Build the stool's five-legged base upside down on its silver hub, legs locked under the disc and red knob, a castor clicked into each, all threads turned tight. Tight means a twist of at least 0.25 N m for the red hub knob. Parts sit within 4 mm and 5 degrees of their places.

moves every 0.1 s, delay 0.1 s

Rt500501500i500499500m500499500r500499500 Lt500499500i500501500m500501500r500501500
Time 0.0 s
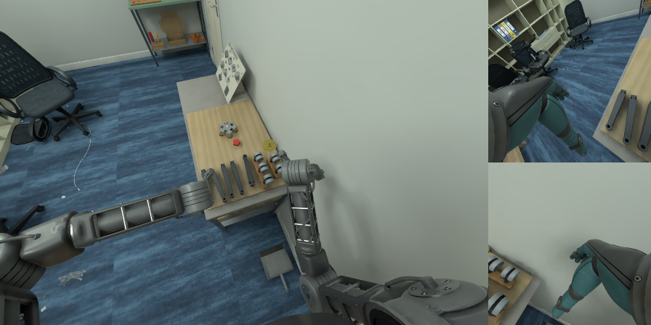C562 R562660316497600506594500535096t515488623i521606624m504606625r487607622e559652224 L451658292510599506597491477096t515512623i521394624m504394625r487393622e395586241 E481562

R496501502500498501500t500512501i500488501m500488500r500488500e505501502 L503500498499500498500t500489501i500512501m500512500r500512500
R490502504500495502500t500511501i500487501e512502505 L509501496497500494500i500513501
R479503508500490505500t500514501i500487501m500488500r500489500e521502511 L519501491494499487500t500486501i500513500m500512500r500512500
R466505512500484508500t500513500i500488500m500488500r500488500e529502516 L529500487491498480500t500487500i500512500m500512500r500512500
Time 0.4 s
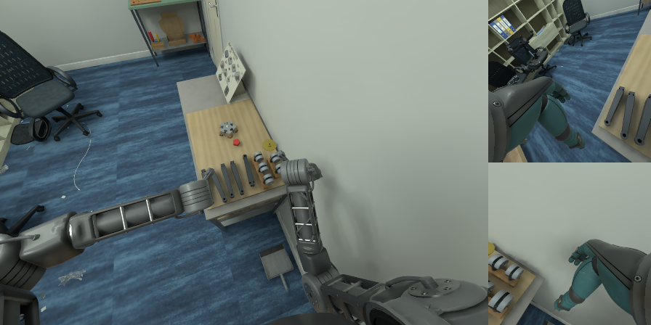C562 R559661317495600506592502539081t515499624i521593625m504596625r487596622e561653225 L454658291516599503596486477081t515502624i521407625m504405625r487404622e394587241 E481562

R455506515500478511500t500512500i500489500m500488500r500488500e523501516 L536498483488498475500t500487500i500512500m500512500r500512500
R449507515501475512500t500512500i500490500m500488500r500488500e511500512 L541495480486498471500t500488500i500511500m500512500r500512500
R444505512501474514500t500506500i500498500m500498500r500494500e513499514 L543488479485497469500t500496500i500505500m500505500r500505500
R442503509502473514500t501524496i500488498m500494498r500495500e523498521 L544482479485497469500t500497500i500504500m500505500r500505500
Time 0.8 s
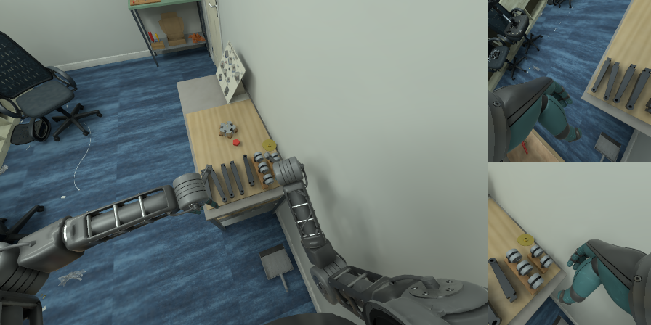C562 R540663322480598503575514564053t515513625i521580626m504581625r488582622e569653231 L470656284549586489585450486052t515487624i521421625m504419625r488419622e393591238 E481562

R443501506502473514500t500502500i500497500m500496500r500497500e530496526 L543476481486497468500t500497500m500504500r500503500
R441500502503473515500t501514497i500489498m500492499e527495526 L540471481486497468500t500501500i500501500m500501500r500503500
R440497498503472516500t500491502i500503501m500498501e518495520 L535465482486497468500t500490499i500506499m500503499
R441495494504472516500t500493501r500499500e509496514 L532460484486497468500t500499500i500501500m500501500
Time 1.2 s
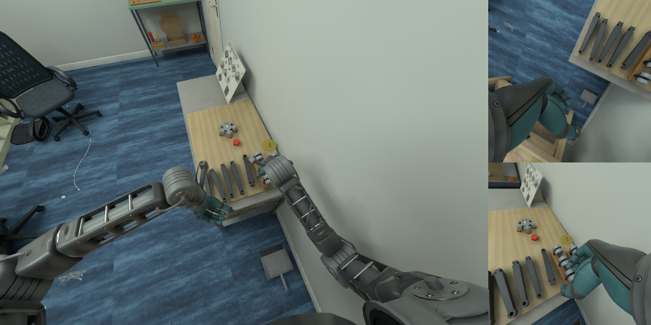C562 R516664323462592495543523587033t516526623i521572624m504576625r488578622e578652240 L488645275581554478556417503048t515485624i521423625m504422625r488422622e391597233 E481562

R443491491505472517500e502498508 L528455486486497468500t500490499i500505500m500504500
R443489488506473517500m500501500e503498508 L523452488486496468500t500503500i500497500m500499500
R445486485507473518500e502498508 L517449491486496468500m500499500
R448483483508474518500e500498506 L512447493485496469500
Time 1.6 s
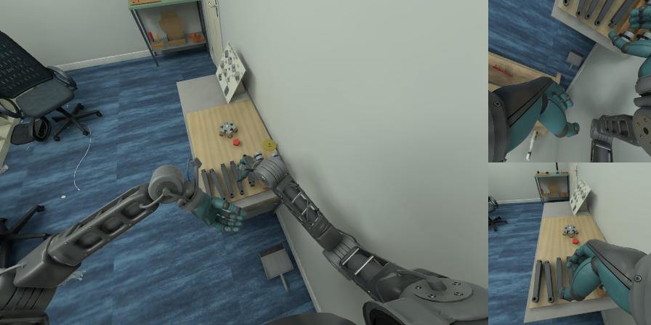C562 R493660318447583483502522598045t515517624i521577626m504577625r488577622e581650245 L500624270597510477515404522040t515480624i521426625m504424625r488422622e390602227 E481562

R451481481509475519500e498500503 L506446495484496469500
R454478479510477520500 L500445497484496469500
R458475479512479521500 L493446499483496469500
R462474479513481521500 L487447501483497470500
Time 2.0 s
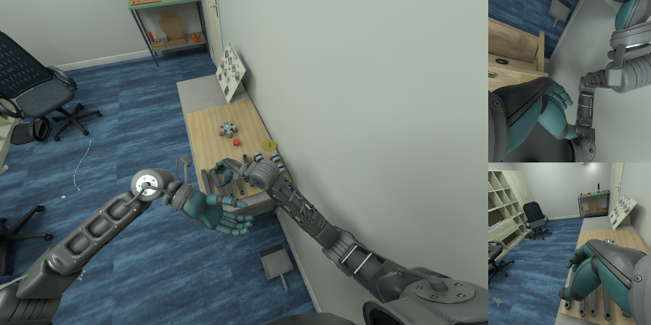C562 R473652310435571472465505594045t515517624i521577626m504577625r488577622e580650247 L501600269592465486473413541045t515483624i521423625m504423625r488422622e389609221 E481562

R467473481514484521500 L481450504482497470500
R471472483514487521500 L476452506481498471500
R477473486513491521500 L471457508480499471500
R481474489512495520500 L466462509480500472500
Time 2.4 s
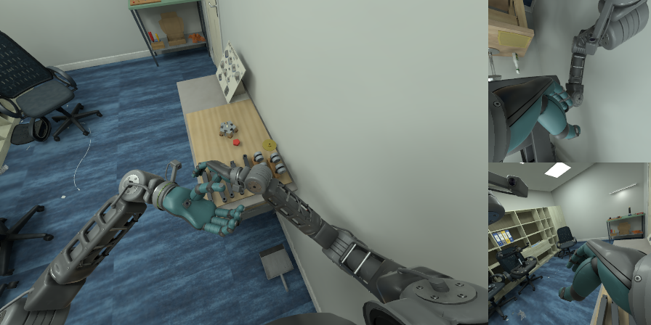C562 R460640302423556469449476582045t515517624i521577626m504577625r488577622e580649248 L492579271571429503441444558045t515483624i521423625m504423625r488422622e391617214 E481562

R486476493511499519500 L462469510479501472500
R490478497510502518500 L460473510478502472500
R495481501508506517500 L458480511478504472500e508517479
R499484505506509515500 L456486511479505473500
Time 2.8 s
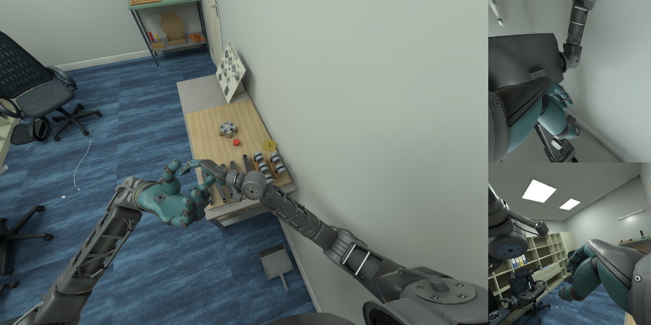C562 R454630300411539476458451577045t515517624i521577626m504577625r488577622e581649248 L476566276540412526429488569045t515483624i521423625m504423625r488422622e394624206 E481562

R502488507503512514500 L455493511480507473500
R505491510500514513500 L455498511480508472500
R510493512497515513500 L455505510481509472500
R513495513495516512500 L455510509482510472500
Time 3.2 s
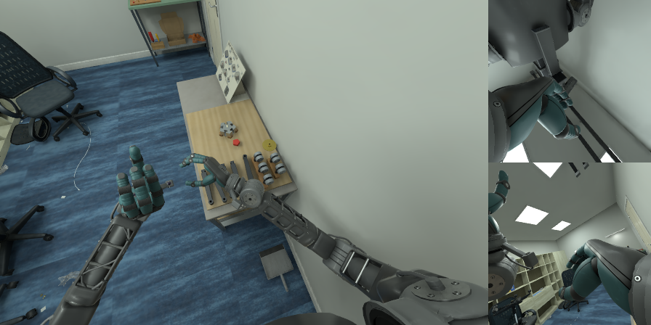C562 R455624304403522493482443580045t515517624i521577626m504577625r488577622e580651242 L456563282510414549440534572045t515483624i521423625m504423625r488422622e397630198 E481562

R518498514493517512500 L456516508484510471500
R521500513492518512500 L458521507485510470500
R525502512491518513500 L460527505487510469500e518514478
R529503512491519513500 L461531504488510469500
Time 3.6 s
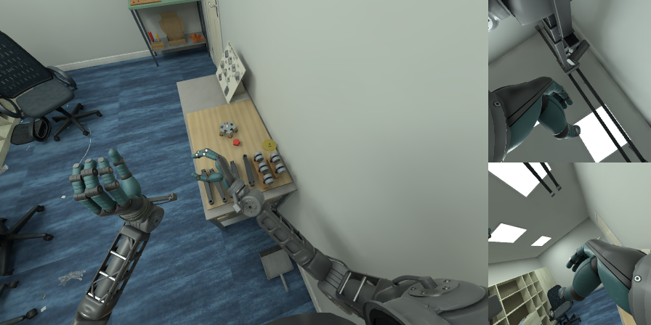C562 R463623311401505515511451586045t515517624i521577626m504577625r488577622e573653226 L438570286486427567470568567045t515483624i521423625m504423625r488422622e403636189 E481562

R533504510491519514500e491496465 L463536502489509468500
R535505508491519514500e497496472 L465540501490508468500
R538507507491519513500e504496479 L469545498491507467500
R540509505491520512500e508496483 L471548496492506467500
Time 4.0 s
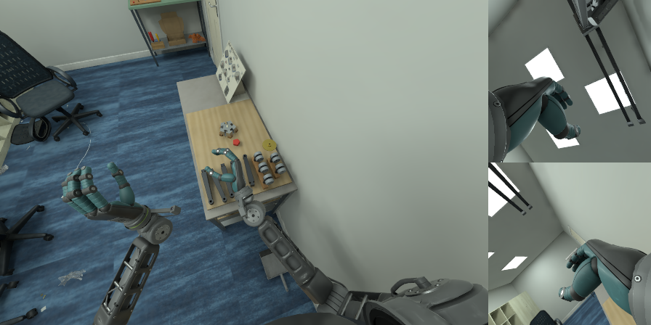C562 R477624316409490541541467585045t515517624i521577626m504577625r488577622e569652211 L422586287468449580511581557045t515483624i521423625m504423625r488422622e411641180 E481562

R542512502492520510500e513497487 L476551493492504467500
R543514500491520509500e517498492 L480553491493503467500
R543517499491520507500e520498496 L484555489493501468500
R543520497490520506500e521497498 L487556487493499469500
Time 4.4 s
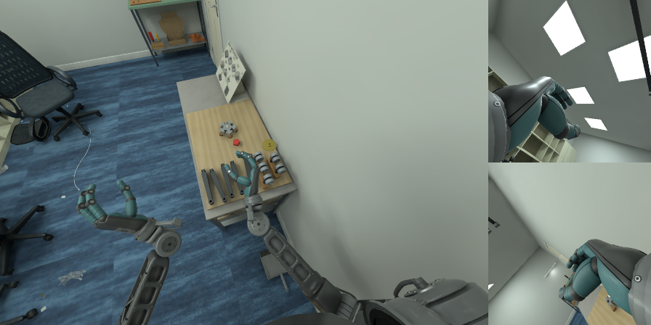C562 R494629318426486565567485573045t515517624i521577626m504577625r488577622e574650206 L412608284455475586550572547045t515483624i521423625m504423625r488422622e421645170 E481562

R542523494488520504500e522497500 L492555484494498470500
R541526491487520503500e522497501 L497555482494497471500
R540529488486519502500e522497503 L502554480494496472500
R539531486484518501500e522497504 L505554478493496472500
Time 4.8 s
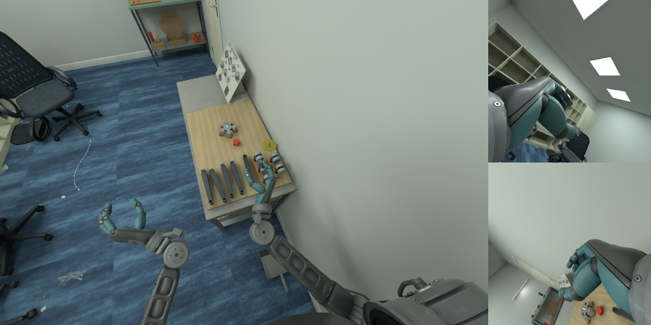C562 R512639316447495585585499553045t515517624i521577626m504577625r488577622e583649205 L409632277448503586575550543045t515483624i521423625m504423625r488422622e433647161 E481562

R537533483483517501500e520496503 L509553476493495473500
R535534480482516500500e513495494 L512551475493494474500
R533535477481515500500e511494491 L516548473493493475500
R532535474479514500500e506494484 L520547471493493475500e515495485
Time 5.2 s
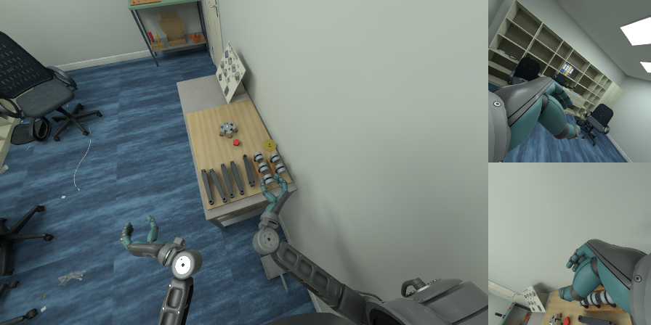C562 R528654309468516593595510531045t515517624i521577626m504577625r488577622e591648205 L413654267448530580585524546045t515483624i521423625m504423625r488422622e445646153 E481562

R530535470479514500500e507494487 L524544470492493476500e510494486
R528535467478513500500e506494486 L526541469492492477500e503494489
R525532466479512500500e503492483 L528537469492492478500e509494489
R523529467480511501500e498492478 L528533471493492479500e503495491
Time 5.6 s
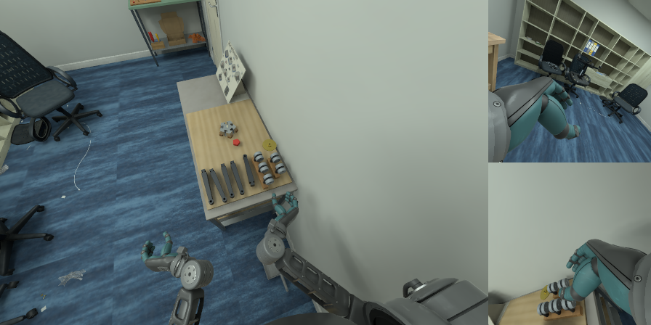C562 R541669296485544589598516509045t515517624i521577626m504577625r488577622e595645200 L423672254454554571584500554045t515483624i521423625m504423625r488422622e450643147 E481562

R517523472484509501500e499494485 L523526475494494484500e501496493
R512516481489506500500e502497494 L517517483495496489500e501497495
R506508490494504500500e502499499 L509509491497498494500e504498497
R502503496e500500499 L504504497499499497500e503499499
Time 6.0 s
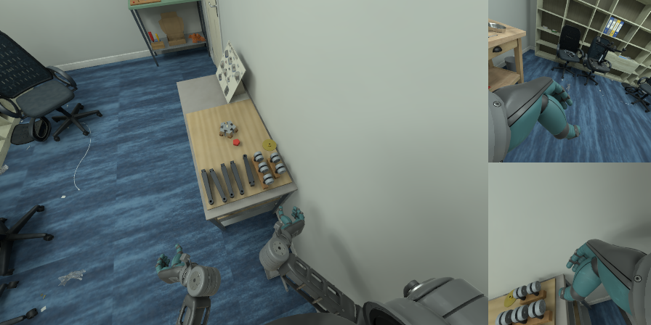C562 R548678286494561579598517495045t515517624i521577626m504577625r488577622e595642194 L432682245461568562578488561045t515483624i521423625m504423625r488422622e451641144 E481562

hold
hold
hold
R500499500 L500499500
R500494500e500494500 L500494500e500494500
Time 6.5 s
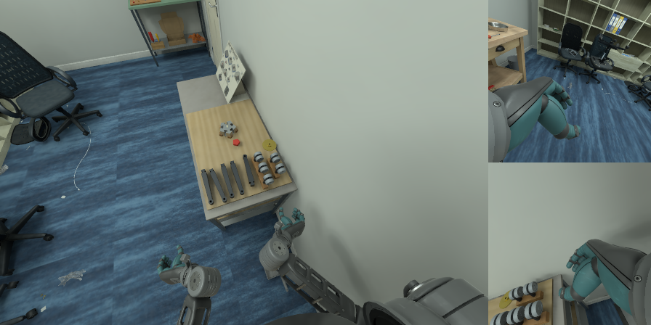C562 R548679285495562579598517493045t515517624i521577626m504577625r488577622e595642193 L432683244462568562578487562045t515483624i521423625m504423625r488422622e452641144 E481562

R500487500e500486500 L500486500e500486500
R500481500e500480500 L500481500e500481501
R500483500e500482500 L500483500e500482501
R500490500e500489500 L500490500e500489501
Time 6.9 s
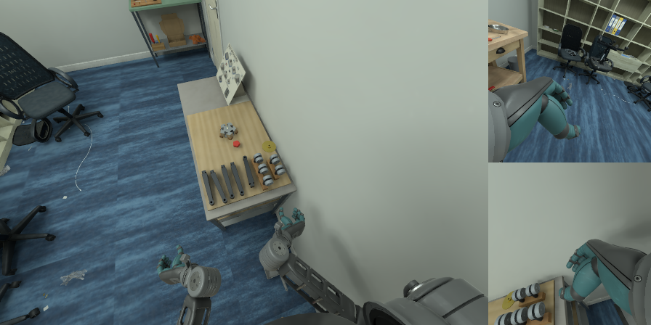C562 R546674286494561579598517494045t515517624i521577626m504577625r488577622e593639195 L430679245462568562578487562045t515483624i521423625m504423625r488422622e450638145 E481562

hold
hold
hold
R500499500 B503500499
B510500497
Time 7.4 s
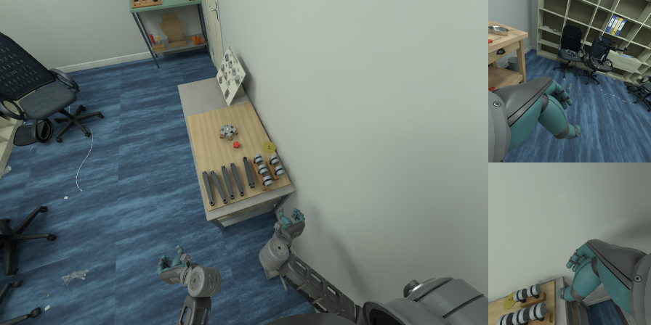C562 R547677283495561579598517493045t515517624i521577626m504577625r488577622e593640191 L431681243462568562578487561045t515483624i521423625m504423625r488422622e450639142 E481562

B519500494
B529500490
B538500487
B546501485
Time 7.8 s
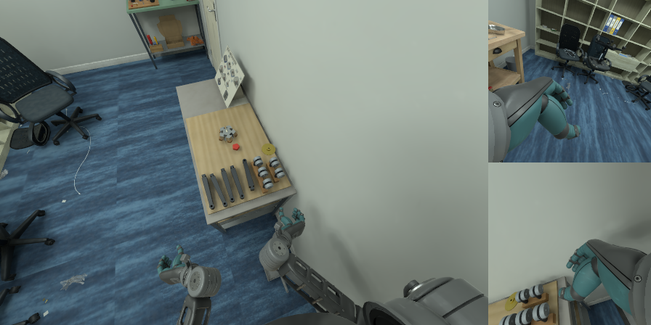C562 R546674285496562579598517492045t515517624i521577626m504577625r488577622e592638193 L430679246463568563578487561045t515483624i521423625m504423625r488422622e448637145 E481562

B554501482
B560502480
B566503478
B570504477
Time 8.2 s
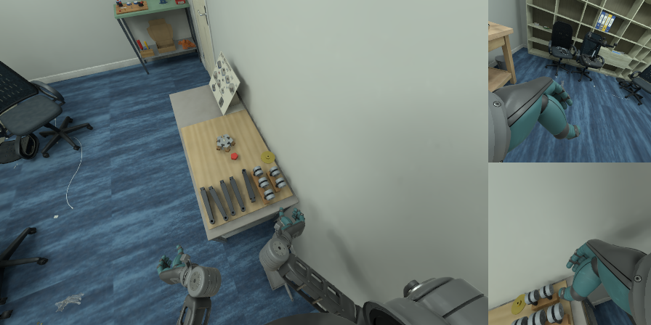C562 R544674282495561579598517493045t515517624i521577626m504577625r488577622e591638190 L429679242462568562578487561045t515483624i521423625m504423625r488422622e447637141 E481562

B573505476
B574507475
B575509475
B574510475
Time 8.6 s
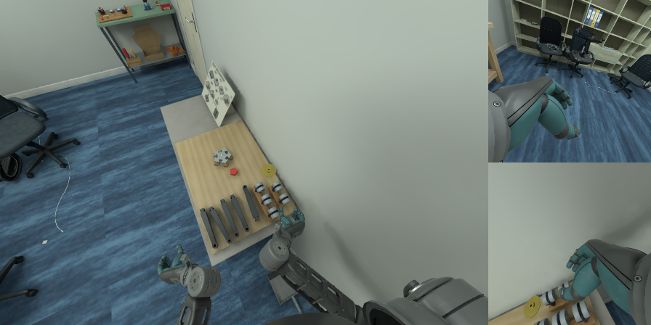C562 R544675287496561579598517492045t515517624i521577626m504577625r488577622e590639194 L428680248463568563579487560045t515483624i521423625m504423625r488422622e446638147 E481562

B572510476
B568511477
B563512479
B558512481
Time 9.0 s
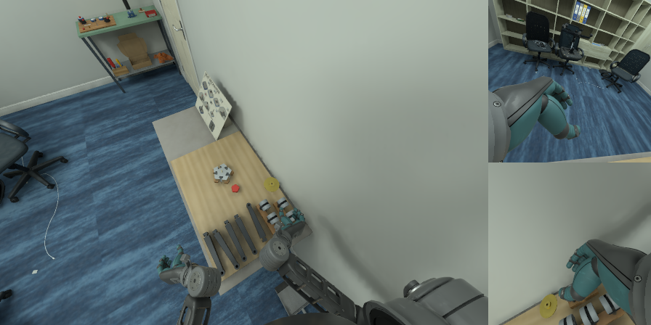C563 R545674286496561579598517492045t515517624i521577626m504577625r488577622e591638194 L429679247463568563579487560045t515483624i521423625m504423625r488422622e447637146 E481562

B551510483
B544510485
B535509487
B527507490
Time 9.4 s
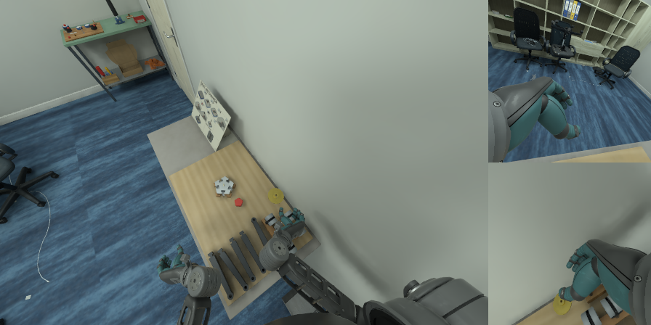C563 R543677287495561579598517493045t515517624i521577626m504577625r488577622e590641195 L428681247462568562578487562045t515483624i521423625m504423625r488422622e447640146 E481562

B518504494
hold
hold
hold
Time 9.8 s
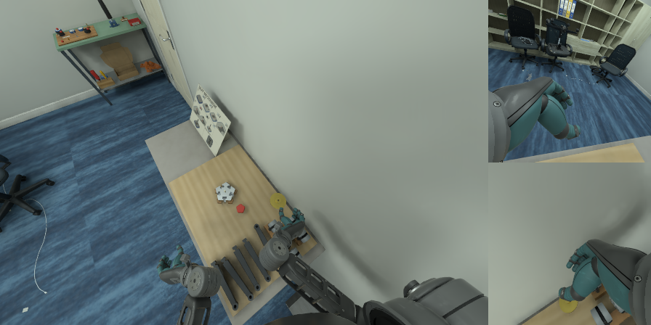C561 R545675288495561579598517493045t515517624i521577626m504577625r488577622e591639195 L429679248462568563578487561045t515483624i521423625m504423625r488422622e448638147 E481562

hold
hold
hold
hold
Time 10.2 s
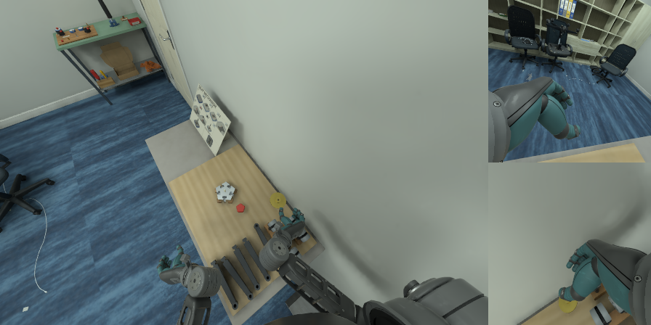C561 R545675287495561579598517493045t515517624i521577626m504577625r488577622e591639195 L429679247462568562578487561045t515483624i521423625m504423625r488422622e448638147 E481562

R500501493499498500500
R499503485499495499500
R498507471497491497500
R495512461496487496500
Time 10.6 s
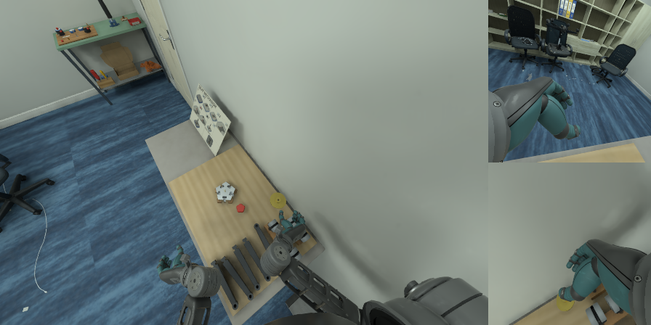C561 R545676283492562578599516497045t515517624i521577626m504577625r488577622e593637194 L429679247462568562578487561045t515483624i521423625m504423625r488422622e448638147 E481562

R491518453496484496500
R487524450496483496500e521484492
R483530453496483495500e513490496
R479534457496484495500e504497499
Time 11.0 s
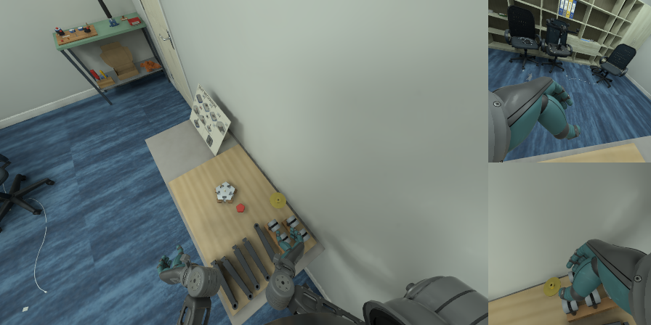C561 R540684264480568571598510517045t515517624i521577626m504577625r488577622e602630189 L429679247462568562578487561045t515483624i521423625m504423625r488422622e448638147 E481562

R476537461496484495500
R474539465496485495500
R472542469497486495500
R471543473497487496500
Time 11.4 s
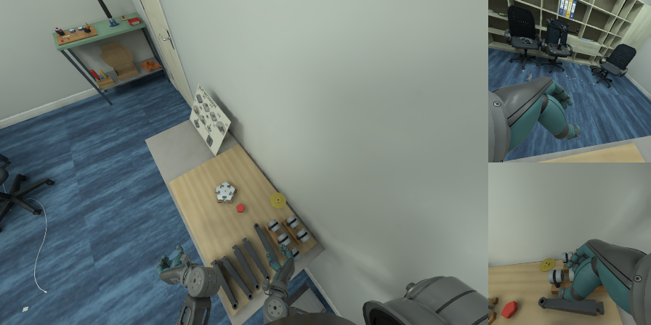C561 R530699249471573562592504538045t515517624i521577626m504577625r488577622e601630189 L429679247462568562578487561045t515483624i521423625m504423625r488422622e448638147 E481562

R471541476497488496500
R474537481498489496500
R480528487499492497500
R488519492499495499500
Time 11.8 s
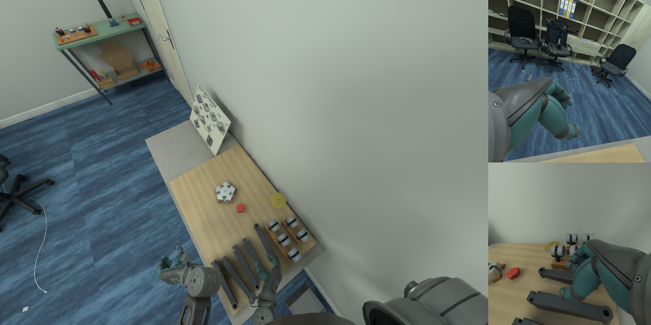C561 R519716240466576556585500552045t515517624i521577626m504577625r488577622e592636190 L429679247462568562578487561045t515483624i521423625m504423625r488422622e448638147 E481562

R495509496
R498503498499499500500
hold
hold
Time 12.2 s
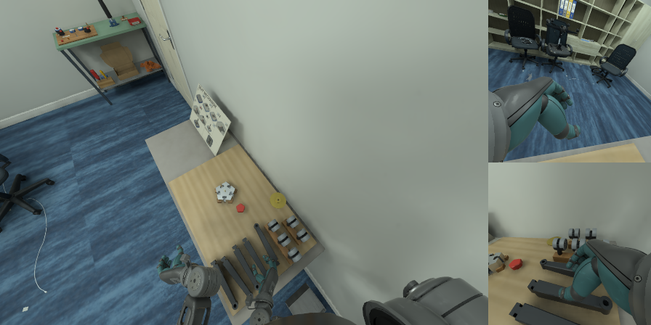C561 R516719238465576554584500555045t515517624i521577626m504577625r488577622e588637190 L429679247462568562578487561045t515483624i521423625m504423625r488422622e448638147 E481562

hold
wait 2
R499505503e498504506
R497511505
R493521510500499500500
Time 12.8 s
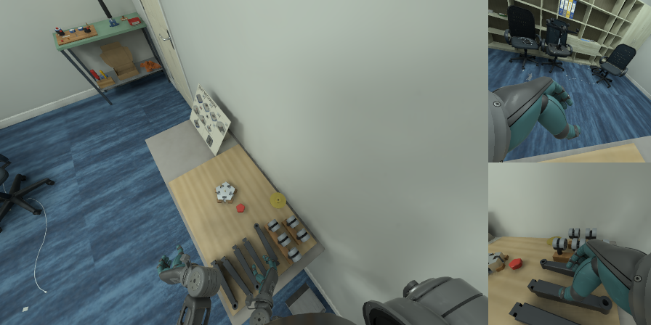C561 R516720238465577554584500555045t515517624i521577626m504577625r488577622e588638191 L429679247462568562578487561045t515483624i521423625m504423625r488422622e448638147 E481562

R491527511
R490529512500499500500
R492526511
R493522509
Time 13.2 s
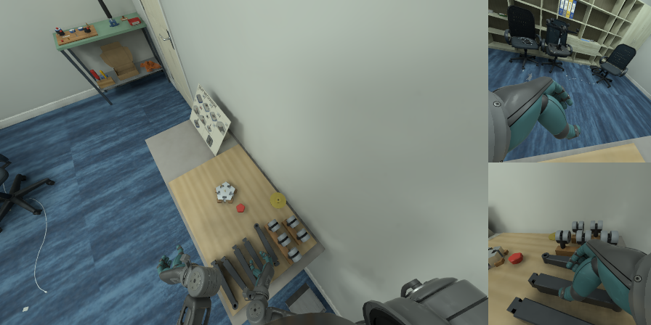C561 R513729242464576554583500556045t515517624i521577626m504577625r488577622e581641195 L429679248462568562578487561045t515483624i521423625m504423625r488422622e448638147 E481562

R494519508
R495514506
R497510504
R499505502
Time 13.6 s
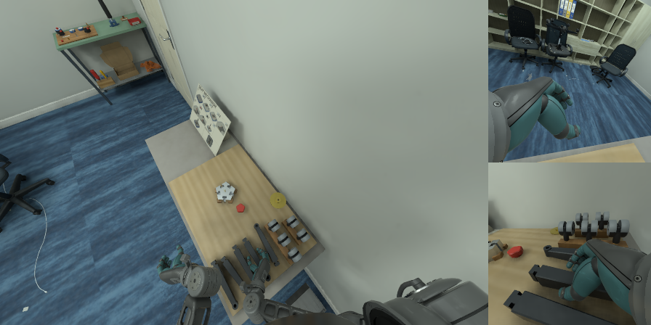C561 R511737246464576554583500556045t515517624i521577626m504577625r488577622e574644199 L429679248462568562578487561045t515483624i521423625m504423625r488422622e448638147 E481562

hold
hold
hold
hold
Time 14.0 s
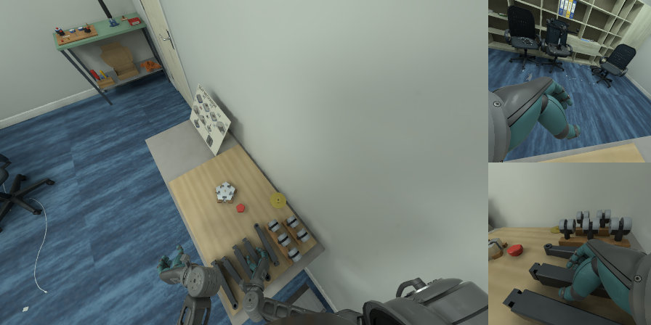C561 R510738246464577553583500556045t515517624i521577626m504577625r488577622e573644200 L429679247462568562578487561045t515483624i521423625m504423625r488422622e448638147 E481562

R501500500500499500500t500506500i500494500m500495500r500495500
hold
Ri500494500m500495500r500495500
Rt500505500i500494500m500495500r500495500
Rt500504500i500494500m500495500r500495500
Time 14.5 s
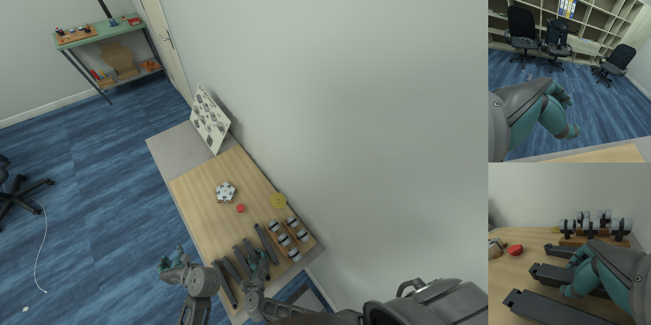C561 R510738246464577553583500556034t515522625i521570626m504572625r488572622e574644200 L429679247462568562578487561045t515483624i521423625m504423625r488422622e448638147 E481562

Rt500504500i500493500m500495500r500494500
R500500500t500499500i500493500m500495500r500494500
Ri500499499m500495500r500494500
Rm500495500r500494500
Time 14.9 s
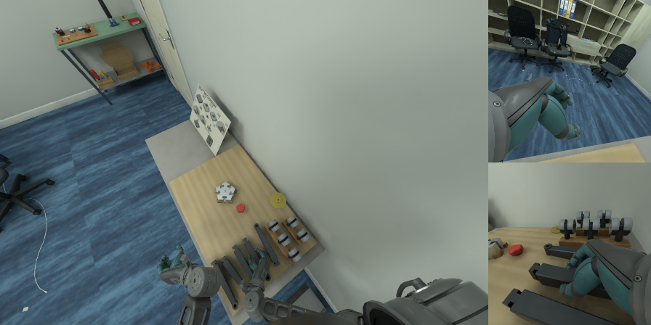C561 R511738246464576553583500556027t515523625i521565626m504565625r488565622e574644200 L429679248462568562578487561045t515483624i521423625m504423625r488422622e448638147 E481562

Rm500495500r500494500
Rt500512498i500492499m500498499r500498499
Rt502531490i499482495m500495497r500496498
Rt505546480i499475490m500490495r501493497
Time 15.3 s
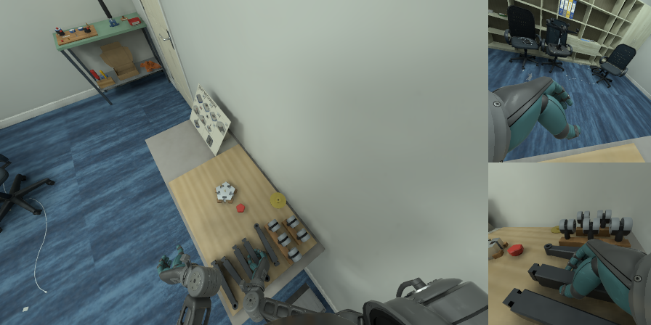C561 R510738246464577553582500557025t515523625i521563625m504562625r487561622e574644200 L429679247462568562578487561045t515483624i521423625m504423625r488422622e448638147 E481562

Rt505547477i499474488m501488494r501493498
R500499500t505547477i497472487m501487494
R500497500
R500491500
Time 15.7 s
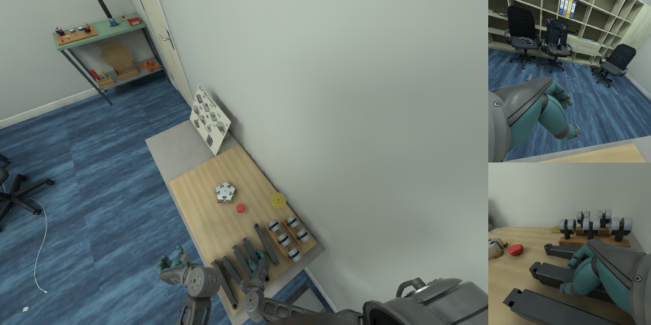C561 R510738246464577553582500557022t516525624i521563625m504562625r488561622e574644200 L429679248462568562578487561045t515483624i521423625m504423625r488422622e448638147 E481562

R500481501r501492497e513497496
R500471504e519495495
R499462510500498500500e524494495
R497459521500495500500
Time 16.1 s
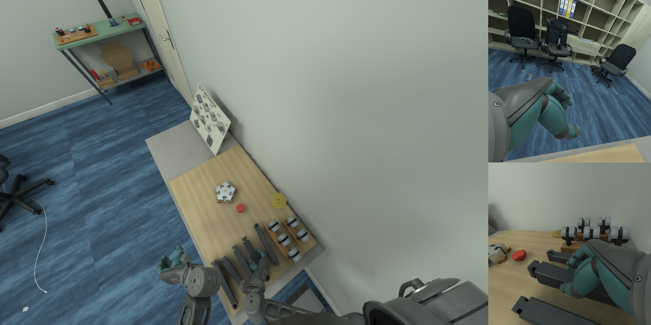C561 R510730247463577553582500557022t516525624i523562625m504562625r488561622e578643198 L429679247462568562578487561045t515483624i521423625m504423625r488422622e448638147 E481562

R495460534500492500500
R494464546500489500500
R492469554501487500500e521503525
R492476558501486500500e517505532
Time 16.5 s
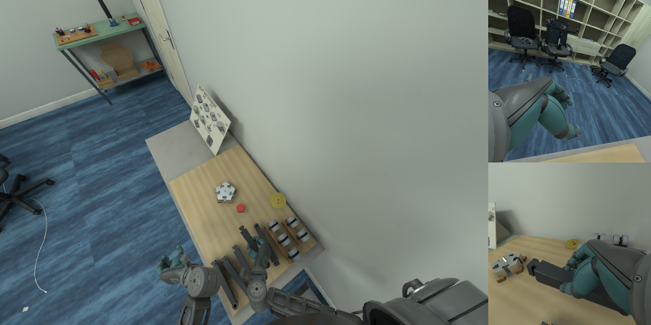C561 R508714261457577547575501566022t516525624i523562625m504562625r488560622e588642200 L429679247462568562578487561045t515483624i521423625m504423625r488422622e448638147 E481562

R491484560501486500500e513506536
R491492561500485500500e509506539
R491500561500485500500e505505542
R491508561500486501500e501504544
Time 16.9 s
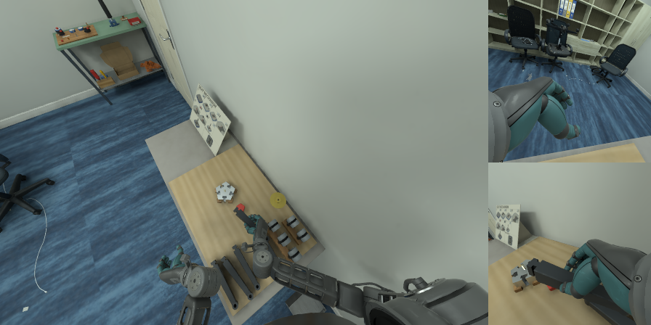C561 R504709285449577538560500580022t516525624i523562625m504562625r488560622e594644214 L429679247462568562578487561045t515483624i521423625m504423625r488422622e448638147 E481562

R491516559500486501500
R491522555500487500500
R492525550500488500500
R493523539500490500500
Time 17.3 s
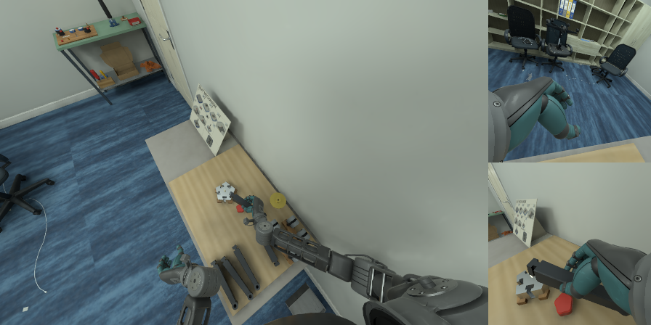C561 R500716308442576528544500590022t516525624i523562625m504562625r488560622e592646232 L429679248462568563578487561045t515483624i521423625m504423625r488422622e448638147 E481562

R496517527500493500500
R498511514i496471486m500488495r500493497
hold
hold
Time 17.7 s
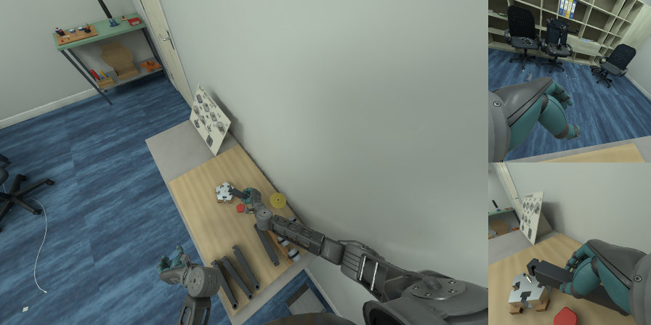C561 R498722318440576523536500593022t516525624i523562625m504561625r488560622e588646241 L429679247462568562578487561045t515483624i521423625m504423625r488422622e448638147 E481562

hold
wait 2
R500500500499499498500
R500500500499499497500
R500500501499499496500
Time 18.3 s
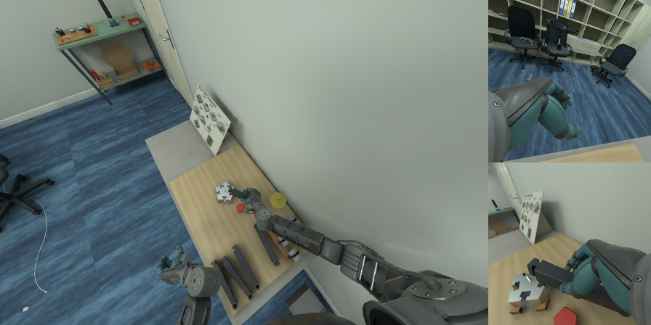C561 R498723318440577523536500593022t516525625i523562625m504561625r487560621e588646242 L429679247462568562578487561045t515483624i521423625m504423625r488422622e448638147 E481562

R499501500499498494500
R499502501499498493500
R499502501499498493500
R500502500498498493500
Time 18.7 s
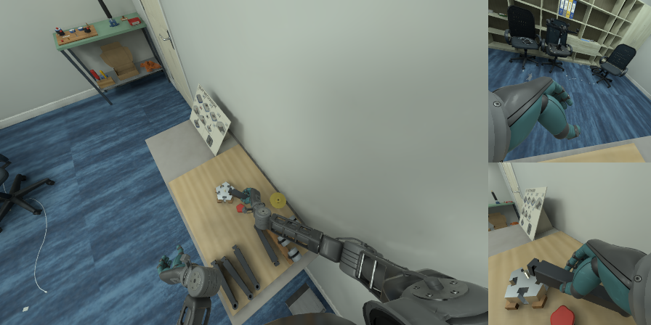C561 R498723318446582521533499594022t516525625i523562625m504561625r487560621e587646244 L429679247462568562578487561045t515483624i521423625m504423625r488422622e448638147 E481562

R500501500498498493500
R500501501499498493500
R499503500499498493500
R499506500499499495500t503547477i497470486m501489496r501494498
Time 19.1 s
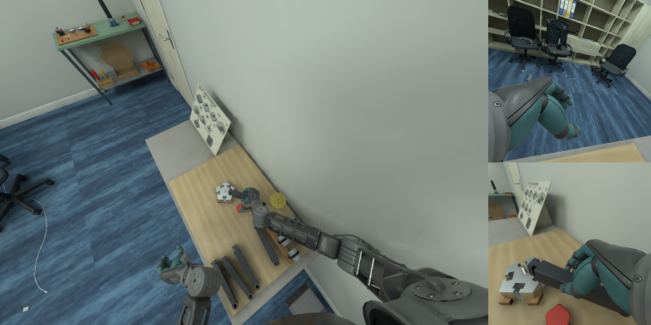C561 R499724318454587517531497595022t516525625i523562625m504561625r487560621e586645246 L429679248462568562578487561045t515483624i521423625m504423625r488422622e448638147 E481562

R500508501499499497500
R501510500
R500511500
R500509499
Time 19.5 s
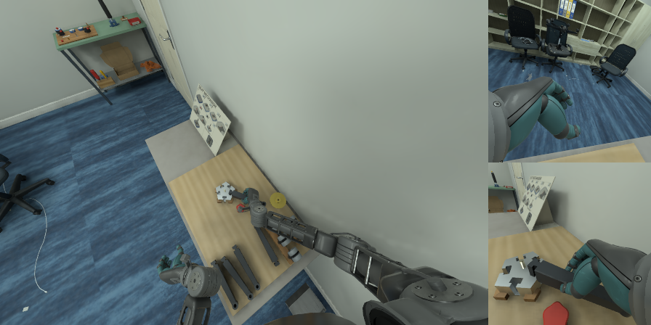C561 R499728318458589516529497596022t515525624i521562626m504562625r488560622e584646247 L429679248462568562578487561045t515483624i521423625m504423625r488422622e448638147 E481562

R500506500
R501503500
hold
hold
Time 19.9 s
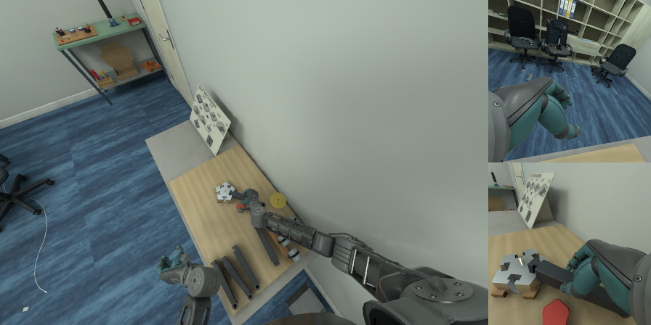C561 R499731318458589516529497596022t515525624i520563626m504562625r488560622e582646247 L429679247462568562578487561045t515483624i521423625m504423625r488422622e448638147 E481562

hold
hold
R500500500500500499500
R500500500501500498500
R499502500501500498500
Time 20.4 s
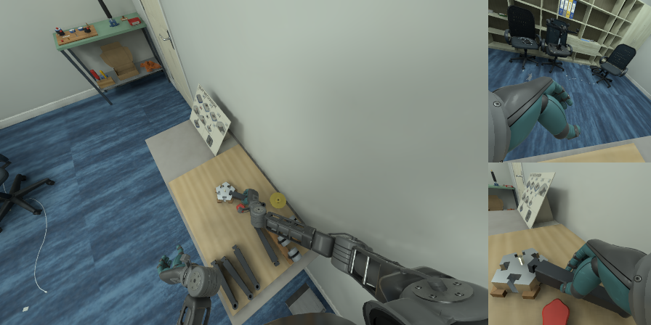C561 R499731318458589516529497596022t515525624i520563626m504562625r488560622e582646247 L429679247462568562578487561045t515483624i521423625m504423625r488422622e448638147 E481562

R499505500501500498500
R500509500
R500512500
R500512500
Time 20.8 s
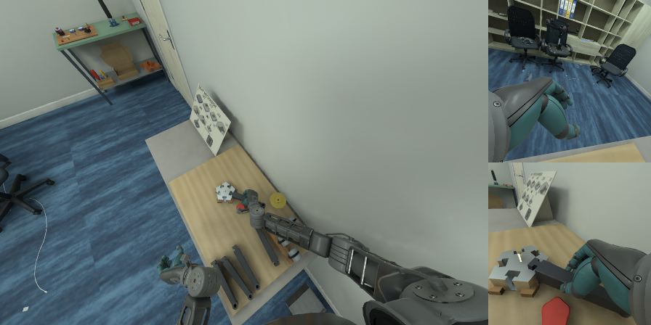C561 R499734318460590517529495596022t515525624i520563626m504562625r488560622e580646247 L429679247462568562578487561045t515483624i521423625m504423625r488422622e448638147 E481562

R500510500
R500506500
R500503500
hold
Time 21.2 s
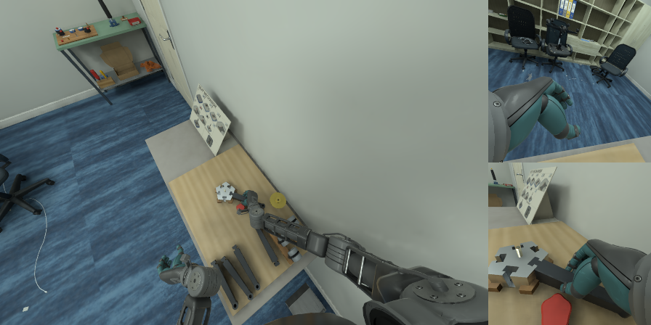C561 R498737318460590517529495596022t515525624i520562626m504562625r488560622e577647247 L429679247462568562578487561045t515483624i521423625m504423625r488422622e448638147 E481562

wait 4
R500503500t501525492i500484494m501494498r500497499
Rt500501500i500499500m500499500r500499500
Rt500498500i500502500m500502500r500502500
Rt500497500i499504500m500505500r500505500
R500502499t500495500i500509500m500510500r500507499
Rt499497500i500509500r500510500
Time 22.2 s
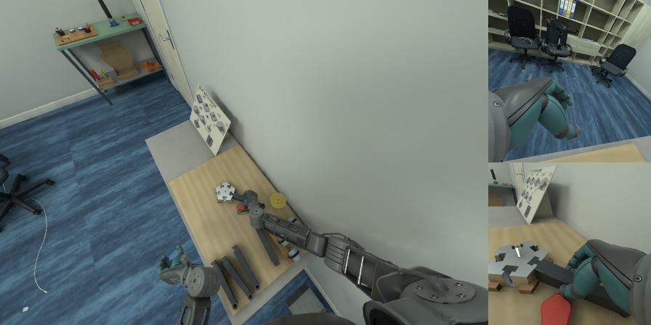C561 R498738318460590517529495596029t516521625i521566626m504565625r488563622e577647247 L429680247462568562578487561045t515483624i521423625m504423625r488422622e448638147 E481562

Rt499499500i500505500m500505500
Rt500502500i500501500
Ri500499500
Rt500502500
Rt500502500
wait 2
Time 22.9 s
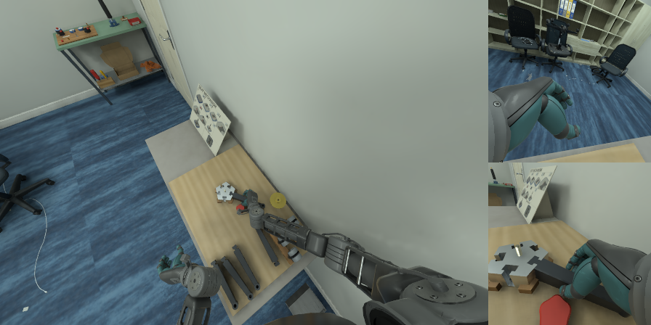C561 R498738318460590517529495596035t515522625i521572626m504572625r488572622e577647247 L429679247462568562578487561045t515483624i521423625m504423625r488422622e448638147 E481562

R501496500t500495500i500505500m500505500r500505500
R503491499
R506480497
R508470494499501501500r500502500
R505462487498504505500
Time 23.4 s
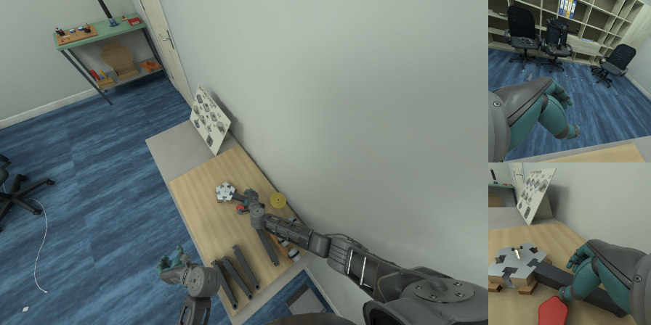C561 R500734317460590517529495596044t515518625i521576626m504576625r487577622e580647246 L429679247462568562578487561045t515483624i521423625m504423625r488422622e448638147 E481562

R502459478497509509500e527497484
R498459466495515514500
R497461461494521518500
R502463461493525520500
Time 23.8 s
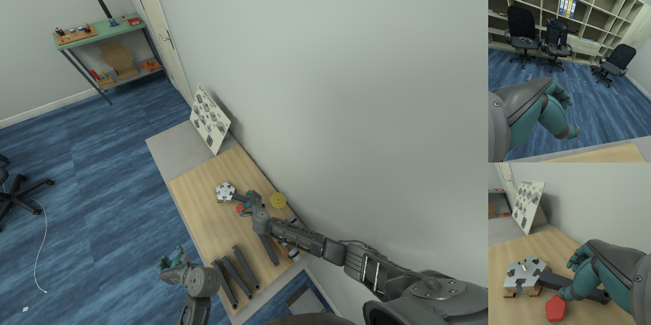C561 R500718309452586518540503592045t515517625i521577626m504577625r487577622e591645240 L429679248462568562578487561045t515483624i521423625m504423625r488422622e448638147 E481562

R510464464494528520500
R522467471495530518500
R532471475496532516500
R541474479497533514500
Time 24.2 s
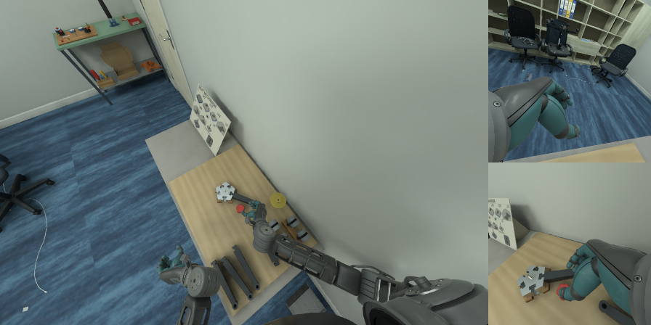C561 R504702295440573532567524570045t515517625i521577626m504577625r487577622e595644222 L429679247462568562578487561045t515483624i521423625m504423625r488422622e448638147 E481562

R549478481499532511500
R552482484500530508500
R549486487500527506500
R537490491501520504500
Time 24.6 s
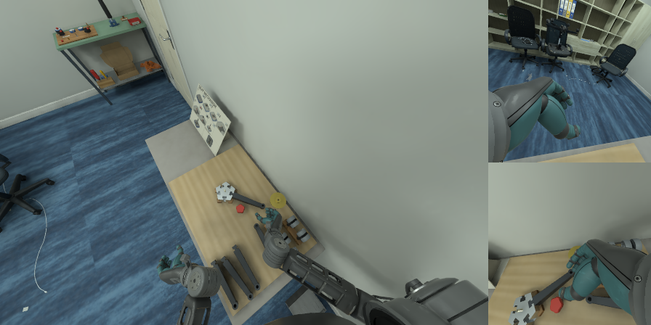C561 R523693288448565555585539535045t515517625i521577626m504577625r487577622e600638204 L429679247462568562578487561045t515483624i521423625m504423625r488422622e448638147 E481562

R525494494501513502500
R512498497
R504500499
hold
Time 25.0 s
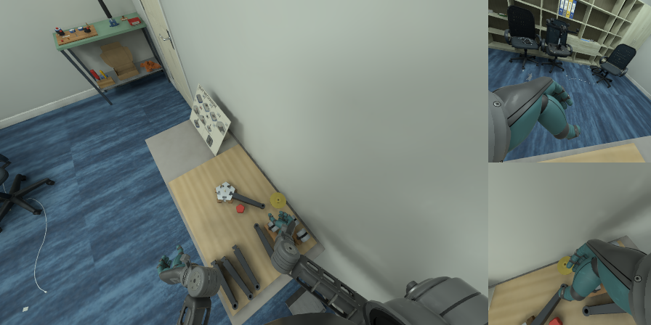C561 R535690286458563565589542517045t515517625i521577626m504577625r487577622e602634196 L429679247462568562578487561045t515483624i521423625m504423625r488422622e448638147 E481562

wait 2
B499500497
B497499489
B494498476
B491498462
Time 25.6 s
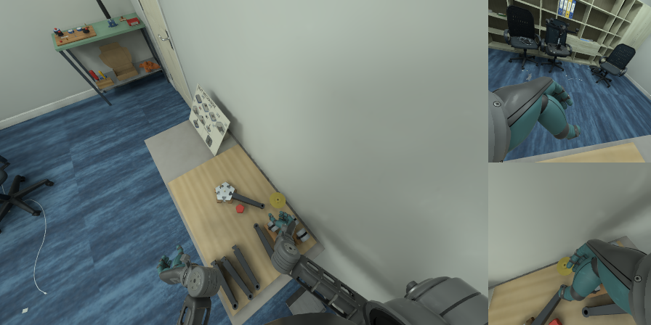C561 R535690285458563566589542517045t515517625i521577626m504577625r487577622e602634196 L430679248463568563579487561045t515483624i521423625m504423625r488422622e448638147 E481562

B489497449
B487495439
B484494430
B482493424
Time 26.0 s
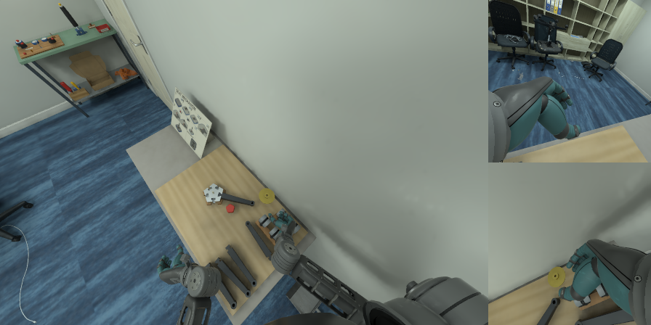C562 R538690282459563566589542515045t515517625i521577626m504577625r487577622e604634192 L432679246464568563580487559045t515483624i521423625m504423625r488422622e449638145 E481562

B482491419
B483490418
B484489418
R499500499 B485489421
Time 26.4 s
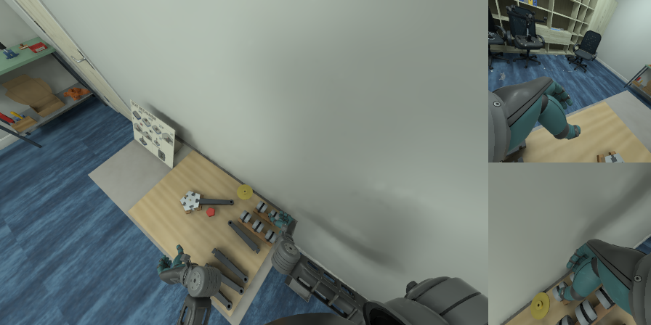C562 R540686280461563567590542513045t515517625i521577626m504577625r487577622e603631188 L433676247465568564581487557045t515483624i521423625m504423625r488422622e447634145 E481562

B486489425
B488489433
B490490442
B493492454
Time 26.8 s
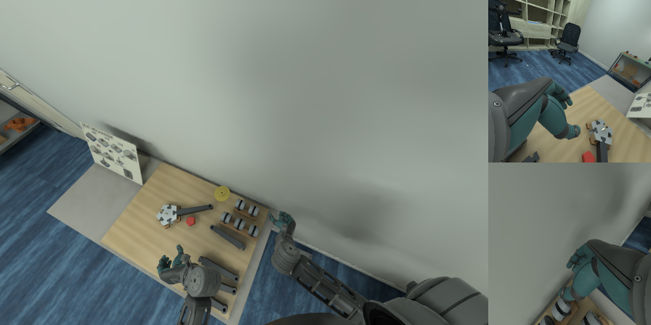C563 R536691278458563566589542516045t515517625i521577626m504577625r487577622e603636188 L430681241463568563579488560045t515483624i521423625m504423625r488422622e448639141 E481562

B495494466
B497496479
hold
hold
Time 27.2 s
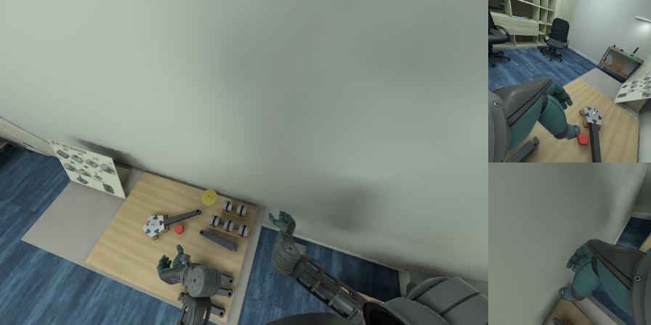C562 R536689282459563566589542516045t515517625i521577626m504577625r487577622e602634192 L430679246463568563579487560045t515483624i521423625m504423625r488422622e447637145 E481562

hold
hold
hold
hold
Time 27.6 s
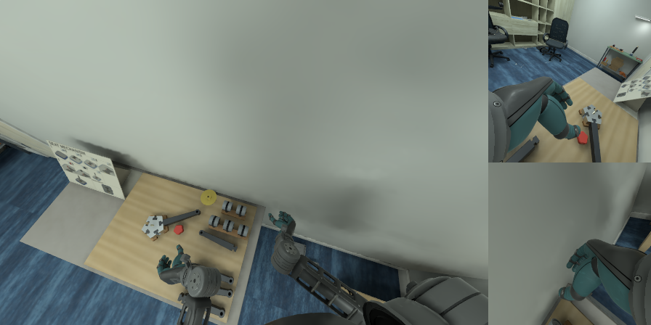C562 R535689282458563566589542516045t515517625i521577626m504577625r487577622e602634192 L429679245463568563579487560045t515483624i521423625m504423625r488422622e447637144 E481562

hold
E510500
E532501
E565502
E599503
E629503
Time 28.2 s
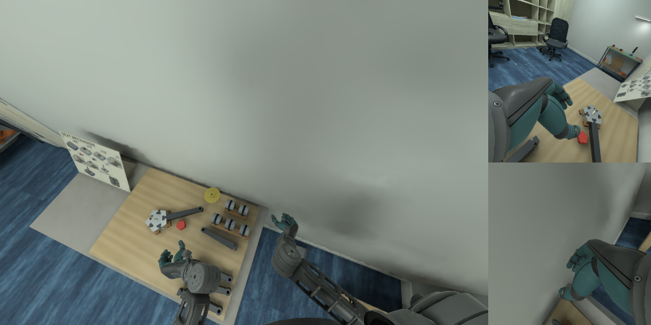C562 R534691280462563568590542512045t515517625i521577626m504577625r487577622e596636186 L427681248466568565582487556045t515483624i521423625m504423625r488422622e440639146 E487562

E649504
E658504
E655504
E640504
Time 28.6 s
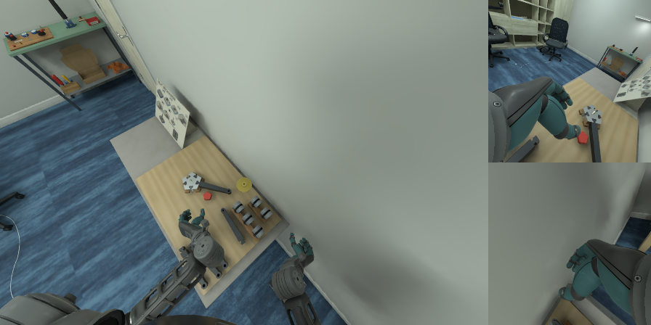C563 R557690256499563578584542467045t515517625i521577626m504577625r487577622e566635144 L447680280502568573599487510045t515483624i521423625m504423625r488422622e409638185 E519563

E615503
E581502
hold
hold
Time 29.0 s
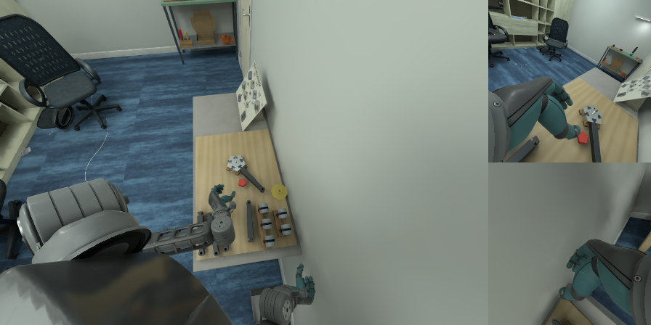C564 R558690223541563566554542427045t515517625i521577626m504577625r487577622e506634124 L478679302540568561589487455045t515483624i521423625m504423625r488422622e395638242 E549564

hold
hold
hold
hold
hold
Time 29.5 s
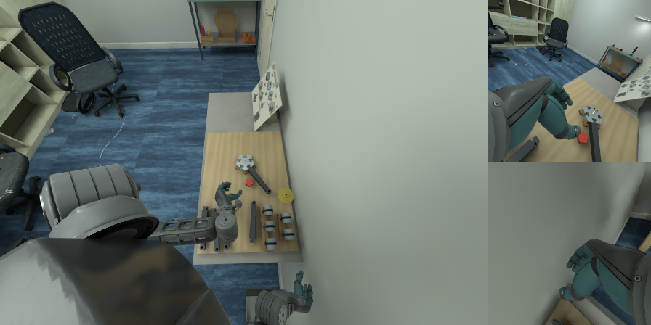C565 R558687213548563561545542421045t515517625i521577626m504577625r487577622e496632120 L488677300547568556583487446045t515483624i521423625m504423625r488422622e399635249 E553564

L496503496500498500500
L491507490500496501500
L483513481500493502500
L476519473501490502500
L470525467501487502500
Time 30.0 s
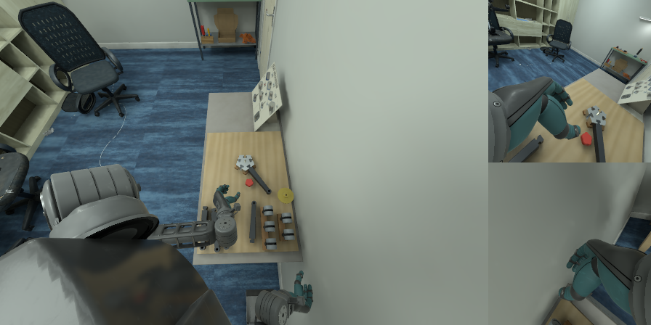C565 R558687213548563561545542421045t515517625i521577626m504577625r487577622e496632120 L485679296543569558586488450045t515483624i521423625m504423625r488422622e398634246 E553564

L468528464500486503500e499492476
L467530464500486503500e501492478
L467531465500486503500e502493478
L466532465500486503500e505493478
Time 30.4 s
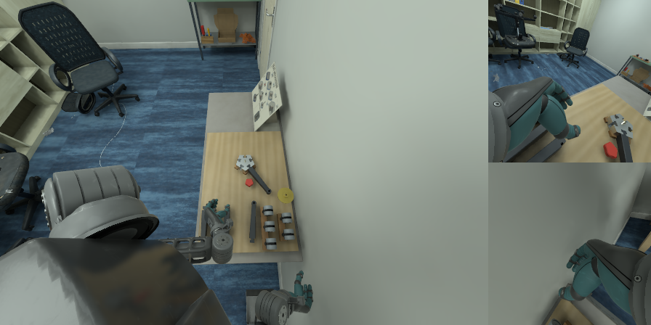C565 R558687213548563561545542421045t515517625i521577626m504577625r487577622e496632120 L472690283529569566594492466045t515483624i521423625m504423625r488422622e397631237 E553564

L467532466500486503500e507495479
L467533467500486503500e509495481
L468534468499486503500e510498484
L471532470498487503500e509502495
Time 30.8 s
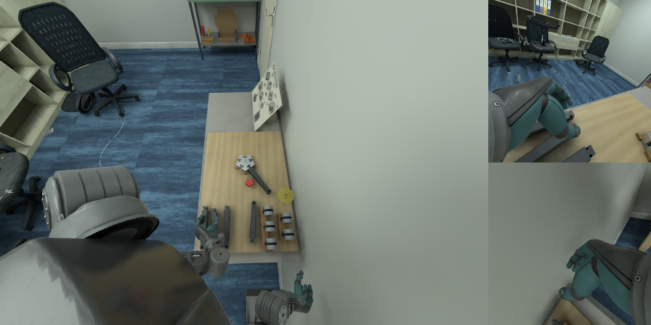C565 R558687213548563561545542421045t515517625i521577626m504577625r487577622e496632120 L457703269513570571599496485045t515483624i521423625m504423625r488422622e400628228 E553564

L474529474499489503500e508505500
L481522482499492502500e506504501
L488515488499495501500e504504502
L495507494e501503503
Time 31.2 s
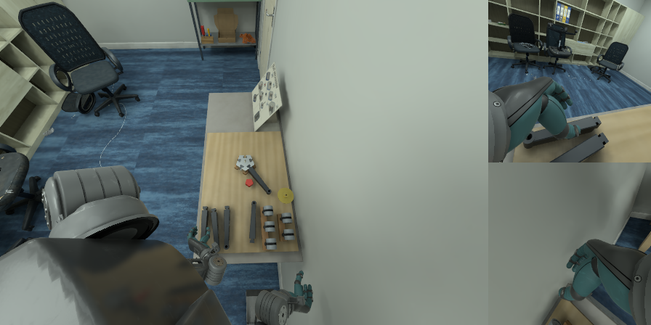C564 R558689220548563561545542421045t515517625i521577626m504577625r487577622e495633127 L446716266500570571600500500045t515483624i521423625m504423625r488422622e403631234 E553564

L498502499e500501503
Le500500501
hold
hold
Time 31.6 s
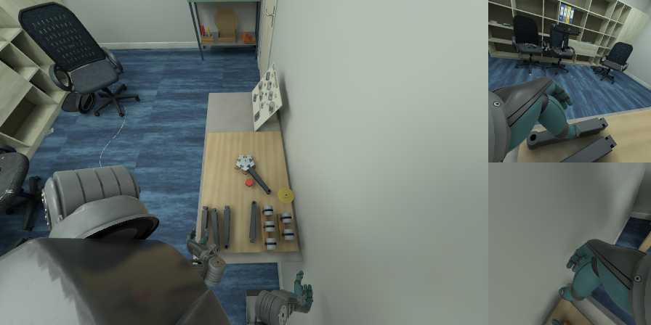C564 R558689220548563561545542421045t515517625i521577626m504577625r487577622e495633127 L445718264499571571600500502045t515483624i521423625m504423625r488422622e403632235 E553564

hold
L500505503
L500511507
L500521512
L500527516
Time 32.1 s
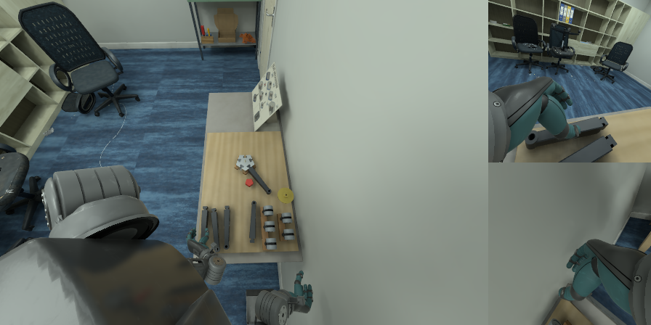C564 R558689220548563561545542421045t515517625i521577626m504577625r487577622e495633127 L445720266499571571600500502045t515483624i521423625m504423625r488422622e404632236 E553564

L499528517
L500525515
L500522513e511510512
L501519511
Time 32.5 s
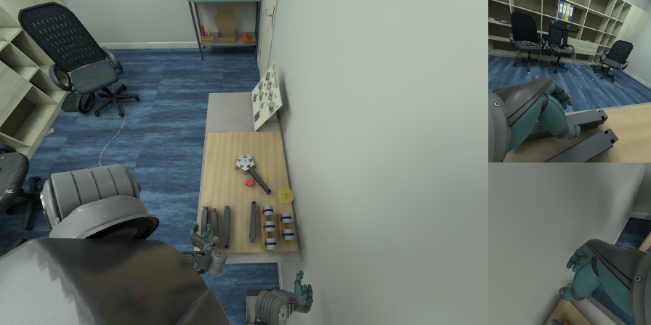C564 R558689220548563561545542421045t515517625i521577626m504577625r487577622e495633127 L444730272498570571600500502045t515483624i521423625m504423625r488422622e409637239 E553564

L500515509
L499510505
L500505502
L500501501500501500500
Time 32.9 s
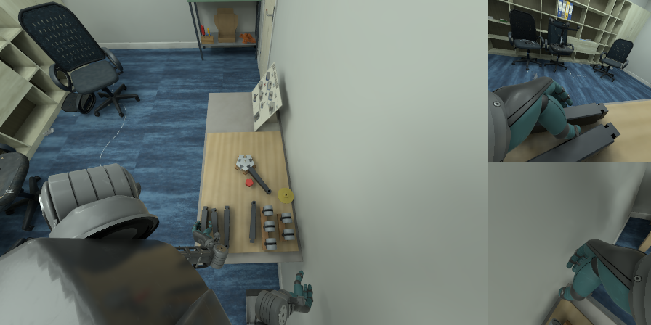C565 R558687213548563561545542421045t515517625i521577626m504577625r487577622e496632120 L444735268498571571600500502045t515483624i521423625m504423625r488422622e413638235 E553564

hold
hold
hold
Lt500495500i500504500m500505500r500505500
hold
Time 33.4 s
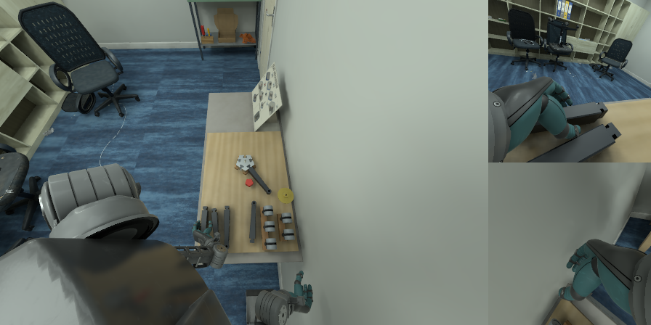C565 R558687213548563561545542421045t515517625i521577626m504577625r487577622e496632120 L444735268499571571600500502045t515483624i521423625m504423625r488423622e413638235 E553564

Li500504500m500505500r500505500
Lt499496500i500504500m500505500r500505500
Lm500505500r500505500
Lt500497500i500503500m500505500r500505500
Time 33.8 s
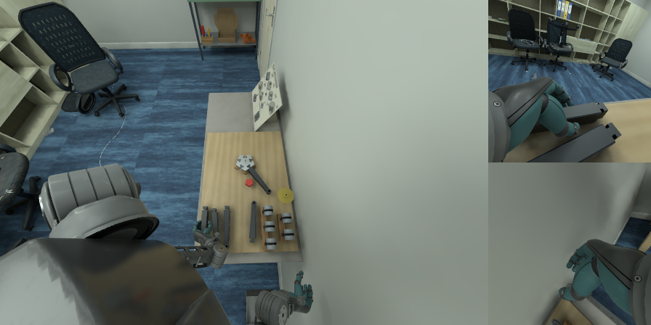C565 R558687213548563561545542421045t515517625i521577626m504577625r487577622e496632120 L444735268499571571600500502033t515478624i521429625m504430625r488430622e413638235 E553564

Lt500496500i500503500m499500500r500505500
Li500503500m500499500r500505500
Lt500499500i500503500r500505500
Lt500501500i500503501r500500499
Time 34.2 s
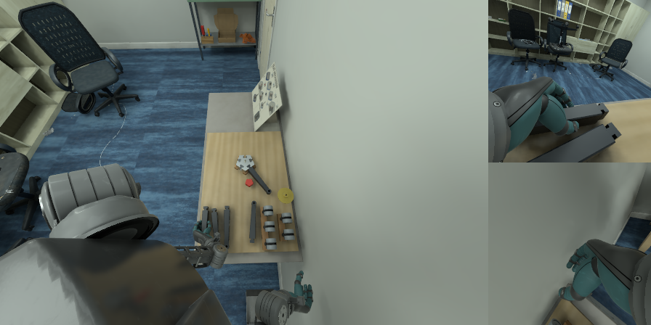C565 R558687213548563561545542421045t515517625i521577626m504577625r487577622e496632120 L444735268499571571600500501029t515475624i521433625m504431625r487434622e413638235 E553564

Li500503501
Li500504500
Lt500498500i500502500m500501500
Lt502481495i500510496m500505498r500501500
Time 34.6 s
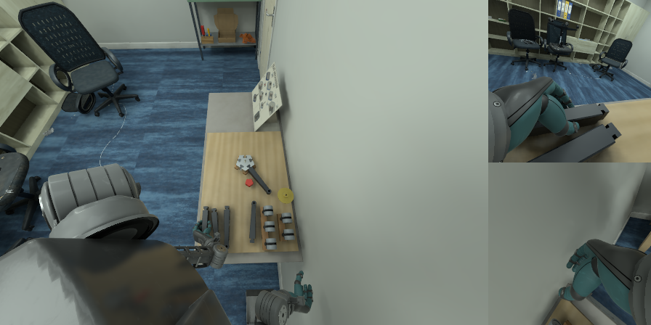C565 R558687213548563561545542421045t515517625i521577626m504577625r487577622e496632120 L444735268499571571600500502029t515477625i521435626m504431625r487434621e413638235 E553564

Lt504464486i499519492m500510496r500503499
Lt506454478i499527488m500513495r500505499
L500499500t505457479r501506498
L500497500i500529488
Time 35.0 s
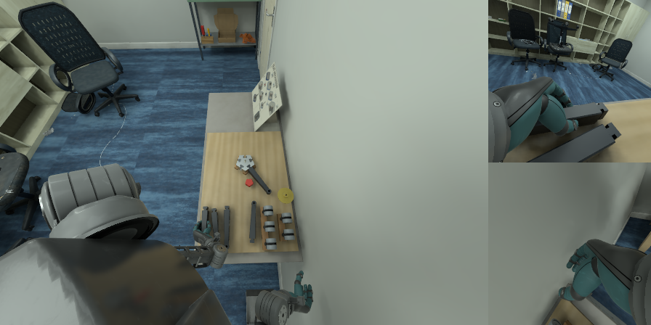C565 R558687213548563561545542421045t515517625i521577626m504577625r487577622e496632120 L444735269499570571600500502023t515472624i518435625m503435624r487435621e413638235 E553564

L499492499r501505499
L499482500r500504499
L502473505500501500500
L506466511500503500500e480492502
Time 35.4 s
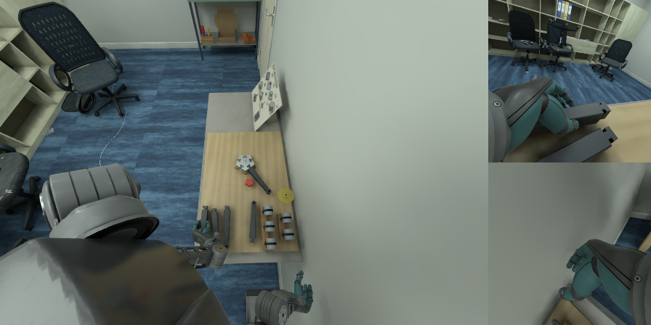C565 R558687213548563561545542421045t515517625i521577626m504577625r487577622e496632120 L444730268499571571600500501023t516473624i525436625m504435624r488435621e410637235 E553564

L512467523500505500500e482495510
L519473535500509500500e488500517
L525481545501511500500e494505524
L529486550501513500500i495527488r500507498
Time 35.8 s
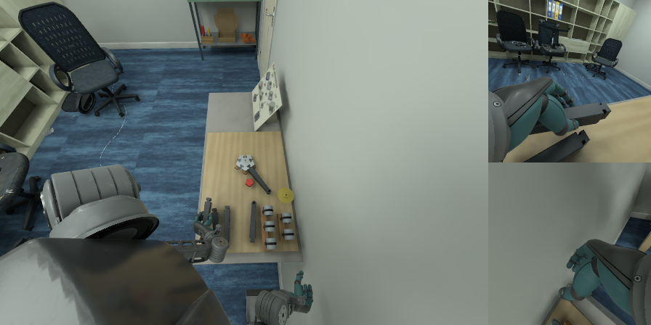C564 R558689220548563561545542421045t515517625i521577626m504577625r487577622e495633127 L450720286506571570600500492023t516473624i525436625m504435624r488435621e403636245 E553564

L530491553500514500500
L530493554500514500500
L530496554501514500500e505508534
L531498553501514500500e507508536
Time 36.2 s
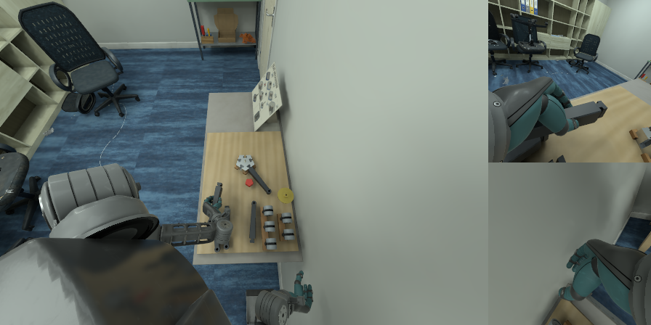C565 R558687213548563561545542421045t515517625i521577626m504577625r487577622e496632120 L463715300518571568597500474022t516472624i518435625m503436624r487437621e404638249 E553564

L531502553500514500500e509507536
L531504553500514500500e511506534
L529506552500513500500e513504533
L528507548500512500500e514503531
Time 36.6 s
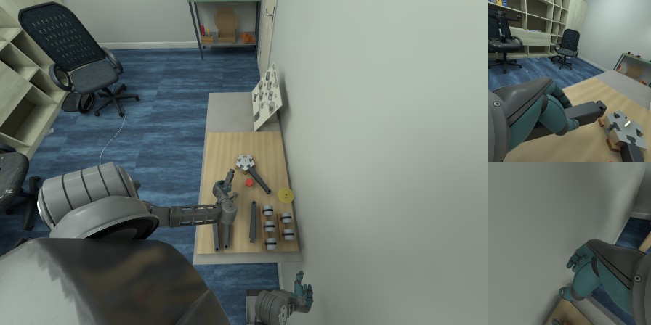C565 R558687213548563561545542421045t515517625i521577626m504577625r487577622e496632120 L476716322531571564590500456022t516472624i517435625m503436624r487438621e407641263 E553564

L522507539500510500500t503458478i502529487r501505499
L516505527500508500500
L508503514
L503501506
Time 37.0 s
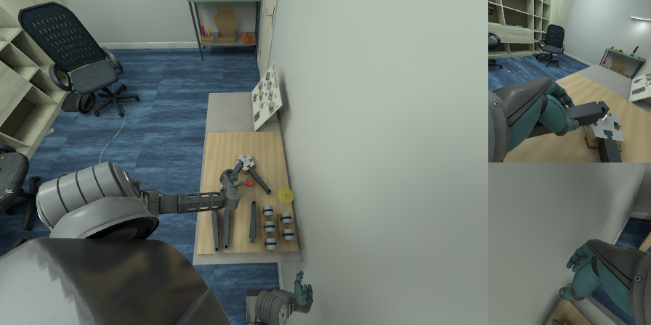C565 R558687213548563561545542421045t515517625i521577626m504577625r487577622e496632120 L484719336539571559583500445023t516473624i523436625m504436624r488436622e413642274 E553564

L501500501t502457479i497527488r500507497
L500499500500501500500
hold
hold
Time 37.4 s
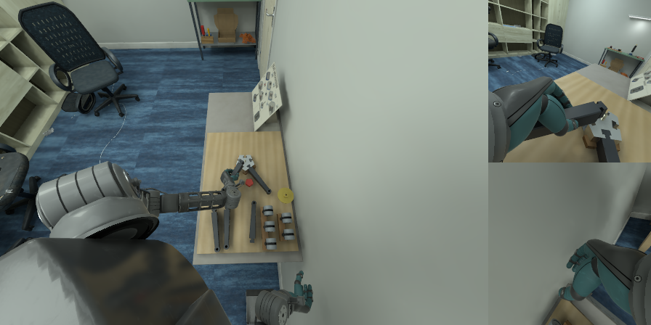C565 R558687213548563561545542421045t515517625i521577626m504577625r487577622e496632120 L485719337539571559583500444022t515473624i516435625m503436624r487438621e413642274 E553564

L500500500i504529488r501504499
hold
hold
L500501500
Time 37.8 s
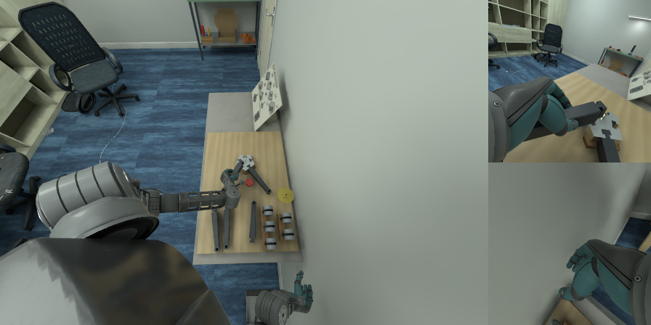C565 R558687213548563561545542421045t515517625i521577626m504577625r487577622e496632120 L485720337540571559583500444022t515473624i517435625m503436624r488437621e413642275 E553564

L499502500500501501500
L499505501500503503500
L498506502500505504500
L498508502500505504500
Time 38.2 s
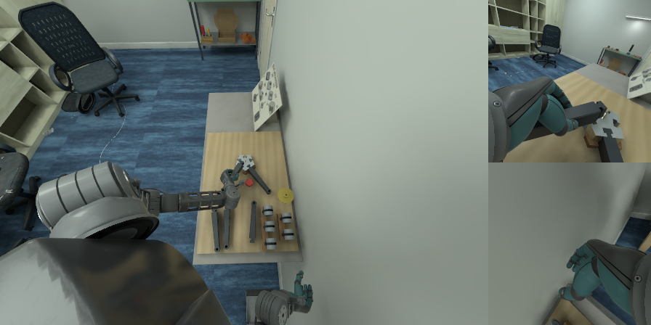C565 R558687213548563561545542421045t515517625i521577626m504577625r487577622e496632120 L484721337539572558581502442022t515473624i517435625m503436624r488437621e413642275 E553564

L498509501500504504500
L499510500500503503500
L500510499500502502500
L500511500
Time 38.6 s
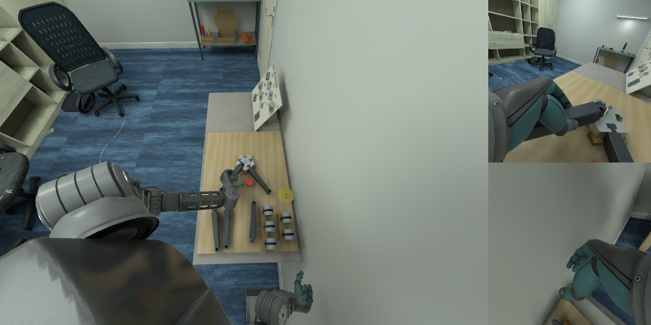C565 R558687213548563561545542421045t515517625i521577626m504577625r487577622e496632120 L484725337539573556578506437022t515473624i517435625m503436624r488437621e414642276 E553564

L500511500t502458479i503529487m501509497r500505498
L501508501
L501505502
L501502500
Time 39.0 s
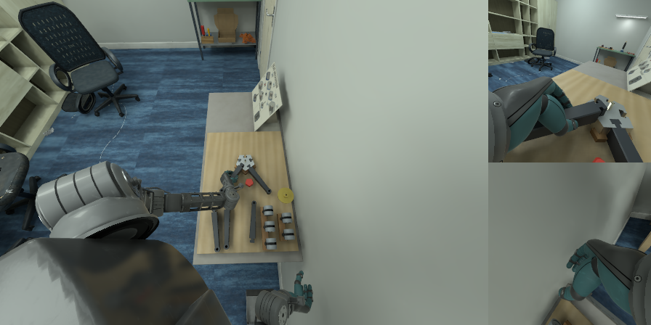C565 R558687213548563561545542421045t515517625i521577626m504577625r487577622e496632120 L483729337539573556578507437023t514473624i518435625m503436624r487437621e416643276 E553564

L501501500
hold
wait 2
L501499501499500500500
L501499501498500500500
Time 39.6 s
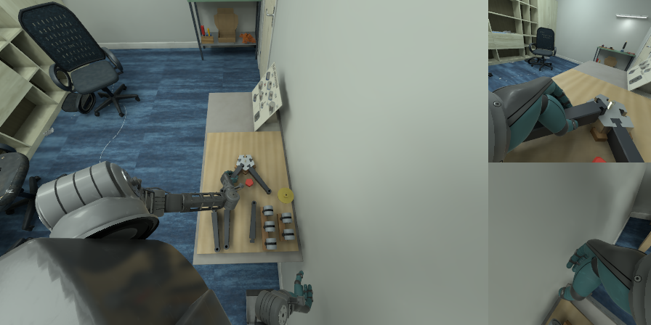C565 R558687213548563561545542421045t515517625i521577626m504577625r487577622e496632120 L483729337539573556578507437023t514473624i518435625m503436624r487437621e417643276 E553564

L502500501497499500500
L502502501497499500500
L502507501497499500500
L502512501
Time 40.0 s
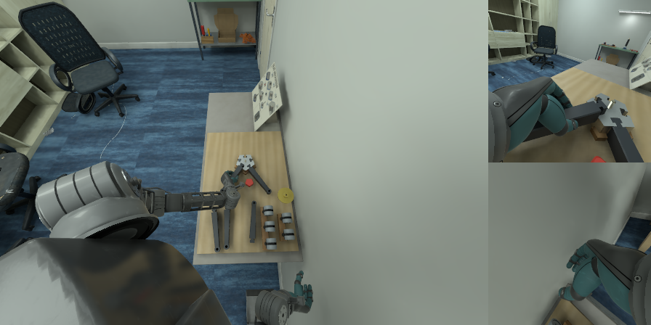C565 R558687213548563561545542421045t515517625i521577626m504577625r487577622e496632120 L484730337538575554579505438023t514473624i518435625m503436624r487437621e417643276 E553564

L502514501
L502512501
L502510501
L502507501
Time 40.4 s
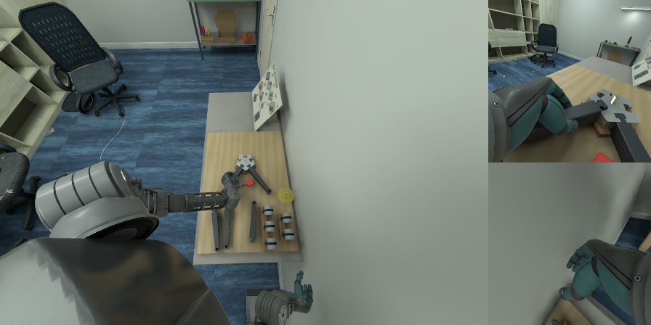C565 R558687213548563561545542421045t515517625i521577626m504577625r487577622e496632120 L484734337538576553579504439023t514473624i518435625m503435624r487437621e420644275 E553564

Lt501458479i502529487
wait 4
L502503501t499477492i501515495m501505498r500502499
Lt501500500i500501500m500501500r500501500
Lt500502500i500498500m500498500r500498500
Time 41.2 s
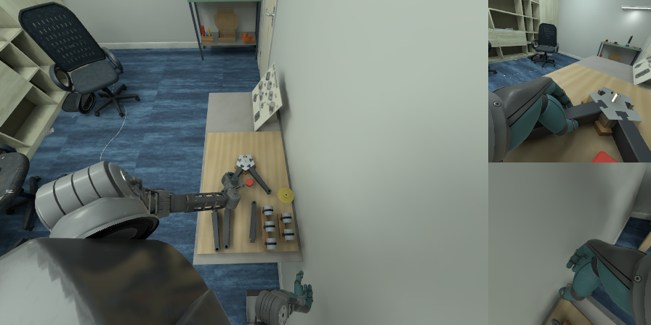C565 R558687213548563561545542421045t515517625i521577626m504577625r487577622e496632120 L484736337537576553579504439023t515473624i520435625m504435624r487437621e421644275 E553564

Lt499504500i499496500m499496500r500496500
Lt499505500i500494500m500493500r500493500
Lt500504500i501495500m500493501r500493501
Lt500501500m501497501r500496501
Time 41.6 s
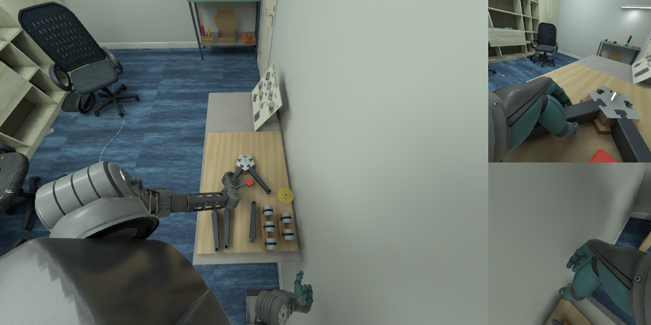C565 R558687213548563561545542421045t515517625i521577626m504577625r487577622e496632120 L484736337538576553579504438034t514478624i519429626m503430624r487431621e422644275 E553564

Li501500500
Lt501499500i501501500
Lm500501500
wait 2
L499497499t500505501i500495500m500495500r500494500
L498492498e493498502
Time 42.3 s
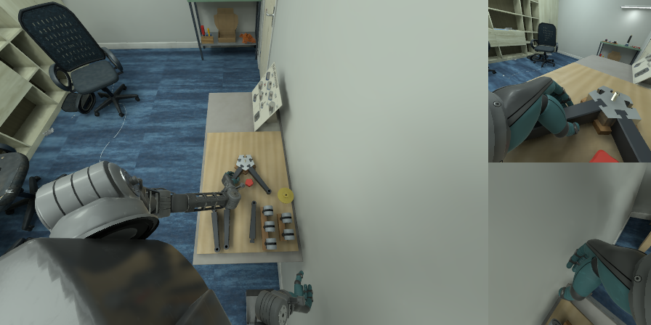C565 R558687213548563561545542421045t515517625i521577626m504577625r487577622e496632120 L484736337538576553579504438035t515478624i521428626m504429625r487428622e422644275 E553564

L496483495t500504500e485496501
L494475491500499501500m500498500e479495498
L491470482499497501500e476494492
L491469474498494501500e478495487
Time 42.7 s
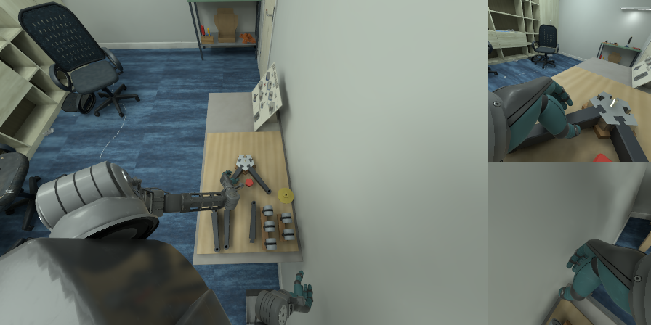C565 R558687213548563561545542421045t515517625i521577626m504577625r487577622e496632120 L482729335537577553579504439045t515483624i521424626m504423625r487423622e416643275 E553564

L490473463497490501500e485497479
L490479454496486501500e493500471
L489485446495483502500e500502465
L488489443495482502500e503502463
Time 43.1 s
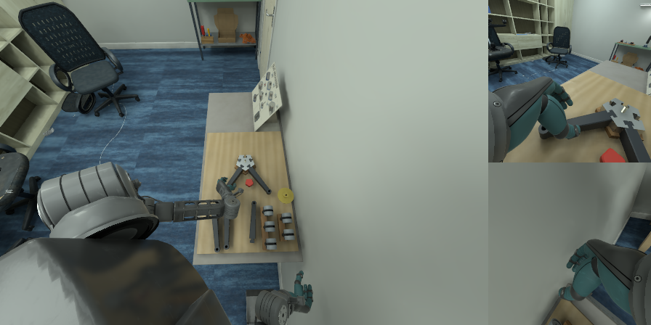C565 R558687213548563561545542421045t515517625i521577626m504577625r487577622e496632120 L478718319527580554587503452045t515483624i521423626m504423625r487423622e410641267 E553564

L487491443495482502500e504500462
L486494443494482501500e505498462
L484497444494481501500e505496462
L483499444494481500500e504495463
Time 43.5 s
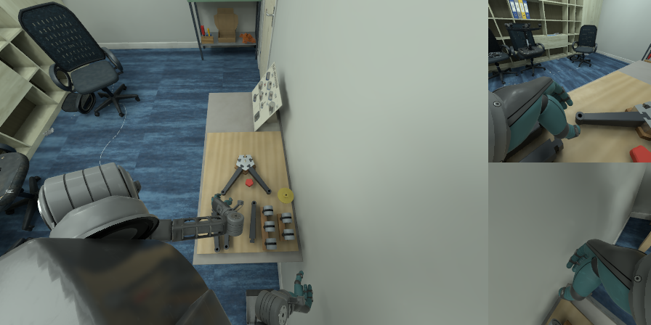C565 R558687213548563561545542421045t515517625i521577626m504577625r487577622e496632120 L472715296512584552597502475045t515483624i521423626m504423625r487423622e411641252 E553564

L482501445494481500500e503492463
L481503446493482500500e502490465
L482505450494483499500e499491475
L483506455495485499500e496494486
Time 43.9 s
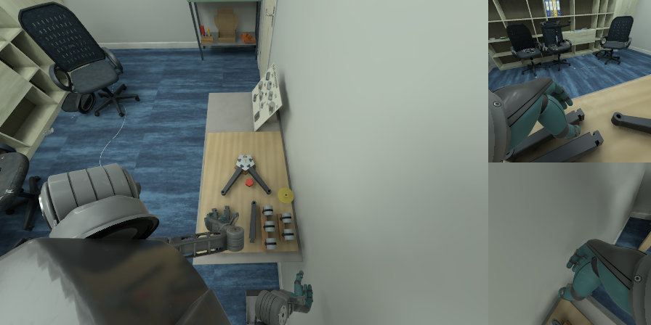C564 R558689220548563561545542421045t515517625i521577626m504577625r487577622e495633127 L464717281499589547600501500045t515483624i521423626m504423625r487423622e412640245 E553564

L487505468496488499500e496496492
L491503479497492500500e497498497
L496502490e499499500
Le499500502
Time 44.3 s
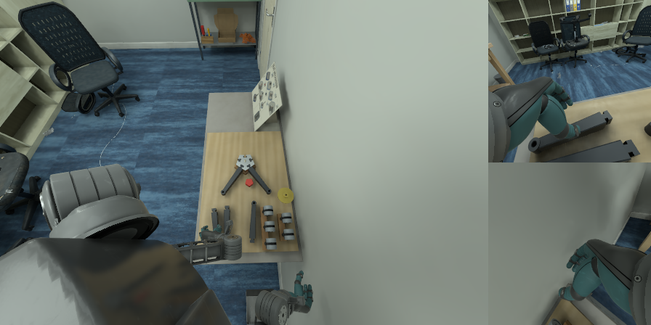C565 R558687213548563561545542421045t515517625i521577626m504577625r487577622e496632120 L459717261494590542599500515045t515483624i521423626m504423625r487423622e411636233 E553564

hold
hold
hold
L501505501
L501511503
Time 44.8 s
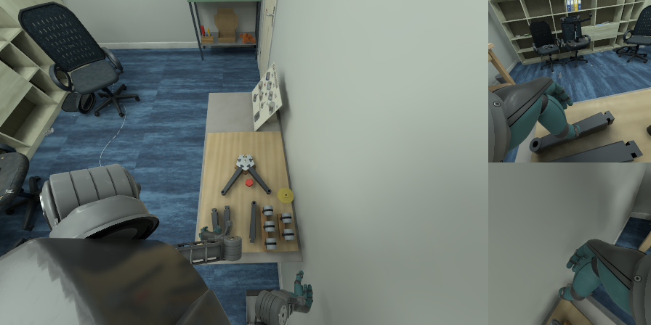C565 R558687213548563561545542421045t515517625i521577626m504577625r487577622e496632120 L459718261493591542599500515045t515483624i521423626m504423625r487423622e410636234 E553564

L502520505
L502527507
L502529508500501500500e512508510
L501527507e510509515
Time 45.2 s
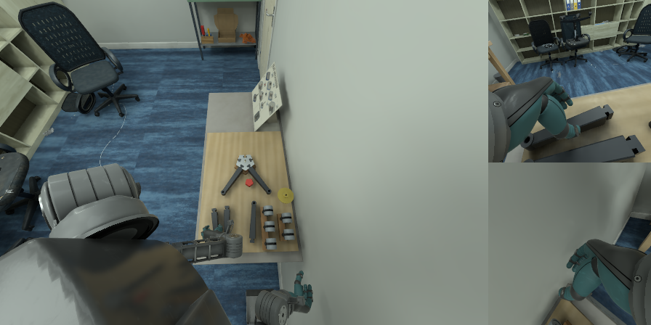C565 R558687213548563561545542421045t515517625i521577626m504577625r487577622e496632120 L460726263493590542599500515045t515483624i521423626m504423625r487423622e414638235 E553564

L500523507e508507514
L500520506e508505510
L500514504
L499510503
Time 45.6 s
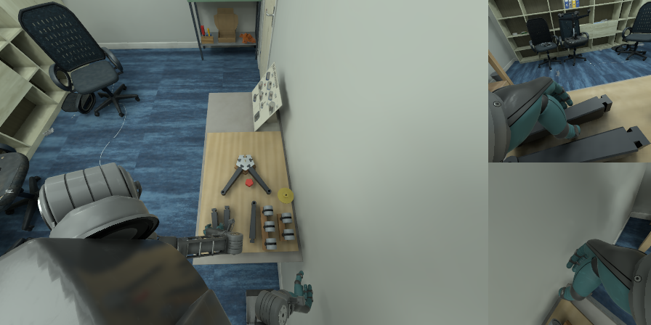C565 R558687213548563561545542421045t515517625i521577626m504577625r487577622e496632120 L460735265494590542599500514045t515483624i521423626m504423625r487423622e418641240 E553564

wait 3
L500500500
hold
hold
Lt500495500i500506500m500505500r500505500
hold
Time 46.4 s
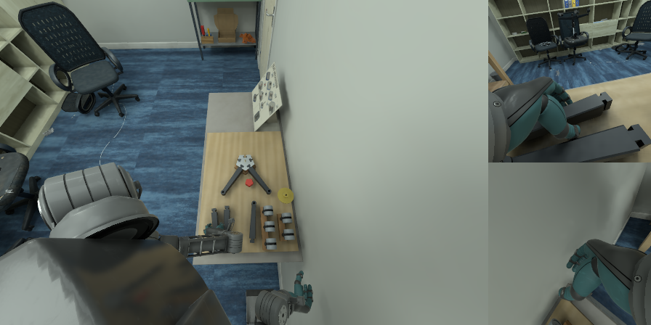C565 R558687213548563561545542421045t515517625i521577626m504577625r487577622e496632120 L460737266494590542599500514045t515483624i521423626m504423625r487423622e419642241 E553564

Li500506500m500505500r500505500
Lt500496500i500506500m500505500r500505500
Li500506500m500505500r500505500
Lt500497500i500506500m500505500r500505500
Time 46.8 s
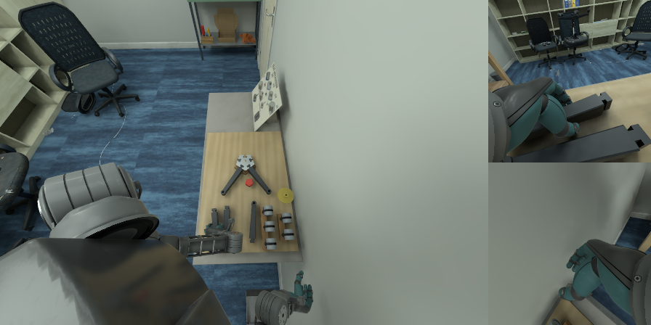C565 R558687213548563561545542421045t515517625i521577626m504577625r487577622e496632120 L460737266494590542599500514033t515478624i521431626m504429625r487429622e419642241 E553564

Lt500496500i500500499m500505500r500505500
Lt500499500m500505500r500505500
Lt500501500m500505500r500505500
Lt501484496i500511498m500504498r501503499
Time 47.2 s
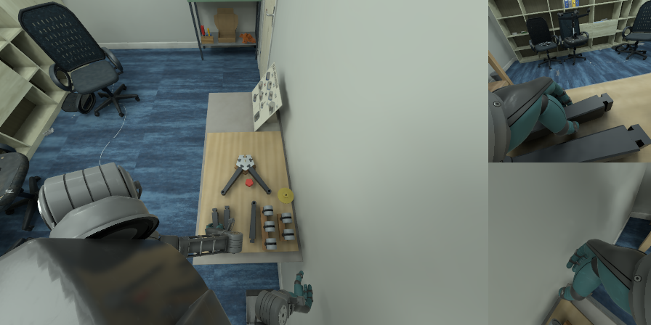C565 R558687213548563561545542421045t515517625i521577626m504577625r487577622e496632120 L460737266494590542599500514027t515476624i521433625m504435626r487435622e419642241 E553564

Lt503465487i499521494m500508496r501505498
Lt506453477i499526490m500511494r501506498
L500499500t505456478m501512494
L500497500t505456478i499526489m501513494
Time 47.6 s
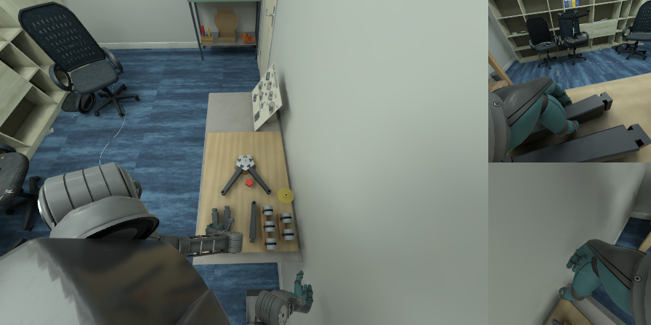C565 R558687213548563561545542421045t515517625i521577626m504577625r487577622e496632120 L460737266494590542599500514023t516474624i521436625m504436625r488437621e419642241 E553564

L500490501i498527489
L499481501r500507498
L497473505500503500500i502528488
L494468513500507500500
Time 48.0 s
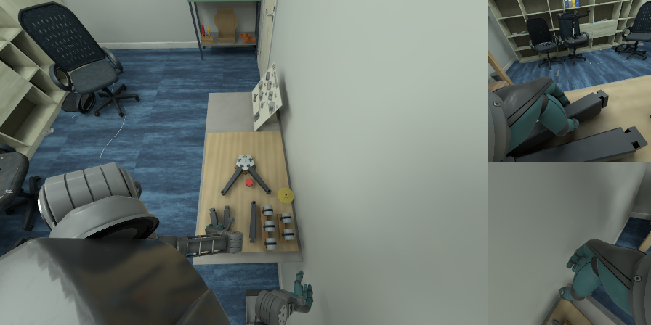C565 R558687213548563561545542421045t515517625i521577626m504577625r487577622e496632120 L460733266494591542599500515022t517472624i516435625m504436625r488439621e417641240 E553564

L491472527500514500500t502458479i503530487e468493519
L487480542500522500500e463492534
L484489554500529500500e461488534
L485494560500532500500e463483522
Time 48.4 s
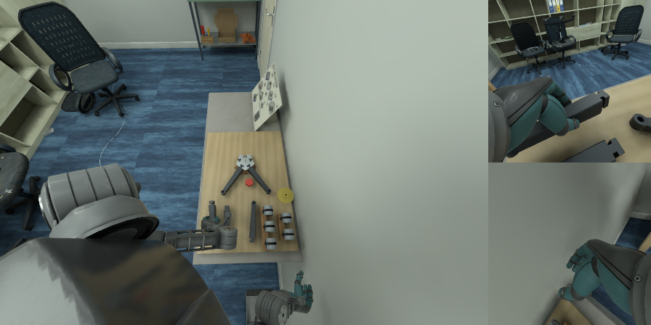C565 R558687213548563561545542421045t515517625i521577626m504577625r487577622e496632120 L457723276502591542600500496022t518473624i520435626m504437625r487439621e405638247 E553564

L488496562501534500500t501457479i499529488e464482527
L491496564501535500500e466480542
L495496565501535500500e469477556
L499497565501535500500
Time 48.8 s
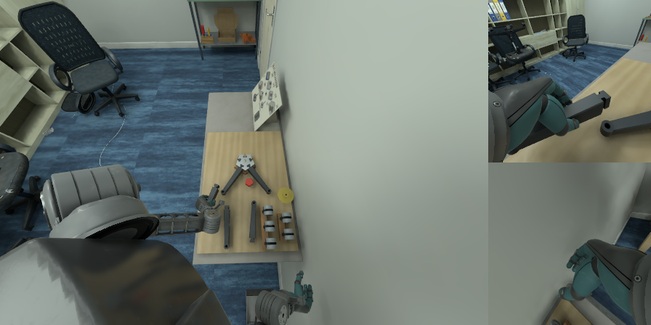C565 R558687213548563561545542421045t515517625i521577626m504577625r487577622e496632120 L452721300520591537588500452022t517473624i522435626m504436625r487438622e390631259 E553564

L504499563500535500500
L507499563500535500500
L512498563500535500500
L516499563500534500500
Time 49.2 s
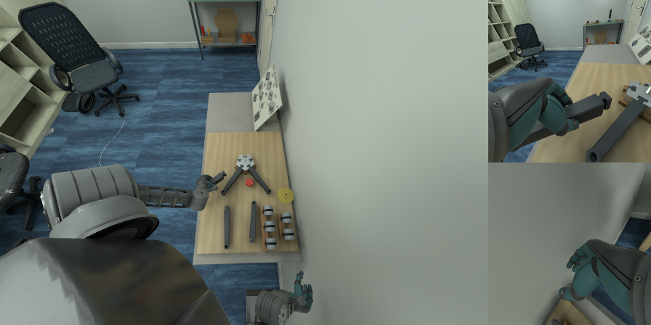C565 R558687213548563561545542421045t515517625i521577626m504577625r487577622e496632120 L454721326535591523554500416022t516473624i522436626m504436625r487438622e383620283 E553564

L521500562500534499500e512478553
L524501560500534499500e519483548
L526500557500533500500
L527501552501530500500
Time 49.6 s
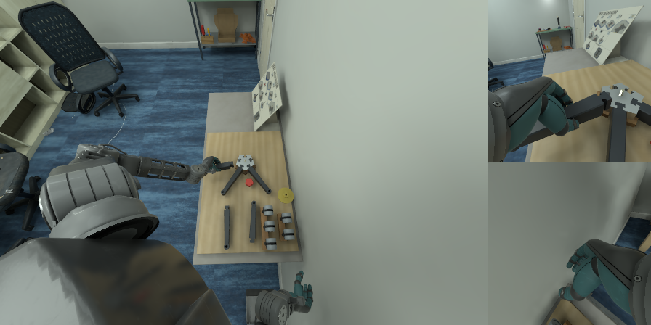C565 R558687213548563561545542421045t515517625i521577626m504577625r487577622e496632120 L462721350542591504509500400022t516473624i522436626m504436625r487438622e387612304 E553564

L525501542500524500500t501456478i498527487m500512495
L519501528500517500500
L511500517500510500500
hold
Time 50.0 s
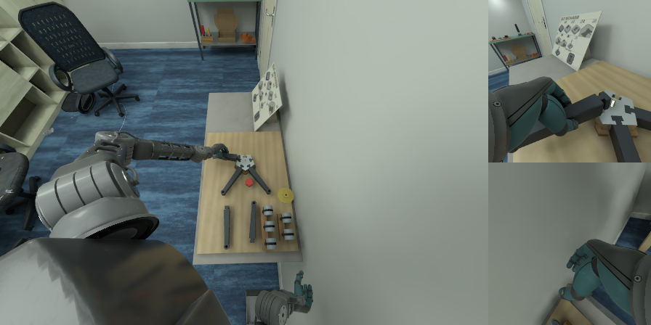C565 R558687213548563561545542421045t515517625i521577626m504577625r487577622e496632120 L472721367541591489475500403022t515473624i518436625m504436625r487438622e396612314 E553564

Lt503457479i502529487r501507498
hold
L500499500
Lt507458479i498528487
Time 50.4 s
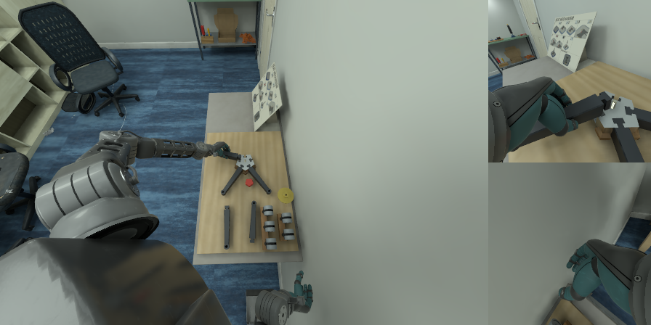C565 R558687213548563561545542421045t515517625i521577626m504577625r487577622e496632120 L473722369541591488471500404022t515473624i521436625m504436625r487437622e398612314 E553564

Li498519493r501508497
hold
hold
Lt501459480i499522492r501505498
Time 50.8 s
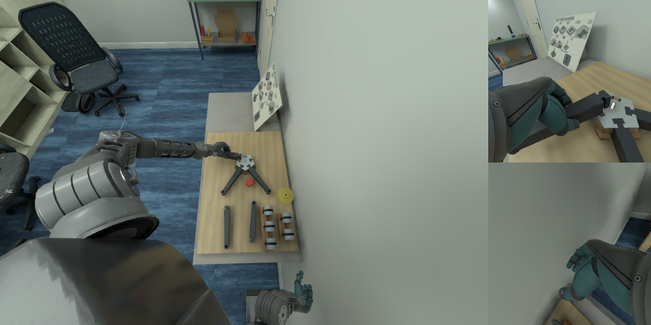C565 R558687213548563561545542421045t515517625i521577626m504577625r487577622e496632120 L473722369541591488471500404022t518472624i521434626m504437625r487439622e398612314 E553564

Lt499460480
hold
hold
hold
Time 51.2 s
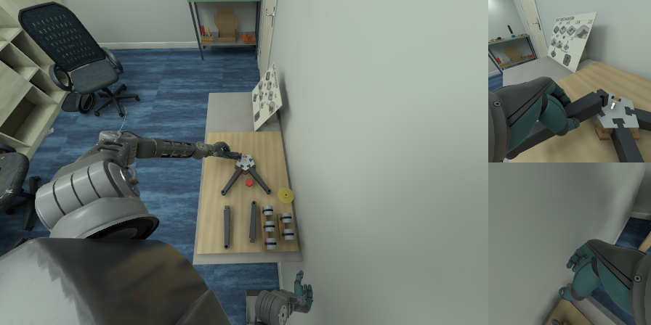C565 R558687213548563561545542421045t515517625i521577626m504577625r487577622e496632120 L473722369541591488471500404022t519472623i519434626m504436625r488439621e398612314 E553564

hold
L500500501502502500500
L500502501504505500500
L499503501506507500500
L498504502507508499500
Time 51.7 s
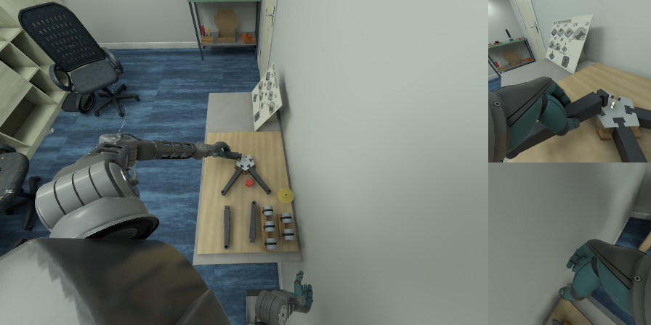C564 R558689220548563561545542421045t515517625i521577626m504577625r487577622e495633127 L473724376540591489467503406022t518472623i519434626m504436625r488439621e398616320 E553564

L498503502506507499500
L498503501504506500500
L499501501503503500500
hold
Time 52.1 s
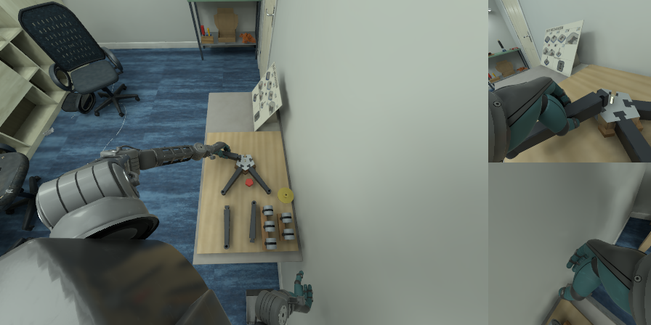C565 R558687213548563561545542421045t515517625i521577626m504577625r487577622e496632120 L472724370540591492458510410022t518472623i519434626m504436625r488439621e398621305 E553564

hold
hold
L500499501
hold
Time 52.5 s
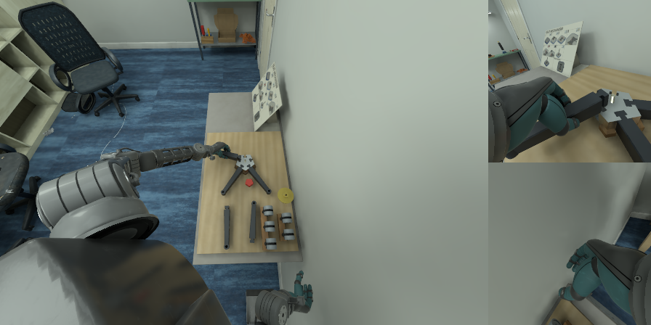C565 R558687213548563561545542421045t515517625i521577626m504577625r487577622e496632120 L472724370540591493459511410022t518472623i519434626m504436625r488439621e398623303 E553564

hold
L500501501
L500504501
L500508500499499501500
L500510500
L500510501
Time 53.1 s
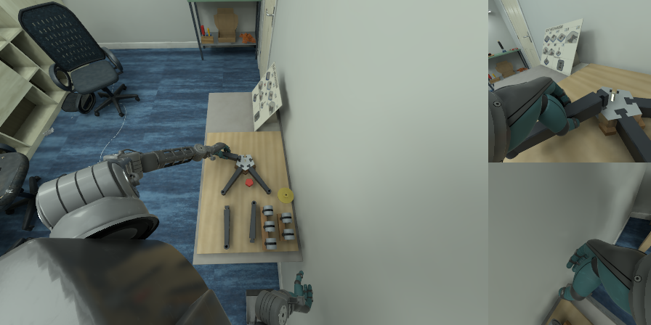C565 R558687213548563561545542421045t515517625i521577626m504577625r487577622e496632120 L472726370540592492459510409022t518472623i519434626m504436625r488439621e399624302 E553564

L500511500
L500509500
L500506500
hold
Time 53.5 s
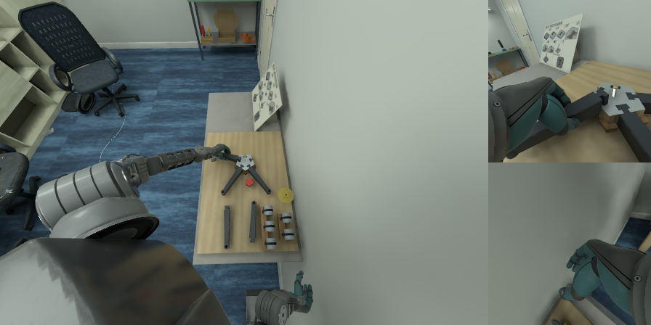C565 R558687213548563561545542421045t515517625i521577626m504577625r487577622e496632120 L472730370539592492459510409022t518472623i519434626m504436625r488439621e403628300 E553564

hold
hold
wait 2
L500502501
L500505501
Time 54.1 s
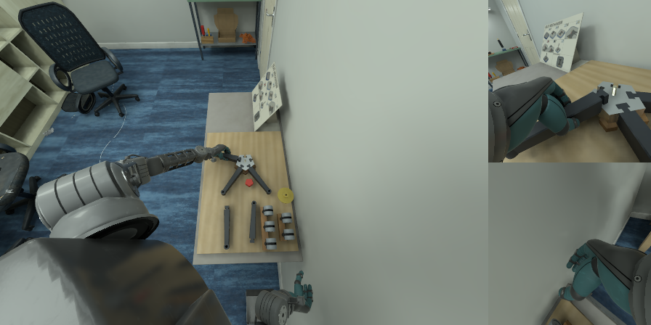C565 R558687213548563561545542421045t515517625i521577626m504577625r487577622e496632120 L472731369539592492459510409022t518472623i519434626m504436625r488439621e403628300 E553564

L500509501
L500512500
L500512501
L500510500
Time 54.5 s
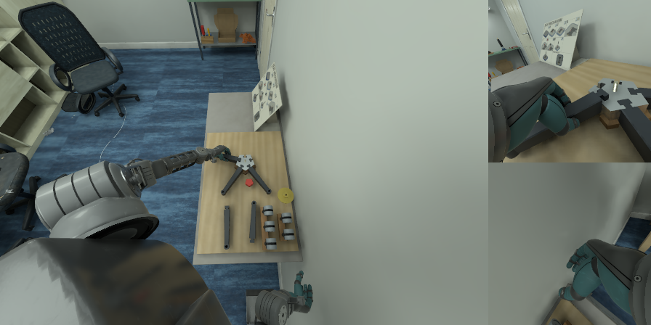C565 R558687213548563561545542421045t515517625i521577626m504577625r487577622e496632120 L472735370539592492459509409022t518472623i519434626m504436625r488439621e407632298 E553564

L501506501
L500504500
hold
hold
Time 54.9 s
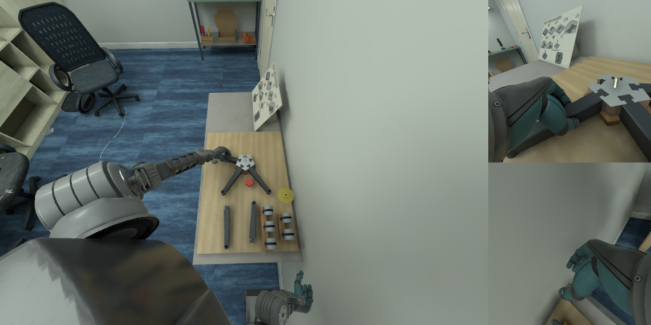C565 R558687213548563561545542421045t515517625i521577626m504577625r487577622e496632120 L472737370539592492459509409022t518472623i519434626m504436625r488439621e411634296 E553564

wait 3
Lt498506500i499488500m500489500r500488500
Lt496517500i499489500m500491498r502490499
Lt496518500i499490499m501491498r503491498
Lt498515500i500492499m500490499r501488499
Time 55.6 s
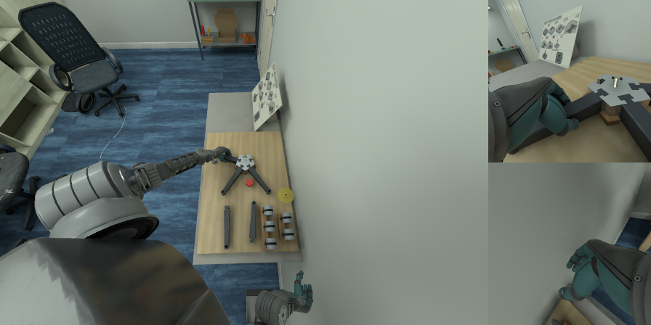C565 R558687213548563561545542421045t515517625i521577626m504577625r487577622e496632120 L472737370539592492459510409033t516475623i519427626m504429624r488431621e411634296 E553564

L500501500t500504500i502498500m500494501r499493501
Lt501497501i502501501m500498502r498496501
Lm500502502r498501501
Lt500496501i501502500m500502501
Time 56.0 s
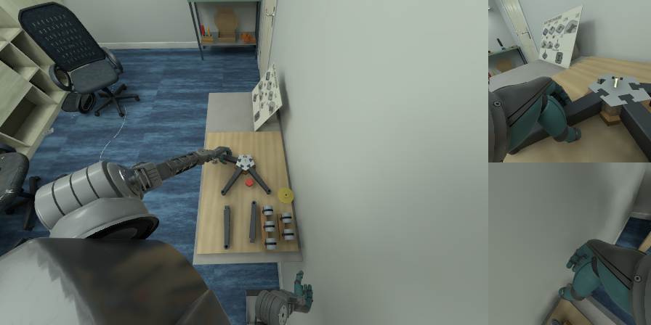C564 R558689220548563561545542421045t515517625i521577626m504577625r487577622e495633127 L472739377539592492459510409052t515488624i520421626m504421624r489422621e412636304 E553564

hold
hold
L499497500t500499500
L498493501
L497486501
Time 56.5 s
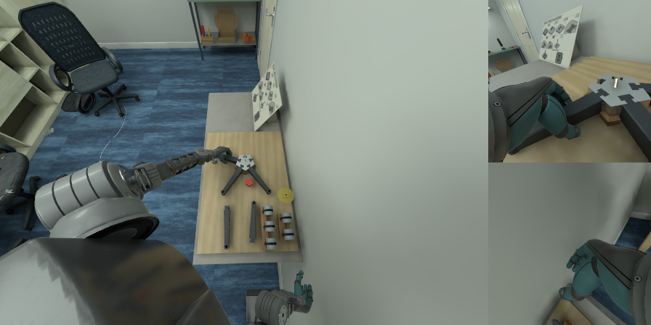C564 R558689220548563561545542421045t515517625i521577626m504577625r487577622e495633127 L472739377539592492459509409046t515484625i521423626m504423625r487423621e411636304 E553564

L496480501
L495475501
L494474501
L496478501
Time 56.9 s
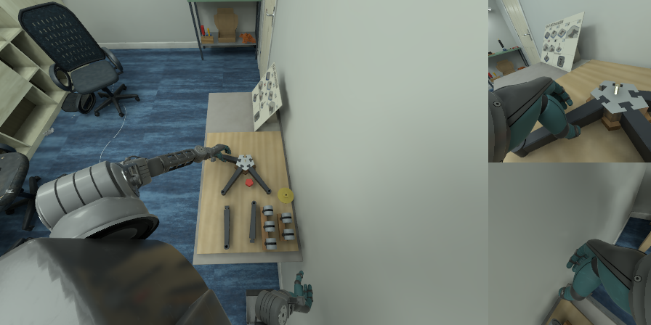C564 R558689220548563561545542421045t515517625i521577626m504577625r487577622e495633127 L471731378539592492459510409046t515484625i521423626m504423625r487423621e403629307 E553564

L497485500
L499492500
hold
hold
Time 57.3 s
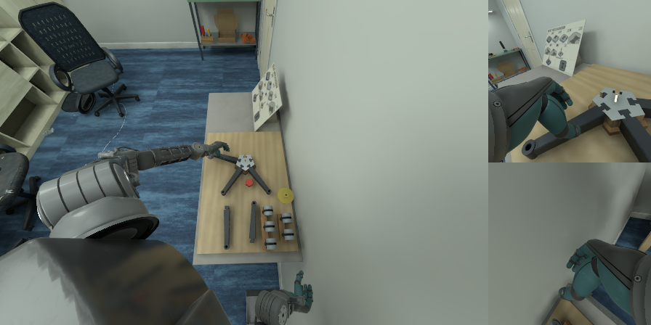C564 R558689220548563561545542421045t515517625i521577626m504577625r487577622e495633127 L469725378539592492459510409046t515484625i521423626m504423625r487423621e396623311 E553564

hold
B502502497
B507509486
B514520469
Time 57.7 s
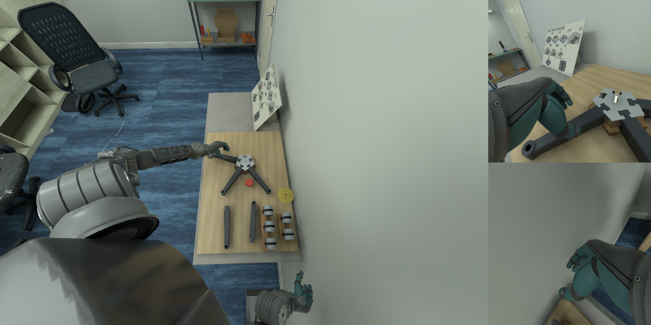C565 R558687212548563561545542421045t515517625i521577626m504577625r487577622e496632120 L470723371539592492459510409046t515484625i521423626m504423625r487423621e396621304 E553564

B521531453
B526540440
B529547431
B529552425
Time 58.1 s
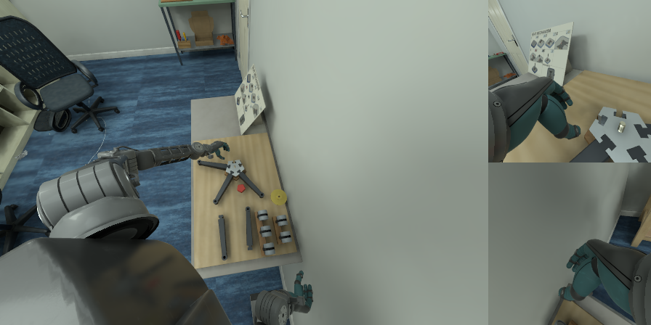C564 R561691219550563560543542420045t515517625i521577626m504577625r487577622e498635126 L476726379539592491457510410046t515484625i521423626m504423625r487423621e399625310 E553564

B527555424
L500500500 B522553427
B517549434
B512541445
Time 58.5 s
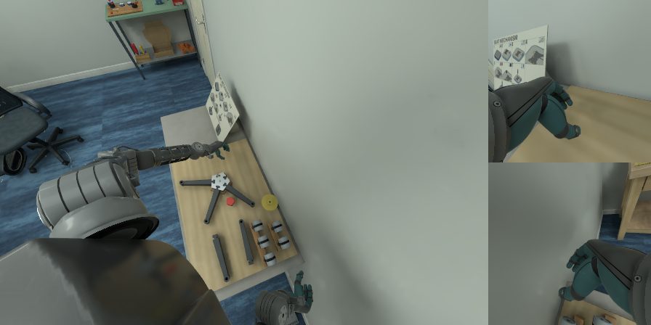C564 R558689216549563560544542421045t515517625i521577626m504577625r487577622e497633123 L473724376539592491457510410046t515484625i521423626m504423625r487423621e397623306 E553564

B508531459
B504518475
hold
hold
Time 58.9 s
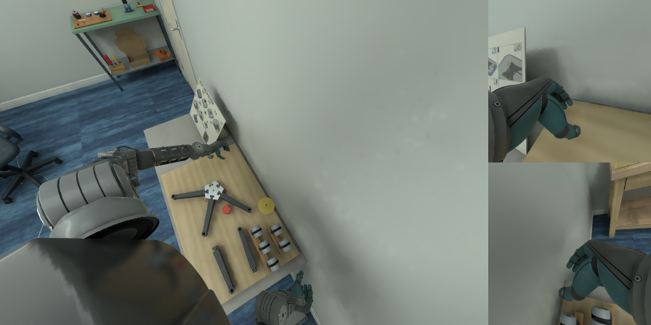C564 R556689215549563560544542421045t515517625i521577626m504577625r487577622e492634123 L470725375539592491457510410046t515484625i521423626m504423625r487423621e396623309 E553564

hold
hold
hold
hold
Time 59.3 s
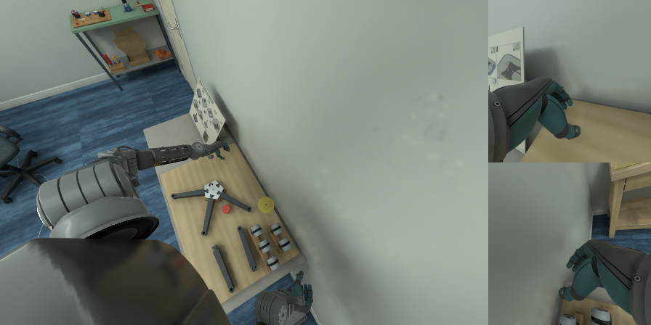C564 R556689215549563560544542421045t515517625i521577626m504577625r487577622e492634123 L469725375539592491458510410046t515484625i521423626m504423625r487423621e395623309 E553564

L499497495500504500500
L497494488500509501500
L495488478501517502500
L494484469501523502500
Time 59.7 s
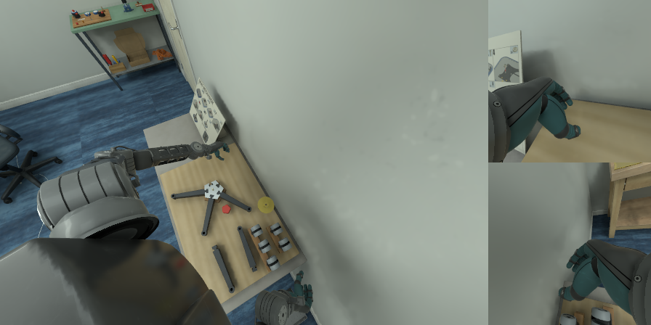C564 R556689215549563560544542421045t515517625i521577626m504577625r487577622e492634123 L469724371538592488450509414046t515484625i521423626m504423625r487423621e394622308 E553564

L493481461502529503500
L492480457502532503500
L493480456502533502500e482479502
L494482456502533502500
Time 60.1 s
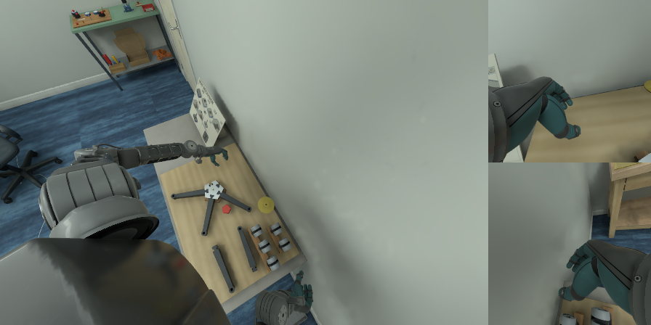C564 R556689215549563560544542421045t515517625i521577626m504577625r487577622e492634123 L465716355527594478420509441046t515484625i521423626m504423625r487423621e385616307 E553564

L495484455503534502500
L496485455503534502500
L496486454503533502500
L497487455503533501500e498482513
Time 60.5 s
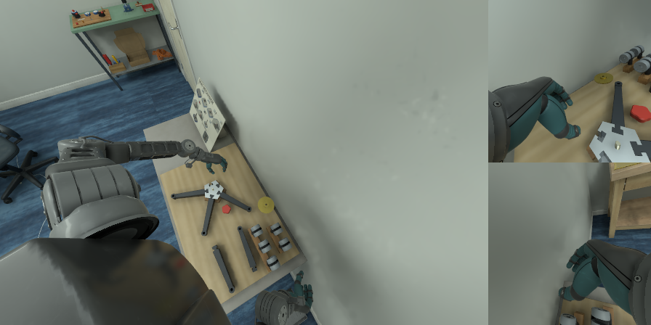C564 R559690218548563561545542421045t515517625i521577626m504577625r487577622e496635125 L464710338512595473402508482046t515484625i521423626m504423625r487423621e382609309 E553564

L497489454503533501500
L498491454503534500500
L498493454503533500500
L499494454503533500500
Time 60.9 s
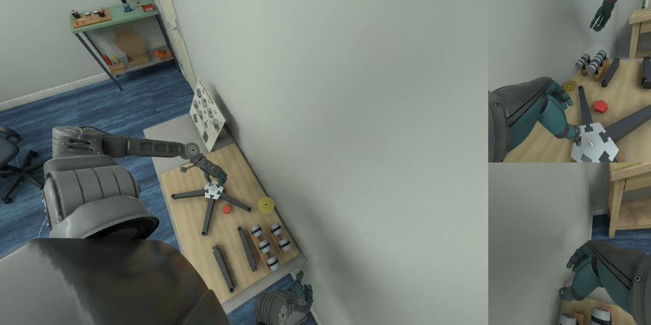C564 R559690218548563561545542421045t515517625i521577626m504577625r487577622e496635125 L463706320499597475405506529046t515484625i521423626m504423625r487423621e382602314 E553564

L500495454503533499500
L500496454503533499500
L501498453503533498500
L501499454503533498500
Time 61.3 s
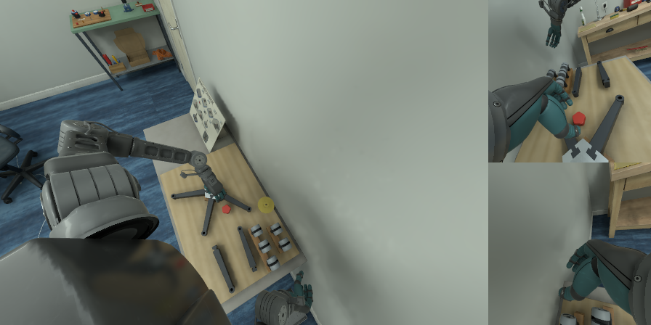C564 R559690218548563561545542421045t515517625i521577626m504577625r487577622e496635125 L462705301490598482428505569046t515484625i521423626m504423625r487423621e385601318 E553564

L502501453502533498500
L502502454502533498500
L503503453502533497500
L503505454502533497500
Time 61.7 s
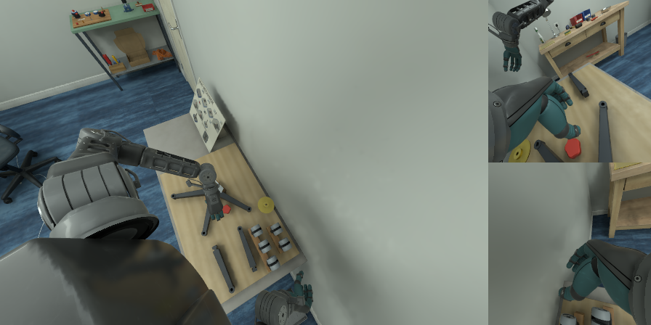C564 R559690218548563561545542421045t515517625i521577626m504577625r487577622e496635125 L463705283487599491467504594046t515484625i521423626m504423625r487423621e390609317 E553564

L503506453501533496500
L504508454501533496500
L505509454500533497500
L506511454500533497500
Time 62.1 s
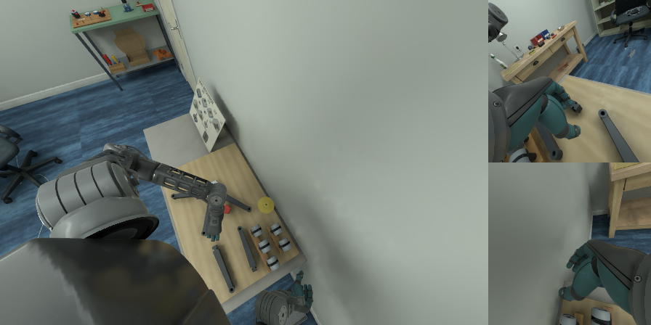C564 R559690218548563561545542421045t515517625i521577626m504577625r487577622e496635125 L464708264490600499513503599046t515484625i521423626m504423625r487423621e398622312 E553564

L506512454500533497500
L505514454500533496500
L507515454499533496500
L507516455498533497500
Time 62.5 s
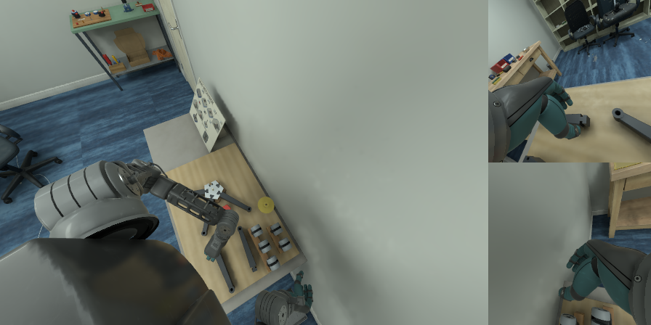C564 R559690218548563561545542421045t515517625i521577626m504577625r487577622e496635125 L467713246495600502556501583046t515484625i521423626m504423625r487423621e411636303 E553564

L508516458498531498500
L507516463499528498500
L505512472499520498500
L503508482499513499500
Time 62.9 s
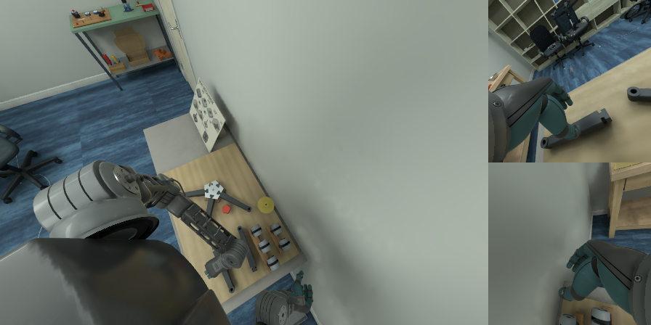C564 R559690218549563561545542421045t515517625i521577626m504577625r487577622e496635125 L470720229499600501585500552046t515484625i521423626m504423625r487423621e427645293 E553564

L501504492499506500500
L501501497
hold
hold
hold
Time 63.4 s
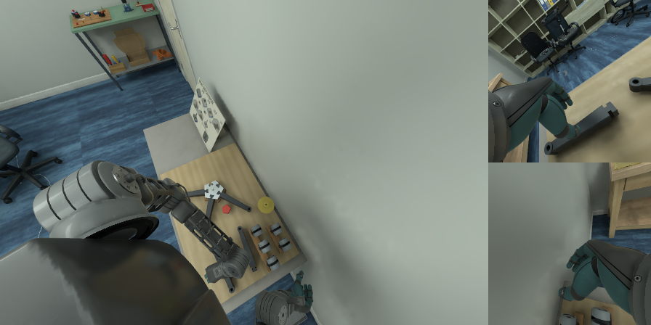C564 R559690218548563561545542421045t515517625i521577626m504577625r487577622e496635125 L471721226500600500589500545046t515484625i521423626m504423625r487423621e432647289 E553564

L501505501
L502511501
L503520502
L504526502500499500500
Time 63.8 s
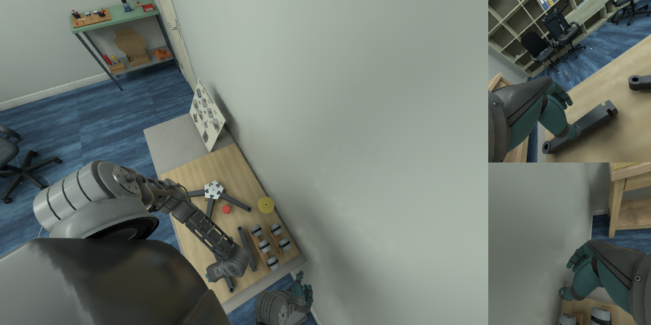C564 R559690218548563561545542421045t515517625i521577626m504577625r487577622e496635125 L471724226500600500589500545046t515484625i521423626m504423625r487423621e432647289 E553564

L503528502e505502490
L503527501
L501523500
L501520501
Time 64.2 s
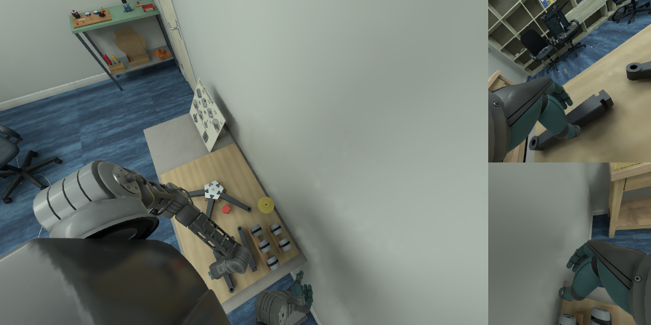C564 R556690215549563560544542421045t515517625i521577626m504577625r487577622e492634123 L469735226499600500589501545046t515484625i521423626m504423625r487423621e432647284 E553564

L500514501
L500509500
L500504499
hold
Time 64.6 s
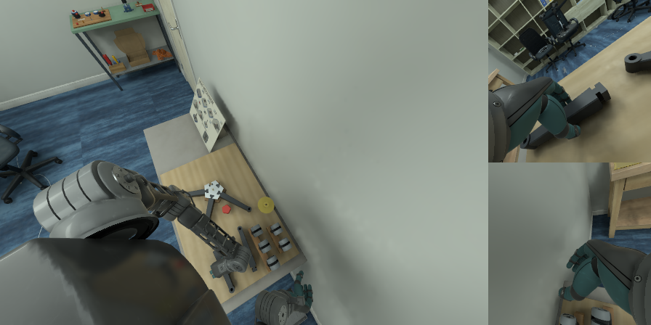C564 R556690215549563560544542421045t515517625i521577626m504577625r487577622e492634123 L469740226500600500589500545046t515484625i521423626m504423625r487423621e434648282 E553564

hold
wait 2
Lt500495500i500505500m500505500r500505500
hold
Lt500495500i500506500m500505500r500505500
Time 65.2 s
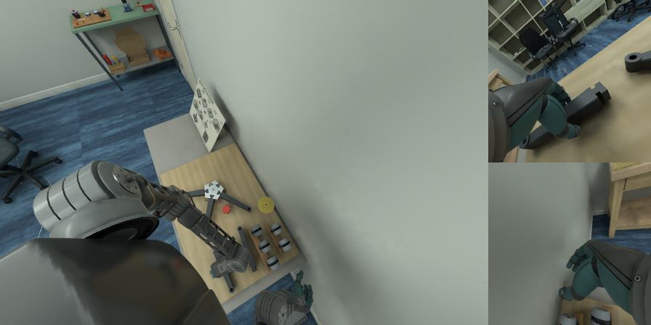C564 R556690215549563560544542421045t515517625i521577626m504577625r487577622e492634123 L469740226500600500589500545044t515483625i521424626m504424625r487424622e435648282 E553564

Lt500495500i500506500m500505500r500505500
Lt500496500i500506500m500505500r500505500
Lt500495500i500506500m500505500r500505500
Lt500495500i500501500m500506500r500505500
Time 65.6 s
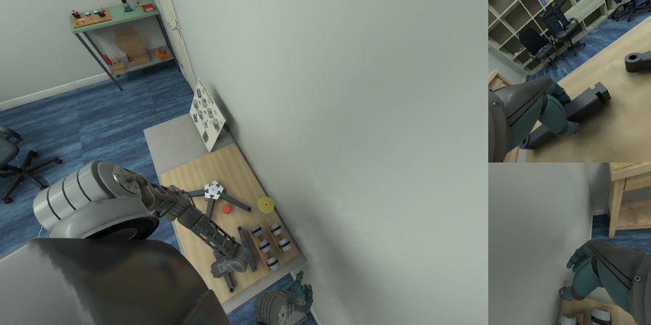C564 R556690215549563560544542421045t515517625i521577626m504577625r487577622e492634123 L469740226500600500589500545030t515476625i521432626m504431626r487431622e434648282 E553564

Lt500499500m500505500r500505500
Lt500491498i500506499m500502499r500506500
Lt502473491i499516495m500507497r500503499
Lt505458481i499524491m501511495r501506498
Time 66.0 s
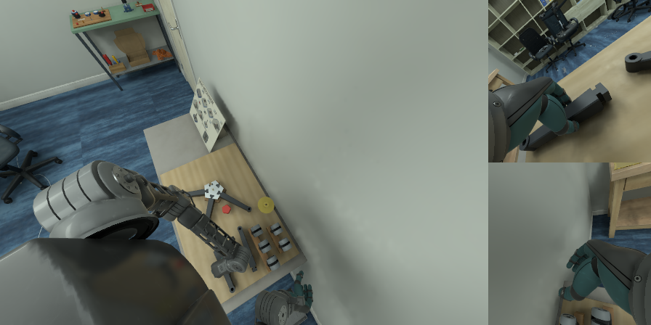C564 R556690215549563560544542421045t515517625i521577626m504577625r487577622e492634123 L469740226500600500589500545026t515475625i521434626m504435626r487436622e434648282 E553564

Lt506454477i499526489m501513494r501507497
L500499500i499528488m501514494
L500497500
L500490500t504455477r500505498
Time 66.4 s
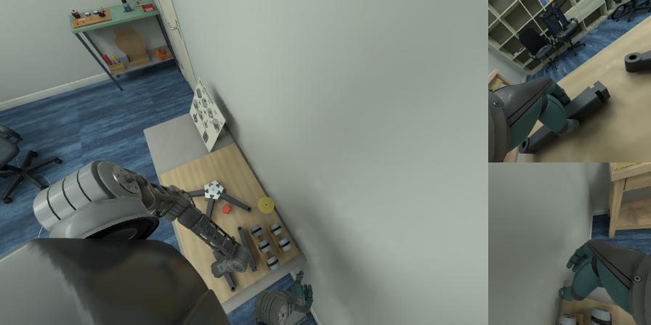C564 R556690215549563560544542421045t515517625i521577626m504577625r487577622e492634123 L469740226500600500589500545022t517472624i521435626m505436625r488437621e435648282 E553564

L500481500
L501472504500498500500
L502464512500494500500
L503462525500488500500
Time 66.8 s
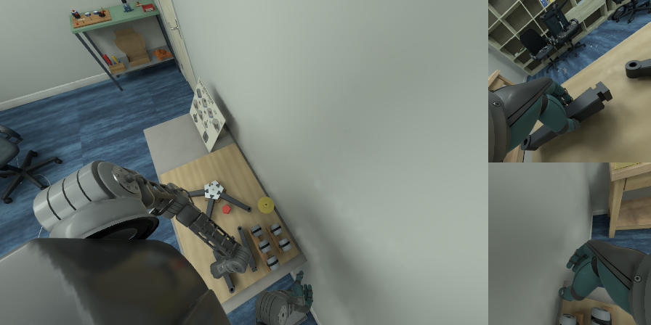C564 R556689215549563560544542421045t515517625i521577626m504577625r487577622e492634123 L469733226500600500589500546022t517473625i525436625m505436625r487436621e432647285 E553564

L504466538500482500500
L506472549500477500500
L507476555500474500500
L506479558500473500500
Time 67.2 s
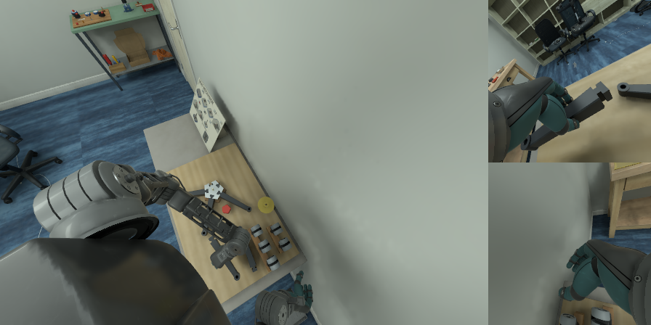C564 R556689215549563560544542421045t515517625i521577626m504577625r487577622e492634123 L471719240500600500576500565022t517473625i525436625m505436625r487436621e422642297 E553564

L505482559499472500500
L505486560499471500500e470475523
L504489561500470500500
L503493561500470500500
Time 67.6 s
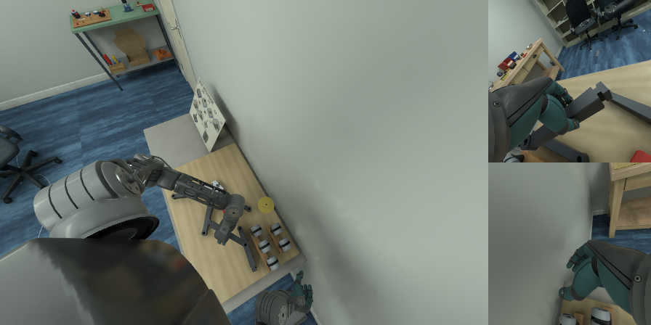C564 R556689215549563561544542421045t515517625i521577626m504577625r487577622e492634123 L474712264500600499545501589022t517473625i525436625m505436625r487436621e410632309 E553564

L502496562500471500500
L501501563500471500500
L500504562500470500500
L499507561500470500500
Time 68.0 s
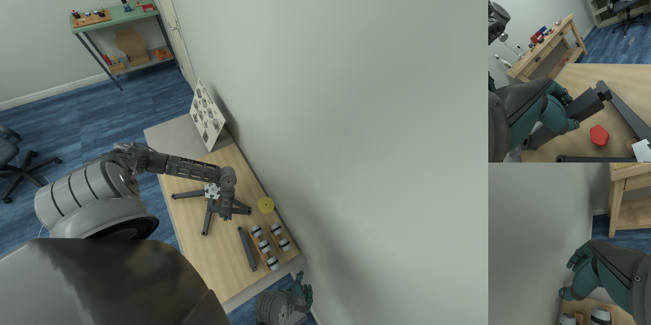C564 R556689215549563561544542421045t515517625i521577626m504577625r487577622e492634123 L475710289500600499505501600022t517473625i525436625m505436625r487436621e402623315 E553564

L499510561500471500500
L498514561501472500500
L497518560501472500500t503454476i495528488r501506498
L496520556500473500500
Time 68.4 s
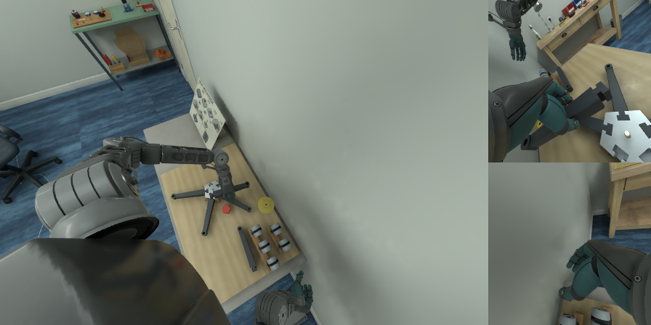C564 R556689215549563560544542421045t515517625i521577626m504577625r487577622e492634123 L475714314500600499465500594022t517473625i525436625m505436625r487436621e399619317 E553564

L496520552500475500500
L497517542501480500500
L498513529501486500500
L499507516501492499500
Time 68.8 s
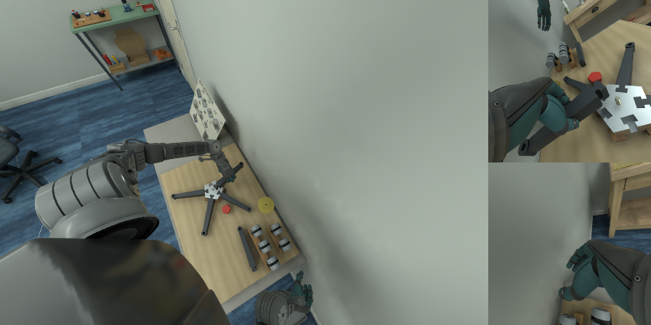C564 R556689215549563560544542421045t515517625i521577626m504577625r487577622e492634123 L473722335500600499435500576022t517472624i519435626m504436625r488437621e402623315 E553564

hold
L499500501
hold
hold
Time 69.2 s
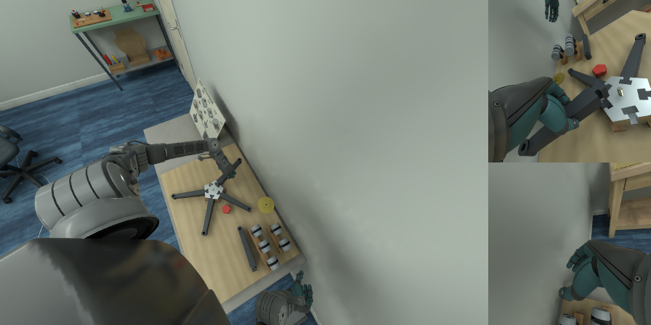C564 R556689215549563560544542421045t515517625i521577626m504577625r487577622e492634123 L473724339500600500430500571022t517472624i519435626m504436625r488437621e403624315 E553564

Lt504456477i500521492
hold
Lt503456477
Lt500457478i501523492
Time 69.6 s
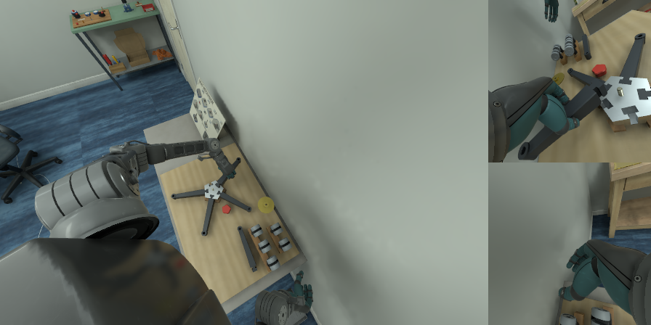C564 R556689215549563560544542421045t515517625i521577626m504577625r487577622e492634123 L473724339500600500430500571022t519471624i519433626m504436625r488438621e403624315 E553564

Lt498458478
Lt497458478i501520494
hold
hold
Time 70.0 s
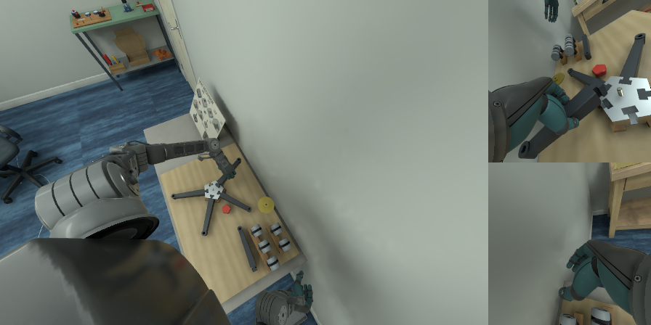C564 R556689215549563560544542421045t515517625i521577626m504577625r487577622e492634123 L473724339500600500430500571022t517470624i520432626m504435626r488437621e403624315 E553564

hold
L501500501500502500500
L501502502500505500500
L502503503500508500500
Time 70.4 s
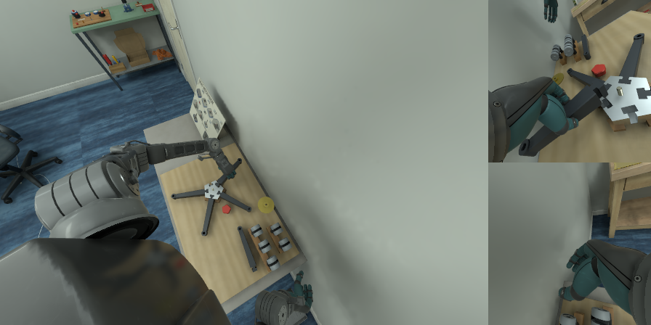C564 R556689215549563560544542421045t515517625i521577626m504577625r487577622e492634123 L473724339500600500431500572022t517470624i520432626m504434626r488436621e403624315 E553564

L502504503500510500500
L501504503500510500500
L501503503500507500500
L500501501500504500500
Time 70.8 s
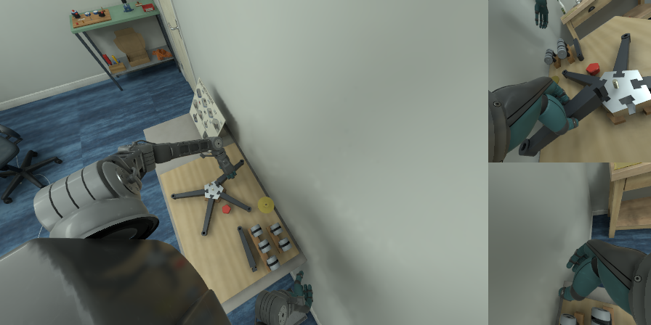C564 R556689215549563560544542421045t515517625i521577626m504577625r487577622e492634123 L474726340500600500441501581022t517470624i520432626m504434626r488436621e408626316 E553564

hold
L500499501
hold
hold
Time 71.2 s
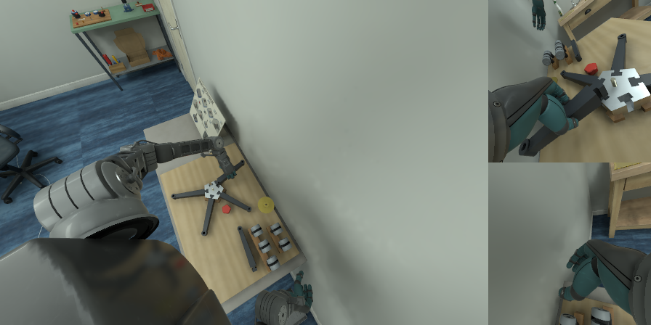C564 R556689215549563560544542421045t515517625i521577626m504577625r487577622e492634123 L474726340500600500443500582022t517470624i520432626m504434626r488436621e409626316 E553564

hold
L500500500500499499500
L499502500500498499500
L499504500500496498500
L499505500500495498500
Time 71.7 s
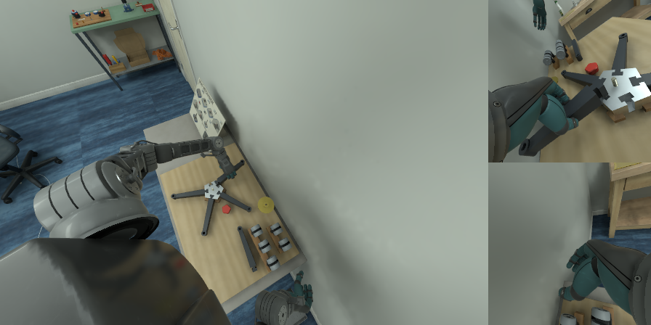C564 R556689215549563560544542421045t515517625i521577626m504577625r487577622e492634123 L474727340501600500442501581022t517470624i520432626m504434626r488436621e409626316 E553564

L499507500
L499509500500498499500
L501510500
L500511500
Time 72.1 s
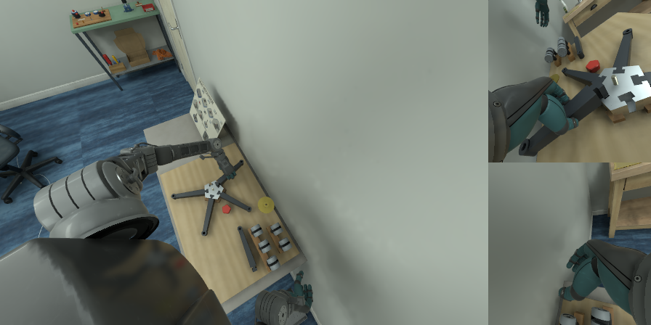C564 R556689215549563560544542421045t515517625i521577626m504577625r487577622e492634123 L473730340503600500438502578022t517470624i520432626m504434626r488436621e409628314 E553564

L500509500
L501505501
L501502501
hold
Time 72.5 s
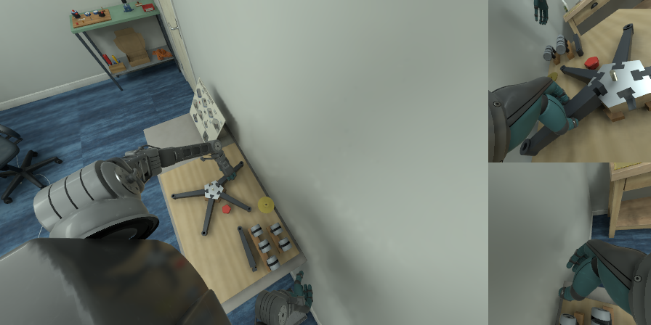C564 R556689215549563560544542421045t515517625i521577626m504577625r487577622e492634123 L473733340503600499437503578022t516470624i520432626m504434626r488436622e412629313 E553564

hold
hold
hold
L501502501
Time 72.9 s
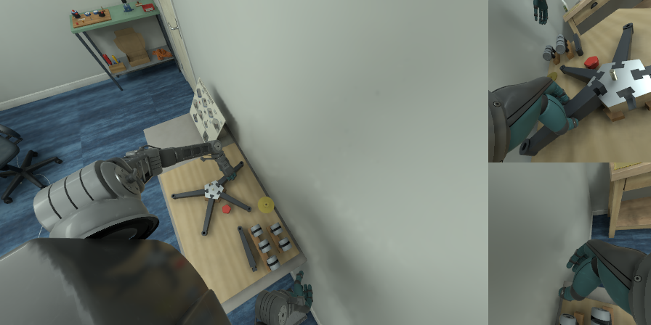C564 R556689215549563560544542421045t515517625i521577626m504577625r487577622e492634123 L473734340503600499438503578022t517470624i520432626m504434626r488436622e412630313 E553564

L501505501
L501509501
L501511501
L501512501
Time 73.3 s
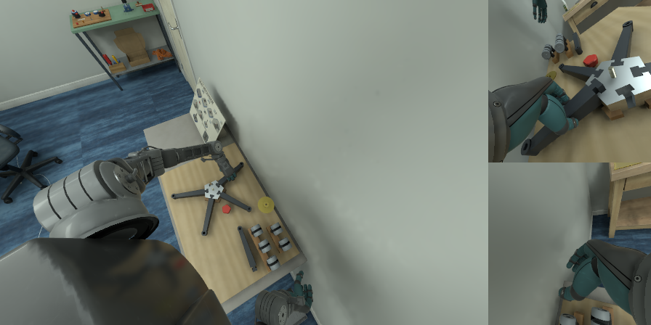C564 R556689215549563560544542421045t515517625i521577626m504577625r487577622e492634123 L473736340503600499437503578022t517470624i520432626m504434626r488436622e414631313 E553564

L501510501
L501506501
L501503501
hold
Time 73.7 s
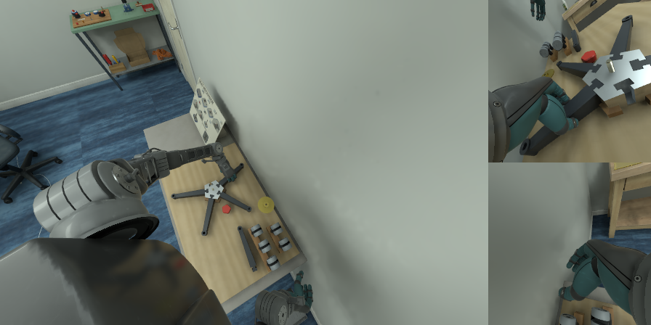C564 R556689215549563560544542421045t515517625i521577626m504577625r487577622e492634123 L473740340503600499437503578022t517470624i520432626m504434626r488436622e418632312 E553564

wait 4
Lt500502499i500490500m500488500r500488500
Lt500520500i499487500r501488500
Li499488500m501489499r502489499
L501501500t500519500m500493499r500492499
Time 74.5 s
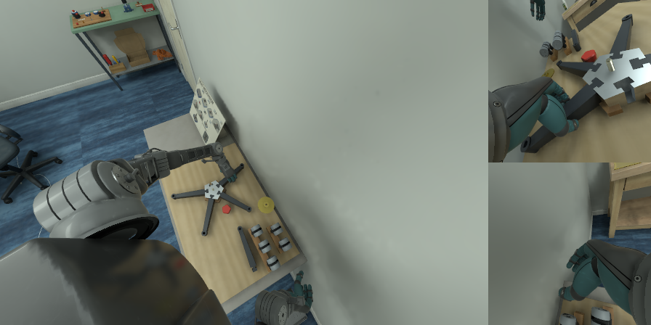C564 R556689215549563560544542421045t515517625i521577626m504577625r487577622e492634123 L474740340504600500437503578040t517479624i519423626m504424626r488426622e418633312 E553564

Lt499507500i501501500m500499500r499497500
L499501500t499498500i502504499m499502500r499500501
Lt499494501
hold
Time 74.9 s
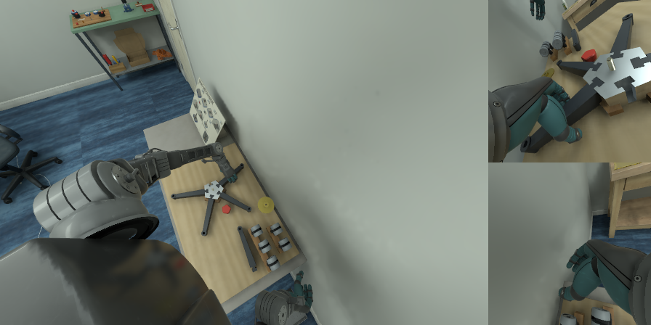C564 R556689215549563560544542421045t515517625i521577626m504577625r487577622e492634123 L473740340504600500437502578052t516489624i520422626m504422625r488422621e419633312 E553564

hold
hold
hold
L500496499t500498500i500502500
L500490499t500493500i500504500m500502500
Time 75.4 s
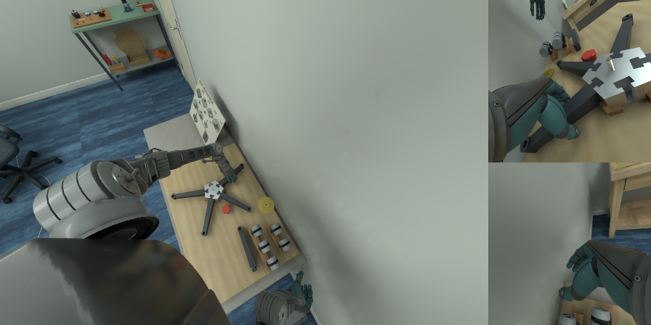C564 R556689215549563560544542421045t515517625i521577626m504577625r487577622e492634123 L473740340503600500437502578046t516484624i521423625m504423625r488423622e419633312 E553564

L500479499t499499500i500499500m500500501
L500469498500499500500i500498500m500499500
L502462489499496501500m500499500
L506459478498492501500
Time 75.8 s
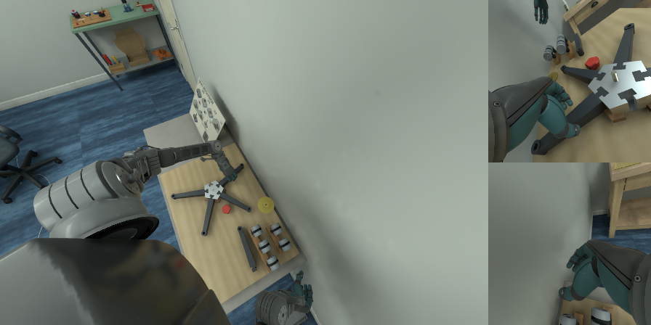C564 R556689215549563560544542421045t515517625i521577626m504577625r487577622e492634123 L474731339503600500437502577044t515482624i521424625m504423625r488423622e411629313 E553564

L510461463497487501500
L513465453496484500500e464477496
L515470446495482500500e469480494
L517473445495480500500
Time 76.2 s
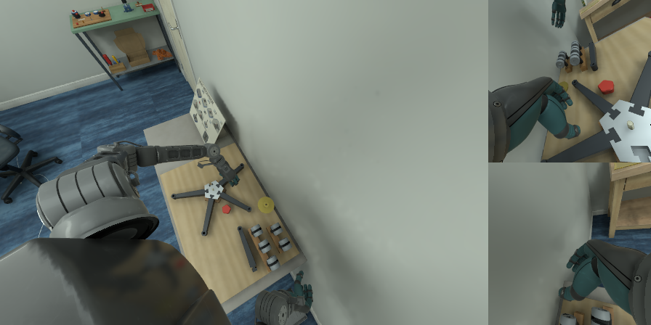C564 R556690215549563560544542421045t515517625i521577626m504577625r487577622e492634123 L478716324502600497424504564045t515483624i521423625m504423625r488423622e396621312 E553564

L517478443495479500500
L517482441495479500500
L518487440495479499500e485507472
L518491439495479499500e487520453
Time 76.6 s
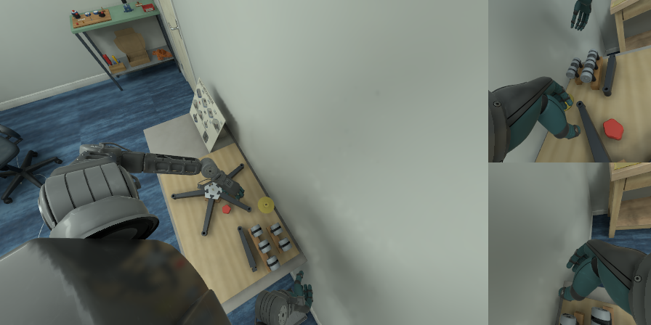C564 R556689215549563560544542421045t515517625i521577626m504577625r487577622e492634123 L484707301503600492409506540045t515483624i521423625m504423625r488423622e387616309 E553564

L518496439495478499500e489528431
L518501440495478498500e495529413
L518507440496478498500
L517512441496479498500
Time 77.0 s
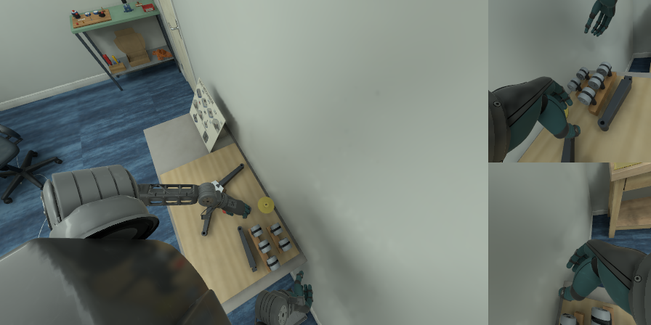C564 R556689215549563560544542421045t515517625i521577626m504577625r487577622e492634123 L491706276509599486401510510045t515483624i521423625m504423625r488423622e382625283 E553564

L517517442496479498500
L516521444497480498500e521500421
L515523446497481498500e524495433
L514522453498484498500
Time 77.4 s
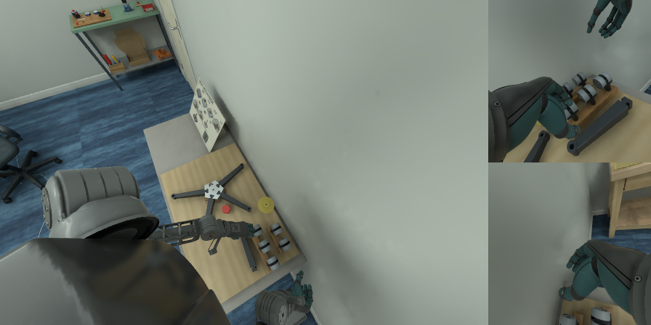C564 R556690215549563560544542421045t515517625i521577626m504577625r487577622e492634124 L498714252515598485403512481045t515483624i521423625m504423625r488423622e388629246 E553564

L510518465498488498500
L507513477499492499500e517495473
L502507491e507499490
L501502497
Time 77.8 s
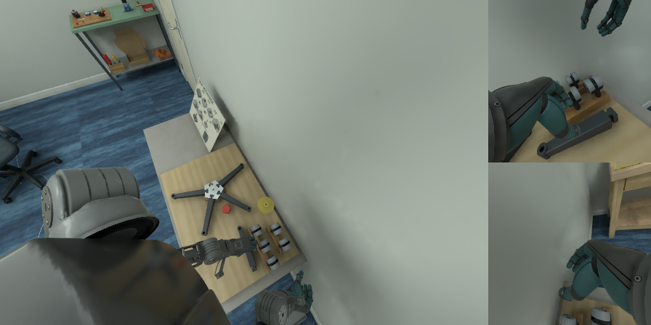C564 R556690215549563560544542421045t515517625i521577626m504577625r487577622e492634124 L501720239520597485407514466045t515483624i521423625m504423625r488423622e397626227 E553564

L500501500500500500500
L500500500
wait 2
L499505500
L499512499
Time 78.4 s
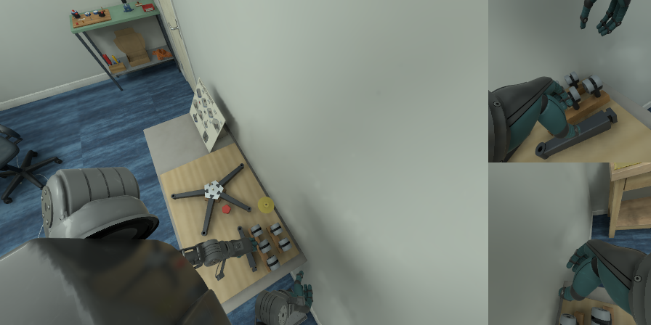C564 R559690218548563561545542421045t515517625i521577626m504577625r487577622e496635125 L505721241520597485408514464045t515483624i521423625m504423625r488423622e400627227 E553564

L499521498e505510511
L499527497e507513514
L500529497e510514513
L501527496e512513509
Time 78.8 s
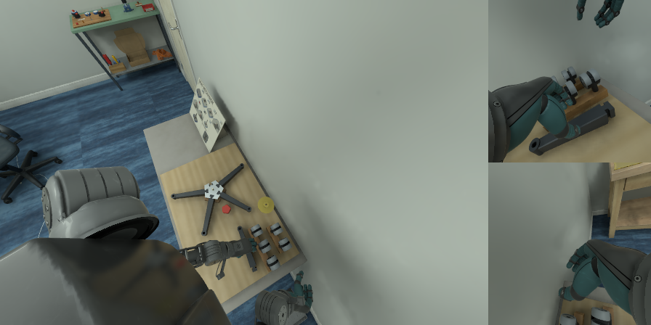C564 R556689215549563560544542421045t515517625i521577626m504577625r487577622e492634123 L501728238520597485407514465045t515483624i521423625m504423625r488423622e399629230 E553564

L503524497
L503520498
L503514499
L502509499
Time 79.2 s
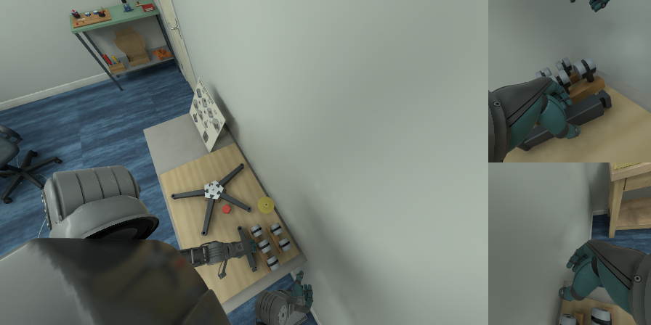C564 R559690218548563561545542421045t515517625i521577626m504577625r487577622e496635125 L505739239520597485408514464045t515483624i521423625m504423625r488423622e407635233 E553564

hold
L500503500
hold
Lm500498501
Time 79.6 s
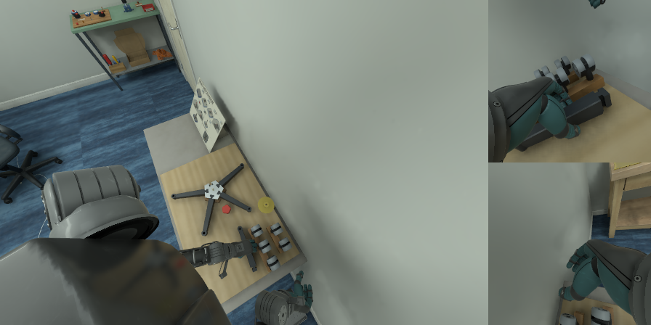C564 R559690218548563561545542421045t515517625i521577626m504577625r487577622e496635125 L505740239521597486408515464044t515483624i521423625m504424625r488423622e409635233 E553564

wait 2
Lt500495500i500505500m500504500r500505500
hold
Lt500495500i500505500m500505500r500505500
Lt500496500i500505500m500505500r500505500
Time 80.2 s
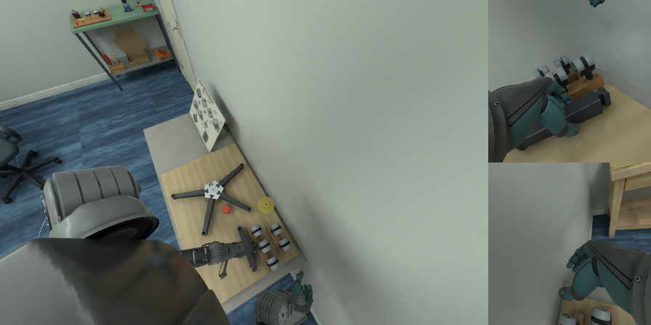C564 R559690218548563561545542421045t515517625i521577626m504577625r487577622e496635125 L505741239521597486408514464037t515479624i521428625m504427625r488427622e409636233 E553564

Lt500496500i500505500m500505500r500505500
Lt500496500i500505500m500505500r500505500
Lt500496500i500505500m500505500r500505500
Lt500500499i500501500m500505500r500505500
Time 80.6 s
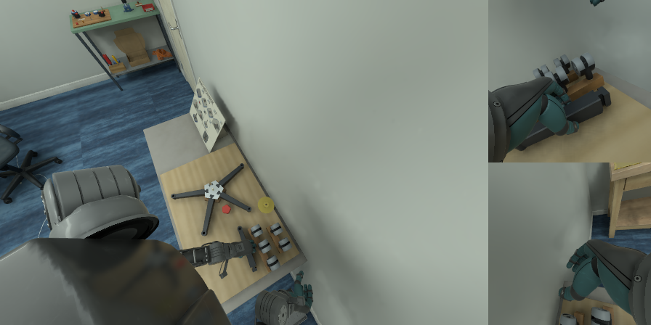C564 R559690218548563561545542421045t515517625i521577626m504577625r487577622e496635125 L505741239520597485408514464028t515475625i521433626m504433625r488433622e409636233 E553564

Lt501492498i500504499m500502499r500505500
Lt502473491i500514495m500505497
Lt505458482i499522492m500509496r500506498
Lt506455478i499525490m500512495r500508497
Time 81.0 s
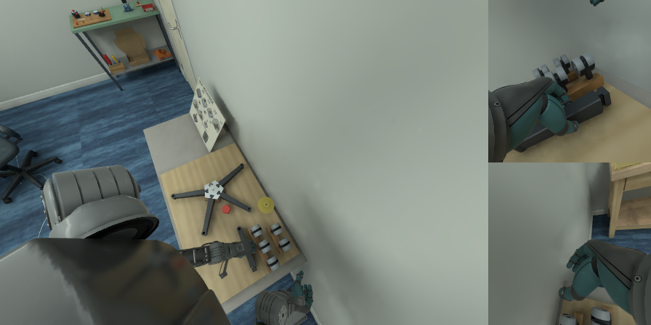C564 R559690218548563561545542421045t515517625i521577626m504577625r487577622e496635125 L505741239520597485408514464024t515474624i521435625m504435625r488436622e409636233 E553564

L500499500t505456478i499526489m501513495
L500497500i499527489
L499490499
L498481499e486493501
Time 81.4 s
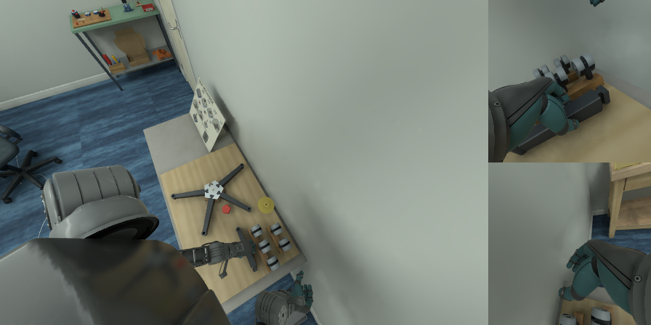C564 R559690218548563561545542421045t515517625i521577626m504577625r487577622e496635125 L505740239520597485408514464023t517472624i520434625m505436625r487438622e409636233 E553564

L496474504501499499500e480491503
L492472513502498499500e478489503
L488477525504497498500
L484488538505496498500t501457478r501504499
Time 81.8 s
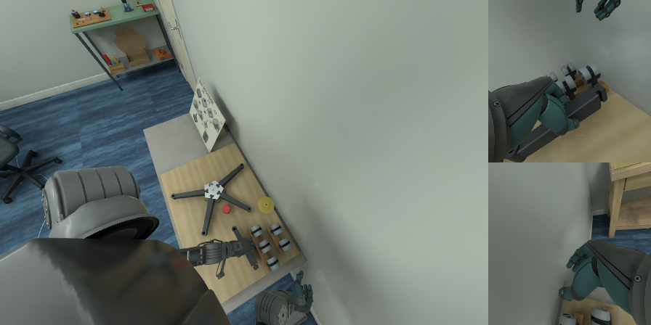C564 R559690218548563561545542421045t515517625i521577626m504577625r487577622e496635125 L503730242521597487408515463022t518472624i518434625m504437624r487440621e402632234 E553564

L482497550507495497500
L481501558508494496500
L480502559508494495500
L479501559508494495500t500457478i502528489r500505498
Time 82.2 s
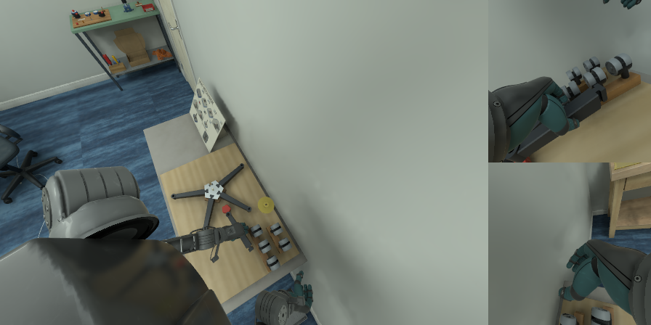C564 R559690218548563561545542421045t515517625i521577626m504577625r487577622e496635125 L496729262526596498412523458022t518472624i518434625m504437624r488439621e396630237 E553564

L480498559507495495500
L480496558507496495500
L479493559507496495500i495524490
L478491558507496494500i494521491m499511496r501508497
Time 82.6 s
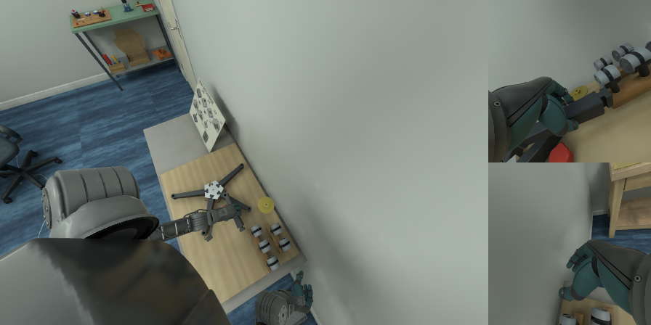C564 R559690218548563561545542421045t515517625i521577626m504577625r487577622e496635125 L488728286533594509417534456023t514474624i526437625m505436625r487436622e393631244 E553564

L478490558506497494500
L477489557505498494500i500524490
L476487557504499494500
L474487556502501494500
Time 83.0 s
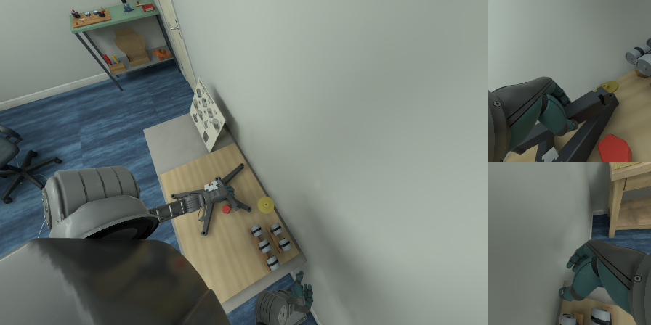C564 R559690218548563561545542421045t515517625i521577626m504577625r487577622e496635125 L479724310541590518422544456023t514474624i518436625m503437625r487438621e388630254 E553564

L471488555499503495500
L466490553496504498500
L461496548492505503500
L455503541488506508500
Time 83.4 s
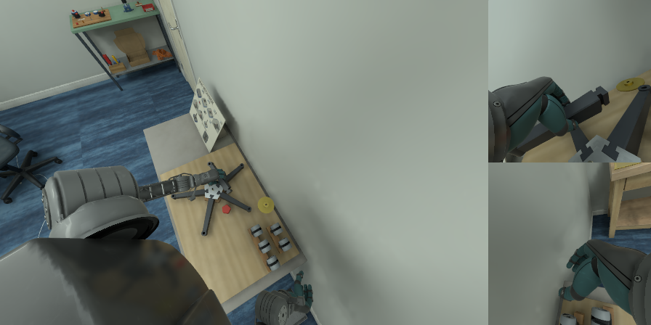C564 R559690218548563561545542421045t515517625i521577626m504577625r487577622e496635125 L467719332546588513423547458023t514474624i518436625m503437625r487438621e382625273 E553564

L453508534486505512500
L453512527485503516500
L460512519488501515500
L471509513492500512500
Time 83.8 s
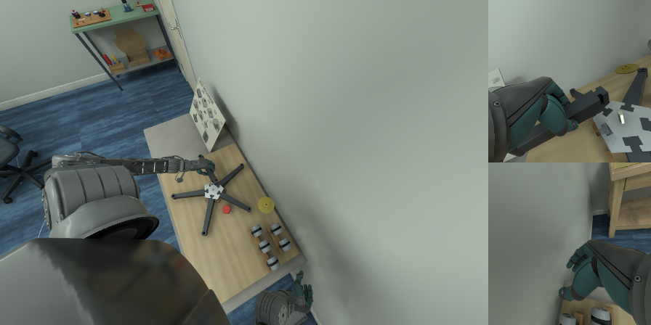C564 R559690218548563561545542421045t515517625i521577626m504577625r487577622e496635125 L448723344530595493414524455023t514474624i518436625m503437625r487438621e379612298 E553564

L483505506496500508500
L493502502
L499500501500500501500t503455477i502525489r501505498
L500500499
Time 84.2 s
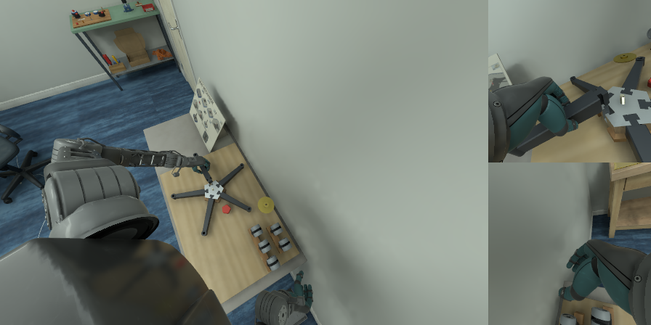C564 R559690218548563561545542421045t515517625i521577626m504577625r487577622e496635125 L442725346521597488412514454023t514474624i517436625m503437625r487438621e380607307 E553564

hold
Lt508456479i505527489
Lt509456479i505519494
hold
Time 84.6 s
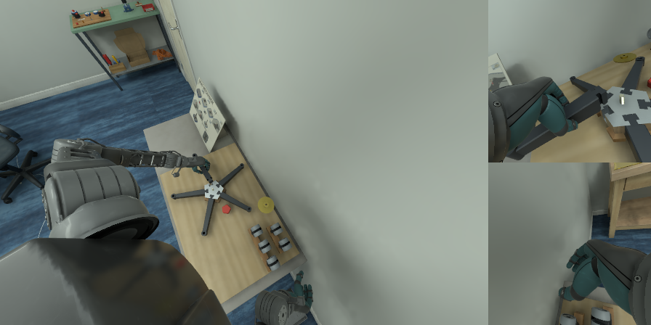C564 R559690218548563561545542421045t515517625i521577626m504577625r487577622e496635125 L442725346522597488412514454022t515473624i516435625m503437625r488439621e380607307 E553564

Lt505458479i503520493r500503499
Lt501460480i501523492m501511495
Lt499460480
hold
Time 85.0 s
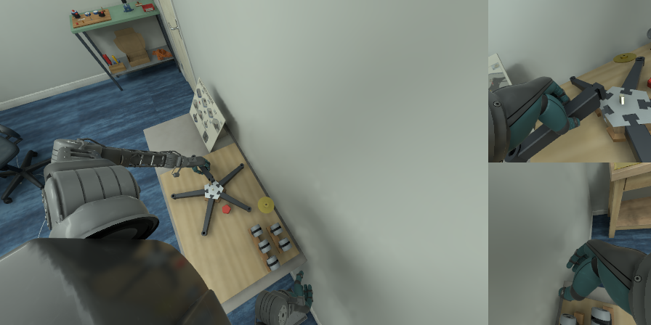C564 R559690218548563561545542421045t515517625i521577626m504577625r487577622e496635125 L442725346522597488412514454022t519471624i519432626m504436625r488439621e380607307 E553564

hold
hold
hold
L500500500500502500500
L500501500500504500500
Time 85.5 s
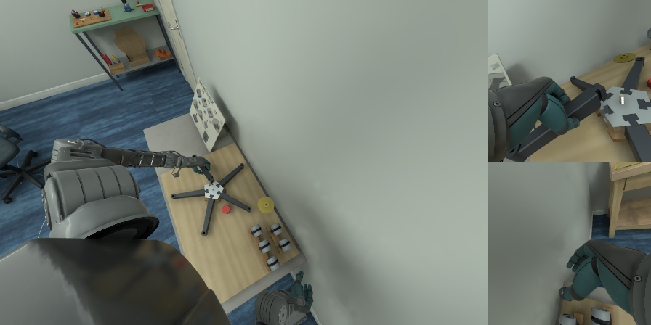C564 R559690218548563561545542421045t515517625i521577626m504577625r487577622e496635125 L442725346522597488412514454022t518471624i520432626m504435625r488438621e380607307 E553564

L499501500501507500500
L499502500501509500500
L498502500502510501500
L499502501502509501500
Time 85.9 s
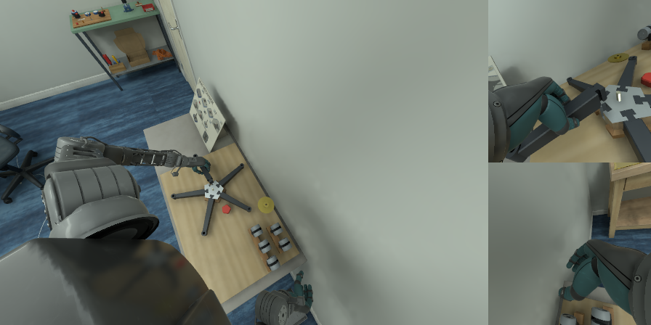C564 R559690218548563561545542421045t515517625i521577626m504577625r487577622e496635125 L441726346521597487409514462022t518471624i520432626m504435625r488438621e381607309 E553564

L499502500501508500500
L499501500500506500500
L500500500
hold
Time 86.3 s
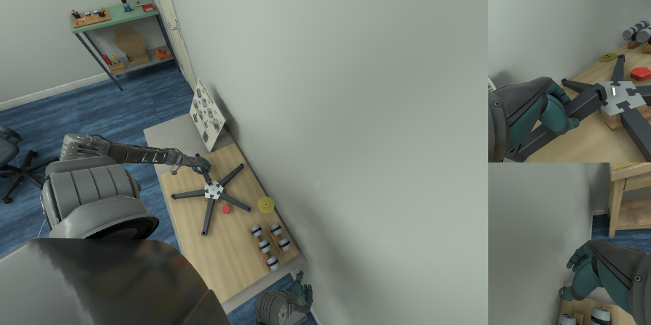C564 R559690218548563561545542421045t515517625i521577626m504577625r487577622e496635125 L441727346519597486405515473022t518471624i520432626m504435625r488438621e384608311 E553564

hold
hold
L500500500501500500500
hold
hold
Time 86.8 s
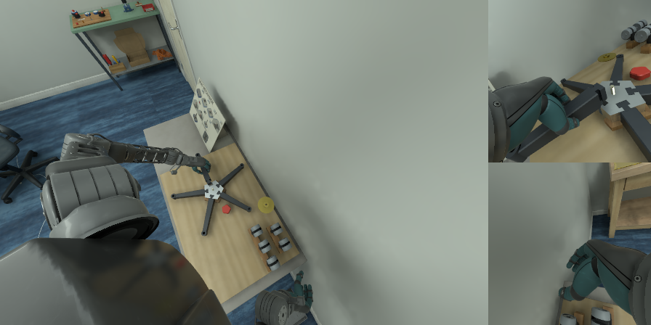C564 R559690218548563561545542421045t515517625i521577626m504577625r487577622e496635125 L441727346518597487405514474022t518471624i520432626m504435625r488438621e384608312 E553564

hold
L499501500500499500500
L499504500500498500500
L499508500
L501510500500498500500
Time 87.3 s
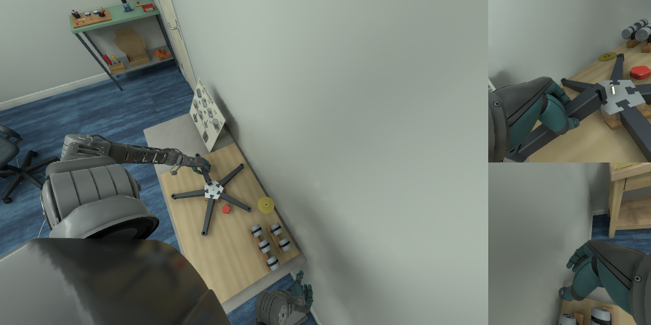C564 R559690218548563561545542421045t515517625i521577626m504577625r487577622e496635125 L441728346518597487405514472022t518471624i520432626m504435625r488438621e384608311 E553564

L501511500
L500511500
L500509500
L500506500
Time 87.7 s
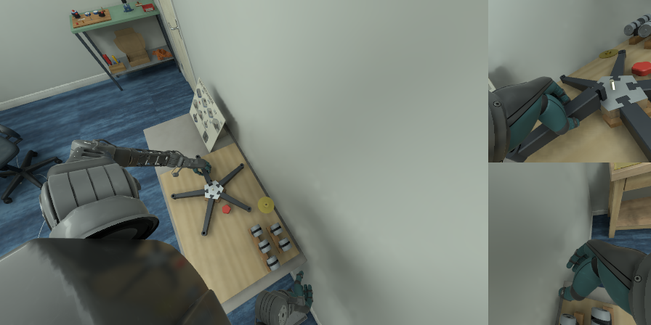C564 R559690218548563561545542421045t515517625i521577626m504577625r487577622e496635125 L441732346519597487405514471022t518471624i520432626m504435625r488438621e386613309 E553564

L500503500
hold
hold
hold
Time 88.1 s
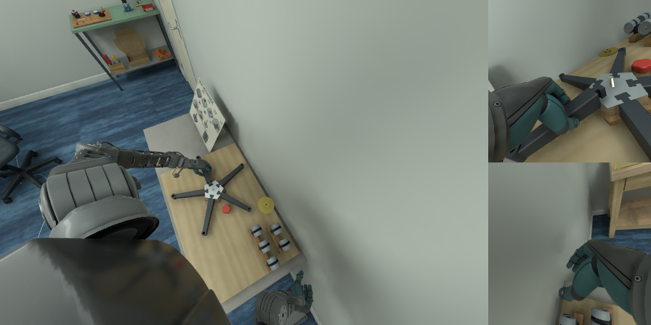C564 R559690218548563561545542421045t515517625i521577626m504577625r487577622e496635125 L441734345519597487405514471022t518471624i520432626m504435625r488438621e387614309 E553564

hold
L500502501
L500505501
L500509500
L500512500
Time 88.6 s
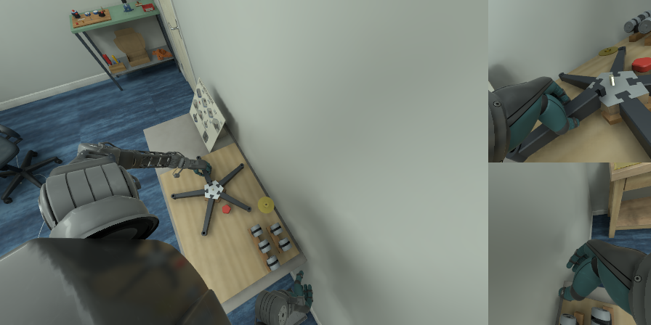C564 R559690218548563561545542421045t515517625i521577626m504577625r487577622e496635125 L441735346519597487405514471022t518471624i520432626m504435625r487438621e388615309 E553564

L500512500
L500510500
L500506500
L500504501
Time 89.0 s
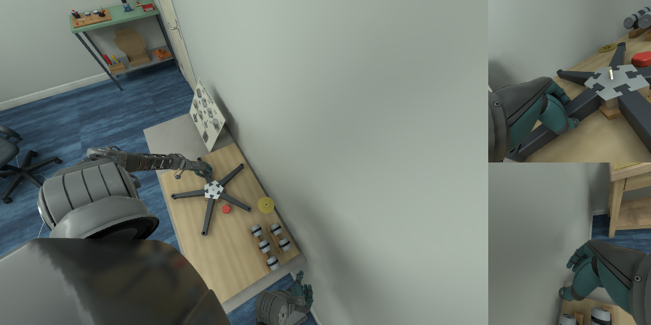C564 R559690218548563561545542421045t515517625i521577626m504577625r487577622e496635125 L441740345519597487406514471022t518471624i520432626m504435625r487438621e391620308 E553564

hold
hold
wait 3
Lt498505500i500489500m500488500r500488500
Lt496519500i499488500m500490499r502490499
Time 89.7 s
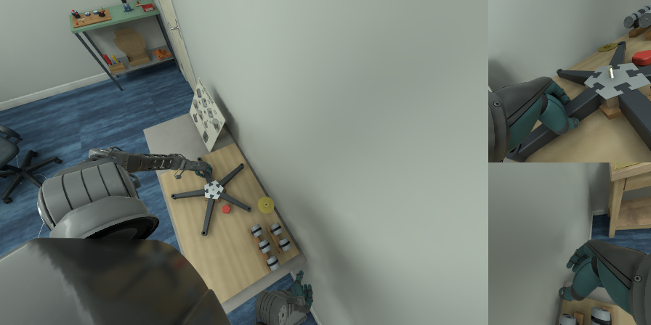C564 R559690218548563561545542421045t515517625i521577626m504577625r487577622e496635125 L441740346519597487406514471022t518471624i520432626m504435625r487438621e392621307 E553564

Lt496520499i499489499m501491497r503491498
Lt497517499i500493499m500492499r501489499
Lt499505500i501500500m500496501r499493501
Lt500497501i502503500m500499502r498497502
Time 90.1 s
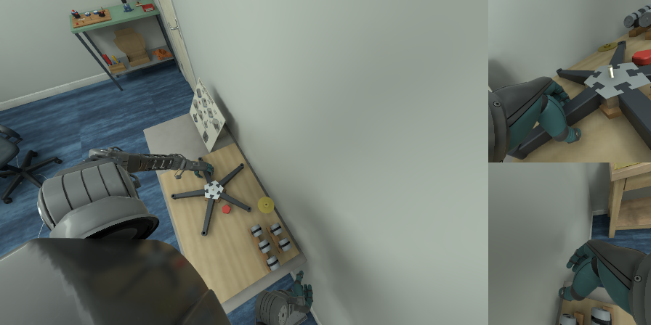C564 R559690218548563561545542421045t515517625i521577626m504577625r487577622e496635125 L441741346519597487405514471054t514490623i519420625m504422623r490423620e392621307 E553564

Lt501495501m500502501
Lt501495501
Li500501500
hold
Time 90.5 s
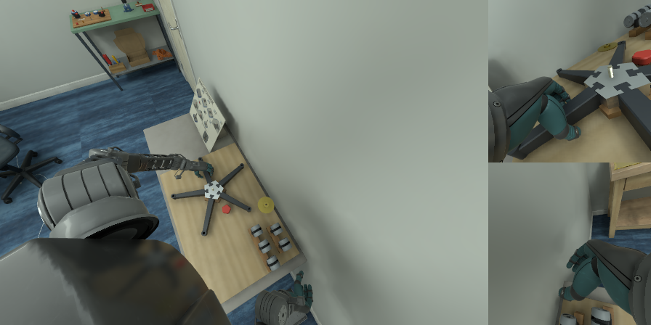C564 R559690218548563561545542421045t515517625i521577626m504577625r487577622e496635125 L441741346519597487405514471047t515485624i521423625m504423625r488423622e392621307 E553564

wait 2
L500498500t500499499
L500494500
L499486501t500499500
L498479502
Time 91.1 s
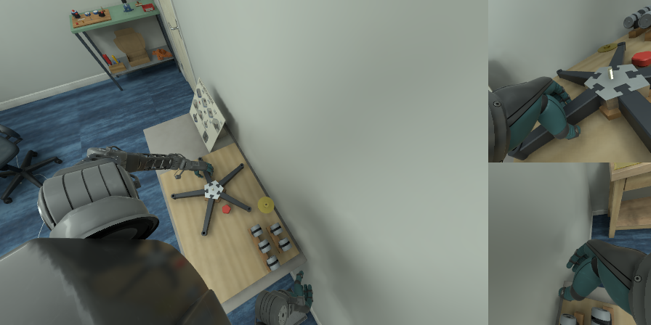C564 R559690218548563561545542421045t515517625i521577626m504577625r487577622e496635125 L441739346519597487405514471045t515483624i521424625m504423625r488423622e391620308 E553564

L498474503
L498474502
L499478502
L499485501
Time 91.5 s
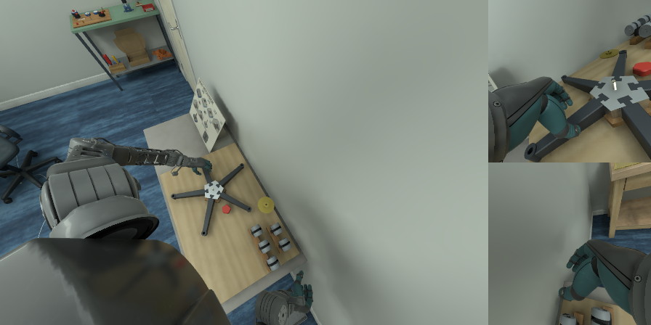C564 R559690218548563561545542421045t515517625i521577626m504577625r487577622e496635125 L440729347518597487405514471045t515483625i521424625m504423625r488423622e385611310 E553564

L500492501
hold
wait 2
Lt500501500i500498501
Lt500507501i499491502m500509497r500506498
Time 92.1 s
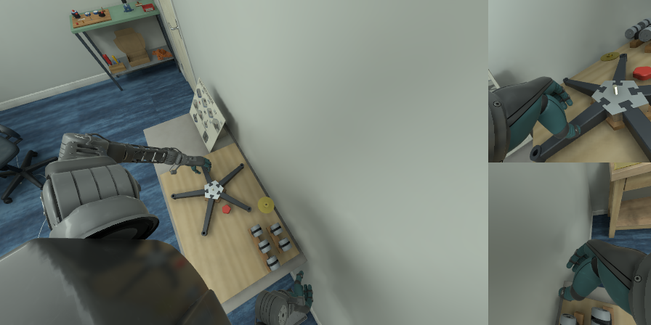C564 R559690218548563561545542421045t515517625i521577626m504577625r487577622e496635125 L440726347519597487405514471045t515483625i521423625m504423625r488423622e383607311 E553564

Lt500517501i497481501m501525480r500522487
Lt500524499i495476498m502531460r501534468
Lt500522497i495481496m501520460r502528453
Li498490497m501508474r502515463
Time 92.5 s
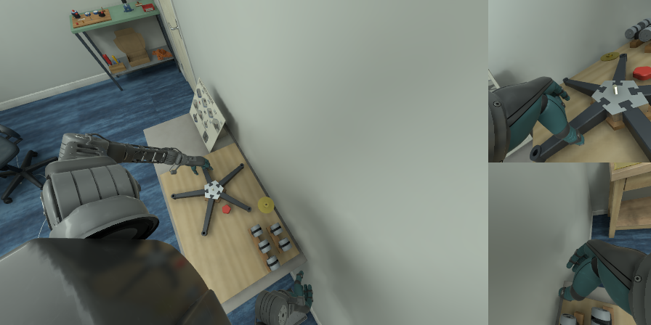C564 R559690218548563561545542421045t515517625i521577626m504577625r487577622e496635125 L440726347519597487405514471061t515503625i517400626m505453595r489453599e383607311 E553564

Li499497499m501501488
Lm500501494r501501493
Lr500499495
L502500498500499501500t500485501i500511501
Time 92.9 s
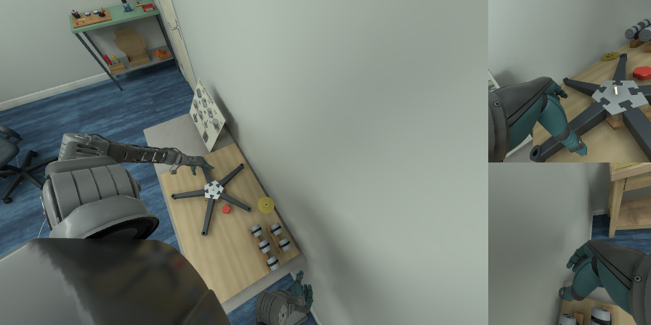C564 R559690218548563561545542421045t515517625i521577626m504577625r487577622e496635125 L440726347519597487405514471072t515512623i515395624m506456575r490461569e383607311 E553564

L507498493498497502500t500483499m500500499
L515497486495493503500t500484496i500513500
L525495477491488505500t500488488i499512489
L535495470489484506500t501489485i500513484
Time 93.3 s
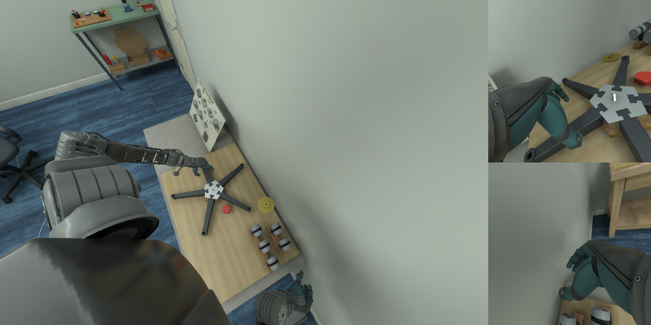C564 R559690218548563561545542421045t515517625i521577626m504577625r487577622e496635125 L444725343517597484407510464046t515494621i515409625m506456574r490460566e382605312 E553564

L544494466489482507500t500495491i501511485
L549496464489481506500t501495493i501503492
L551498465490482505500t500499499i500500501
L552501466492483504500t500491498i500506500m500500498r500500498
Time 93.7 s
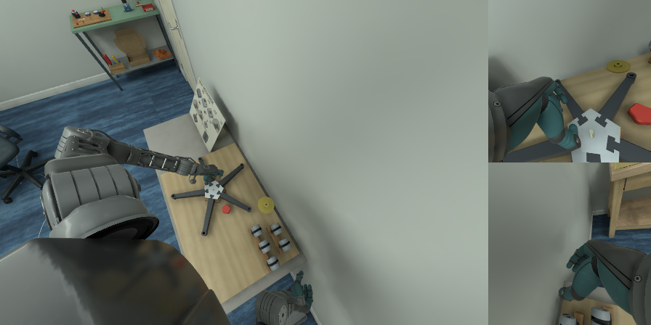C564 R559690218548563561545542421045t515517625i521577626m504577625r487577622e496635125 L462724329514595473419495441031t516485608i516422608m506456574r490460566e384604314 E553564

L552503468494484504500t499499500i500502499m501500500r500500499e515532489
L553504468495484503500t500492499i501509496m500500498r500500498
L553505471496485502500t500502499i500498499m500500501r500500501
L554507471497485501500
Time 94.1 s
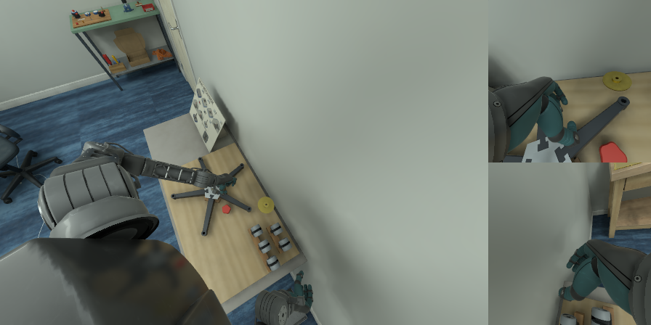C564 R559690218548563561545542421045t515517625i521577626m504577625r487577622e496635125 L483725316516593468435486425022t516479607i517428607m506456573r490460565e389616310 E553564

L555508474499485500500e530547459
L556508477500484497500i500498500e534545453
L556508480502484494500e538540447
L555508483504485492500e540535443
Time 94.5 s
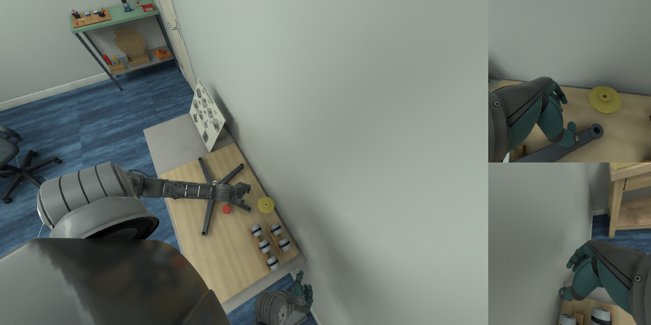C564 R559690218548563561545542421045t515517625i521577626m504577625r487577622e496635125 L505728306524592471452485413027t516482607i516424608m506456574r490460566e401635294 E553564

L553506486506486490500e541527444
L545504490506489489500
L532502493505492491500
L519501497503495494500e517506482
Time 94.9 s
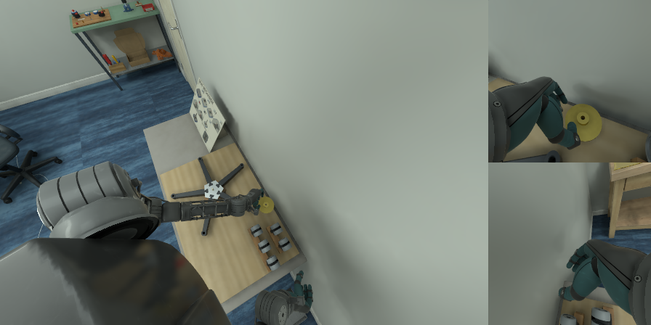C564 R556689215549563560544542421045t515517625i521577626m504577625r487577622e492634124 L524730299540590482466497406028t516482607i516423608m506456574r490460566e414646272 E553564

L508500499502498497500e507502495
hold
hold
hold
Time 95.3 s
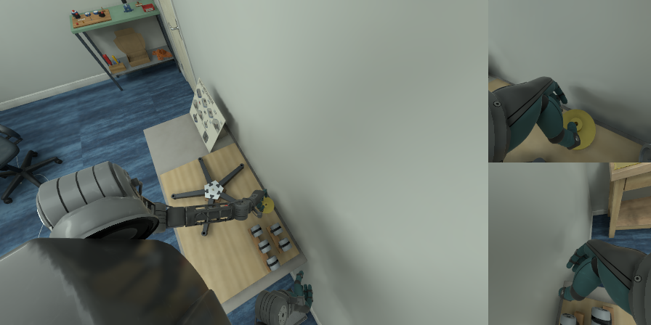C564 R556689215549563560544542421045t515517625i521577626m504577625r487577622e492634123 L527730298544588485468500405028t516482607i516423608m506456574r490460566e418647268 E553564

hold
L501505500e502501503
L502511499e506502505
L503519500e511502507
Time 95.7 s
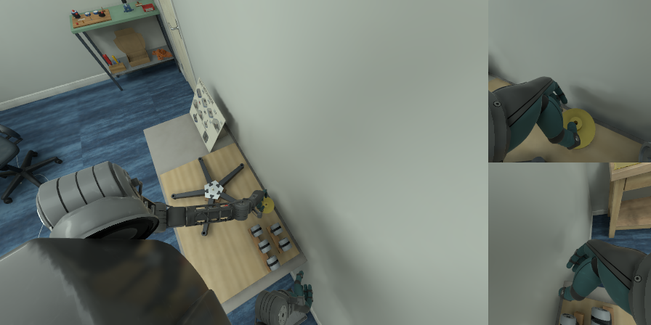C564 R556689215549563560544542421045t515517625i521577626m504577625r487577622e492634123 L527731298544588485468500405028t516482607i516423608m506456574r490460566e419647268 E553564

L504524500e515502508
L504525499e516502510
L505521498e516502510
L504517499e514502508
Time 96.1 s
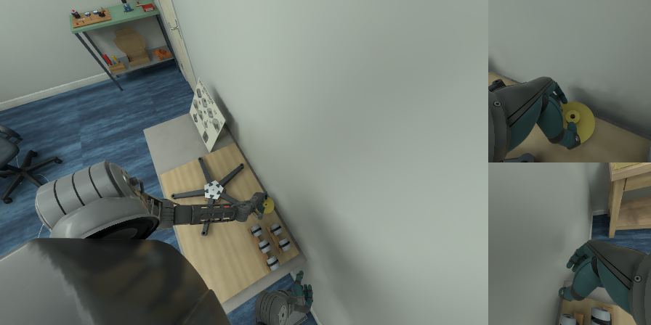C564 R556689215549563560544542421045t515517625i521577626m504577625r487577622e492634123 L529740298544588485468500405028t516482607i516423608m506456574r490460566e424648271 E553564

L504514499e513501505
L503510499e510501502
L503506499e507501501
hold
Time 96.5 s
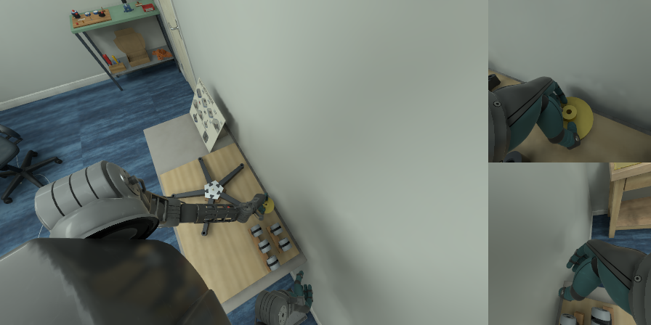C564 R556689215549563560544542421045t515517625i521577626m504577625r487577622e492634123 L530745297544588485468500405028t516482607i516423608m506456574r490460566e429649273 E553564

hold
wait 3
L500501500
L500502500
hold
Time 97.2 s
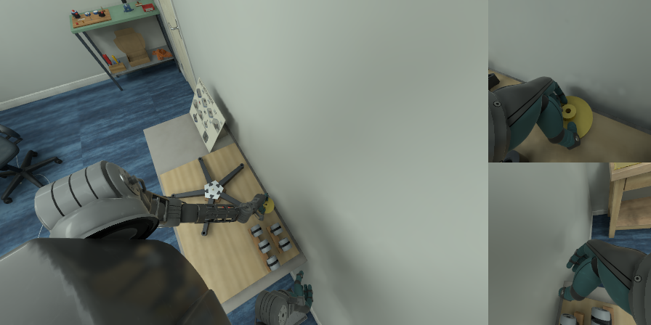C564 R559690218548563561545542421045t515517625i521577626m504577625r487577622e496635125 L533747299544588486469500405028t516482607i516423608m506456574r490460566e433650274 E553564

hold
Lt501495500i501505500
hold
Li500505500
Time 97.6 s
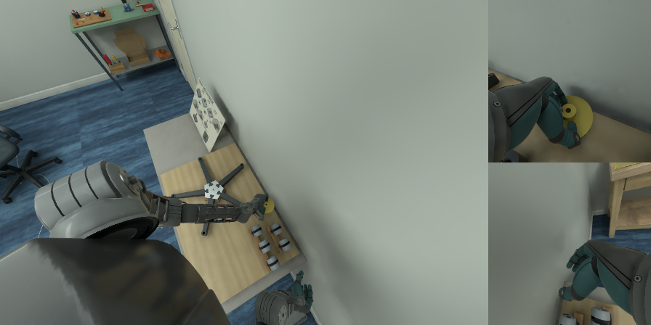C564 R559690218548563561545542421045t515517625i521577626m504577625r487577622e496635125 L533747299544588486469500405024t517480606i517426608m506456574r490460566e433650274 E553564

Li500505500
Li500502500
L500500500t500499500i500499500
Lt500497500
Lt500496500
Lt500496500
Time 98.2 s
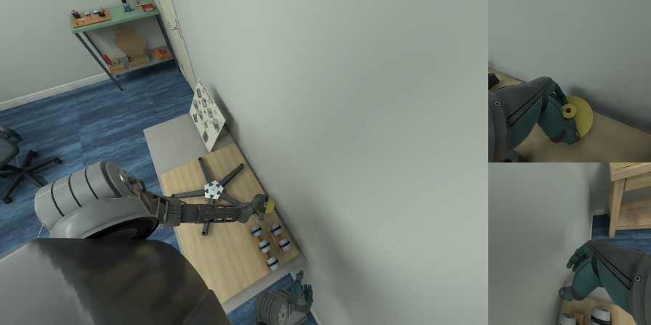C564 R559690218548563561545542421045t515517625i521577626m504577625r487577622e496635125 L533747299544588486469500405018t517476606i517429608m506456574r490460566e433650274 E553564

Lt500497500
Lt500501500i500501500
Lt500500499i501504499m500500499r500500499
Lt500498499i501505499m500500497r500500497
hold
Lt500497499i500504499m500500497r500500497
L500498500t500496499m500500497r500500497
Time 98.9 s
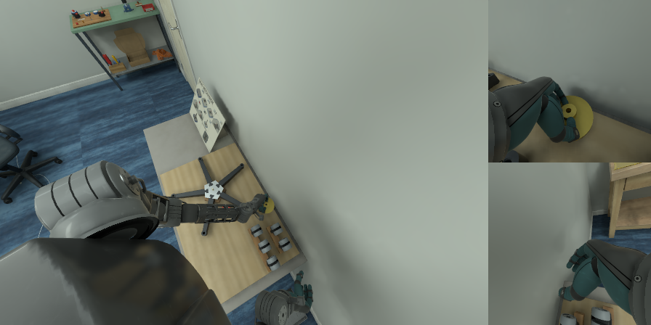C564 R559690218548563561545542421045t515517625i521577626m504577625r487577622e496635125 L533747300544588486469500405015t517474606i517431607m506456572r490460563e433650274 E553564

L500495500m500500497
L500488500i501504499m500500497r500500497
L499479501500499499500t501495498i501506498m500500497r500499497
L493470503500497500500t501495498m500500497
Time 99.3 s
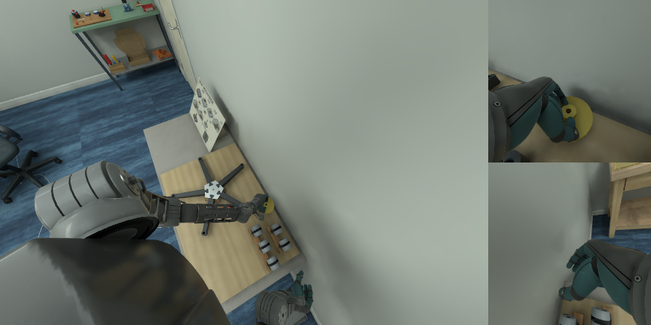C564 R559690218548563561545542421045t515517625i521577626m504577625r487577622e496635125 L533745299544588486470500405014t517473606i517431608m506456568r490460560e432649274 E553564

L484466506500494500500t501495499i501505499m500500497r500499498
L472466510500489500500t501495499i501504499m500500497r500499498e465492498
L462470514500484500500t500500502i500503502m500500509r500501508e463490492
L454474517500480500500t500500502i500502502e464489486
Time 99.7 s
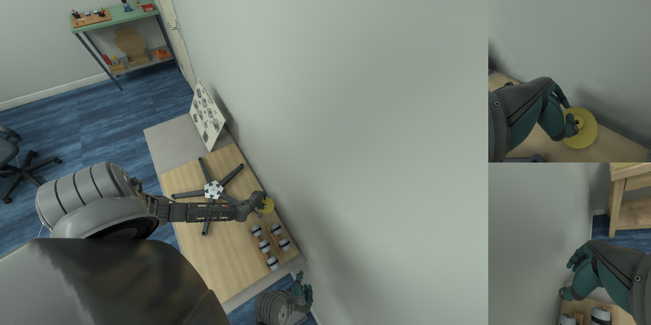C564 R559690218548563561545542421045t515517625i521577626m504577625r487577622e496635125 L527732302546588489477500403004t518466604i519439606m506456564r490458557e420647274 E553564

L465484513500485500500t499500502i500503502
L484494506500493500500t499497501i500504501
Lt499496500i500505500m500500501
Li500505500
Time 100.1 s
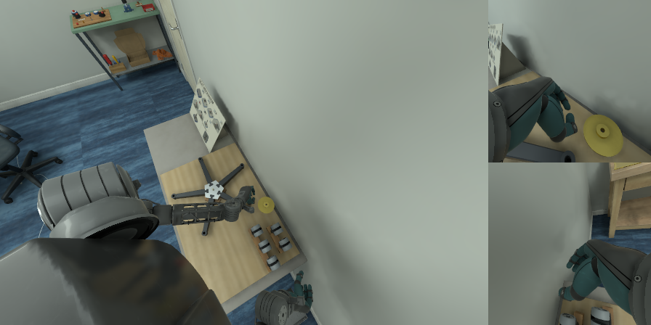C564 R556690215549563560544542421045t515517625i521577626m504577625r487577622e492634123 L512724305547588498495500400002t518465607i518442608m506456574r490460566e407643270 E553564

L499500500i501505500
Lt501498500i501504500
hold
L501501500t500512500i498485499
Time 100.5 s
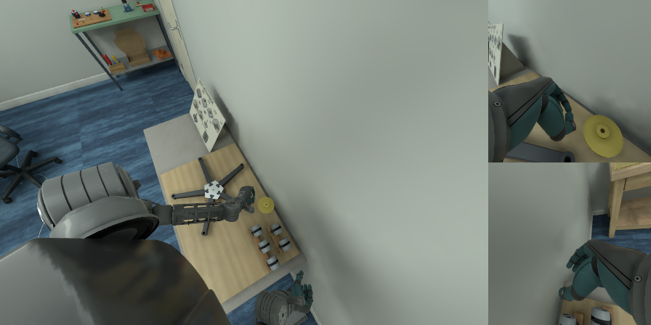C564 R556689215549563560544542421045t515517625i521577626m504577625r487577622e492634123 L512724305547588498496500400000t517462607i519447608m506456574r490460566e407643270 E553564

L503501499500501500500t499521500i497476499
L506502498500503500500t498518500
L508504496500505500500t498511501
L510505496500506500500t499504500
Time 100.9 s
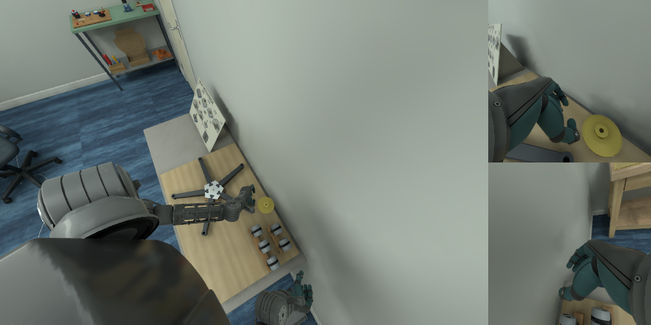C564 R556689215549563560544542421045t515517625i521577626m504577625r487577622e492634123 L513724305547588497494500400022t517479607i517427608m506456574r490460566e408644270 E553564

L511506495500507500500
L512506496500508500500
L512506495500508500500
L513506495500507500500
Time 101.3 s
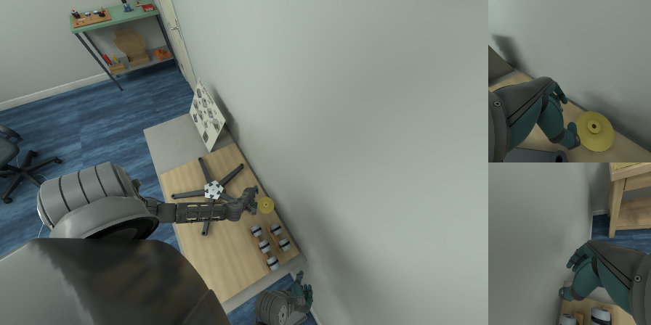C564 R556689215549563560544542421045t515517625i521577626m504577625r487577622e492634123 L517727303546588493484500401028t516483607i517424607m506456574r490460566e410644272 E553564

L513506494500507500500
L513506495500507500500
L511505495500507500500
L509504496500506500500
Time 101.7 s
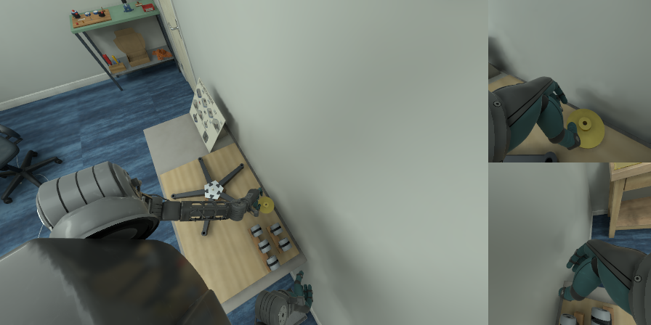C564 R556689215549563560544542421045t515517625i521577626m504577625r487577622e492634123 L522729300545588488475500403028t516483607i517424607m506456574r490460566e414645275 E553564

L506503497500504500500
L504502499
L502501499500501500500
hold
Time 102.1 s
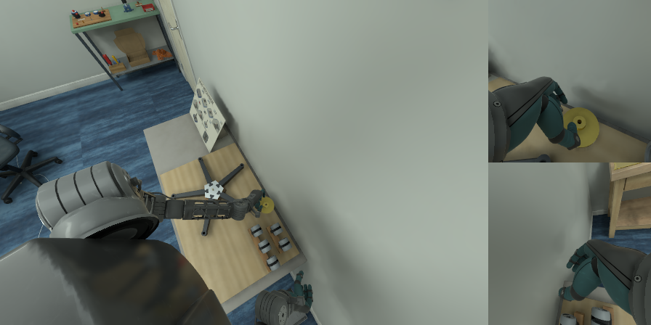C564 R556690215549563560544542421045t515517625i521577626m504577625r487577622e492634123 L525731299544588486469500405028t516483607i517424607m506456574r490460566e416646276 E553564

hold
hold
hold
L502506500
L504512499
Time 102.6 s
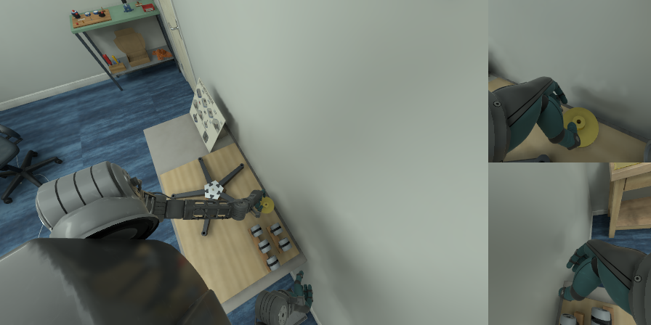C564 R556689215549563560544542421045t515517625i521577626m504577625r487577622e492634123 L525731299544589485468500405028t516483607i517424607m506456574r490460566e416646277 E553564

L508520498e517504497
L510524497
L509523498
L507519498
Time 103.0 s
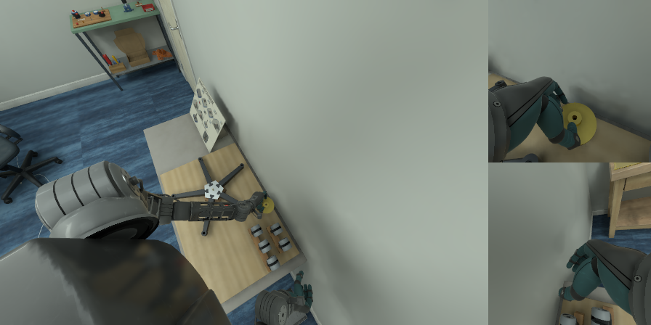C564 R556690215549563560544542421045t515517625i521577626m504577625r487577622e492634123 L528739298544588485468500405028t516483607i517424607m506456574r490460566e423647275 E553564

L505516498
L505513499
L504509499
L502506500
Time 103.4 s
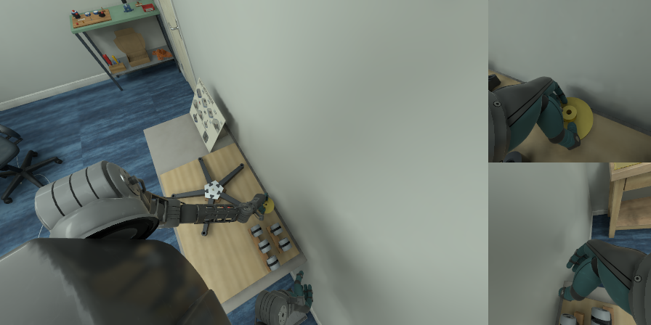C564 R556690215549563560544542421045t515517625i521577626m504577625r487577622e492634123 L531745298544588485468500405028t516483607i517424607m506456574r490460566e429649273 E553564

L501503499
hold
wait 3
Lt501494500i500505500
hold
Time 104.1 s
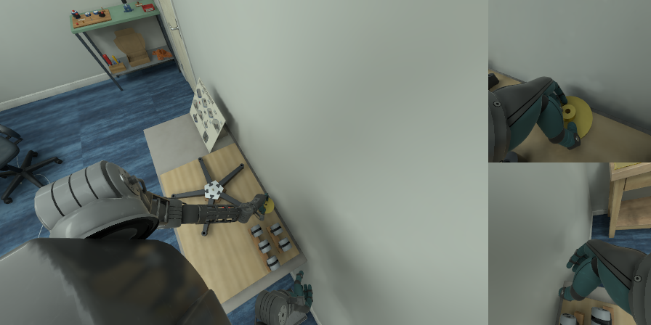C564 R556690215549563560544542421045t515517625i521577626m504577625r487577622e492634123 L531746297544589485468500405027t516482607i517424607m506456574r490460566e431649272 E553564

Li500505500
Li501505500
Li501505500
Lt499502500i500501500
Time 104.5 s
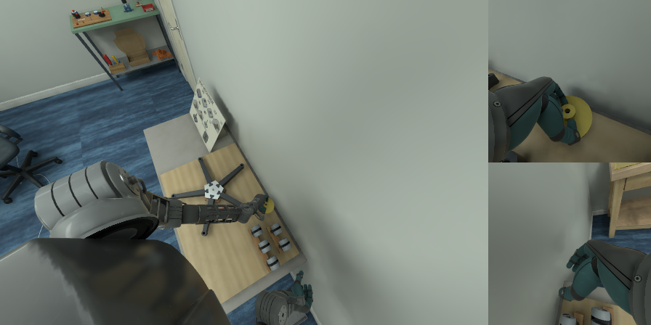C564 R556690215549563560544542421045t515517625i521577626m504577625r487577622e492634123 L531746297544589485468500405019t517477607i517430608m506456574r490460566e431649272 E553564

Lt499501499i500503499m500500499
Lt499497498i501506497m500500497r500500497
Lt500493498i502508496
Lt500494499i501507497m500500497r500500497
L500500500i501507499m500500497r500500497
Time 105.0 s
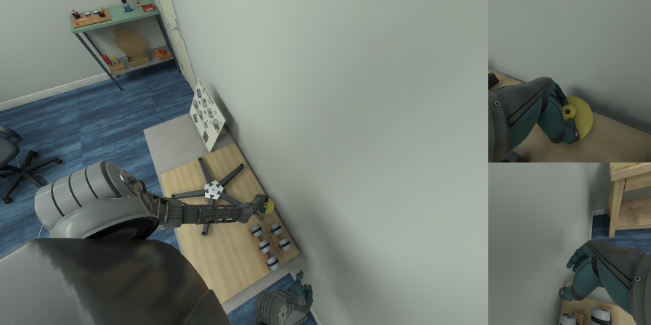C564 R556690215549563560544542421045t515517625i521577626m504577625r487577622e492634123 L531747297544589485469500405016t517476605i518433607m506456571r490460563e431649272 E553564

Lt500498500i500504500m500500497
Lt500497500i501505499m500500497r500500497
Lt500497499i501506498m500500497r500499497
Lt500496498i501507497m500500497
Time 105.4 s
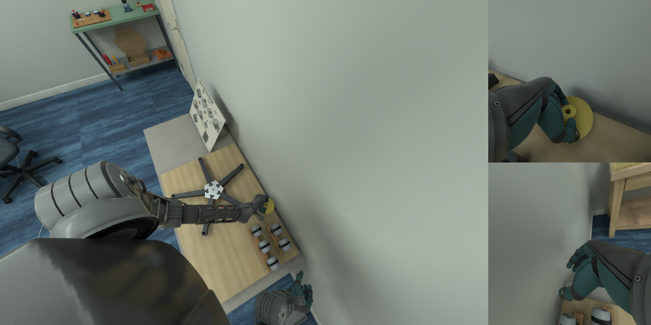C564 R556690215549563560544542421045t515517625i521577626m504577625r487577622e492634123 L531746297544589485468500405015t518475606i517433608m506456568r490459560e431649272 E553564

Lt499494498i501509497m500500497r500499498
L500500500i501510496m500500497r500499498
L499498500t500493497i502510496m500499498
L499495500t500494497i502509496r500499498
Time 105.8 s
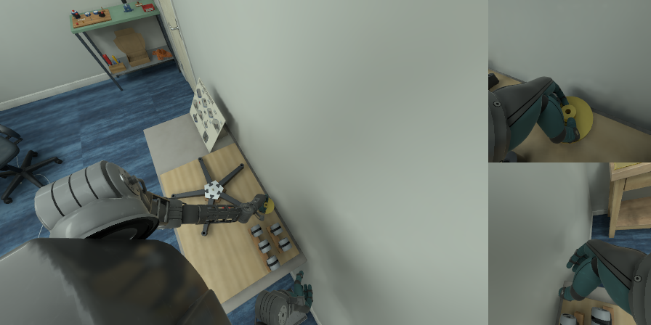C564 R556690215549563560544542421045t515517625i521577626m504577625r487577622e492634123 L531746297544589485469500405015t517475607i517433608m506456564r490458557e431649272 E553564

L500492500t499497498i501506497m500499499
L501487500i501507497
L500483500t500496498i501508497
L495476502500499499500t500495497i501509496
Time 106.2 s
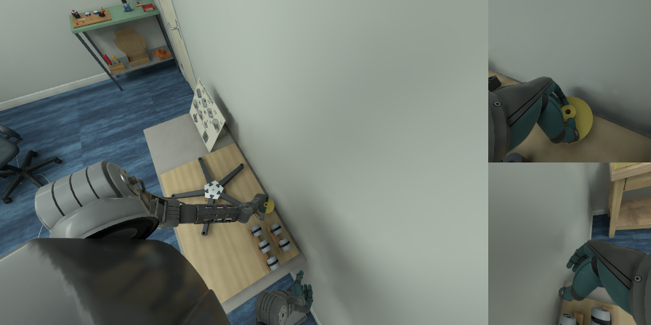C564 R556689215549563560544542421045t515517625i521577626m504577625r487577622e492634123 L531743297544589485469500405016t517475607i517433608m506455563r490457555e429649272 E553564

L490471505500497499500t501494497i502510495e476496506
L480469508500492500500t500493497e470494502
L469470512500487500500e466492496
L457472516499482500500
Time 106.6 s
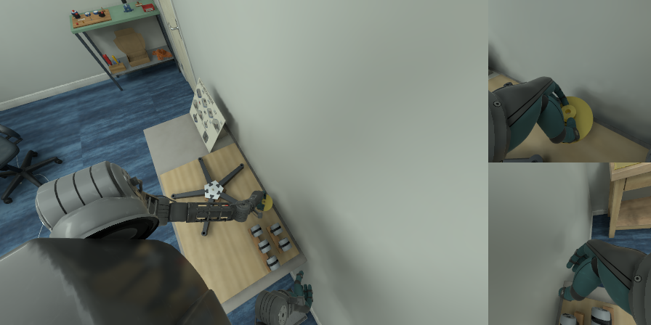C564 R556690215549563560544542421045t515517625i521577626m504577625r487577622e492634123 L525732300545588489476500403016t517475607i517433608m506455563r490457555e420647274 E553564

L450475519500479500500
L446478520500477500500
L445481518500476500500e470487477
L443485517500475500500e473486477
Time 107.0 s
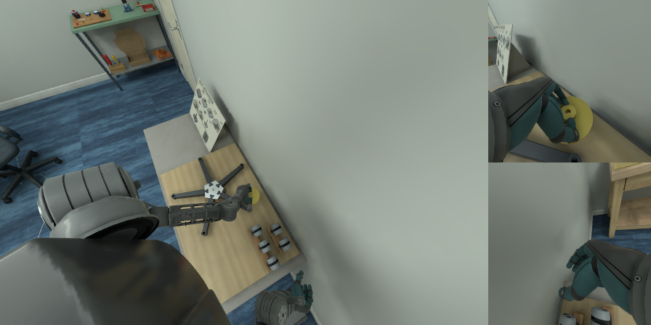C564 R556690215549563560544542421045t515517625i521577626m504577625r487577622e492634123 L505722308547588502505500400016t517475607i518433608m506455563r490457555e405642267 E553564

L442489517500475500500e477486476
L441494516500474500500e482487476
L441498514500474500500e486488477
L441502513501474500500e489489477
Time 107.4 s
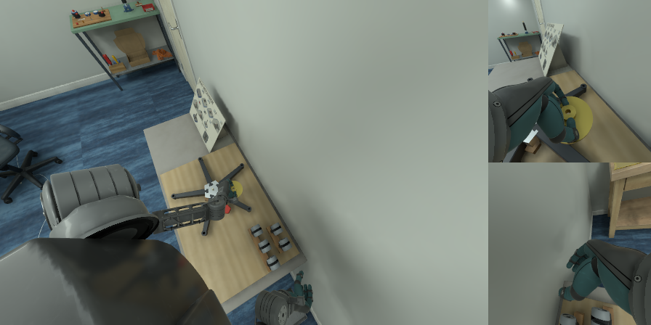C564 R556689215549563560544542421045t515517625i521577626m504577625r487577622e492634123 L482718315543588518539499408016t517475607i518433608m506455563r490457555e395637258 E553564

L441506511500475500500e490490485
L444509510500477501500e489492496
L451509509500480501500e492494499
L464508506500484500500e497497497
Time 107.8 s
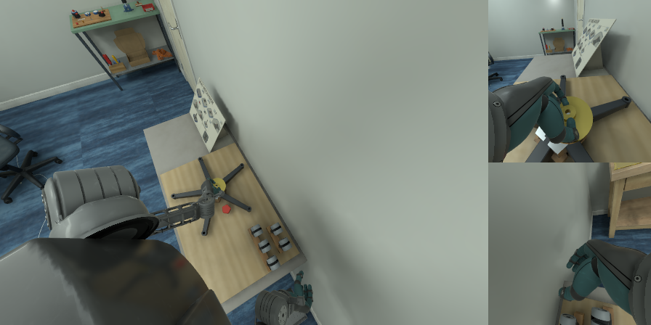C564 R556689215549563560544542421045t515517625i521577626m504577625r487577622e492634123 L459720320535588531567500426016t517475607i518433608m506455563r490457555e390632253 E553564

L477506503500489500500
L488503501
hold
hold
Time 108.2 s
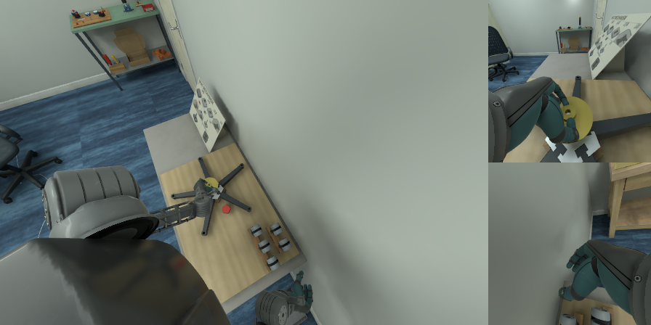C564 R556689215549563560544542421045t515517625i521577626m504577625r487577622e492634123 L450722322531588536576500435016t517475607i518433608m506455563r490457555e389631251 E553564

hold
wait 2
L502501499
L505503497
L508506495500500499500
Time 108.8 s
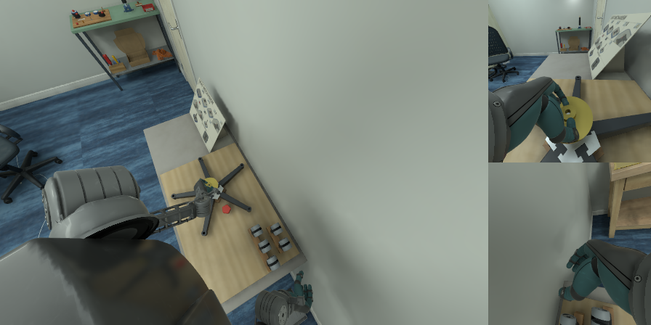C564 R556689215549563560544542421045t515517625i521577626m504577625r487577622e492634123 L450722322531588535576500435016t517475607i518433608m506455563r490457555e389631251 E553564

L509507494
L507509495500500499500e505504504
L505509497e503504508
L501510499e502503508
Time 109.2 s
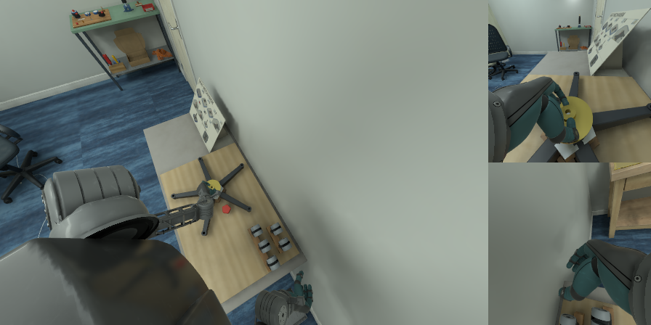C564 R556689215549563560544542421045t515517625i521577626m504577625r487577622e492634123 L453726319532588536576499435016t517475607i518433608m506455563r490457555e391633251 E553564

L500509500
L500508500
L500505500
L500502500
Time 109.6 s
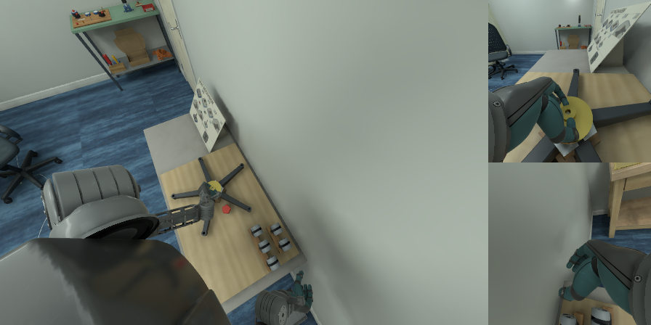C564 R556690215549563560544542421045t515517625i521577626m504577625r487577622e492634123 L454730319532588536576499435016t517475607i518433608m506455563r490457555e393635253 E553564

hold
hold
L500502500
L500505500
L500508500
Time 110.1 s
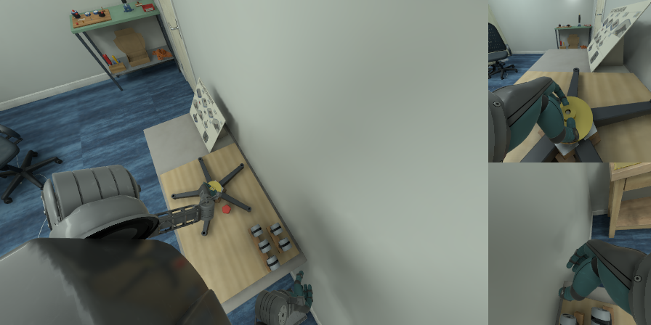C564 R556690215549563560544542421045t515517625i521577626m504577625r487577622e492634123 L453731319532588535576499435016t517475607i518433608m506455563r490457555e393635253 E553564

L500509500
L500508500
L500505500
Lt502493497
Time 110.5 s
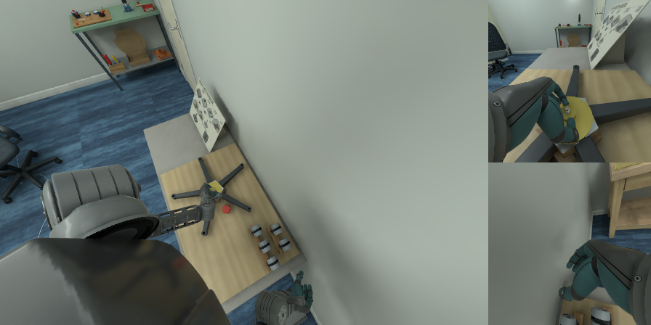C564 R556690215549563560544542421045t515517625i521577626m504577625r487577622e492634123 L453734319532588536576499435016t517475607i518433608m506455563r490457555e395636254 E553564

hold
hold
L501501500t500496498i500505498
Lt499500500i500500501
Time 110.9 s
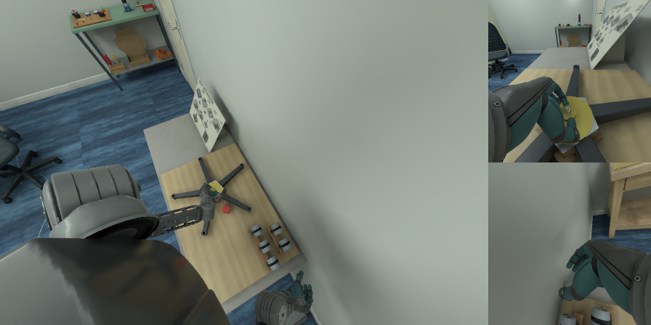C564 R556690215549563560544542421045t515517625i521577626m504577625r487577622e492634123 L453734319532588536576499435016t518475607i517433608m506455563r490457555e395636254 E553564

Lt499502500i500498500
Lt499505500i500496500
hold
L500500500i500497500
Lt500502500
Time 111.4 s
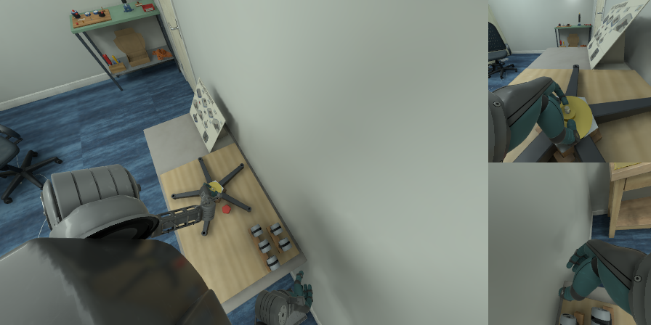C564 R556690215549563560544542421045t515517625i521577626m504577625r487577622e492634123 L454735319532588536576499435021t516479606i517430608m506455563r490457555e396636254 E553564

Lt500501500i500498500
Lt500499500
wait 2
L499496499t499504500i498494500m500501505r500502505
L498490498i498493500m500501506r500503506
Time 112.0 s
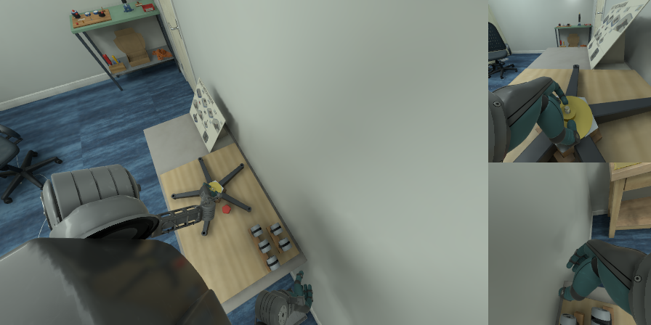C564 R556690215549563560544542421045t515517625i521577626m504577625r487577622e492634123 L454734319532588535576499435023t516479607i517427607m506455563r490457555e395636254 E553564

L497481497t500503500i499496500m500500506r500503507
L496474496i500501500m500500506r500500506e485489495
L496475496i500502500m500500505e485489496
L497481497m500501504e489491497
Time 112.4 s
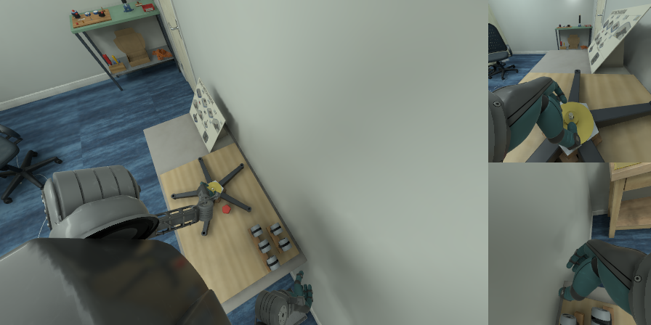C564 R556690215549563560544542421045t515517625i521577626m504577625r487577622e492634123 L452726318532588535576499435028t516483607i516423608m506456571r490460564e391633252 E553564

L499490499r500500501
L500496500m500500501
hold
hold
Lt500500501i500499502m500500501
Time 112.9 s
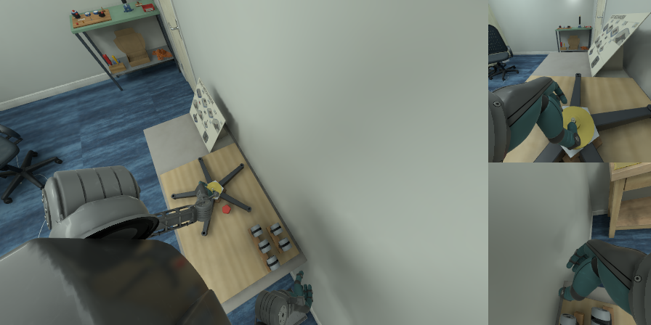C564 R556690215549563560544542421045t515517625i521577626m504577625r487577622e492634123 L452723317532588535576499435028t516483607i516423608m506456574r490460566e389631251 E553564

Lt501504508i500493510m499499512
Lt502514515i502482516m498487534
Lt500524515i505476513m499456547
Lt500524508i507481506m501442537
Lt498515502i506491501m502458516
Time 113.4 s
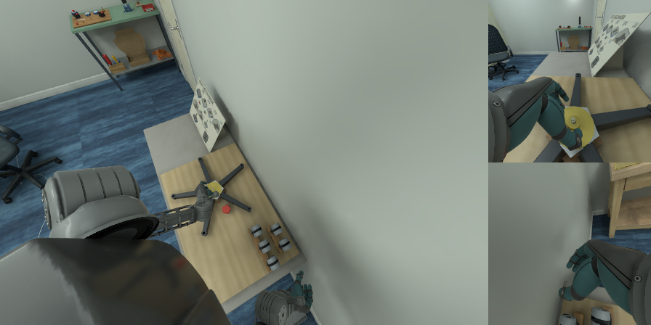C564 R556690215549563560544542421045t515517625i521577626m504577625r487577622e492634123 L452723317532588535576499435058t518496622i518404624m504443609r490460566e389631251 E553564

Lt498507499i503497500m502475502
hold
hold
L503498495498499501500t500488501i500511501m500511499
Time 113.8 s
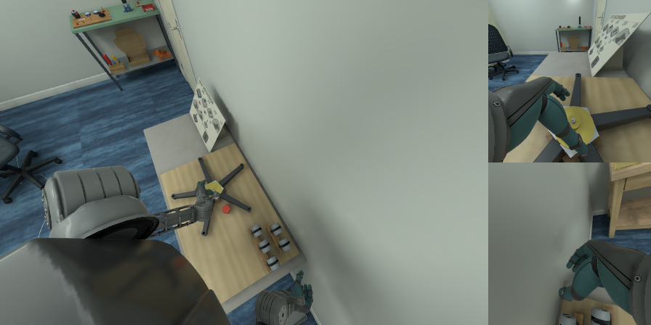C564 R556690215549563560544542421045t515517625i521577626m504577625r487577622e492634123 L452723317532588535576499435096t515512623i523394624m507396626r490460566e389631251 E553564

L508496489495497503500t500484501i500512501m500511499
L517494479491495506500t500485501i500512500m500511500e511509502
L524494472488493509500t500498500i501500500m500501500e517515513
L531496467485491512500t500493500i500504500m500507500r500500499e527522522
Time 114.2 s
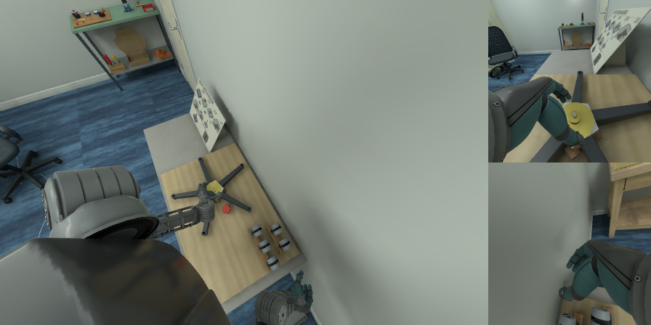C564 R556690215549563560544542421045t515517625i521577626m504577625r487577622e492634123 L455721313527591531578498438076t515497624i523407625m507406625r490460566e391633250 E553564

L535500465482489513500t500497500i500501500m500501500r500500501e540526517
L537504467482490512500t500490500i500506500m500504500r500500499e548525506
L534507471483492510500t500501500i500503500m500502500r500500501e549520497
L525508479487494507500t500496500m500504500r500500499
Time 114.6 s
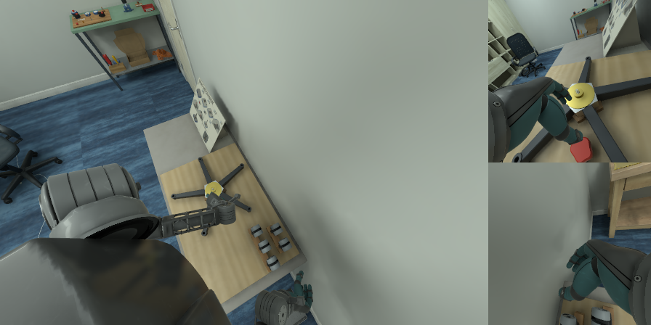C564 R556689215549563560544542421045t515517625i521577626m504577625r487577622e492634123 L467721299508599513586499449068t515492625i523410625m507409625r490460566e405642256 E553564

L516506488492496505500t500504500m500501500r500500501
L507503495
L502501499499499501500
hold
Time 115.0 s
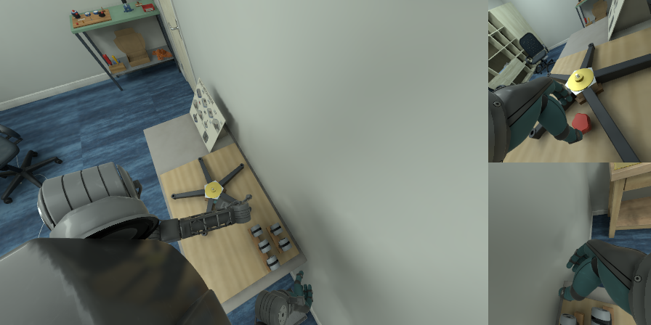C564 R556690215549563560544542421045t515517625i521577626m504577625r487577622e492634123 L474724292500600500589500455066t515493625i524412626m506412625r490460566e417646254 E553564

hold
hold
L499505499
L498512499
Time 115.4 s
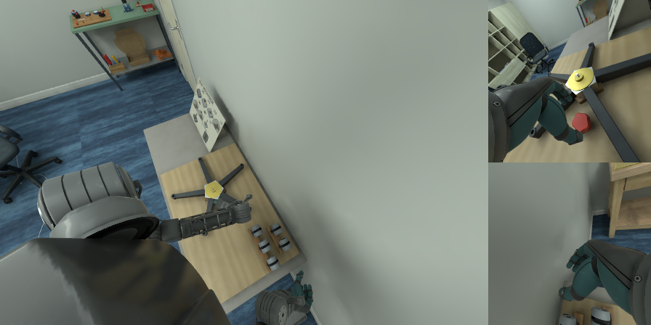C564 R556690215549563560544542421045t515517625i521577626m504577625r487577622e492634123 L474724292500600500590500455068t515494625i524412626m506412625r490460566e417646254 E553564

L497521498500501500500
L497527498
L497527498
L499523499
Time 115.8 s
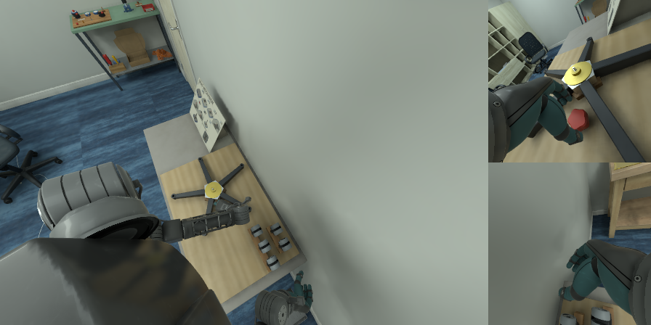C564 R556690215549563560544542421045t515517625i521577626m504577625r487577622e492634123 L473733291500600500589500455068t515494625i524412626m506412625r490460566e418646254 E553564

L500517500
L500511500
L500505500
hold
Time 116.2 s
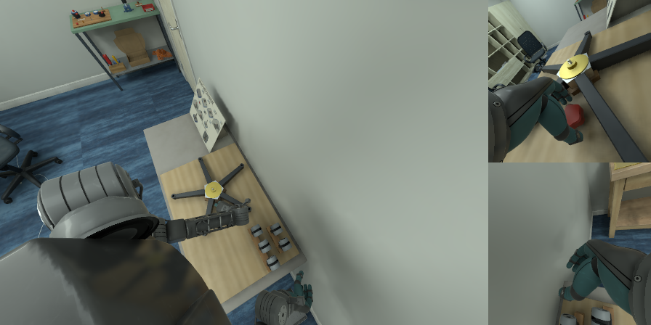C564 R556690215549563560544542421045t515517625i521577626m504577625r487577622e492634123 L472739291500600500589500455068t515494625i524412626m506412625r490460566e421647255 E553564

hold
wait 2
Lt500496500i500504500m500505500
hold
Lt500496500i500504500m500505500
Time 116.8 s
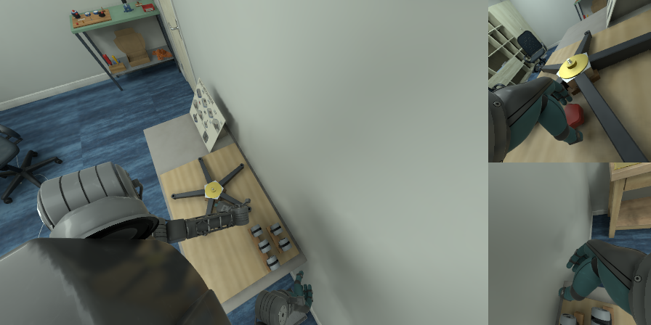C564 R556690215549563560544542421045t515517625i521577626m504577625r487577622e492634123 L472739291500600500589500455064t515493625i523414626m506414625r490460566e421647255 E553564

Lt500496500i500505500m500505500
Lt500496500m500505500
Lt500496500i500505500m500505500
Lt500496500i500505500m500505500
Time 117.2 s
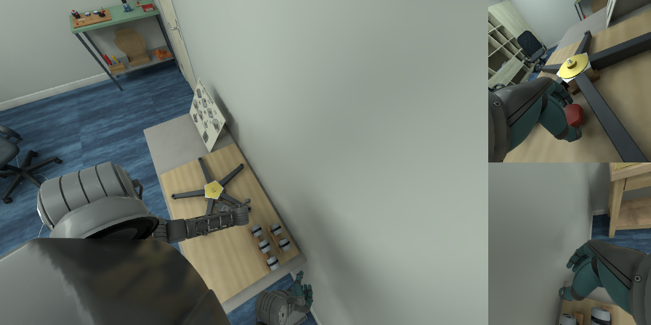C564 R556690215549563560544542421045t515517625i521577626m504577625r487577622e492634123 L472739291500600500589500455053t515488625i523419626m506420625r490460566e421647255 E553564

Lt500496500i500505500m500505500
Lt500496500i500505500m500505500
Lt500496500i500505500m500505500
Lt500495499i500502499m500502499
Lt501484497i499507499m500506498r500500498
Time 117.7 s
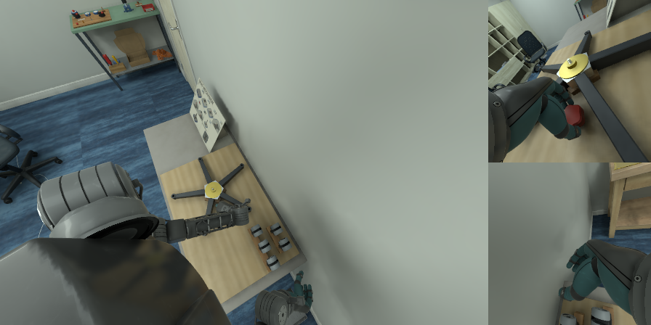C564 R556690215549563560544542421045t515517625i521577626m504577625r487577622e492634123 L472739291500600500589500455045t515485625i524425626m506426625r490460566e421647255 E553564

Lt502473494i499511498m499511497r500500497
Lt502471493i499514497m499513496
L500499500t502471493i499516497m500515496r500500497
L500498500r500500497
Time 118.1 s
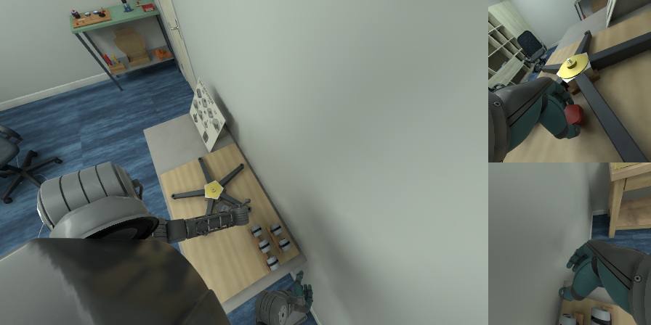C564 R556690215549563560544542421045t515517625i521577626m504577625r487577622e492634123 L472739291500600500589500455042t515482624i524425625m506426625r490460564e421647255 E553564

L500493500
L500485500r500500497e491499501
L497476502
L494470507
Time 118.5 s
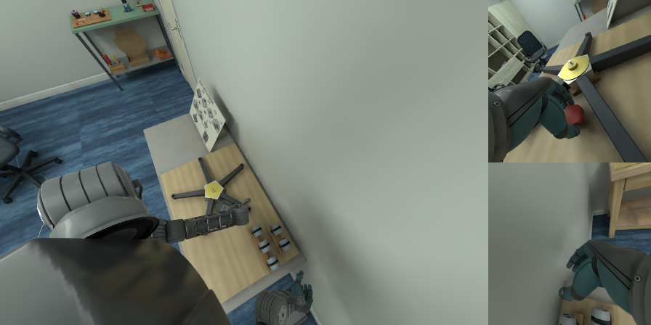C564 R556690215549563560544542421045t515517625i521577626m504577625r487577622e492634123 L473736291500600500589500455042t515483624i524426626m507427625r490460560e420647255 E553564

L487470515500498500500t504470492r500499498
L480473525500497499500
L472477534500496499500
L468480540500496500500r500499498e475492517
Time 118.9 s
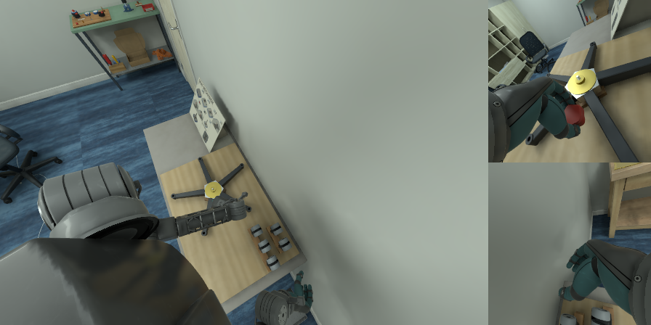C564 R559690218548563561545542421045t515517625i521577626m504577625r487577622e496635125 L470726298500600500591500458042t515483624i524426626m507427625r490459558e415645256 E553564

L469482541500497500500e476492524
L471484538500497501500e479492522
L476487530e485494515
L484490521500498501500
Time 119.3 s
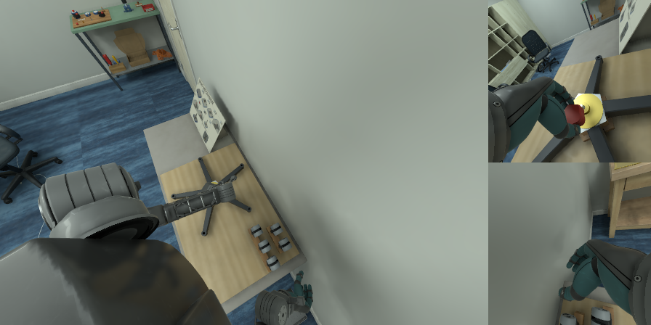C564 R556690215549563561544542421045t515517625i521577626m504577625r487577622e492634123 L456717313501600500592499461042t516483624i524426626m507427625r490458556e403642263 E553564

L491494512
L497498505
hold
hold
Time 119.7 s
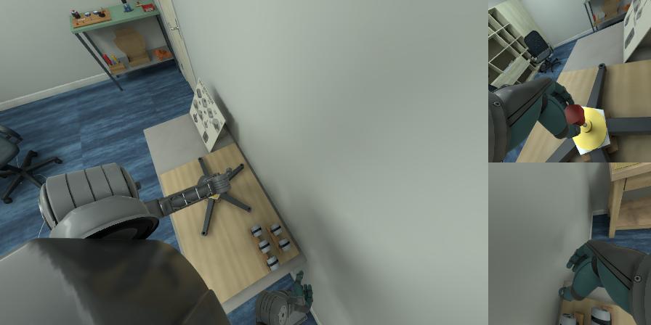C564 R556690215549563560544542421045t515517625i521577626m504577625r487577622e492634123 L451714319500600500593500462042t516483624i524426626m507427625r490458556e401640265 E553564

hold
hold
L500502500
L501505499
L502509499
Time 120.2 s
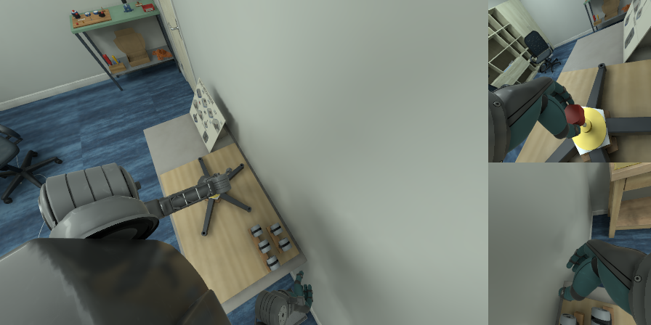C564 R556690215549563560544542421045t515517625i521577626m504577625r487577622e492634123 L452715319500600500593500462042t516483624i524426626m507427625r490458556e401641265 E553564

L502511499
L502512499
L501512499
L501511499
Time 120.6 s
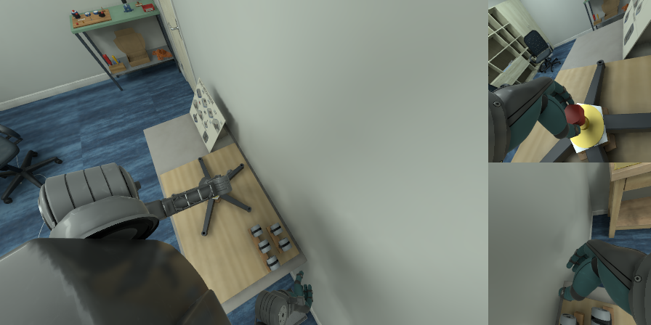C564 R556690215549563560544542421045t515517625i521577626m504577625r487577622e492634123 L452719318500600500593500462042t516483624i524426626m507427625r490458556e403641265 E553564

L500509500
L500507500
L500505500
Lt504471492i497516496m499514495r500499500
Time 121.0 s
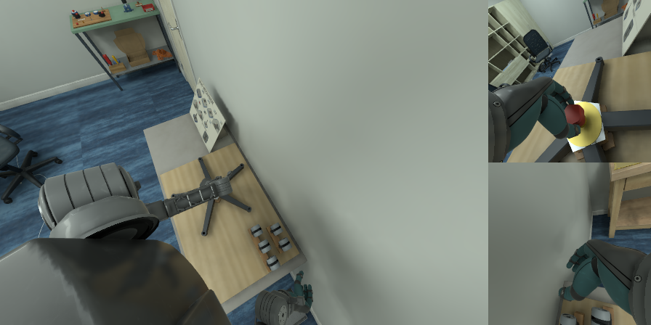C564 R556690215549563560544542421045t515517625i521577626m504577625r487577622e492634123 L452723318500600500593500462042t516483624i524426626m507427625r490458556e404642265 E553564

hold
hold
L500501500500512500500
L500501500500526500500e475488514
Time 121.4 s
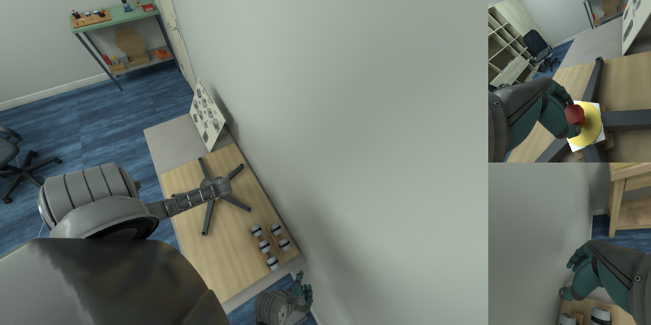C564 R556690215549563560544542421045t515517625i521577626m504577625r487577622e492634123 L452723318500600500592500462042t516483624i523426625m506427625r490457556e404642265 E553564

L499501500500542500500
L500501500500551500500t501471492m500513496
L500501500500557500500e456464538
L500501499500558500500
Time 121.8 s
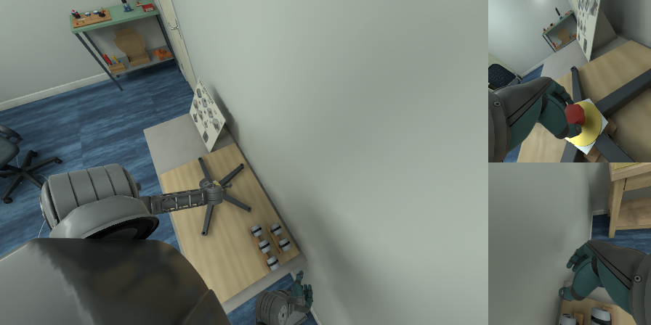C564 R556689215549563560544542421045t515517625i521577626m504577625r487577622e492634123 L452723318499600500556501417041t518483624i523425625m506427625r490457556e391635273 E553564

L500501499500559499500e468456550
L500501498500559500500t500471493
L500501498500559500500e487456554
L500502497500558500500
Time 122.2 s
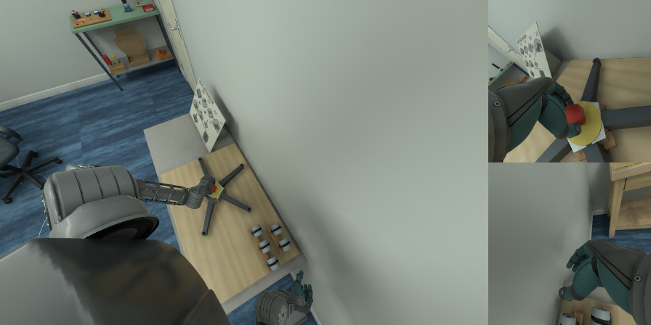C564 R556689215549563561544542421045t515517625i521577626m504577625r487577622e492634123 L452723319500600501478501402041t517482624i523425625m506427625r490457556e379618291 E553564

L499502497499558500500
L499502497499558500500
L500501497500558500500
L500501496500558500500t500471493
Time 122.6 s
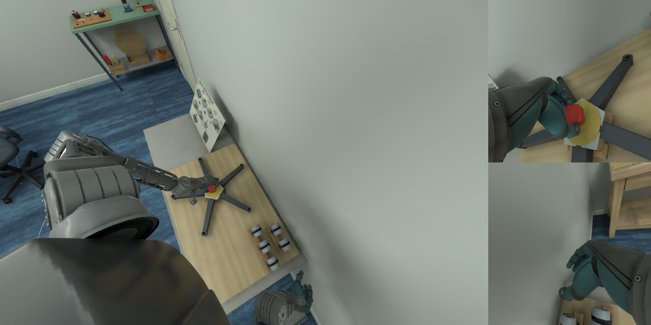C564 R556690215549563561544542421045t515517625i521577626m504577625r487577622e492634123 L453723319500600500415500448042t516482624i523425625m506427625r490457556e378604309 E553564

L499502496500557500500
L498502497500556501500
L497502497500556501500e508517497
L498502498500557500500t505472493i499516497m500515495
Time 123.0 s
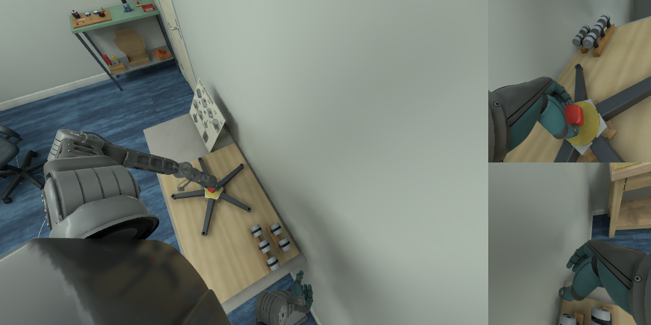C564 R556689215549563560544542421045t515517625i521577626m504577625r487577622e492634123 L453723319500600501403500524041t512482624i523426625m506426625r490457556e379603311 E553564

L498502498500558500500
L498502498500558501500
L498502498500558501500
L498502498500558501500
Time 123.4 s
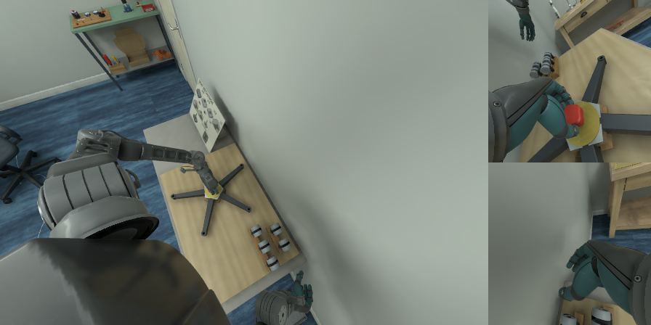C564 R556689215549563560544542421045t515517625i521577626m504577625r487577622e492634123 L453723319500600501449499586042t513482624i523426625m506426625r490457556e387609316 E553564

L498502498500558501500
L499502498500558501500t506471493
L499502498500558501500
L499502499500558500500
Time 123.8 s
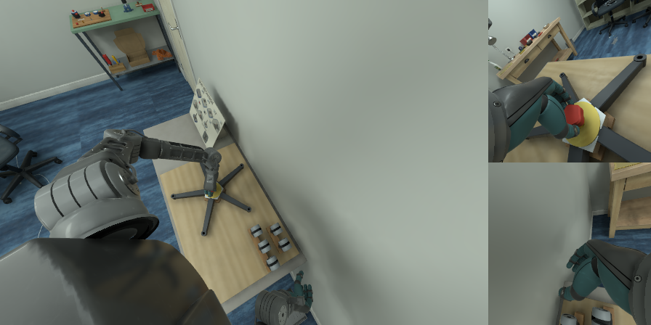C564 R556689215549563560544542421045t515517625i521577626m504577625r487577622e492634123 L453723318500600500526500596042t514483624i523426625m506427625r490457556e399615321 E553564

L499502499501558500500
L499502499501558500500
L499502499501558500500
L499502499500558500500
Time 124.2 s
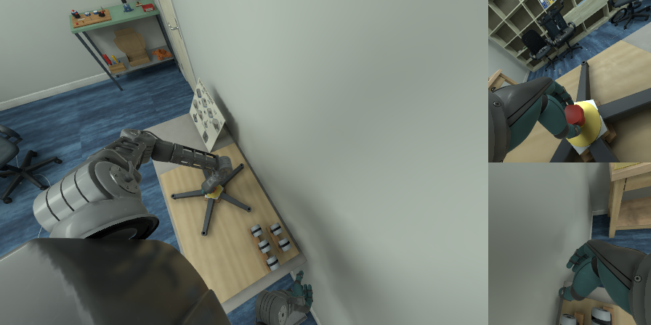C564 R556689215549563560544542421045t515517625i521577626m504577625r487577622e492634123 L452723318500600500588500548042t515483624i523426625m506427625r490457556e408618324 E553564

L500502499500558500500
L500502499501557500500
L500502499501549500500
L500502498500539500500
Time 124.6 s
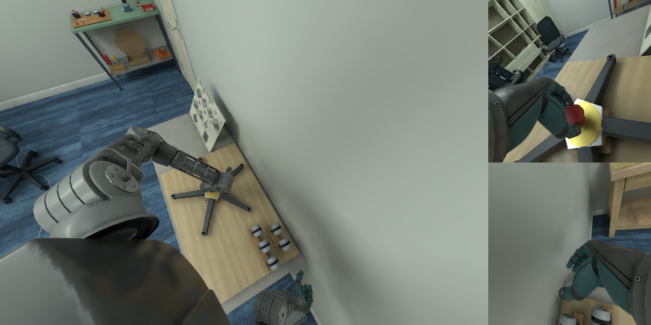C564 R556690215549563560544542421045t515517625i521577626m504577625r487577622e492634123 L452723319500600501596500472042t516483625i523426625m506428625r490457556e411618325 E553564

L501502498499523500500t501470492m500512496
hold
hold
Lt500475494i499512497m500510497
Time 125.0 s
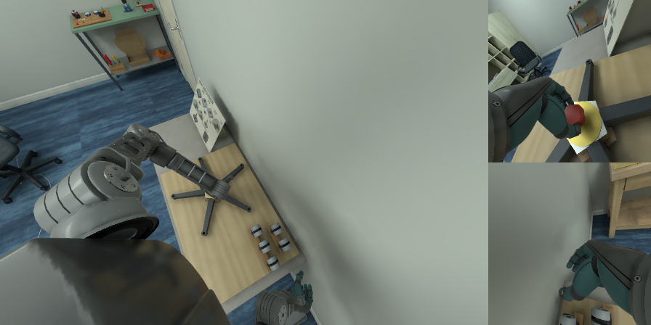C564 R556689215549563560544542421045t515517625i521577626m504577625r487577622e492634123 L452723319499600500585501447041t517483624i523426625m506428625r490457556e411617326 E553564

L501502498499499499500t500491499i500505499m500504499
Lt500501500i500499500m500499500
L501502498499498499500t500503500i500497500m500497500
L501502498500497500500t500504500i500495500m500495500
L501502498500494500500t500509500i500489500m500489500r500502504
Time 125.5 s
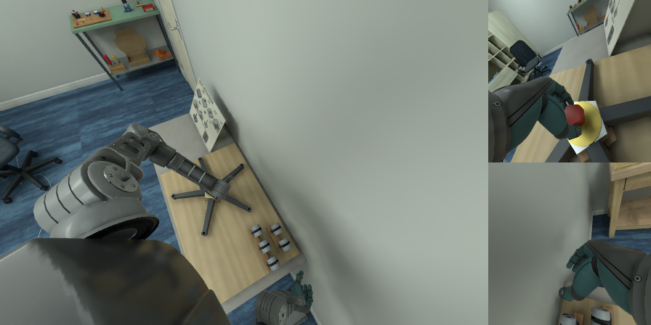C564 R556690215549563560544542421045t515517625i521577626m504577625r487577622e492634123 L452723319500600500585500448046t516486625i524424625m506426625r490457556e411617326 E553564

L501501499499484500500t499507500i500492500r500503506e499505496
L501500500499472499500t499503500r500502508
L500500500499458499500
L500500500500448500500r500500504
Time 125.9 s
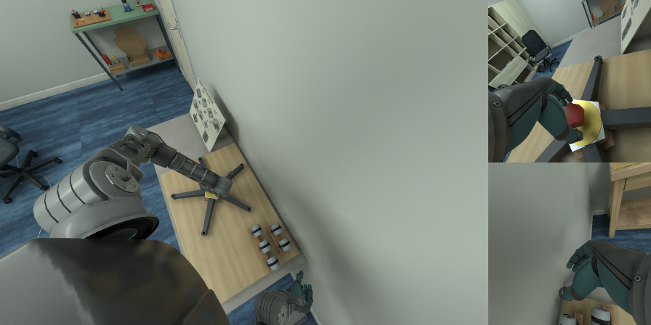C564 R559690218548563561545542421045t515517625i521577626m504577625r487577622e496635125 L454724319500600500595500468063t516493625i524415625m506415625r490460562e413619325 E553564

L500500500499442500500
L501500500499441500500
L500500500499440500500r500500501
L500500500499441500500
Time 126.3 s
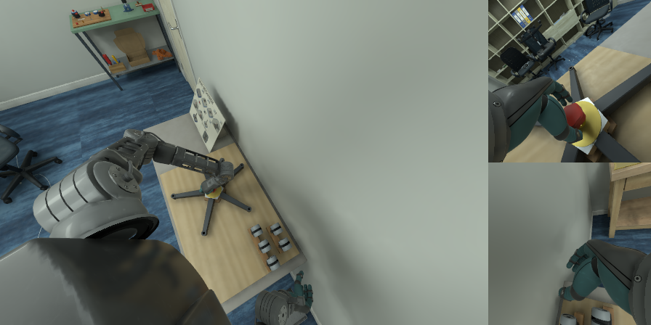C564 R559690218548563561545542421045t515517625i521577626m504577625r487577622e496635125 L454724319500600500590500543062t515492625i524415625m506415625r490460565e411620324 E553564

L499500500499441500500
L499500500499441500500
L499500500499441500500e471488490
L499500500499441500500
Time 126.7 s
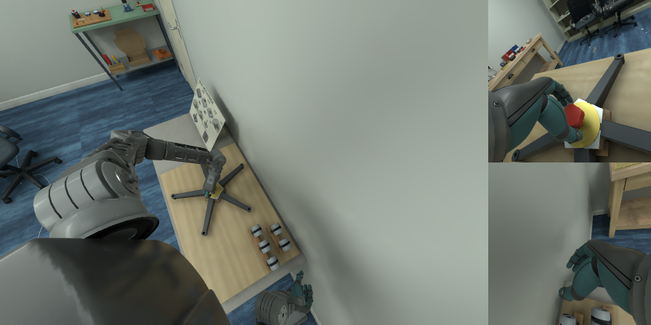C564 R559690218548563561545542421045t515517625i521577626m504577625r487577622e496635125 L454724319500600500529500596062t515492625i524415625m506415625r490460566e404617322 E553564

L499500499500441499500
L500500499500441499500
L500500499500441499500
L500500499500441500500e470485479
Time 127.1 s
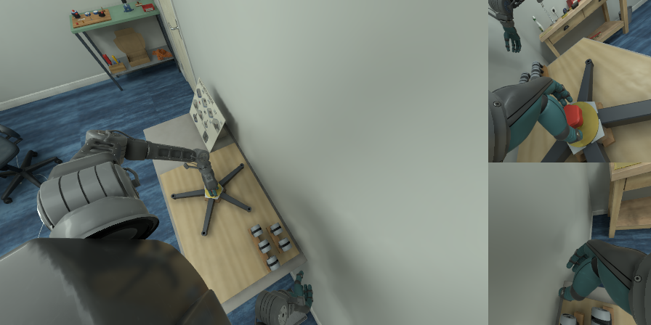C564 R559690218548563561545542421045t515517625i521577626m504577625r487577622e496635125 L454724319500600500449500586062t515492625i524415625m506415625r490460566e391611317 E553564

L499500499500441500500
L500500498500441499500
L501500498500445499500
L502499499500449499500e502485514
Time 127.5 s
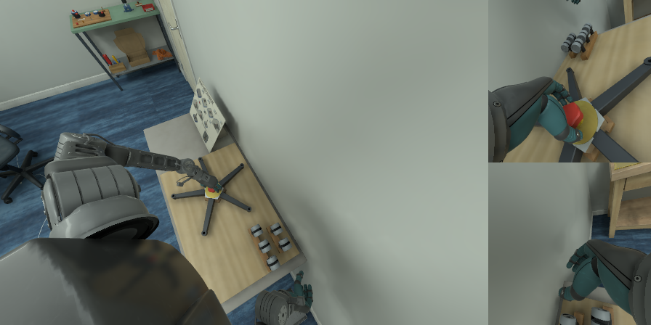C564 R556690215549563560544542421045t515517625i521577626m504577625r487577622e492634123 L452724318499600499402499521062t515492625i524415625m506415625r490460566e379604310 E553564

L502499500501448499500
L499500499500444500500
L498501497500442500500
L499500498500441500500
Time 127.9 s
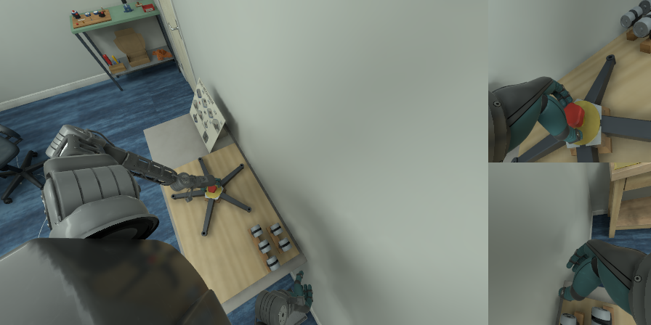C564 R556690215549563560544542421045t515517625i521577626m504577625r487577622e492634123 L453724319500600500414500449062t515492625i524415625m506415625r490460566e379602312 E553564

L501500498500441501500
L501500498499441500500e506542449
L502500499500441500500
L501499501500441500500e524546448
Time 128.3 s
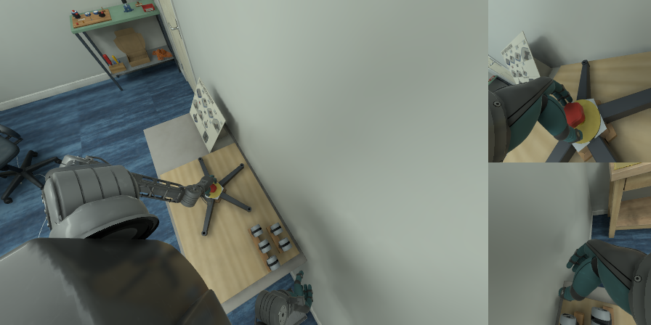C564 R556690215549563560544542421045t515517625i521577626m504577625r487577622e492634123 L452724318500600499479499402062t515492625i524415625m506415625r490460566e378616294 E553564

L502500500500441500500
L502499500500441500500e542542456
L502499500500447501500
L502499500500457501500
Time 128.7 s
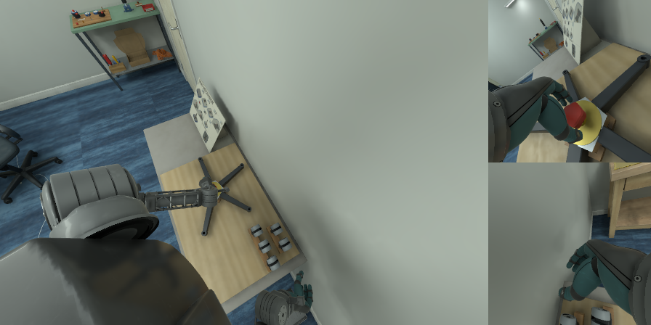C564 R559690218548563561545542421045t515517625i521577626m504577625r487577622e496635125 L454725319501600499558499419062t515492625i524415625m506415625r490460566e392634275 E553564

L501500500500472501500
hold
L500500501500497500500
hold
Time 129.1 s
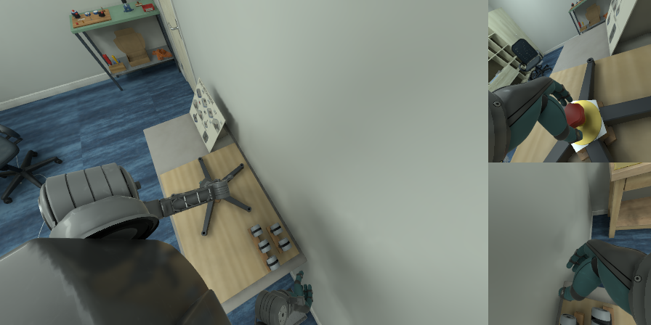C564 R556690215549563560544542421045t515517625i521577626m504577625r487577622e492634123 L452724318500600499586500449062t515492625i524415625m506415625r490460566e400640267 E553564

hold
L500500500501501500500t500495500i500505500m500505501
L500500500
L500500500500502500500i500505500m500505500
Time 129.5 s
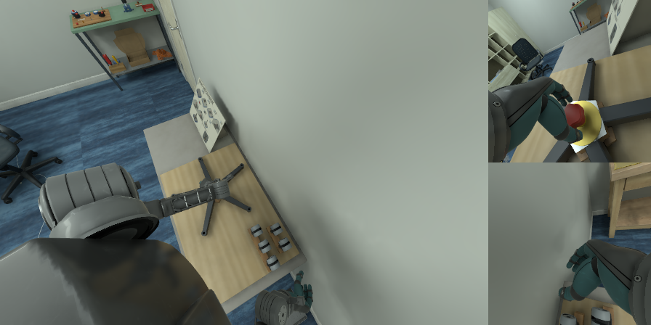C564 R556690215549563560544542421045t515517625i521577626m504577625r487577622e492634123 L452724318500600500586500449061t515491625i524416625m506416625r490460566e400640267 E553564

Lt499496500i500505500m500505500
L500500500500502500500t499496500i500505500m500505500
Lt500496500i500505500m500505500
L500500500500502500500t500496500i500505500m500505500
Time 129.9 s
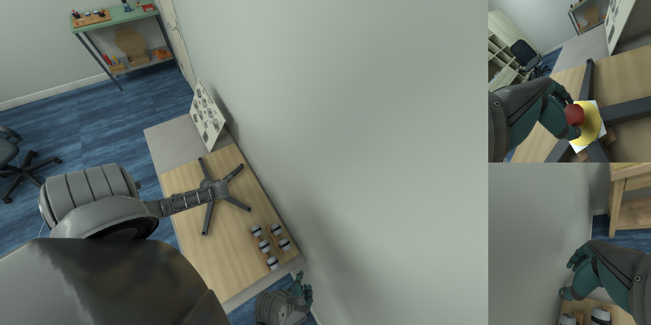C564 R556690215549563560544542421045t515517625i521577626m504577625r487577622e492634123 L452724318500600500585500448048t515485625i524423625m506423625r490460566e400640267 E553564

L500500500500504500500t500501500i500500499m500505500e496498505
L500501500500514500500t500496499i500502499m500502499e487493510
L500501500500526500500t501484497i499508499m500506498r500500498
L500501500500541500500t502473494i499513498m500511496r500500497
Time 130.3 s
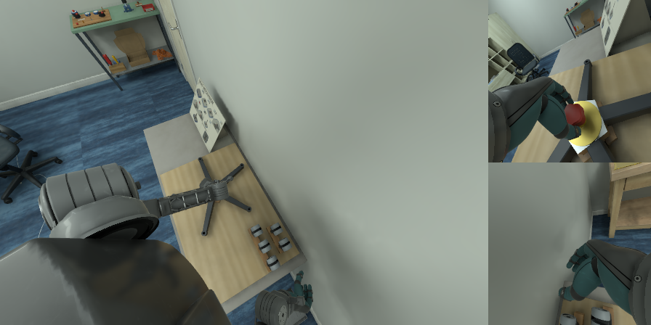C564 R556690215549563560544542421045t515517625i521577626m504577625r487577622e492634123 L452724318500600500581500441045t515485625i524424625m506426626r490460566e397639269 E553564

L500501500500553500500t502471493i499515497m500513496e460466536
L500501500500559500500i499517497m500514496r500500497
L501501500500559499500r500500497e468456552
L501501499500559499500t502472493i498516497
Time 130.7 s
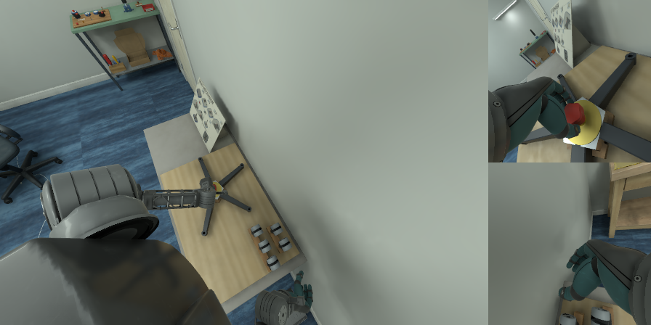C564 R556690215549563560544542421045t515517625i521577626m504577625r487577622e492634123 L452724319499600500526500403041t515482624i524425625m506427625r490460563e384627282 E553564

L501501498500559499500r500500497
L501502498500559500500e496459550
L501502497500560500500
L501501497499560500500r500499498
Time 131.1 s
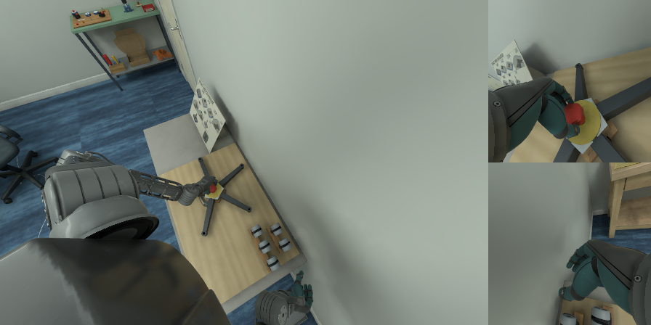C564 R559690218548563561545542421045t515517625i521577626m504577625r487577622e496635125 L454725320500600501448501415041t514482624i524425625m506426625r490460559e380611303 E553564

L501501497499559499500
L501502496499557500500
L499502496499555501500t505472493r500499498
L498502497499556501500e504513495
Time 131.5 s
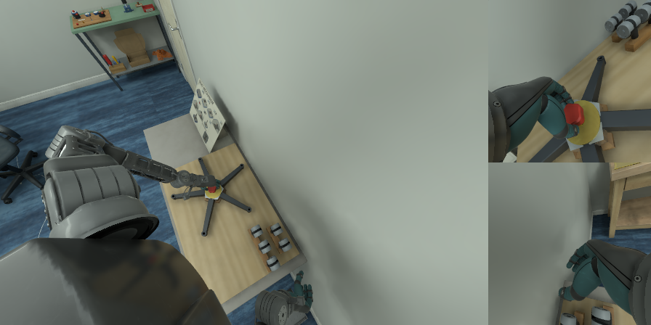C564 R556690215549563560544542421045t515517625i521577626m504577625r487577622e492634123 L453724319500600501402500482041t513482624i524425625m506426625r490459557e379601313 E553564

L498502496499558500500
L499502497500559500500
L498502497500559500500
L498502497500559500500
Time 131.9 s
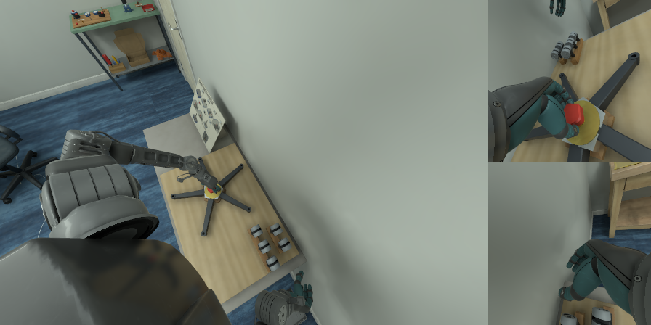C564 R556689215549563560544542421045t515517625i521577626m504577625r487577622e492634123 L453724319500600501418500558041t513482624i524425625m506426625r490458556e384606314 E553564

L498502497500560501500
L498502498500560501500t507472493m500515495r500499500
L498502498500560501500
L498502498500559501500
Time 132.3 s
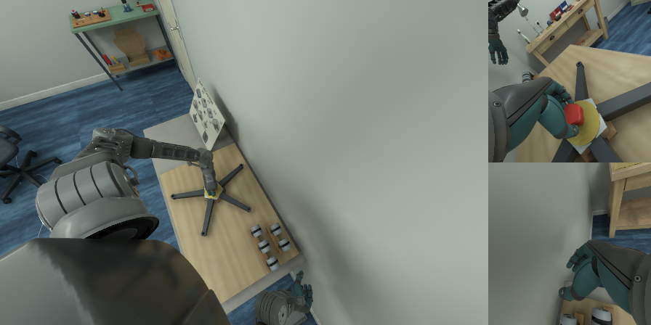C564 R556689215549563560544542421045t515517625i521577626m504577625r487577622e492634123 L453724318501600500488500599041t513482624i524425625m505427625r490458556e396613320 E553564

L498502499501559501500
L498502499501560501500
L498502500501560501500
L499502500501560501500t507470492m500512496
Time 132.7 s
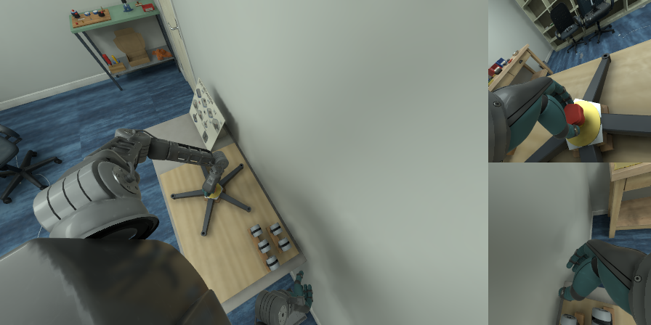C564 R556689215549563560544542421045t515517625i521577626m504577625r487577622e492634123 L452724318501600500565500576041t514483624i524426625m505428625r490457556e406618323 E553564

L499502501501560500500
L500502501501560500500e507503501
L500502501501559500500
L501502501501551500500t503470492
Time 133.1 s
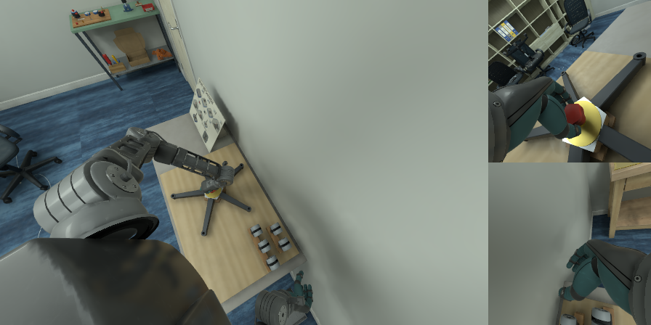C564 R556689215549563560544542421045t515517625i521577626m504577625r487577622e492634124 L452724318500600499600500504041t516484624i524426625m505429625r490457556e411619325 E553564

L501502501501540499500
L502502501500524499500
L502502500500511499500
hold
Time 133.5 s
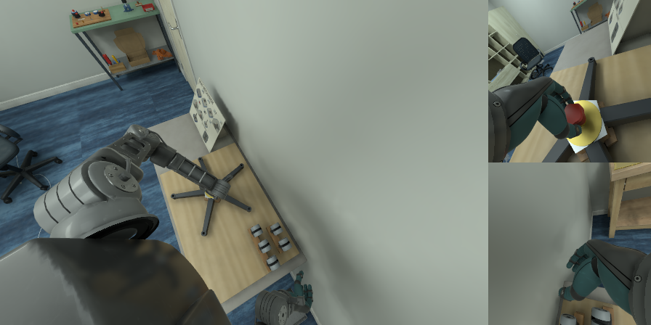C564 R556689215549563560544542421045t515517625i521577626m504577625r487577622e492634123 L452724318500600500586500449041t517484624i524426625m505429624r490457556e411617326 E553564

Lt501470492m501510497
hold
Lt500481496i499509498m500506498
L503502500500499500500t500497500i500501500m499501500
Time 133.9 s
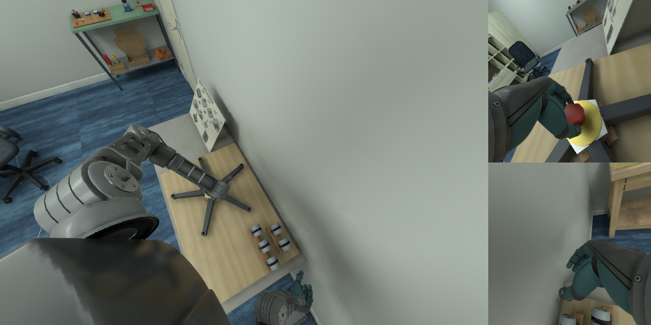C564 R556689215549563560544542421045t515517625i521577626m504577625r487577622e492634123 L452724318500600500584500446041t517484624i524426625m506429625r490457556e411617326 E553564

L503502500500498500500t501502500i500498500m499499500
Lt501503500i500496500m500496500
L503502499499497499500t501506500i500492500m500491500r500501502
L503501499499496499500t499508500i500491500m501488500r500501505
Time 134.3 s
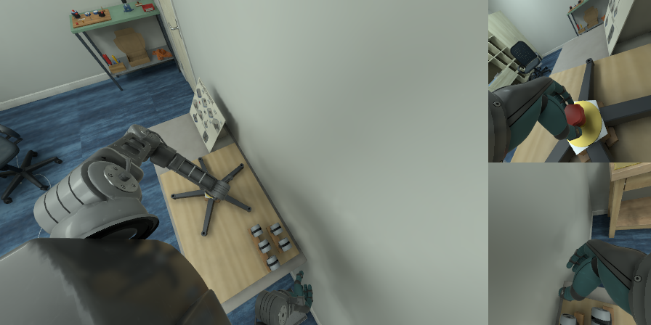C564 R556689215549563560544542421045t515517625i521577626m504577625r487577622e492634123 L452724318499600500585501447046t517487624i524424625m505427625r490457556e411618326 E553564

L503500499500491499500t498505500r500503506
L502500499500482499500t498501500r500502506
L501500500500470500500r500501505
L500499501500457500500t500498500r500500504
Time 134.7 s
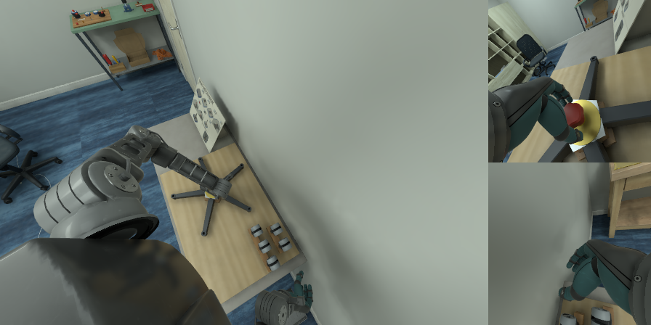C564 R559690218548563561545542421045t515517625i521577626m504577625r487577622e496635125 L454725319500600500592500460063t515493624i524416625m506416625r490460562e414619326 E553564

L500499500499448500500t500499500
L500499500499444500500
L500500500499444500500
L501500500500444500500
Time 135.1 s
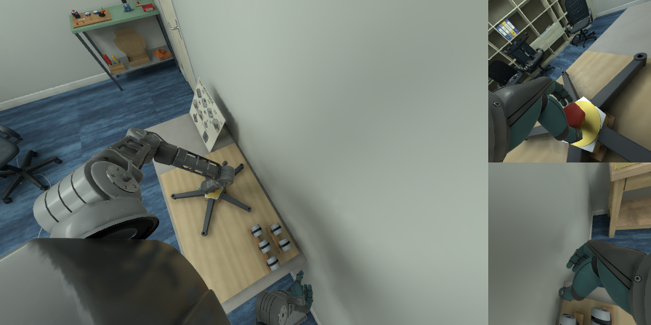C564 R556689215549563560544542421045t515517625i521577626m504577625r487577622e492634123 L452724318500600500597500525061t515492624i524415625m506415625r490460566e411619324 E553564

L500500500499444500500
L500499500499444500500
L499499500499445500500
L499500500500445499500e473489491
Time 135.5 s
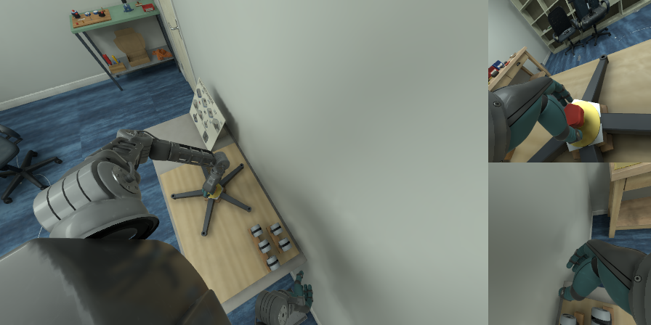C564 R556689215549563560544542421045t515517625i521577626m504577625r487577622e492634123 L452724318499600500551500586061t515492624i524415625m506415625r490460566e405617323 E553564

L499500500500444499500
L499500499499444499500
L500500500499444500500
L500500500500444500500
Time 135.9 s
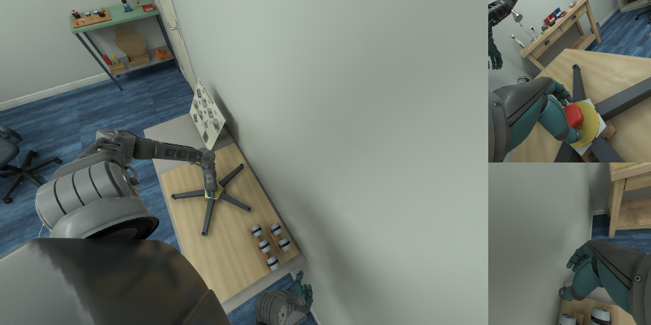C564 R556690215549563560544542421045t515517625i521577626m504577625r487577622e492634123 L452724318500600500475500597061t515492624i524415625m506415625r490460566e394612319 E553564

L499500499500444500500
L499500498500445499500
L500500499500445499500e476489481
L500500499500444499500
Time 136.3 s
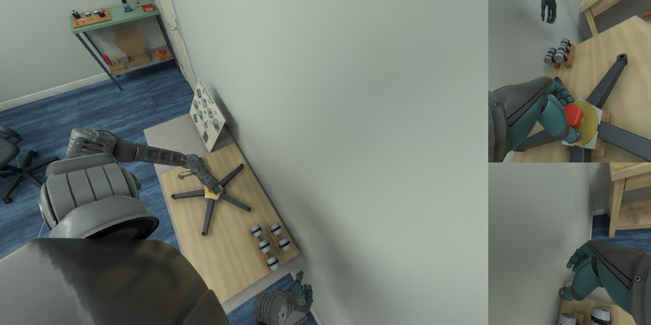C564 R556690215549563560544542421045t515517625i521577626m504577625r487577622e492634123 L452724318499600499414500551061t515492624i524415625m506415625r490460566e383606314 E553564

L501500498500444499500
L501499498500444500500
L501499499501444500500
L500500499500444500500e497514484
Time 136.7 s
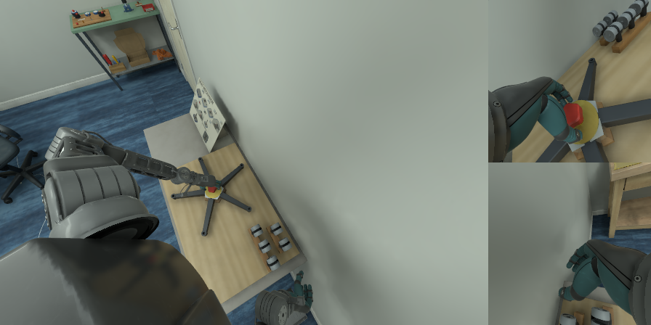C564 R556689215549563560544542421045t515517625i521577626m504577625r487577622e492634123 L453724319500600499403500476061t515492624i524415625m506415625r490460566e379601312 E553564

L499501497500445500500
L501500499500445500500
L500500499500444501500e501538454
L500500499500444501500
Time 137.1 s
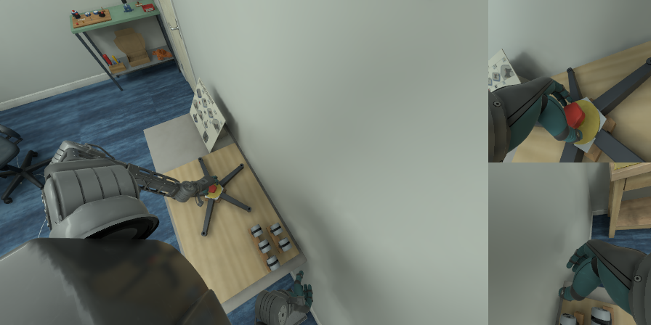C564 R556690215549563560544542421045t515517625i521577626m504577625r487577622e492634123 L452724319501600500448500415061t515492624i524415625m506415625r490460566e377610302 E553564

L502500500500444500500
L502500500500444500500e525543450
L502500500500444500500
L502499501500445501500e541539460
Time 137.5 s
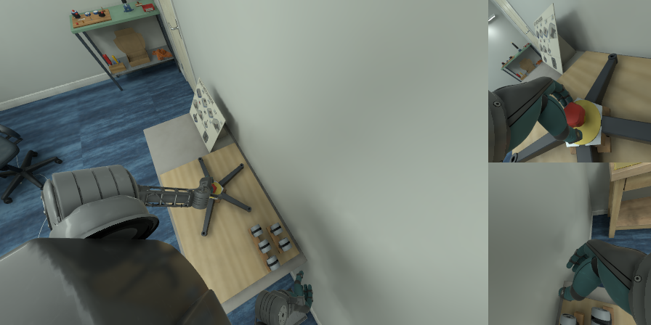C564 R556689215549563560544542421045t515517625i521577626m504577625r487577622e492634123 L452724318501600499524499403061t515492624i524415625m506415625r490460566e383626282 E553564

L502500500500448501500
L502500500500457501500
L502500500500469500500e529516486
L500500501500484500500
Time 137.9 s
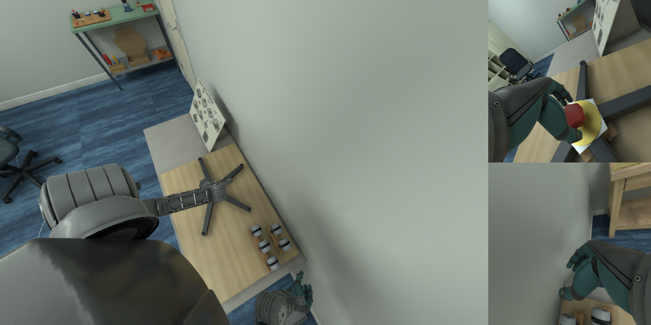C564 R556689215549563560544542421045t515517625i521577626m504577625r487577622e492634123 L452724318500600499582499442061t515492624i524415625m506415625r490460566e398639268 E553564

hold
L500500500
hold
hold
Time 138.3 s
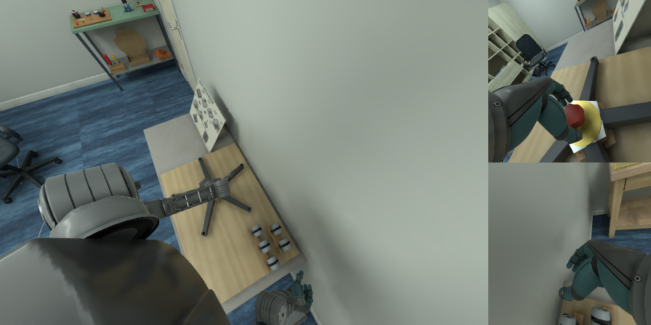C564 R556690215549563560544542421045t515517625i521577626m504577625r487577622e492634123 L452724318500600499589500455061t515492624i524415625m506415625r490460566e402641267 E553564

hold
L500500501500501500500t500495500i500505500m500505501
hold
L500500500501502500500t500495500i500505500m500505500
Lt500496500i500505500m500505500
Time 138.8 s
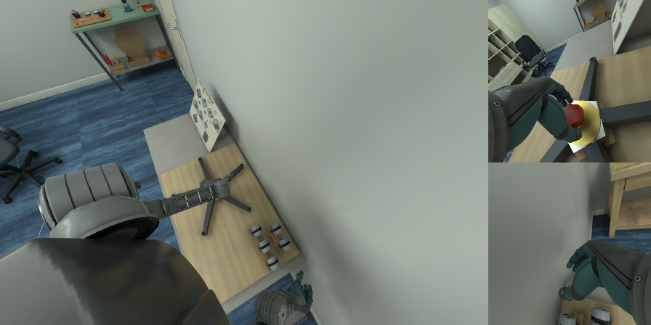C564 R556690215549563560544542421045t515517625i521577626m504577625r487577622e492634123 L452724318500600499589500454055t515488624i524419625m506419626r490460566e401641267 E553564

L500500500500502500500t500496500i500505500m500505500
Lt500496500i500505500m500505500
L500500500500502500500t500496500i500505500m500505500
L500500500500503500500t500501500i500499500m500502500
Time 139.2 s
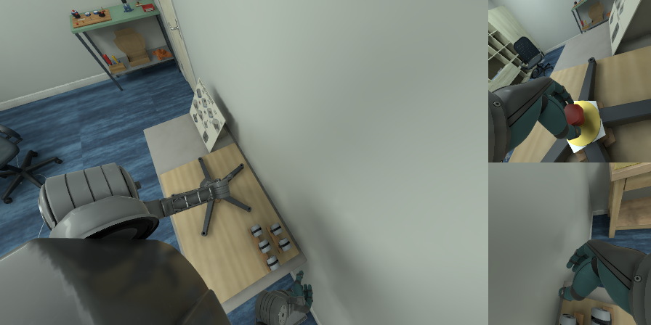C564 R556690215549563560544542421045t515517625i521577626m504577625r487577622e492634123 L452724318500600500587500451046t515485625i524424625m506425625r490460566e401641267 E553564

L500500500500513500500t500490498i499505499m500504498r500500499
L501500500500525500500t501479496i499510498m500509497r500500497
L500501500500540500500t502471493i499515497m500513496e467479523
L500501500501550500500m500513496r500500497
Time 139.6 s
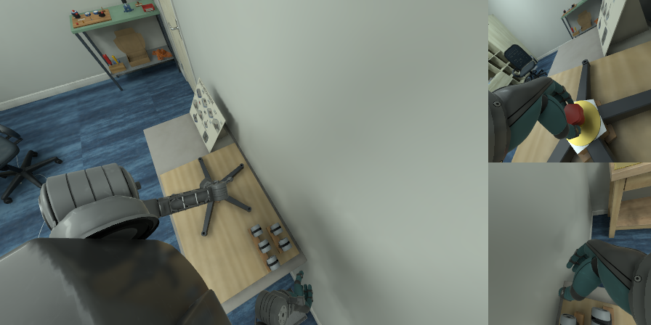C564 R556690215549563560544542421045t515517625i521577626m504577625r487577622e492634123 L452724318500600500578500437043t516483624i524424625m506426625r490460565e397638269 E553564

L500500500501555500500t502472493i498516497m500515496r500500497e460463541
L500501500500556500500
L500501500500556500500r500500497
L500501499500556500500e483458549
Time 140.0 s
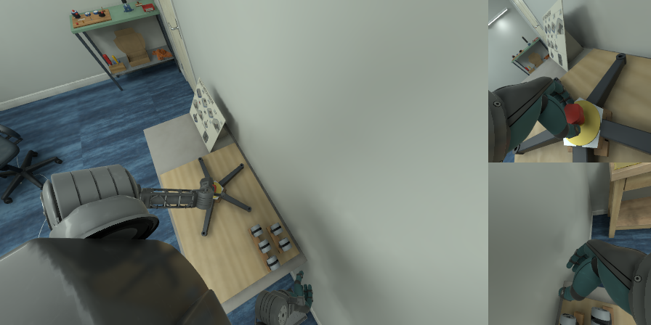C564 R556689215549563560544542421045t515517625i521577626m504577625r487577622e492634123 L452724318500600500516500401042t516482624i524425625m506427625r490460561e382625284 E553564

L500502499500556500500t501472493r500499497
L500502498500556500500
L500502498500556499500e503468541
L500502498499556499500r500499498
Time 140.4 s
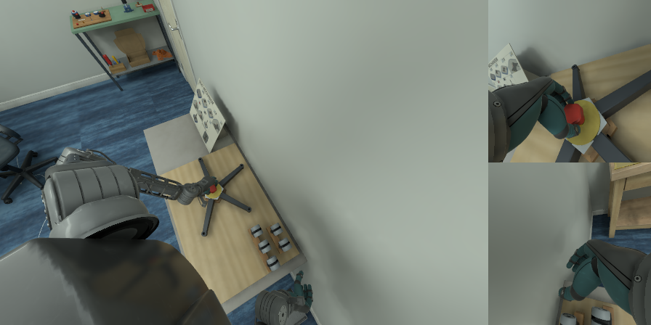C564 R556690215549563561544542421045t515517625i521577626m504577625r487577622e492634123 L453725319499600501441500419042t515482624i524425625m506426625r490459558e378609303 E553564

L500501498499555500500
L500501498500554500500
L499502498500555500500
L498502498500555501500e502518488
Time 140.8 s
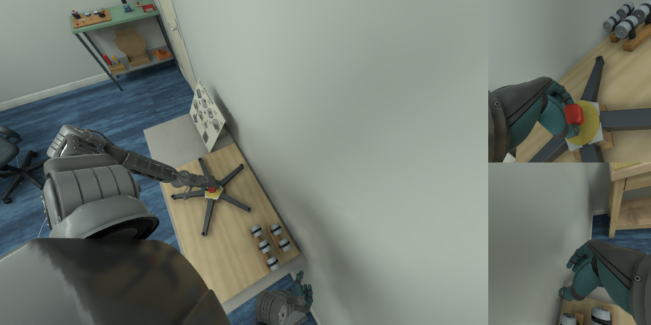C564 R556690215549563560544542421045t515517625i521577626m504577625r487577622e492634123 L453724319500600500401500483042t514482624i524425625m505426626r490458556e379602312 E553564

L499502498500556500500
L499502498500556500500
L499502498500556500500
L499502498500556501500t505472493r500499500
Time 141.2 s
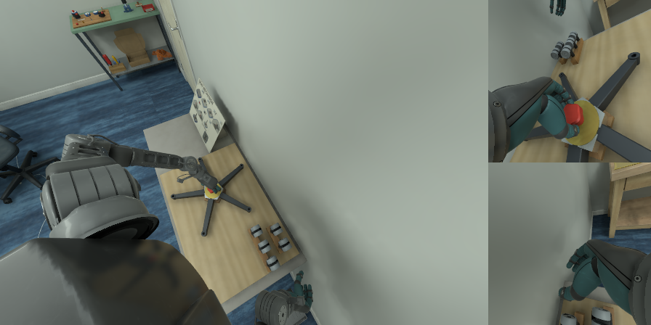C564 R556690215549563560544542421045t515517625i521577626m504577625r487577622e492634123 L453725318500600501418500557042t513482624i524425625m505426626r490458556e383608312 E553564

L499502498500557501500
L499502499500557501500
L499502499500557501500
L499502499500556501500
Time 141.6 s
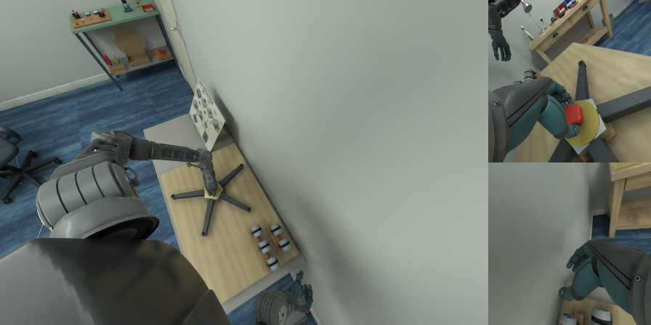C564 R556690215549563560544542421045t515517625i521577626m504577625r487577622e492634123 L453725318500600501482500598042t514482624i524425625m505426625r490457556e395613319 E553564

L499502499500556501500
L499502499500556500500
L499502499501557500500
L499502499501557500500
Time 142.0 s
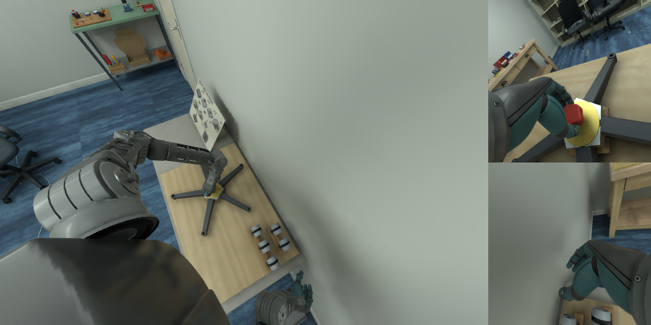C564 R556690215549563560544542421045t515517625i521577626m504577625r487577622e492634123 L452725318500600500556500583042t514482624i524426625m505427625r490457556e406618322 E553564

L500502499501557500500
L500502499501556500500e509505501
L500502499501556500500
L500502499500556500500
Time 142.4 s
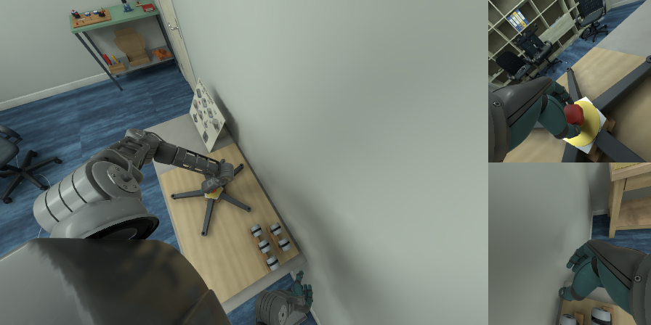C564 R556690215549563560544542421045t515517625i521577626m504577625r487577622e492634123 L452725318500600500598500518042t515483624i524426625m505427625r490457556e411620324 E553564

L501502499500548500500
L501502499500537500500
L501502499500522499500
hold
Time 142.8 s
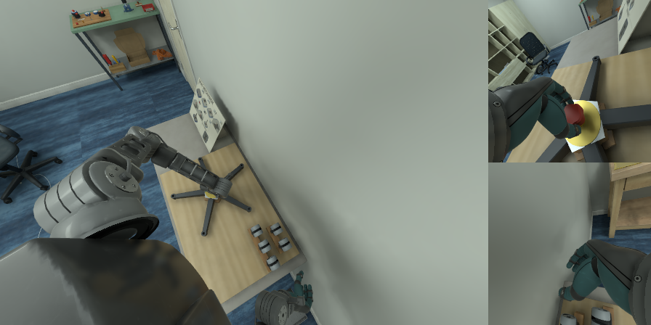C564 R559690218548563561545542421045t515517625i521577626m504577625r487577622e496635125 L454725320499600500589501455042t516483624i524426625m505428625r490457556e413619326 E553564

hold
Lt501476495i499512498m500510497
L501502499500499500500t500491499i499505499m500504499
L501502499500498500500t500501500i500499500m500499500
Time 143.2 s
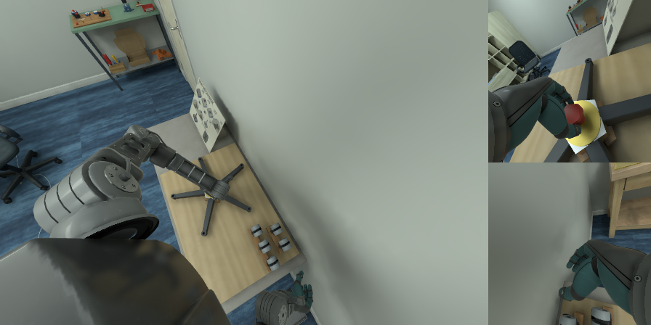C564 R559690218548563561545542421045t515517625i521577626m504577625r487577622e496635125 L454725320500600500585500448042t516483624i524426625m505428625r490457556e413618326 E553564

Lt500503500i500497500m500497500
L502502498499496499500t500504500i500495500m500495500
L502502498499493499500t500508500i500489500m500487500r500502504
L502501499499484500500t499506500i500492500m501490500r500503506
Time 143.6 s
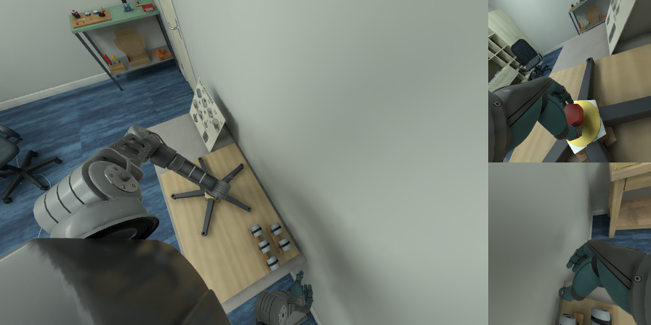C564 R559690218548563561545542421045t515517625i521577626m504577625r487577622e496635125 L454726320500600500587500451050t516488625i524422625m505423625r490457556e413619326 E553564

L501500500500473500500t499503500r500503507
L501499500500458500500r500501506
L500499500499447500500
L501499500499441500500t500499500
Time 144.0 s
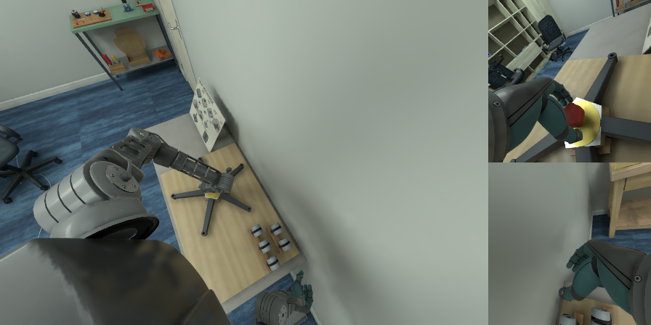C564 R559690218548563561545542421045t515517625i521577626m504577625r487577622e496635125 L454726319500600500600500493062t515492625i524415625m506415625r490460564e414620325 E553564

L500500500499440500500r500500501
L500500500500441500500r500500501
L499499500500441500500
L500499500499441499500
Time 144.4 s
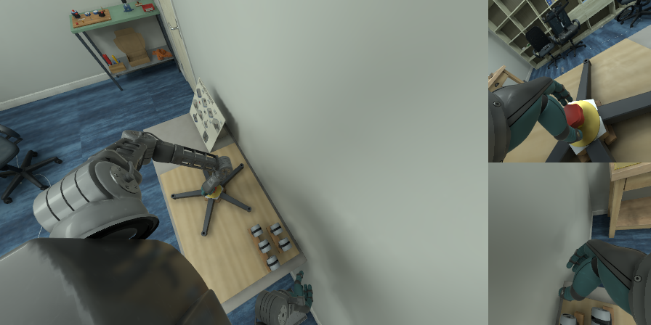C564 R559690218548563561545542421045t515517625i521577626m504577625r487577622e496635125 L454725319499600500572500569062t515492625i524415625m506415625r490460566e411620323 E553564

L499500500499441499500e474491491
L499500500499441500500
L499500499499440500500
L500500500500440499500
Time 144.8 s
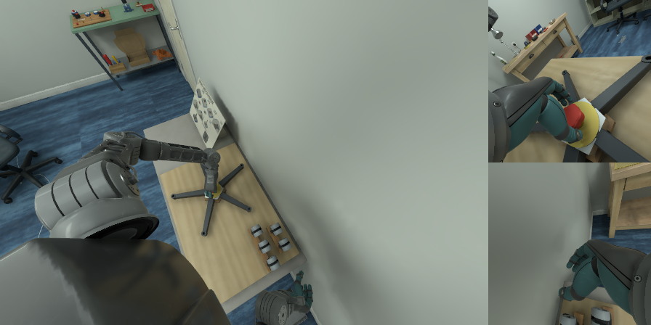C564 R556690215549563560544542421045t515517625i521577626m504577625r487577622e492634123 L452725318499600500499500600062t515492625i524415625m506415625r490460566e399616320 E553564

L500500500500441499500
L500500500500441499500
L500500499500441500500e470485480
L499500499500441500500
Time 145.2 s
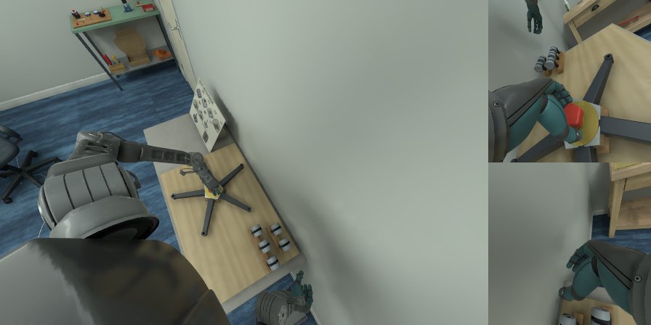C564 R556690215549563560544542421045t515517625i521577626m504577625r487577622e492634123 L453725319499600500425500566062t515492625i524415625m506415625r490460566e387609315 E553564

L499500498500441499500
L501500499500444499500
L502499499500446499500e500487511
L502499500501446499500
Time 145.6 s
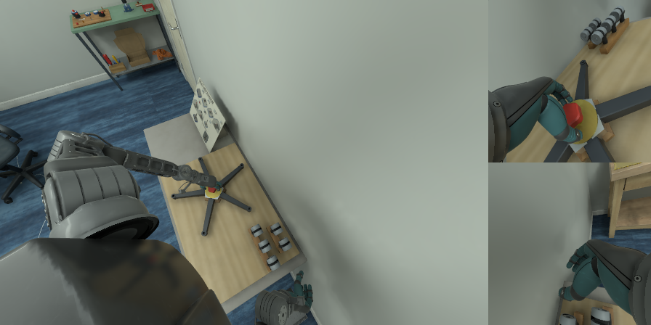C564 R556690215549563560544542421045t515517625i521577626m504577625r487577622e492634123 L452725318500600499400500492062t515492625i524415625m506415625r490460566e379603311 E553564

L498500498500443500500
L498501497500442501500e495522472
L500500498500441501500
L501500499500441500500e501538454
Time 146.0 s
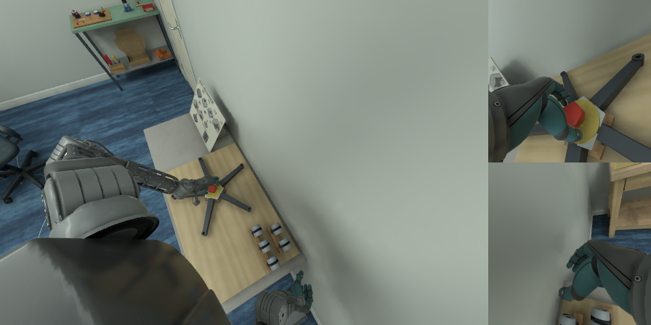C564 R556689215549563560544542421045t515517625i521577626m504577625r487577622e492634123 L452725319500600500436500423062t515492625i524415625m506415625r490460566e378606307 E553564

L501500498500440500500
L501500499500440500500e517546447
L503499500500440500500
L502500500500441500500e536544452
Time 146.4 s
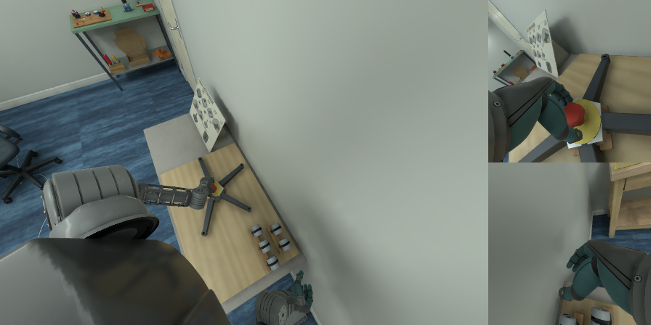C564 R556689215549563560544542421045t515517625i521577626m504577625r487577622e492634123 L452725318500600499514499401062t515492625i524415625m506415625r490460566e380622288 E553564

L502500500500441500500
L502500500500448501500
L502499500500458501500e538524477
L501500500500474501500
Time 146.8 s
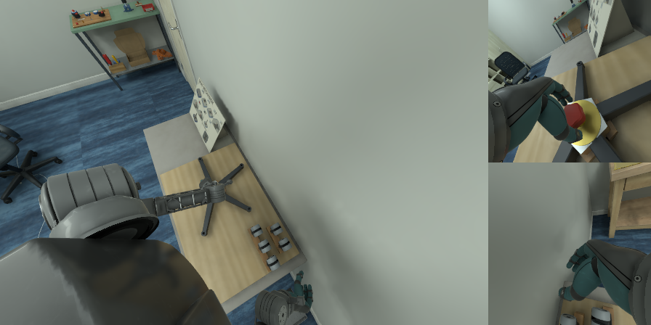C564 R559690218548563561545542421045t515517625i521577626m504577625r487577622e496635125 L454725319500600499580499439062t515492625i524415625m506415625r490460566e398638270 E553564

hold
L500500500500498500500
hold
hold
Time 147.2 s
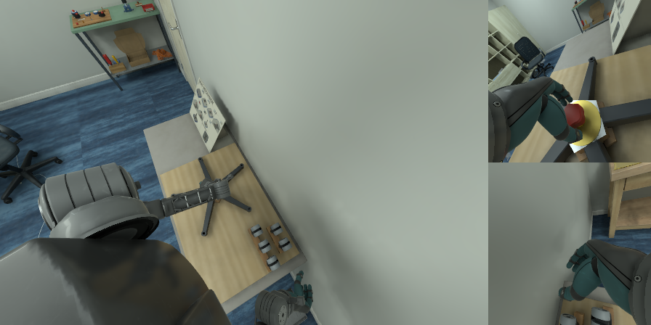C564 R556690215549563560544542421045t515517625i521577626m504577625r487577622e492634123 L452724318500600500588500452062t515492625i524415625m506415625r490460566e401641267 E553564

hold
Lt500498500i500502500m500502500
L500500501500501500500t500495500i500505500m500505500
hold
L500500500500502500500t500496500i500505500m500505500
Lt500496500i500505500m500505500
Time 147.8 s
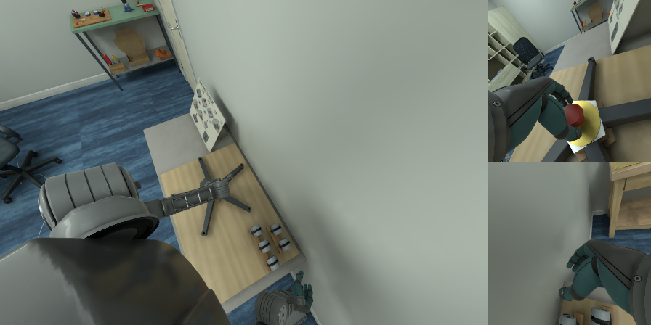C564 R556689215549563560544542421045t515517625i521577626m504577625r487577622e492634123 L452724318500600500587500451053t515487625i524420625m506419625r490460566e401641267 E553564

L500500500500502500500t499496500i500505500m500505500
Lt499496500i500505500m500505500
L500500500500504500500t500501500i500501500m500505500
L500500500501514500500t500500499m500501500
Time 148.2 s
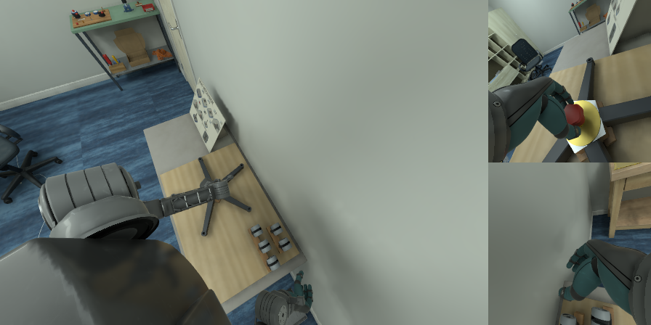C564 R556689215549563560544542421045t515517625i521577626m504577625r487577622e492634123 L452724318500600500586500449046t515485625i524424626m506425625r490460566e400640267 E553564

L500501500501526500500t500489498i499506499m500504498r500500499
L500501500500541500500t501478496i499511498m500509497r500500497e466477525
L501501500500552500500t502471493i499515497m500513496
L500501500500558500500r500500497e460460544
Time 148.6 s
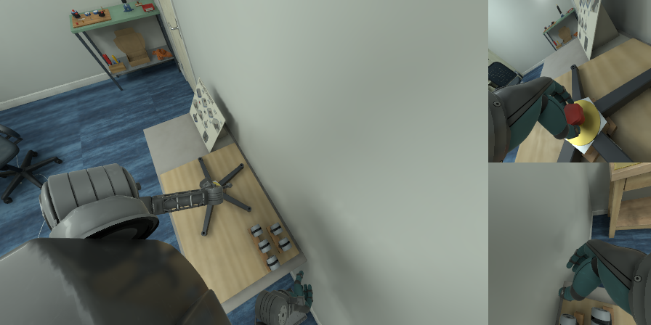C564 R556689215549563560544542421045t515517625i521577626m504577625r487577622e492634123 L452725318500600500557500418043t515483624i524425625m506426625r490460564e392635272 E553564

L500501500500559500500t502472493i498516497m500514496r500500497
L500501500500559499500
L500501499500559499500r500500497e485457553
L500501499500559500500
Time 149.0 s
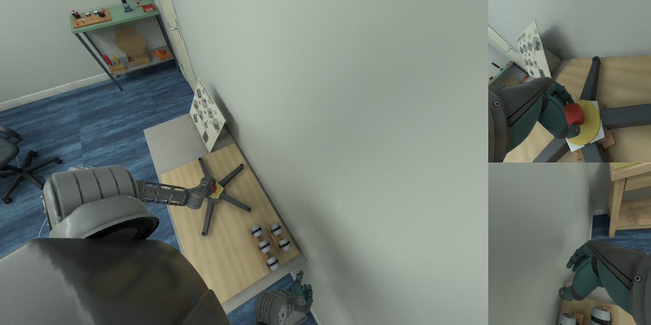C564 R556690215549563560544542421045t515517625i521577626m504577625r487577622e492634123 L452725319500600500479500402042t515482624i524425625m506426625r490460561e379619291 E553564

L501502499500559500500r500499497
L501502498500559499500
L501501498499559499500
L501502498499558500500t503472493r500499499
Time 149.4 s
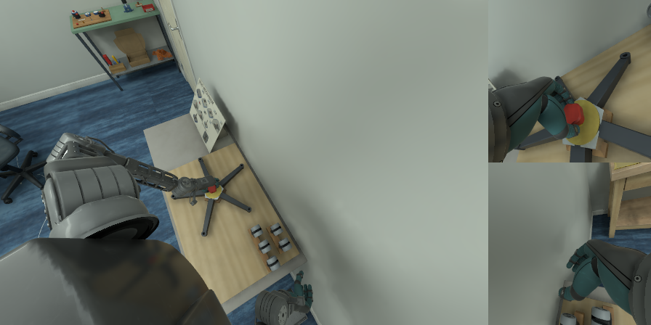C564 R556689215549563561544542421045t515517625i521577626m504577625r487577622e492634123 L453725319500600501413501450042t514482624i524425626m506426625r490459557e378605309 E553564

L499502498500557501500
L499502497500556500500e503513494
L499502497500557500500t504473493r500499499
L499502498499559500500
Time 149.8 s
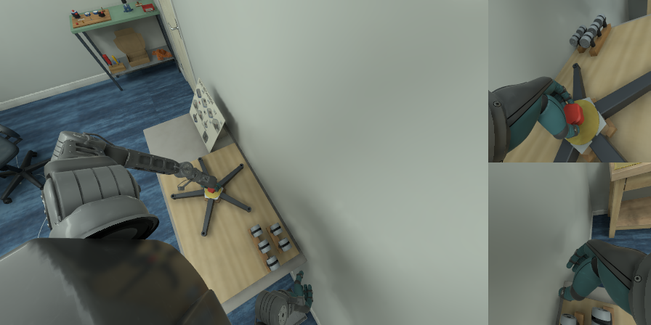C564 R556689215549563560544542421045t515517625i521577626m504577625r487577622e492634123 L453725319500600501404500527042t514482624i524425626m506426625r490458557e379604311 E553564

L499502497500559500500
L499502497500559500500
L498502497500559501500e531520512
L499502498500559501500
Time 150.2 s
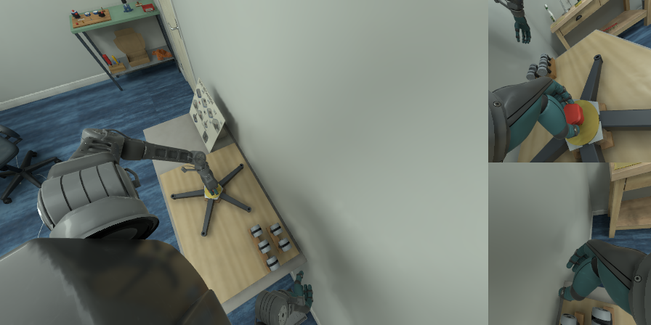C564 R559690218549563561545542421045t515517625i521577626m504577625r487577622e496635125 L455725320501600501453500588042t514482624i524425626m506426625r490457556e391610318 E553564

L499503498500559501500t506472493
L499503498500560501500
L499502499501560501500
L498502499501559501500
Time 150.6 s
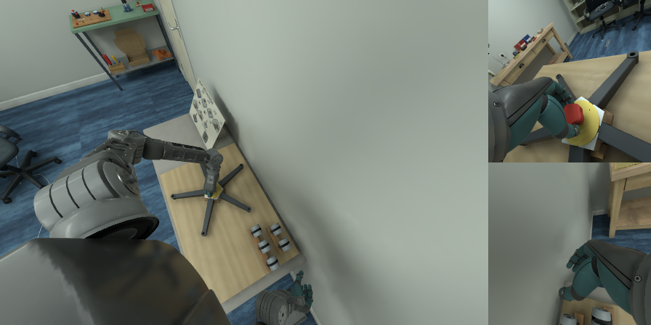C564 R556690215549563560544542421045t515517625i521577626m504577625r487577622e492634123 L453725318500600500535500594042t515482624i524426625m506426625r490457556e402616321 E553564

L498502499501559500500
L499502499501559500500
L499502500501560500500
L500502500501559500500
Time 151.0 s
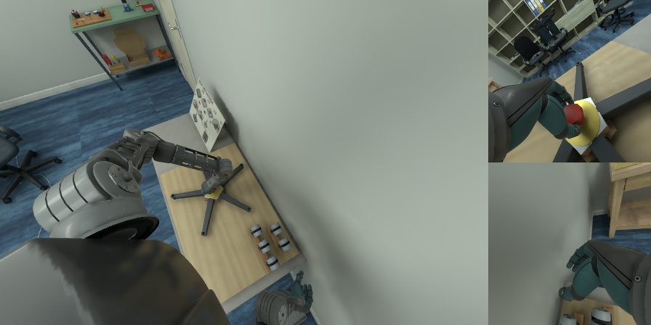C564 R556689215549563560544542421045t515517625i521577626m504577625r487577622e492634124 L452725318500600500592500539042t516483624i524426625m506427625r490457556e410619324 E553564

L500502500501558500500
L501502500500550500500
L501502500500539500500
L501502500500523500500t501470493m500512497
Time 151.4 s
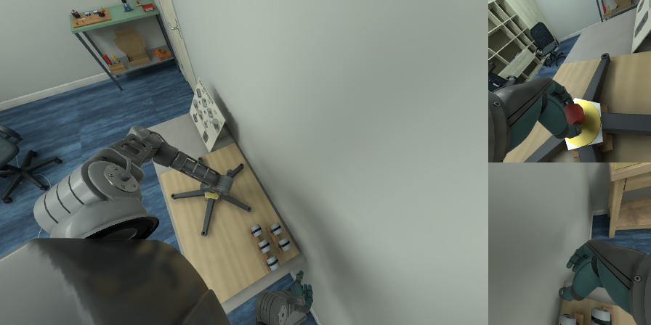C564 R556690215549563560544542421045t515517625i521577626m504577625r487577622e492634124 L452725318499600500594501466042t517483624i524426625m506428625r490457556e412619325 E553564

hold
L502502499500502499500
hold
hold
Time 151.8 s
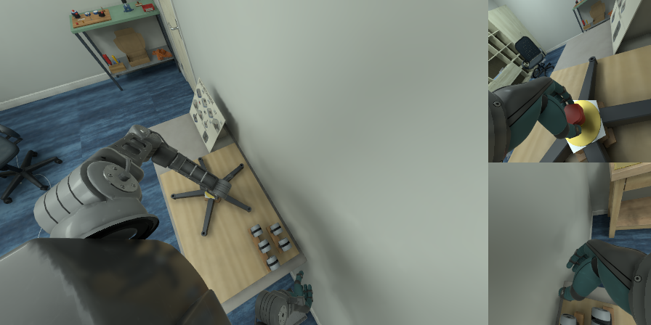C564 R556690215549563560544542421045t515517625i521577626m504577625r487577622e492634123 L452725318499600500588501453042t517483624i524426625m505428625r490457556e412618326 E553564

Lt500483497i499508498m500506498
L502502499500498499500t500498500i500501500m500501500
Lt500502500i500498500m500498500
L502502499499497499500t500503500i500496500m500496500
L502502499499496499500t500507500i500491500m500490500r500501502
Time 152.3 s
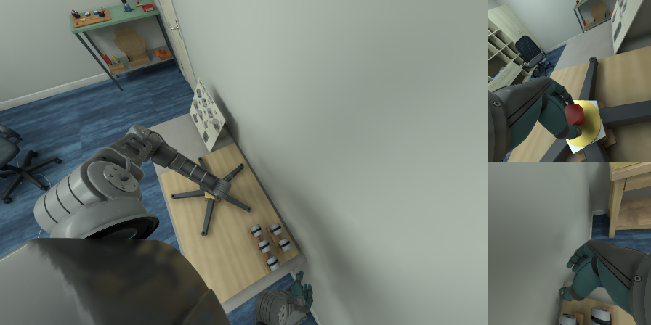C564 R556690215549563560544542421045t515517625i521577626m504577625r487577622e492634123 L452725319499600501589501454045t517486625i524425625m505427625r490457556e412618326 E553564

L502501499500494500500t499508500i500490500m501489500r500501505
L502501499500485500500t499505500i500493500r500501505
L502500499500474500500t499501500r500501506
L501499500499460499500t499498500i499500500r500501505
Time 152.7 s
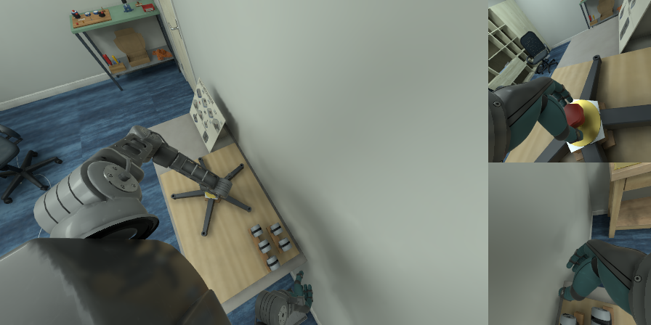C564 R556689215549563560544542421045t515517625i521577626m504577625r487577622e492634123 L452725318499600500593501463063t516493625i524415625m506416625r490458560e413619325 E553564

L500499500499450500500r500501504
L500500500499444500500e493503494
L501500500499443500500r500500501
L500500499499444500500
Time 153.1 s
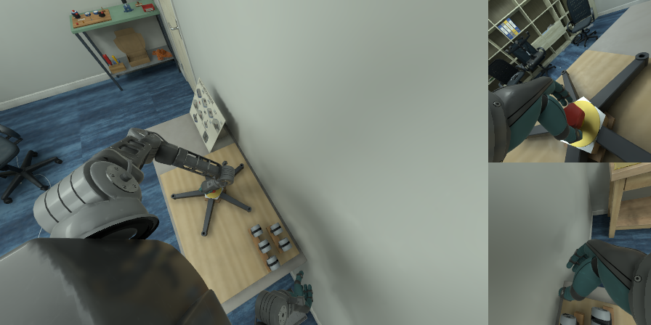C564 R556689215549563560544542421045t515517625i521577626m504577625r487577622e492634123 L452725318500600500596500527062t515491625i523415625m506415625r490460565e412620324 E553564

L500499501500444500500
L500499500500444500500
L499500500499444500500
L499500500499444499500
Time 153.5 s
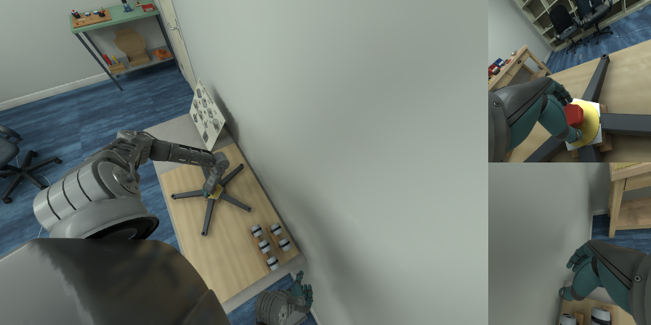C564 R556689215549563560544542421045t515517625i521577626m504577625r487577622e492634123 L452725318500600500549500587061t515491625i523415625m506415625r490460566e405618322 E553564

L499500500499443499500
L500500500500443500500
L500500499500444500500e469485486
L500500499500444499500
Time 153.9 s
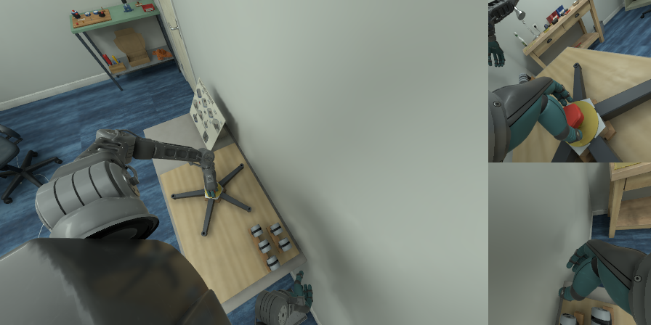C564 R556690215549563560544542421045t515517625i521577626m504577625r487577622e492634123 L452725318499600500472500596061t515491625i523415625m506415625r490460566e394612319 E553564

L499500499500444499500
L499500500500444499500
L500500499500444499500
L500500498500444499500
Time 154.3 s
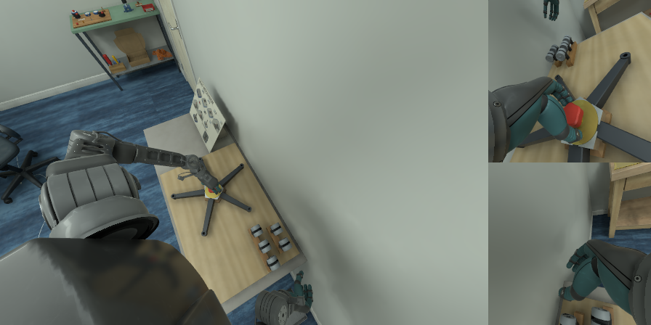C564 R556689215549563560544542421045t515517625i521577626m504577625r487577622e492634123 L452725319499600500412500548061t515491625i523415625m506415625r490460566e383606313 E553564

L502500497500444499500
L502499498500444499500
L500499499500444500500e500504496
L499500498500443501500
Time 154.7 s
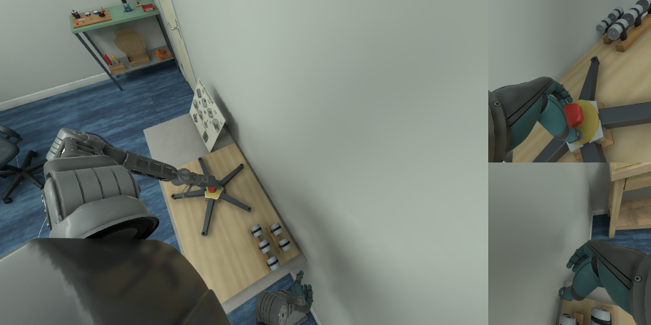C564 R556689215549563560544542421045t515517625i521577626m504577625r487577622e492634123 L453725319501600500404500471061t515491625i523415625m506415625r490460566e379603311 E553564

L500501498500444501500
L501501497500444500500e498534459
L501500498500444500500
L502499499500444500500
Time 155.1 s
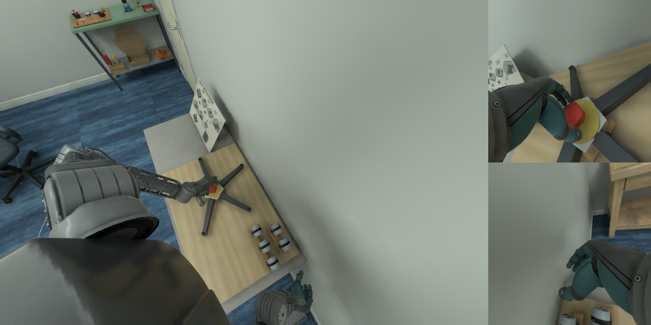C564 R556690215549563560544542421045t515517625i521577626m504577625r487577622e492634123 L452725318500600499453500412061t515491625i523415625m506415625r490460566e378611301 E553564

L502499499500444500500e520543449
L502500500500444500500
L502500501500444501500
L502500500500444501500e544538460
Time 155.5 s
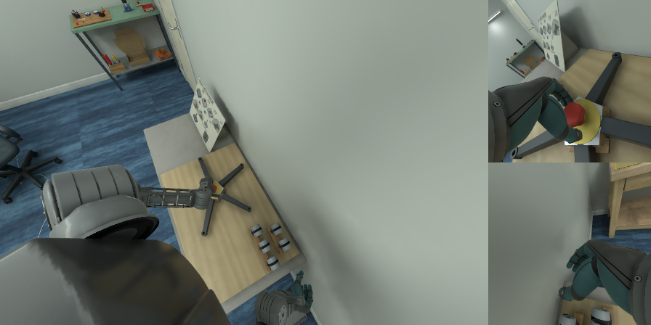C564 R556689215549563560544542421045t515517625i521577626m504577625r487577622e492634123 L452725318501600500529499404061t515491625i523415625m506415625r490460566e384627281 E553564

L503499499500445500500
L503499501500453500500
L502500500500465501500e534518486
L500500500500481501500
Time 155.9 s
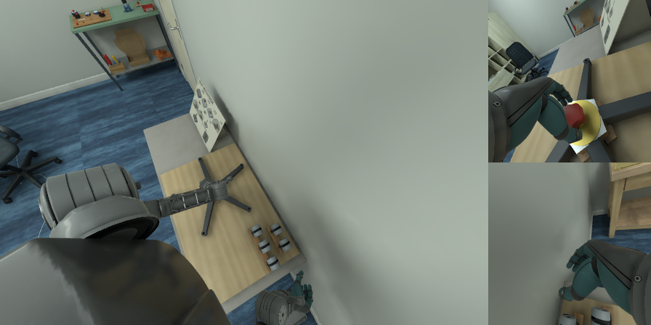C564 R556690215549563560544542421045t515517625i521577626m504577625r487577622e492634123 L452725318501600500587499450061t515491625i523415625m506415625r490460566e401641266 E553564

hold
L500500501500499500500
hold
hold
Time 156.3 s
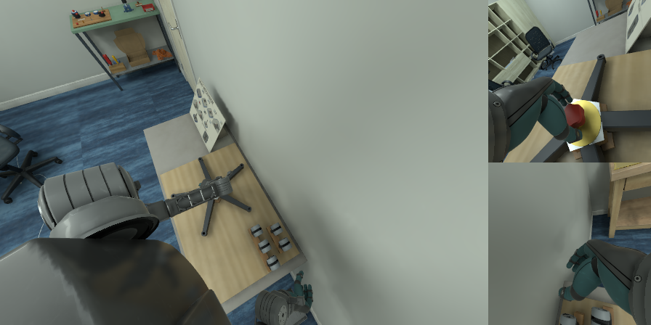C564 R556689215549563560544542421045t515517625i521577626m504577625r487577622e492634123 L452725318500600500594500466061t515491625i523415625m506415625r490460566e405643265 E553564

hold
Lt500496500i500505500m500505500
L500500500500501500500
L500500500500502500500t500496500i500505500m500505500
Lt500496500i500505500m500505500
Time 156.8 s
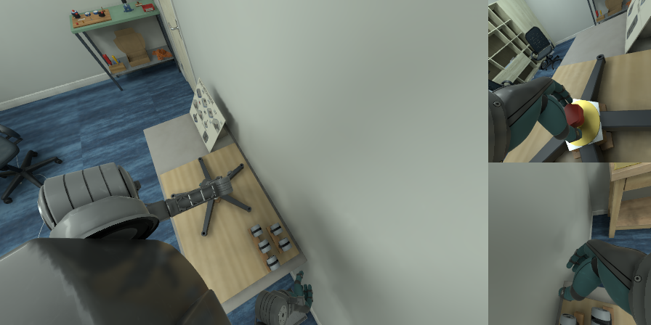C564 R556689215549563560544542421045t515517625i521577626m504577625r487577622e492634123 L452725318500600500594500465055t515489625i523419625m506418625r490460566e405643265 E553564

L500500500500502500500t500496500i500505500m500505500
Lt500496500i500505500m500505500
L500500500500502500500t500496500i500505500m500505500
Lt500501500i501500500m500505500
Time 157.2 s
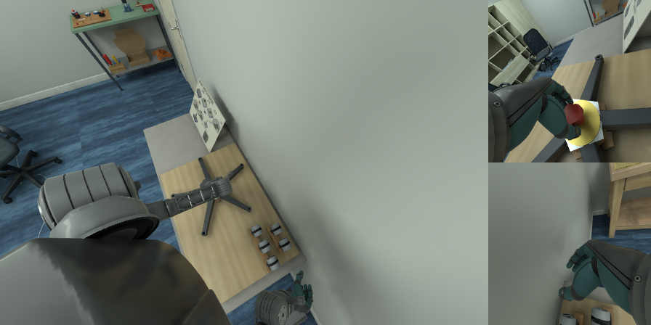C564 R556689215549563560544542421045t515517625i521577626m504577625r487577622e492634123 L452725318500600499593500463046t515485625i523424626m506424625r490460566e405642265 E553564

Lt500493499i500504499m500503499
L501500500500502500500t501475494i499512497m500510496r500500498
L501500500500508500500t503459487i498520495m500517494r500500497
L500500500501515500500t504456484i498523494m499520493
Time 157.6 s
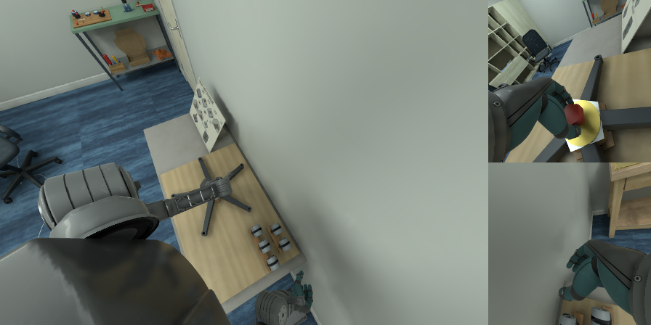C564 R556689215549563560544542421045t515517625i521577626m504577625r487577622e492634123 L452725318500600499592500461043t516483624i524425625m506426625r490460565e404642266 E553564

L500500501501522500500t504456483i497525493m499522492r500500497
L500500501500527500500r500500497e475486515
L500501500500530500500
L500501500500531500500i498526493r500500497
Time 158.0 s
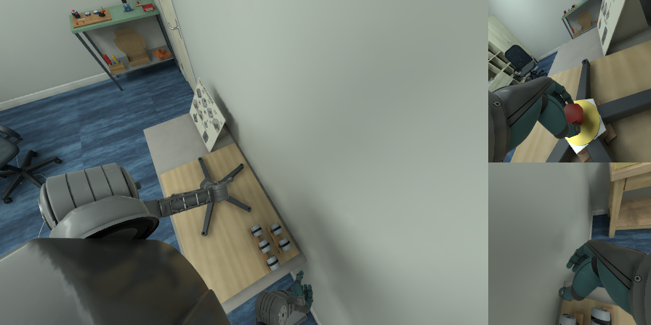C564 R556689215549563560544542421045t515517625i521577626m504577625r487577622e492634123 L452725318500600500578500438041t516482624i523425625m505427625r490459561e397639269 E553564

L500501500500532500500
L500501500500532500500
L501501501500532499500t498457483r500499498e478479525
L501501500500532499500
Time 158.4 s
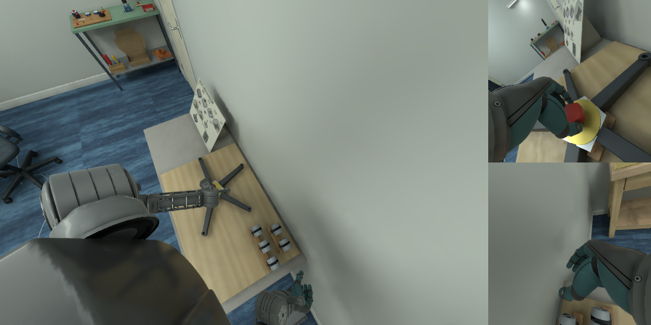C564 R556690215549563560544542421045t515517625i521577626m504577625r487577622e492634123 L452725318499600500545500411040t520481624i523425625m504428625r490459558e388631276 E553564

L501501500500531500500
L501502500500530500500t497457483r500499499e487478527
L501502499500526500500
L501501499500521499500t494457483m502520492r499499499
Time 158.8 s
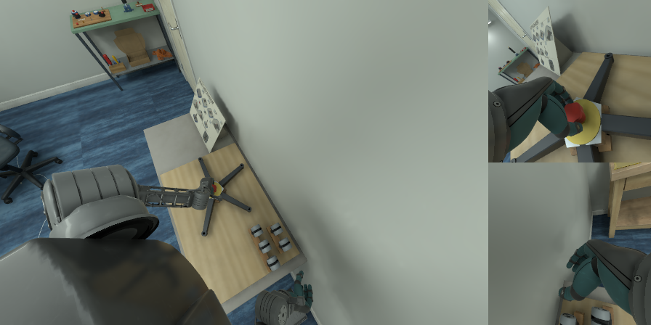C564 R559690218548563561545542421045t515517625i521577626m504577625r487577622e496635125 L454726319499600500505500400040t521481624i523425625m503428625r490458557e383624287 E553564

L502501499500512499500
Lt491457483
L502501498500502500500
Lt489457483
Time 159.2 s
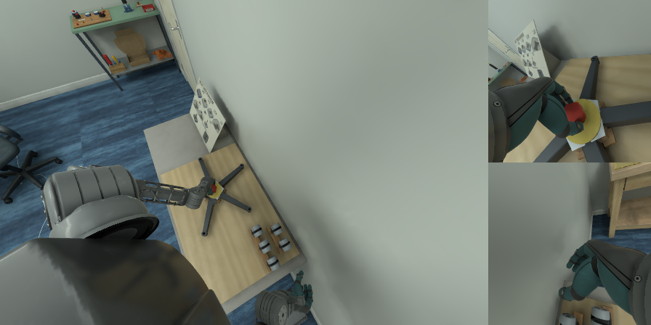C564 R556690215549563560544542421045t515517625i521577626m504577625r487577622e492634123 L452725318500600500487500401040t523481624i523424625m503429625r489457556e379619291 E553564

hold
hold
Lt495478495i499514498m501511497
Lt501500500i500501500m500501500
Lt500502500i500498500m500498500
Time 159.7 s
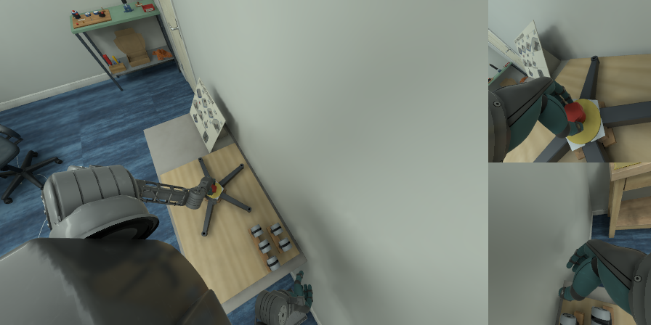C564 R556690215549563560544542421045t515517625i521577626m504577625r487577622e492634123 L452725318499600500487500401040t522481624i523424626m503428625r489457556e379619291 E553564

Lt500504500i500496500m500496500
Lt497509500i500492500m501491500r500501502
Lt495508500i500492500m502490500r500501505
Lt494504500i500497500m502491500
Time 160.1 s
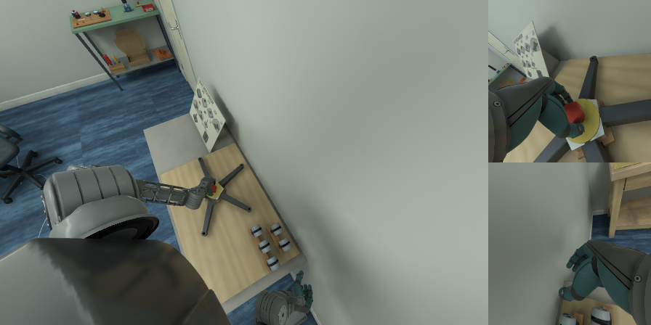C564 R556690215549563560544542421045t515517625i521577626m504577625r487577622e492634123 L452725318500600500485500401050t523486624i523419626m503423625r489458556e379619291 E553564

Lt495500500i500502500m503498500r501501506
Lt497498500m502502500r501501505
Lt498498500r500501504
hold
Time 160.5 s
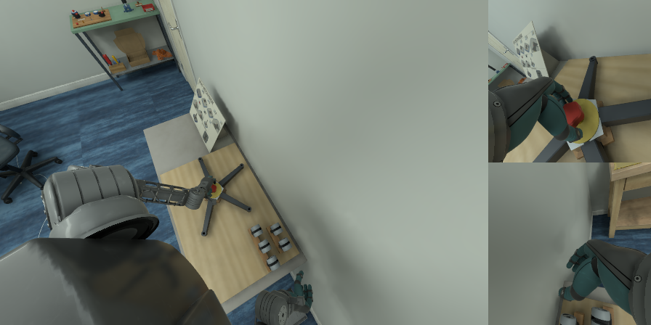C564 R556689215549563560544542421045t515517625i521577626m504577625r487577622e492634123 L452725318500600500485500401058t516489624i523417626m506417625r490459563e379619291 E553564

Lr500500501
hold
Lt500507500i501494499m500494500
L500497500r500500501
L500491500
L500480501t500502500i500499500m500498500
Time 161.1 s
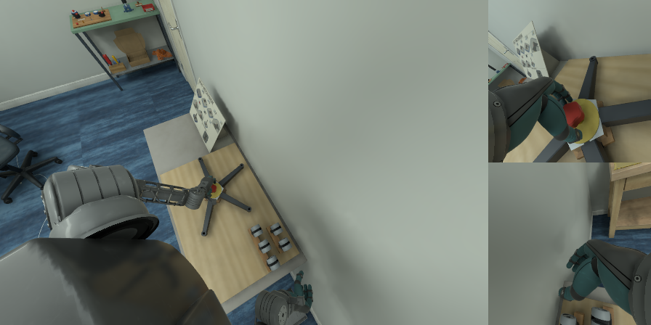C564 R556690215549563560544542421045t515517625i521577626m504577625r487577622e492634123 L452725318500600500485500401065t515493624i524413625m506414625r490460566e379619291 E553564

L500470501e491481513
L499462501e489475517
L500460500e490474517
L500468499
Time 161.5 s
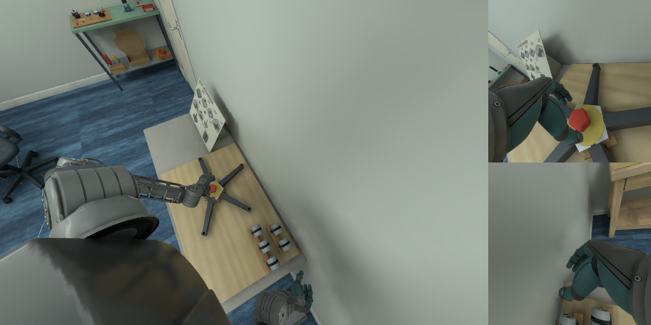C564 R556690215549563560544542421045t515517625i521577626m504577625r487577622e492634123 L452714318500600500485500401068t515495624i524412625m506412625r490460566e375612296 E553564

L500478500
L500490500
hold
hold
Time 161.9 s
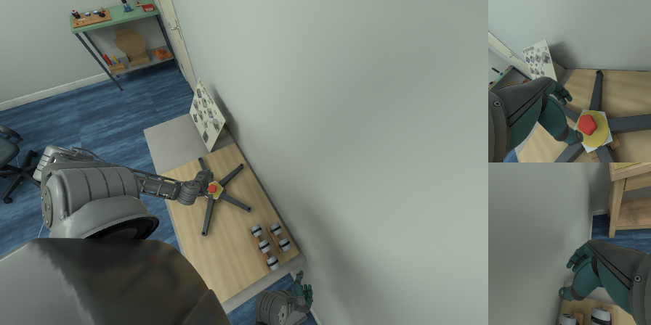C564 R556690215549563560544542421045t515517625i521577626m504577625r487577622e492634123 L452704318500600500485500401068t515495624i524412625m506412625r490460566e373605300 E553564

L500500500
B499493502
B497482506
B495468511
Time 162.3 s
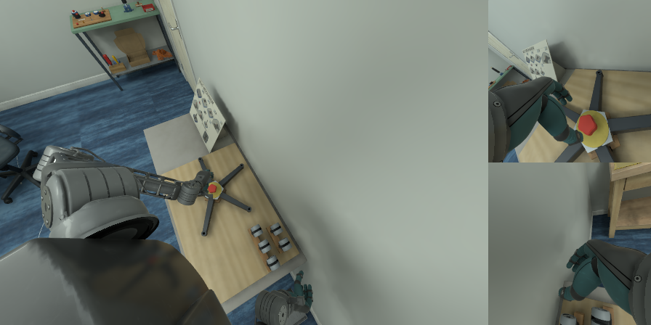C564 R556690215549563561544542421045t515517625i521577626m504577625r487577622e492634123 L452704318500600500485500401068t515495624i524412625m506412625r490460566e373605299 E553564

B493456516
B490446519
B487439522
B486435523
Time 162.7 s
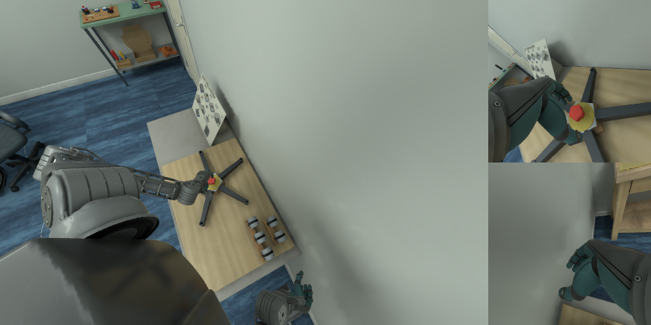C564 R557690215548563561545542421045t515517625i521577626m504577625r487577622e495635122 L453705317500600500486500401068t515495624i524412625m506412625r490460566e374606297 E553564

B485433524
B484435523
B484440522
B486448519
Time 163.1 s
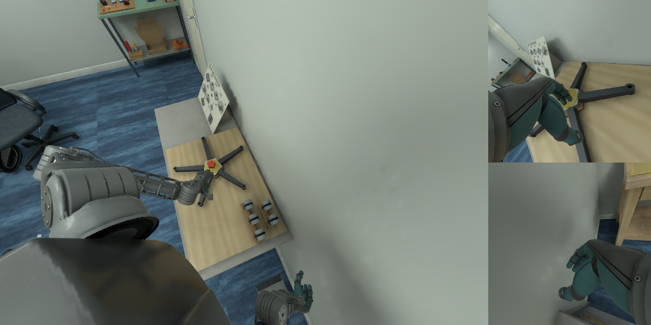C564 R560689213548563561546542421045t515517625i521577626m504577625r487577622e498633120 L454703314500600500487500401068t515495624i524412625m506412625r490460566e376604294 E553564

B488457515
B490469511
B493481507
hold
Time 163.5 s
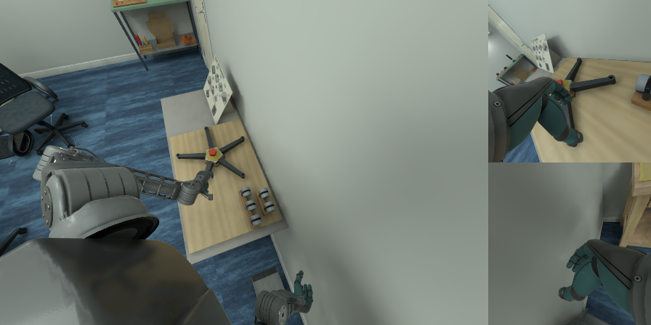C563 R560688217548563561545542421045t515517625i521577626m504577625r487577622e497633125 L455703319500600500486500401068t515495624i524412625m506412625r490460566e376604300 E553564

hold
hold
hold
hold
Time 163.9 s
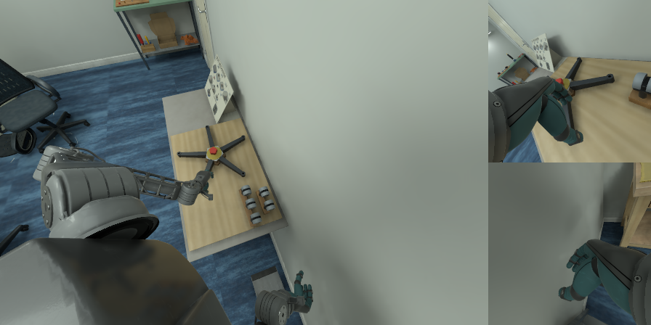C564 R555693214549563561545542421045t515517625i521577626m504577625r487577622e492637121 L451708316500600500486500401068t515495624i524412625m506412625r490460566e372609296 E553564

hold
hold
R500501500 L500501500
R500506500e500506500 L500506500e500506500
R500513500e500513500 L500513500e500513500
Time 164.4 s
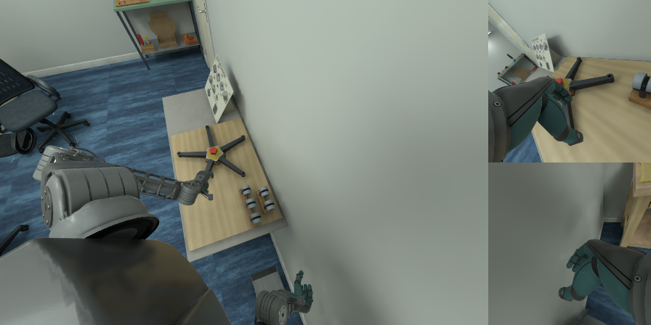C564 R556693213549563561545542421045t515517625i521577626m504577625r487577622e492637121 L451708315500600500486500401068t515495624i524412625m506412625r490460566e372609296 E553564

R500520500e500520500 L500520500e500520500
R500525500e500522501 L500525500e501525498
R500528500e500523501 L500528500e501527497
R500525500e500523500 L500525500e501525498
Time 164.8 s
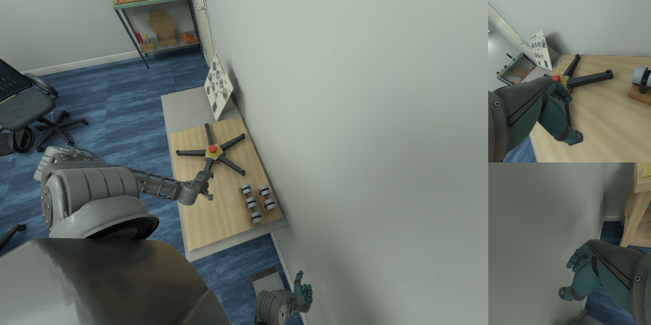C564 R562690215549563561545542421045t515517625i521577626m504577625r487577622e499634122 L457705317500600500486500401068t515495624i524412625m506412625r490460566e379605297 E553564

R500522500e500523500 L500522500e500522501
R500522500e500523500 L500522500e500522501
R500523500e500523500 L500523500e500523500
R500523500e500523500 L500523500e500523500
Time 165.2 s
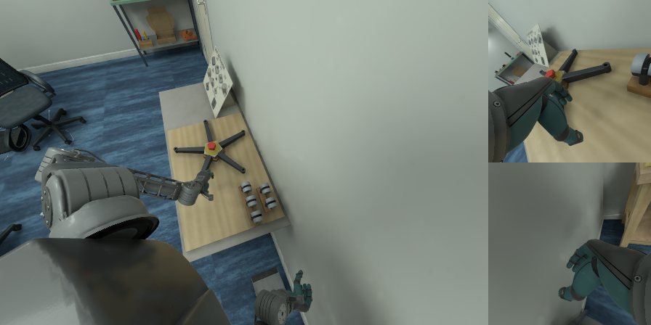C564 R555692215549563561544542421045t515517625i521577626m504577625r487577622e492635123 L451707317500600500486500401068t515495624i524412625m506412625r490460566e372607297 E553564

R500522500e500523500 L500522500e500522500
R500522500e500522500 L500522500e500522500
R500519500e500521499 L500519500e499520501
R500513500e500519499 L500513500e499515503
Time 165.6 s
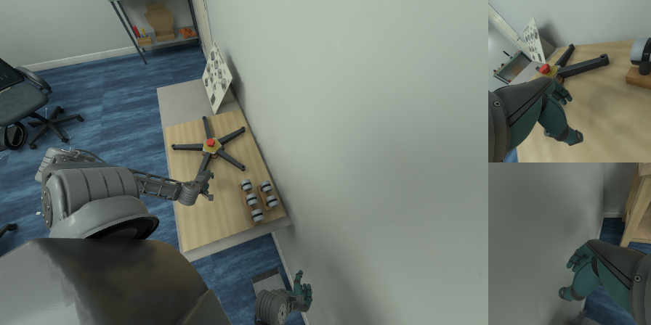C564 R556688219548563561545542421045t515517625i521577626m504577625r487577622e494631126 L451703319500600500487500401068t515495624i524412625m506412625r490460566e372604298 E553564

hold
R500501500
L500500500
hold
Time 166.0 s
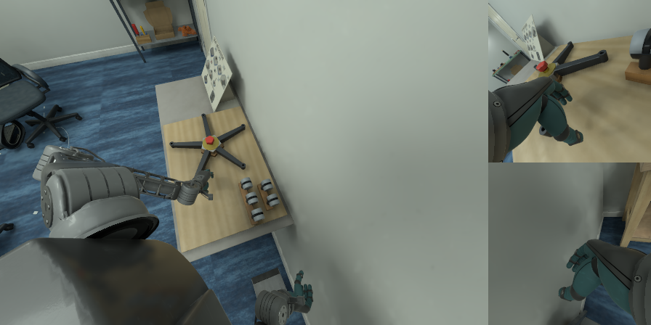C564 R555692215549563561545542421045t515517625i521577626m504577625r487577622e492637123 L451707317500600500486500401068t515495624i524412625m506412625r490460566e372608298 E553564

hold
L506498498500499496500t500497500i500503500m500502500
L513495496501497492500t500495500r500500499
L525489493502494485500t500486499i499507500m500506499r500500497
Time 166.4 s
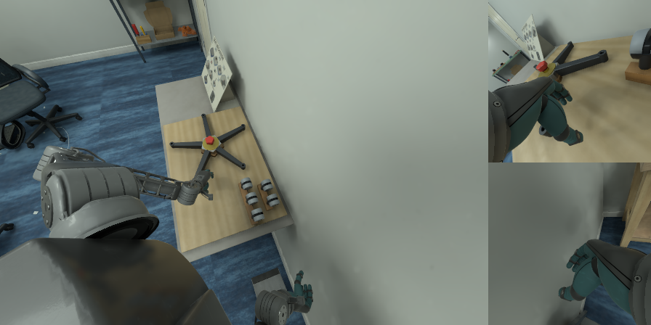C564 R555692215549563561545542421045t515517625i521577626m504577625r487577622e492637123 L452707317501600500486500401067t515495624i524413625m506412625r490460566e372608297 E553564

L534484491503492479500t500494500i500503500m500503500r500500499
L541479489503490473500t500503500i500499500m500500501r500500501e499516470
L543475489503488470500
L541472491502487469500t500505500m500499500
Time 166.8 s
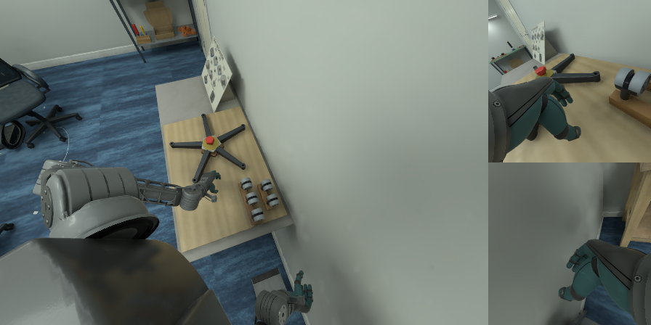C564 R555692215549563561545542421045t515517625i521577626m504577625r487577622e492637123 L465701314528596505497506400055t515487624i524417625m506416625r490460565e371613288 E553564

L538472492501486470500
L531473494501486472500e508518463
L526477495501486476500e510517467
L517483497500489482500
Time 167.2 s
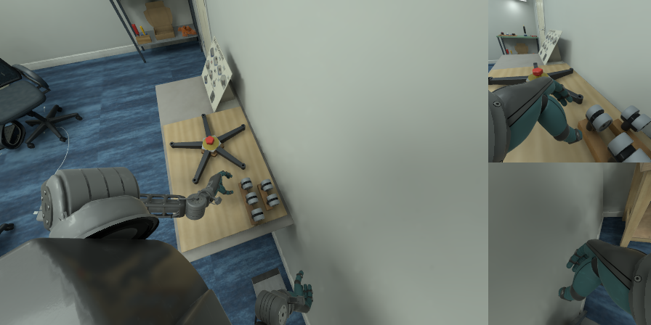C564 R555692215549563561545542421045t515517625i521577626m504577625r487577622e492637123 L482689311562577515519504402062t515492624i524415625m506415625r490459566e373621272 E553564

L511489499500493488500
L504495500500497494500
hold
hold
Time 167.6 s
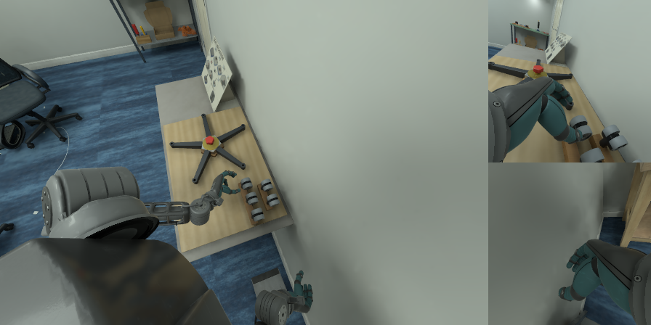C564 R555692215549563561545542421045t515517625i521577626m504577625r487577622e492637123 L487683310573564523530500405062t515492624i524415625m506415625r490459566e376625265 E553564

hold
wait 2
L504506501
L508513503
L513522505
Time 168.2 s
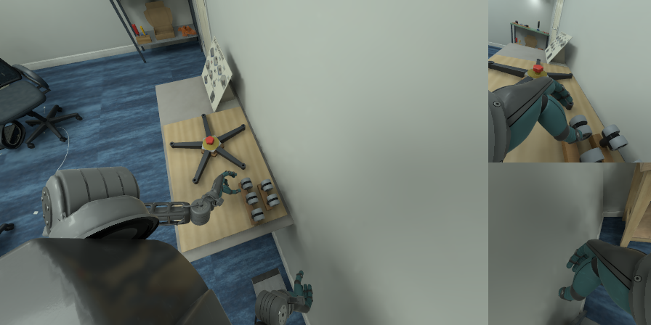C564 R555693215549563561545542421045t515517625i521577626m504577625r487577622e492637123 L488685310573564523530500405062t515492624i524415625m506415625r490459566e376625265 E553564

L515527506
L516527505
L515523504e517516503
L511516503
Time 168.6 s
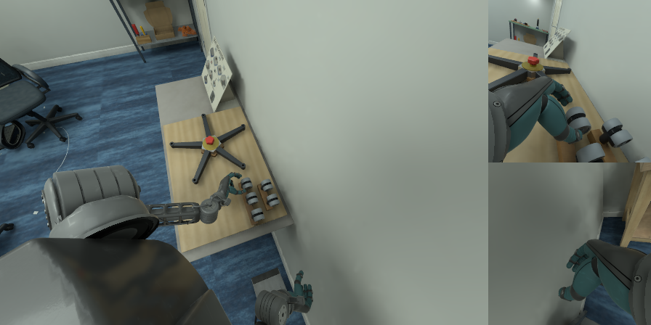C564 R555692215549563561545542421045t515517625i521577626m504577625r487577622e492637123 L494695312573564523530500405062t515492624i524415625m506415625r490459566e383632264 E553564

L507510503
L503505501
hold
L500500500
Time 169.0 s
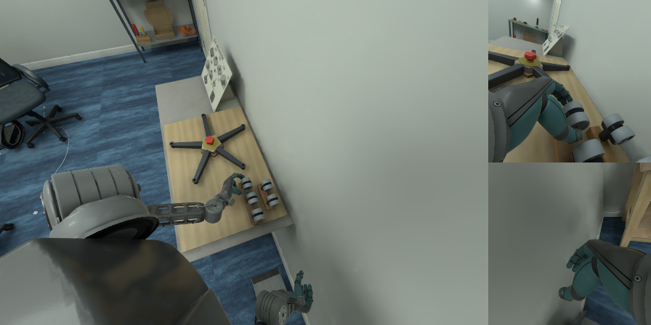C564 R555692215549563561545542421045t515517625i521577626m504577625r487577622e492637123 L497699313573564523530500405062t515492624i524415625m506415625r490459566e387635265 E553564

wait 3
Lt500494500i500506500m500505500
hold
Lt500494500m500505500
Lt500496500i500505500m500505500
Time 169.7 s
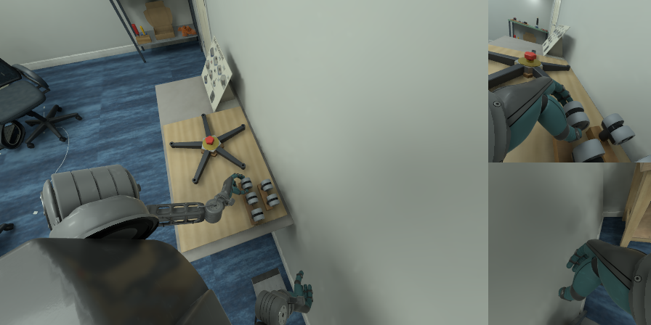C564 R555692215549563561545542421045t515517625i521577626m504577625r487577622e492637123 L497699313573564523530500405054t515488624i524419625m506419625r490459566e387635265 E553564

Lt500496500i500505500m500505500
Lt500496500i500505500m500505500
Lt500501500i500501500m500505500
Lt500490499i499504500m500504499r500500499
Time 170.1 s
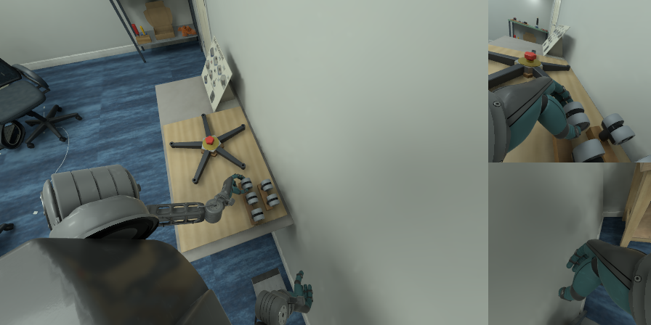C564 R555692215549563561545542421045t515517625i521577626m504577625r487577622e492637123 L497699313573564523530500405046t515485624i524424625m506424625r490459566e387635265 E553564

Lt502468492i498514497m500514495r500500497
Lt505450480i498524493m499522491
Lt506448476i498527491m499525489r500500497
L499497500t506447475i497529491m499528489r500500497
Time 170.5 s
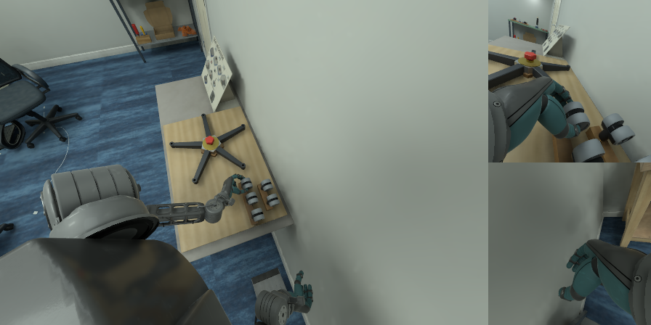C564 R555692215549563561545542421045t515517625i521577626m504577625r487577622e492637123 L497699313573564523530500405042t515482624i523425625m506425625r490459564e387635265 E553564

L499492500
L499483500r500500497
L499475502
L497469508500499500500r500499497e491492507
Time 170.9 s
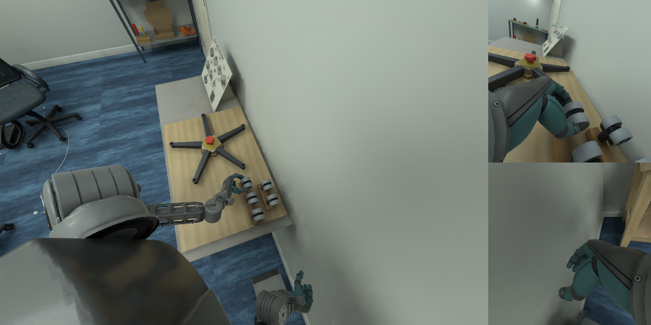C564 R555692215549563561545542421045t515517625i521577626m504577625r487577622e492637123 L496696313573564523530500405041t515481624i522425625m507425625r490459560e386634265 E553564

L495468516500498500500e491492511
L491473530500496500500e492493514
L487480543500494500500r500499498e495494516
L482486553500492500500e497495520
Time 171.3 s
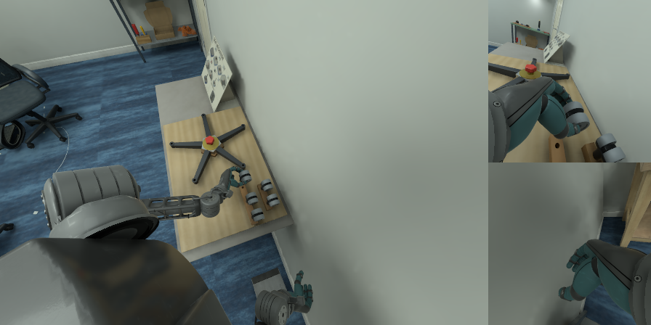C564 R555692215549563561545542421045t515517625i521577626m504577625r487577622e492637123 L495684319572564525533500406041t515481624i522425625m507425625r490458558e382631268 E553564

L480490557501491500500e498495521
L478493558500490500500e499496521
L478493558500490500500e500496520
L476494557500491500500e500496519
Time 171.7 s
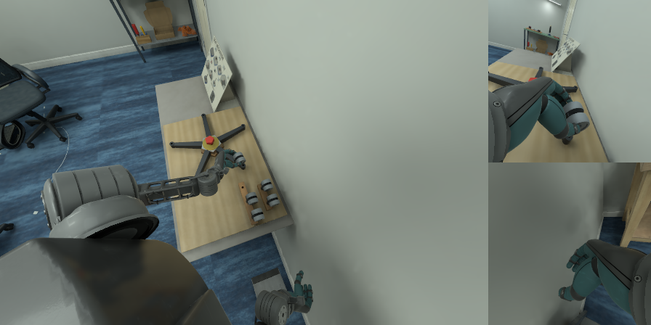C564 R555692215549563561545542421045t515517625i521577626m504577625r487577622e492637123 L487679342569564534544500410041t515481624i522425625m507425625r490458556e381629277 E553564

L475495557501491500500e501495519
L473497556500490500500e502495519
L472497556500490500500e503496519
L471498555500490500500e503497519
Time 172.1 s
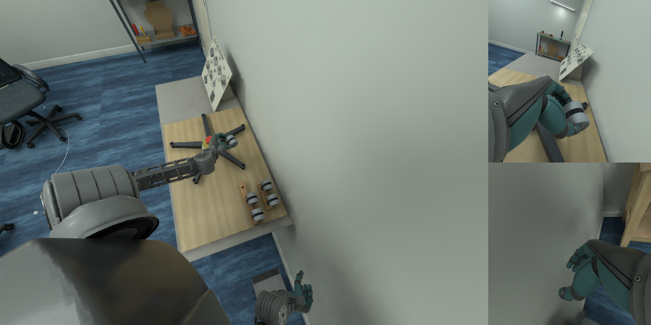C564 R555692215549563561545542421045t515517625i521577626m504577625r487577622e492637123 L477677366564564542555500417041t515481624i522425625m507425625r490458556e381627285 E553564

L470498554500491501500e504497519
L469499554500491501500e506496519
L468500553500491500500e507496519
L467502552500490500500e508497519
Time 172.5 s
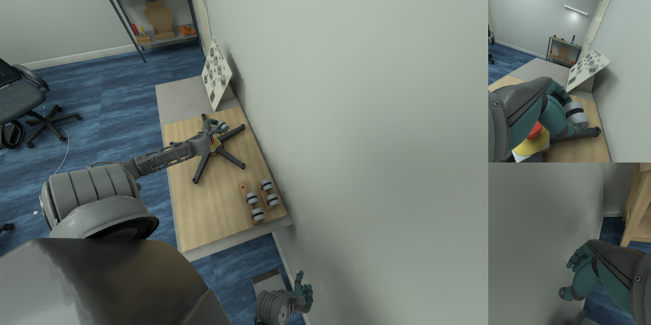C564 R555692215549563561545542421045t515517625i521577626m504577625r487577622e492637123 L465676388558564550565500424041t515481624i522425625m507425625r490458556e383625292 E553564

L466502551500490500500e509498520
L465503551500490500500e511498521
L463504551500491500500e512497521
L462505550500491501500e514497522
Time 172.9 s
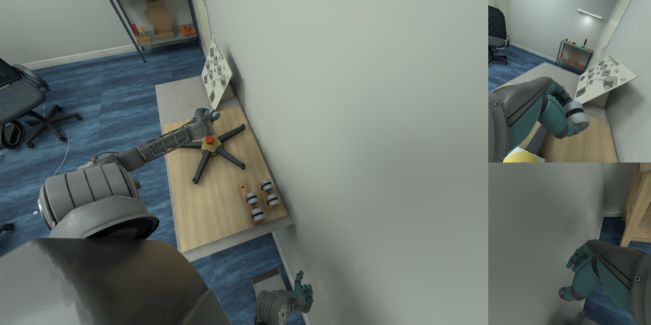C564 R555692215549563561545542421045t515517625i521577626m504577625r487577622e492637123 L451677409551564557575499434041t515481624i522425625m507425625r490458556e387624300 E553564

L462505548500491501500e516498522
L464506544500491500500e518498522
L467506539500492500500e519498520
L474504530500494501500e516498516
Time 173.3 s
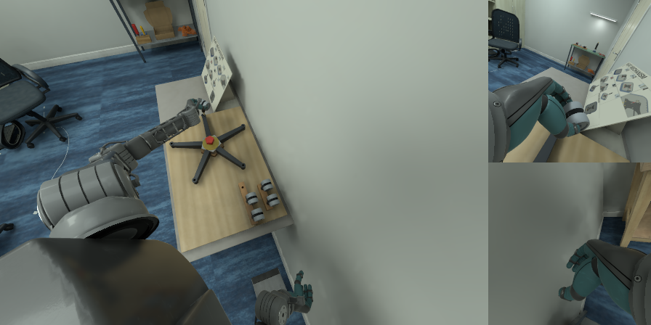C564 R555692215549563561545542421045t515517625i521577626m504577625r487577622e492637123 L435679429544564563583499444041t515481624i522425625m507425625r490458556e393623309 E553564

L483503519500496501500e512499511
L492502509e506500505
Le502500502
L500500500
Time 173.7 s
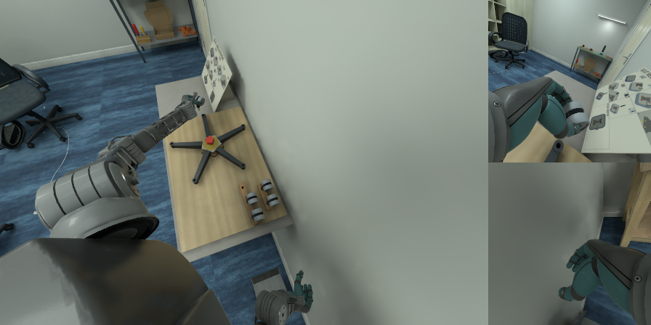C564 R555692215549563561545542421045t515517625i521577626m504577625r487577622e492637123 L427681438539564566586500449041t515481624i522425625m507425625r490458556e398623314 E553564

hold
hold
Li499529491m498528488r500505503
hold
hold
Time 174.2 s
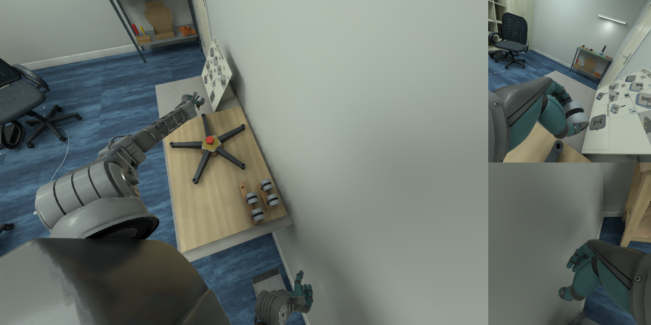C564 R555692215549563561545542421045t515517625i521577626m504577625r487577622e492637123 L427681438539565566586500449041t515481624i523425625m506425625r490459557e398623314 E553564

hold
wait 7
L500500501
hold
hold
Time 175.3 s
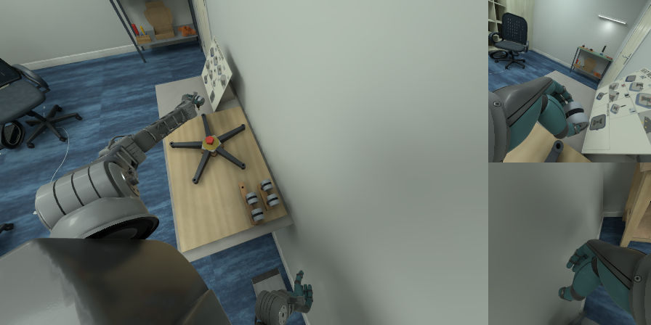C564 R555692215549563561545542421045t515517625i521577626m504577625r487577622e492637123 L427681439539565566586500449041t515481624i525425625m505425625r490463559e398623314 E553564

hold
L499500500501500499500
L499500501502500497500
L497502501503500496500
L497502501504500495500
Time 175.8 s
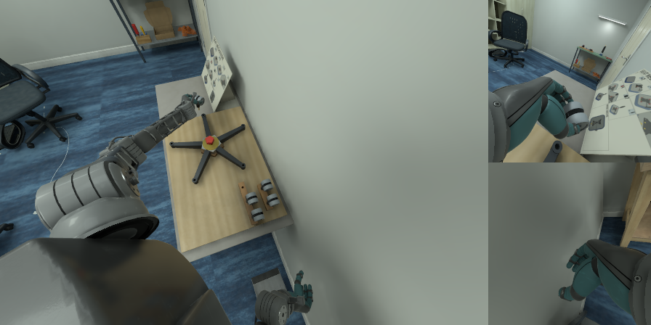C564 R555692215549563561545542421045t515517625i521577626m504577625r487577622e492637123 L427681439541563567586499449041t515481624i525425625m505425625r490463559e398623314 E553564

L497502501504500495500
L498502501503500496500
hold
hold
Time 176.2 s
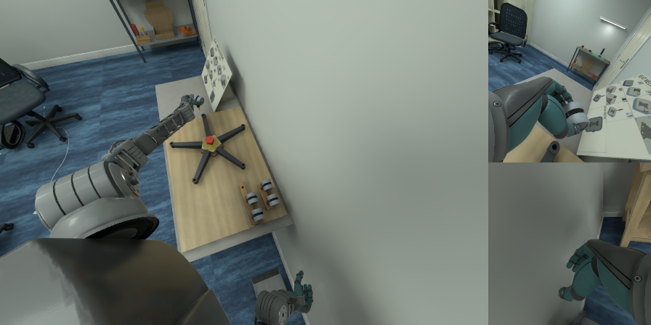C564 R555692215549563561545542421045t515517625i521577626m504577625r487577622e492637123 L426682439544557569586496448041t515481624i525425625m505425625r490463559e399625312 E553564

hold
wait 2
L503503498
L506507495
L510513492
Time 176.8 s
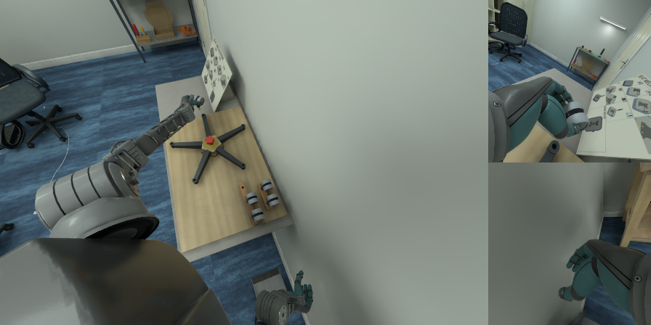C564 R555692215549563561545542421045t515517625i521577626m504577625r487577622e492637123 L427683439544557569586496449041t515481624i525425625m505425625r490463559e399626312 E553564

L511516492499500501500
L508516495
L504513499
L501512502
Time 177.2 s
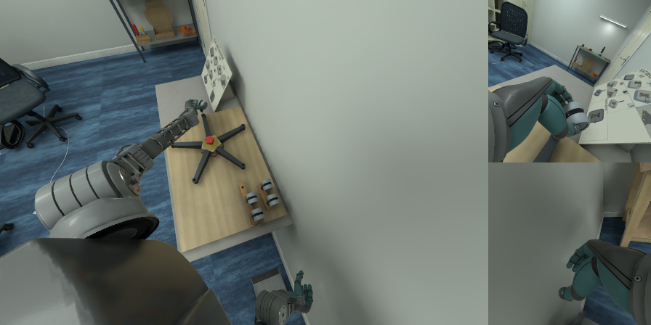C564 R555692215549563561545542421045t515517625i521577626m504577625r487577622e492637123 L430689436544558569586496449041t515481624i525425625m505425625r490463559e403629311 E553564

L500511503
L500508502
L500506501e509506498
hold
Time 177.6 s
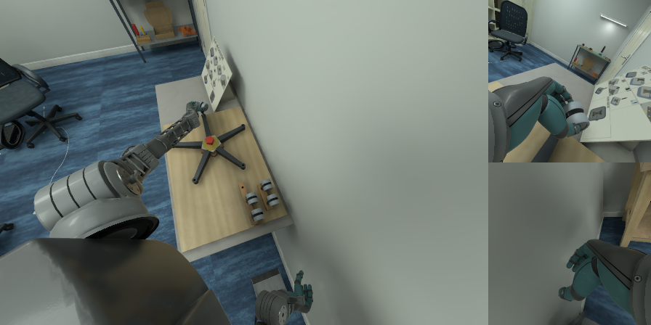C564 R555692215549563561545542421045t515517625i521577626m504577625r487577622e492637123 L430693437544558569586496449041t515481624i525425625m505425625r490463559e407631311 E553564

hold
L500499500
hold
hold
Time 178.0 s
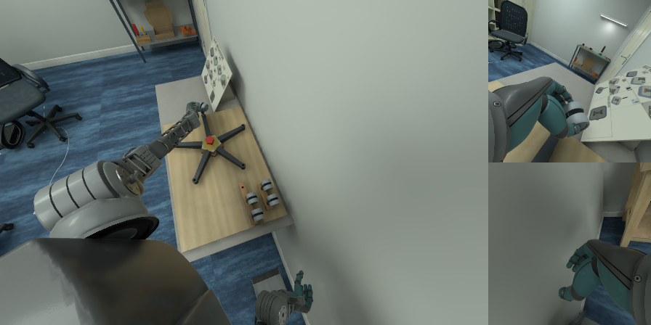C564 R555692215549563561545542421045t515517625i521577626m504577625r487577622e492637123 L430693437544558569586496449041t515481624i525425625m505425625r490463559e408632311 E553564

L500503500
L500506500
L500509500
L500511500
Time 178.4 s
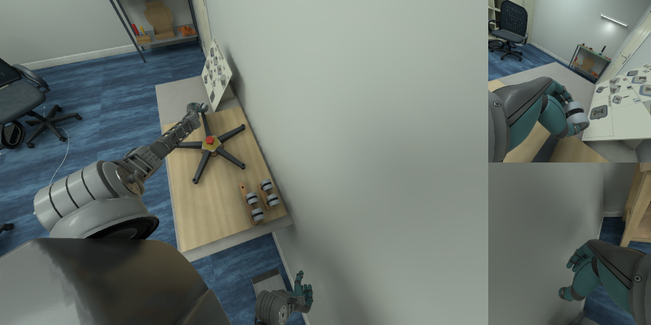C564 R555692215549563561545542421045t515517625i521577626m504577625r487577622e492637123 L430695437544558569586496449041t515481624i525425625m505425625r490463559e409632311 E553564

L500511501
L500510500
L500511499e513505499
L500512498e514506499
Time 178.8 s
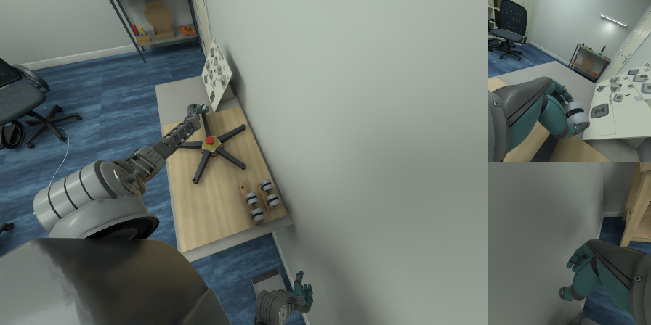C564 R555692215549563561545542421045t515517625i521577626m504577625r487577622e492637122 L430697437544557569586497448041t516482624i525426625m505426624r490463559e412633311 E553564

hold
L500511497
hold
hold
L501507497
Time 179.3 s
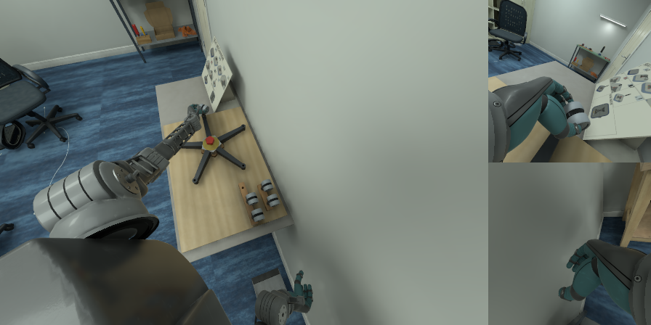C564 R562692213548563561545542421045t515517625i521577626m504577625r487577622e500636120 L436697435544557570586497449041t517483624i525427625m505427624r490463559e421634307 E553564

L501505497
L501500498
L501497498
L501496499
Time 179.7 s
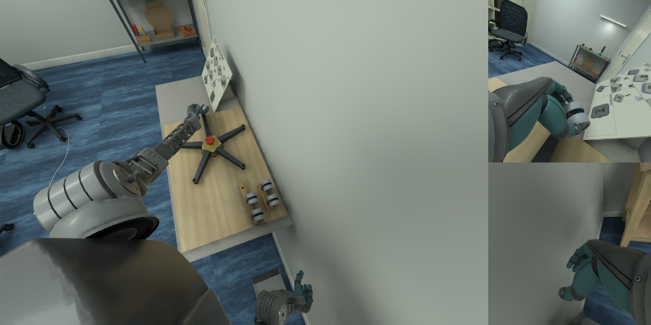C564 R555692215549563561545542421045t515517625i521577626m504577625r487577622e492637123 L430697437544557569586497449041t516483624i525427625m505427624r490463559e413635310 E553564

L501495500
hold
hold
hold
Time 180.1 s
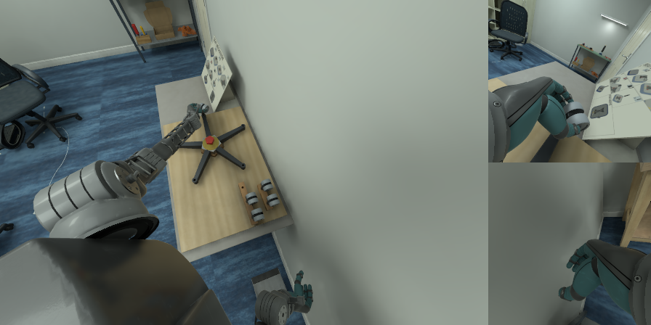C564 R555692215549563561545542421045t515517625i521577626m504577625r487577622e492637123 L430696437544558569586496449041t515483624i525427625m505426624r490463559e412634310 E553564

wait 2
L500497500
L499495501
L499493501
L499494501
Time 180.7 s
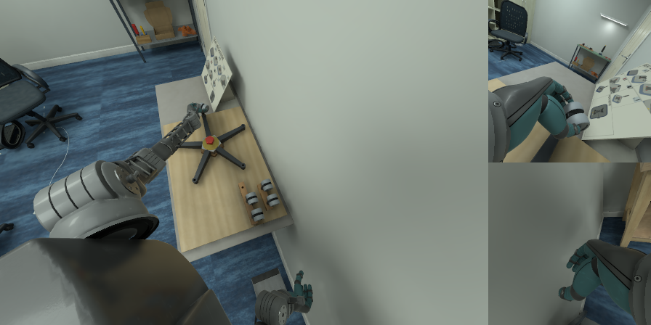C564 R555692215549563561545542421045t515517625i521577626m504577625r487577622e492637123 L430695437544558569586496449041t515483624i525427625m505426624r490463559e411634310 E553564

L500496500
hold
hold
hold
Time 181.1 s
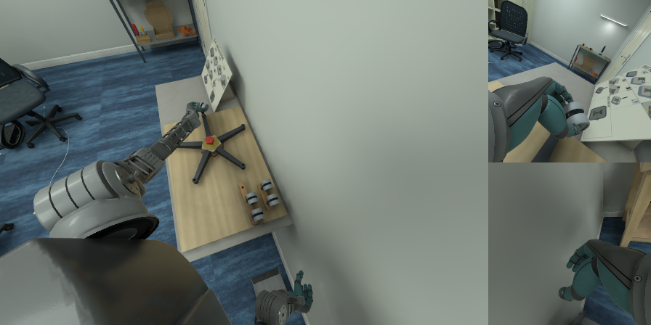C564 R555692215549563561545542421045t515517625i521577626m504577625r487577622e492637123 L430693437544558569586496449041t515482624i525427625m505426624r490463559e410634309 E553564

L500502500
L500506500
L500510500
L500511500
L500511501
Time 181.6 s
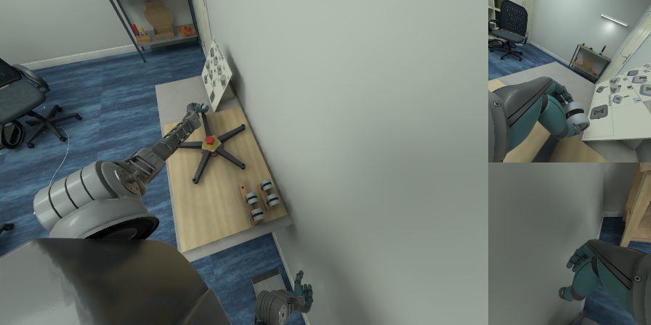C564 R555692215549563561545542421045t515517625i521577626m504577625r487577622e492637123 L430696437544558569586496449041t515482624i525427625m505426624r490463559e412634310 E553564

L500511500
L500512499
L500513498
hold
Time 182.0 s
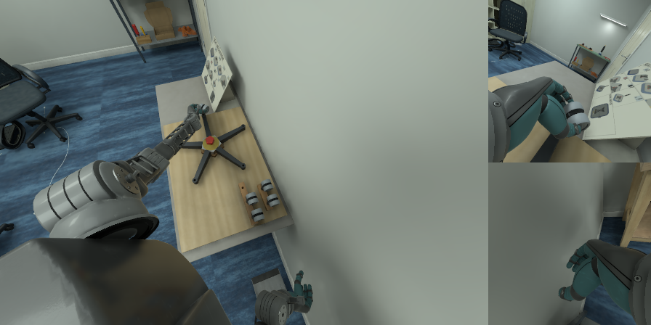C564 R555693215549563561545542421045t515517625i521577626m504577625r487577622e492637123 L430698438544557569585497448041t516483624i525427625m505427624r490463559e415635310 E553564

hold
hold
L500508498
L500505498
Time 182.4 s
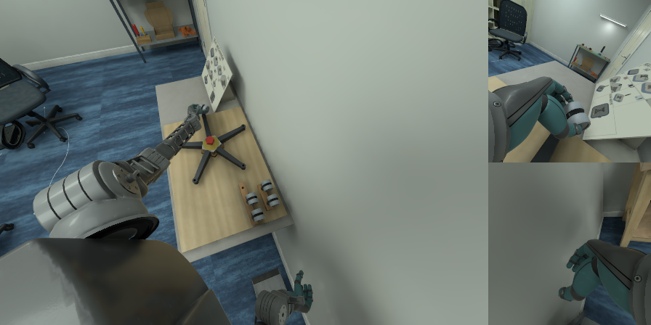C564 R562692213548563561545542421045t515517625i521577626m504577625r487577622e500636120 L436698435544557570586497449041t517483625i525427625m505427624r490463559e422634307 E553564

L500500498
L500496498
L501495499
L501494500
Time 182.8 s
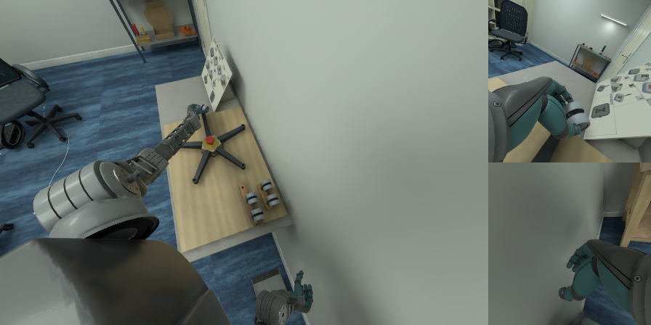C564 R555692215549563561545542421045t515517625i521577626m504577625r487577622e492637123 L430697437544558569586496449041t515483624i525427625m504427624r490463559e414635310 E553564

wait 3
L500498502
hold
hold
L499495502
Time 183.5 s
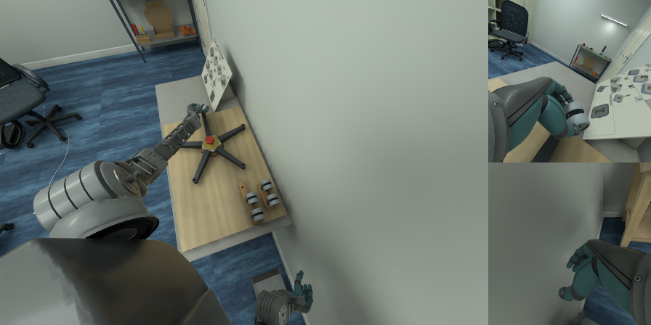C564 R555692215549563561545542421045t515517625i521577626m504577625r487577622e492637123 L430696437543558569586496449041t514483624i525427625m504427624r490463559e413635310 E553564

L499492502e491496501
L499490502
L500489503
hold
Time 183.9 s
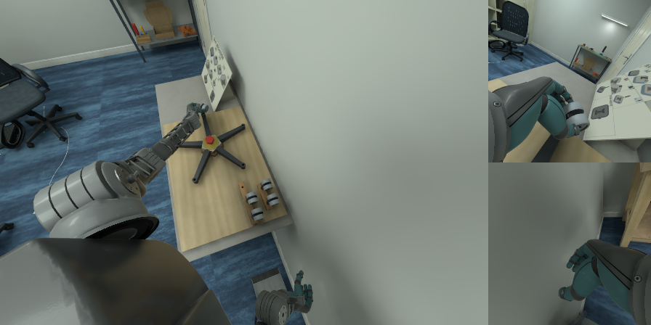C565 R555692215549563561545542421045t515517625i521577626m504577625r487577622e492637123 L430695437543558569586496449041t514483624i525427625m504427624r490463559e411634310 E553564

L500493504
hold
hold
L500498504
L500501504
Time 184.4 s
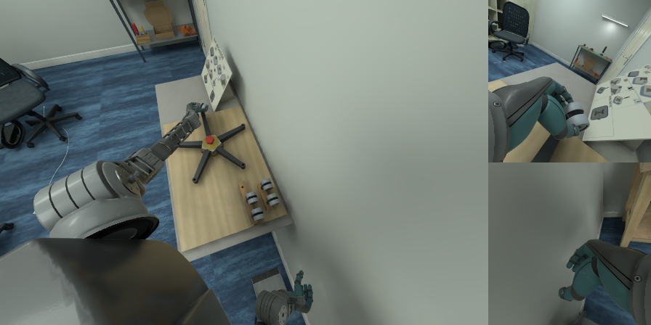C565 R555692215549563561545542421045t515517625i521577626m504577625r487577622e492637123 L430694436543558569586496450041t513483624i525428625m504427624r490463559e410634309 E553564

L500505504
L499508503
L500509503
L499510502
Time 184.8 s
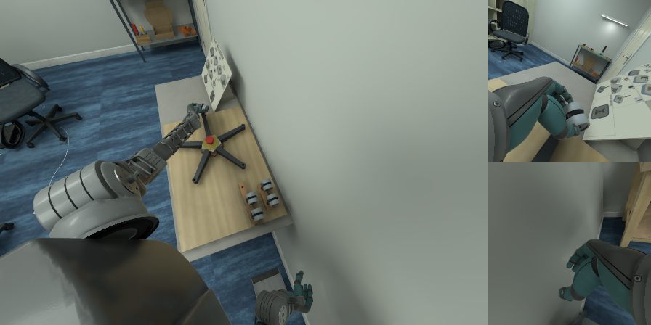C565 R555692215549563561545542421045t515517625i521577626m504577625r487577622e492637123 L430696437543558569586496449041t514483625i525428625m504427624r490463559e413634310 E553564

L499509501
L499510500
hold
hold
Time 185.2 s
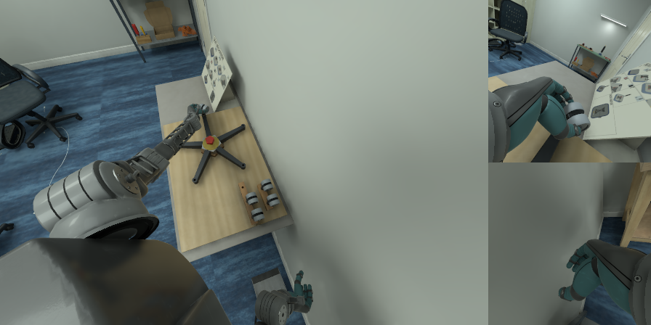C564 R555692215549563561545542421045t515517625i521577626m504577625r487577622e492637123 L430698437544557569586496448041t515485625i525429625m505428624r490463559e414635310 E553564

L500511499
hold
L500512499
hold
hold
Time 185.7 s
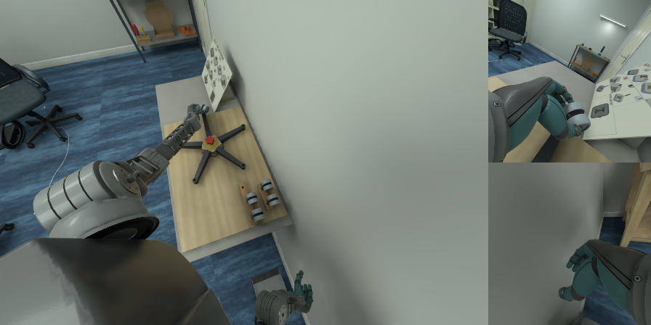C564 R555692215549563561545542421045t515517625i521577626m504577625r487577622e492637123 L430698437545557569585497448041t516485625i525429624m505429623r490463559e415635310 E553564

L500509499
L500505499
L500501499
L500496500
L500495500
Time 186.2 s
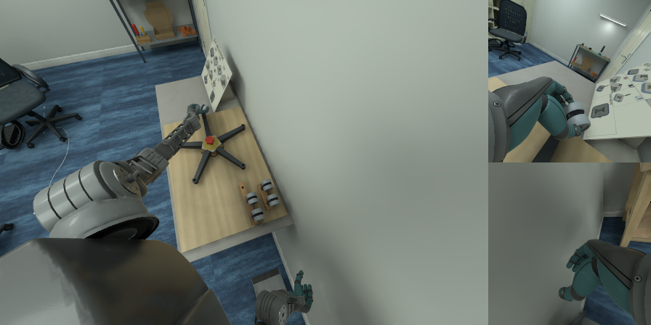C564 R555692215549563561545542421045t515517625i521577626m504577625r487577622e492637123 L430697437544557569585497448041t515485625i525429625m505429624r490463559e414635310 E553564

L500494500
hold
hold
hold
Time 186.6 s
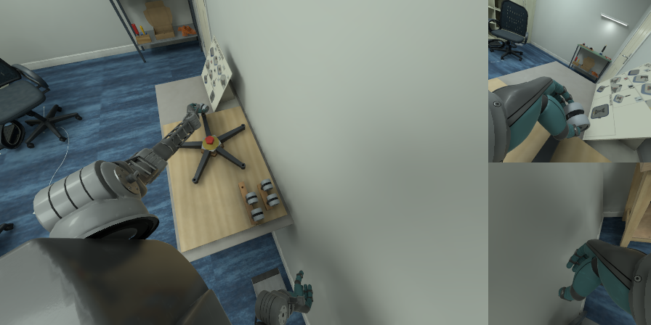C564 R555692215549563561545542421045t515517625i521577626m504577625r487577622e492637123 L430696437544558569586496449041t514485624i525429625m504428624r490463559e413634310 E553564

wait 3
L500500502
L500501502
L500502501
hold
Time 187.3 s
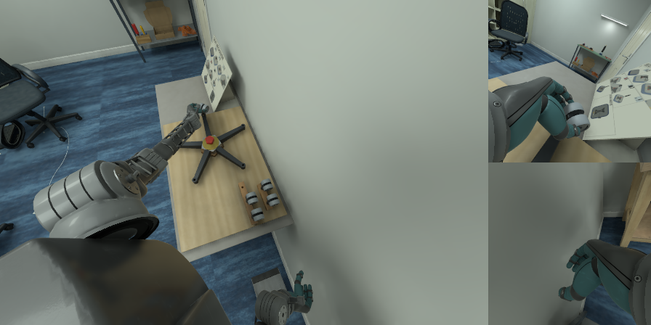C564 R555692215549563561545542421045t515517625i521577626m504577625r487577622e492637123 L430696437544558569586496449041t514485624i525429625m504428624r490463559e413635310 E553564

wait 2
Lt496492499i501485500m500488500
Lt491522498i502477500m501483501
Lt491525498i501477500m501482501
Lt494528496i501479497m501481499
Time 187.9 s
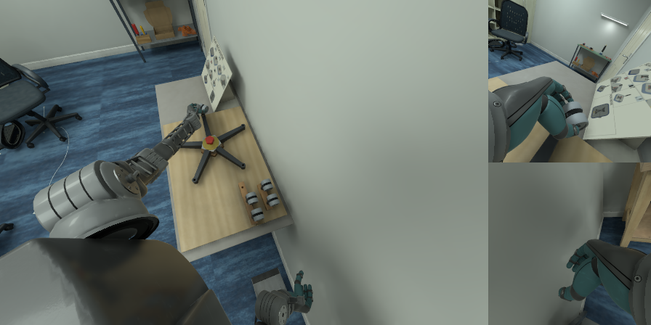C564 R555692215549563561545542421045t515517625i521577626m504577625r487577622e492637123 L430697437544558569586496449051t511484624i526417625m504419624r490463559e413635310 E553564

Lt499506498i498495499m500491499
Lt501495500i496503501m499498500
Lt502490502i496507502m499504501
Lt501492501i497505501
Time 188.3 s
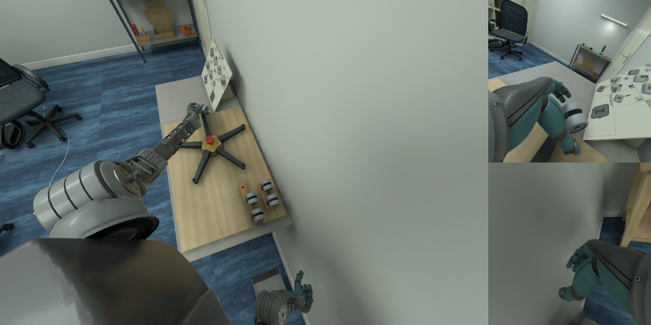C564 R555692215549563561545542421045t515517625i521577626m504577625r487577622e492637123 L430697437544558569586496449088t505506622i524403624m505404624r490463559e413635310 E553564

Lt501495501
hold
hold
L499497499t508496500i502506500m502505500r500497507
L498492497
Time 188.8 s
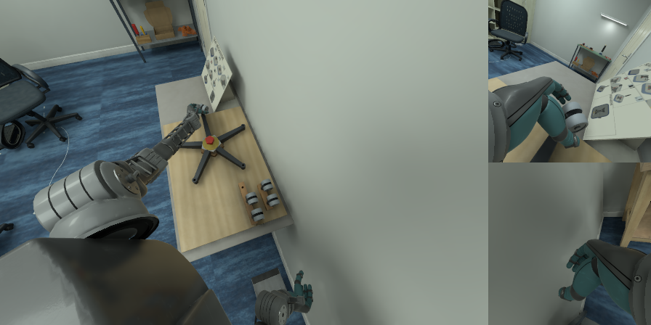C564 R555692215549563561545542421045t515517625i521577626m504577625r487577622e492637123 L430697437544558569586496449075t507498624i521408625m504407625r490463559e413635310 E553564

L496482494t506496500i502506500m502505500e478496493
L495474489t502495500e470494488
L498470481500501500500t501487500i500507500m500506499r500500498e464493482
L503472471500503500500t500499500i500500501m500502500r500500501
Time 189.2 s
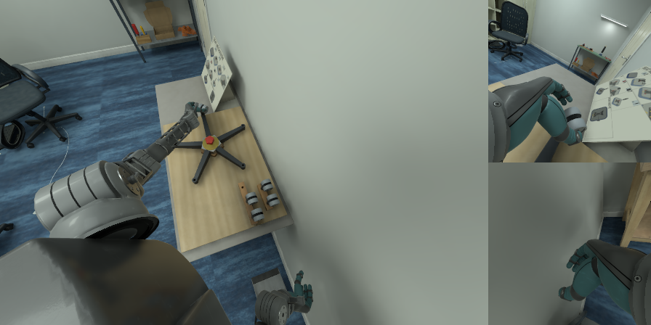C564 R555692215549563561545542421045t515517625i521577626m504577625r487577622e492637123 L429690435544558569586496449064t515493624i524414625m506413625r490460566e406633307 E553564

L511479460500505500500i500499500r500500501
L517486452500507500500e471498466
L523493447499508501500e475499464
L526495446499508501500e480499465
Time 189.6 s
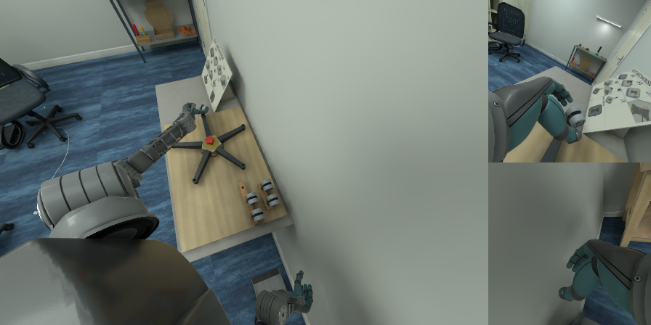C564 R555692215549563561545542421045t515517625i521577626m504577625r487577622e492637123 L433681420547558566583497444061t515491624i524415625m506415625r490460566e392632295 E553564

L526496445500509501500e483500464
L526496445500509500500e485498464
L526498445500509500500e488498465
L527498446500509500500e490497467
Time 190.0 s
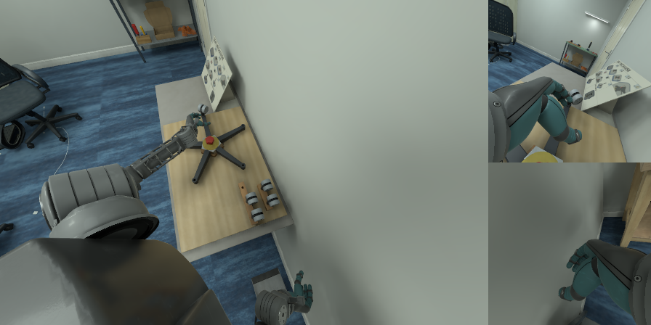C564 R555692215549563561545542421045t515517625i521577626m504577625r487577622e492637123 L443679397554560560576497435062t514492624i524415625m506415625r490460566e385632281 E553564

L527499445500509501500e492497467
L526499445500508501500e493496468
L526499445500508501500e495496468
L526500445499509501500e496496469
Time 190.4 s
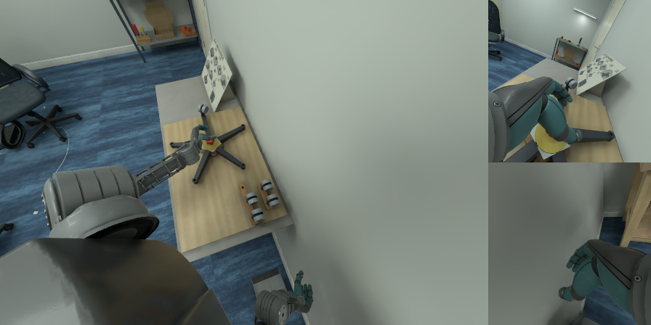C564 R555692215549563561545542421045t515517625i521577626m504577625r487577622e492637123 L454679375559561553568498426062t514492624i524415625m506415625r490460566e381630267 E553564

L526501445499509501500e498495469
L526501445500509500500e499494470
L527501446500509500500e501494470
L526502445500509501500e502495471
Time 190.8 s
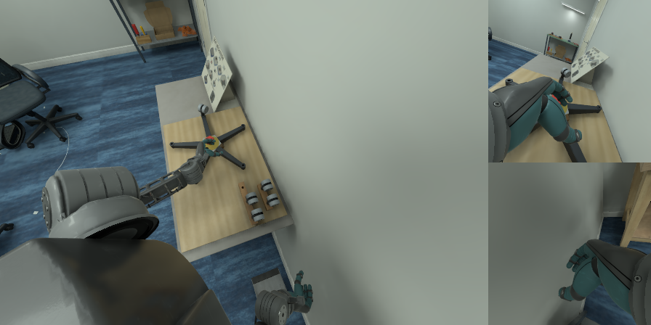C564 R555692215549563561545542421045t515517625i521577626m504577625r487577622e492637123 L464679352564562545558499419062t514492624i524415625m506415625r490460566e380629255 E553564

L526503446500508501500e500493476
L526504445500508501500e496492487
L526504446500509501500e497492490
L527504446500509501500e496495496
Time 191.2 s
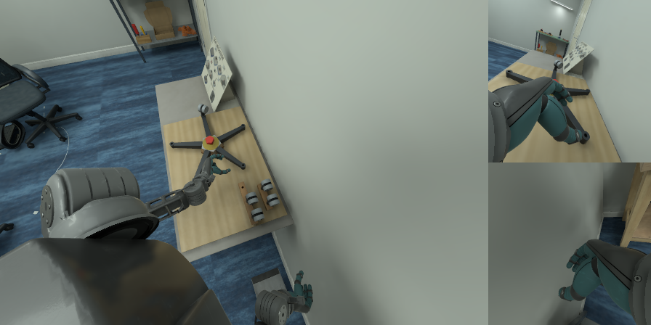C564 R555692215549563561545542421045t515517625i521577626m504577625r487577622e492637123 L475680330568563538549499413062t514492624i524415625m506415625r490460566e380626245 E553564

L527505445499509500500e497497499
L526505446500509500500e501499496
L524505449500508501500e502502499
L522505454500507501500e503505506
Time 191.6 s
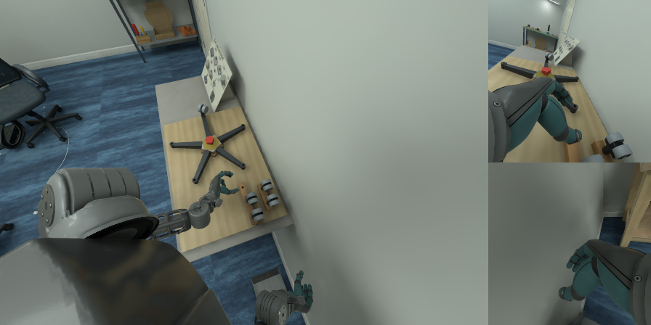C564 R555692215549563561545542421045t515517625i521577626m504577625r487577622e492637123 L486682307571564529538500407062t514492624i524415625m506415625r490460566e380625243 E553564

L517505466500506500500e502505506
L511503478e503503500
L505502489499502500500
hold
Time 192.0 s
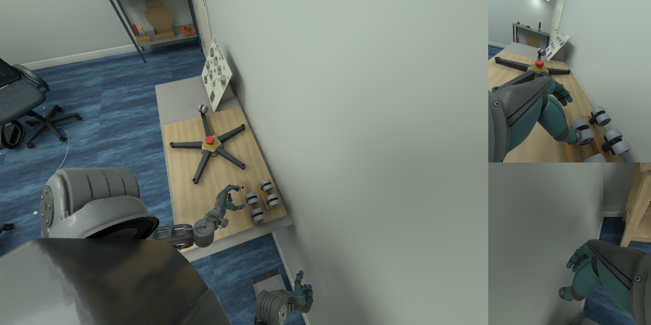C564 R555692215549563561545542421045t515517625i521577626m504577625r487577622e492637123 L493684292573564524531500405062t514492624i524415625m506415625r490460566e381626243 E553564

hold
hold
hold
L504506502
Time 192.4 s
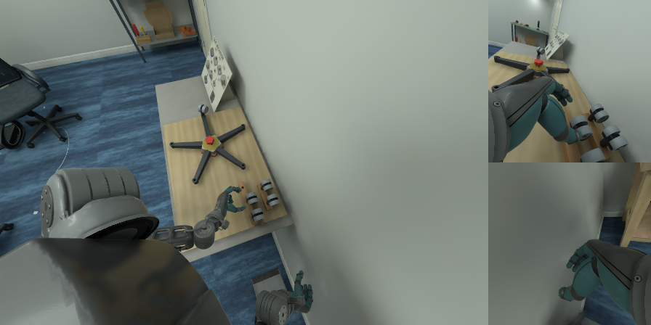C564 R555692215549563561545542421045t515517625i521577626m504577625r487577622e492637123 L493684291573564523530500405062t514492624i524415625m506415625r490460566e381626244 E553564

L508512503
L514520505
L517525505e518519512
L517526505e517520521
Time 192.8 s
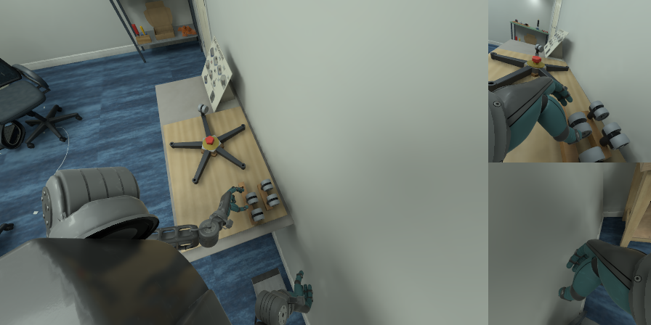C564 R555692215549563561545542421045t515517625i521577626m504577625r487577622e492637123 L497690293573564523530500405062t514492624i524415625m506415625r490460566e385630244 E553564

L514522505e515516518
L510516504
L507511502
hold
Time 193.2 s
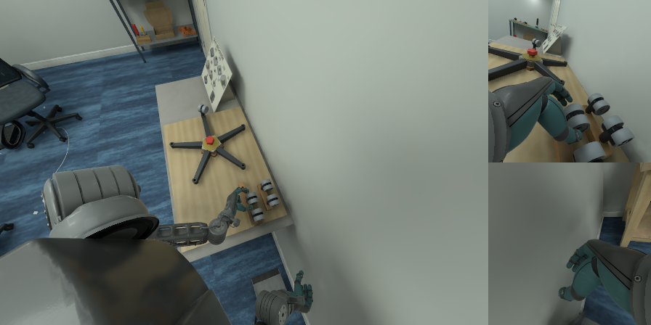C564 R555692215549563561545542421045t515517625i521577626m504577625r487577622e492637123 L502698294573564523530500405062t514492624i524415625m506415625r490460566e391636250 E553564

L501502500
hold
hold
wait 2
Lt501494500i500506500m500505500
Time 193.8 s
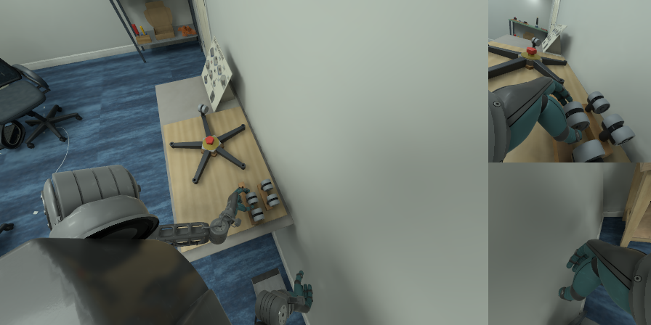C564 R555692215549563561545542421045t515517625i521577626m504577625r487577622e492637123 L503699294573564523530500405062t514492624i524415625m506415625r490460566e392637250 E553564

hold
Lt500494500i500505500m500505500
Lt500495500i500505500m500505500
Li500505500m500505500
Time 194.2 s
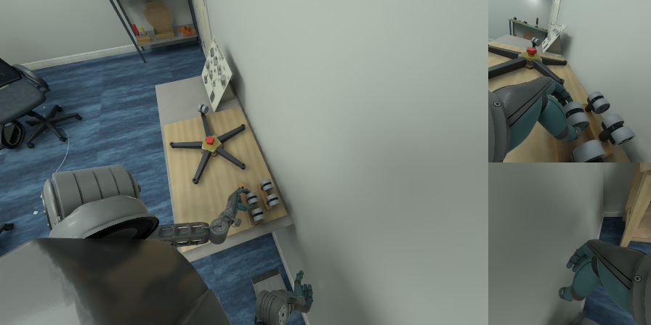C564 R555692215549563561545542421045t515517625i521577626m504577625r487577622e492637123 L503699294573564523530500405050t515486624i524421625m506420625r490460566e392637250 E553564

Lt500497500i500505500m500505500
Lt500501500i500499500m500505500
Lt501481497i499508499m500508498r500500498
Lt504460488i498519496m499517494r500500497
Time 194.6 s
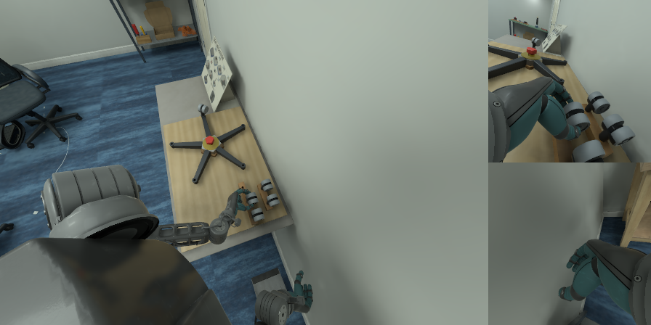C564 R555692215549563561545542421045t515517625i521577626m504577625r487577622e492637123 L503699294573564523530500405046t515485624i524424625m506425625r490460566e392637250 E553564

Lt506447477i497527492m499525490
L500498500r500500497
L500495500t506448476i497529491m499528489r500500497
L500488500i498530491
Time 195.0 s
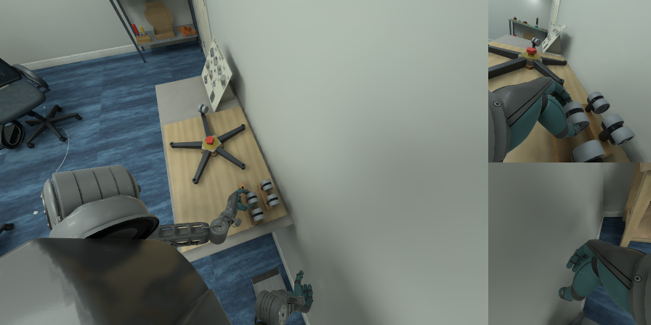C564 R555692215549563561545542421045t515517625i521577626m504577625r487577622e492637123 L503698294573564523530500405041t515481624i523425625m506425625r490460562e392637250 E553564

L499480500t506448475r500500497
L498473504
L495469510501498501500
L490472520501496502500i497528491r500499497e492495503
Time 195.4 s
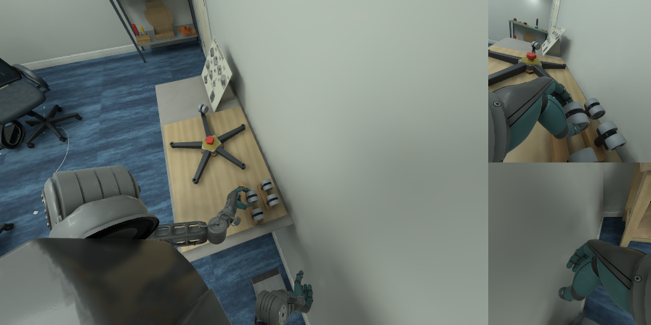C564 R555692215549563561545542421045t515517625i521577626m504577625r487577622e492637123 L502690295573564523530500405041t514482624i524426625m507425625r490460559e390635249 E553564

L483479532500493503500e493496506
L477486543500491504500e494497509
L472491549501489504500r500499499e495498509
L468495549501488503500e495498509
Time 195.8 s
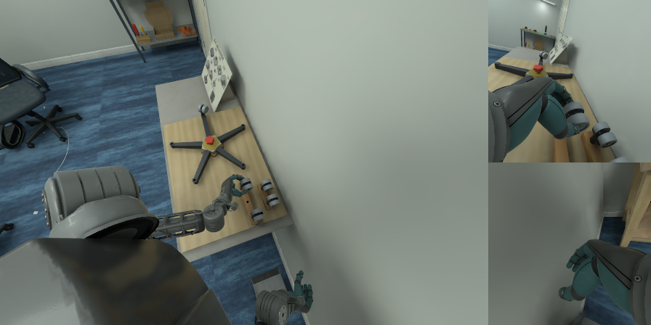C564 R555692215549563561545542421045t515517625i521577626m504577625r487577622e492637123 L495682309567568530540502408041t514482624i525426625m507425625r490458556e387634251 E553564

L465497549501487503500e495498509
L464496548500487503500e495497509
L462496547500488503500e495497509
L460496546500488503500e494497508
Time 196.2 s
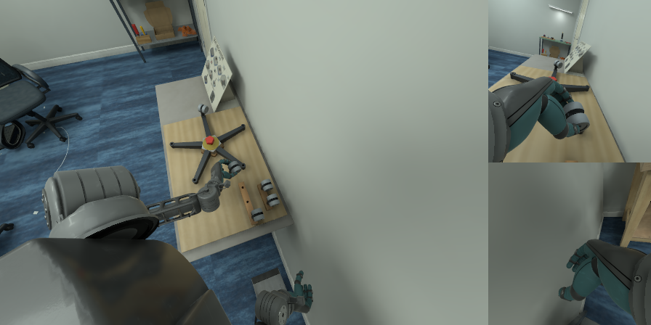C564 R555692215549563561545542421045t515517625i521577626m504577625r487577622e492637123 L481681330558570542555504416041t514482624i525426625m507425625r490458556e385633255 E553564

L458497544501487502500t508447474r500499500e495497507
L457497542501486502500e495496506
L455497539500487501500e495496505
L453497538500487501500e494496504
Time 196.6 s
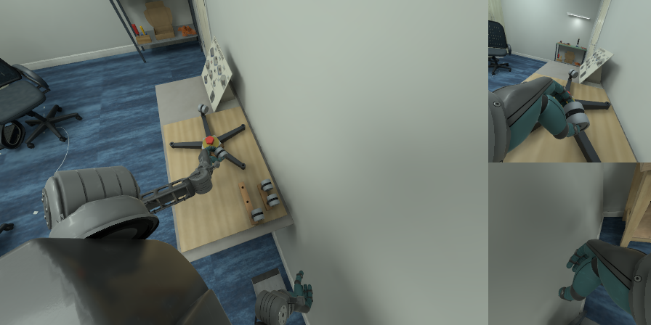C564 R555692215549563561545542421045t515517625i521577626m504577625r487577622e492637123 L463679348548571551568507427041t514481624i525426625m507425625r490457556e382631258 E553564

L451498536501487500500e495496504
L450498534501486500500e496495503
L449499531501486500500e496496502
L447499529501486499500e497496501
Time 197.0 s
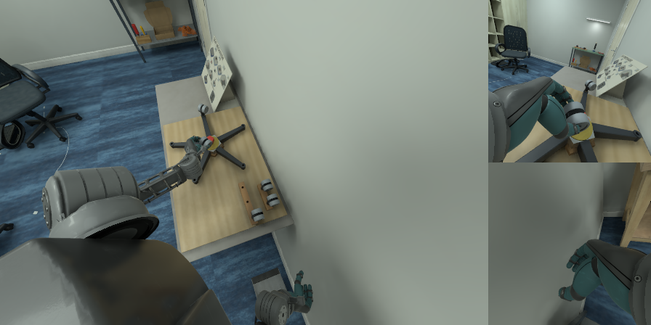C564 R555692215549563561545542421045t515517625i521577626m504577625r487577622e492637123 L443678362538571560581507441041t514481624i525426625m507425625r490457556e380629260 E553564

L446500527501486498500e497497500
L445501524501486498500e497497500
L444502521501486498500e498498499
L442502519502486498500e502502496
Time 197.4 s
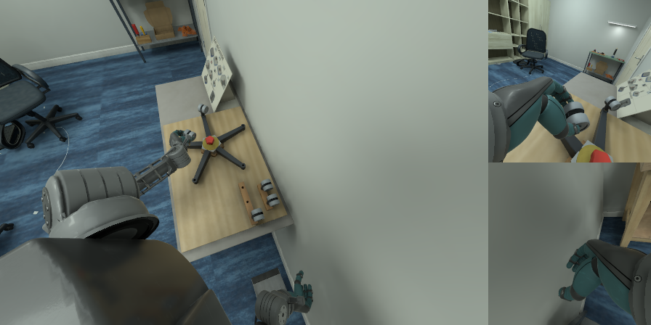C564 R555692215549563561545542421045t515517625i521577626m504577625r487577622e492637123 L421679373527569567590505458041t514481624i525426625m507425625r490457556e378627260 E553564

L441503516502485497500t509447474m498528488e510509490
L443505512502486497500
L447505509502487497500
L456504507502489498500
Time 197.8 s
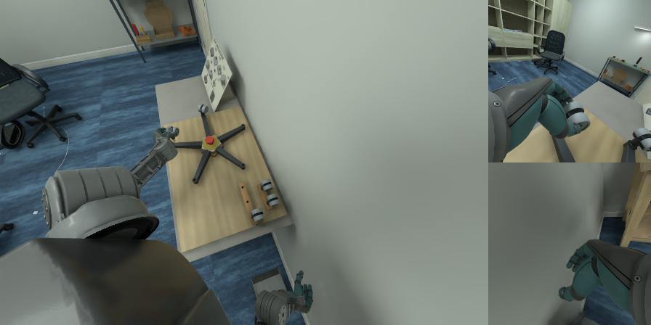C564 R555692215549563561545542421045t515517625i521577626m504577625r487577622e492637123 L397680380517566573597502476041t517482624i524426625m506426625r490457556e380629257 E553564

L469503504502492498500
L483502502501496499500
Le499499501
L499500501500499500500
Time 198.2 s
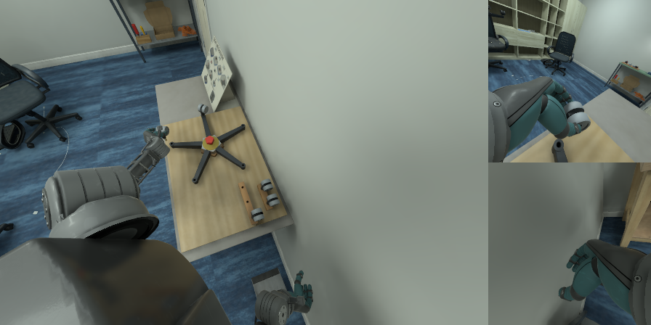C564 R555692215549563561545542421045t515517625i521577626m504577625r487577622e492637123 L385681381511565575599500485041t517482624i524426625m506426625r490457556e381630257 E553564

hold
hold
Lt505447474i496529491m500526489r500505502
hold
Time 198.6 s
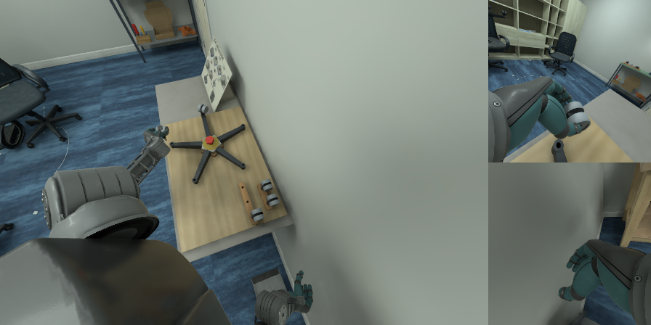C564 R555692215549563561545542421045t515517625i521577626m504577625r487577622e492637123 L385681381511565576599500486041t517482624i524426625m506426625r490457556e381630257 E553564

Lr500504502
hold
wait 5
L499500500502500500500
L498501500503500500500
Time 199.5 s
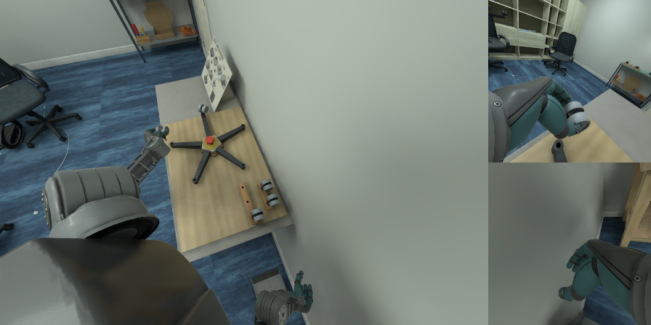C564 R555692215549563561545542421045t515517625i521577626m504577625r487577622e492637123 L386681382511565576599500486041t517482624i522425625m507426625r490462558e381630257 E553564

L496502499505500500500
L496503499506500500500
L496503499506500501500
L498501500504500501500
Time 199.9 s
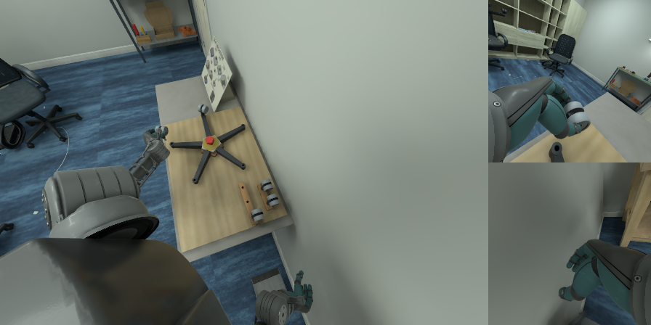C564 R555692215549563561545542421045t515517625i521577626m504577625r487577622e492637123 L384682381511559580599501486041t517482624i522425625m507426625r490462558e383631255 E553564

L499500500502500500500
L499500500
hold
hold
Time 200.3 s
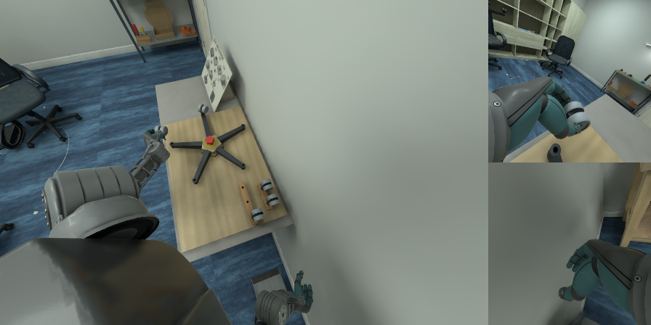C564 R555692215549563561545542421045t515517625i521577626m504577625r487577622e492637123 L384682381511557582599502486041t517482624i522425625m507426625r490462558e385632254 E553564

hold
L503502499e499499501
L506506499
L510510498
L512513497
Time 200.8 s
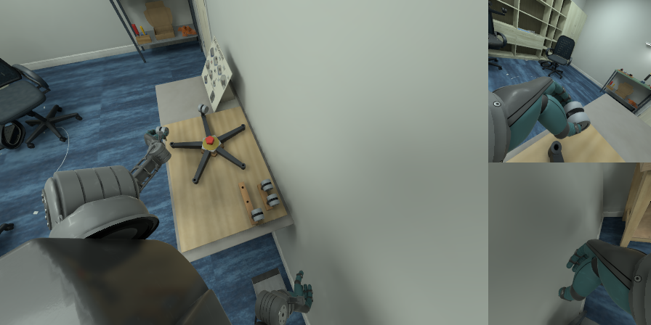C564 R555692215549563561545542421045t515517625i521577626m504577625r487577622e492637123 L385684381511557581599502486041t517482624i522425625m507426625r490462558e385632254 E553564

L512514497
L509514499
L504511501
L500510502e501502505
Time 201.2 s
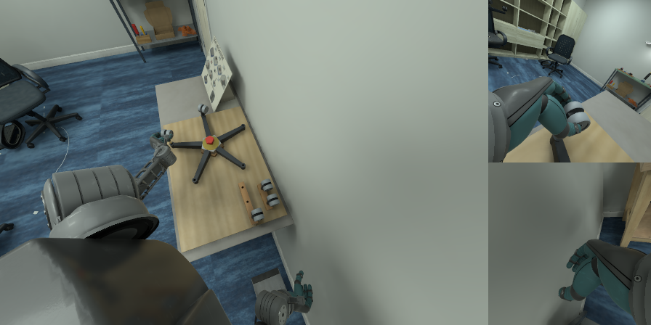C564 R555692215549563561545542421045t515517625i521577626m504577625r487577622e492637123 L389689380511557582599502486041t517482624i522425625m507426625r490462558e389636254 E553564

L498509503
L498508503
L499506502
L500504500
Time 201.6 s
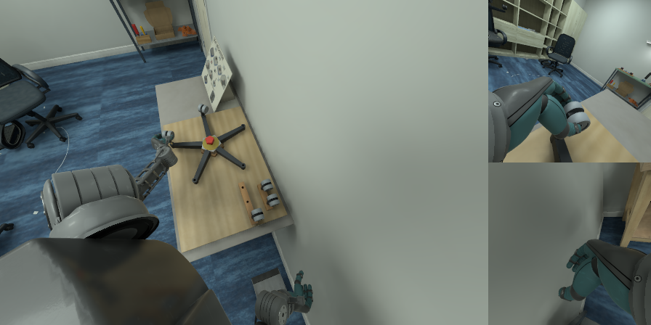C564 R555692215549563561545542421045t515517625i521577626m504577625r487577622e492637123 L389693381511557582599502486041t517482624i522425625m507426625r490462558e389636256 E553564

hold
hold
L500500500
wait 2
L500503500
L500506500
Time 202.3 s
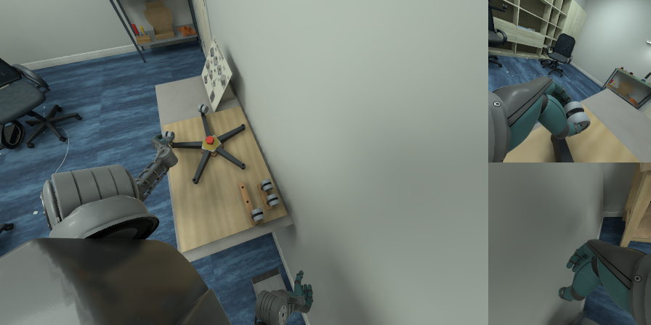C564 R555692215549563561545542421045t515517625i521577626m504577625r487577622e492637123 L389694381511557581599502486041t517482624i522425625m507426625r490462558e390637256 E553564

L500509500
L500510500
L500511500
L500511500
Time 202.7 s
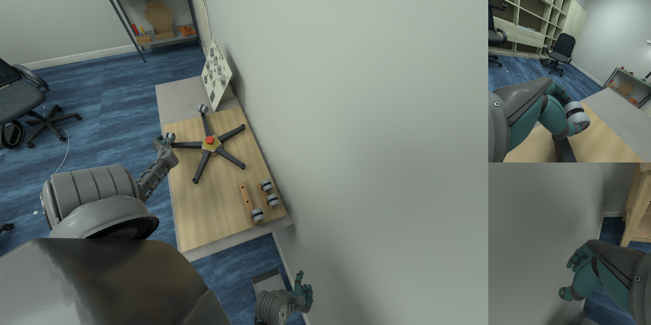C564 R555692215549563561545542421045t515517625i521577626m504577625r487577622e492637123 L389697381511557582599502486041t517482624i522425625m507426625r490462558e391638257 E553564

L500512498
L500512498
hold
hold
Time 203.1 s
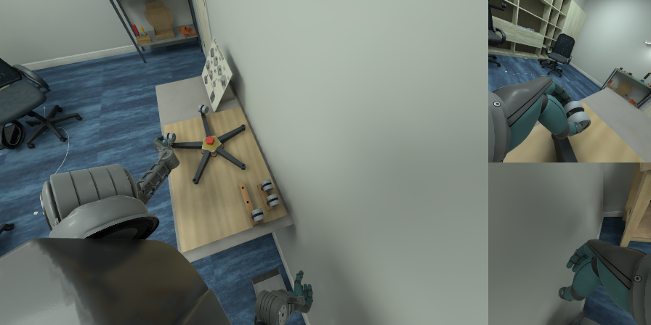C564 R562692213548563561545542421045t515517625i521577626m504577625r487577622e500636120 L395697379510556582599502486041t519482624i523425625m508426625r490462558e399638254 E553564

L500508497
L500505497
L500500497e496497501
L500496497
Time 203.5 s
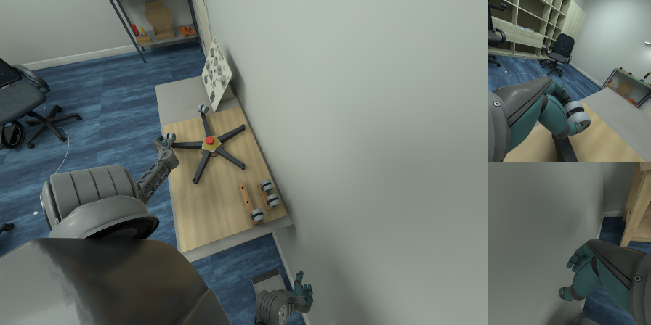C564 R562692213548563561545542421045t515517625i521577626m504577625r487577622e500636120 L395697378510556582599502486041t519482624i523425625m508426625r490462558e399638254 E553564

L500495497
L500495498
L499496499
hold
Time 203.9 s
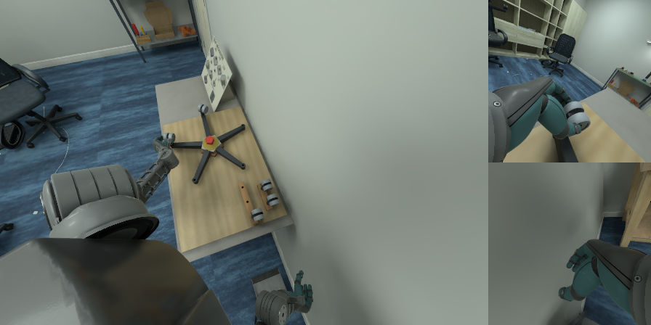C564 R555692215549563561545542421045t515517625i521577626m504577625r487577622e492637123 L389696380510557582599502486041t516482624i522426625m507426625r490462558e391638256 E553564

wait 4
L499500499
L499501499
L499502499
hold
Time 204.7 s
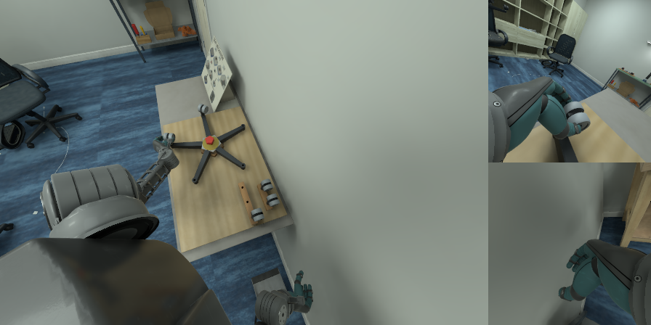C564 R555692215549563561545542421045t515517625i521577626m504577625r487577622e492637123 L389697380510557582599502487041t516482624i522426625m507426625r490462558e392638256 E553564

hold
hold
Lt496495499i500485500m501487500
Lt491524499i500477500m502482501
Lt491527499i500477499m503480501
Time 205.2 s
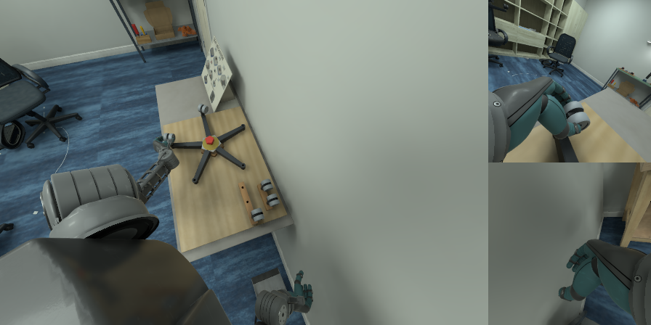C564 R555692215549563561545542421045t515517625i521577626m504577625r487577622e492637123 L389697380510557582599502486046t515481624i522420626m508421625r490462558e392638256 E553564

Lt494528497i500483497m502481498
Lt498506498i499499499m498495499
Lt500495500i499505501m496502500
Lt501491501i499507502m496506501
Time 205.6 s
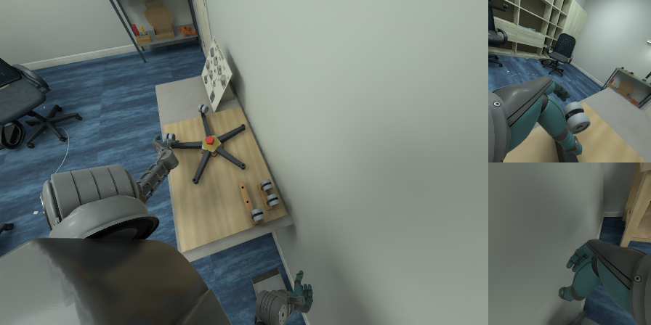C564 R555692215549563561545542421045t515517625i521577626m504577625r487577622e492637123 L389697380511557582599502486090t508507623i522402624m508402625r490462558e391638256 E553564

Lt501493501i499505501
Lt501495500m498502500
Lt500497500
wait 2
L500497499t507495501i503503500m502505500r500498508
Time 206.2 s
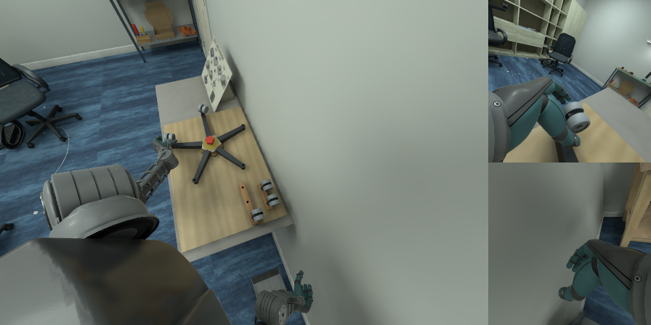C564 R555692215549563561545542421045t515517625i521577626m504577625r487577622e492637123 L389697380511557581599502486075t508498624i521408626m504408625r490462558e391638256 E553564

L499493497
L499483493i502503500m502505500r500498506
L500475488t502497500i500504500m501503500e488489485
L506471483499502500500t500497500i500502500
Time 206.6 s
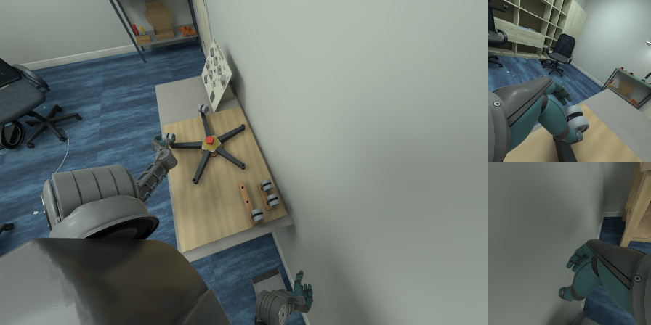C564 R555692215549563561545542421045t515517625i521577626m504577625r487577622e492637123 L389692378511557582599502486066t515493625i524411626m506413625r490460566e390637254 E553564

L515472479499505500500t501484499i500507500m500508499r500500498
L529479476500508500500t500495500i500502500m500503500r500500499e493487475
L541487474500511500500t500503500m500499500r500500501e496489477
L548494473499513500500i500498500r500500501e499491478
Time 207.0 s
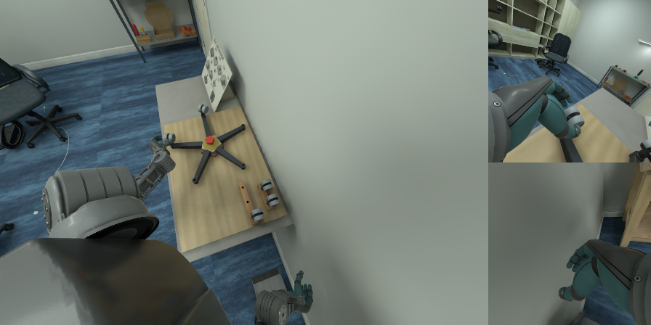C564 R555692215549563561545542421045t515517625i521577626m504577625r487577622e492637123 L397682369517558580598502478052t516484624i524417626m506418625r490460565e386631245 E553564

L551496473499514500500e500492480
L553498472499514500500e501493482
L553498472499514500500t500501500e501494485
L553499472499514500500e502494487
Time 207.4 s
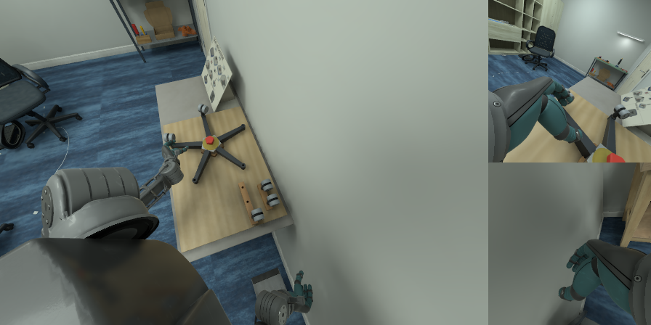C564 R555692215549563561545542421045t515517625i521577626m504577625r487577622e492637123 L418681358531559574592501460061t515491625i524415626m506415625r490460566e386628237 E553564

L553499473499515500500e502495489
L553499473499515500500e502497491
L553499473499515500500e502499494
L552500473499514500500e500500499
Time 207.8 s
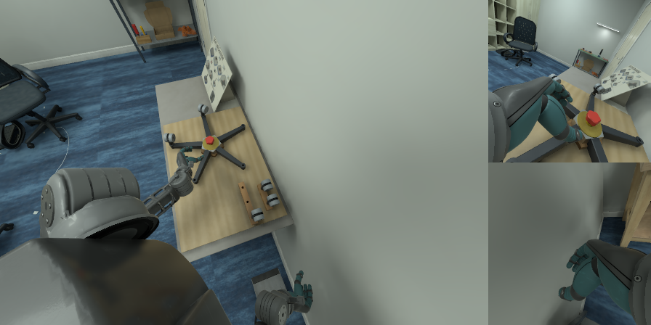C564 R555692215549563561545542421045t515517625i521577626m504577625r487577622e492637123 L440681346545561566582501443062t515491625i524415626m506415625r490460566e387626233 E553564

L553500473499514500500e491499514
L554501473499514500500e482500532
L553500474499515500500e481502543
L553501474499515501500e493508534
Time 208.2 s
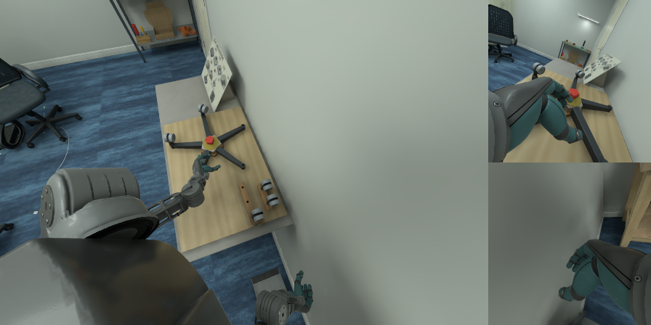C564 R555692215549563561545542421045t515517625i521577626m504577625r487577622e492637123 L462681335556562555569501428062t515491625i524415626m506415625r490460566e384626237 E553564

L553502473499515501500e505513520
L554503472499514501500e514516511
L553503473499514500500e517517509
L553503473499514500500e519517509
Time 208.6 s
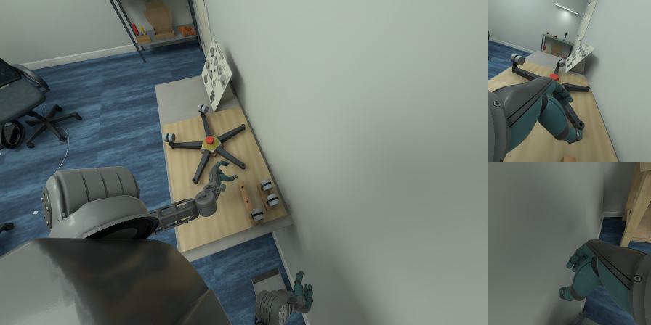C564 R555692215549563561545542421045t515517625i521577626m504577625r487577622e492637123 L484682323565563542554501416062t515491625i524415626m506415625r490460566e385631247 E553564

L553503474499515501500
L551503475500514501500e521517512
L545503478500512500500e519515516
L533502483499509500500e514511514
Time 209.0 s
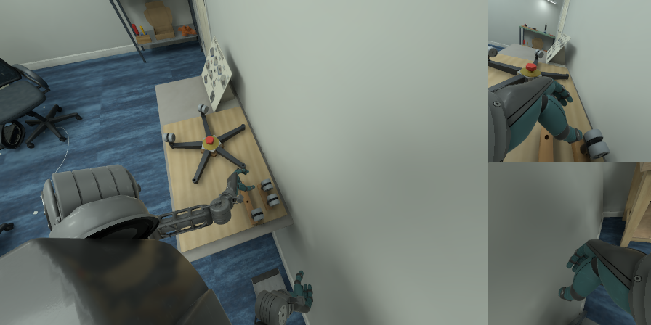C564 R555692215549563561545542421045t515517625i521577626m504577625r487577622e492637123 L505683312571564529537500407062t515491625i524415626m506415625r490460566e393638251 E553564

L521501489499506500500
L510501494
L504501498500502500500
hold
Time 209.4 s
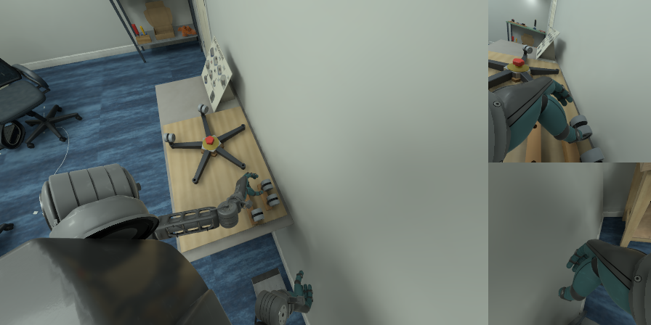C564 R555692215549563561545542421045t515517625i521577626m504577625r487577622e492637123 L513684308573564523530500405062t515491625i524415626m506415625r490460566e398641254 E553564

hold
hold
hold
L503505502
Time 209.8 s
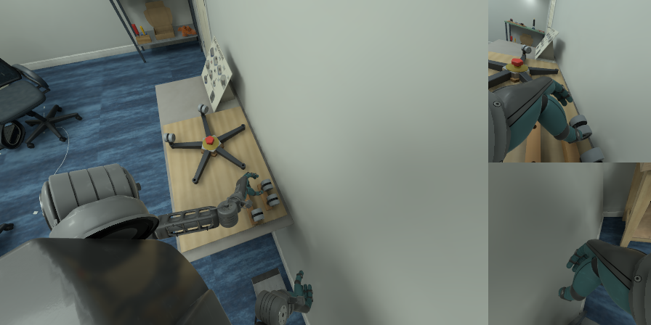C564 R555692215549563561545542421045t515517625i521577626m504577625r487577622e492637123 L513684308573564522529500404062t515491625i524415626m506415625r490460566e398641255 E553564

L507512504
L513521506e514508510
L516527506e517510521
L516527507e518510521
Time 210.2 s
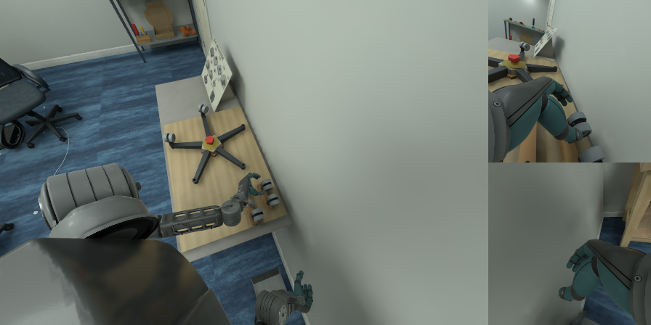C564 R555692215549563561545542421045t515517625i521577626m504577625r487577622e492637123 L517690310573564522529500404062t515491625i524415626m506415625r490460566e401643256 E553564

L514523506e517508512
L511516503
L507510501
L503505501
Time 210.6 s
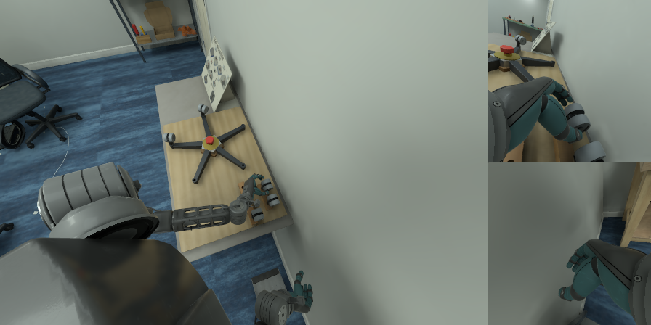C564 R555692215549563561545542421045t515517625i521577626m504577625r487577622e492637123 L522698312573564523530500404062t515491625i524415626m506415625r490460566e408647262 E553564

hold
L500500500
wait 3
Lt500496500i500504500m500505500
hold
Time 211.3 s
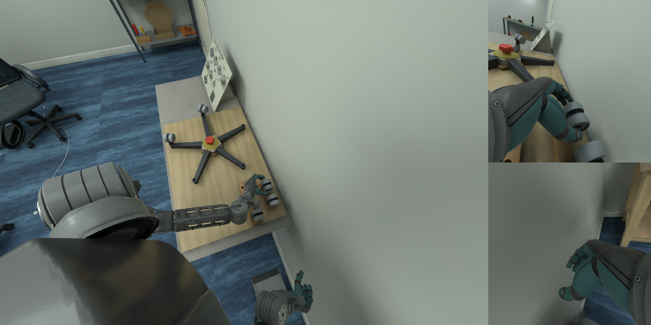C564 R555692215549563561545542421045t515517625i521577626m504577625r487577622e492637123 L522699312573564523530500404062t515491625i524415626m506415625r490460566e409647262 E553564

Lt500496500i500504500m500505500
Lt500496500i500505500m500505500
Lt500496500i500505500m500505500
Lt500496500i500505500m500505500
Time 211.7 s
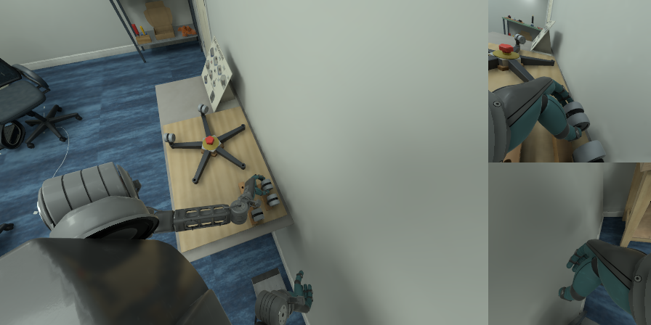C564 R555692215549563561545542421045t515517625i521577626m504577625r487577622e492637123 L522699312573564523530500404052t515487625i524420626m506421625r490460566e409647262 E553564

Lt500496500i500506500m500505500
Lt500501500i500506500m499500500
Lt500491499i500505499m500504499
Lt502468492i499513497m500514496r500500498
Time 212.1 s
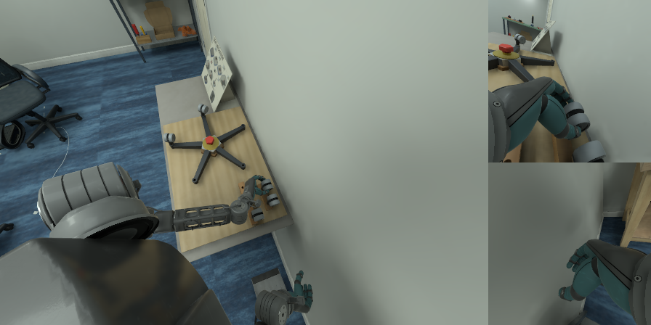C564 R555692215549563561545542421045t515517625i521577626m504577625r487577622e492637123 L522699312573564523530500404046t515486625i524426626m506425626r490460566e409647262 E553564

Lt505450480i498522493m499523491r500500497
Lt507447476i497527491m499526489r500500497
L500498500t507446475i497529490m499528488r500500497
L500495500t507447475i496530490m499529488r500500497
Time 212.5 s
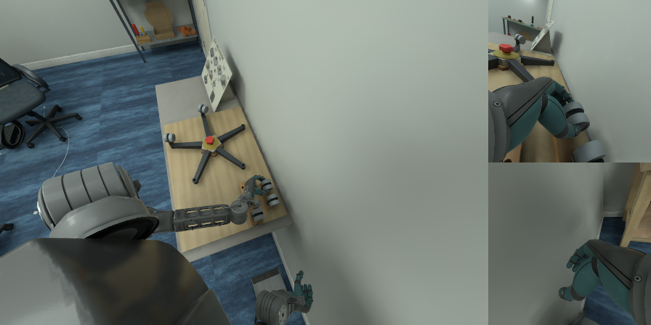C564 R555692215549563561545542421045t515517625i521577626m504577625r487577622e492637123 L522699312573564522529500404041t515482624i524426625m506426625r490460563e409647262 E553564

L500488500r500500497
L499479501r500500497
L498471505500499500500
L496467512500497500500i499530490m500528488r500499497e495499504
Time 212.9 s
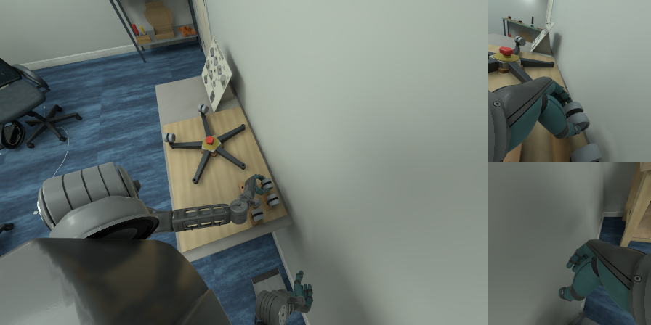C564 R555692215549563561545542421045t515517625i521577626m504577625r487577622e492637123 L522695312573564523530500404041t515482625i522426625m505426625r490460560e408647261 E553564

L493469525500494500500e498500509
L490476540500492500500
L486484551500490500500r500499499
L484490557500488500500e508503515
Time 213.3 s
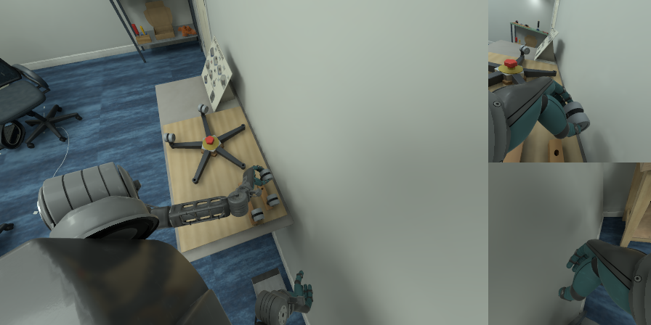C564 R555692215549563561545542421045t515517625i521577626m504577625r487577622e492637123 L520683321571564528536500407041t516482625i524426625m505427625r490459557e407646264 E553564

L483493559500487500500e511503517
L484495561500486500500t505447474r500499499e514504519
L484496561500486500500e516504520
L483497561500487500500e518503521
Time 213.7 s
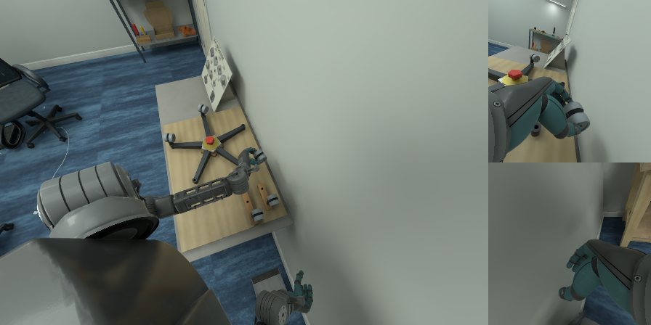C564 R555692215549563561545542421045t515517625i521577626m504577625r487577622e492637123 L513680345566564539552500414041t516482625i524426625m505427625r490458556e411648271 E553564

L483497561500487500500e519502522
L483498561500487500500e521501524
L484499561500486500500e523500526
L484500560500486501500e524499527
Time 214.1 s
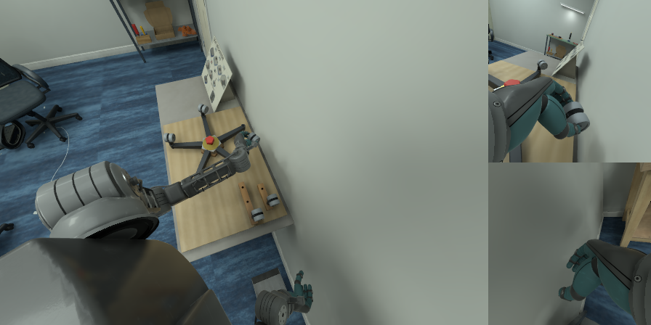C564 R555692215549563561545542421045t515517625i521577626m504577625r487577622e492637123 L506679371558564551566499425041t516482624i524426625m505426625r490457555e418649280 E553564

L484501560500487501500e526497529
L484502561500487500500e527494531
L484503560500487500500e528491531
L485504556500488500500e528489531
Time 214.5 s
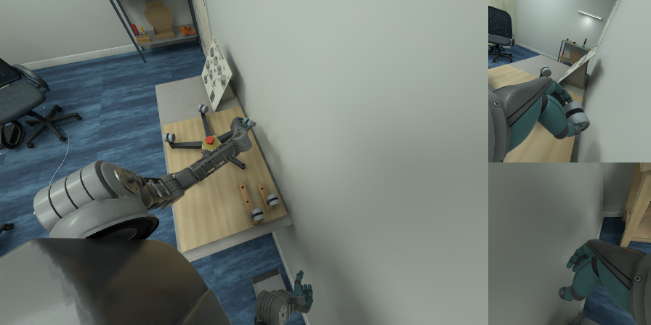C564 R555692215549563561545542421045t515517625i521577626m504577625r487577622e492637123 L499679396547565560579500439041t516482624i524426625m505426625r490457555e429647292 E553564

L488504546500490500500e524489527
L491503532501493500500
L495502518501496500500
hold
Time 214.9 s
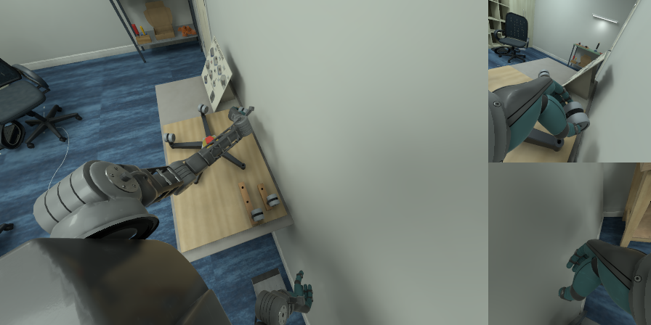C564 R555692215549563561545542421045t515517625i521577626m504577625r487577622e492637122 L494681415538564567587499451041t516482624i524426625m505426625r490457555e438643302 E553564

hold
Lt504447475
hold
Lr500505503
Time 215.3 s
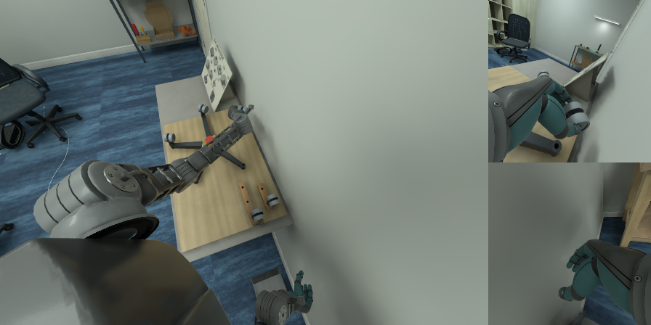C564 R555692215549563561545542421045t515517625i521577626m504577625r487577622e492637123 L493681417537564567588500452041t515482624i524426625m505426625r490457555e440642303 E553564

hold
hold
Lt507447475
hold
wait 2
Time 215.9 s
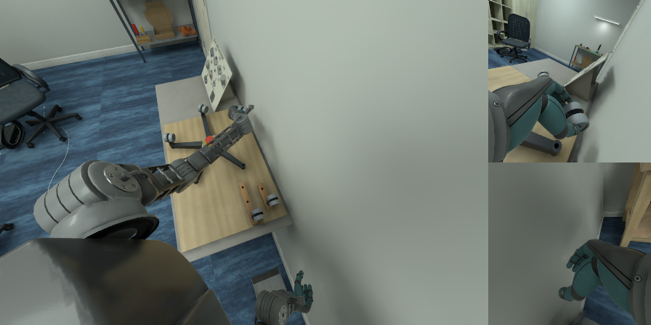C564 R555692215549563561545542421045t515517625i521577626m504577625r487577622e492637123 L493681417537564567588500452041t514482624i524426625m505426625r490462558e440642303 E553564

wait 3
L498501501501500499500
L496503502503500497500
L494505502504500496500
L494506501505500496500
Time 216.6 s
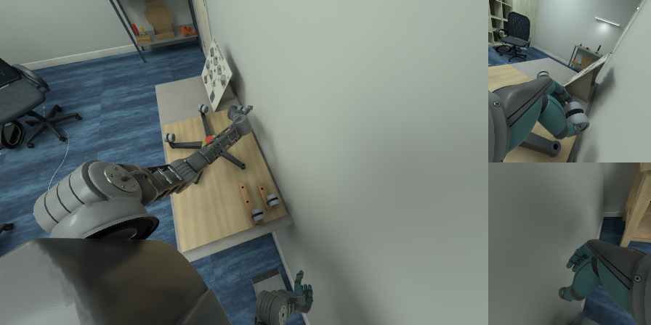C564 R555692215549563561545542421045t515517625i521577626m504577625r487577622e492637123 L492682417539561569588499452041t514482624i524426625m505426625r490462558e439643303 E553564

hold
hold
hold
hold
L500500500
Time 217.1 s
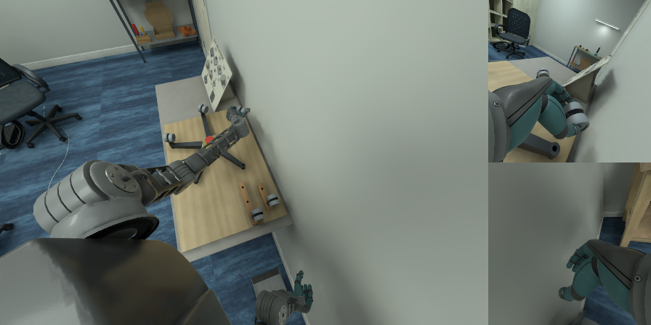C564 R555692215549563561545542421045t515517625i521577626m504577625r487577622e492637123 L491683417540558571588498452041t514482624i524426625m505426625r490462558e437643302 E553564

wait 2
L503504498
L506508496
L510514493501500500500
L511516492
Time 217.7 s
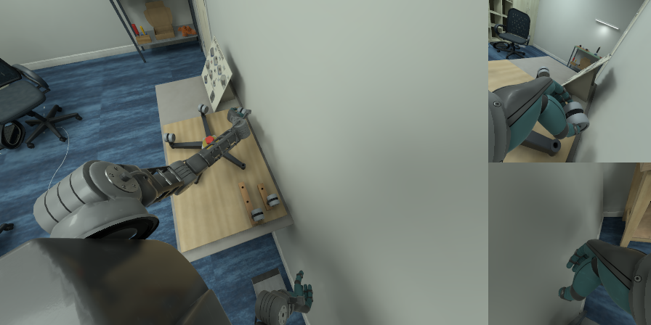C564 R555692215549563561545542421045t515517625i521577626m504577625r487577622e492637123 L492685416540558571588498452041t514482624i524426625m505426625r490462558e438643302 E553564

L508517495
L504514499
L501512502
L500510503
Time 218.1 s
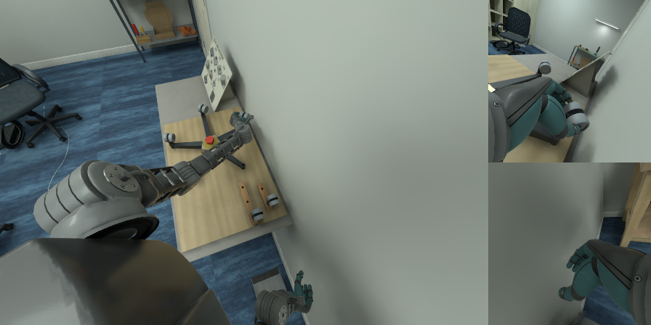C564 R555692215549563561545542421045t515517625i521577626m504577625r487577622e492637123 L495691415540557572588499452041t514482624i524426625m505426625r490462558e442643301 E553564

L500508502
L500506501
hold
L500501500
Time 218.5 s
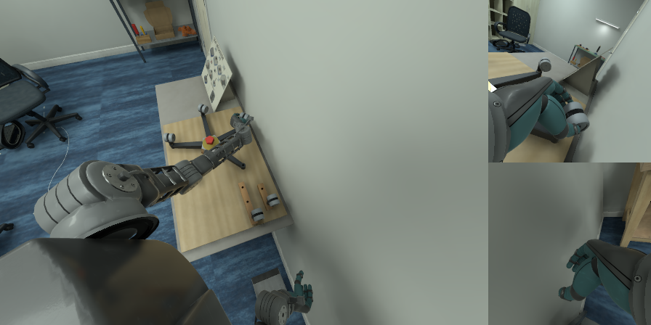C564 R555692215549563561545542421045t515517625i521577626m504577625r487577622e492637123 L495694416540557571588499452041t514482624i524426625m505426625r490462558e444643302 E553564

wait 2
L500503500
L500506500
L500509500
L500510500
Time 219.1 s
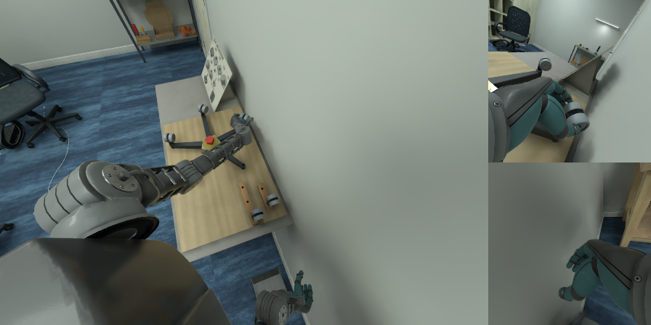C564 R555692215549563561545542421045t515517625i521577626m504577625r487577622e492637123 L495696415540557571588499452041t514482624i524426625m505426625r490462558e444643302 E553564

L500511500
L500512499
L500513498
L500514498
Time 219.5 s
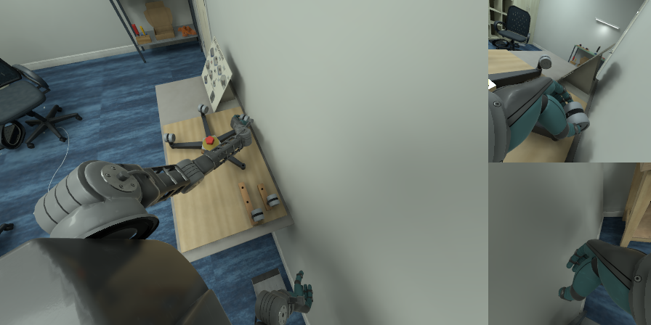C564 R555692215549563561545542421045t515517625i521577626m504577625r487577622e492637122 L495698416540557572588499452041t516482624i524426625m505427625r490462558e445642303 E553564

hold
hold
hold
L500510497
L500506497
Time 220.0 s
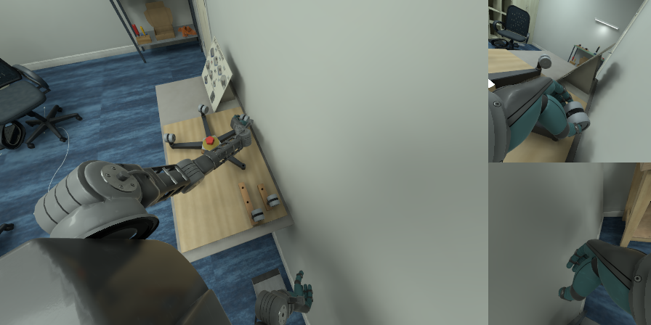C564 R562692213548563561545542421045t515517625i521577626m504577625r487577622e500636120 L501698414540556572588499452041t517483624i525426625m505427624r490462558e452642300 E553564

L501501497
L501497497
L501495498
L501494499
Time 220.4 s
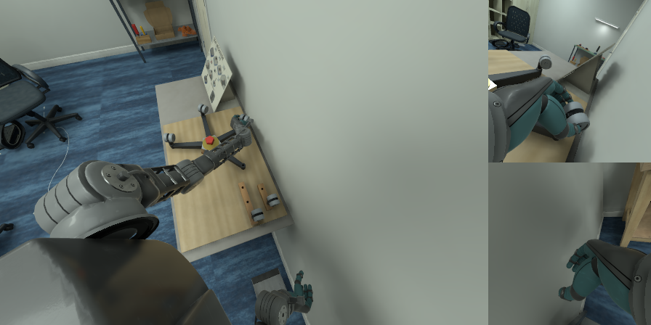C564 R555692215549563561545542421045t515517625i521577626m504577625r487577622e492637123 L495698415540557571588499452041t515482624i524426625m505427625r490462558e445642302 E553564

hold
hold
hold
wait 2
L500501500
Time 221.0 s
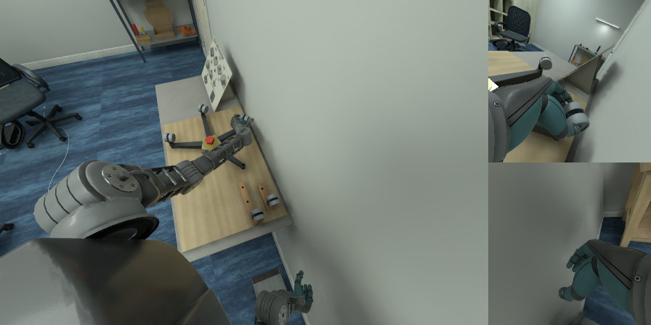C564 R555692215549563561545542421045t515517625i521577626m504577625r487577622e492637123 L495697415540557571588499452041t514482624i524426625m505426625r490462558e445643302 E553564

L501502500
L501504500
L500503500
L500502500
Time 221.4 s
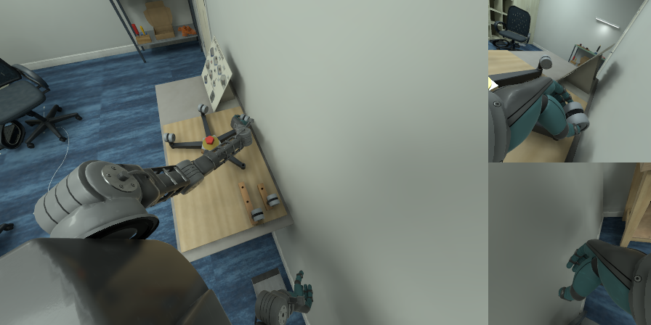C564 R555692215549563561545542421045t515517625i521577626m504577625r487577622e492637123 L496698415540557571588499452041t514482624i524426625m505426625r490462558e445643302 E553564

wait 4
L499501500
L499502499
hold
hold
Lt495495499i501486500m500490500
Lt491523499i501477500m501482501
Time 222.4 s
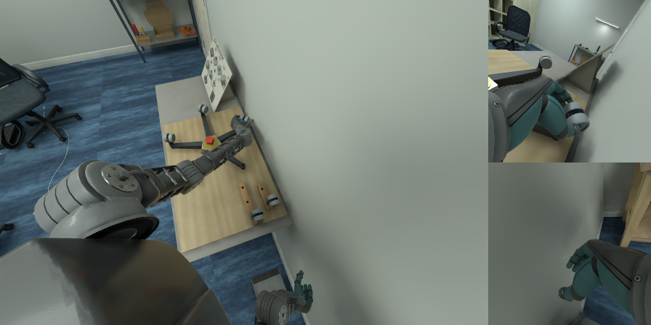C564 R555692215549563561545542421045t515517625i521577626m504577625r487577622e492637123 L496698415540557572588499452041t515482624i524426625m505426625r490462558e445643302 E553564

Lt490526498i500477499m501480501
L499501500t493528497i500481497m501480499
Lt498506498i498498499m499493499
Lt501495500i498505501m499501499
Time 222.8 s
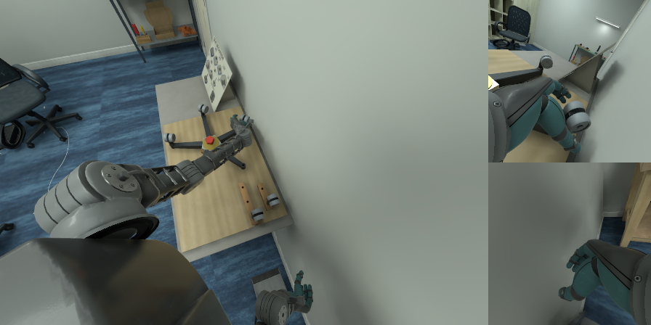C564 R555692215549563561545542421045t515517625i521577626m504577625r487577622e492637123 L495698415540557571588499452092t505509623i524400624m506403625r490462558e445643302 E553564

Lt502490501i497507501m499506500
Lt501493501i498504501
Li499502500m499502500
Lt500498500
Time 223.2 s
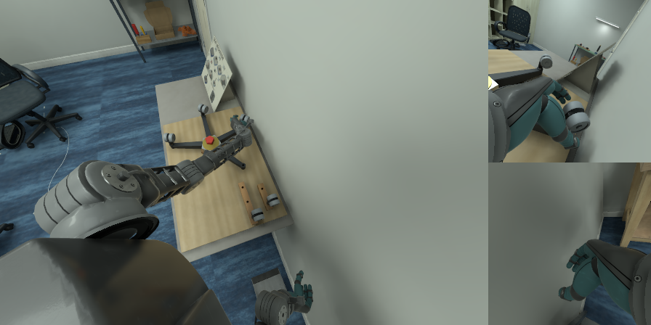C564 R555692215549563561545542421045t515517625i521577626m504577625r487577622e492637123 L495698415540557571588499452077t506499624i521407625m505407625r490462558e445643302 E553564

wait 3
L499497499t509495501i502505500m502505500r500498508
L498492497
L496484493i502505500m502505500r500498506e486504494
L495476489t502496500e481505491
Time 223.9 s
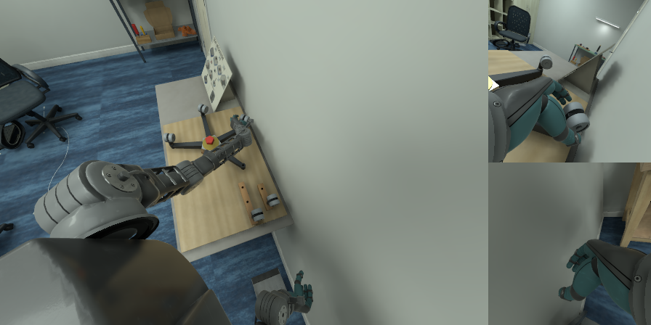C564 R555692215549563561545542421045t515517625i521577626m504577625r487577622e492637123 L495697414540557571588498452068t513494624i523412625m505411625r490461564e444643301 E553564

L494471481500501500500t501484499i500508500m500507499r500499498
L495470472499503500500t500494500i500504500m500503500r500499500
L498475460498505501500t500503500i500499500m500500501r500500501
L500482452498507501500
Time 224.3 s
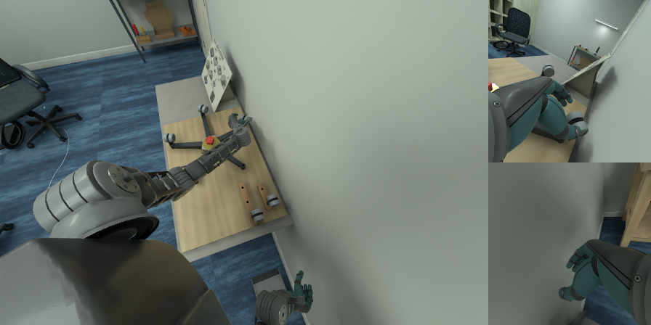C564 R555692215549563561545542421045t515517625i521577626m504577625r487577622e492637123 L493686407541558570587498450051t515483624i523418625m506417624r490459565e435646295 E553564

L502488446499509501500e467506469
L503491443499510501500e466503469
L503493441498510502500e469501470
L504494441498509502500e472499469
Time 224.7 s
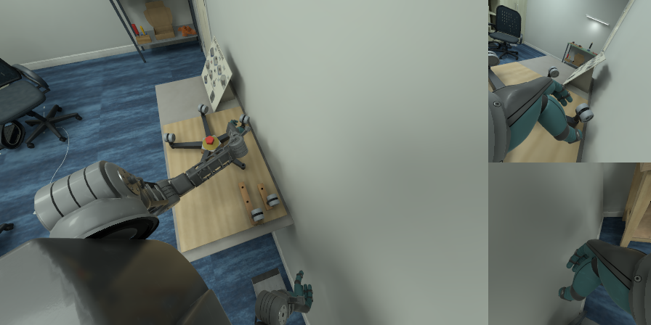C564 R555692215549563561545542421045t515517625i521577626m504577625r487577622e492637123 L494680386548560564581499441062t515491624i524415625m506415626r490460566e422649283 E553564

L504495441498509502500e473497471
L504495442498510502500e474495472
L503497442498510502500e474493473
L503498441498510502500e476492474
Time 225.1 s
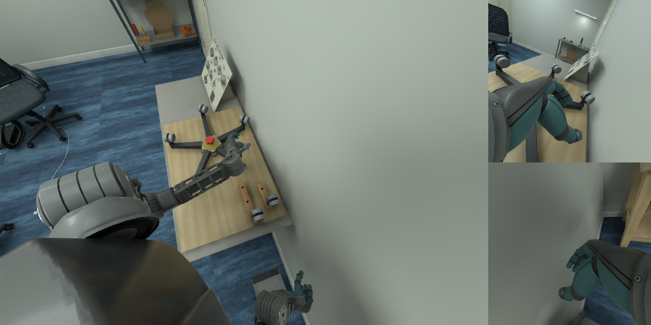C564 R555692215549563561545542421045t515517625i521577626m504577625r487577622e492637123 L496678362554564555572499431062t515491624i524415625m506415626r490460566e411648271 E553564

L504499441498510502500e477490475
L504500442498510502500e479490476
L504501442499510502500e480489478
L504502441499510502500e481488480
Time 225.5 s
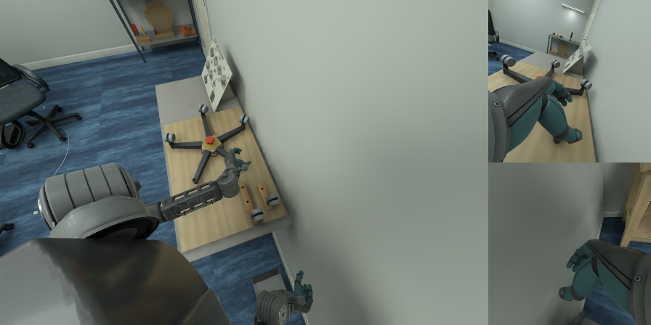C564 R555692215549563561545542421045t515517625i521577626m504577625r487577622e492637123 L497677338559567546562499422062t515491624i524415625m506415626r490460566e401644261 E553564

L504503441499509502500e483488481
L504504442498509502500e485488482
L504505442498510503500e487489483
L504506442499510503500e488489485
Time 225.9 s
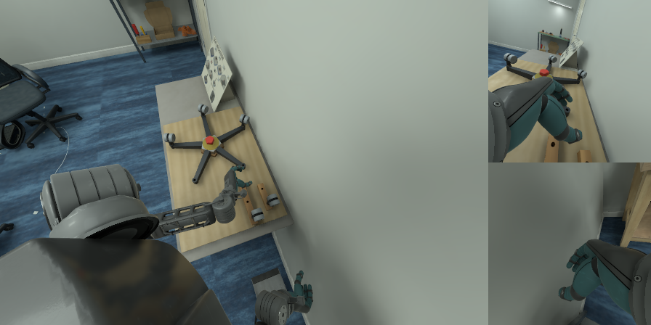C564 R555692215549563561545542421045t515517625i521577626m504577625r487577622e492637123 L499678313562569537551500414062t515491624i524415625m506415626r490460566e395639253 E553564

L504507442499510503500e491490486
L505508442499510502500e493491487
L504508446499509502500e495495495
L503508452499508502500e497499506
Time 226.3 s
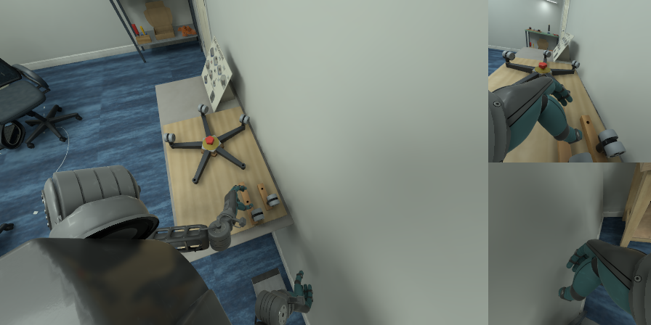C564 R555692215549563561545542421045t515517625i521577626m504577625r487577622e492637123 L500681289563572527539500408062t515491624i524415625m506415626r490460566e391635247 E553564

L503506465499506502500e499501508
L502504477499504501500e500501503
L501502489e500500499
L500501496500501500500
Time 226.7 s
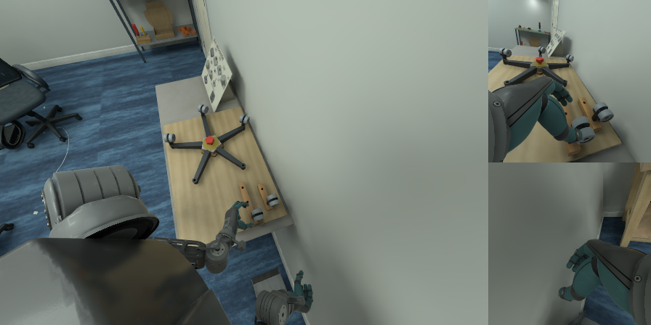C564 R555693215549563561545542421045t515517625i521577626m504577625r487577622e492637123 L501684274564574521531500405062t515491624i524415625m506415626r490460566e390635248 E553564

hold
hold
hold
L503505502
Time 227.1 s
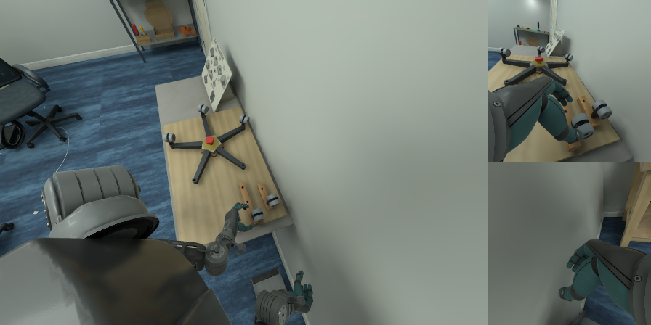C564 R555692215549563561545542421045t515517625i521577626m504577625r487577622e492637123 L501684273564574520530500405062t515491624i524415625m506415626r490460566e390635248 E553564

L507512503
L511520504
L514525504
L514526504e517513512
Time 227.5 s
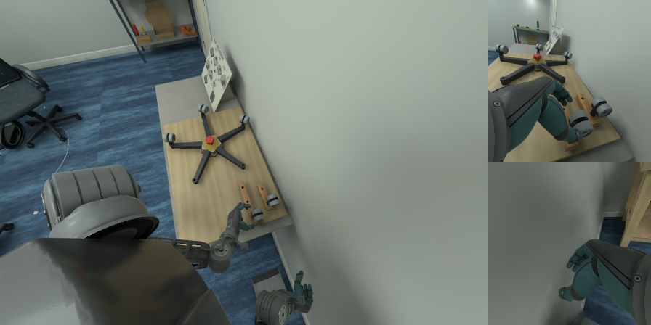C564 R555692215549563561545542421045t515517625i521577626m504577625r487577622e492637123 L504690274564574520530500405062t515491624i524415625m506415626r490460566e393637248 E553564

L513523504500501500500e516514520
L509516504e511510516
L505510502e507505506
L502505500
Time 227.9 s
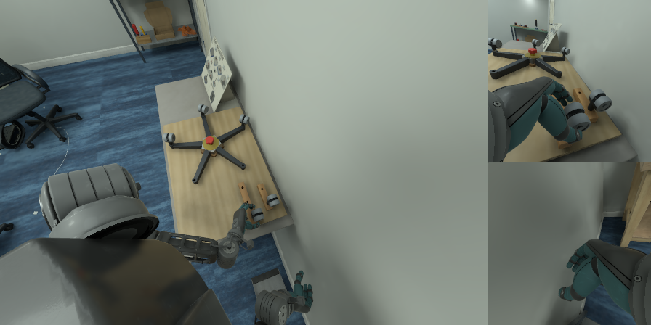C564 R555692215549563561545542421045t515517625i521577626m504577625r487577622e492637123 L509698275564574520530500404062t515491624i524415625m506415626r490460566e399642253 E553564

hold
hold
hold
hold
Lt500495500i500505500m500505499
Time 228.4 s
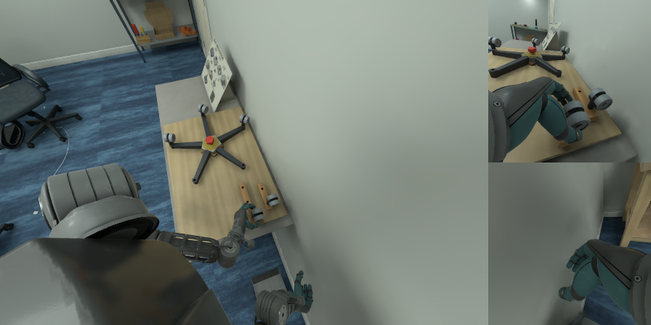C564 R555692215549563561545542421045t515517625i521577626m504577625r487577622e492637123 L509699275564574520530500404062t515491624i524415625m506415626r490460566e400642253 E553564

hold
Lt500495500i500505500m500505500
Lt500496500i500505500m500505500
Lt500496500i500505500m500505500
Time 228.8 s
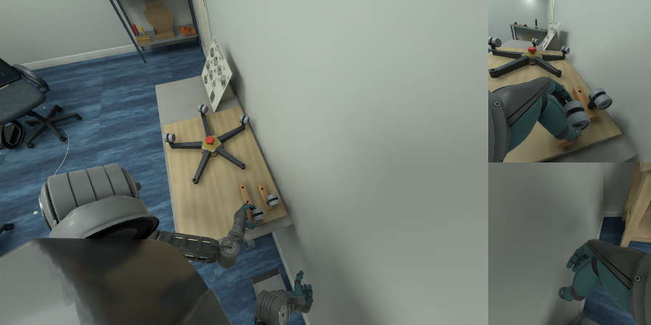C564 R555692215549563561545542421045t515517625i521577626m504577625r487577622e492637123 L509699275564574520530500404052t515487624i524420625m506420625r490460566e400642253 E553564

Lt500496500i500505500m500505500
Lt500496500i500505500m500505500
Lt500499500i500501500m501500500
Lt501479496i499509498m500509497r500500498
Lt504459486i498519495m499518493r500500497
Lt506447476i497527492m499526490
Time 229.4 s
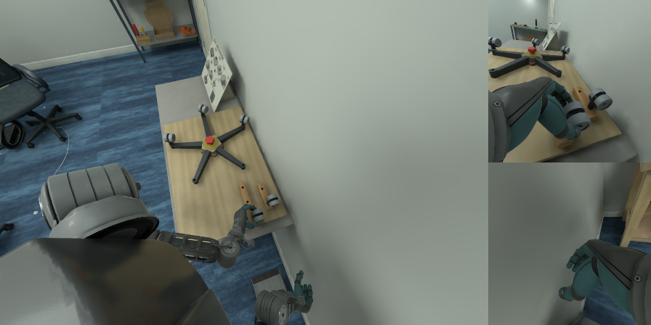C564 R555692215549563561545542421045t515517625i521577626m504577625r487577622e492637123 L509699275564574520530500404044t515484624i524425625m507424625r490460566e400642253 E553564

L500497500r500500497
L500492500t506448476i498529491m499528489r500500497
L500483500
L499475501500499500500r500500497
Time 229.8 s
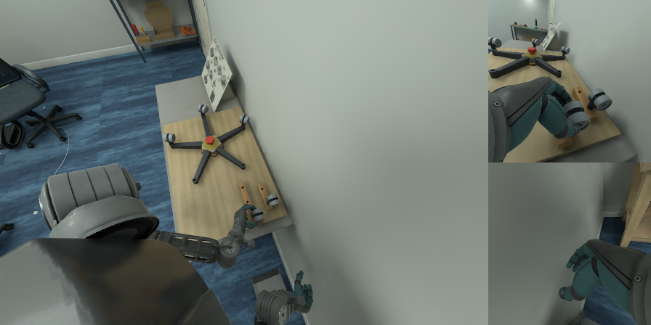C564 R555692215549563561545542421045t515517625i521577626m504577625r487577622e492637123 L509697275564574520530500404041t515481624i524425625m507425625r490460562e399642253 E553564

L499468506499497499500
L499464514499495499500t507448475r500499497
L498464527499490498500e502501501
L495469538499485496500e506506514
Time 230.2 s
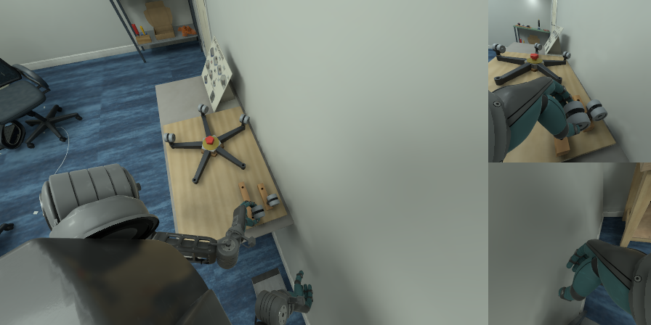C564 R555692215549563561545542421045t515517625i521577626m504577625r487577622e492637123 L509686278564574521533499406041t514482624i525426625m507425625r490459559e398641251 E553564

L489474548499481495500i496528491r500499498e507507515
L482479552498479496500e506504506
L474485551498478497500e503501498
L468490547498477497500e501499496
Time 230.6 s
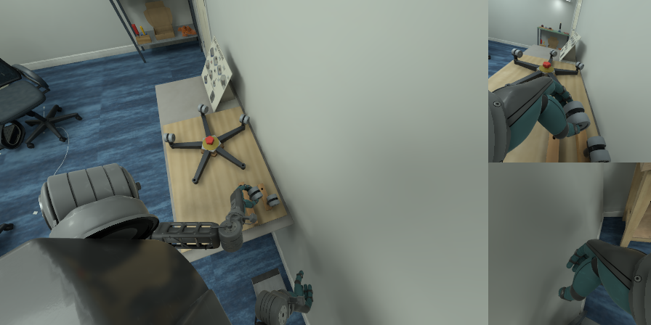C564 R555692215549563561545542421045t515517625i521577626m504577625r487577622e492637122 L505674296561571535554495416041t515481624i524426625m507425625r490458556e400643255 E553564

L462494544499477498500e497498495
L457496540499478499500e494496494
L451500534499479500500e489494498
L448503528499480501500e485492500
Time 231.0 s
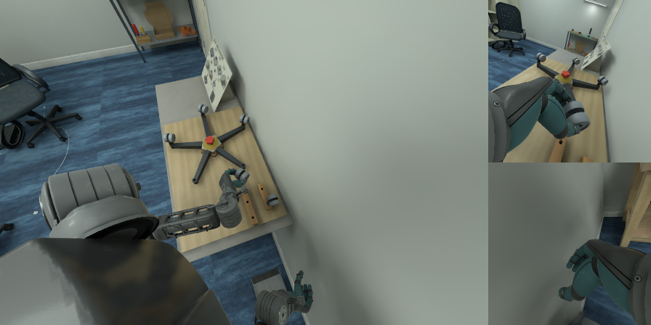C564 R555692215549563561545542421045t515517625i521577626m504577625r487577622e492637123 L490671315550570551577491437041t515481624i524426625m507425625r490458556e399642253 E553564

L445506523500481501500e484489496
L444508518500481502500e485488490
L442510512499481503500e483487491
L442510508499482503500t508448475r500499500e482485493
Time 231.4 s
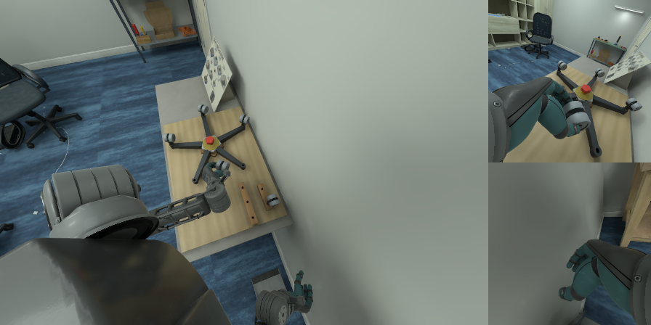C564 R555692215549563561545542421045t515517625i521577626m504577625r487577622e492637122 L468673325534571561591491460041t515481624i524426625m507425625r490458556e392637252 E553564

L441510503499483503500e482483489
L442511498499484504500e485483483
L445511494499485504500e488483481
L451510493499487504500e491485483
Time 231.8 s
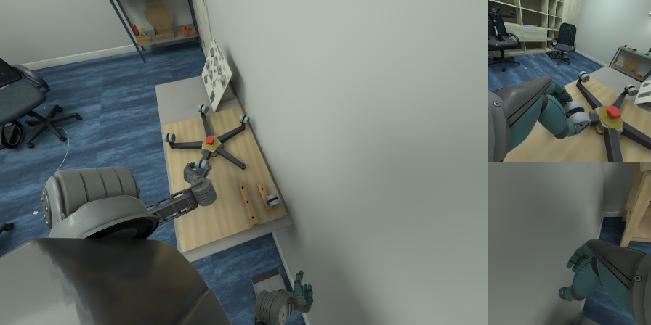C564 R555692215549563561545542421045t515517625i521577626m504577625r487577622e492637122 L443677327515573566598495483041t516482624i524425625m506426625r490457556e385631247 E553564

L463507494499490504500e494489487
L477505495499493503500e497494492
L490502498
hold
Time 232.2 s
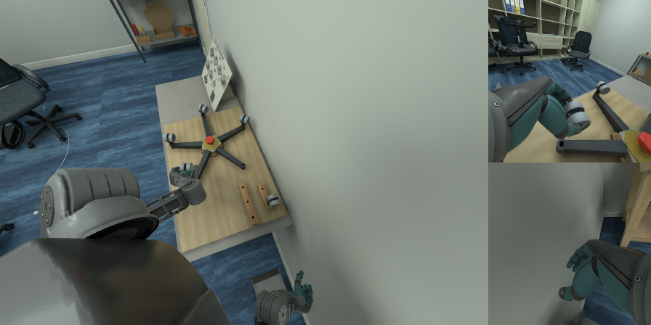C564 R555692215549563561545542421045t515517625i521577626m504577625r487577622e492637123 L427681325502575567600500498041t516482624i524425625m506426625r490457556e382626241 E553564

L499500500
hold
hold
Lr500505503
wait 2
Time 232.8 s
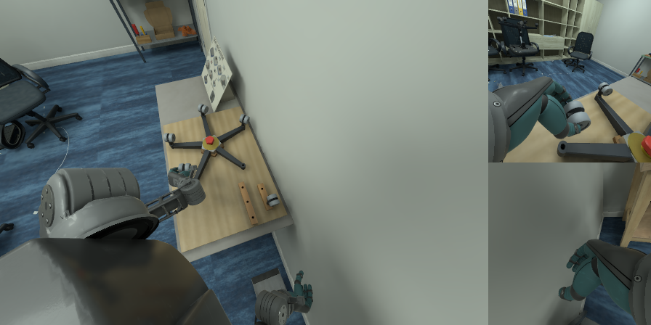C564 R555692215549563561545542421045t515517625i521577626m504577625r487577622e492637123 L426681325501575567600500499041t516482624i524425625m506426625r490458557e381626241 E553564

hold
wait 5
L499501499503500499500
L499503497505500499500
L498504496506500499500
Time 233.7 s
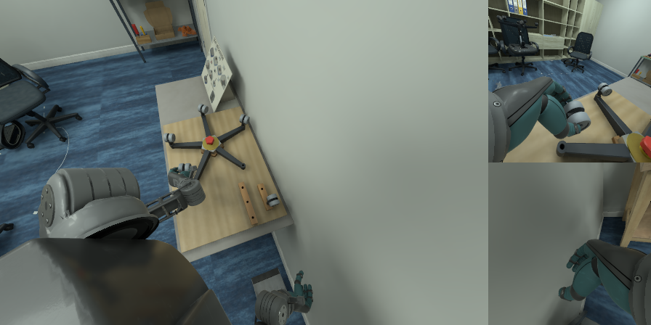C564 R555692215549563561545542421045t515517625i521577626m504577625r487577622e492637123 L426681325501573568600499499041t516482624i524425625m506426625r490462559e381625241 E553564

L498503496506500499500
L499502498504500499500
hold
hold
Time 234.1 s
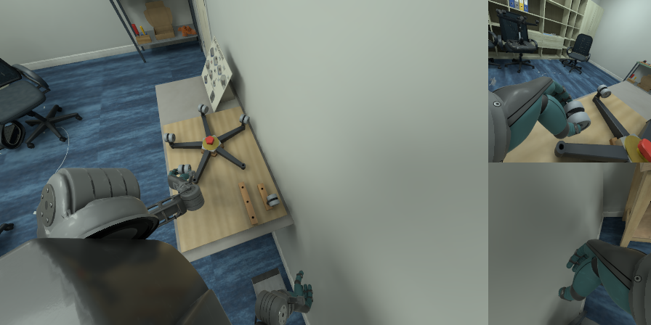C564 R555692215549563561545542421045t515517625i521577626m504577625r487577622e492637123 L425682324502568573600498499041t516482624i524425625m506426625r490462559e381624239 E553564

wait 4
L499499501
hold
hold
hold
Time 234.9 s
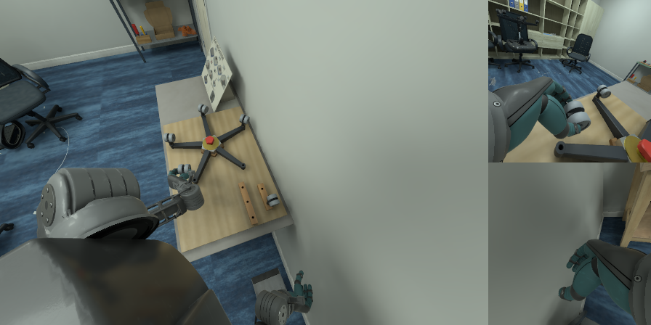C564 R555692215549563561545542421045t515517625i521577626m504577625r487577622e492637123 L425682324502568573600498499041t516482624i524425625m506426625r490462559e381624239 E553564

L504504500
L508508499
L512513499
L514516499
L510516500
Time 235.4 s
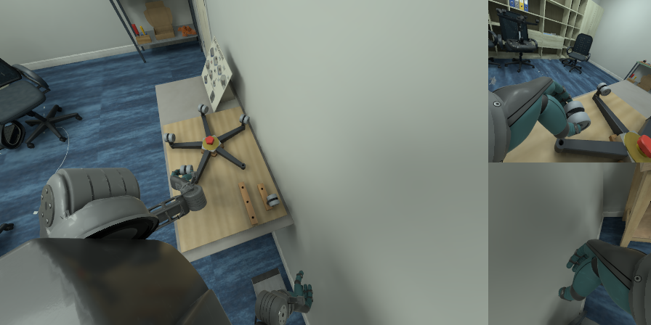C564 R555692215549563561545542421045t515517625i521577626m504577625r487577622e492637123 L428685324502568573600498499041t516482624i524425625m506426625r490462559e383626239 E553564

L505514500e505507505
L500512501
L498510502
L499508502
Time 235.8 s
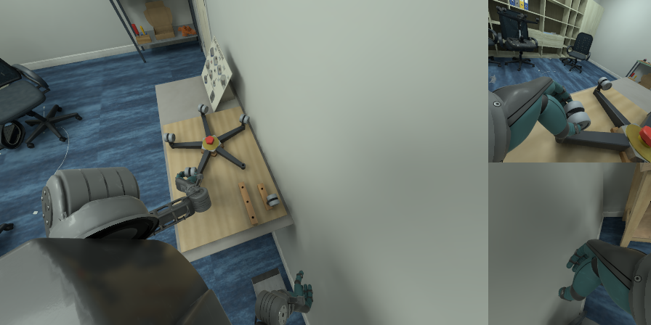C564 R555692215549563561545542421045t515517625i521577626m504577625r487577622e492637123 L430691324502568573600498499041t516482624i524425625m506426625r490462559e386630241 E553564

L500506500
L500503500
hold
hold
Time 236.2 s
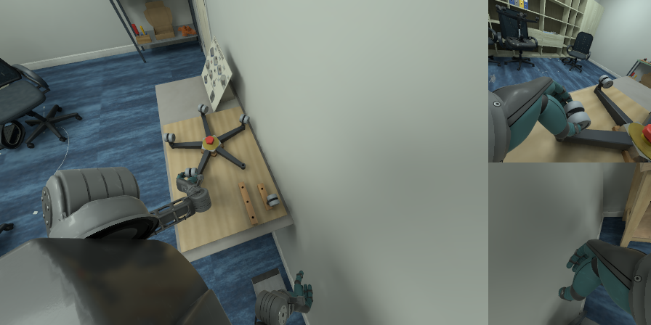C564 R555692215549563561545542421045t515517625i521577626m504577625r487577622e492637123 L430694324502568573600498499041t517482624i524425625m506426625r490462559e387630241 E553564

L500500500
hold
L500501500
L500504500
L500507500
L501510500e506503496
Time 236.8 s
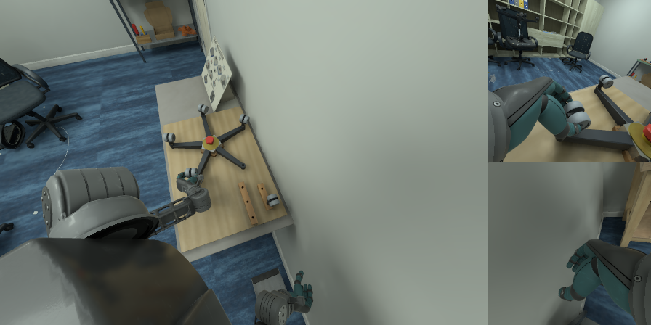C564 R555692215549563561545542421045t515517625i521577626m504577625r487577622e492637123 L430694324502569573600498499041t517482624i524425625m506426625r490462559e387630241 E553564

L501512500e509504493
L500512499e510504492
R500500500 L500511499e507503494
L500511499e506503496
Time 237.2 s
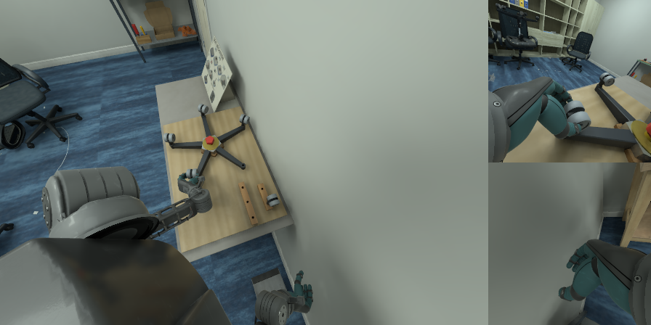C564 R555692215549563561545542421045t515517625i521577626m504577625r487577622e492637123 L430698324502568573600499499041t518482624i524425625m507426625r490462559e390632239 E553564

L500512500e505503498
hold
hold
hold
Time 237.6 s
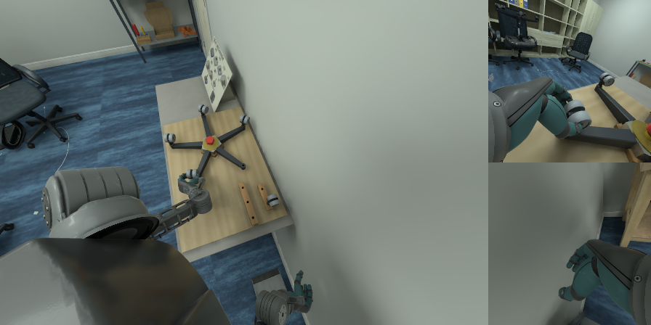C564 R555693215549563561545542421045t515517625i521577626m504577625r487577622e492637123 L430698324502567574600499498041t519482624i525425625m508426624r490462559e391632237 E553564

L501508500
L501505500
L500501500
L500497500
L499496501
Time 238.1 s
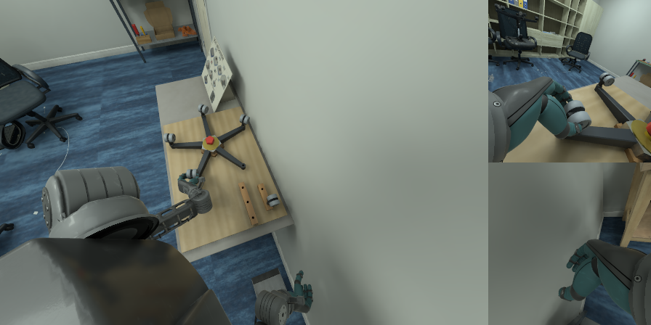C564 R555692215549563561545542421045t515517625i521577626m504577625r487577622e492637123 L430698324502568573600499498041t518482624i524425625m507426625r490462559e391632237 E553564

L499495501
L499496500
hold
hold
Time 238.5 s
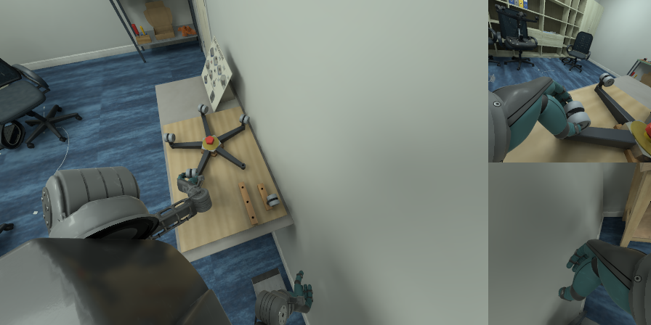C564 R555692215549563561545542421045t515517625i521577626m504577625r487577622e492637123 L430696324502569573600499499041t517482624i524426625m506426625r490462559e390631237 E553564

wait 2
L499500499
L499501499
L499502499
L500502499
hold
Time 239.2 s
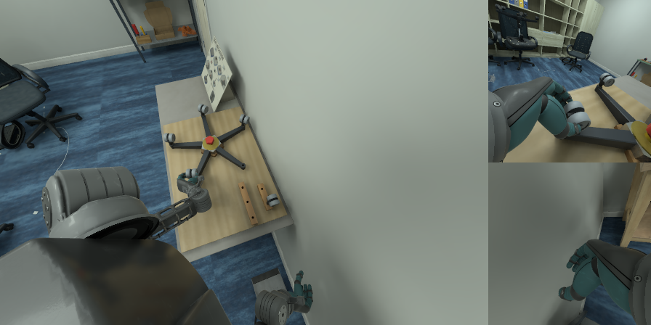C564 R555692215549563561545542421045t515517625i521577626m504577625r487577622e492637123 L429697324502569573600499499041t516482624i524426625m506426625r490462559e390631237 E553564

L500501500
hold
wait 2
Lt497495499i501485500m501489500
Lt492524499i501477500m502482501
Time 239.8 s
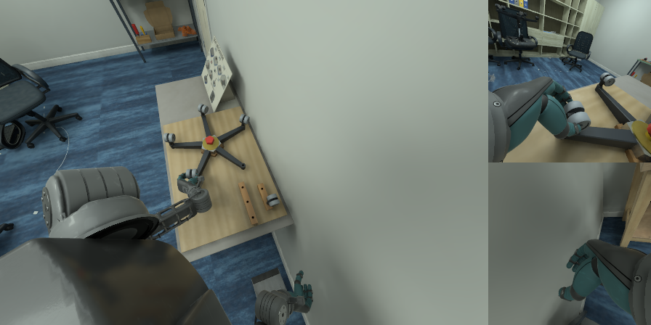C564 R555692215549563561545542421045t515517625i521577626m504577625r487577622e492637123 L430697324502569573600499499041t516482624i524425625m507426625r490462559e391632237 E553564

Lt492527499i500477499m502480501
Lt494528498i500483498m501481499
Lt499506499i498499500m498494499
Lt500495500i498506501m497502500
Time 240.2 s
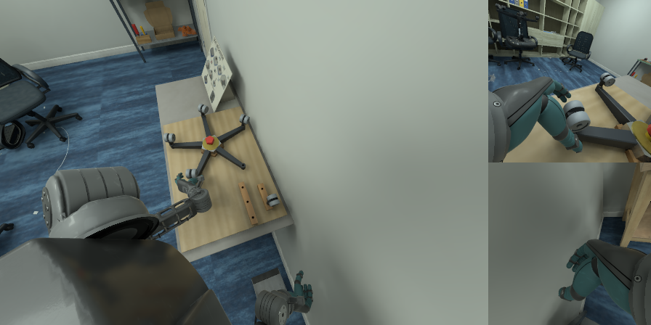C564 R555692215549563561545542421045t515517625i521577626m504577625r487577622e492637123 L429697324502568573600498499092t508508623i524400624m508402625r490462559e391632237 E553564

Lt501491500i498508501m497506500
Lt501494500i498505500m498505500
Lt501496500
Lm499501500
hold
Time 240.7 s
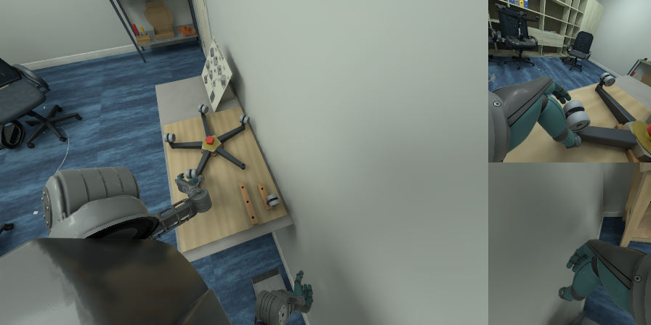C564 R555692215549563561545542421045t515517625i521577626m504577625r487577622e492637123 L430697324502568573600498499075t510498624i521408625m504408625r490462559e391632237 E553564

hold
L500496499t505494500i503505500m502505500r500498507
L500491497
L500482493i502505500m502505500
L502474490500501500500t502496500e491490493
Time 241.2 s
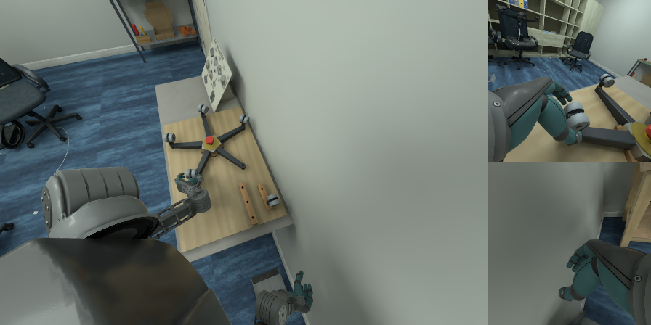C564 R555692215549563561545542421045t515517625i521577626m504577625r487577622e492637123 L430695323502569573600498499066t514493624i524413625m506412625r490460565e390631236 E553564

L510470487500504500500t501499500m500502500e489488494
L520472485501509500500e490489496
L535480483501514500500e492494503
L547489481501519500500e490501521
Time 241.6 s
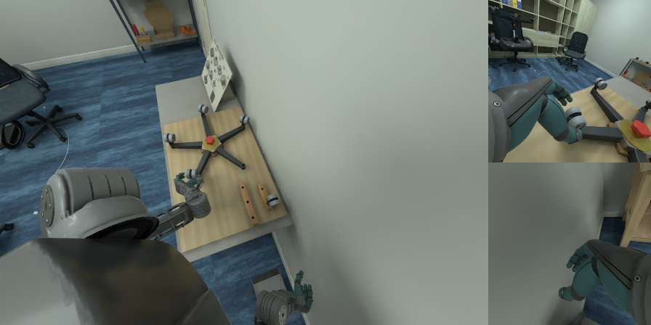C564 R555692215549563561545542421045t515517625i521577626m504577625r487577622e492637122 L435684318508568573600498490062t515491624i524414625m506414625r490460566e387627234 E553564

L554494482501522500500e491508533
L555497482502523500500e497511532
L557499482502523500500e504513523
L558499481501524500500e509513517
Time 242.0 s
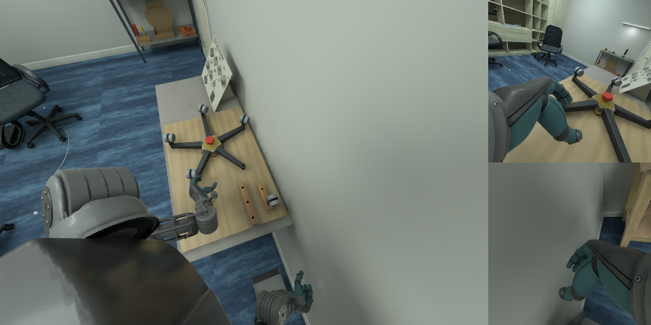C564 R555692215549563561545542421045t515517625i521577626m504577625r487577622e492637122 L458681310529567568592499462062t515491624i524414625m506414625r490460566e384629243 E553564

L558500482501524500500e511514515
L557501482501524499500e513515516
L557502482501523499500e515515516
L557502482501523499500e517515516
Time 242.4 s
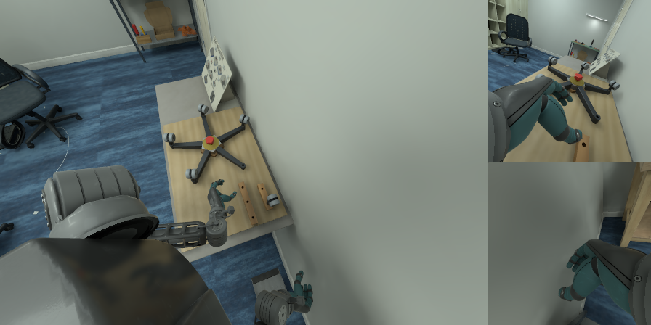C564 R555692215549563561545542421045t515517625i521577626m504577625r487577622e492637123 L482682302550566556575500434062t515491624i524414625m506414625r490460566e389635250 E553564

L557502482501524499500e519515516
L557503483500524499500e519515517
L554503484500522499500e520513516
L549503485500520499500e520511515
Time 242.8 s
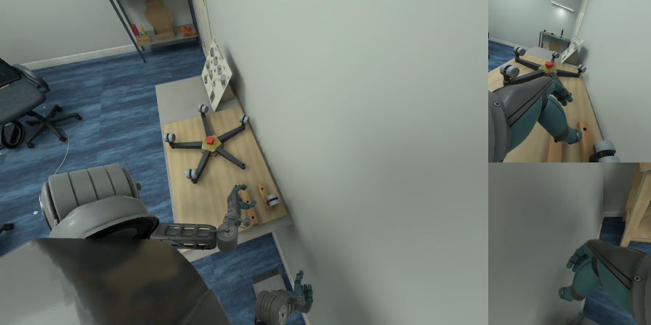C564 R555692215549563561545542421045t515517625i521577626m504577625r487577622e492637123 L505683294566565538550500413062t515491624i524414625m506414625r490460566e397641256 E553564

L536503489500515499500e515508512
L523502493500510499500
L511501497500505500500
hold
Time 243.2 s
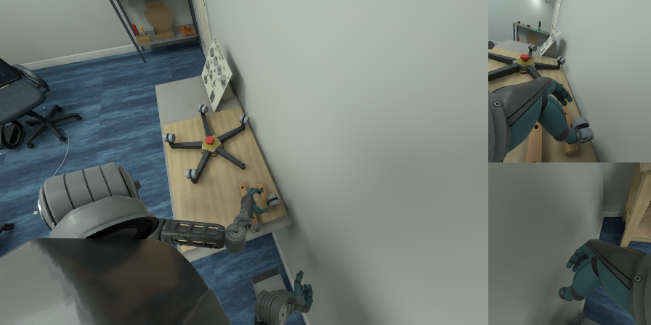C564 R555692215549563561545542421045t515517625i521577626m504577625r487577622e492637123 L519684289572564525533500406062t515491624i524414625m506414625r490460566e403645261 E553564

L500500500
hold
hold
hold
L503506501
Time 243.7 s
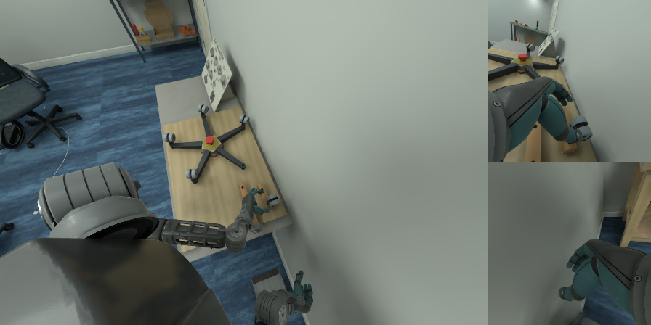C564 R555692215549563561545542421045t515517625i521577626m504577625r487577622e492637123 L519684289572565525532500405062t515491624i524414625m506414625r490460566e404645261 E553564

L507513503500501500500
L512521505
L516526506500502500500
L516526505
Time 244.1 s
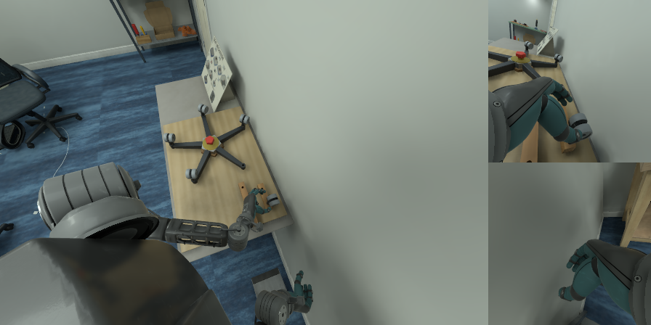C564 R555692215549563561545542421045t515517625i521577626m504577625r487577622e492637123 L522689290572565524532500405062t515491624i524414625m506414625r490460566e406646261 E553564

L514523504
L510516503
L507510502
L503505501
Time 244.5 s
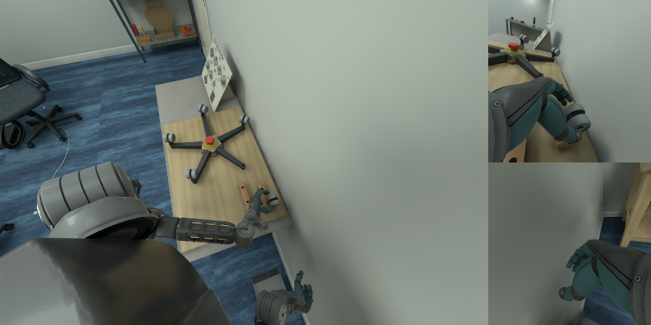C564 R555692215549563561545542421045t515517625i521577626m504577625r487577622e492637123 L527698292573564523531500405062t515491624i524414625m506414625r490460566e413648262 E553564

hold
hold
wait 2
Lt500494500i500505500m500505500
hold
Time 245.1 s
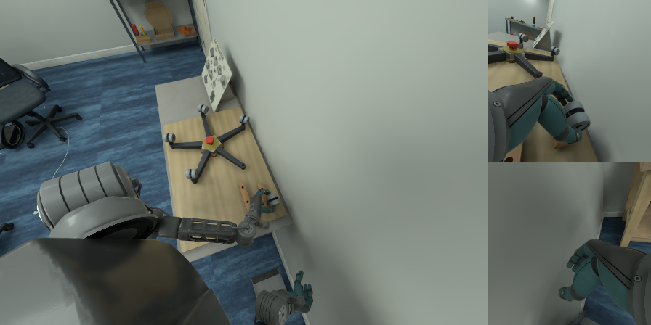C564 R555692215549563561545542421045t515517625i521577626m504577625r487577622e492637123 L528699292573565523531500405062t515491624i524414625m506414625r490460566e414649262 E553564

Li500505500m500505500
Lt500496500i500505500m500505500
Lt500496500i500505500m500505500
Li500505500m500505500
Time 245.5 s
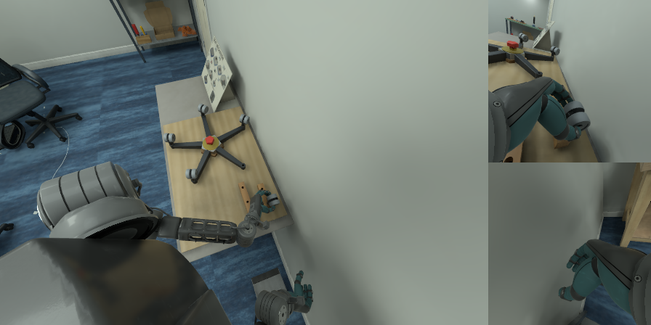C564 R555692215549563561545542421045t515517625i521577626m504577625r487577622e492637123 L528699292573565523531500405050t515485624i524420625m506420625r490460566e414649262 E553564

Lt500501500i500505500m500505500
Lt500491499m500504499
Lt502469493i499513498m500513496r500499498
Lt505451481i498522494m499521492r500500497
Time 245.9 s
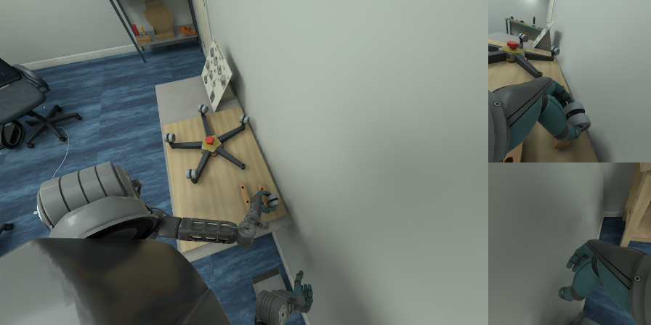C564 R555692215549563561545542421045t515517625i521577626m504577625r487577622e492637123 L528699292573565523531500405045t515485624i524425625m506425625r490460566e414649262 E553564

L500498500t506448477i497526492m499525490r500500497
L500495501t506447476i497529491m499528489r500500497
L500488501r500500497e498500504
L500480500t506448475r500500497
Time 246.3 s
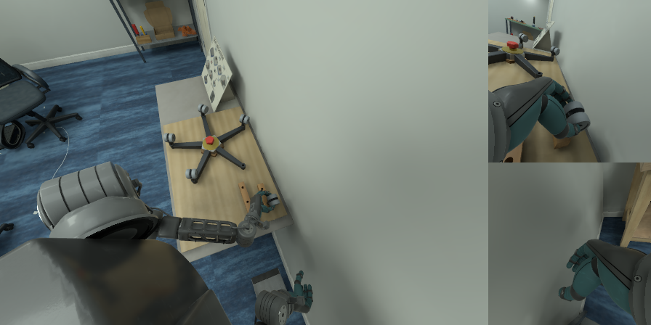C564 R555692215549563561545542421045t515517625i521577626m504577625r487577622e492637123 L528698292573565523531500405041t515481624i524425625m506425625r490460562e414649262 E553564

L498474503r500499497
L495471509499500500500
L488474520498499501500t507447474r500499497
L481481533498498502500
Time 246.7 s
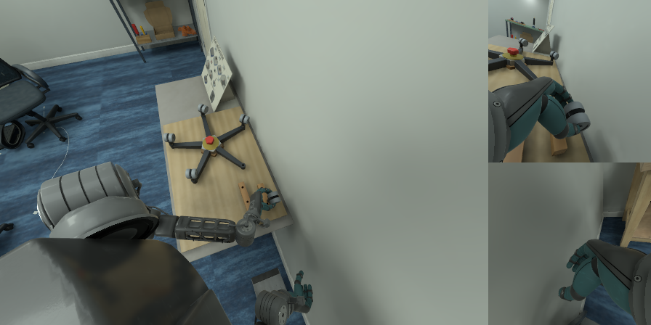C564 R555692215549563561545542421045t515517625i521577626m504577625r487577622e492637123 L528689294573565523531499405041t515482624i524426625m507425625r490459559e411648263 E553564

L475489543498497502500e480492521
L470495549498497502500r500499499e477489526
L468498552498497501500e476487527
L468499553499497501500e475485525
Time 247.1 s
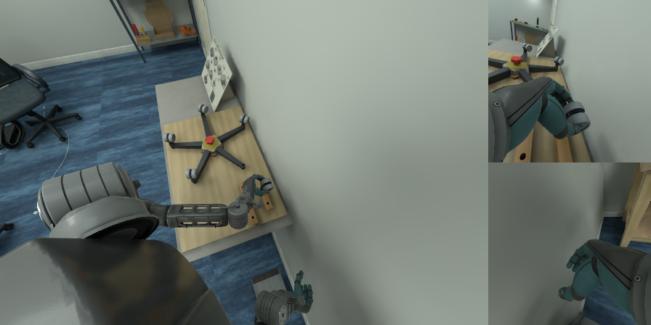C564 R555692215549563561545542421045t515517625i521577626m504577625r487577622e492637123 L518684310570567523534497406041t515481624i524426625m507425625r490458556e403645270 E553564

L468498553500497500500e476483524
L468496553502497499500e476481524
L468496550503497499500e477480521
L470496547503498498500e480481518
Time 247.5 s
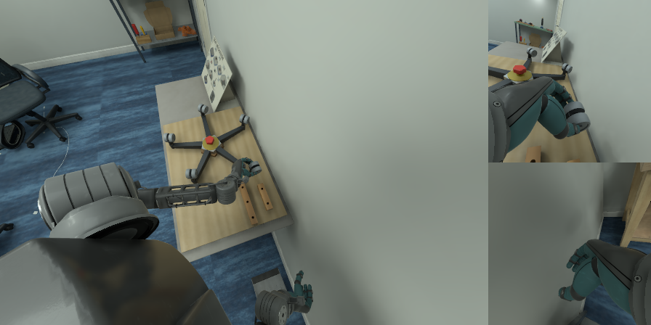C564 R555692215549563561545542421045t515517625i521577626m504577625r487577622e492637122 L505683331569567526537497407041t515481624i524426625m507425625r490457556e393638281 E553564

L476497538503499498500e484484513
L483498527503499499500e489489509
L491498515502499499500e495494504
L496499506
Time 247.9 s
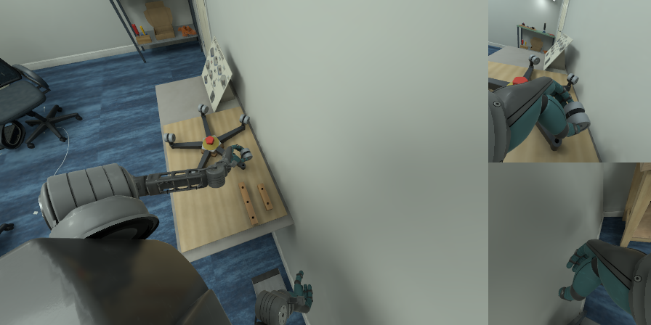C564 R555692215549563561545542421045t515517625i521577626m504577625r487577622e492637122 L495681347570565529539500408041t515481624i524426625m507425625r490457556e387631287 E553564

hold
L500500500
Lt508447474r500499500
hold
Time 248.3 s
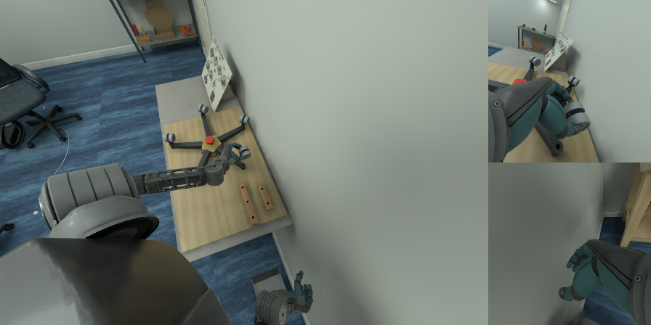C564 R555692215549563561545542421045t515517625i521577626m504577625r487577622e492637123 L494681349571564530539500408041t515481624i524426625m507425625r490457556e386631287 E553564

hold
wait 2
L500500499
hold
hold
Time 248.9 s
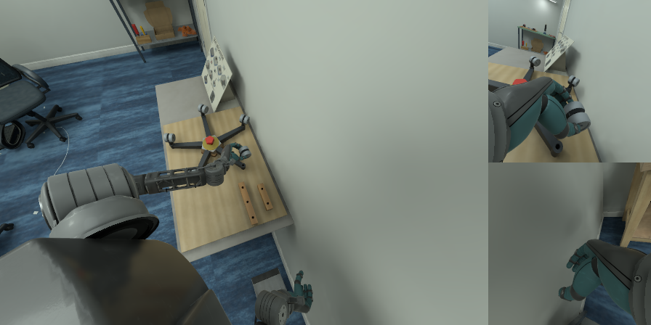C564 R555692215549563561545542421045t515517625i521577626m504577625r487577622e492637123 L495681349570564530539500408041t516481624i524425625m507425625r490456556e386631287 E553564

hold
Lr500505502
hold
Lr500505502
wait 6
L499502502500500498500
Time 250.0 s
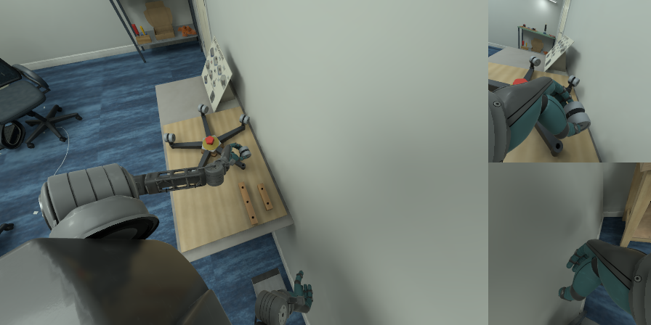C564 R555692215549563561545542421045t515517625i521577626m504577625r487577622e492637123 L495681348570564530539500408041t516481624i524425625m507425625r490463558e386631287 E553564

L498504503500500496500
L497506504500500494500
L497505504501500494500
hold
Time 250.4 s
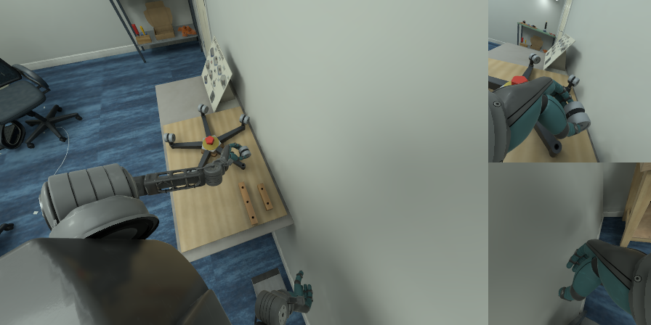C564 R555692215549563561545542421045t515517625i521577626m504577625r487577622e492637123 L494683350574560530539498408041t516481624i524425625m507425625r490463558e386631285 E553564

hold
hold
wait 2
L500503498
L501506495
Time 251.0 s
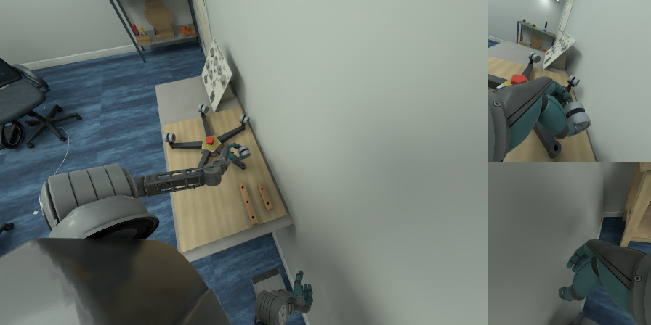C564 R555692215549563561545542421045t515517625i521577626m504577625r487577622e492637123 L494683350575558531539498408041t516481624i524425625m507425625r490463558e386631284 E553564

L502511490
L503513487
L503514489
L503513492e505506495
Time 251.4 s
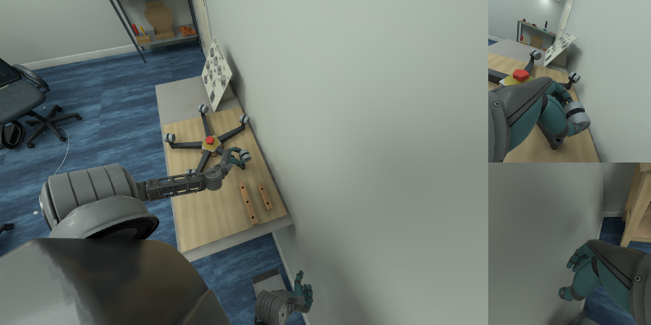C564 R555692215549563561545542421045t515517625i521577626m504577625r487577622e492637123 L494688346575558531539498408041t516481624i524425625m507425625r490463558e387633281 E553564

L503512498
L502510501
L502509503
L501508502e506505492
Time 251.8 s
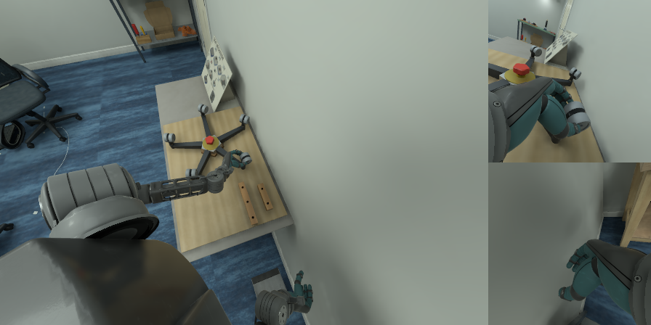C564 R555692215549563561545542421045t515517625i521577626m504577625r487577622e492637123 L495692345575558531539498408041t516481624i524425625m507425625r490463558e389635279 E553564

L501506501e505505488
L500504500e504505488
Le502503493
L499501501
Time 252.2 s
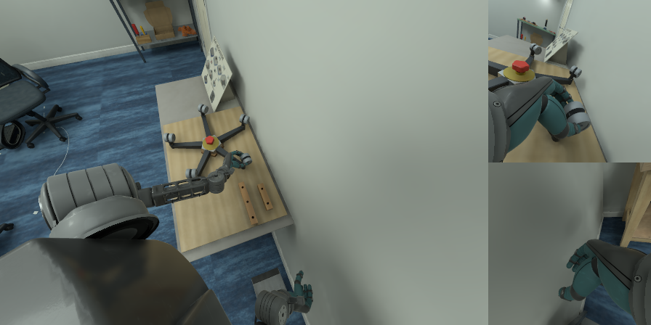C564 R555692215549563561545542421045t515517625i521577626m504577625r487577622e492637123 L496695346575558531539498408041t516481624i524425625m507425625r490463558e391637276 E553564

hold
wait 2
L500503500
L500506500
L500509499
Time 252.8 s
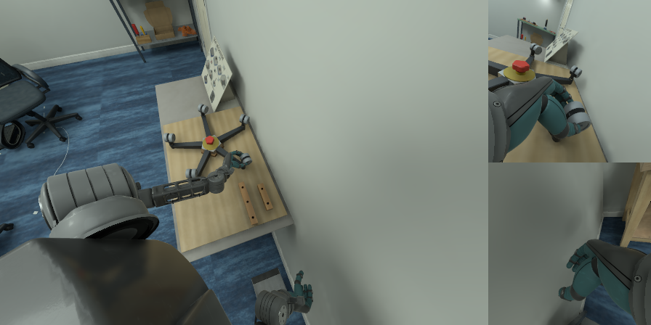C564 R555692215549563561545542421045t515517625i521577626m504577625r487577622e492637123 L496695346575558531539498408041t516481624i524425625m507425625r490463558e391638275 E553564

L500510499
L500511500
L500512500e507505491
L499513499499500500500e508506488
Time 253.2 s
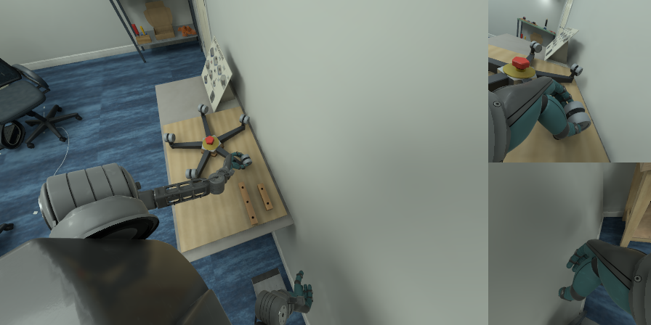C564 R555692215549563561545542421045t515517625i521577626m504577625r487577622e492637123 L496698346575558531539498408041t517482624i525426625m507426625r490463558e393639274 E553564

L499513498e507506488
L498512497
hold
hold
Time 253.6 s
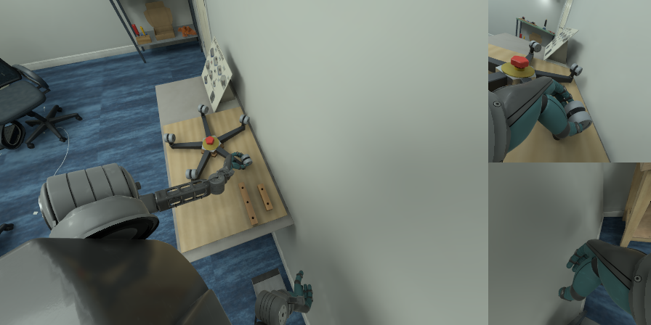C564 R562692213548563561545542421045t515517625i521577626m504577625r487577622e499636120 L502698344576557531539499408041t520482624i526426625m508426624r490463558e401640267 E553564

L499509497
L499506497
L499502497
L499498498
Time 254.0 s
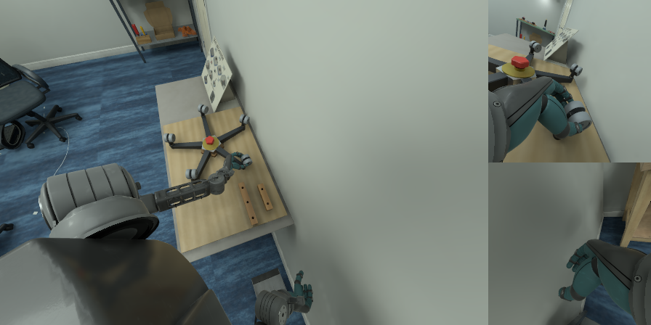C564 R562692213548563561545542421045t515517625i521577626m504577625r487577622e499636120 L502698343576557531539499408041t519482624i525426625m508426625r490463558e401640267 E553564

L499496498
L499496499
L499496500
hold
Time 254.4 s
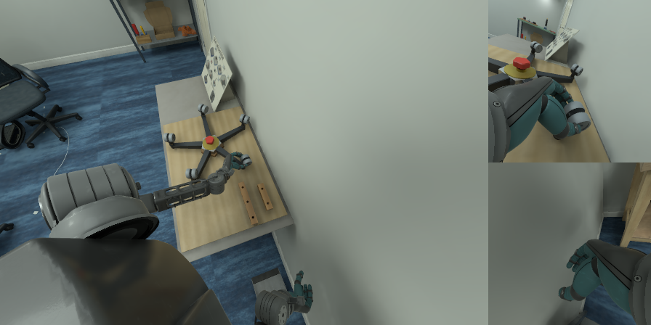C564 R555692215549563561545542421045t515517625i521577626m504577625r487577622e492637123 L495697345575558531539498408041t517482624i525426625m507426625r490463558e394640270 E553564

hold
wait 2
L500501500
L501502500
L501503501
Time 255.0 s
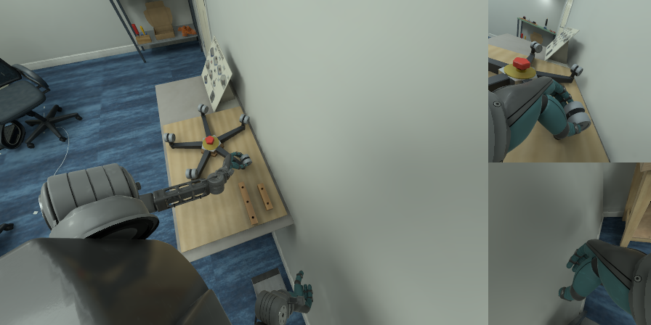C564 R555692215549563561545542421045t515517625i521577626m504577625r487577622e492637123 L495697345575558530539497408041t517482624i524426625m507426625r490463558e393639270 E553564

L500503501
hold
hold
hold
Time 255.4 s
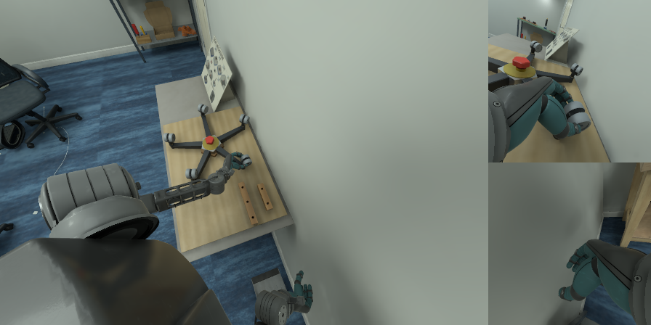C564 R555692215549563561545542421045t515517625i521577626m504577625r487577622e492637123 L496698345575558531539498408041t517482624i525426625m507426625r490463558e394640270 E553564

Lt497494499i501485500m501488500
Lt492524499i501477500m502481501
Lt492527498i501477499m502480501
Lt493528497i501483497m501481498
Lt498507498i498499499m498496499
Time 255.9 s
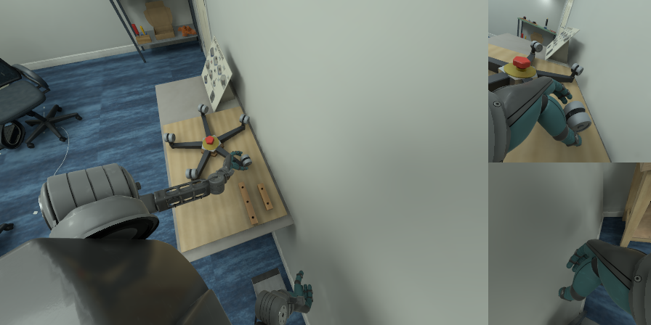C564 R555692215549563561545542421045t515517625i521577626m504577625r487577622e492637123 L495698346575558531539498408083t510503624i526403625m509407626r490463558e394640270 E553564

Lt500496501i497505501m496503500
Lt501491502i496507502
Lt501492501m498504500
Li498502500
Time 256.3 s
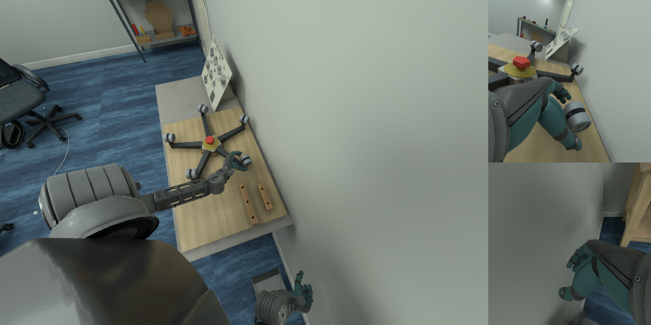C564 R555692215549563561545542421045t515517625i521577626m504577625r487577622e492637123 L495698345575558530539497408080t509502624i522406626m505407625r490463558e394640270 E553564

Lm499501500
Lt500499500
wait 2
L499497499t506496500i503504500m502505500r500497508
L497492498
L493481497t504496500i502504500m502505500e487491502
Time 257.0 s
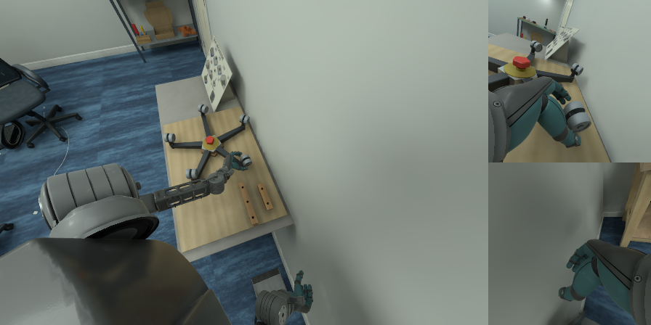C564 R555692215549563561545542421045t515517625i521577626m504577625r487577622e492637123 L495698345576558530539497408073t511497624i522409625m504409625r490462560e394640270 E553564

L491472494i500501500m501501500e482487502
L495466488t501490500i500505500m500504499r500500499e483487499
L504466479t500498500i500503500m500501500r500500499e489492494
L518469470t500492500i500504500m500504500e501501490
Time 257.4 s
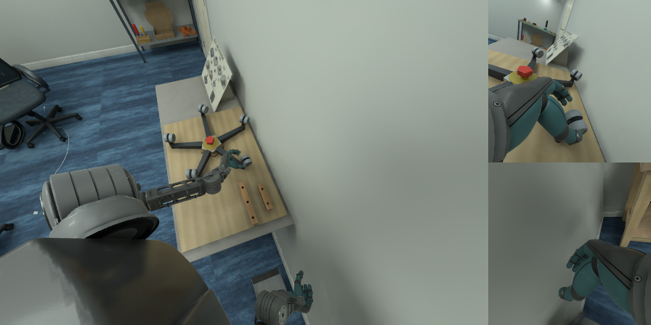C564 R555692215549563561545542421045t515517625i521577626m504577625r487577622e492637122 L493688343575558531539497408063t515491624i524413625m506414625r490460566e388636270 E553564

L529474463t500504500i500499500m500499500r500500501e512510485
L536479460i500499500e522516481
L539485457i500499500e527517479
L538490458t500502500e530516479
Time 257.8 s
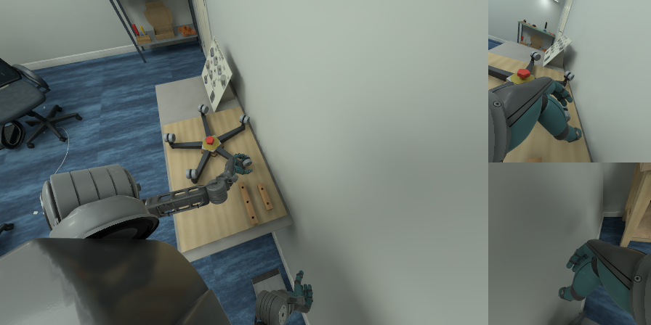C564 R555692215549563561545542421045t515517625i521577626m504577625r487577622e492637123 L502677329575558531539497408060t515490624i524415625m506415625r490460566e391638264 E553564

L535494462e528514482
L527496471e521510495
L518497481e512507508
L508499492e505503510
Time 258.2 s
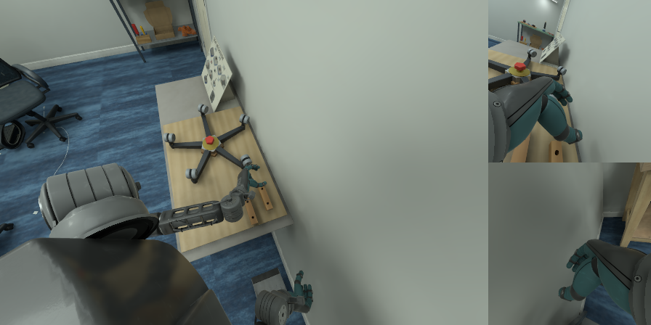C564 R555692215549563561545542421045t515517625i521577626m504577625r487577622e492637123 L516674314575558531539497408063t515492624i524415625m506414625r490460566e402644258 E553564

Le501501505
hold
hold
hold
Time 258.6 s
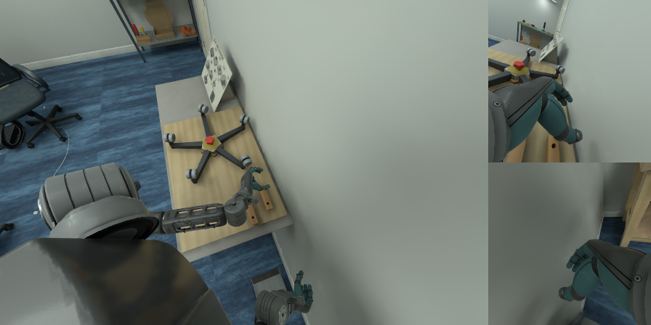C564 R555692215549563561545542421045t515517625i521577626m504577625r487577622e492637123 L518674312575558531539497408063t515492624i524415625m506414625r490460566e403645260 E553564

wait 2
L493500500500497500500
L484501500499494501500
L470501500499488502500
L458501500498483503500e486491482
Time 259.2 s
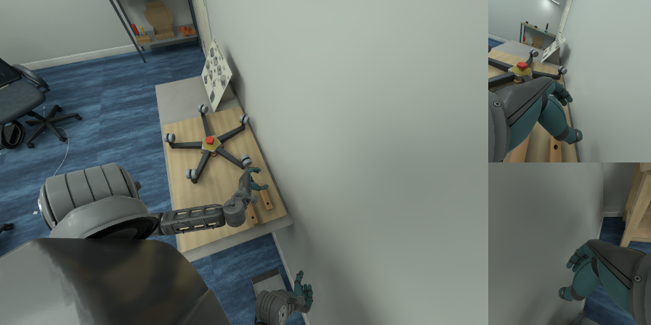C564 R555692215549563561545542421045t515517625i521577626m504577625r487577622e492637122 L515674312574559533543497410063t515492624i524415625m506414625r490460566e402644258 E553564

L448502500498479504500e482489491
L443503501498477504500e482488492
L442503502497476504500e484488483
L442504502497476504500e485488486
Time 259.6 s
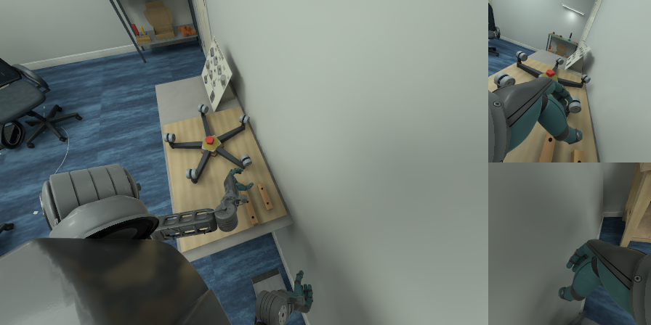C564 R555692215549563561545542421045t515517625i521577626m504577625r487577622e492637123 L496675313560563549565498424063t515492624i524415625m506414625r490460566e395640253 E553564

L442506502496476504500e485489493
L441506503497476503500e486488491
L441507503496476503500e489487483
L442508501496476503500e492487478
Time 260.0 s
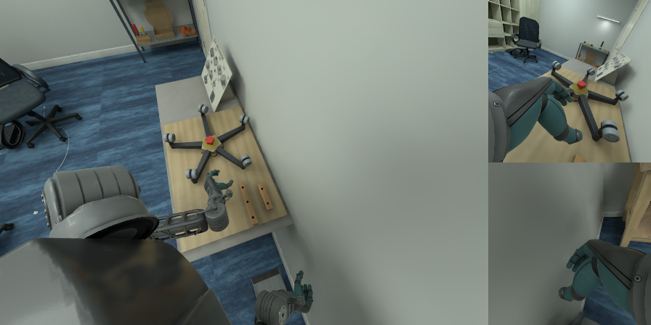C564 R555692215549563561545542421045t515517625i521577626m504577625r487577622e492637123 L471676314539568563586498449063t515492624i524415625m506414625r490460566e389635249 E553564

L443508502495476502500e494488478
L443508503495477502500e496489479
L446508503496478502500e498490482
L452508503496480501500e500493485
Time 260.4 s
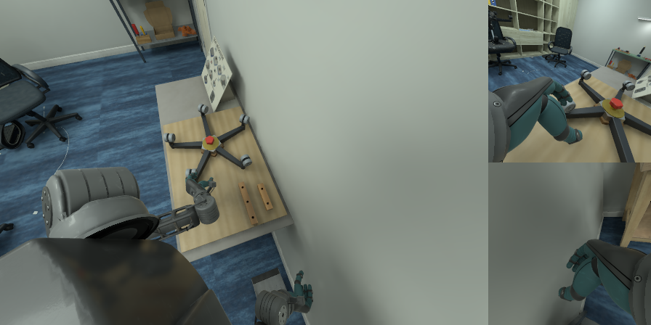C564 R555692215549563561545542421045t515517625i521577626m504577625r487577622e492637123 L447679315515573567598499479063t515492624i524415625m506414625r490460566e386629240 E553564

L465507502497485501500e501496490
L477504502498491501500
L489502501499495501500
L496501500
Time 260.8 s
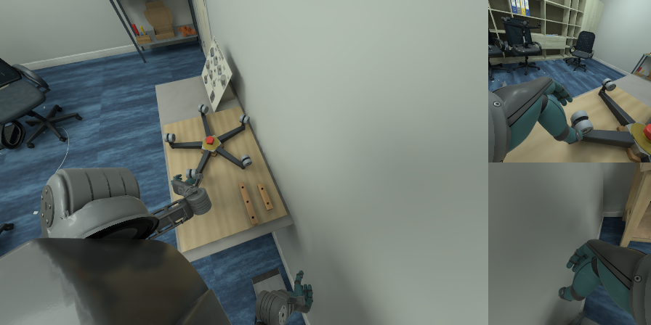C564 R555692215549563561545542421045t515517625i521577626m504577625r487577622e492637122 L431682316500575566600500501063t515492624i524415625m506414625r490460566e386627236 E553564

hold
hold
hold
L500505503
L499512507500501500500
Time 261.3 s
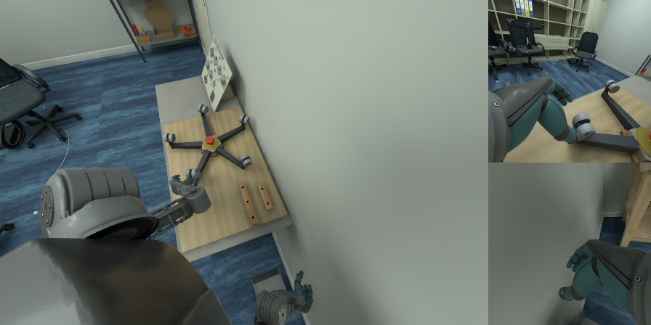C564 R555692215549563561545542421045t515517625i521577626m504577625r487577622e492637123 L430682316498576565600500503063t515492624i524415625m506414625r490460566e386627235 E553564

L499521512
L499526516500502499500
L499526515e504509513
L499522513500501500500e503508513
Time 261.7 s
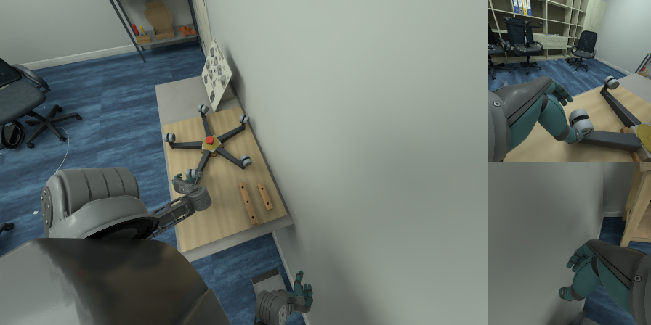C564 R555692215549563561545542421045t515517625i521577626m504577625r487577622e492637123 L430690320499576565600500501063t515492624i524415625m506414625r490460566e388630238 E553564

L500516509
L501511506
L500505502
hold
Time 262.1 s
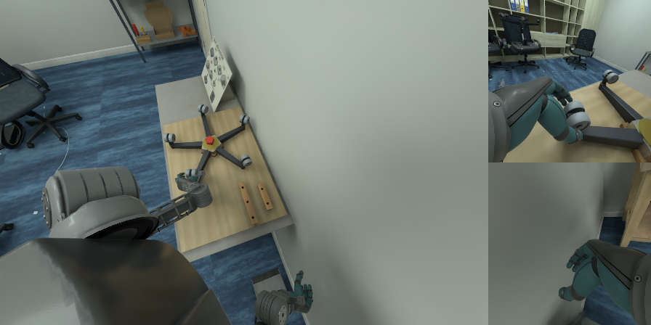C564 R555692215549563561545542421045t515517625i521577626m504577625r487577622e492637123 L429697325500576565600500501063t515492624i524415625m506414625r490460566e389632241 E553564

hold
L500500500
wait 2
Lt500494500i500505500m500505500
hold
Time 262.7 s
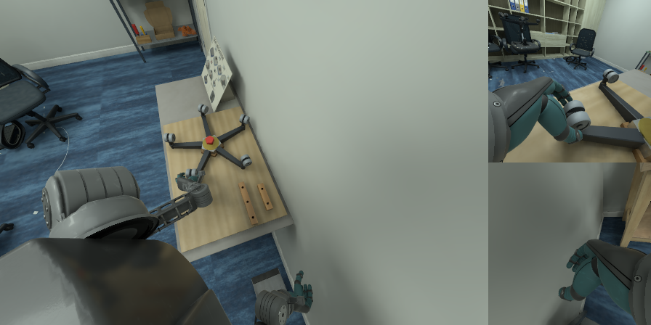C564 R555692215549563561545542421045t515517625i521577626m504577625r487577622e492637123 L429697325500576565600500500062t515492624i524415625m506414625r490460566e389632241 E553564

Li500505500m500505500
Lt500496500i500505500m500505500
Lt500496500i500505500
Lt500496500i500505500m500504500
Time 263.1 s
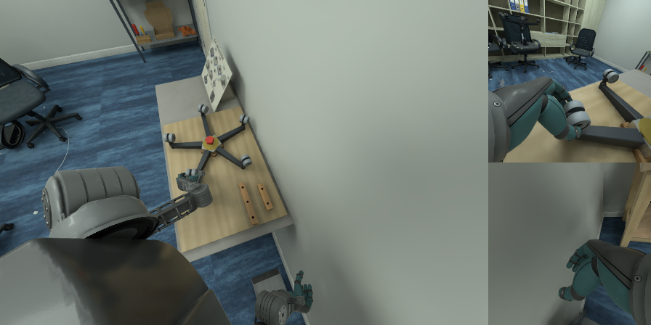C564 R555692215549563561545542421045t515517625i521577626m504577625r487577622e492637123 L429697325500576565600500500049t515485624i524422625m506421625r490460566e389632241 E553564

Lt500496500i500505500m500504500
Lt500501500i500500499m500504500
Lt500496500i500502500m500501500r500500499
Lt501489498i500505499m500503499r500500497
Lt501484497i499507499m500505498
Lt501486498i499507499r500500497
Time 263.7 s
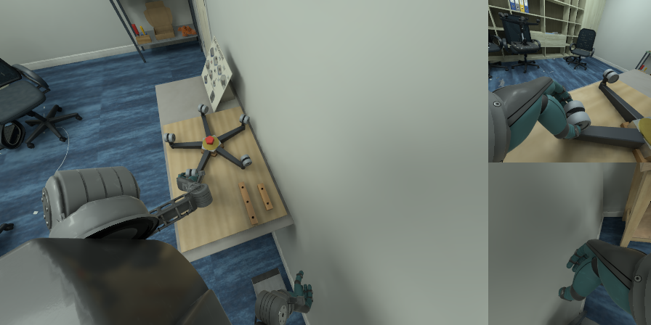C564 R555692215549563561545542421045t515517625i521577626m504577625r487577622e492637123 L429697325500576565600500500044t515483624i524424625m506424625r490460564e389632241 E553564

Lt501485498i499509499m500507499r500500497
Lt501486498m500507499
Lr500500497
hold
Lr500499497
hold
L501500500
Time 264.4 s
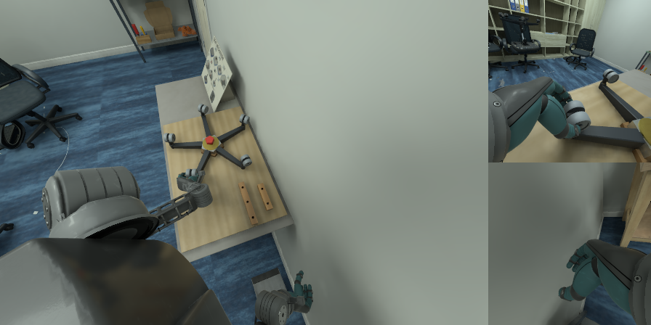C564 R555692215549563561545542421045t515517625i521577626m504577625r487577622e492637123 L429697325500576565600500501044t515483624i524425625m506424625r490459558e389632241 E553564

L502500500r500499498
L503500499
L503500499
hold
hold
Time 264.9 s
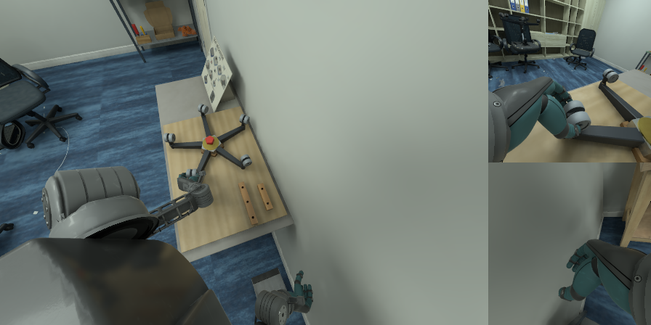C564 R555692215549563561545542421045t515517625i521577626m504577625r487577622e492637123 L430697324500576565600500501044t515483624i524425625m506424625r490458556e390633241 E553564

hold
L501500500
L502500500
hold
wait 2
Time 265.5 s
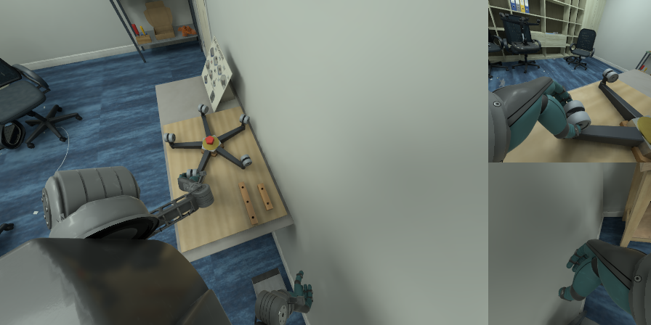C564 R555692215549563561545542421045t515517625i521577626m504577625r487577622e492637123 L430697324499576565600500501045t516483624i524424626m506424625r490458556e390633241 E553564

Lt500493499i500504499m500503499
Lt500499500i500500501m500501500
Lt500502500i500498500m500498500
Lt500504500i500496500m500496500
L500500500t500510500i500490499m500490500r500501502
Lm500491500r500501505
Lt499506500m500494500r500502506
Lt499501500i500499500r500501506
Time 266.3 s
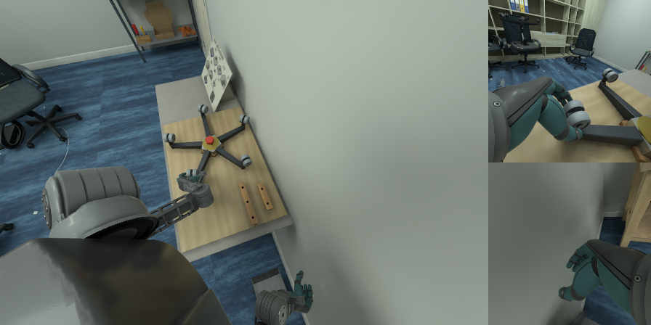C564 R555692215549563561545542421045t515517625i521577626m504577625r487577622e492637123 L431697324500576565600500500062t516492624i524415625m506415625r490459558e390633241 E553564

Lr500501505
Lr500500503
Lr500500502
hold
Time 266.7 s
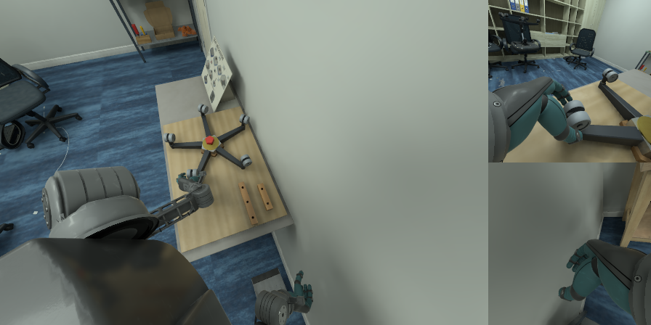C564 R555692215549563561545542421045t515517625i521577626m504577625r487577622e492637123 L430697324500576565600500500064t515493624i524414625m506413625r490460565e390633241 E553564

hold
L500497499t500502500i500498500m500498500
L500492497
L500482494
L500472491e492490493
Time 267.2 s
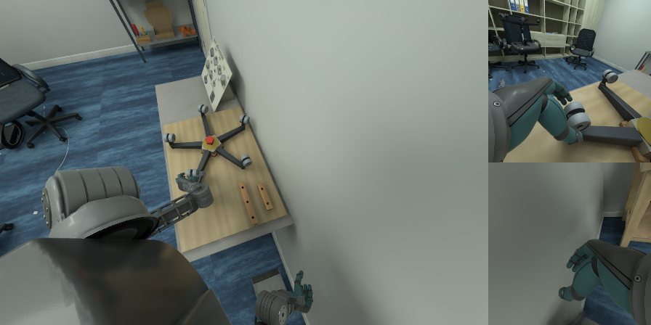C564 R555692215549563561545542421045t515517625i521577626m504577625r487577622e492637123 L430695324500576565600500500067t515494625i524412625m506412625r490460566e390632241 E553564

L500461487e489487491
L500454486e488485490
L499451485e489485489
L499454486e490486491
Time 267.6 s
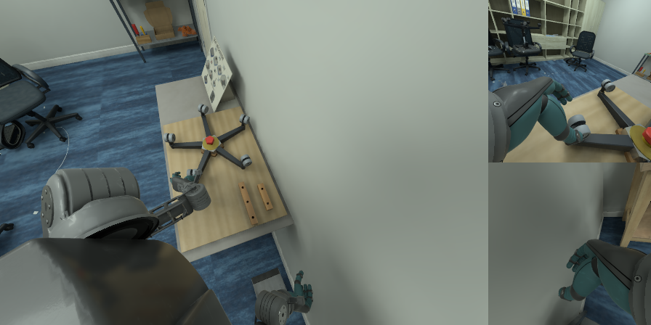C564 R555692215549563561545542421045t515517625i521577626m504577625r487577622e492637123 L431679318500576565600500500068t515494624i524412625m506412625r490460566e386628237 E553564

L500466490
L500481495
hold
hold
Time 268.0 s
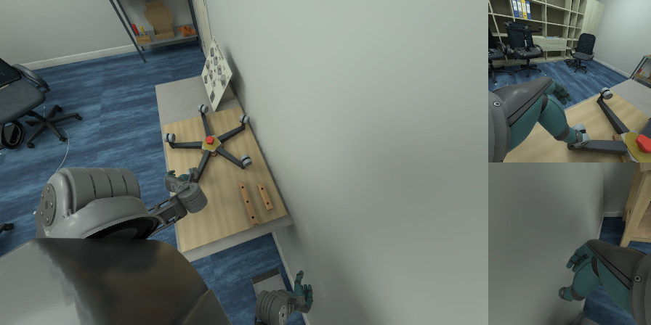C564 R555692215549563561545542421045t515517625i521577626m504577625r487577622e492637123 L431667315500576565600500500068t515494624i524412625m506412625r490460566e383623234 E553564

hold
hold
hold
hold
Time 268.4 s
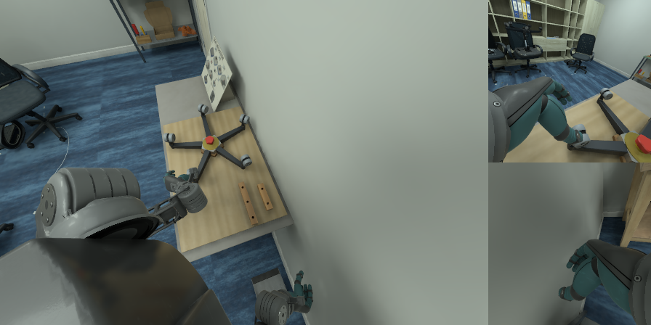C564 R555692215549563561545542421045t515517625i521577626m504577625r487577622e492637123 L431667315500576565600500500068t515494624i524412625m506412625r490460566e383623234 E553564

hold
hold
hold
hold
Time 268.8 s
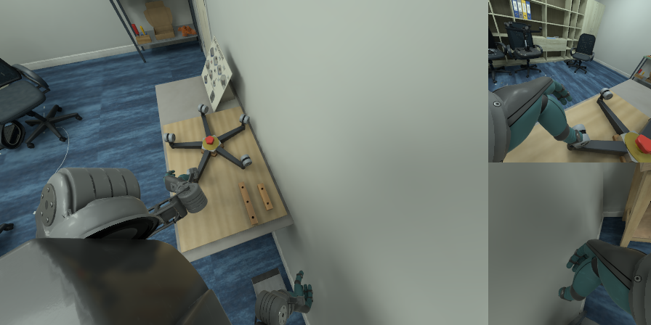C564 R555692215549563561545542421045t515517625i521577626m504577625r487577622e492637123 L431667315500576565600500500068t515494624i524412625m506412625r490460566e383623234 E553564

done
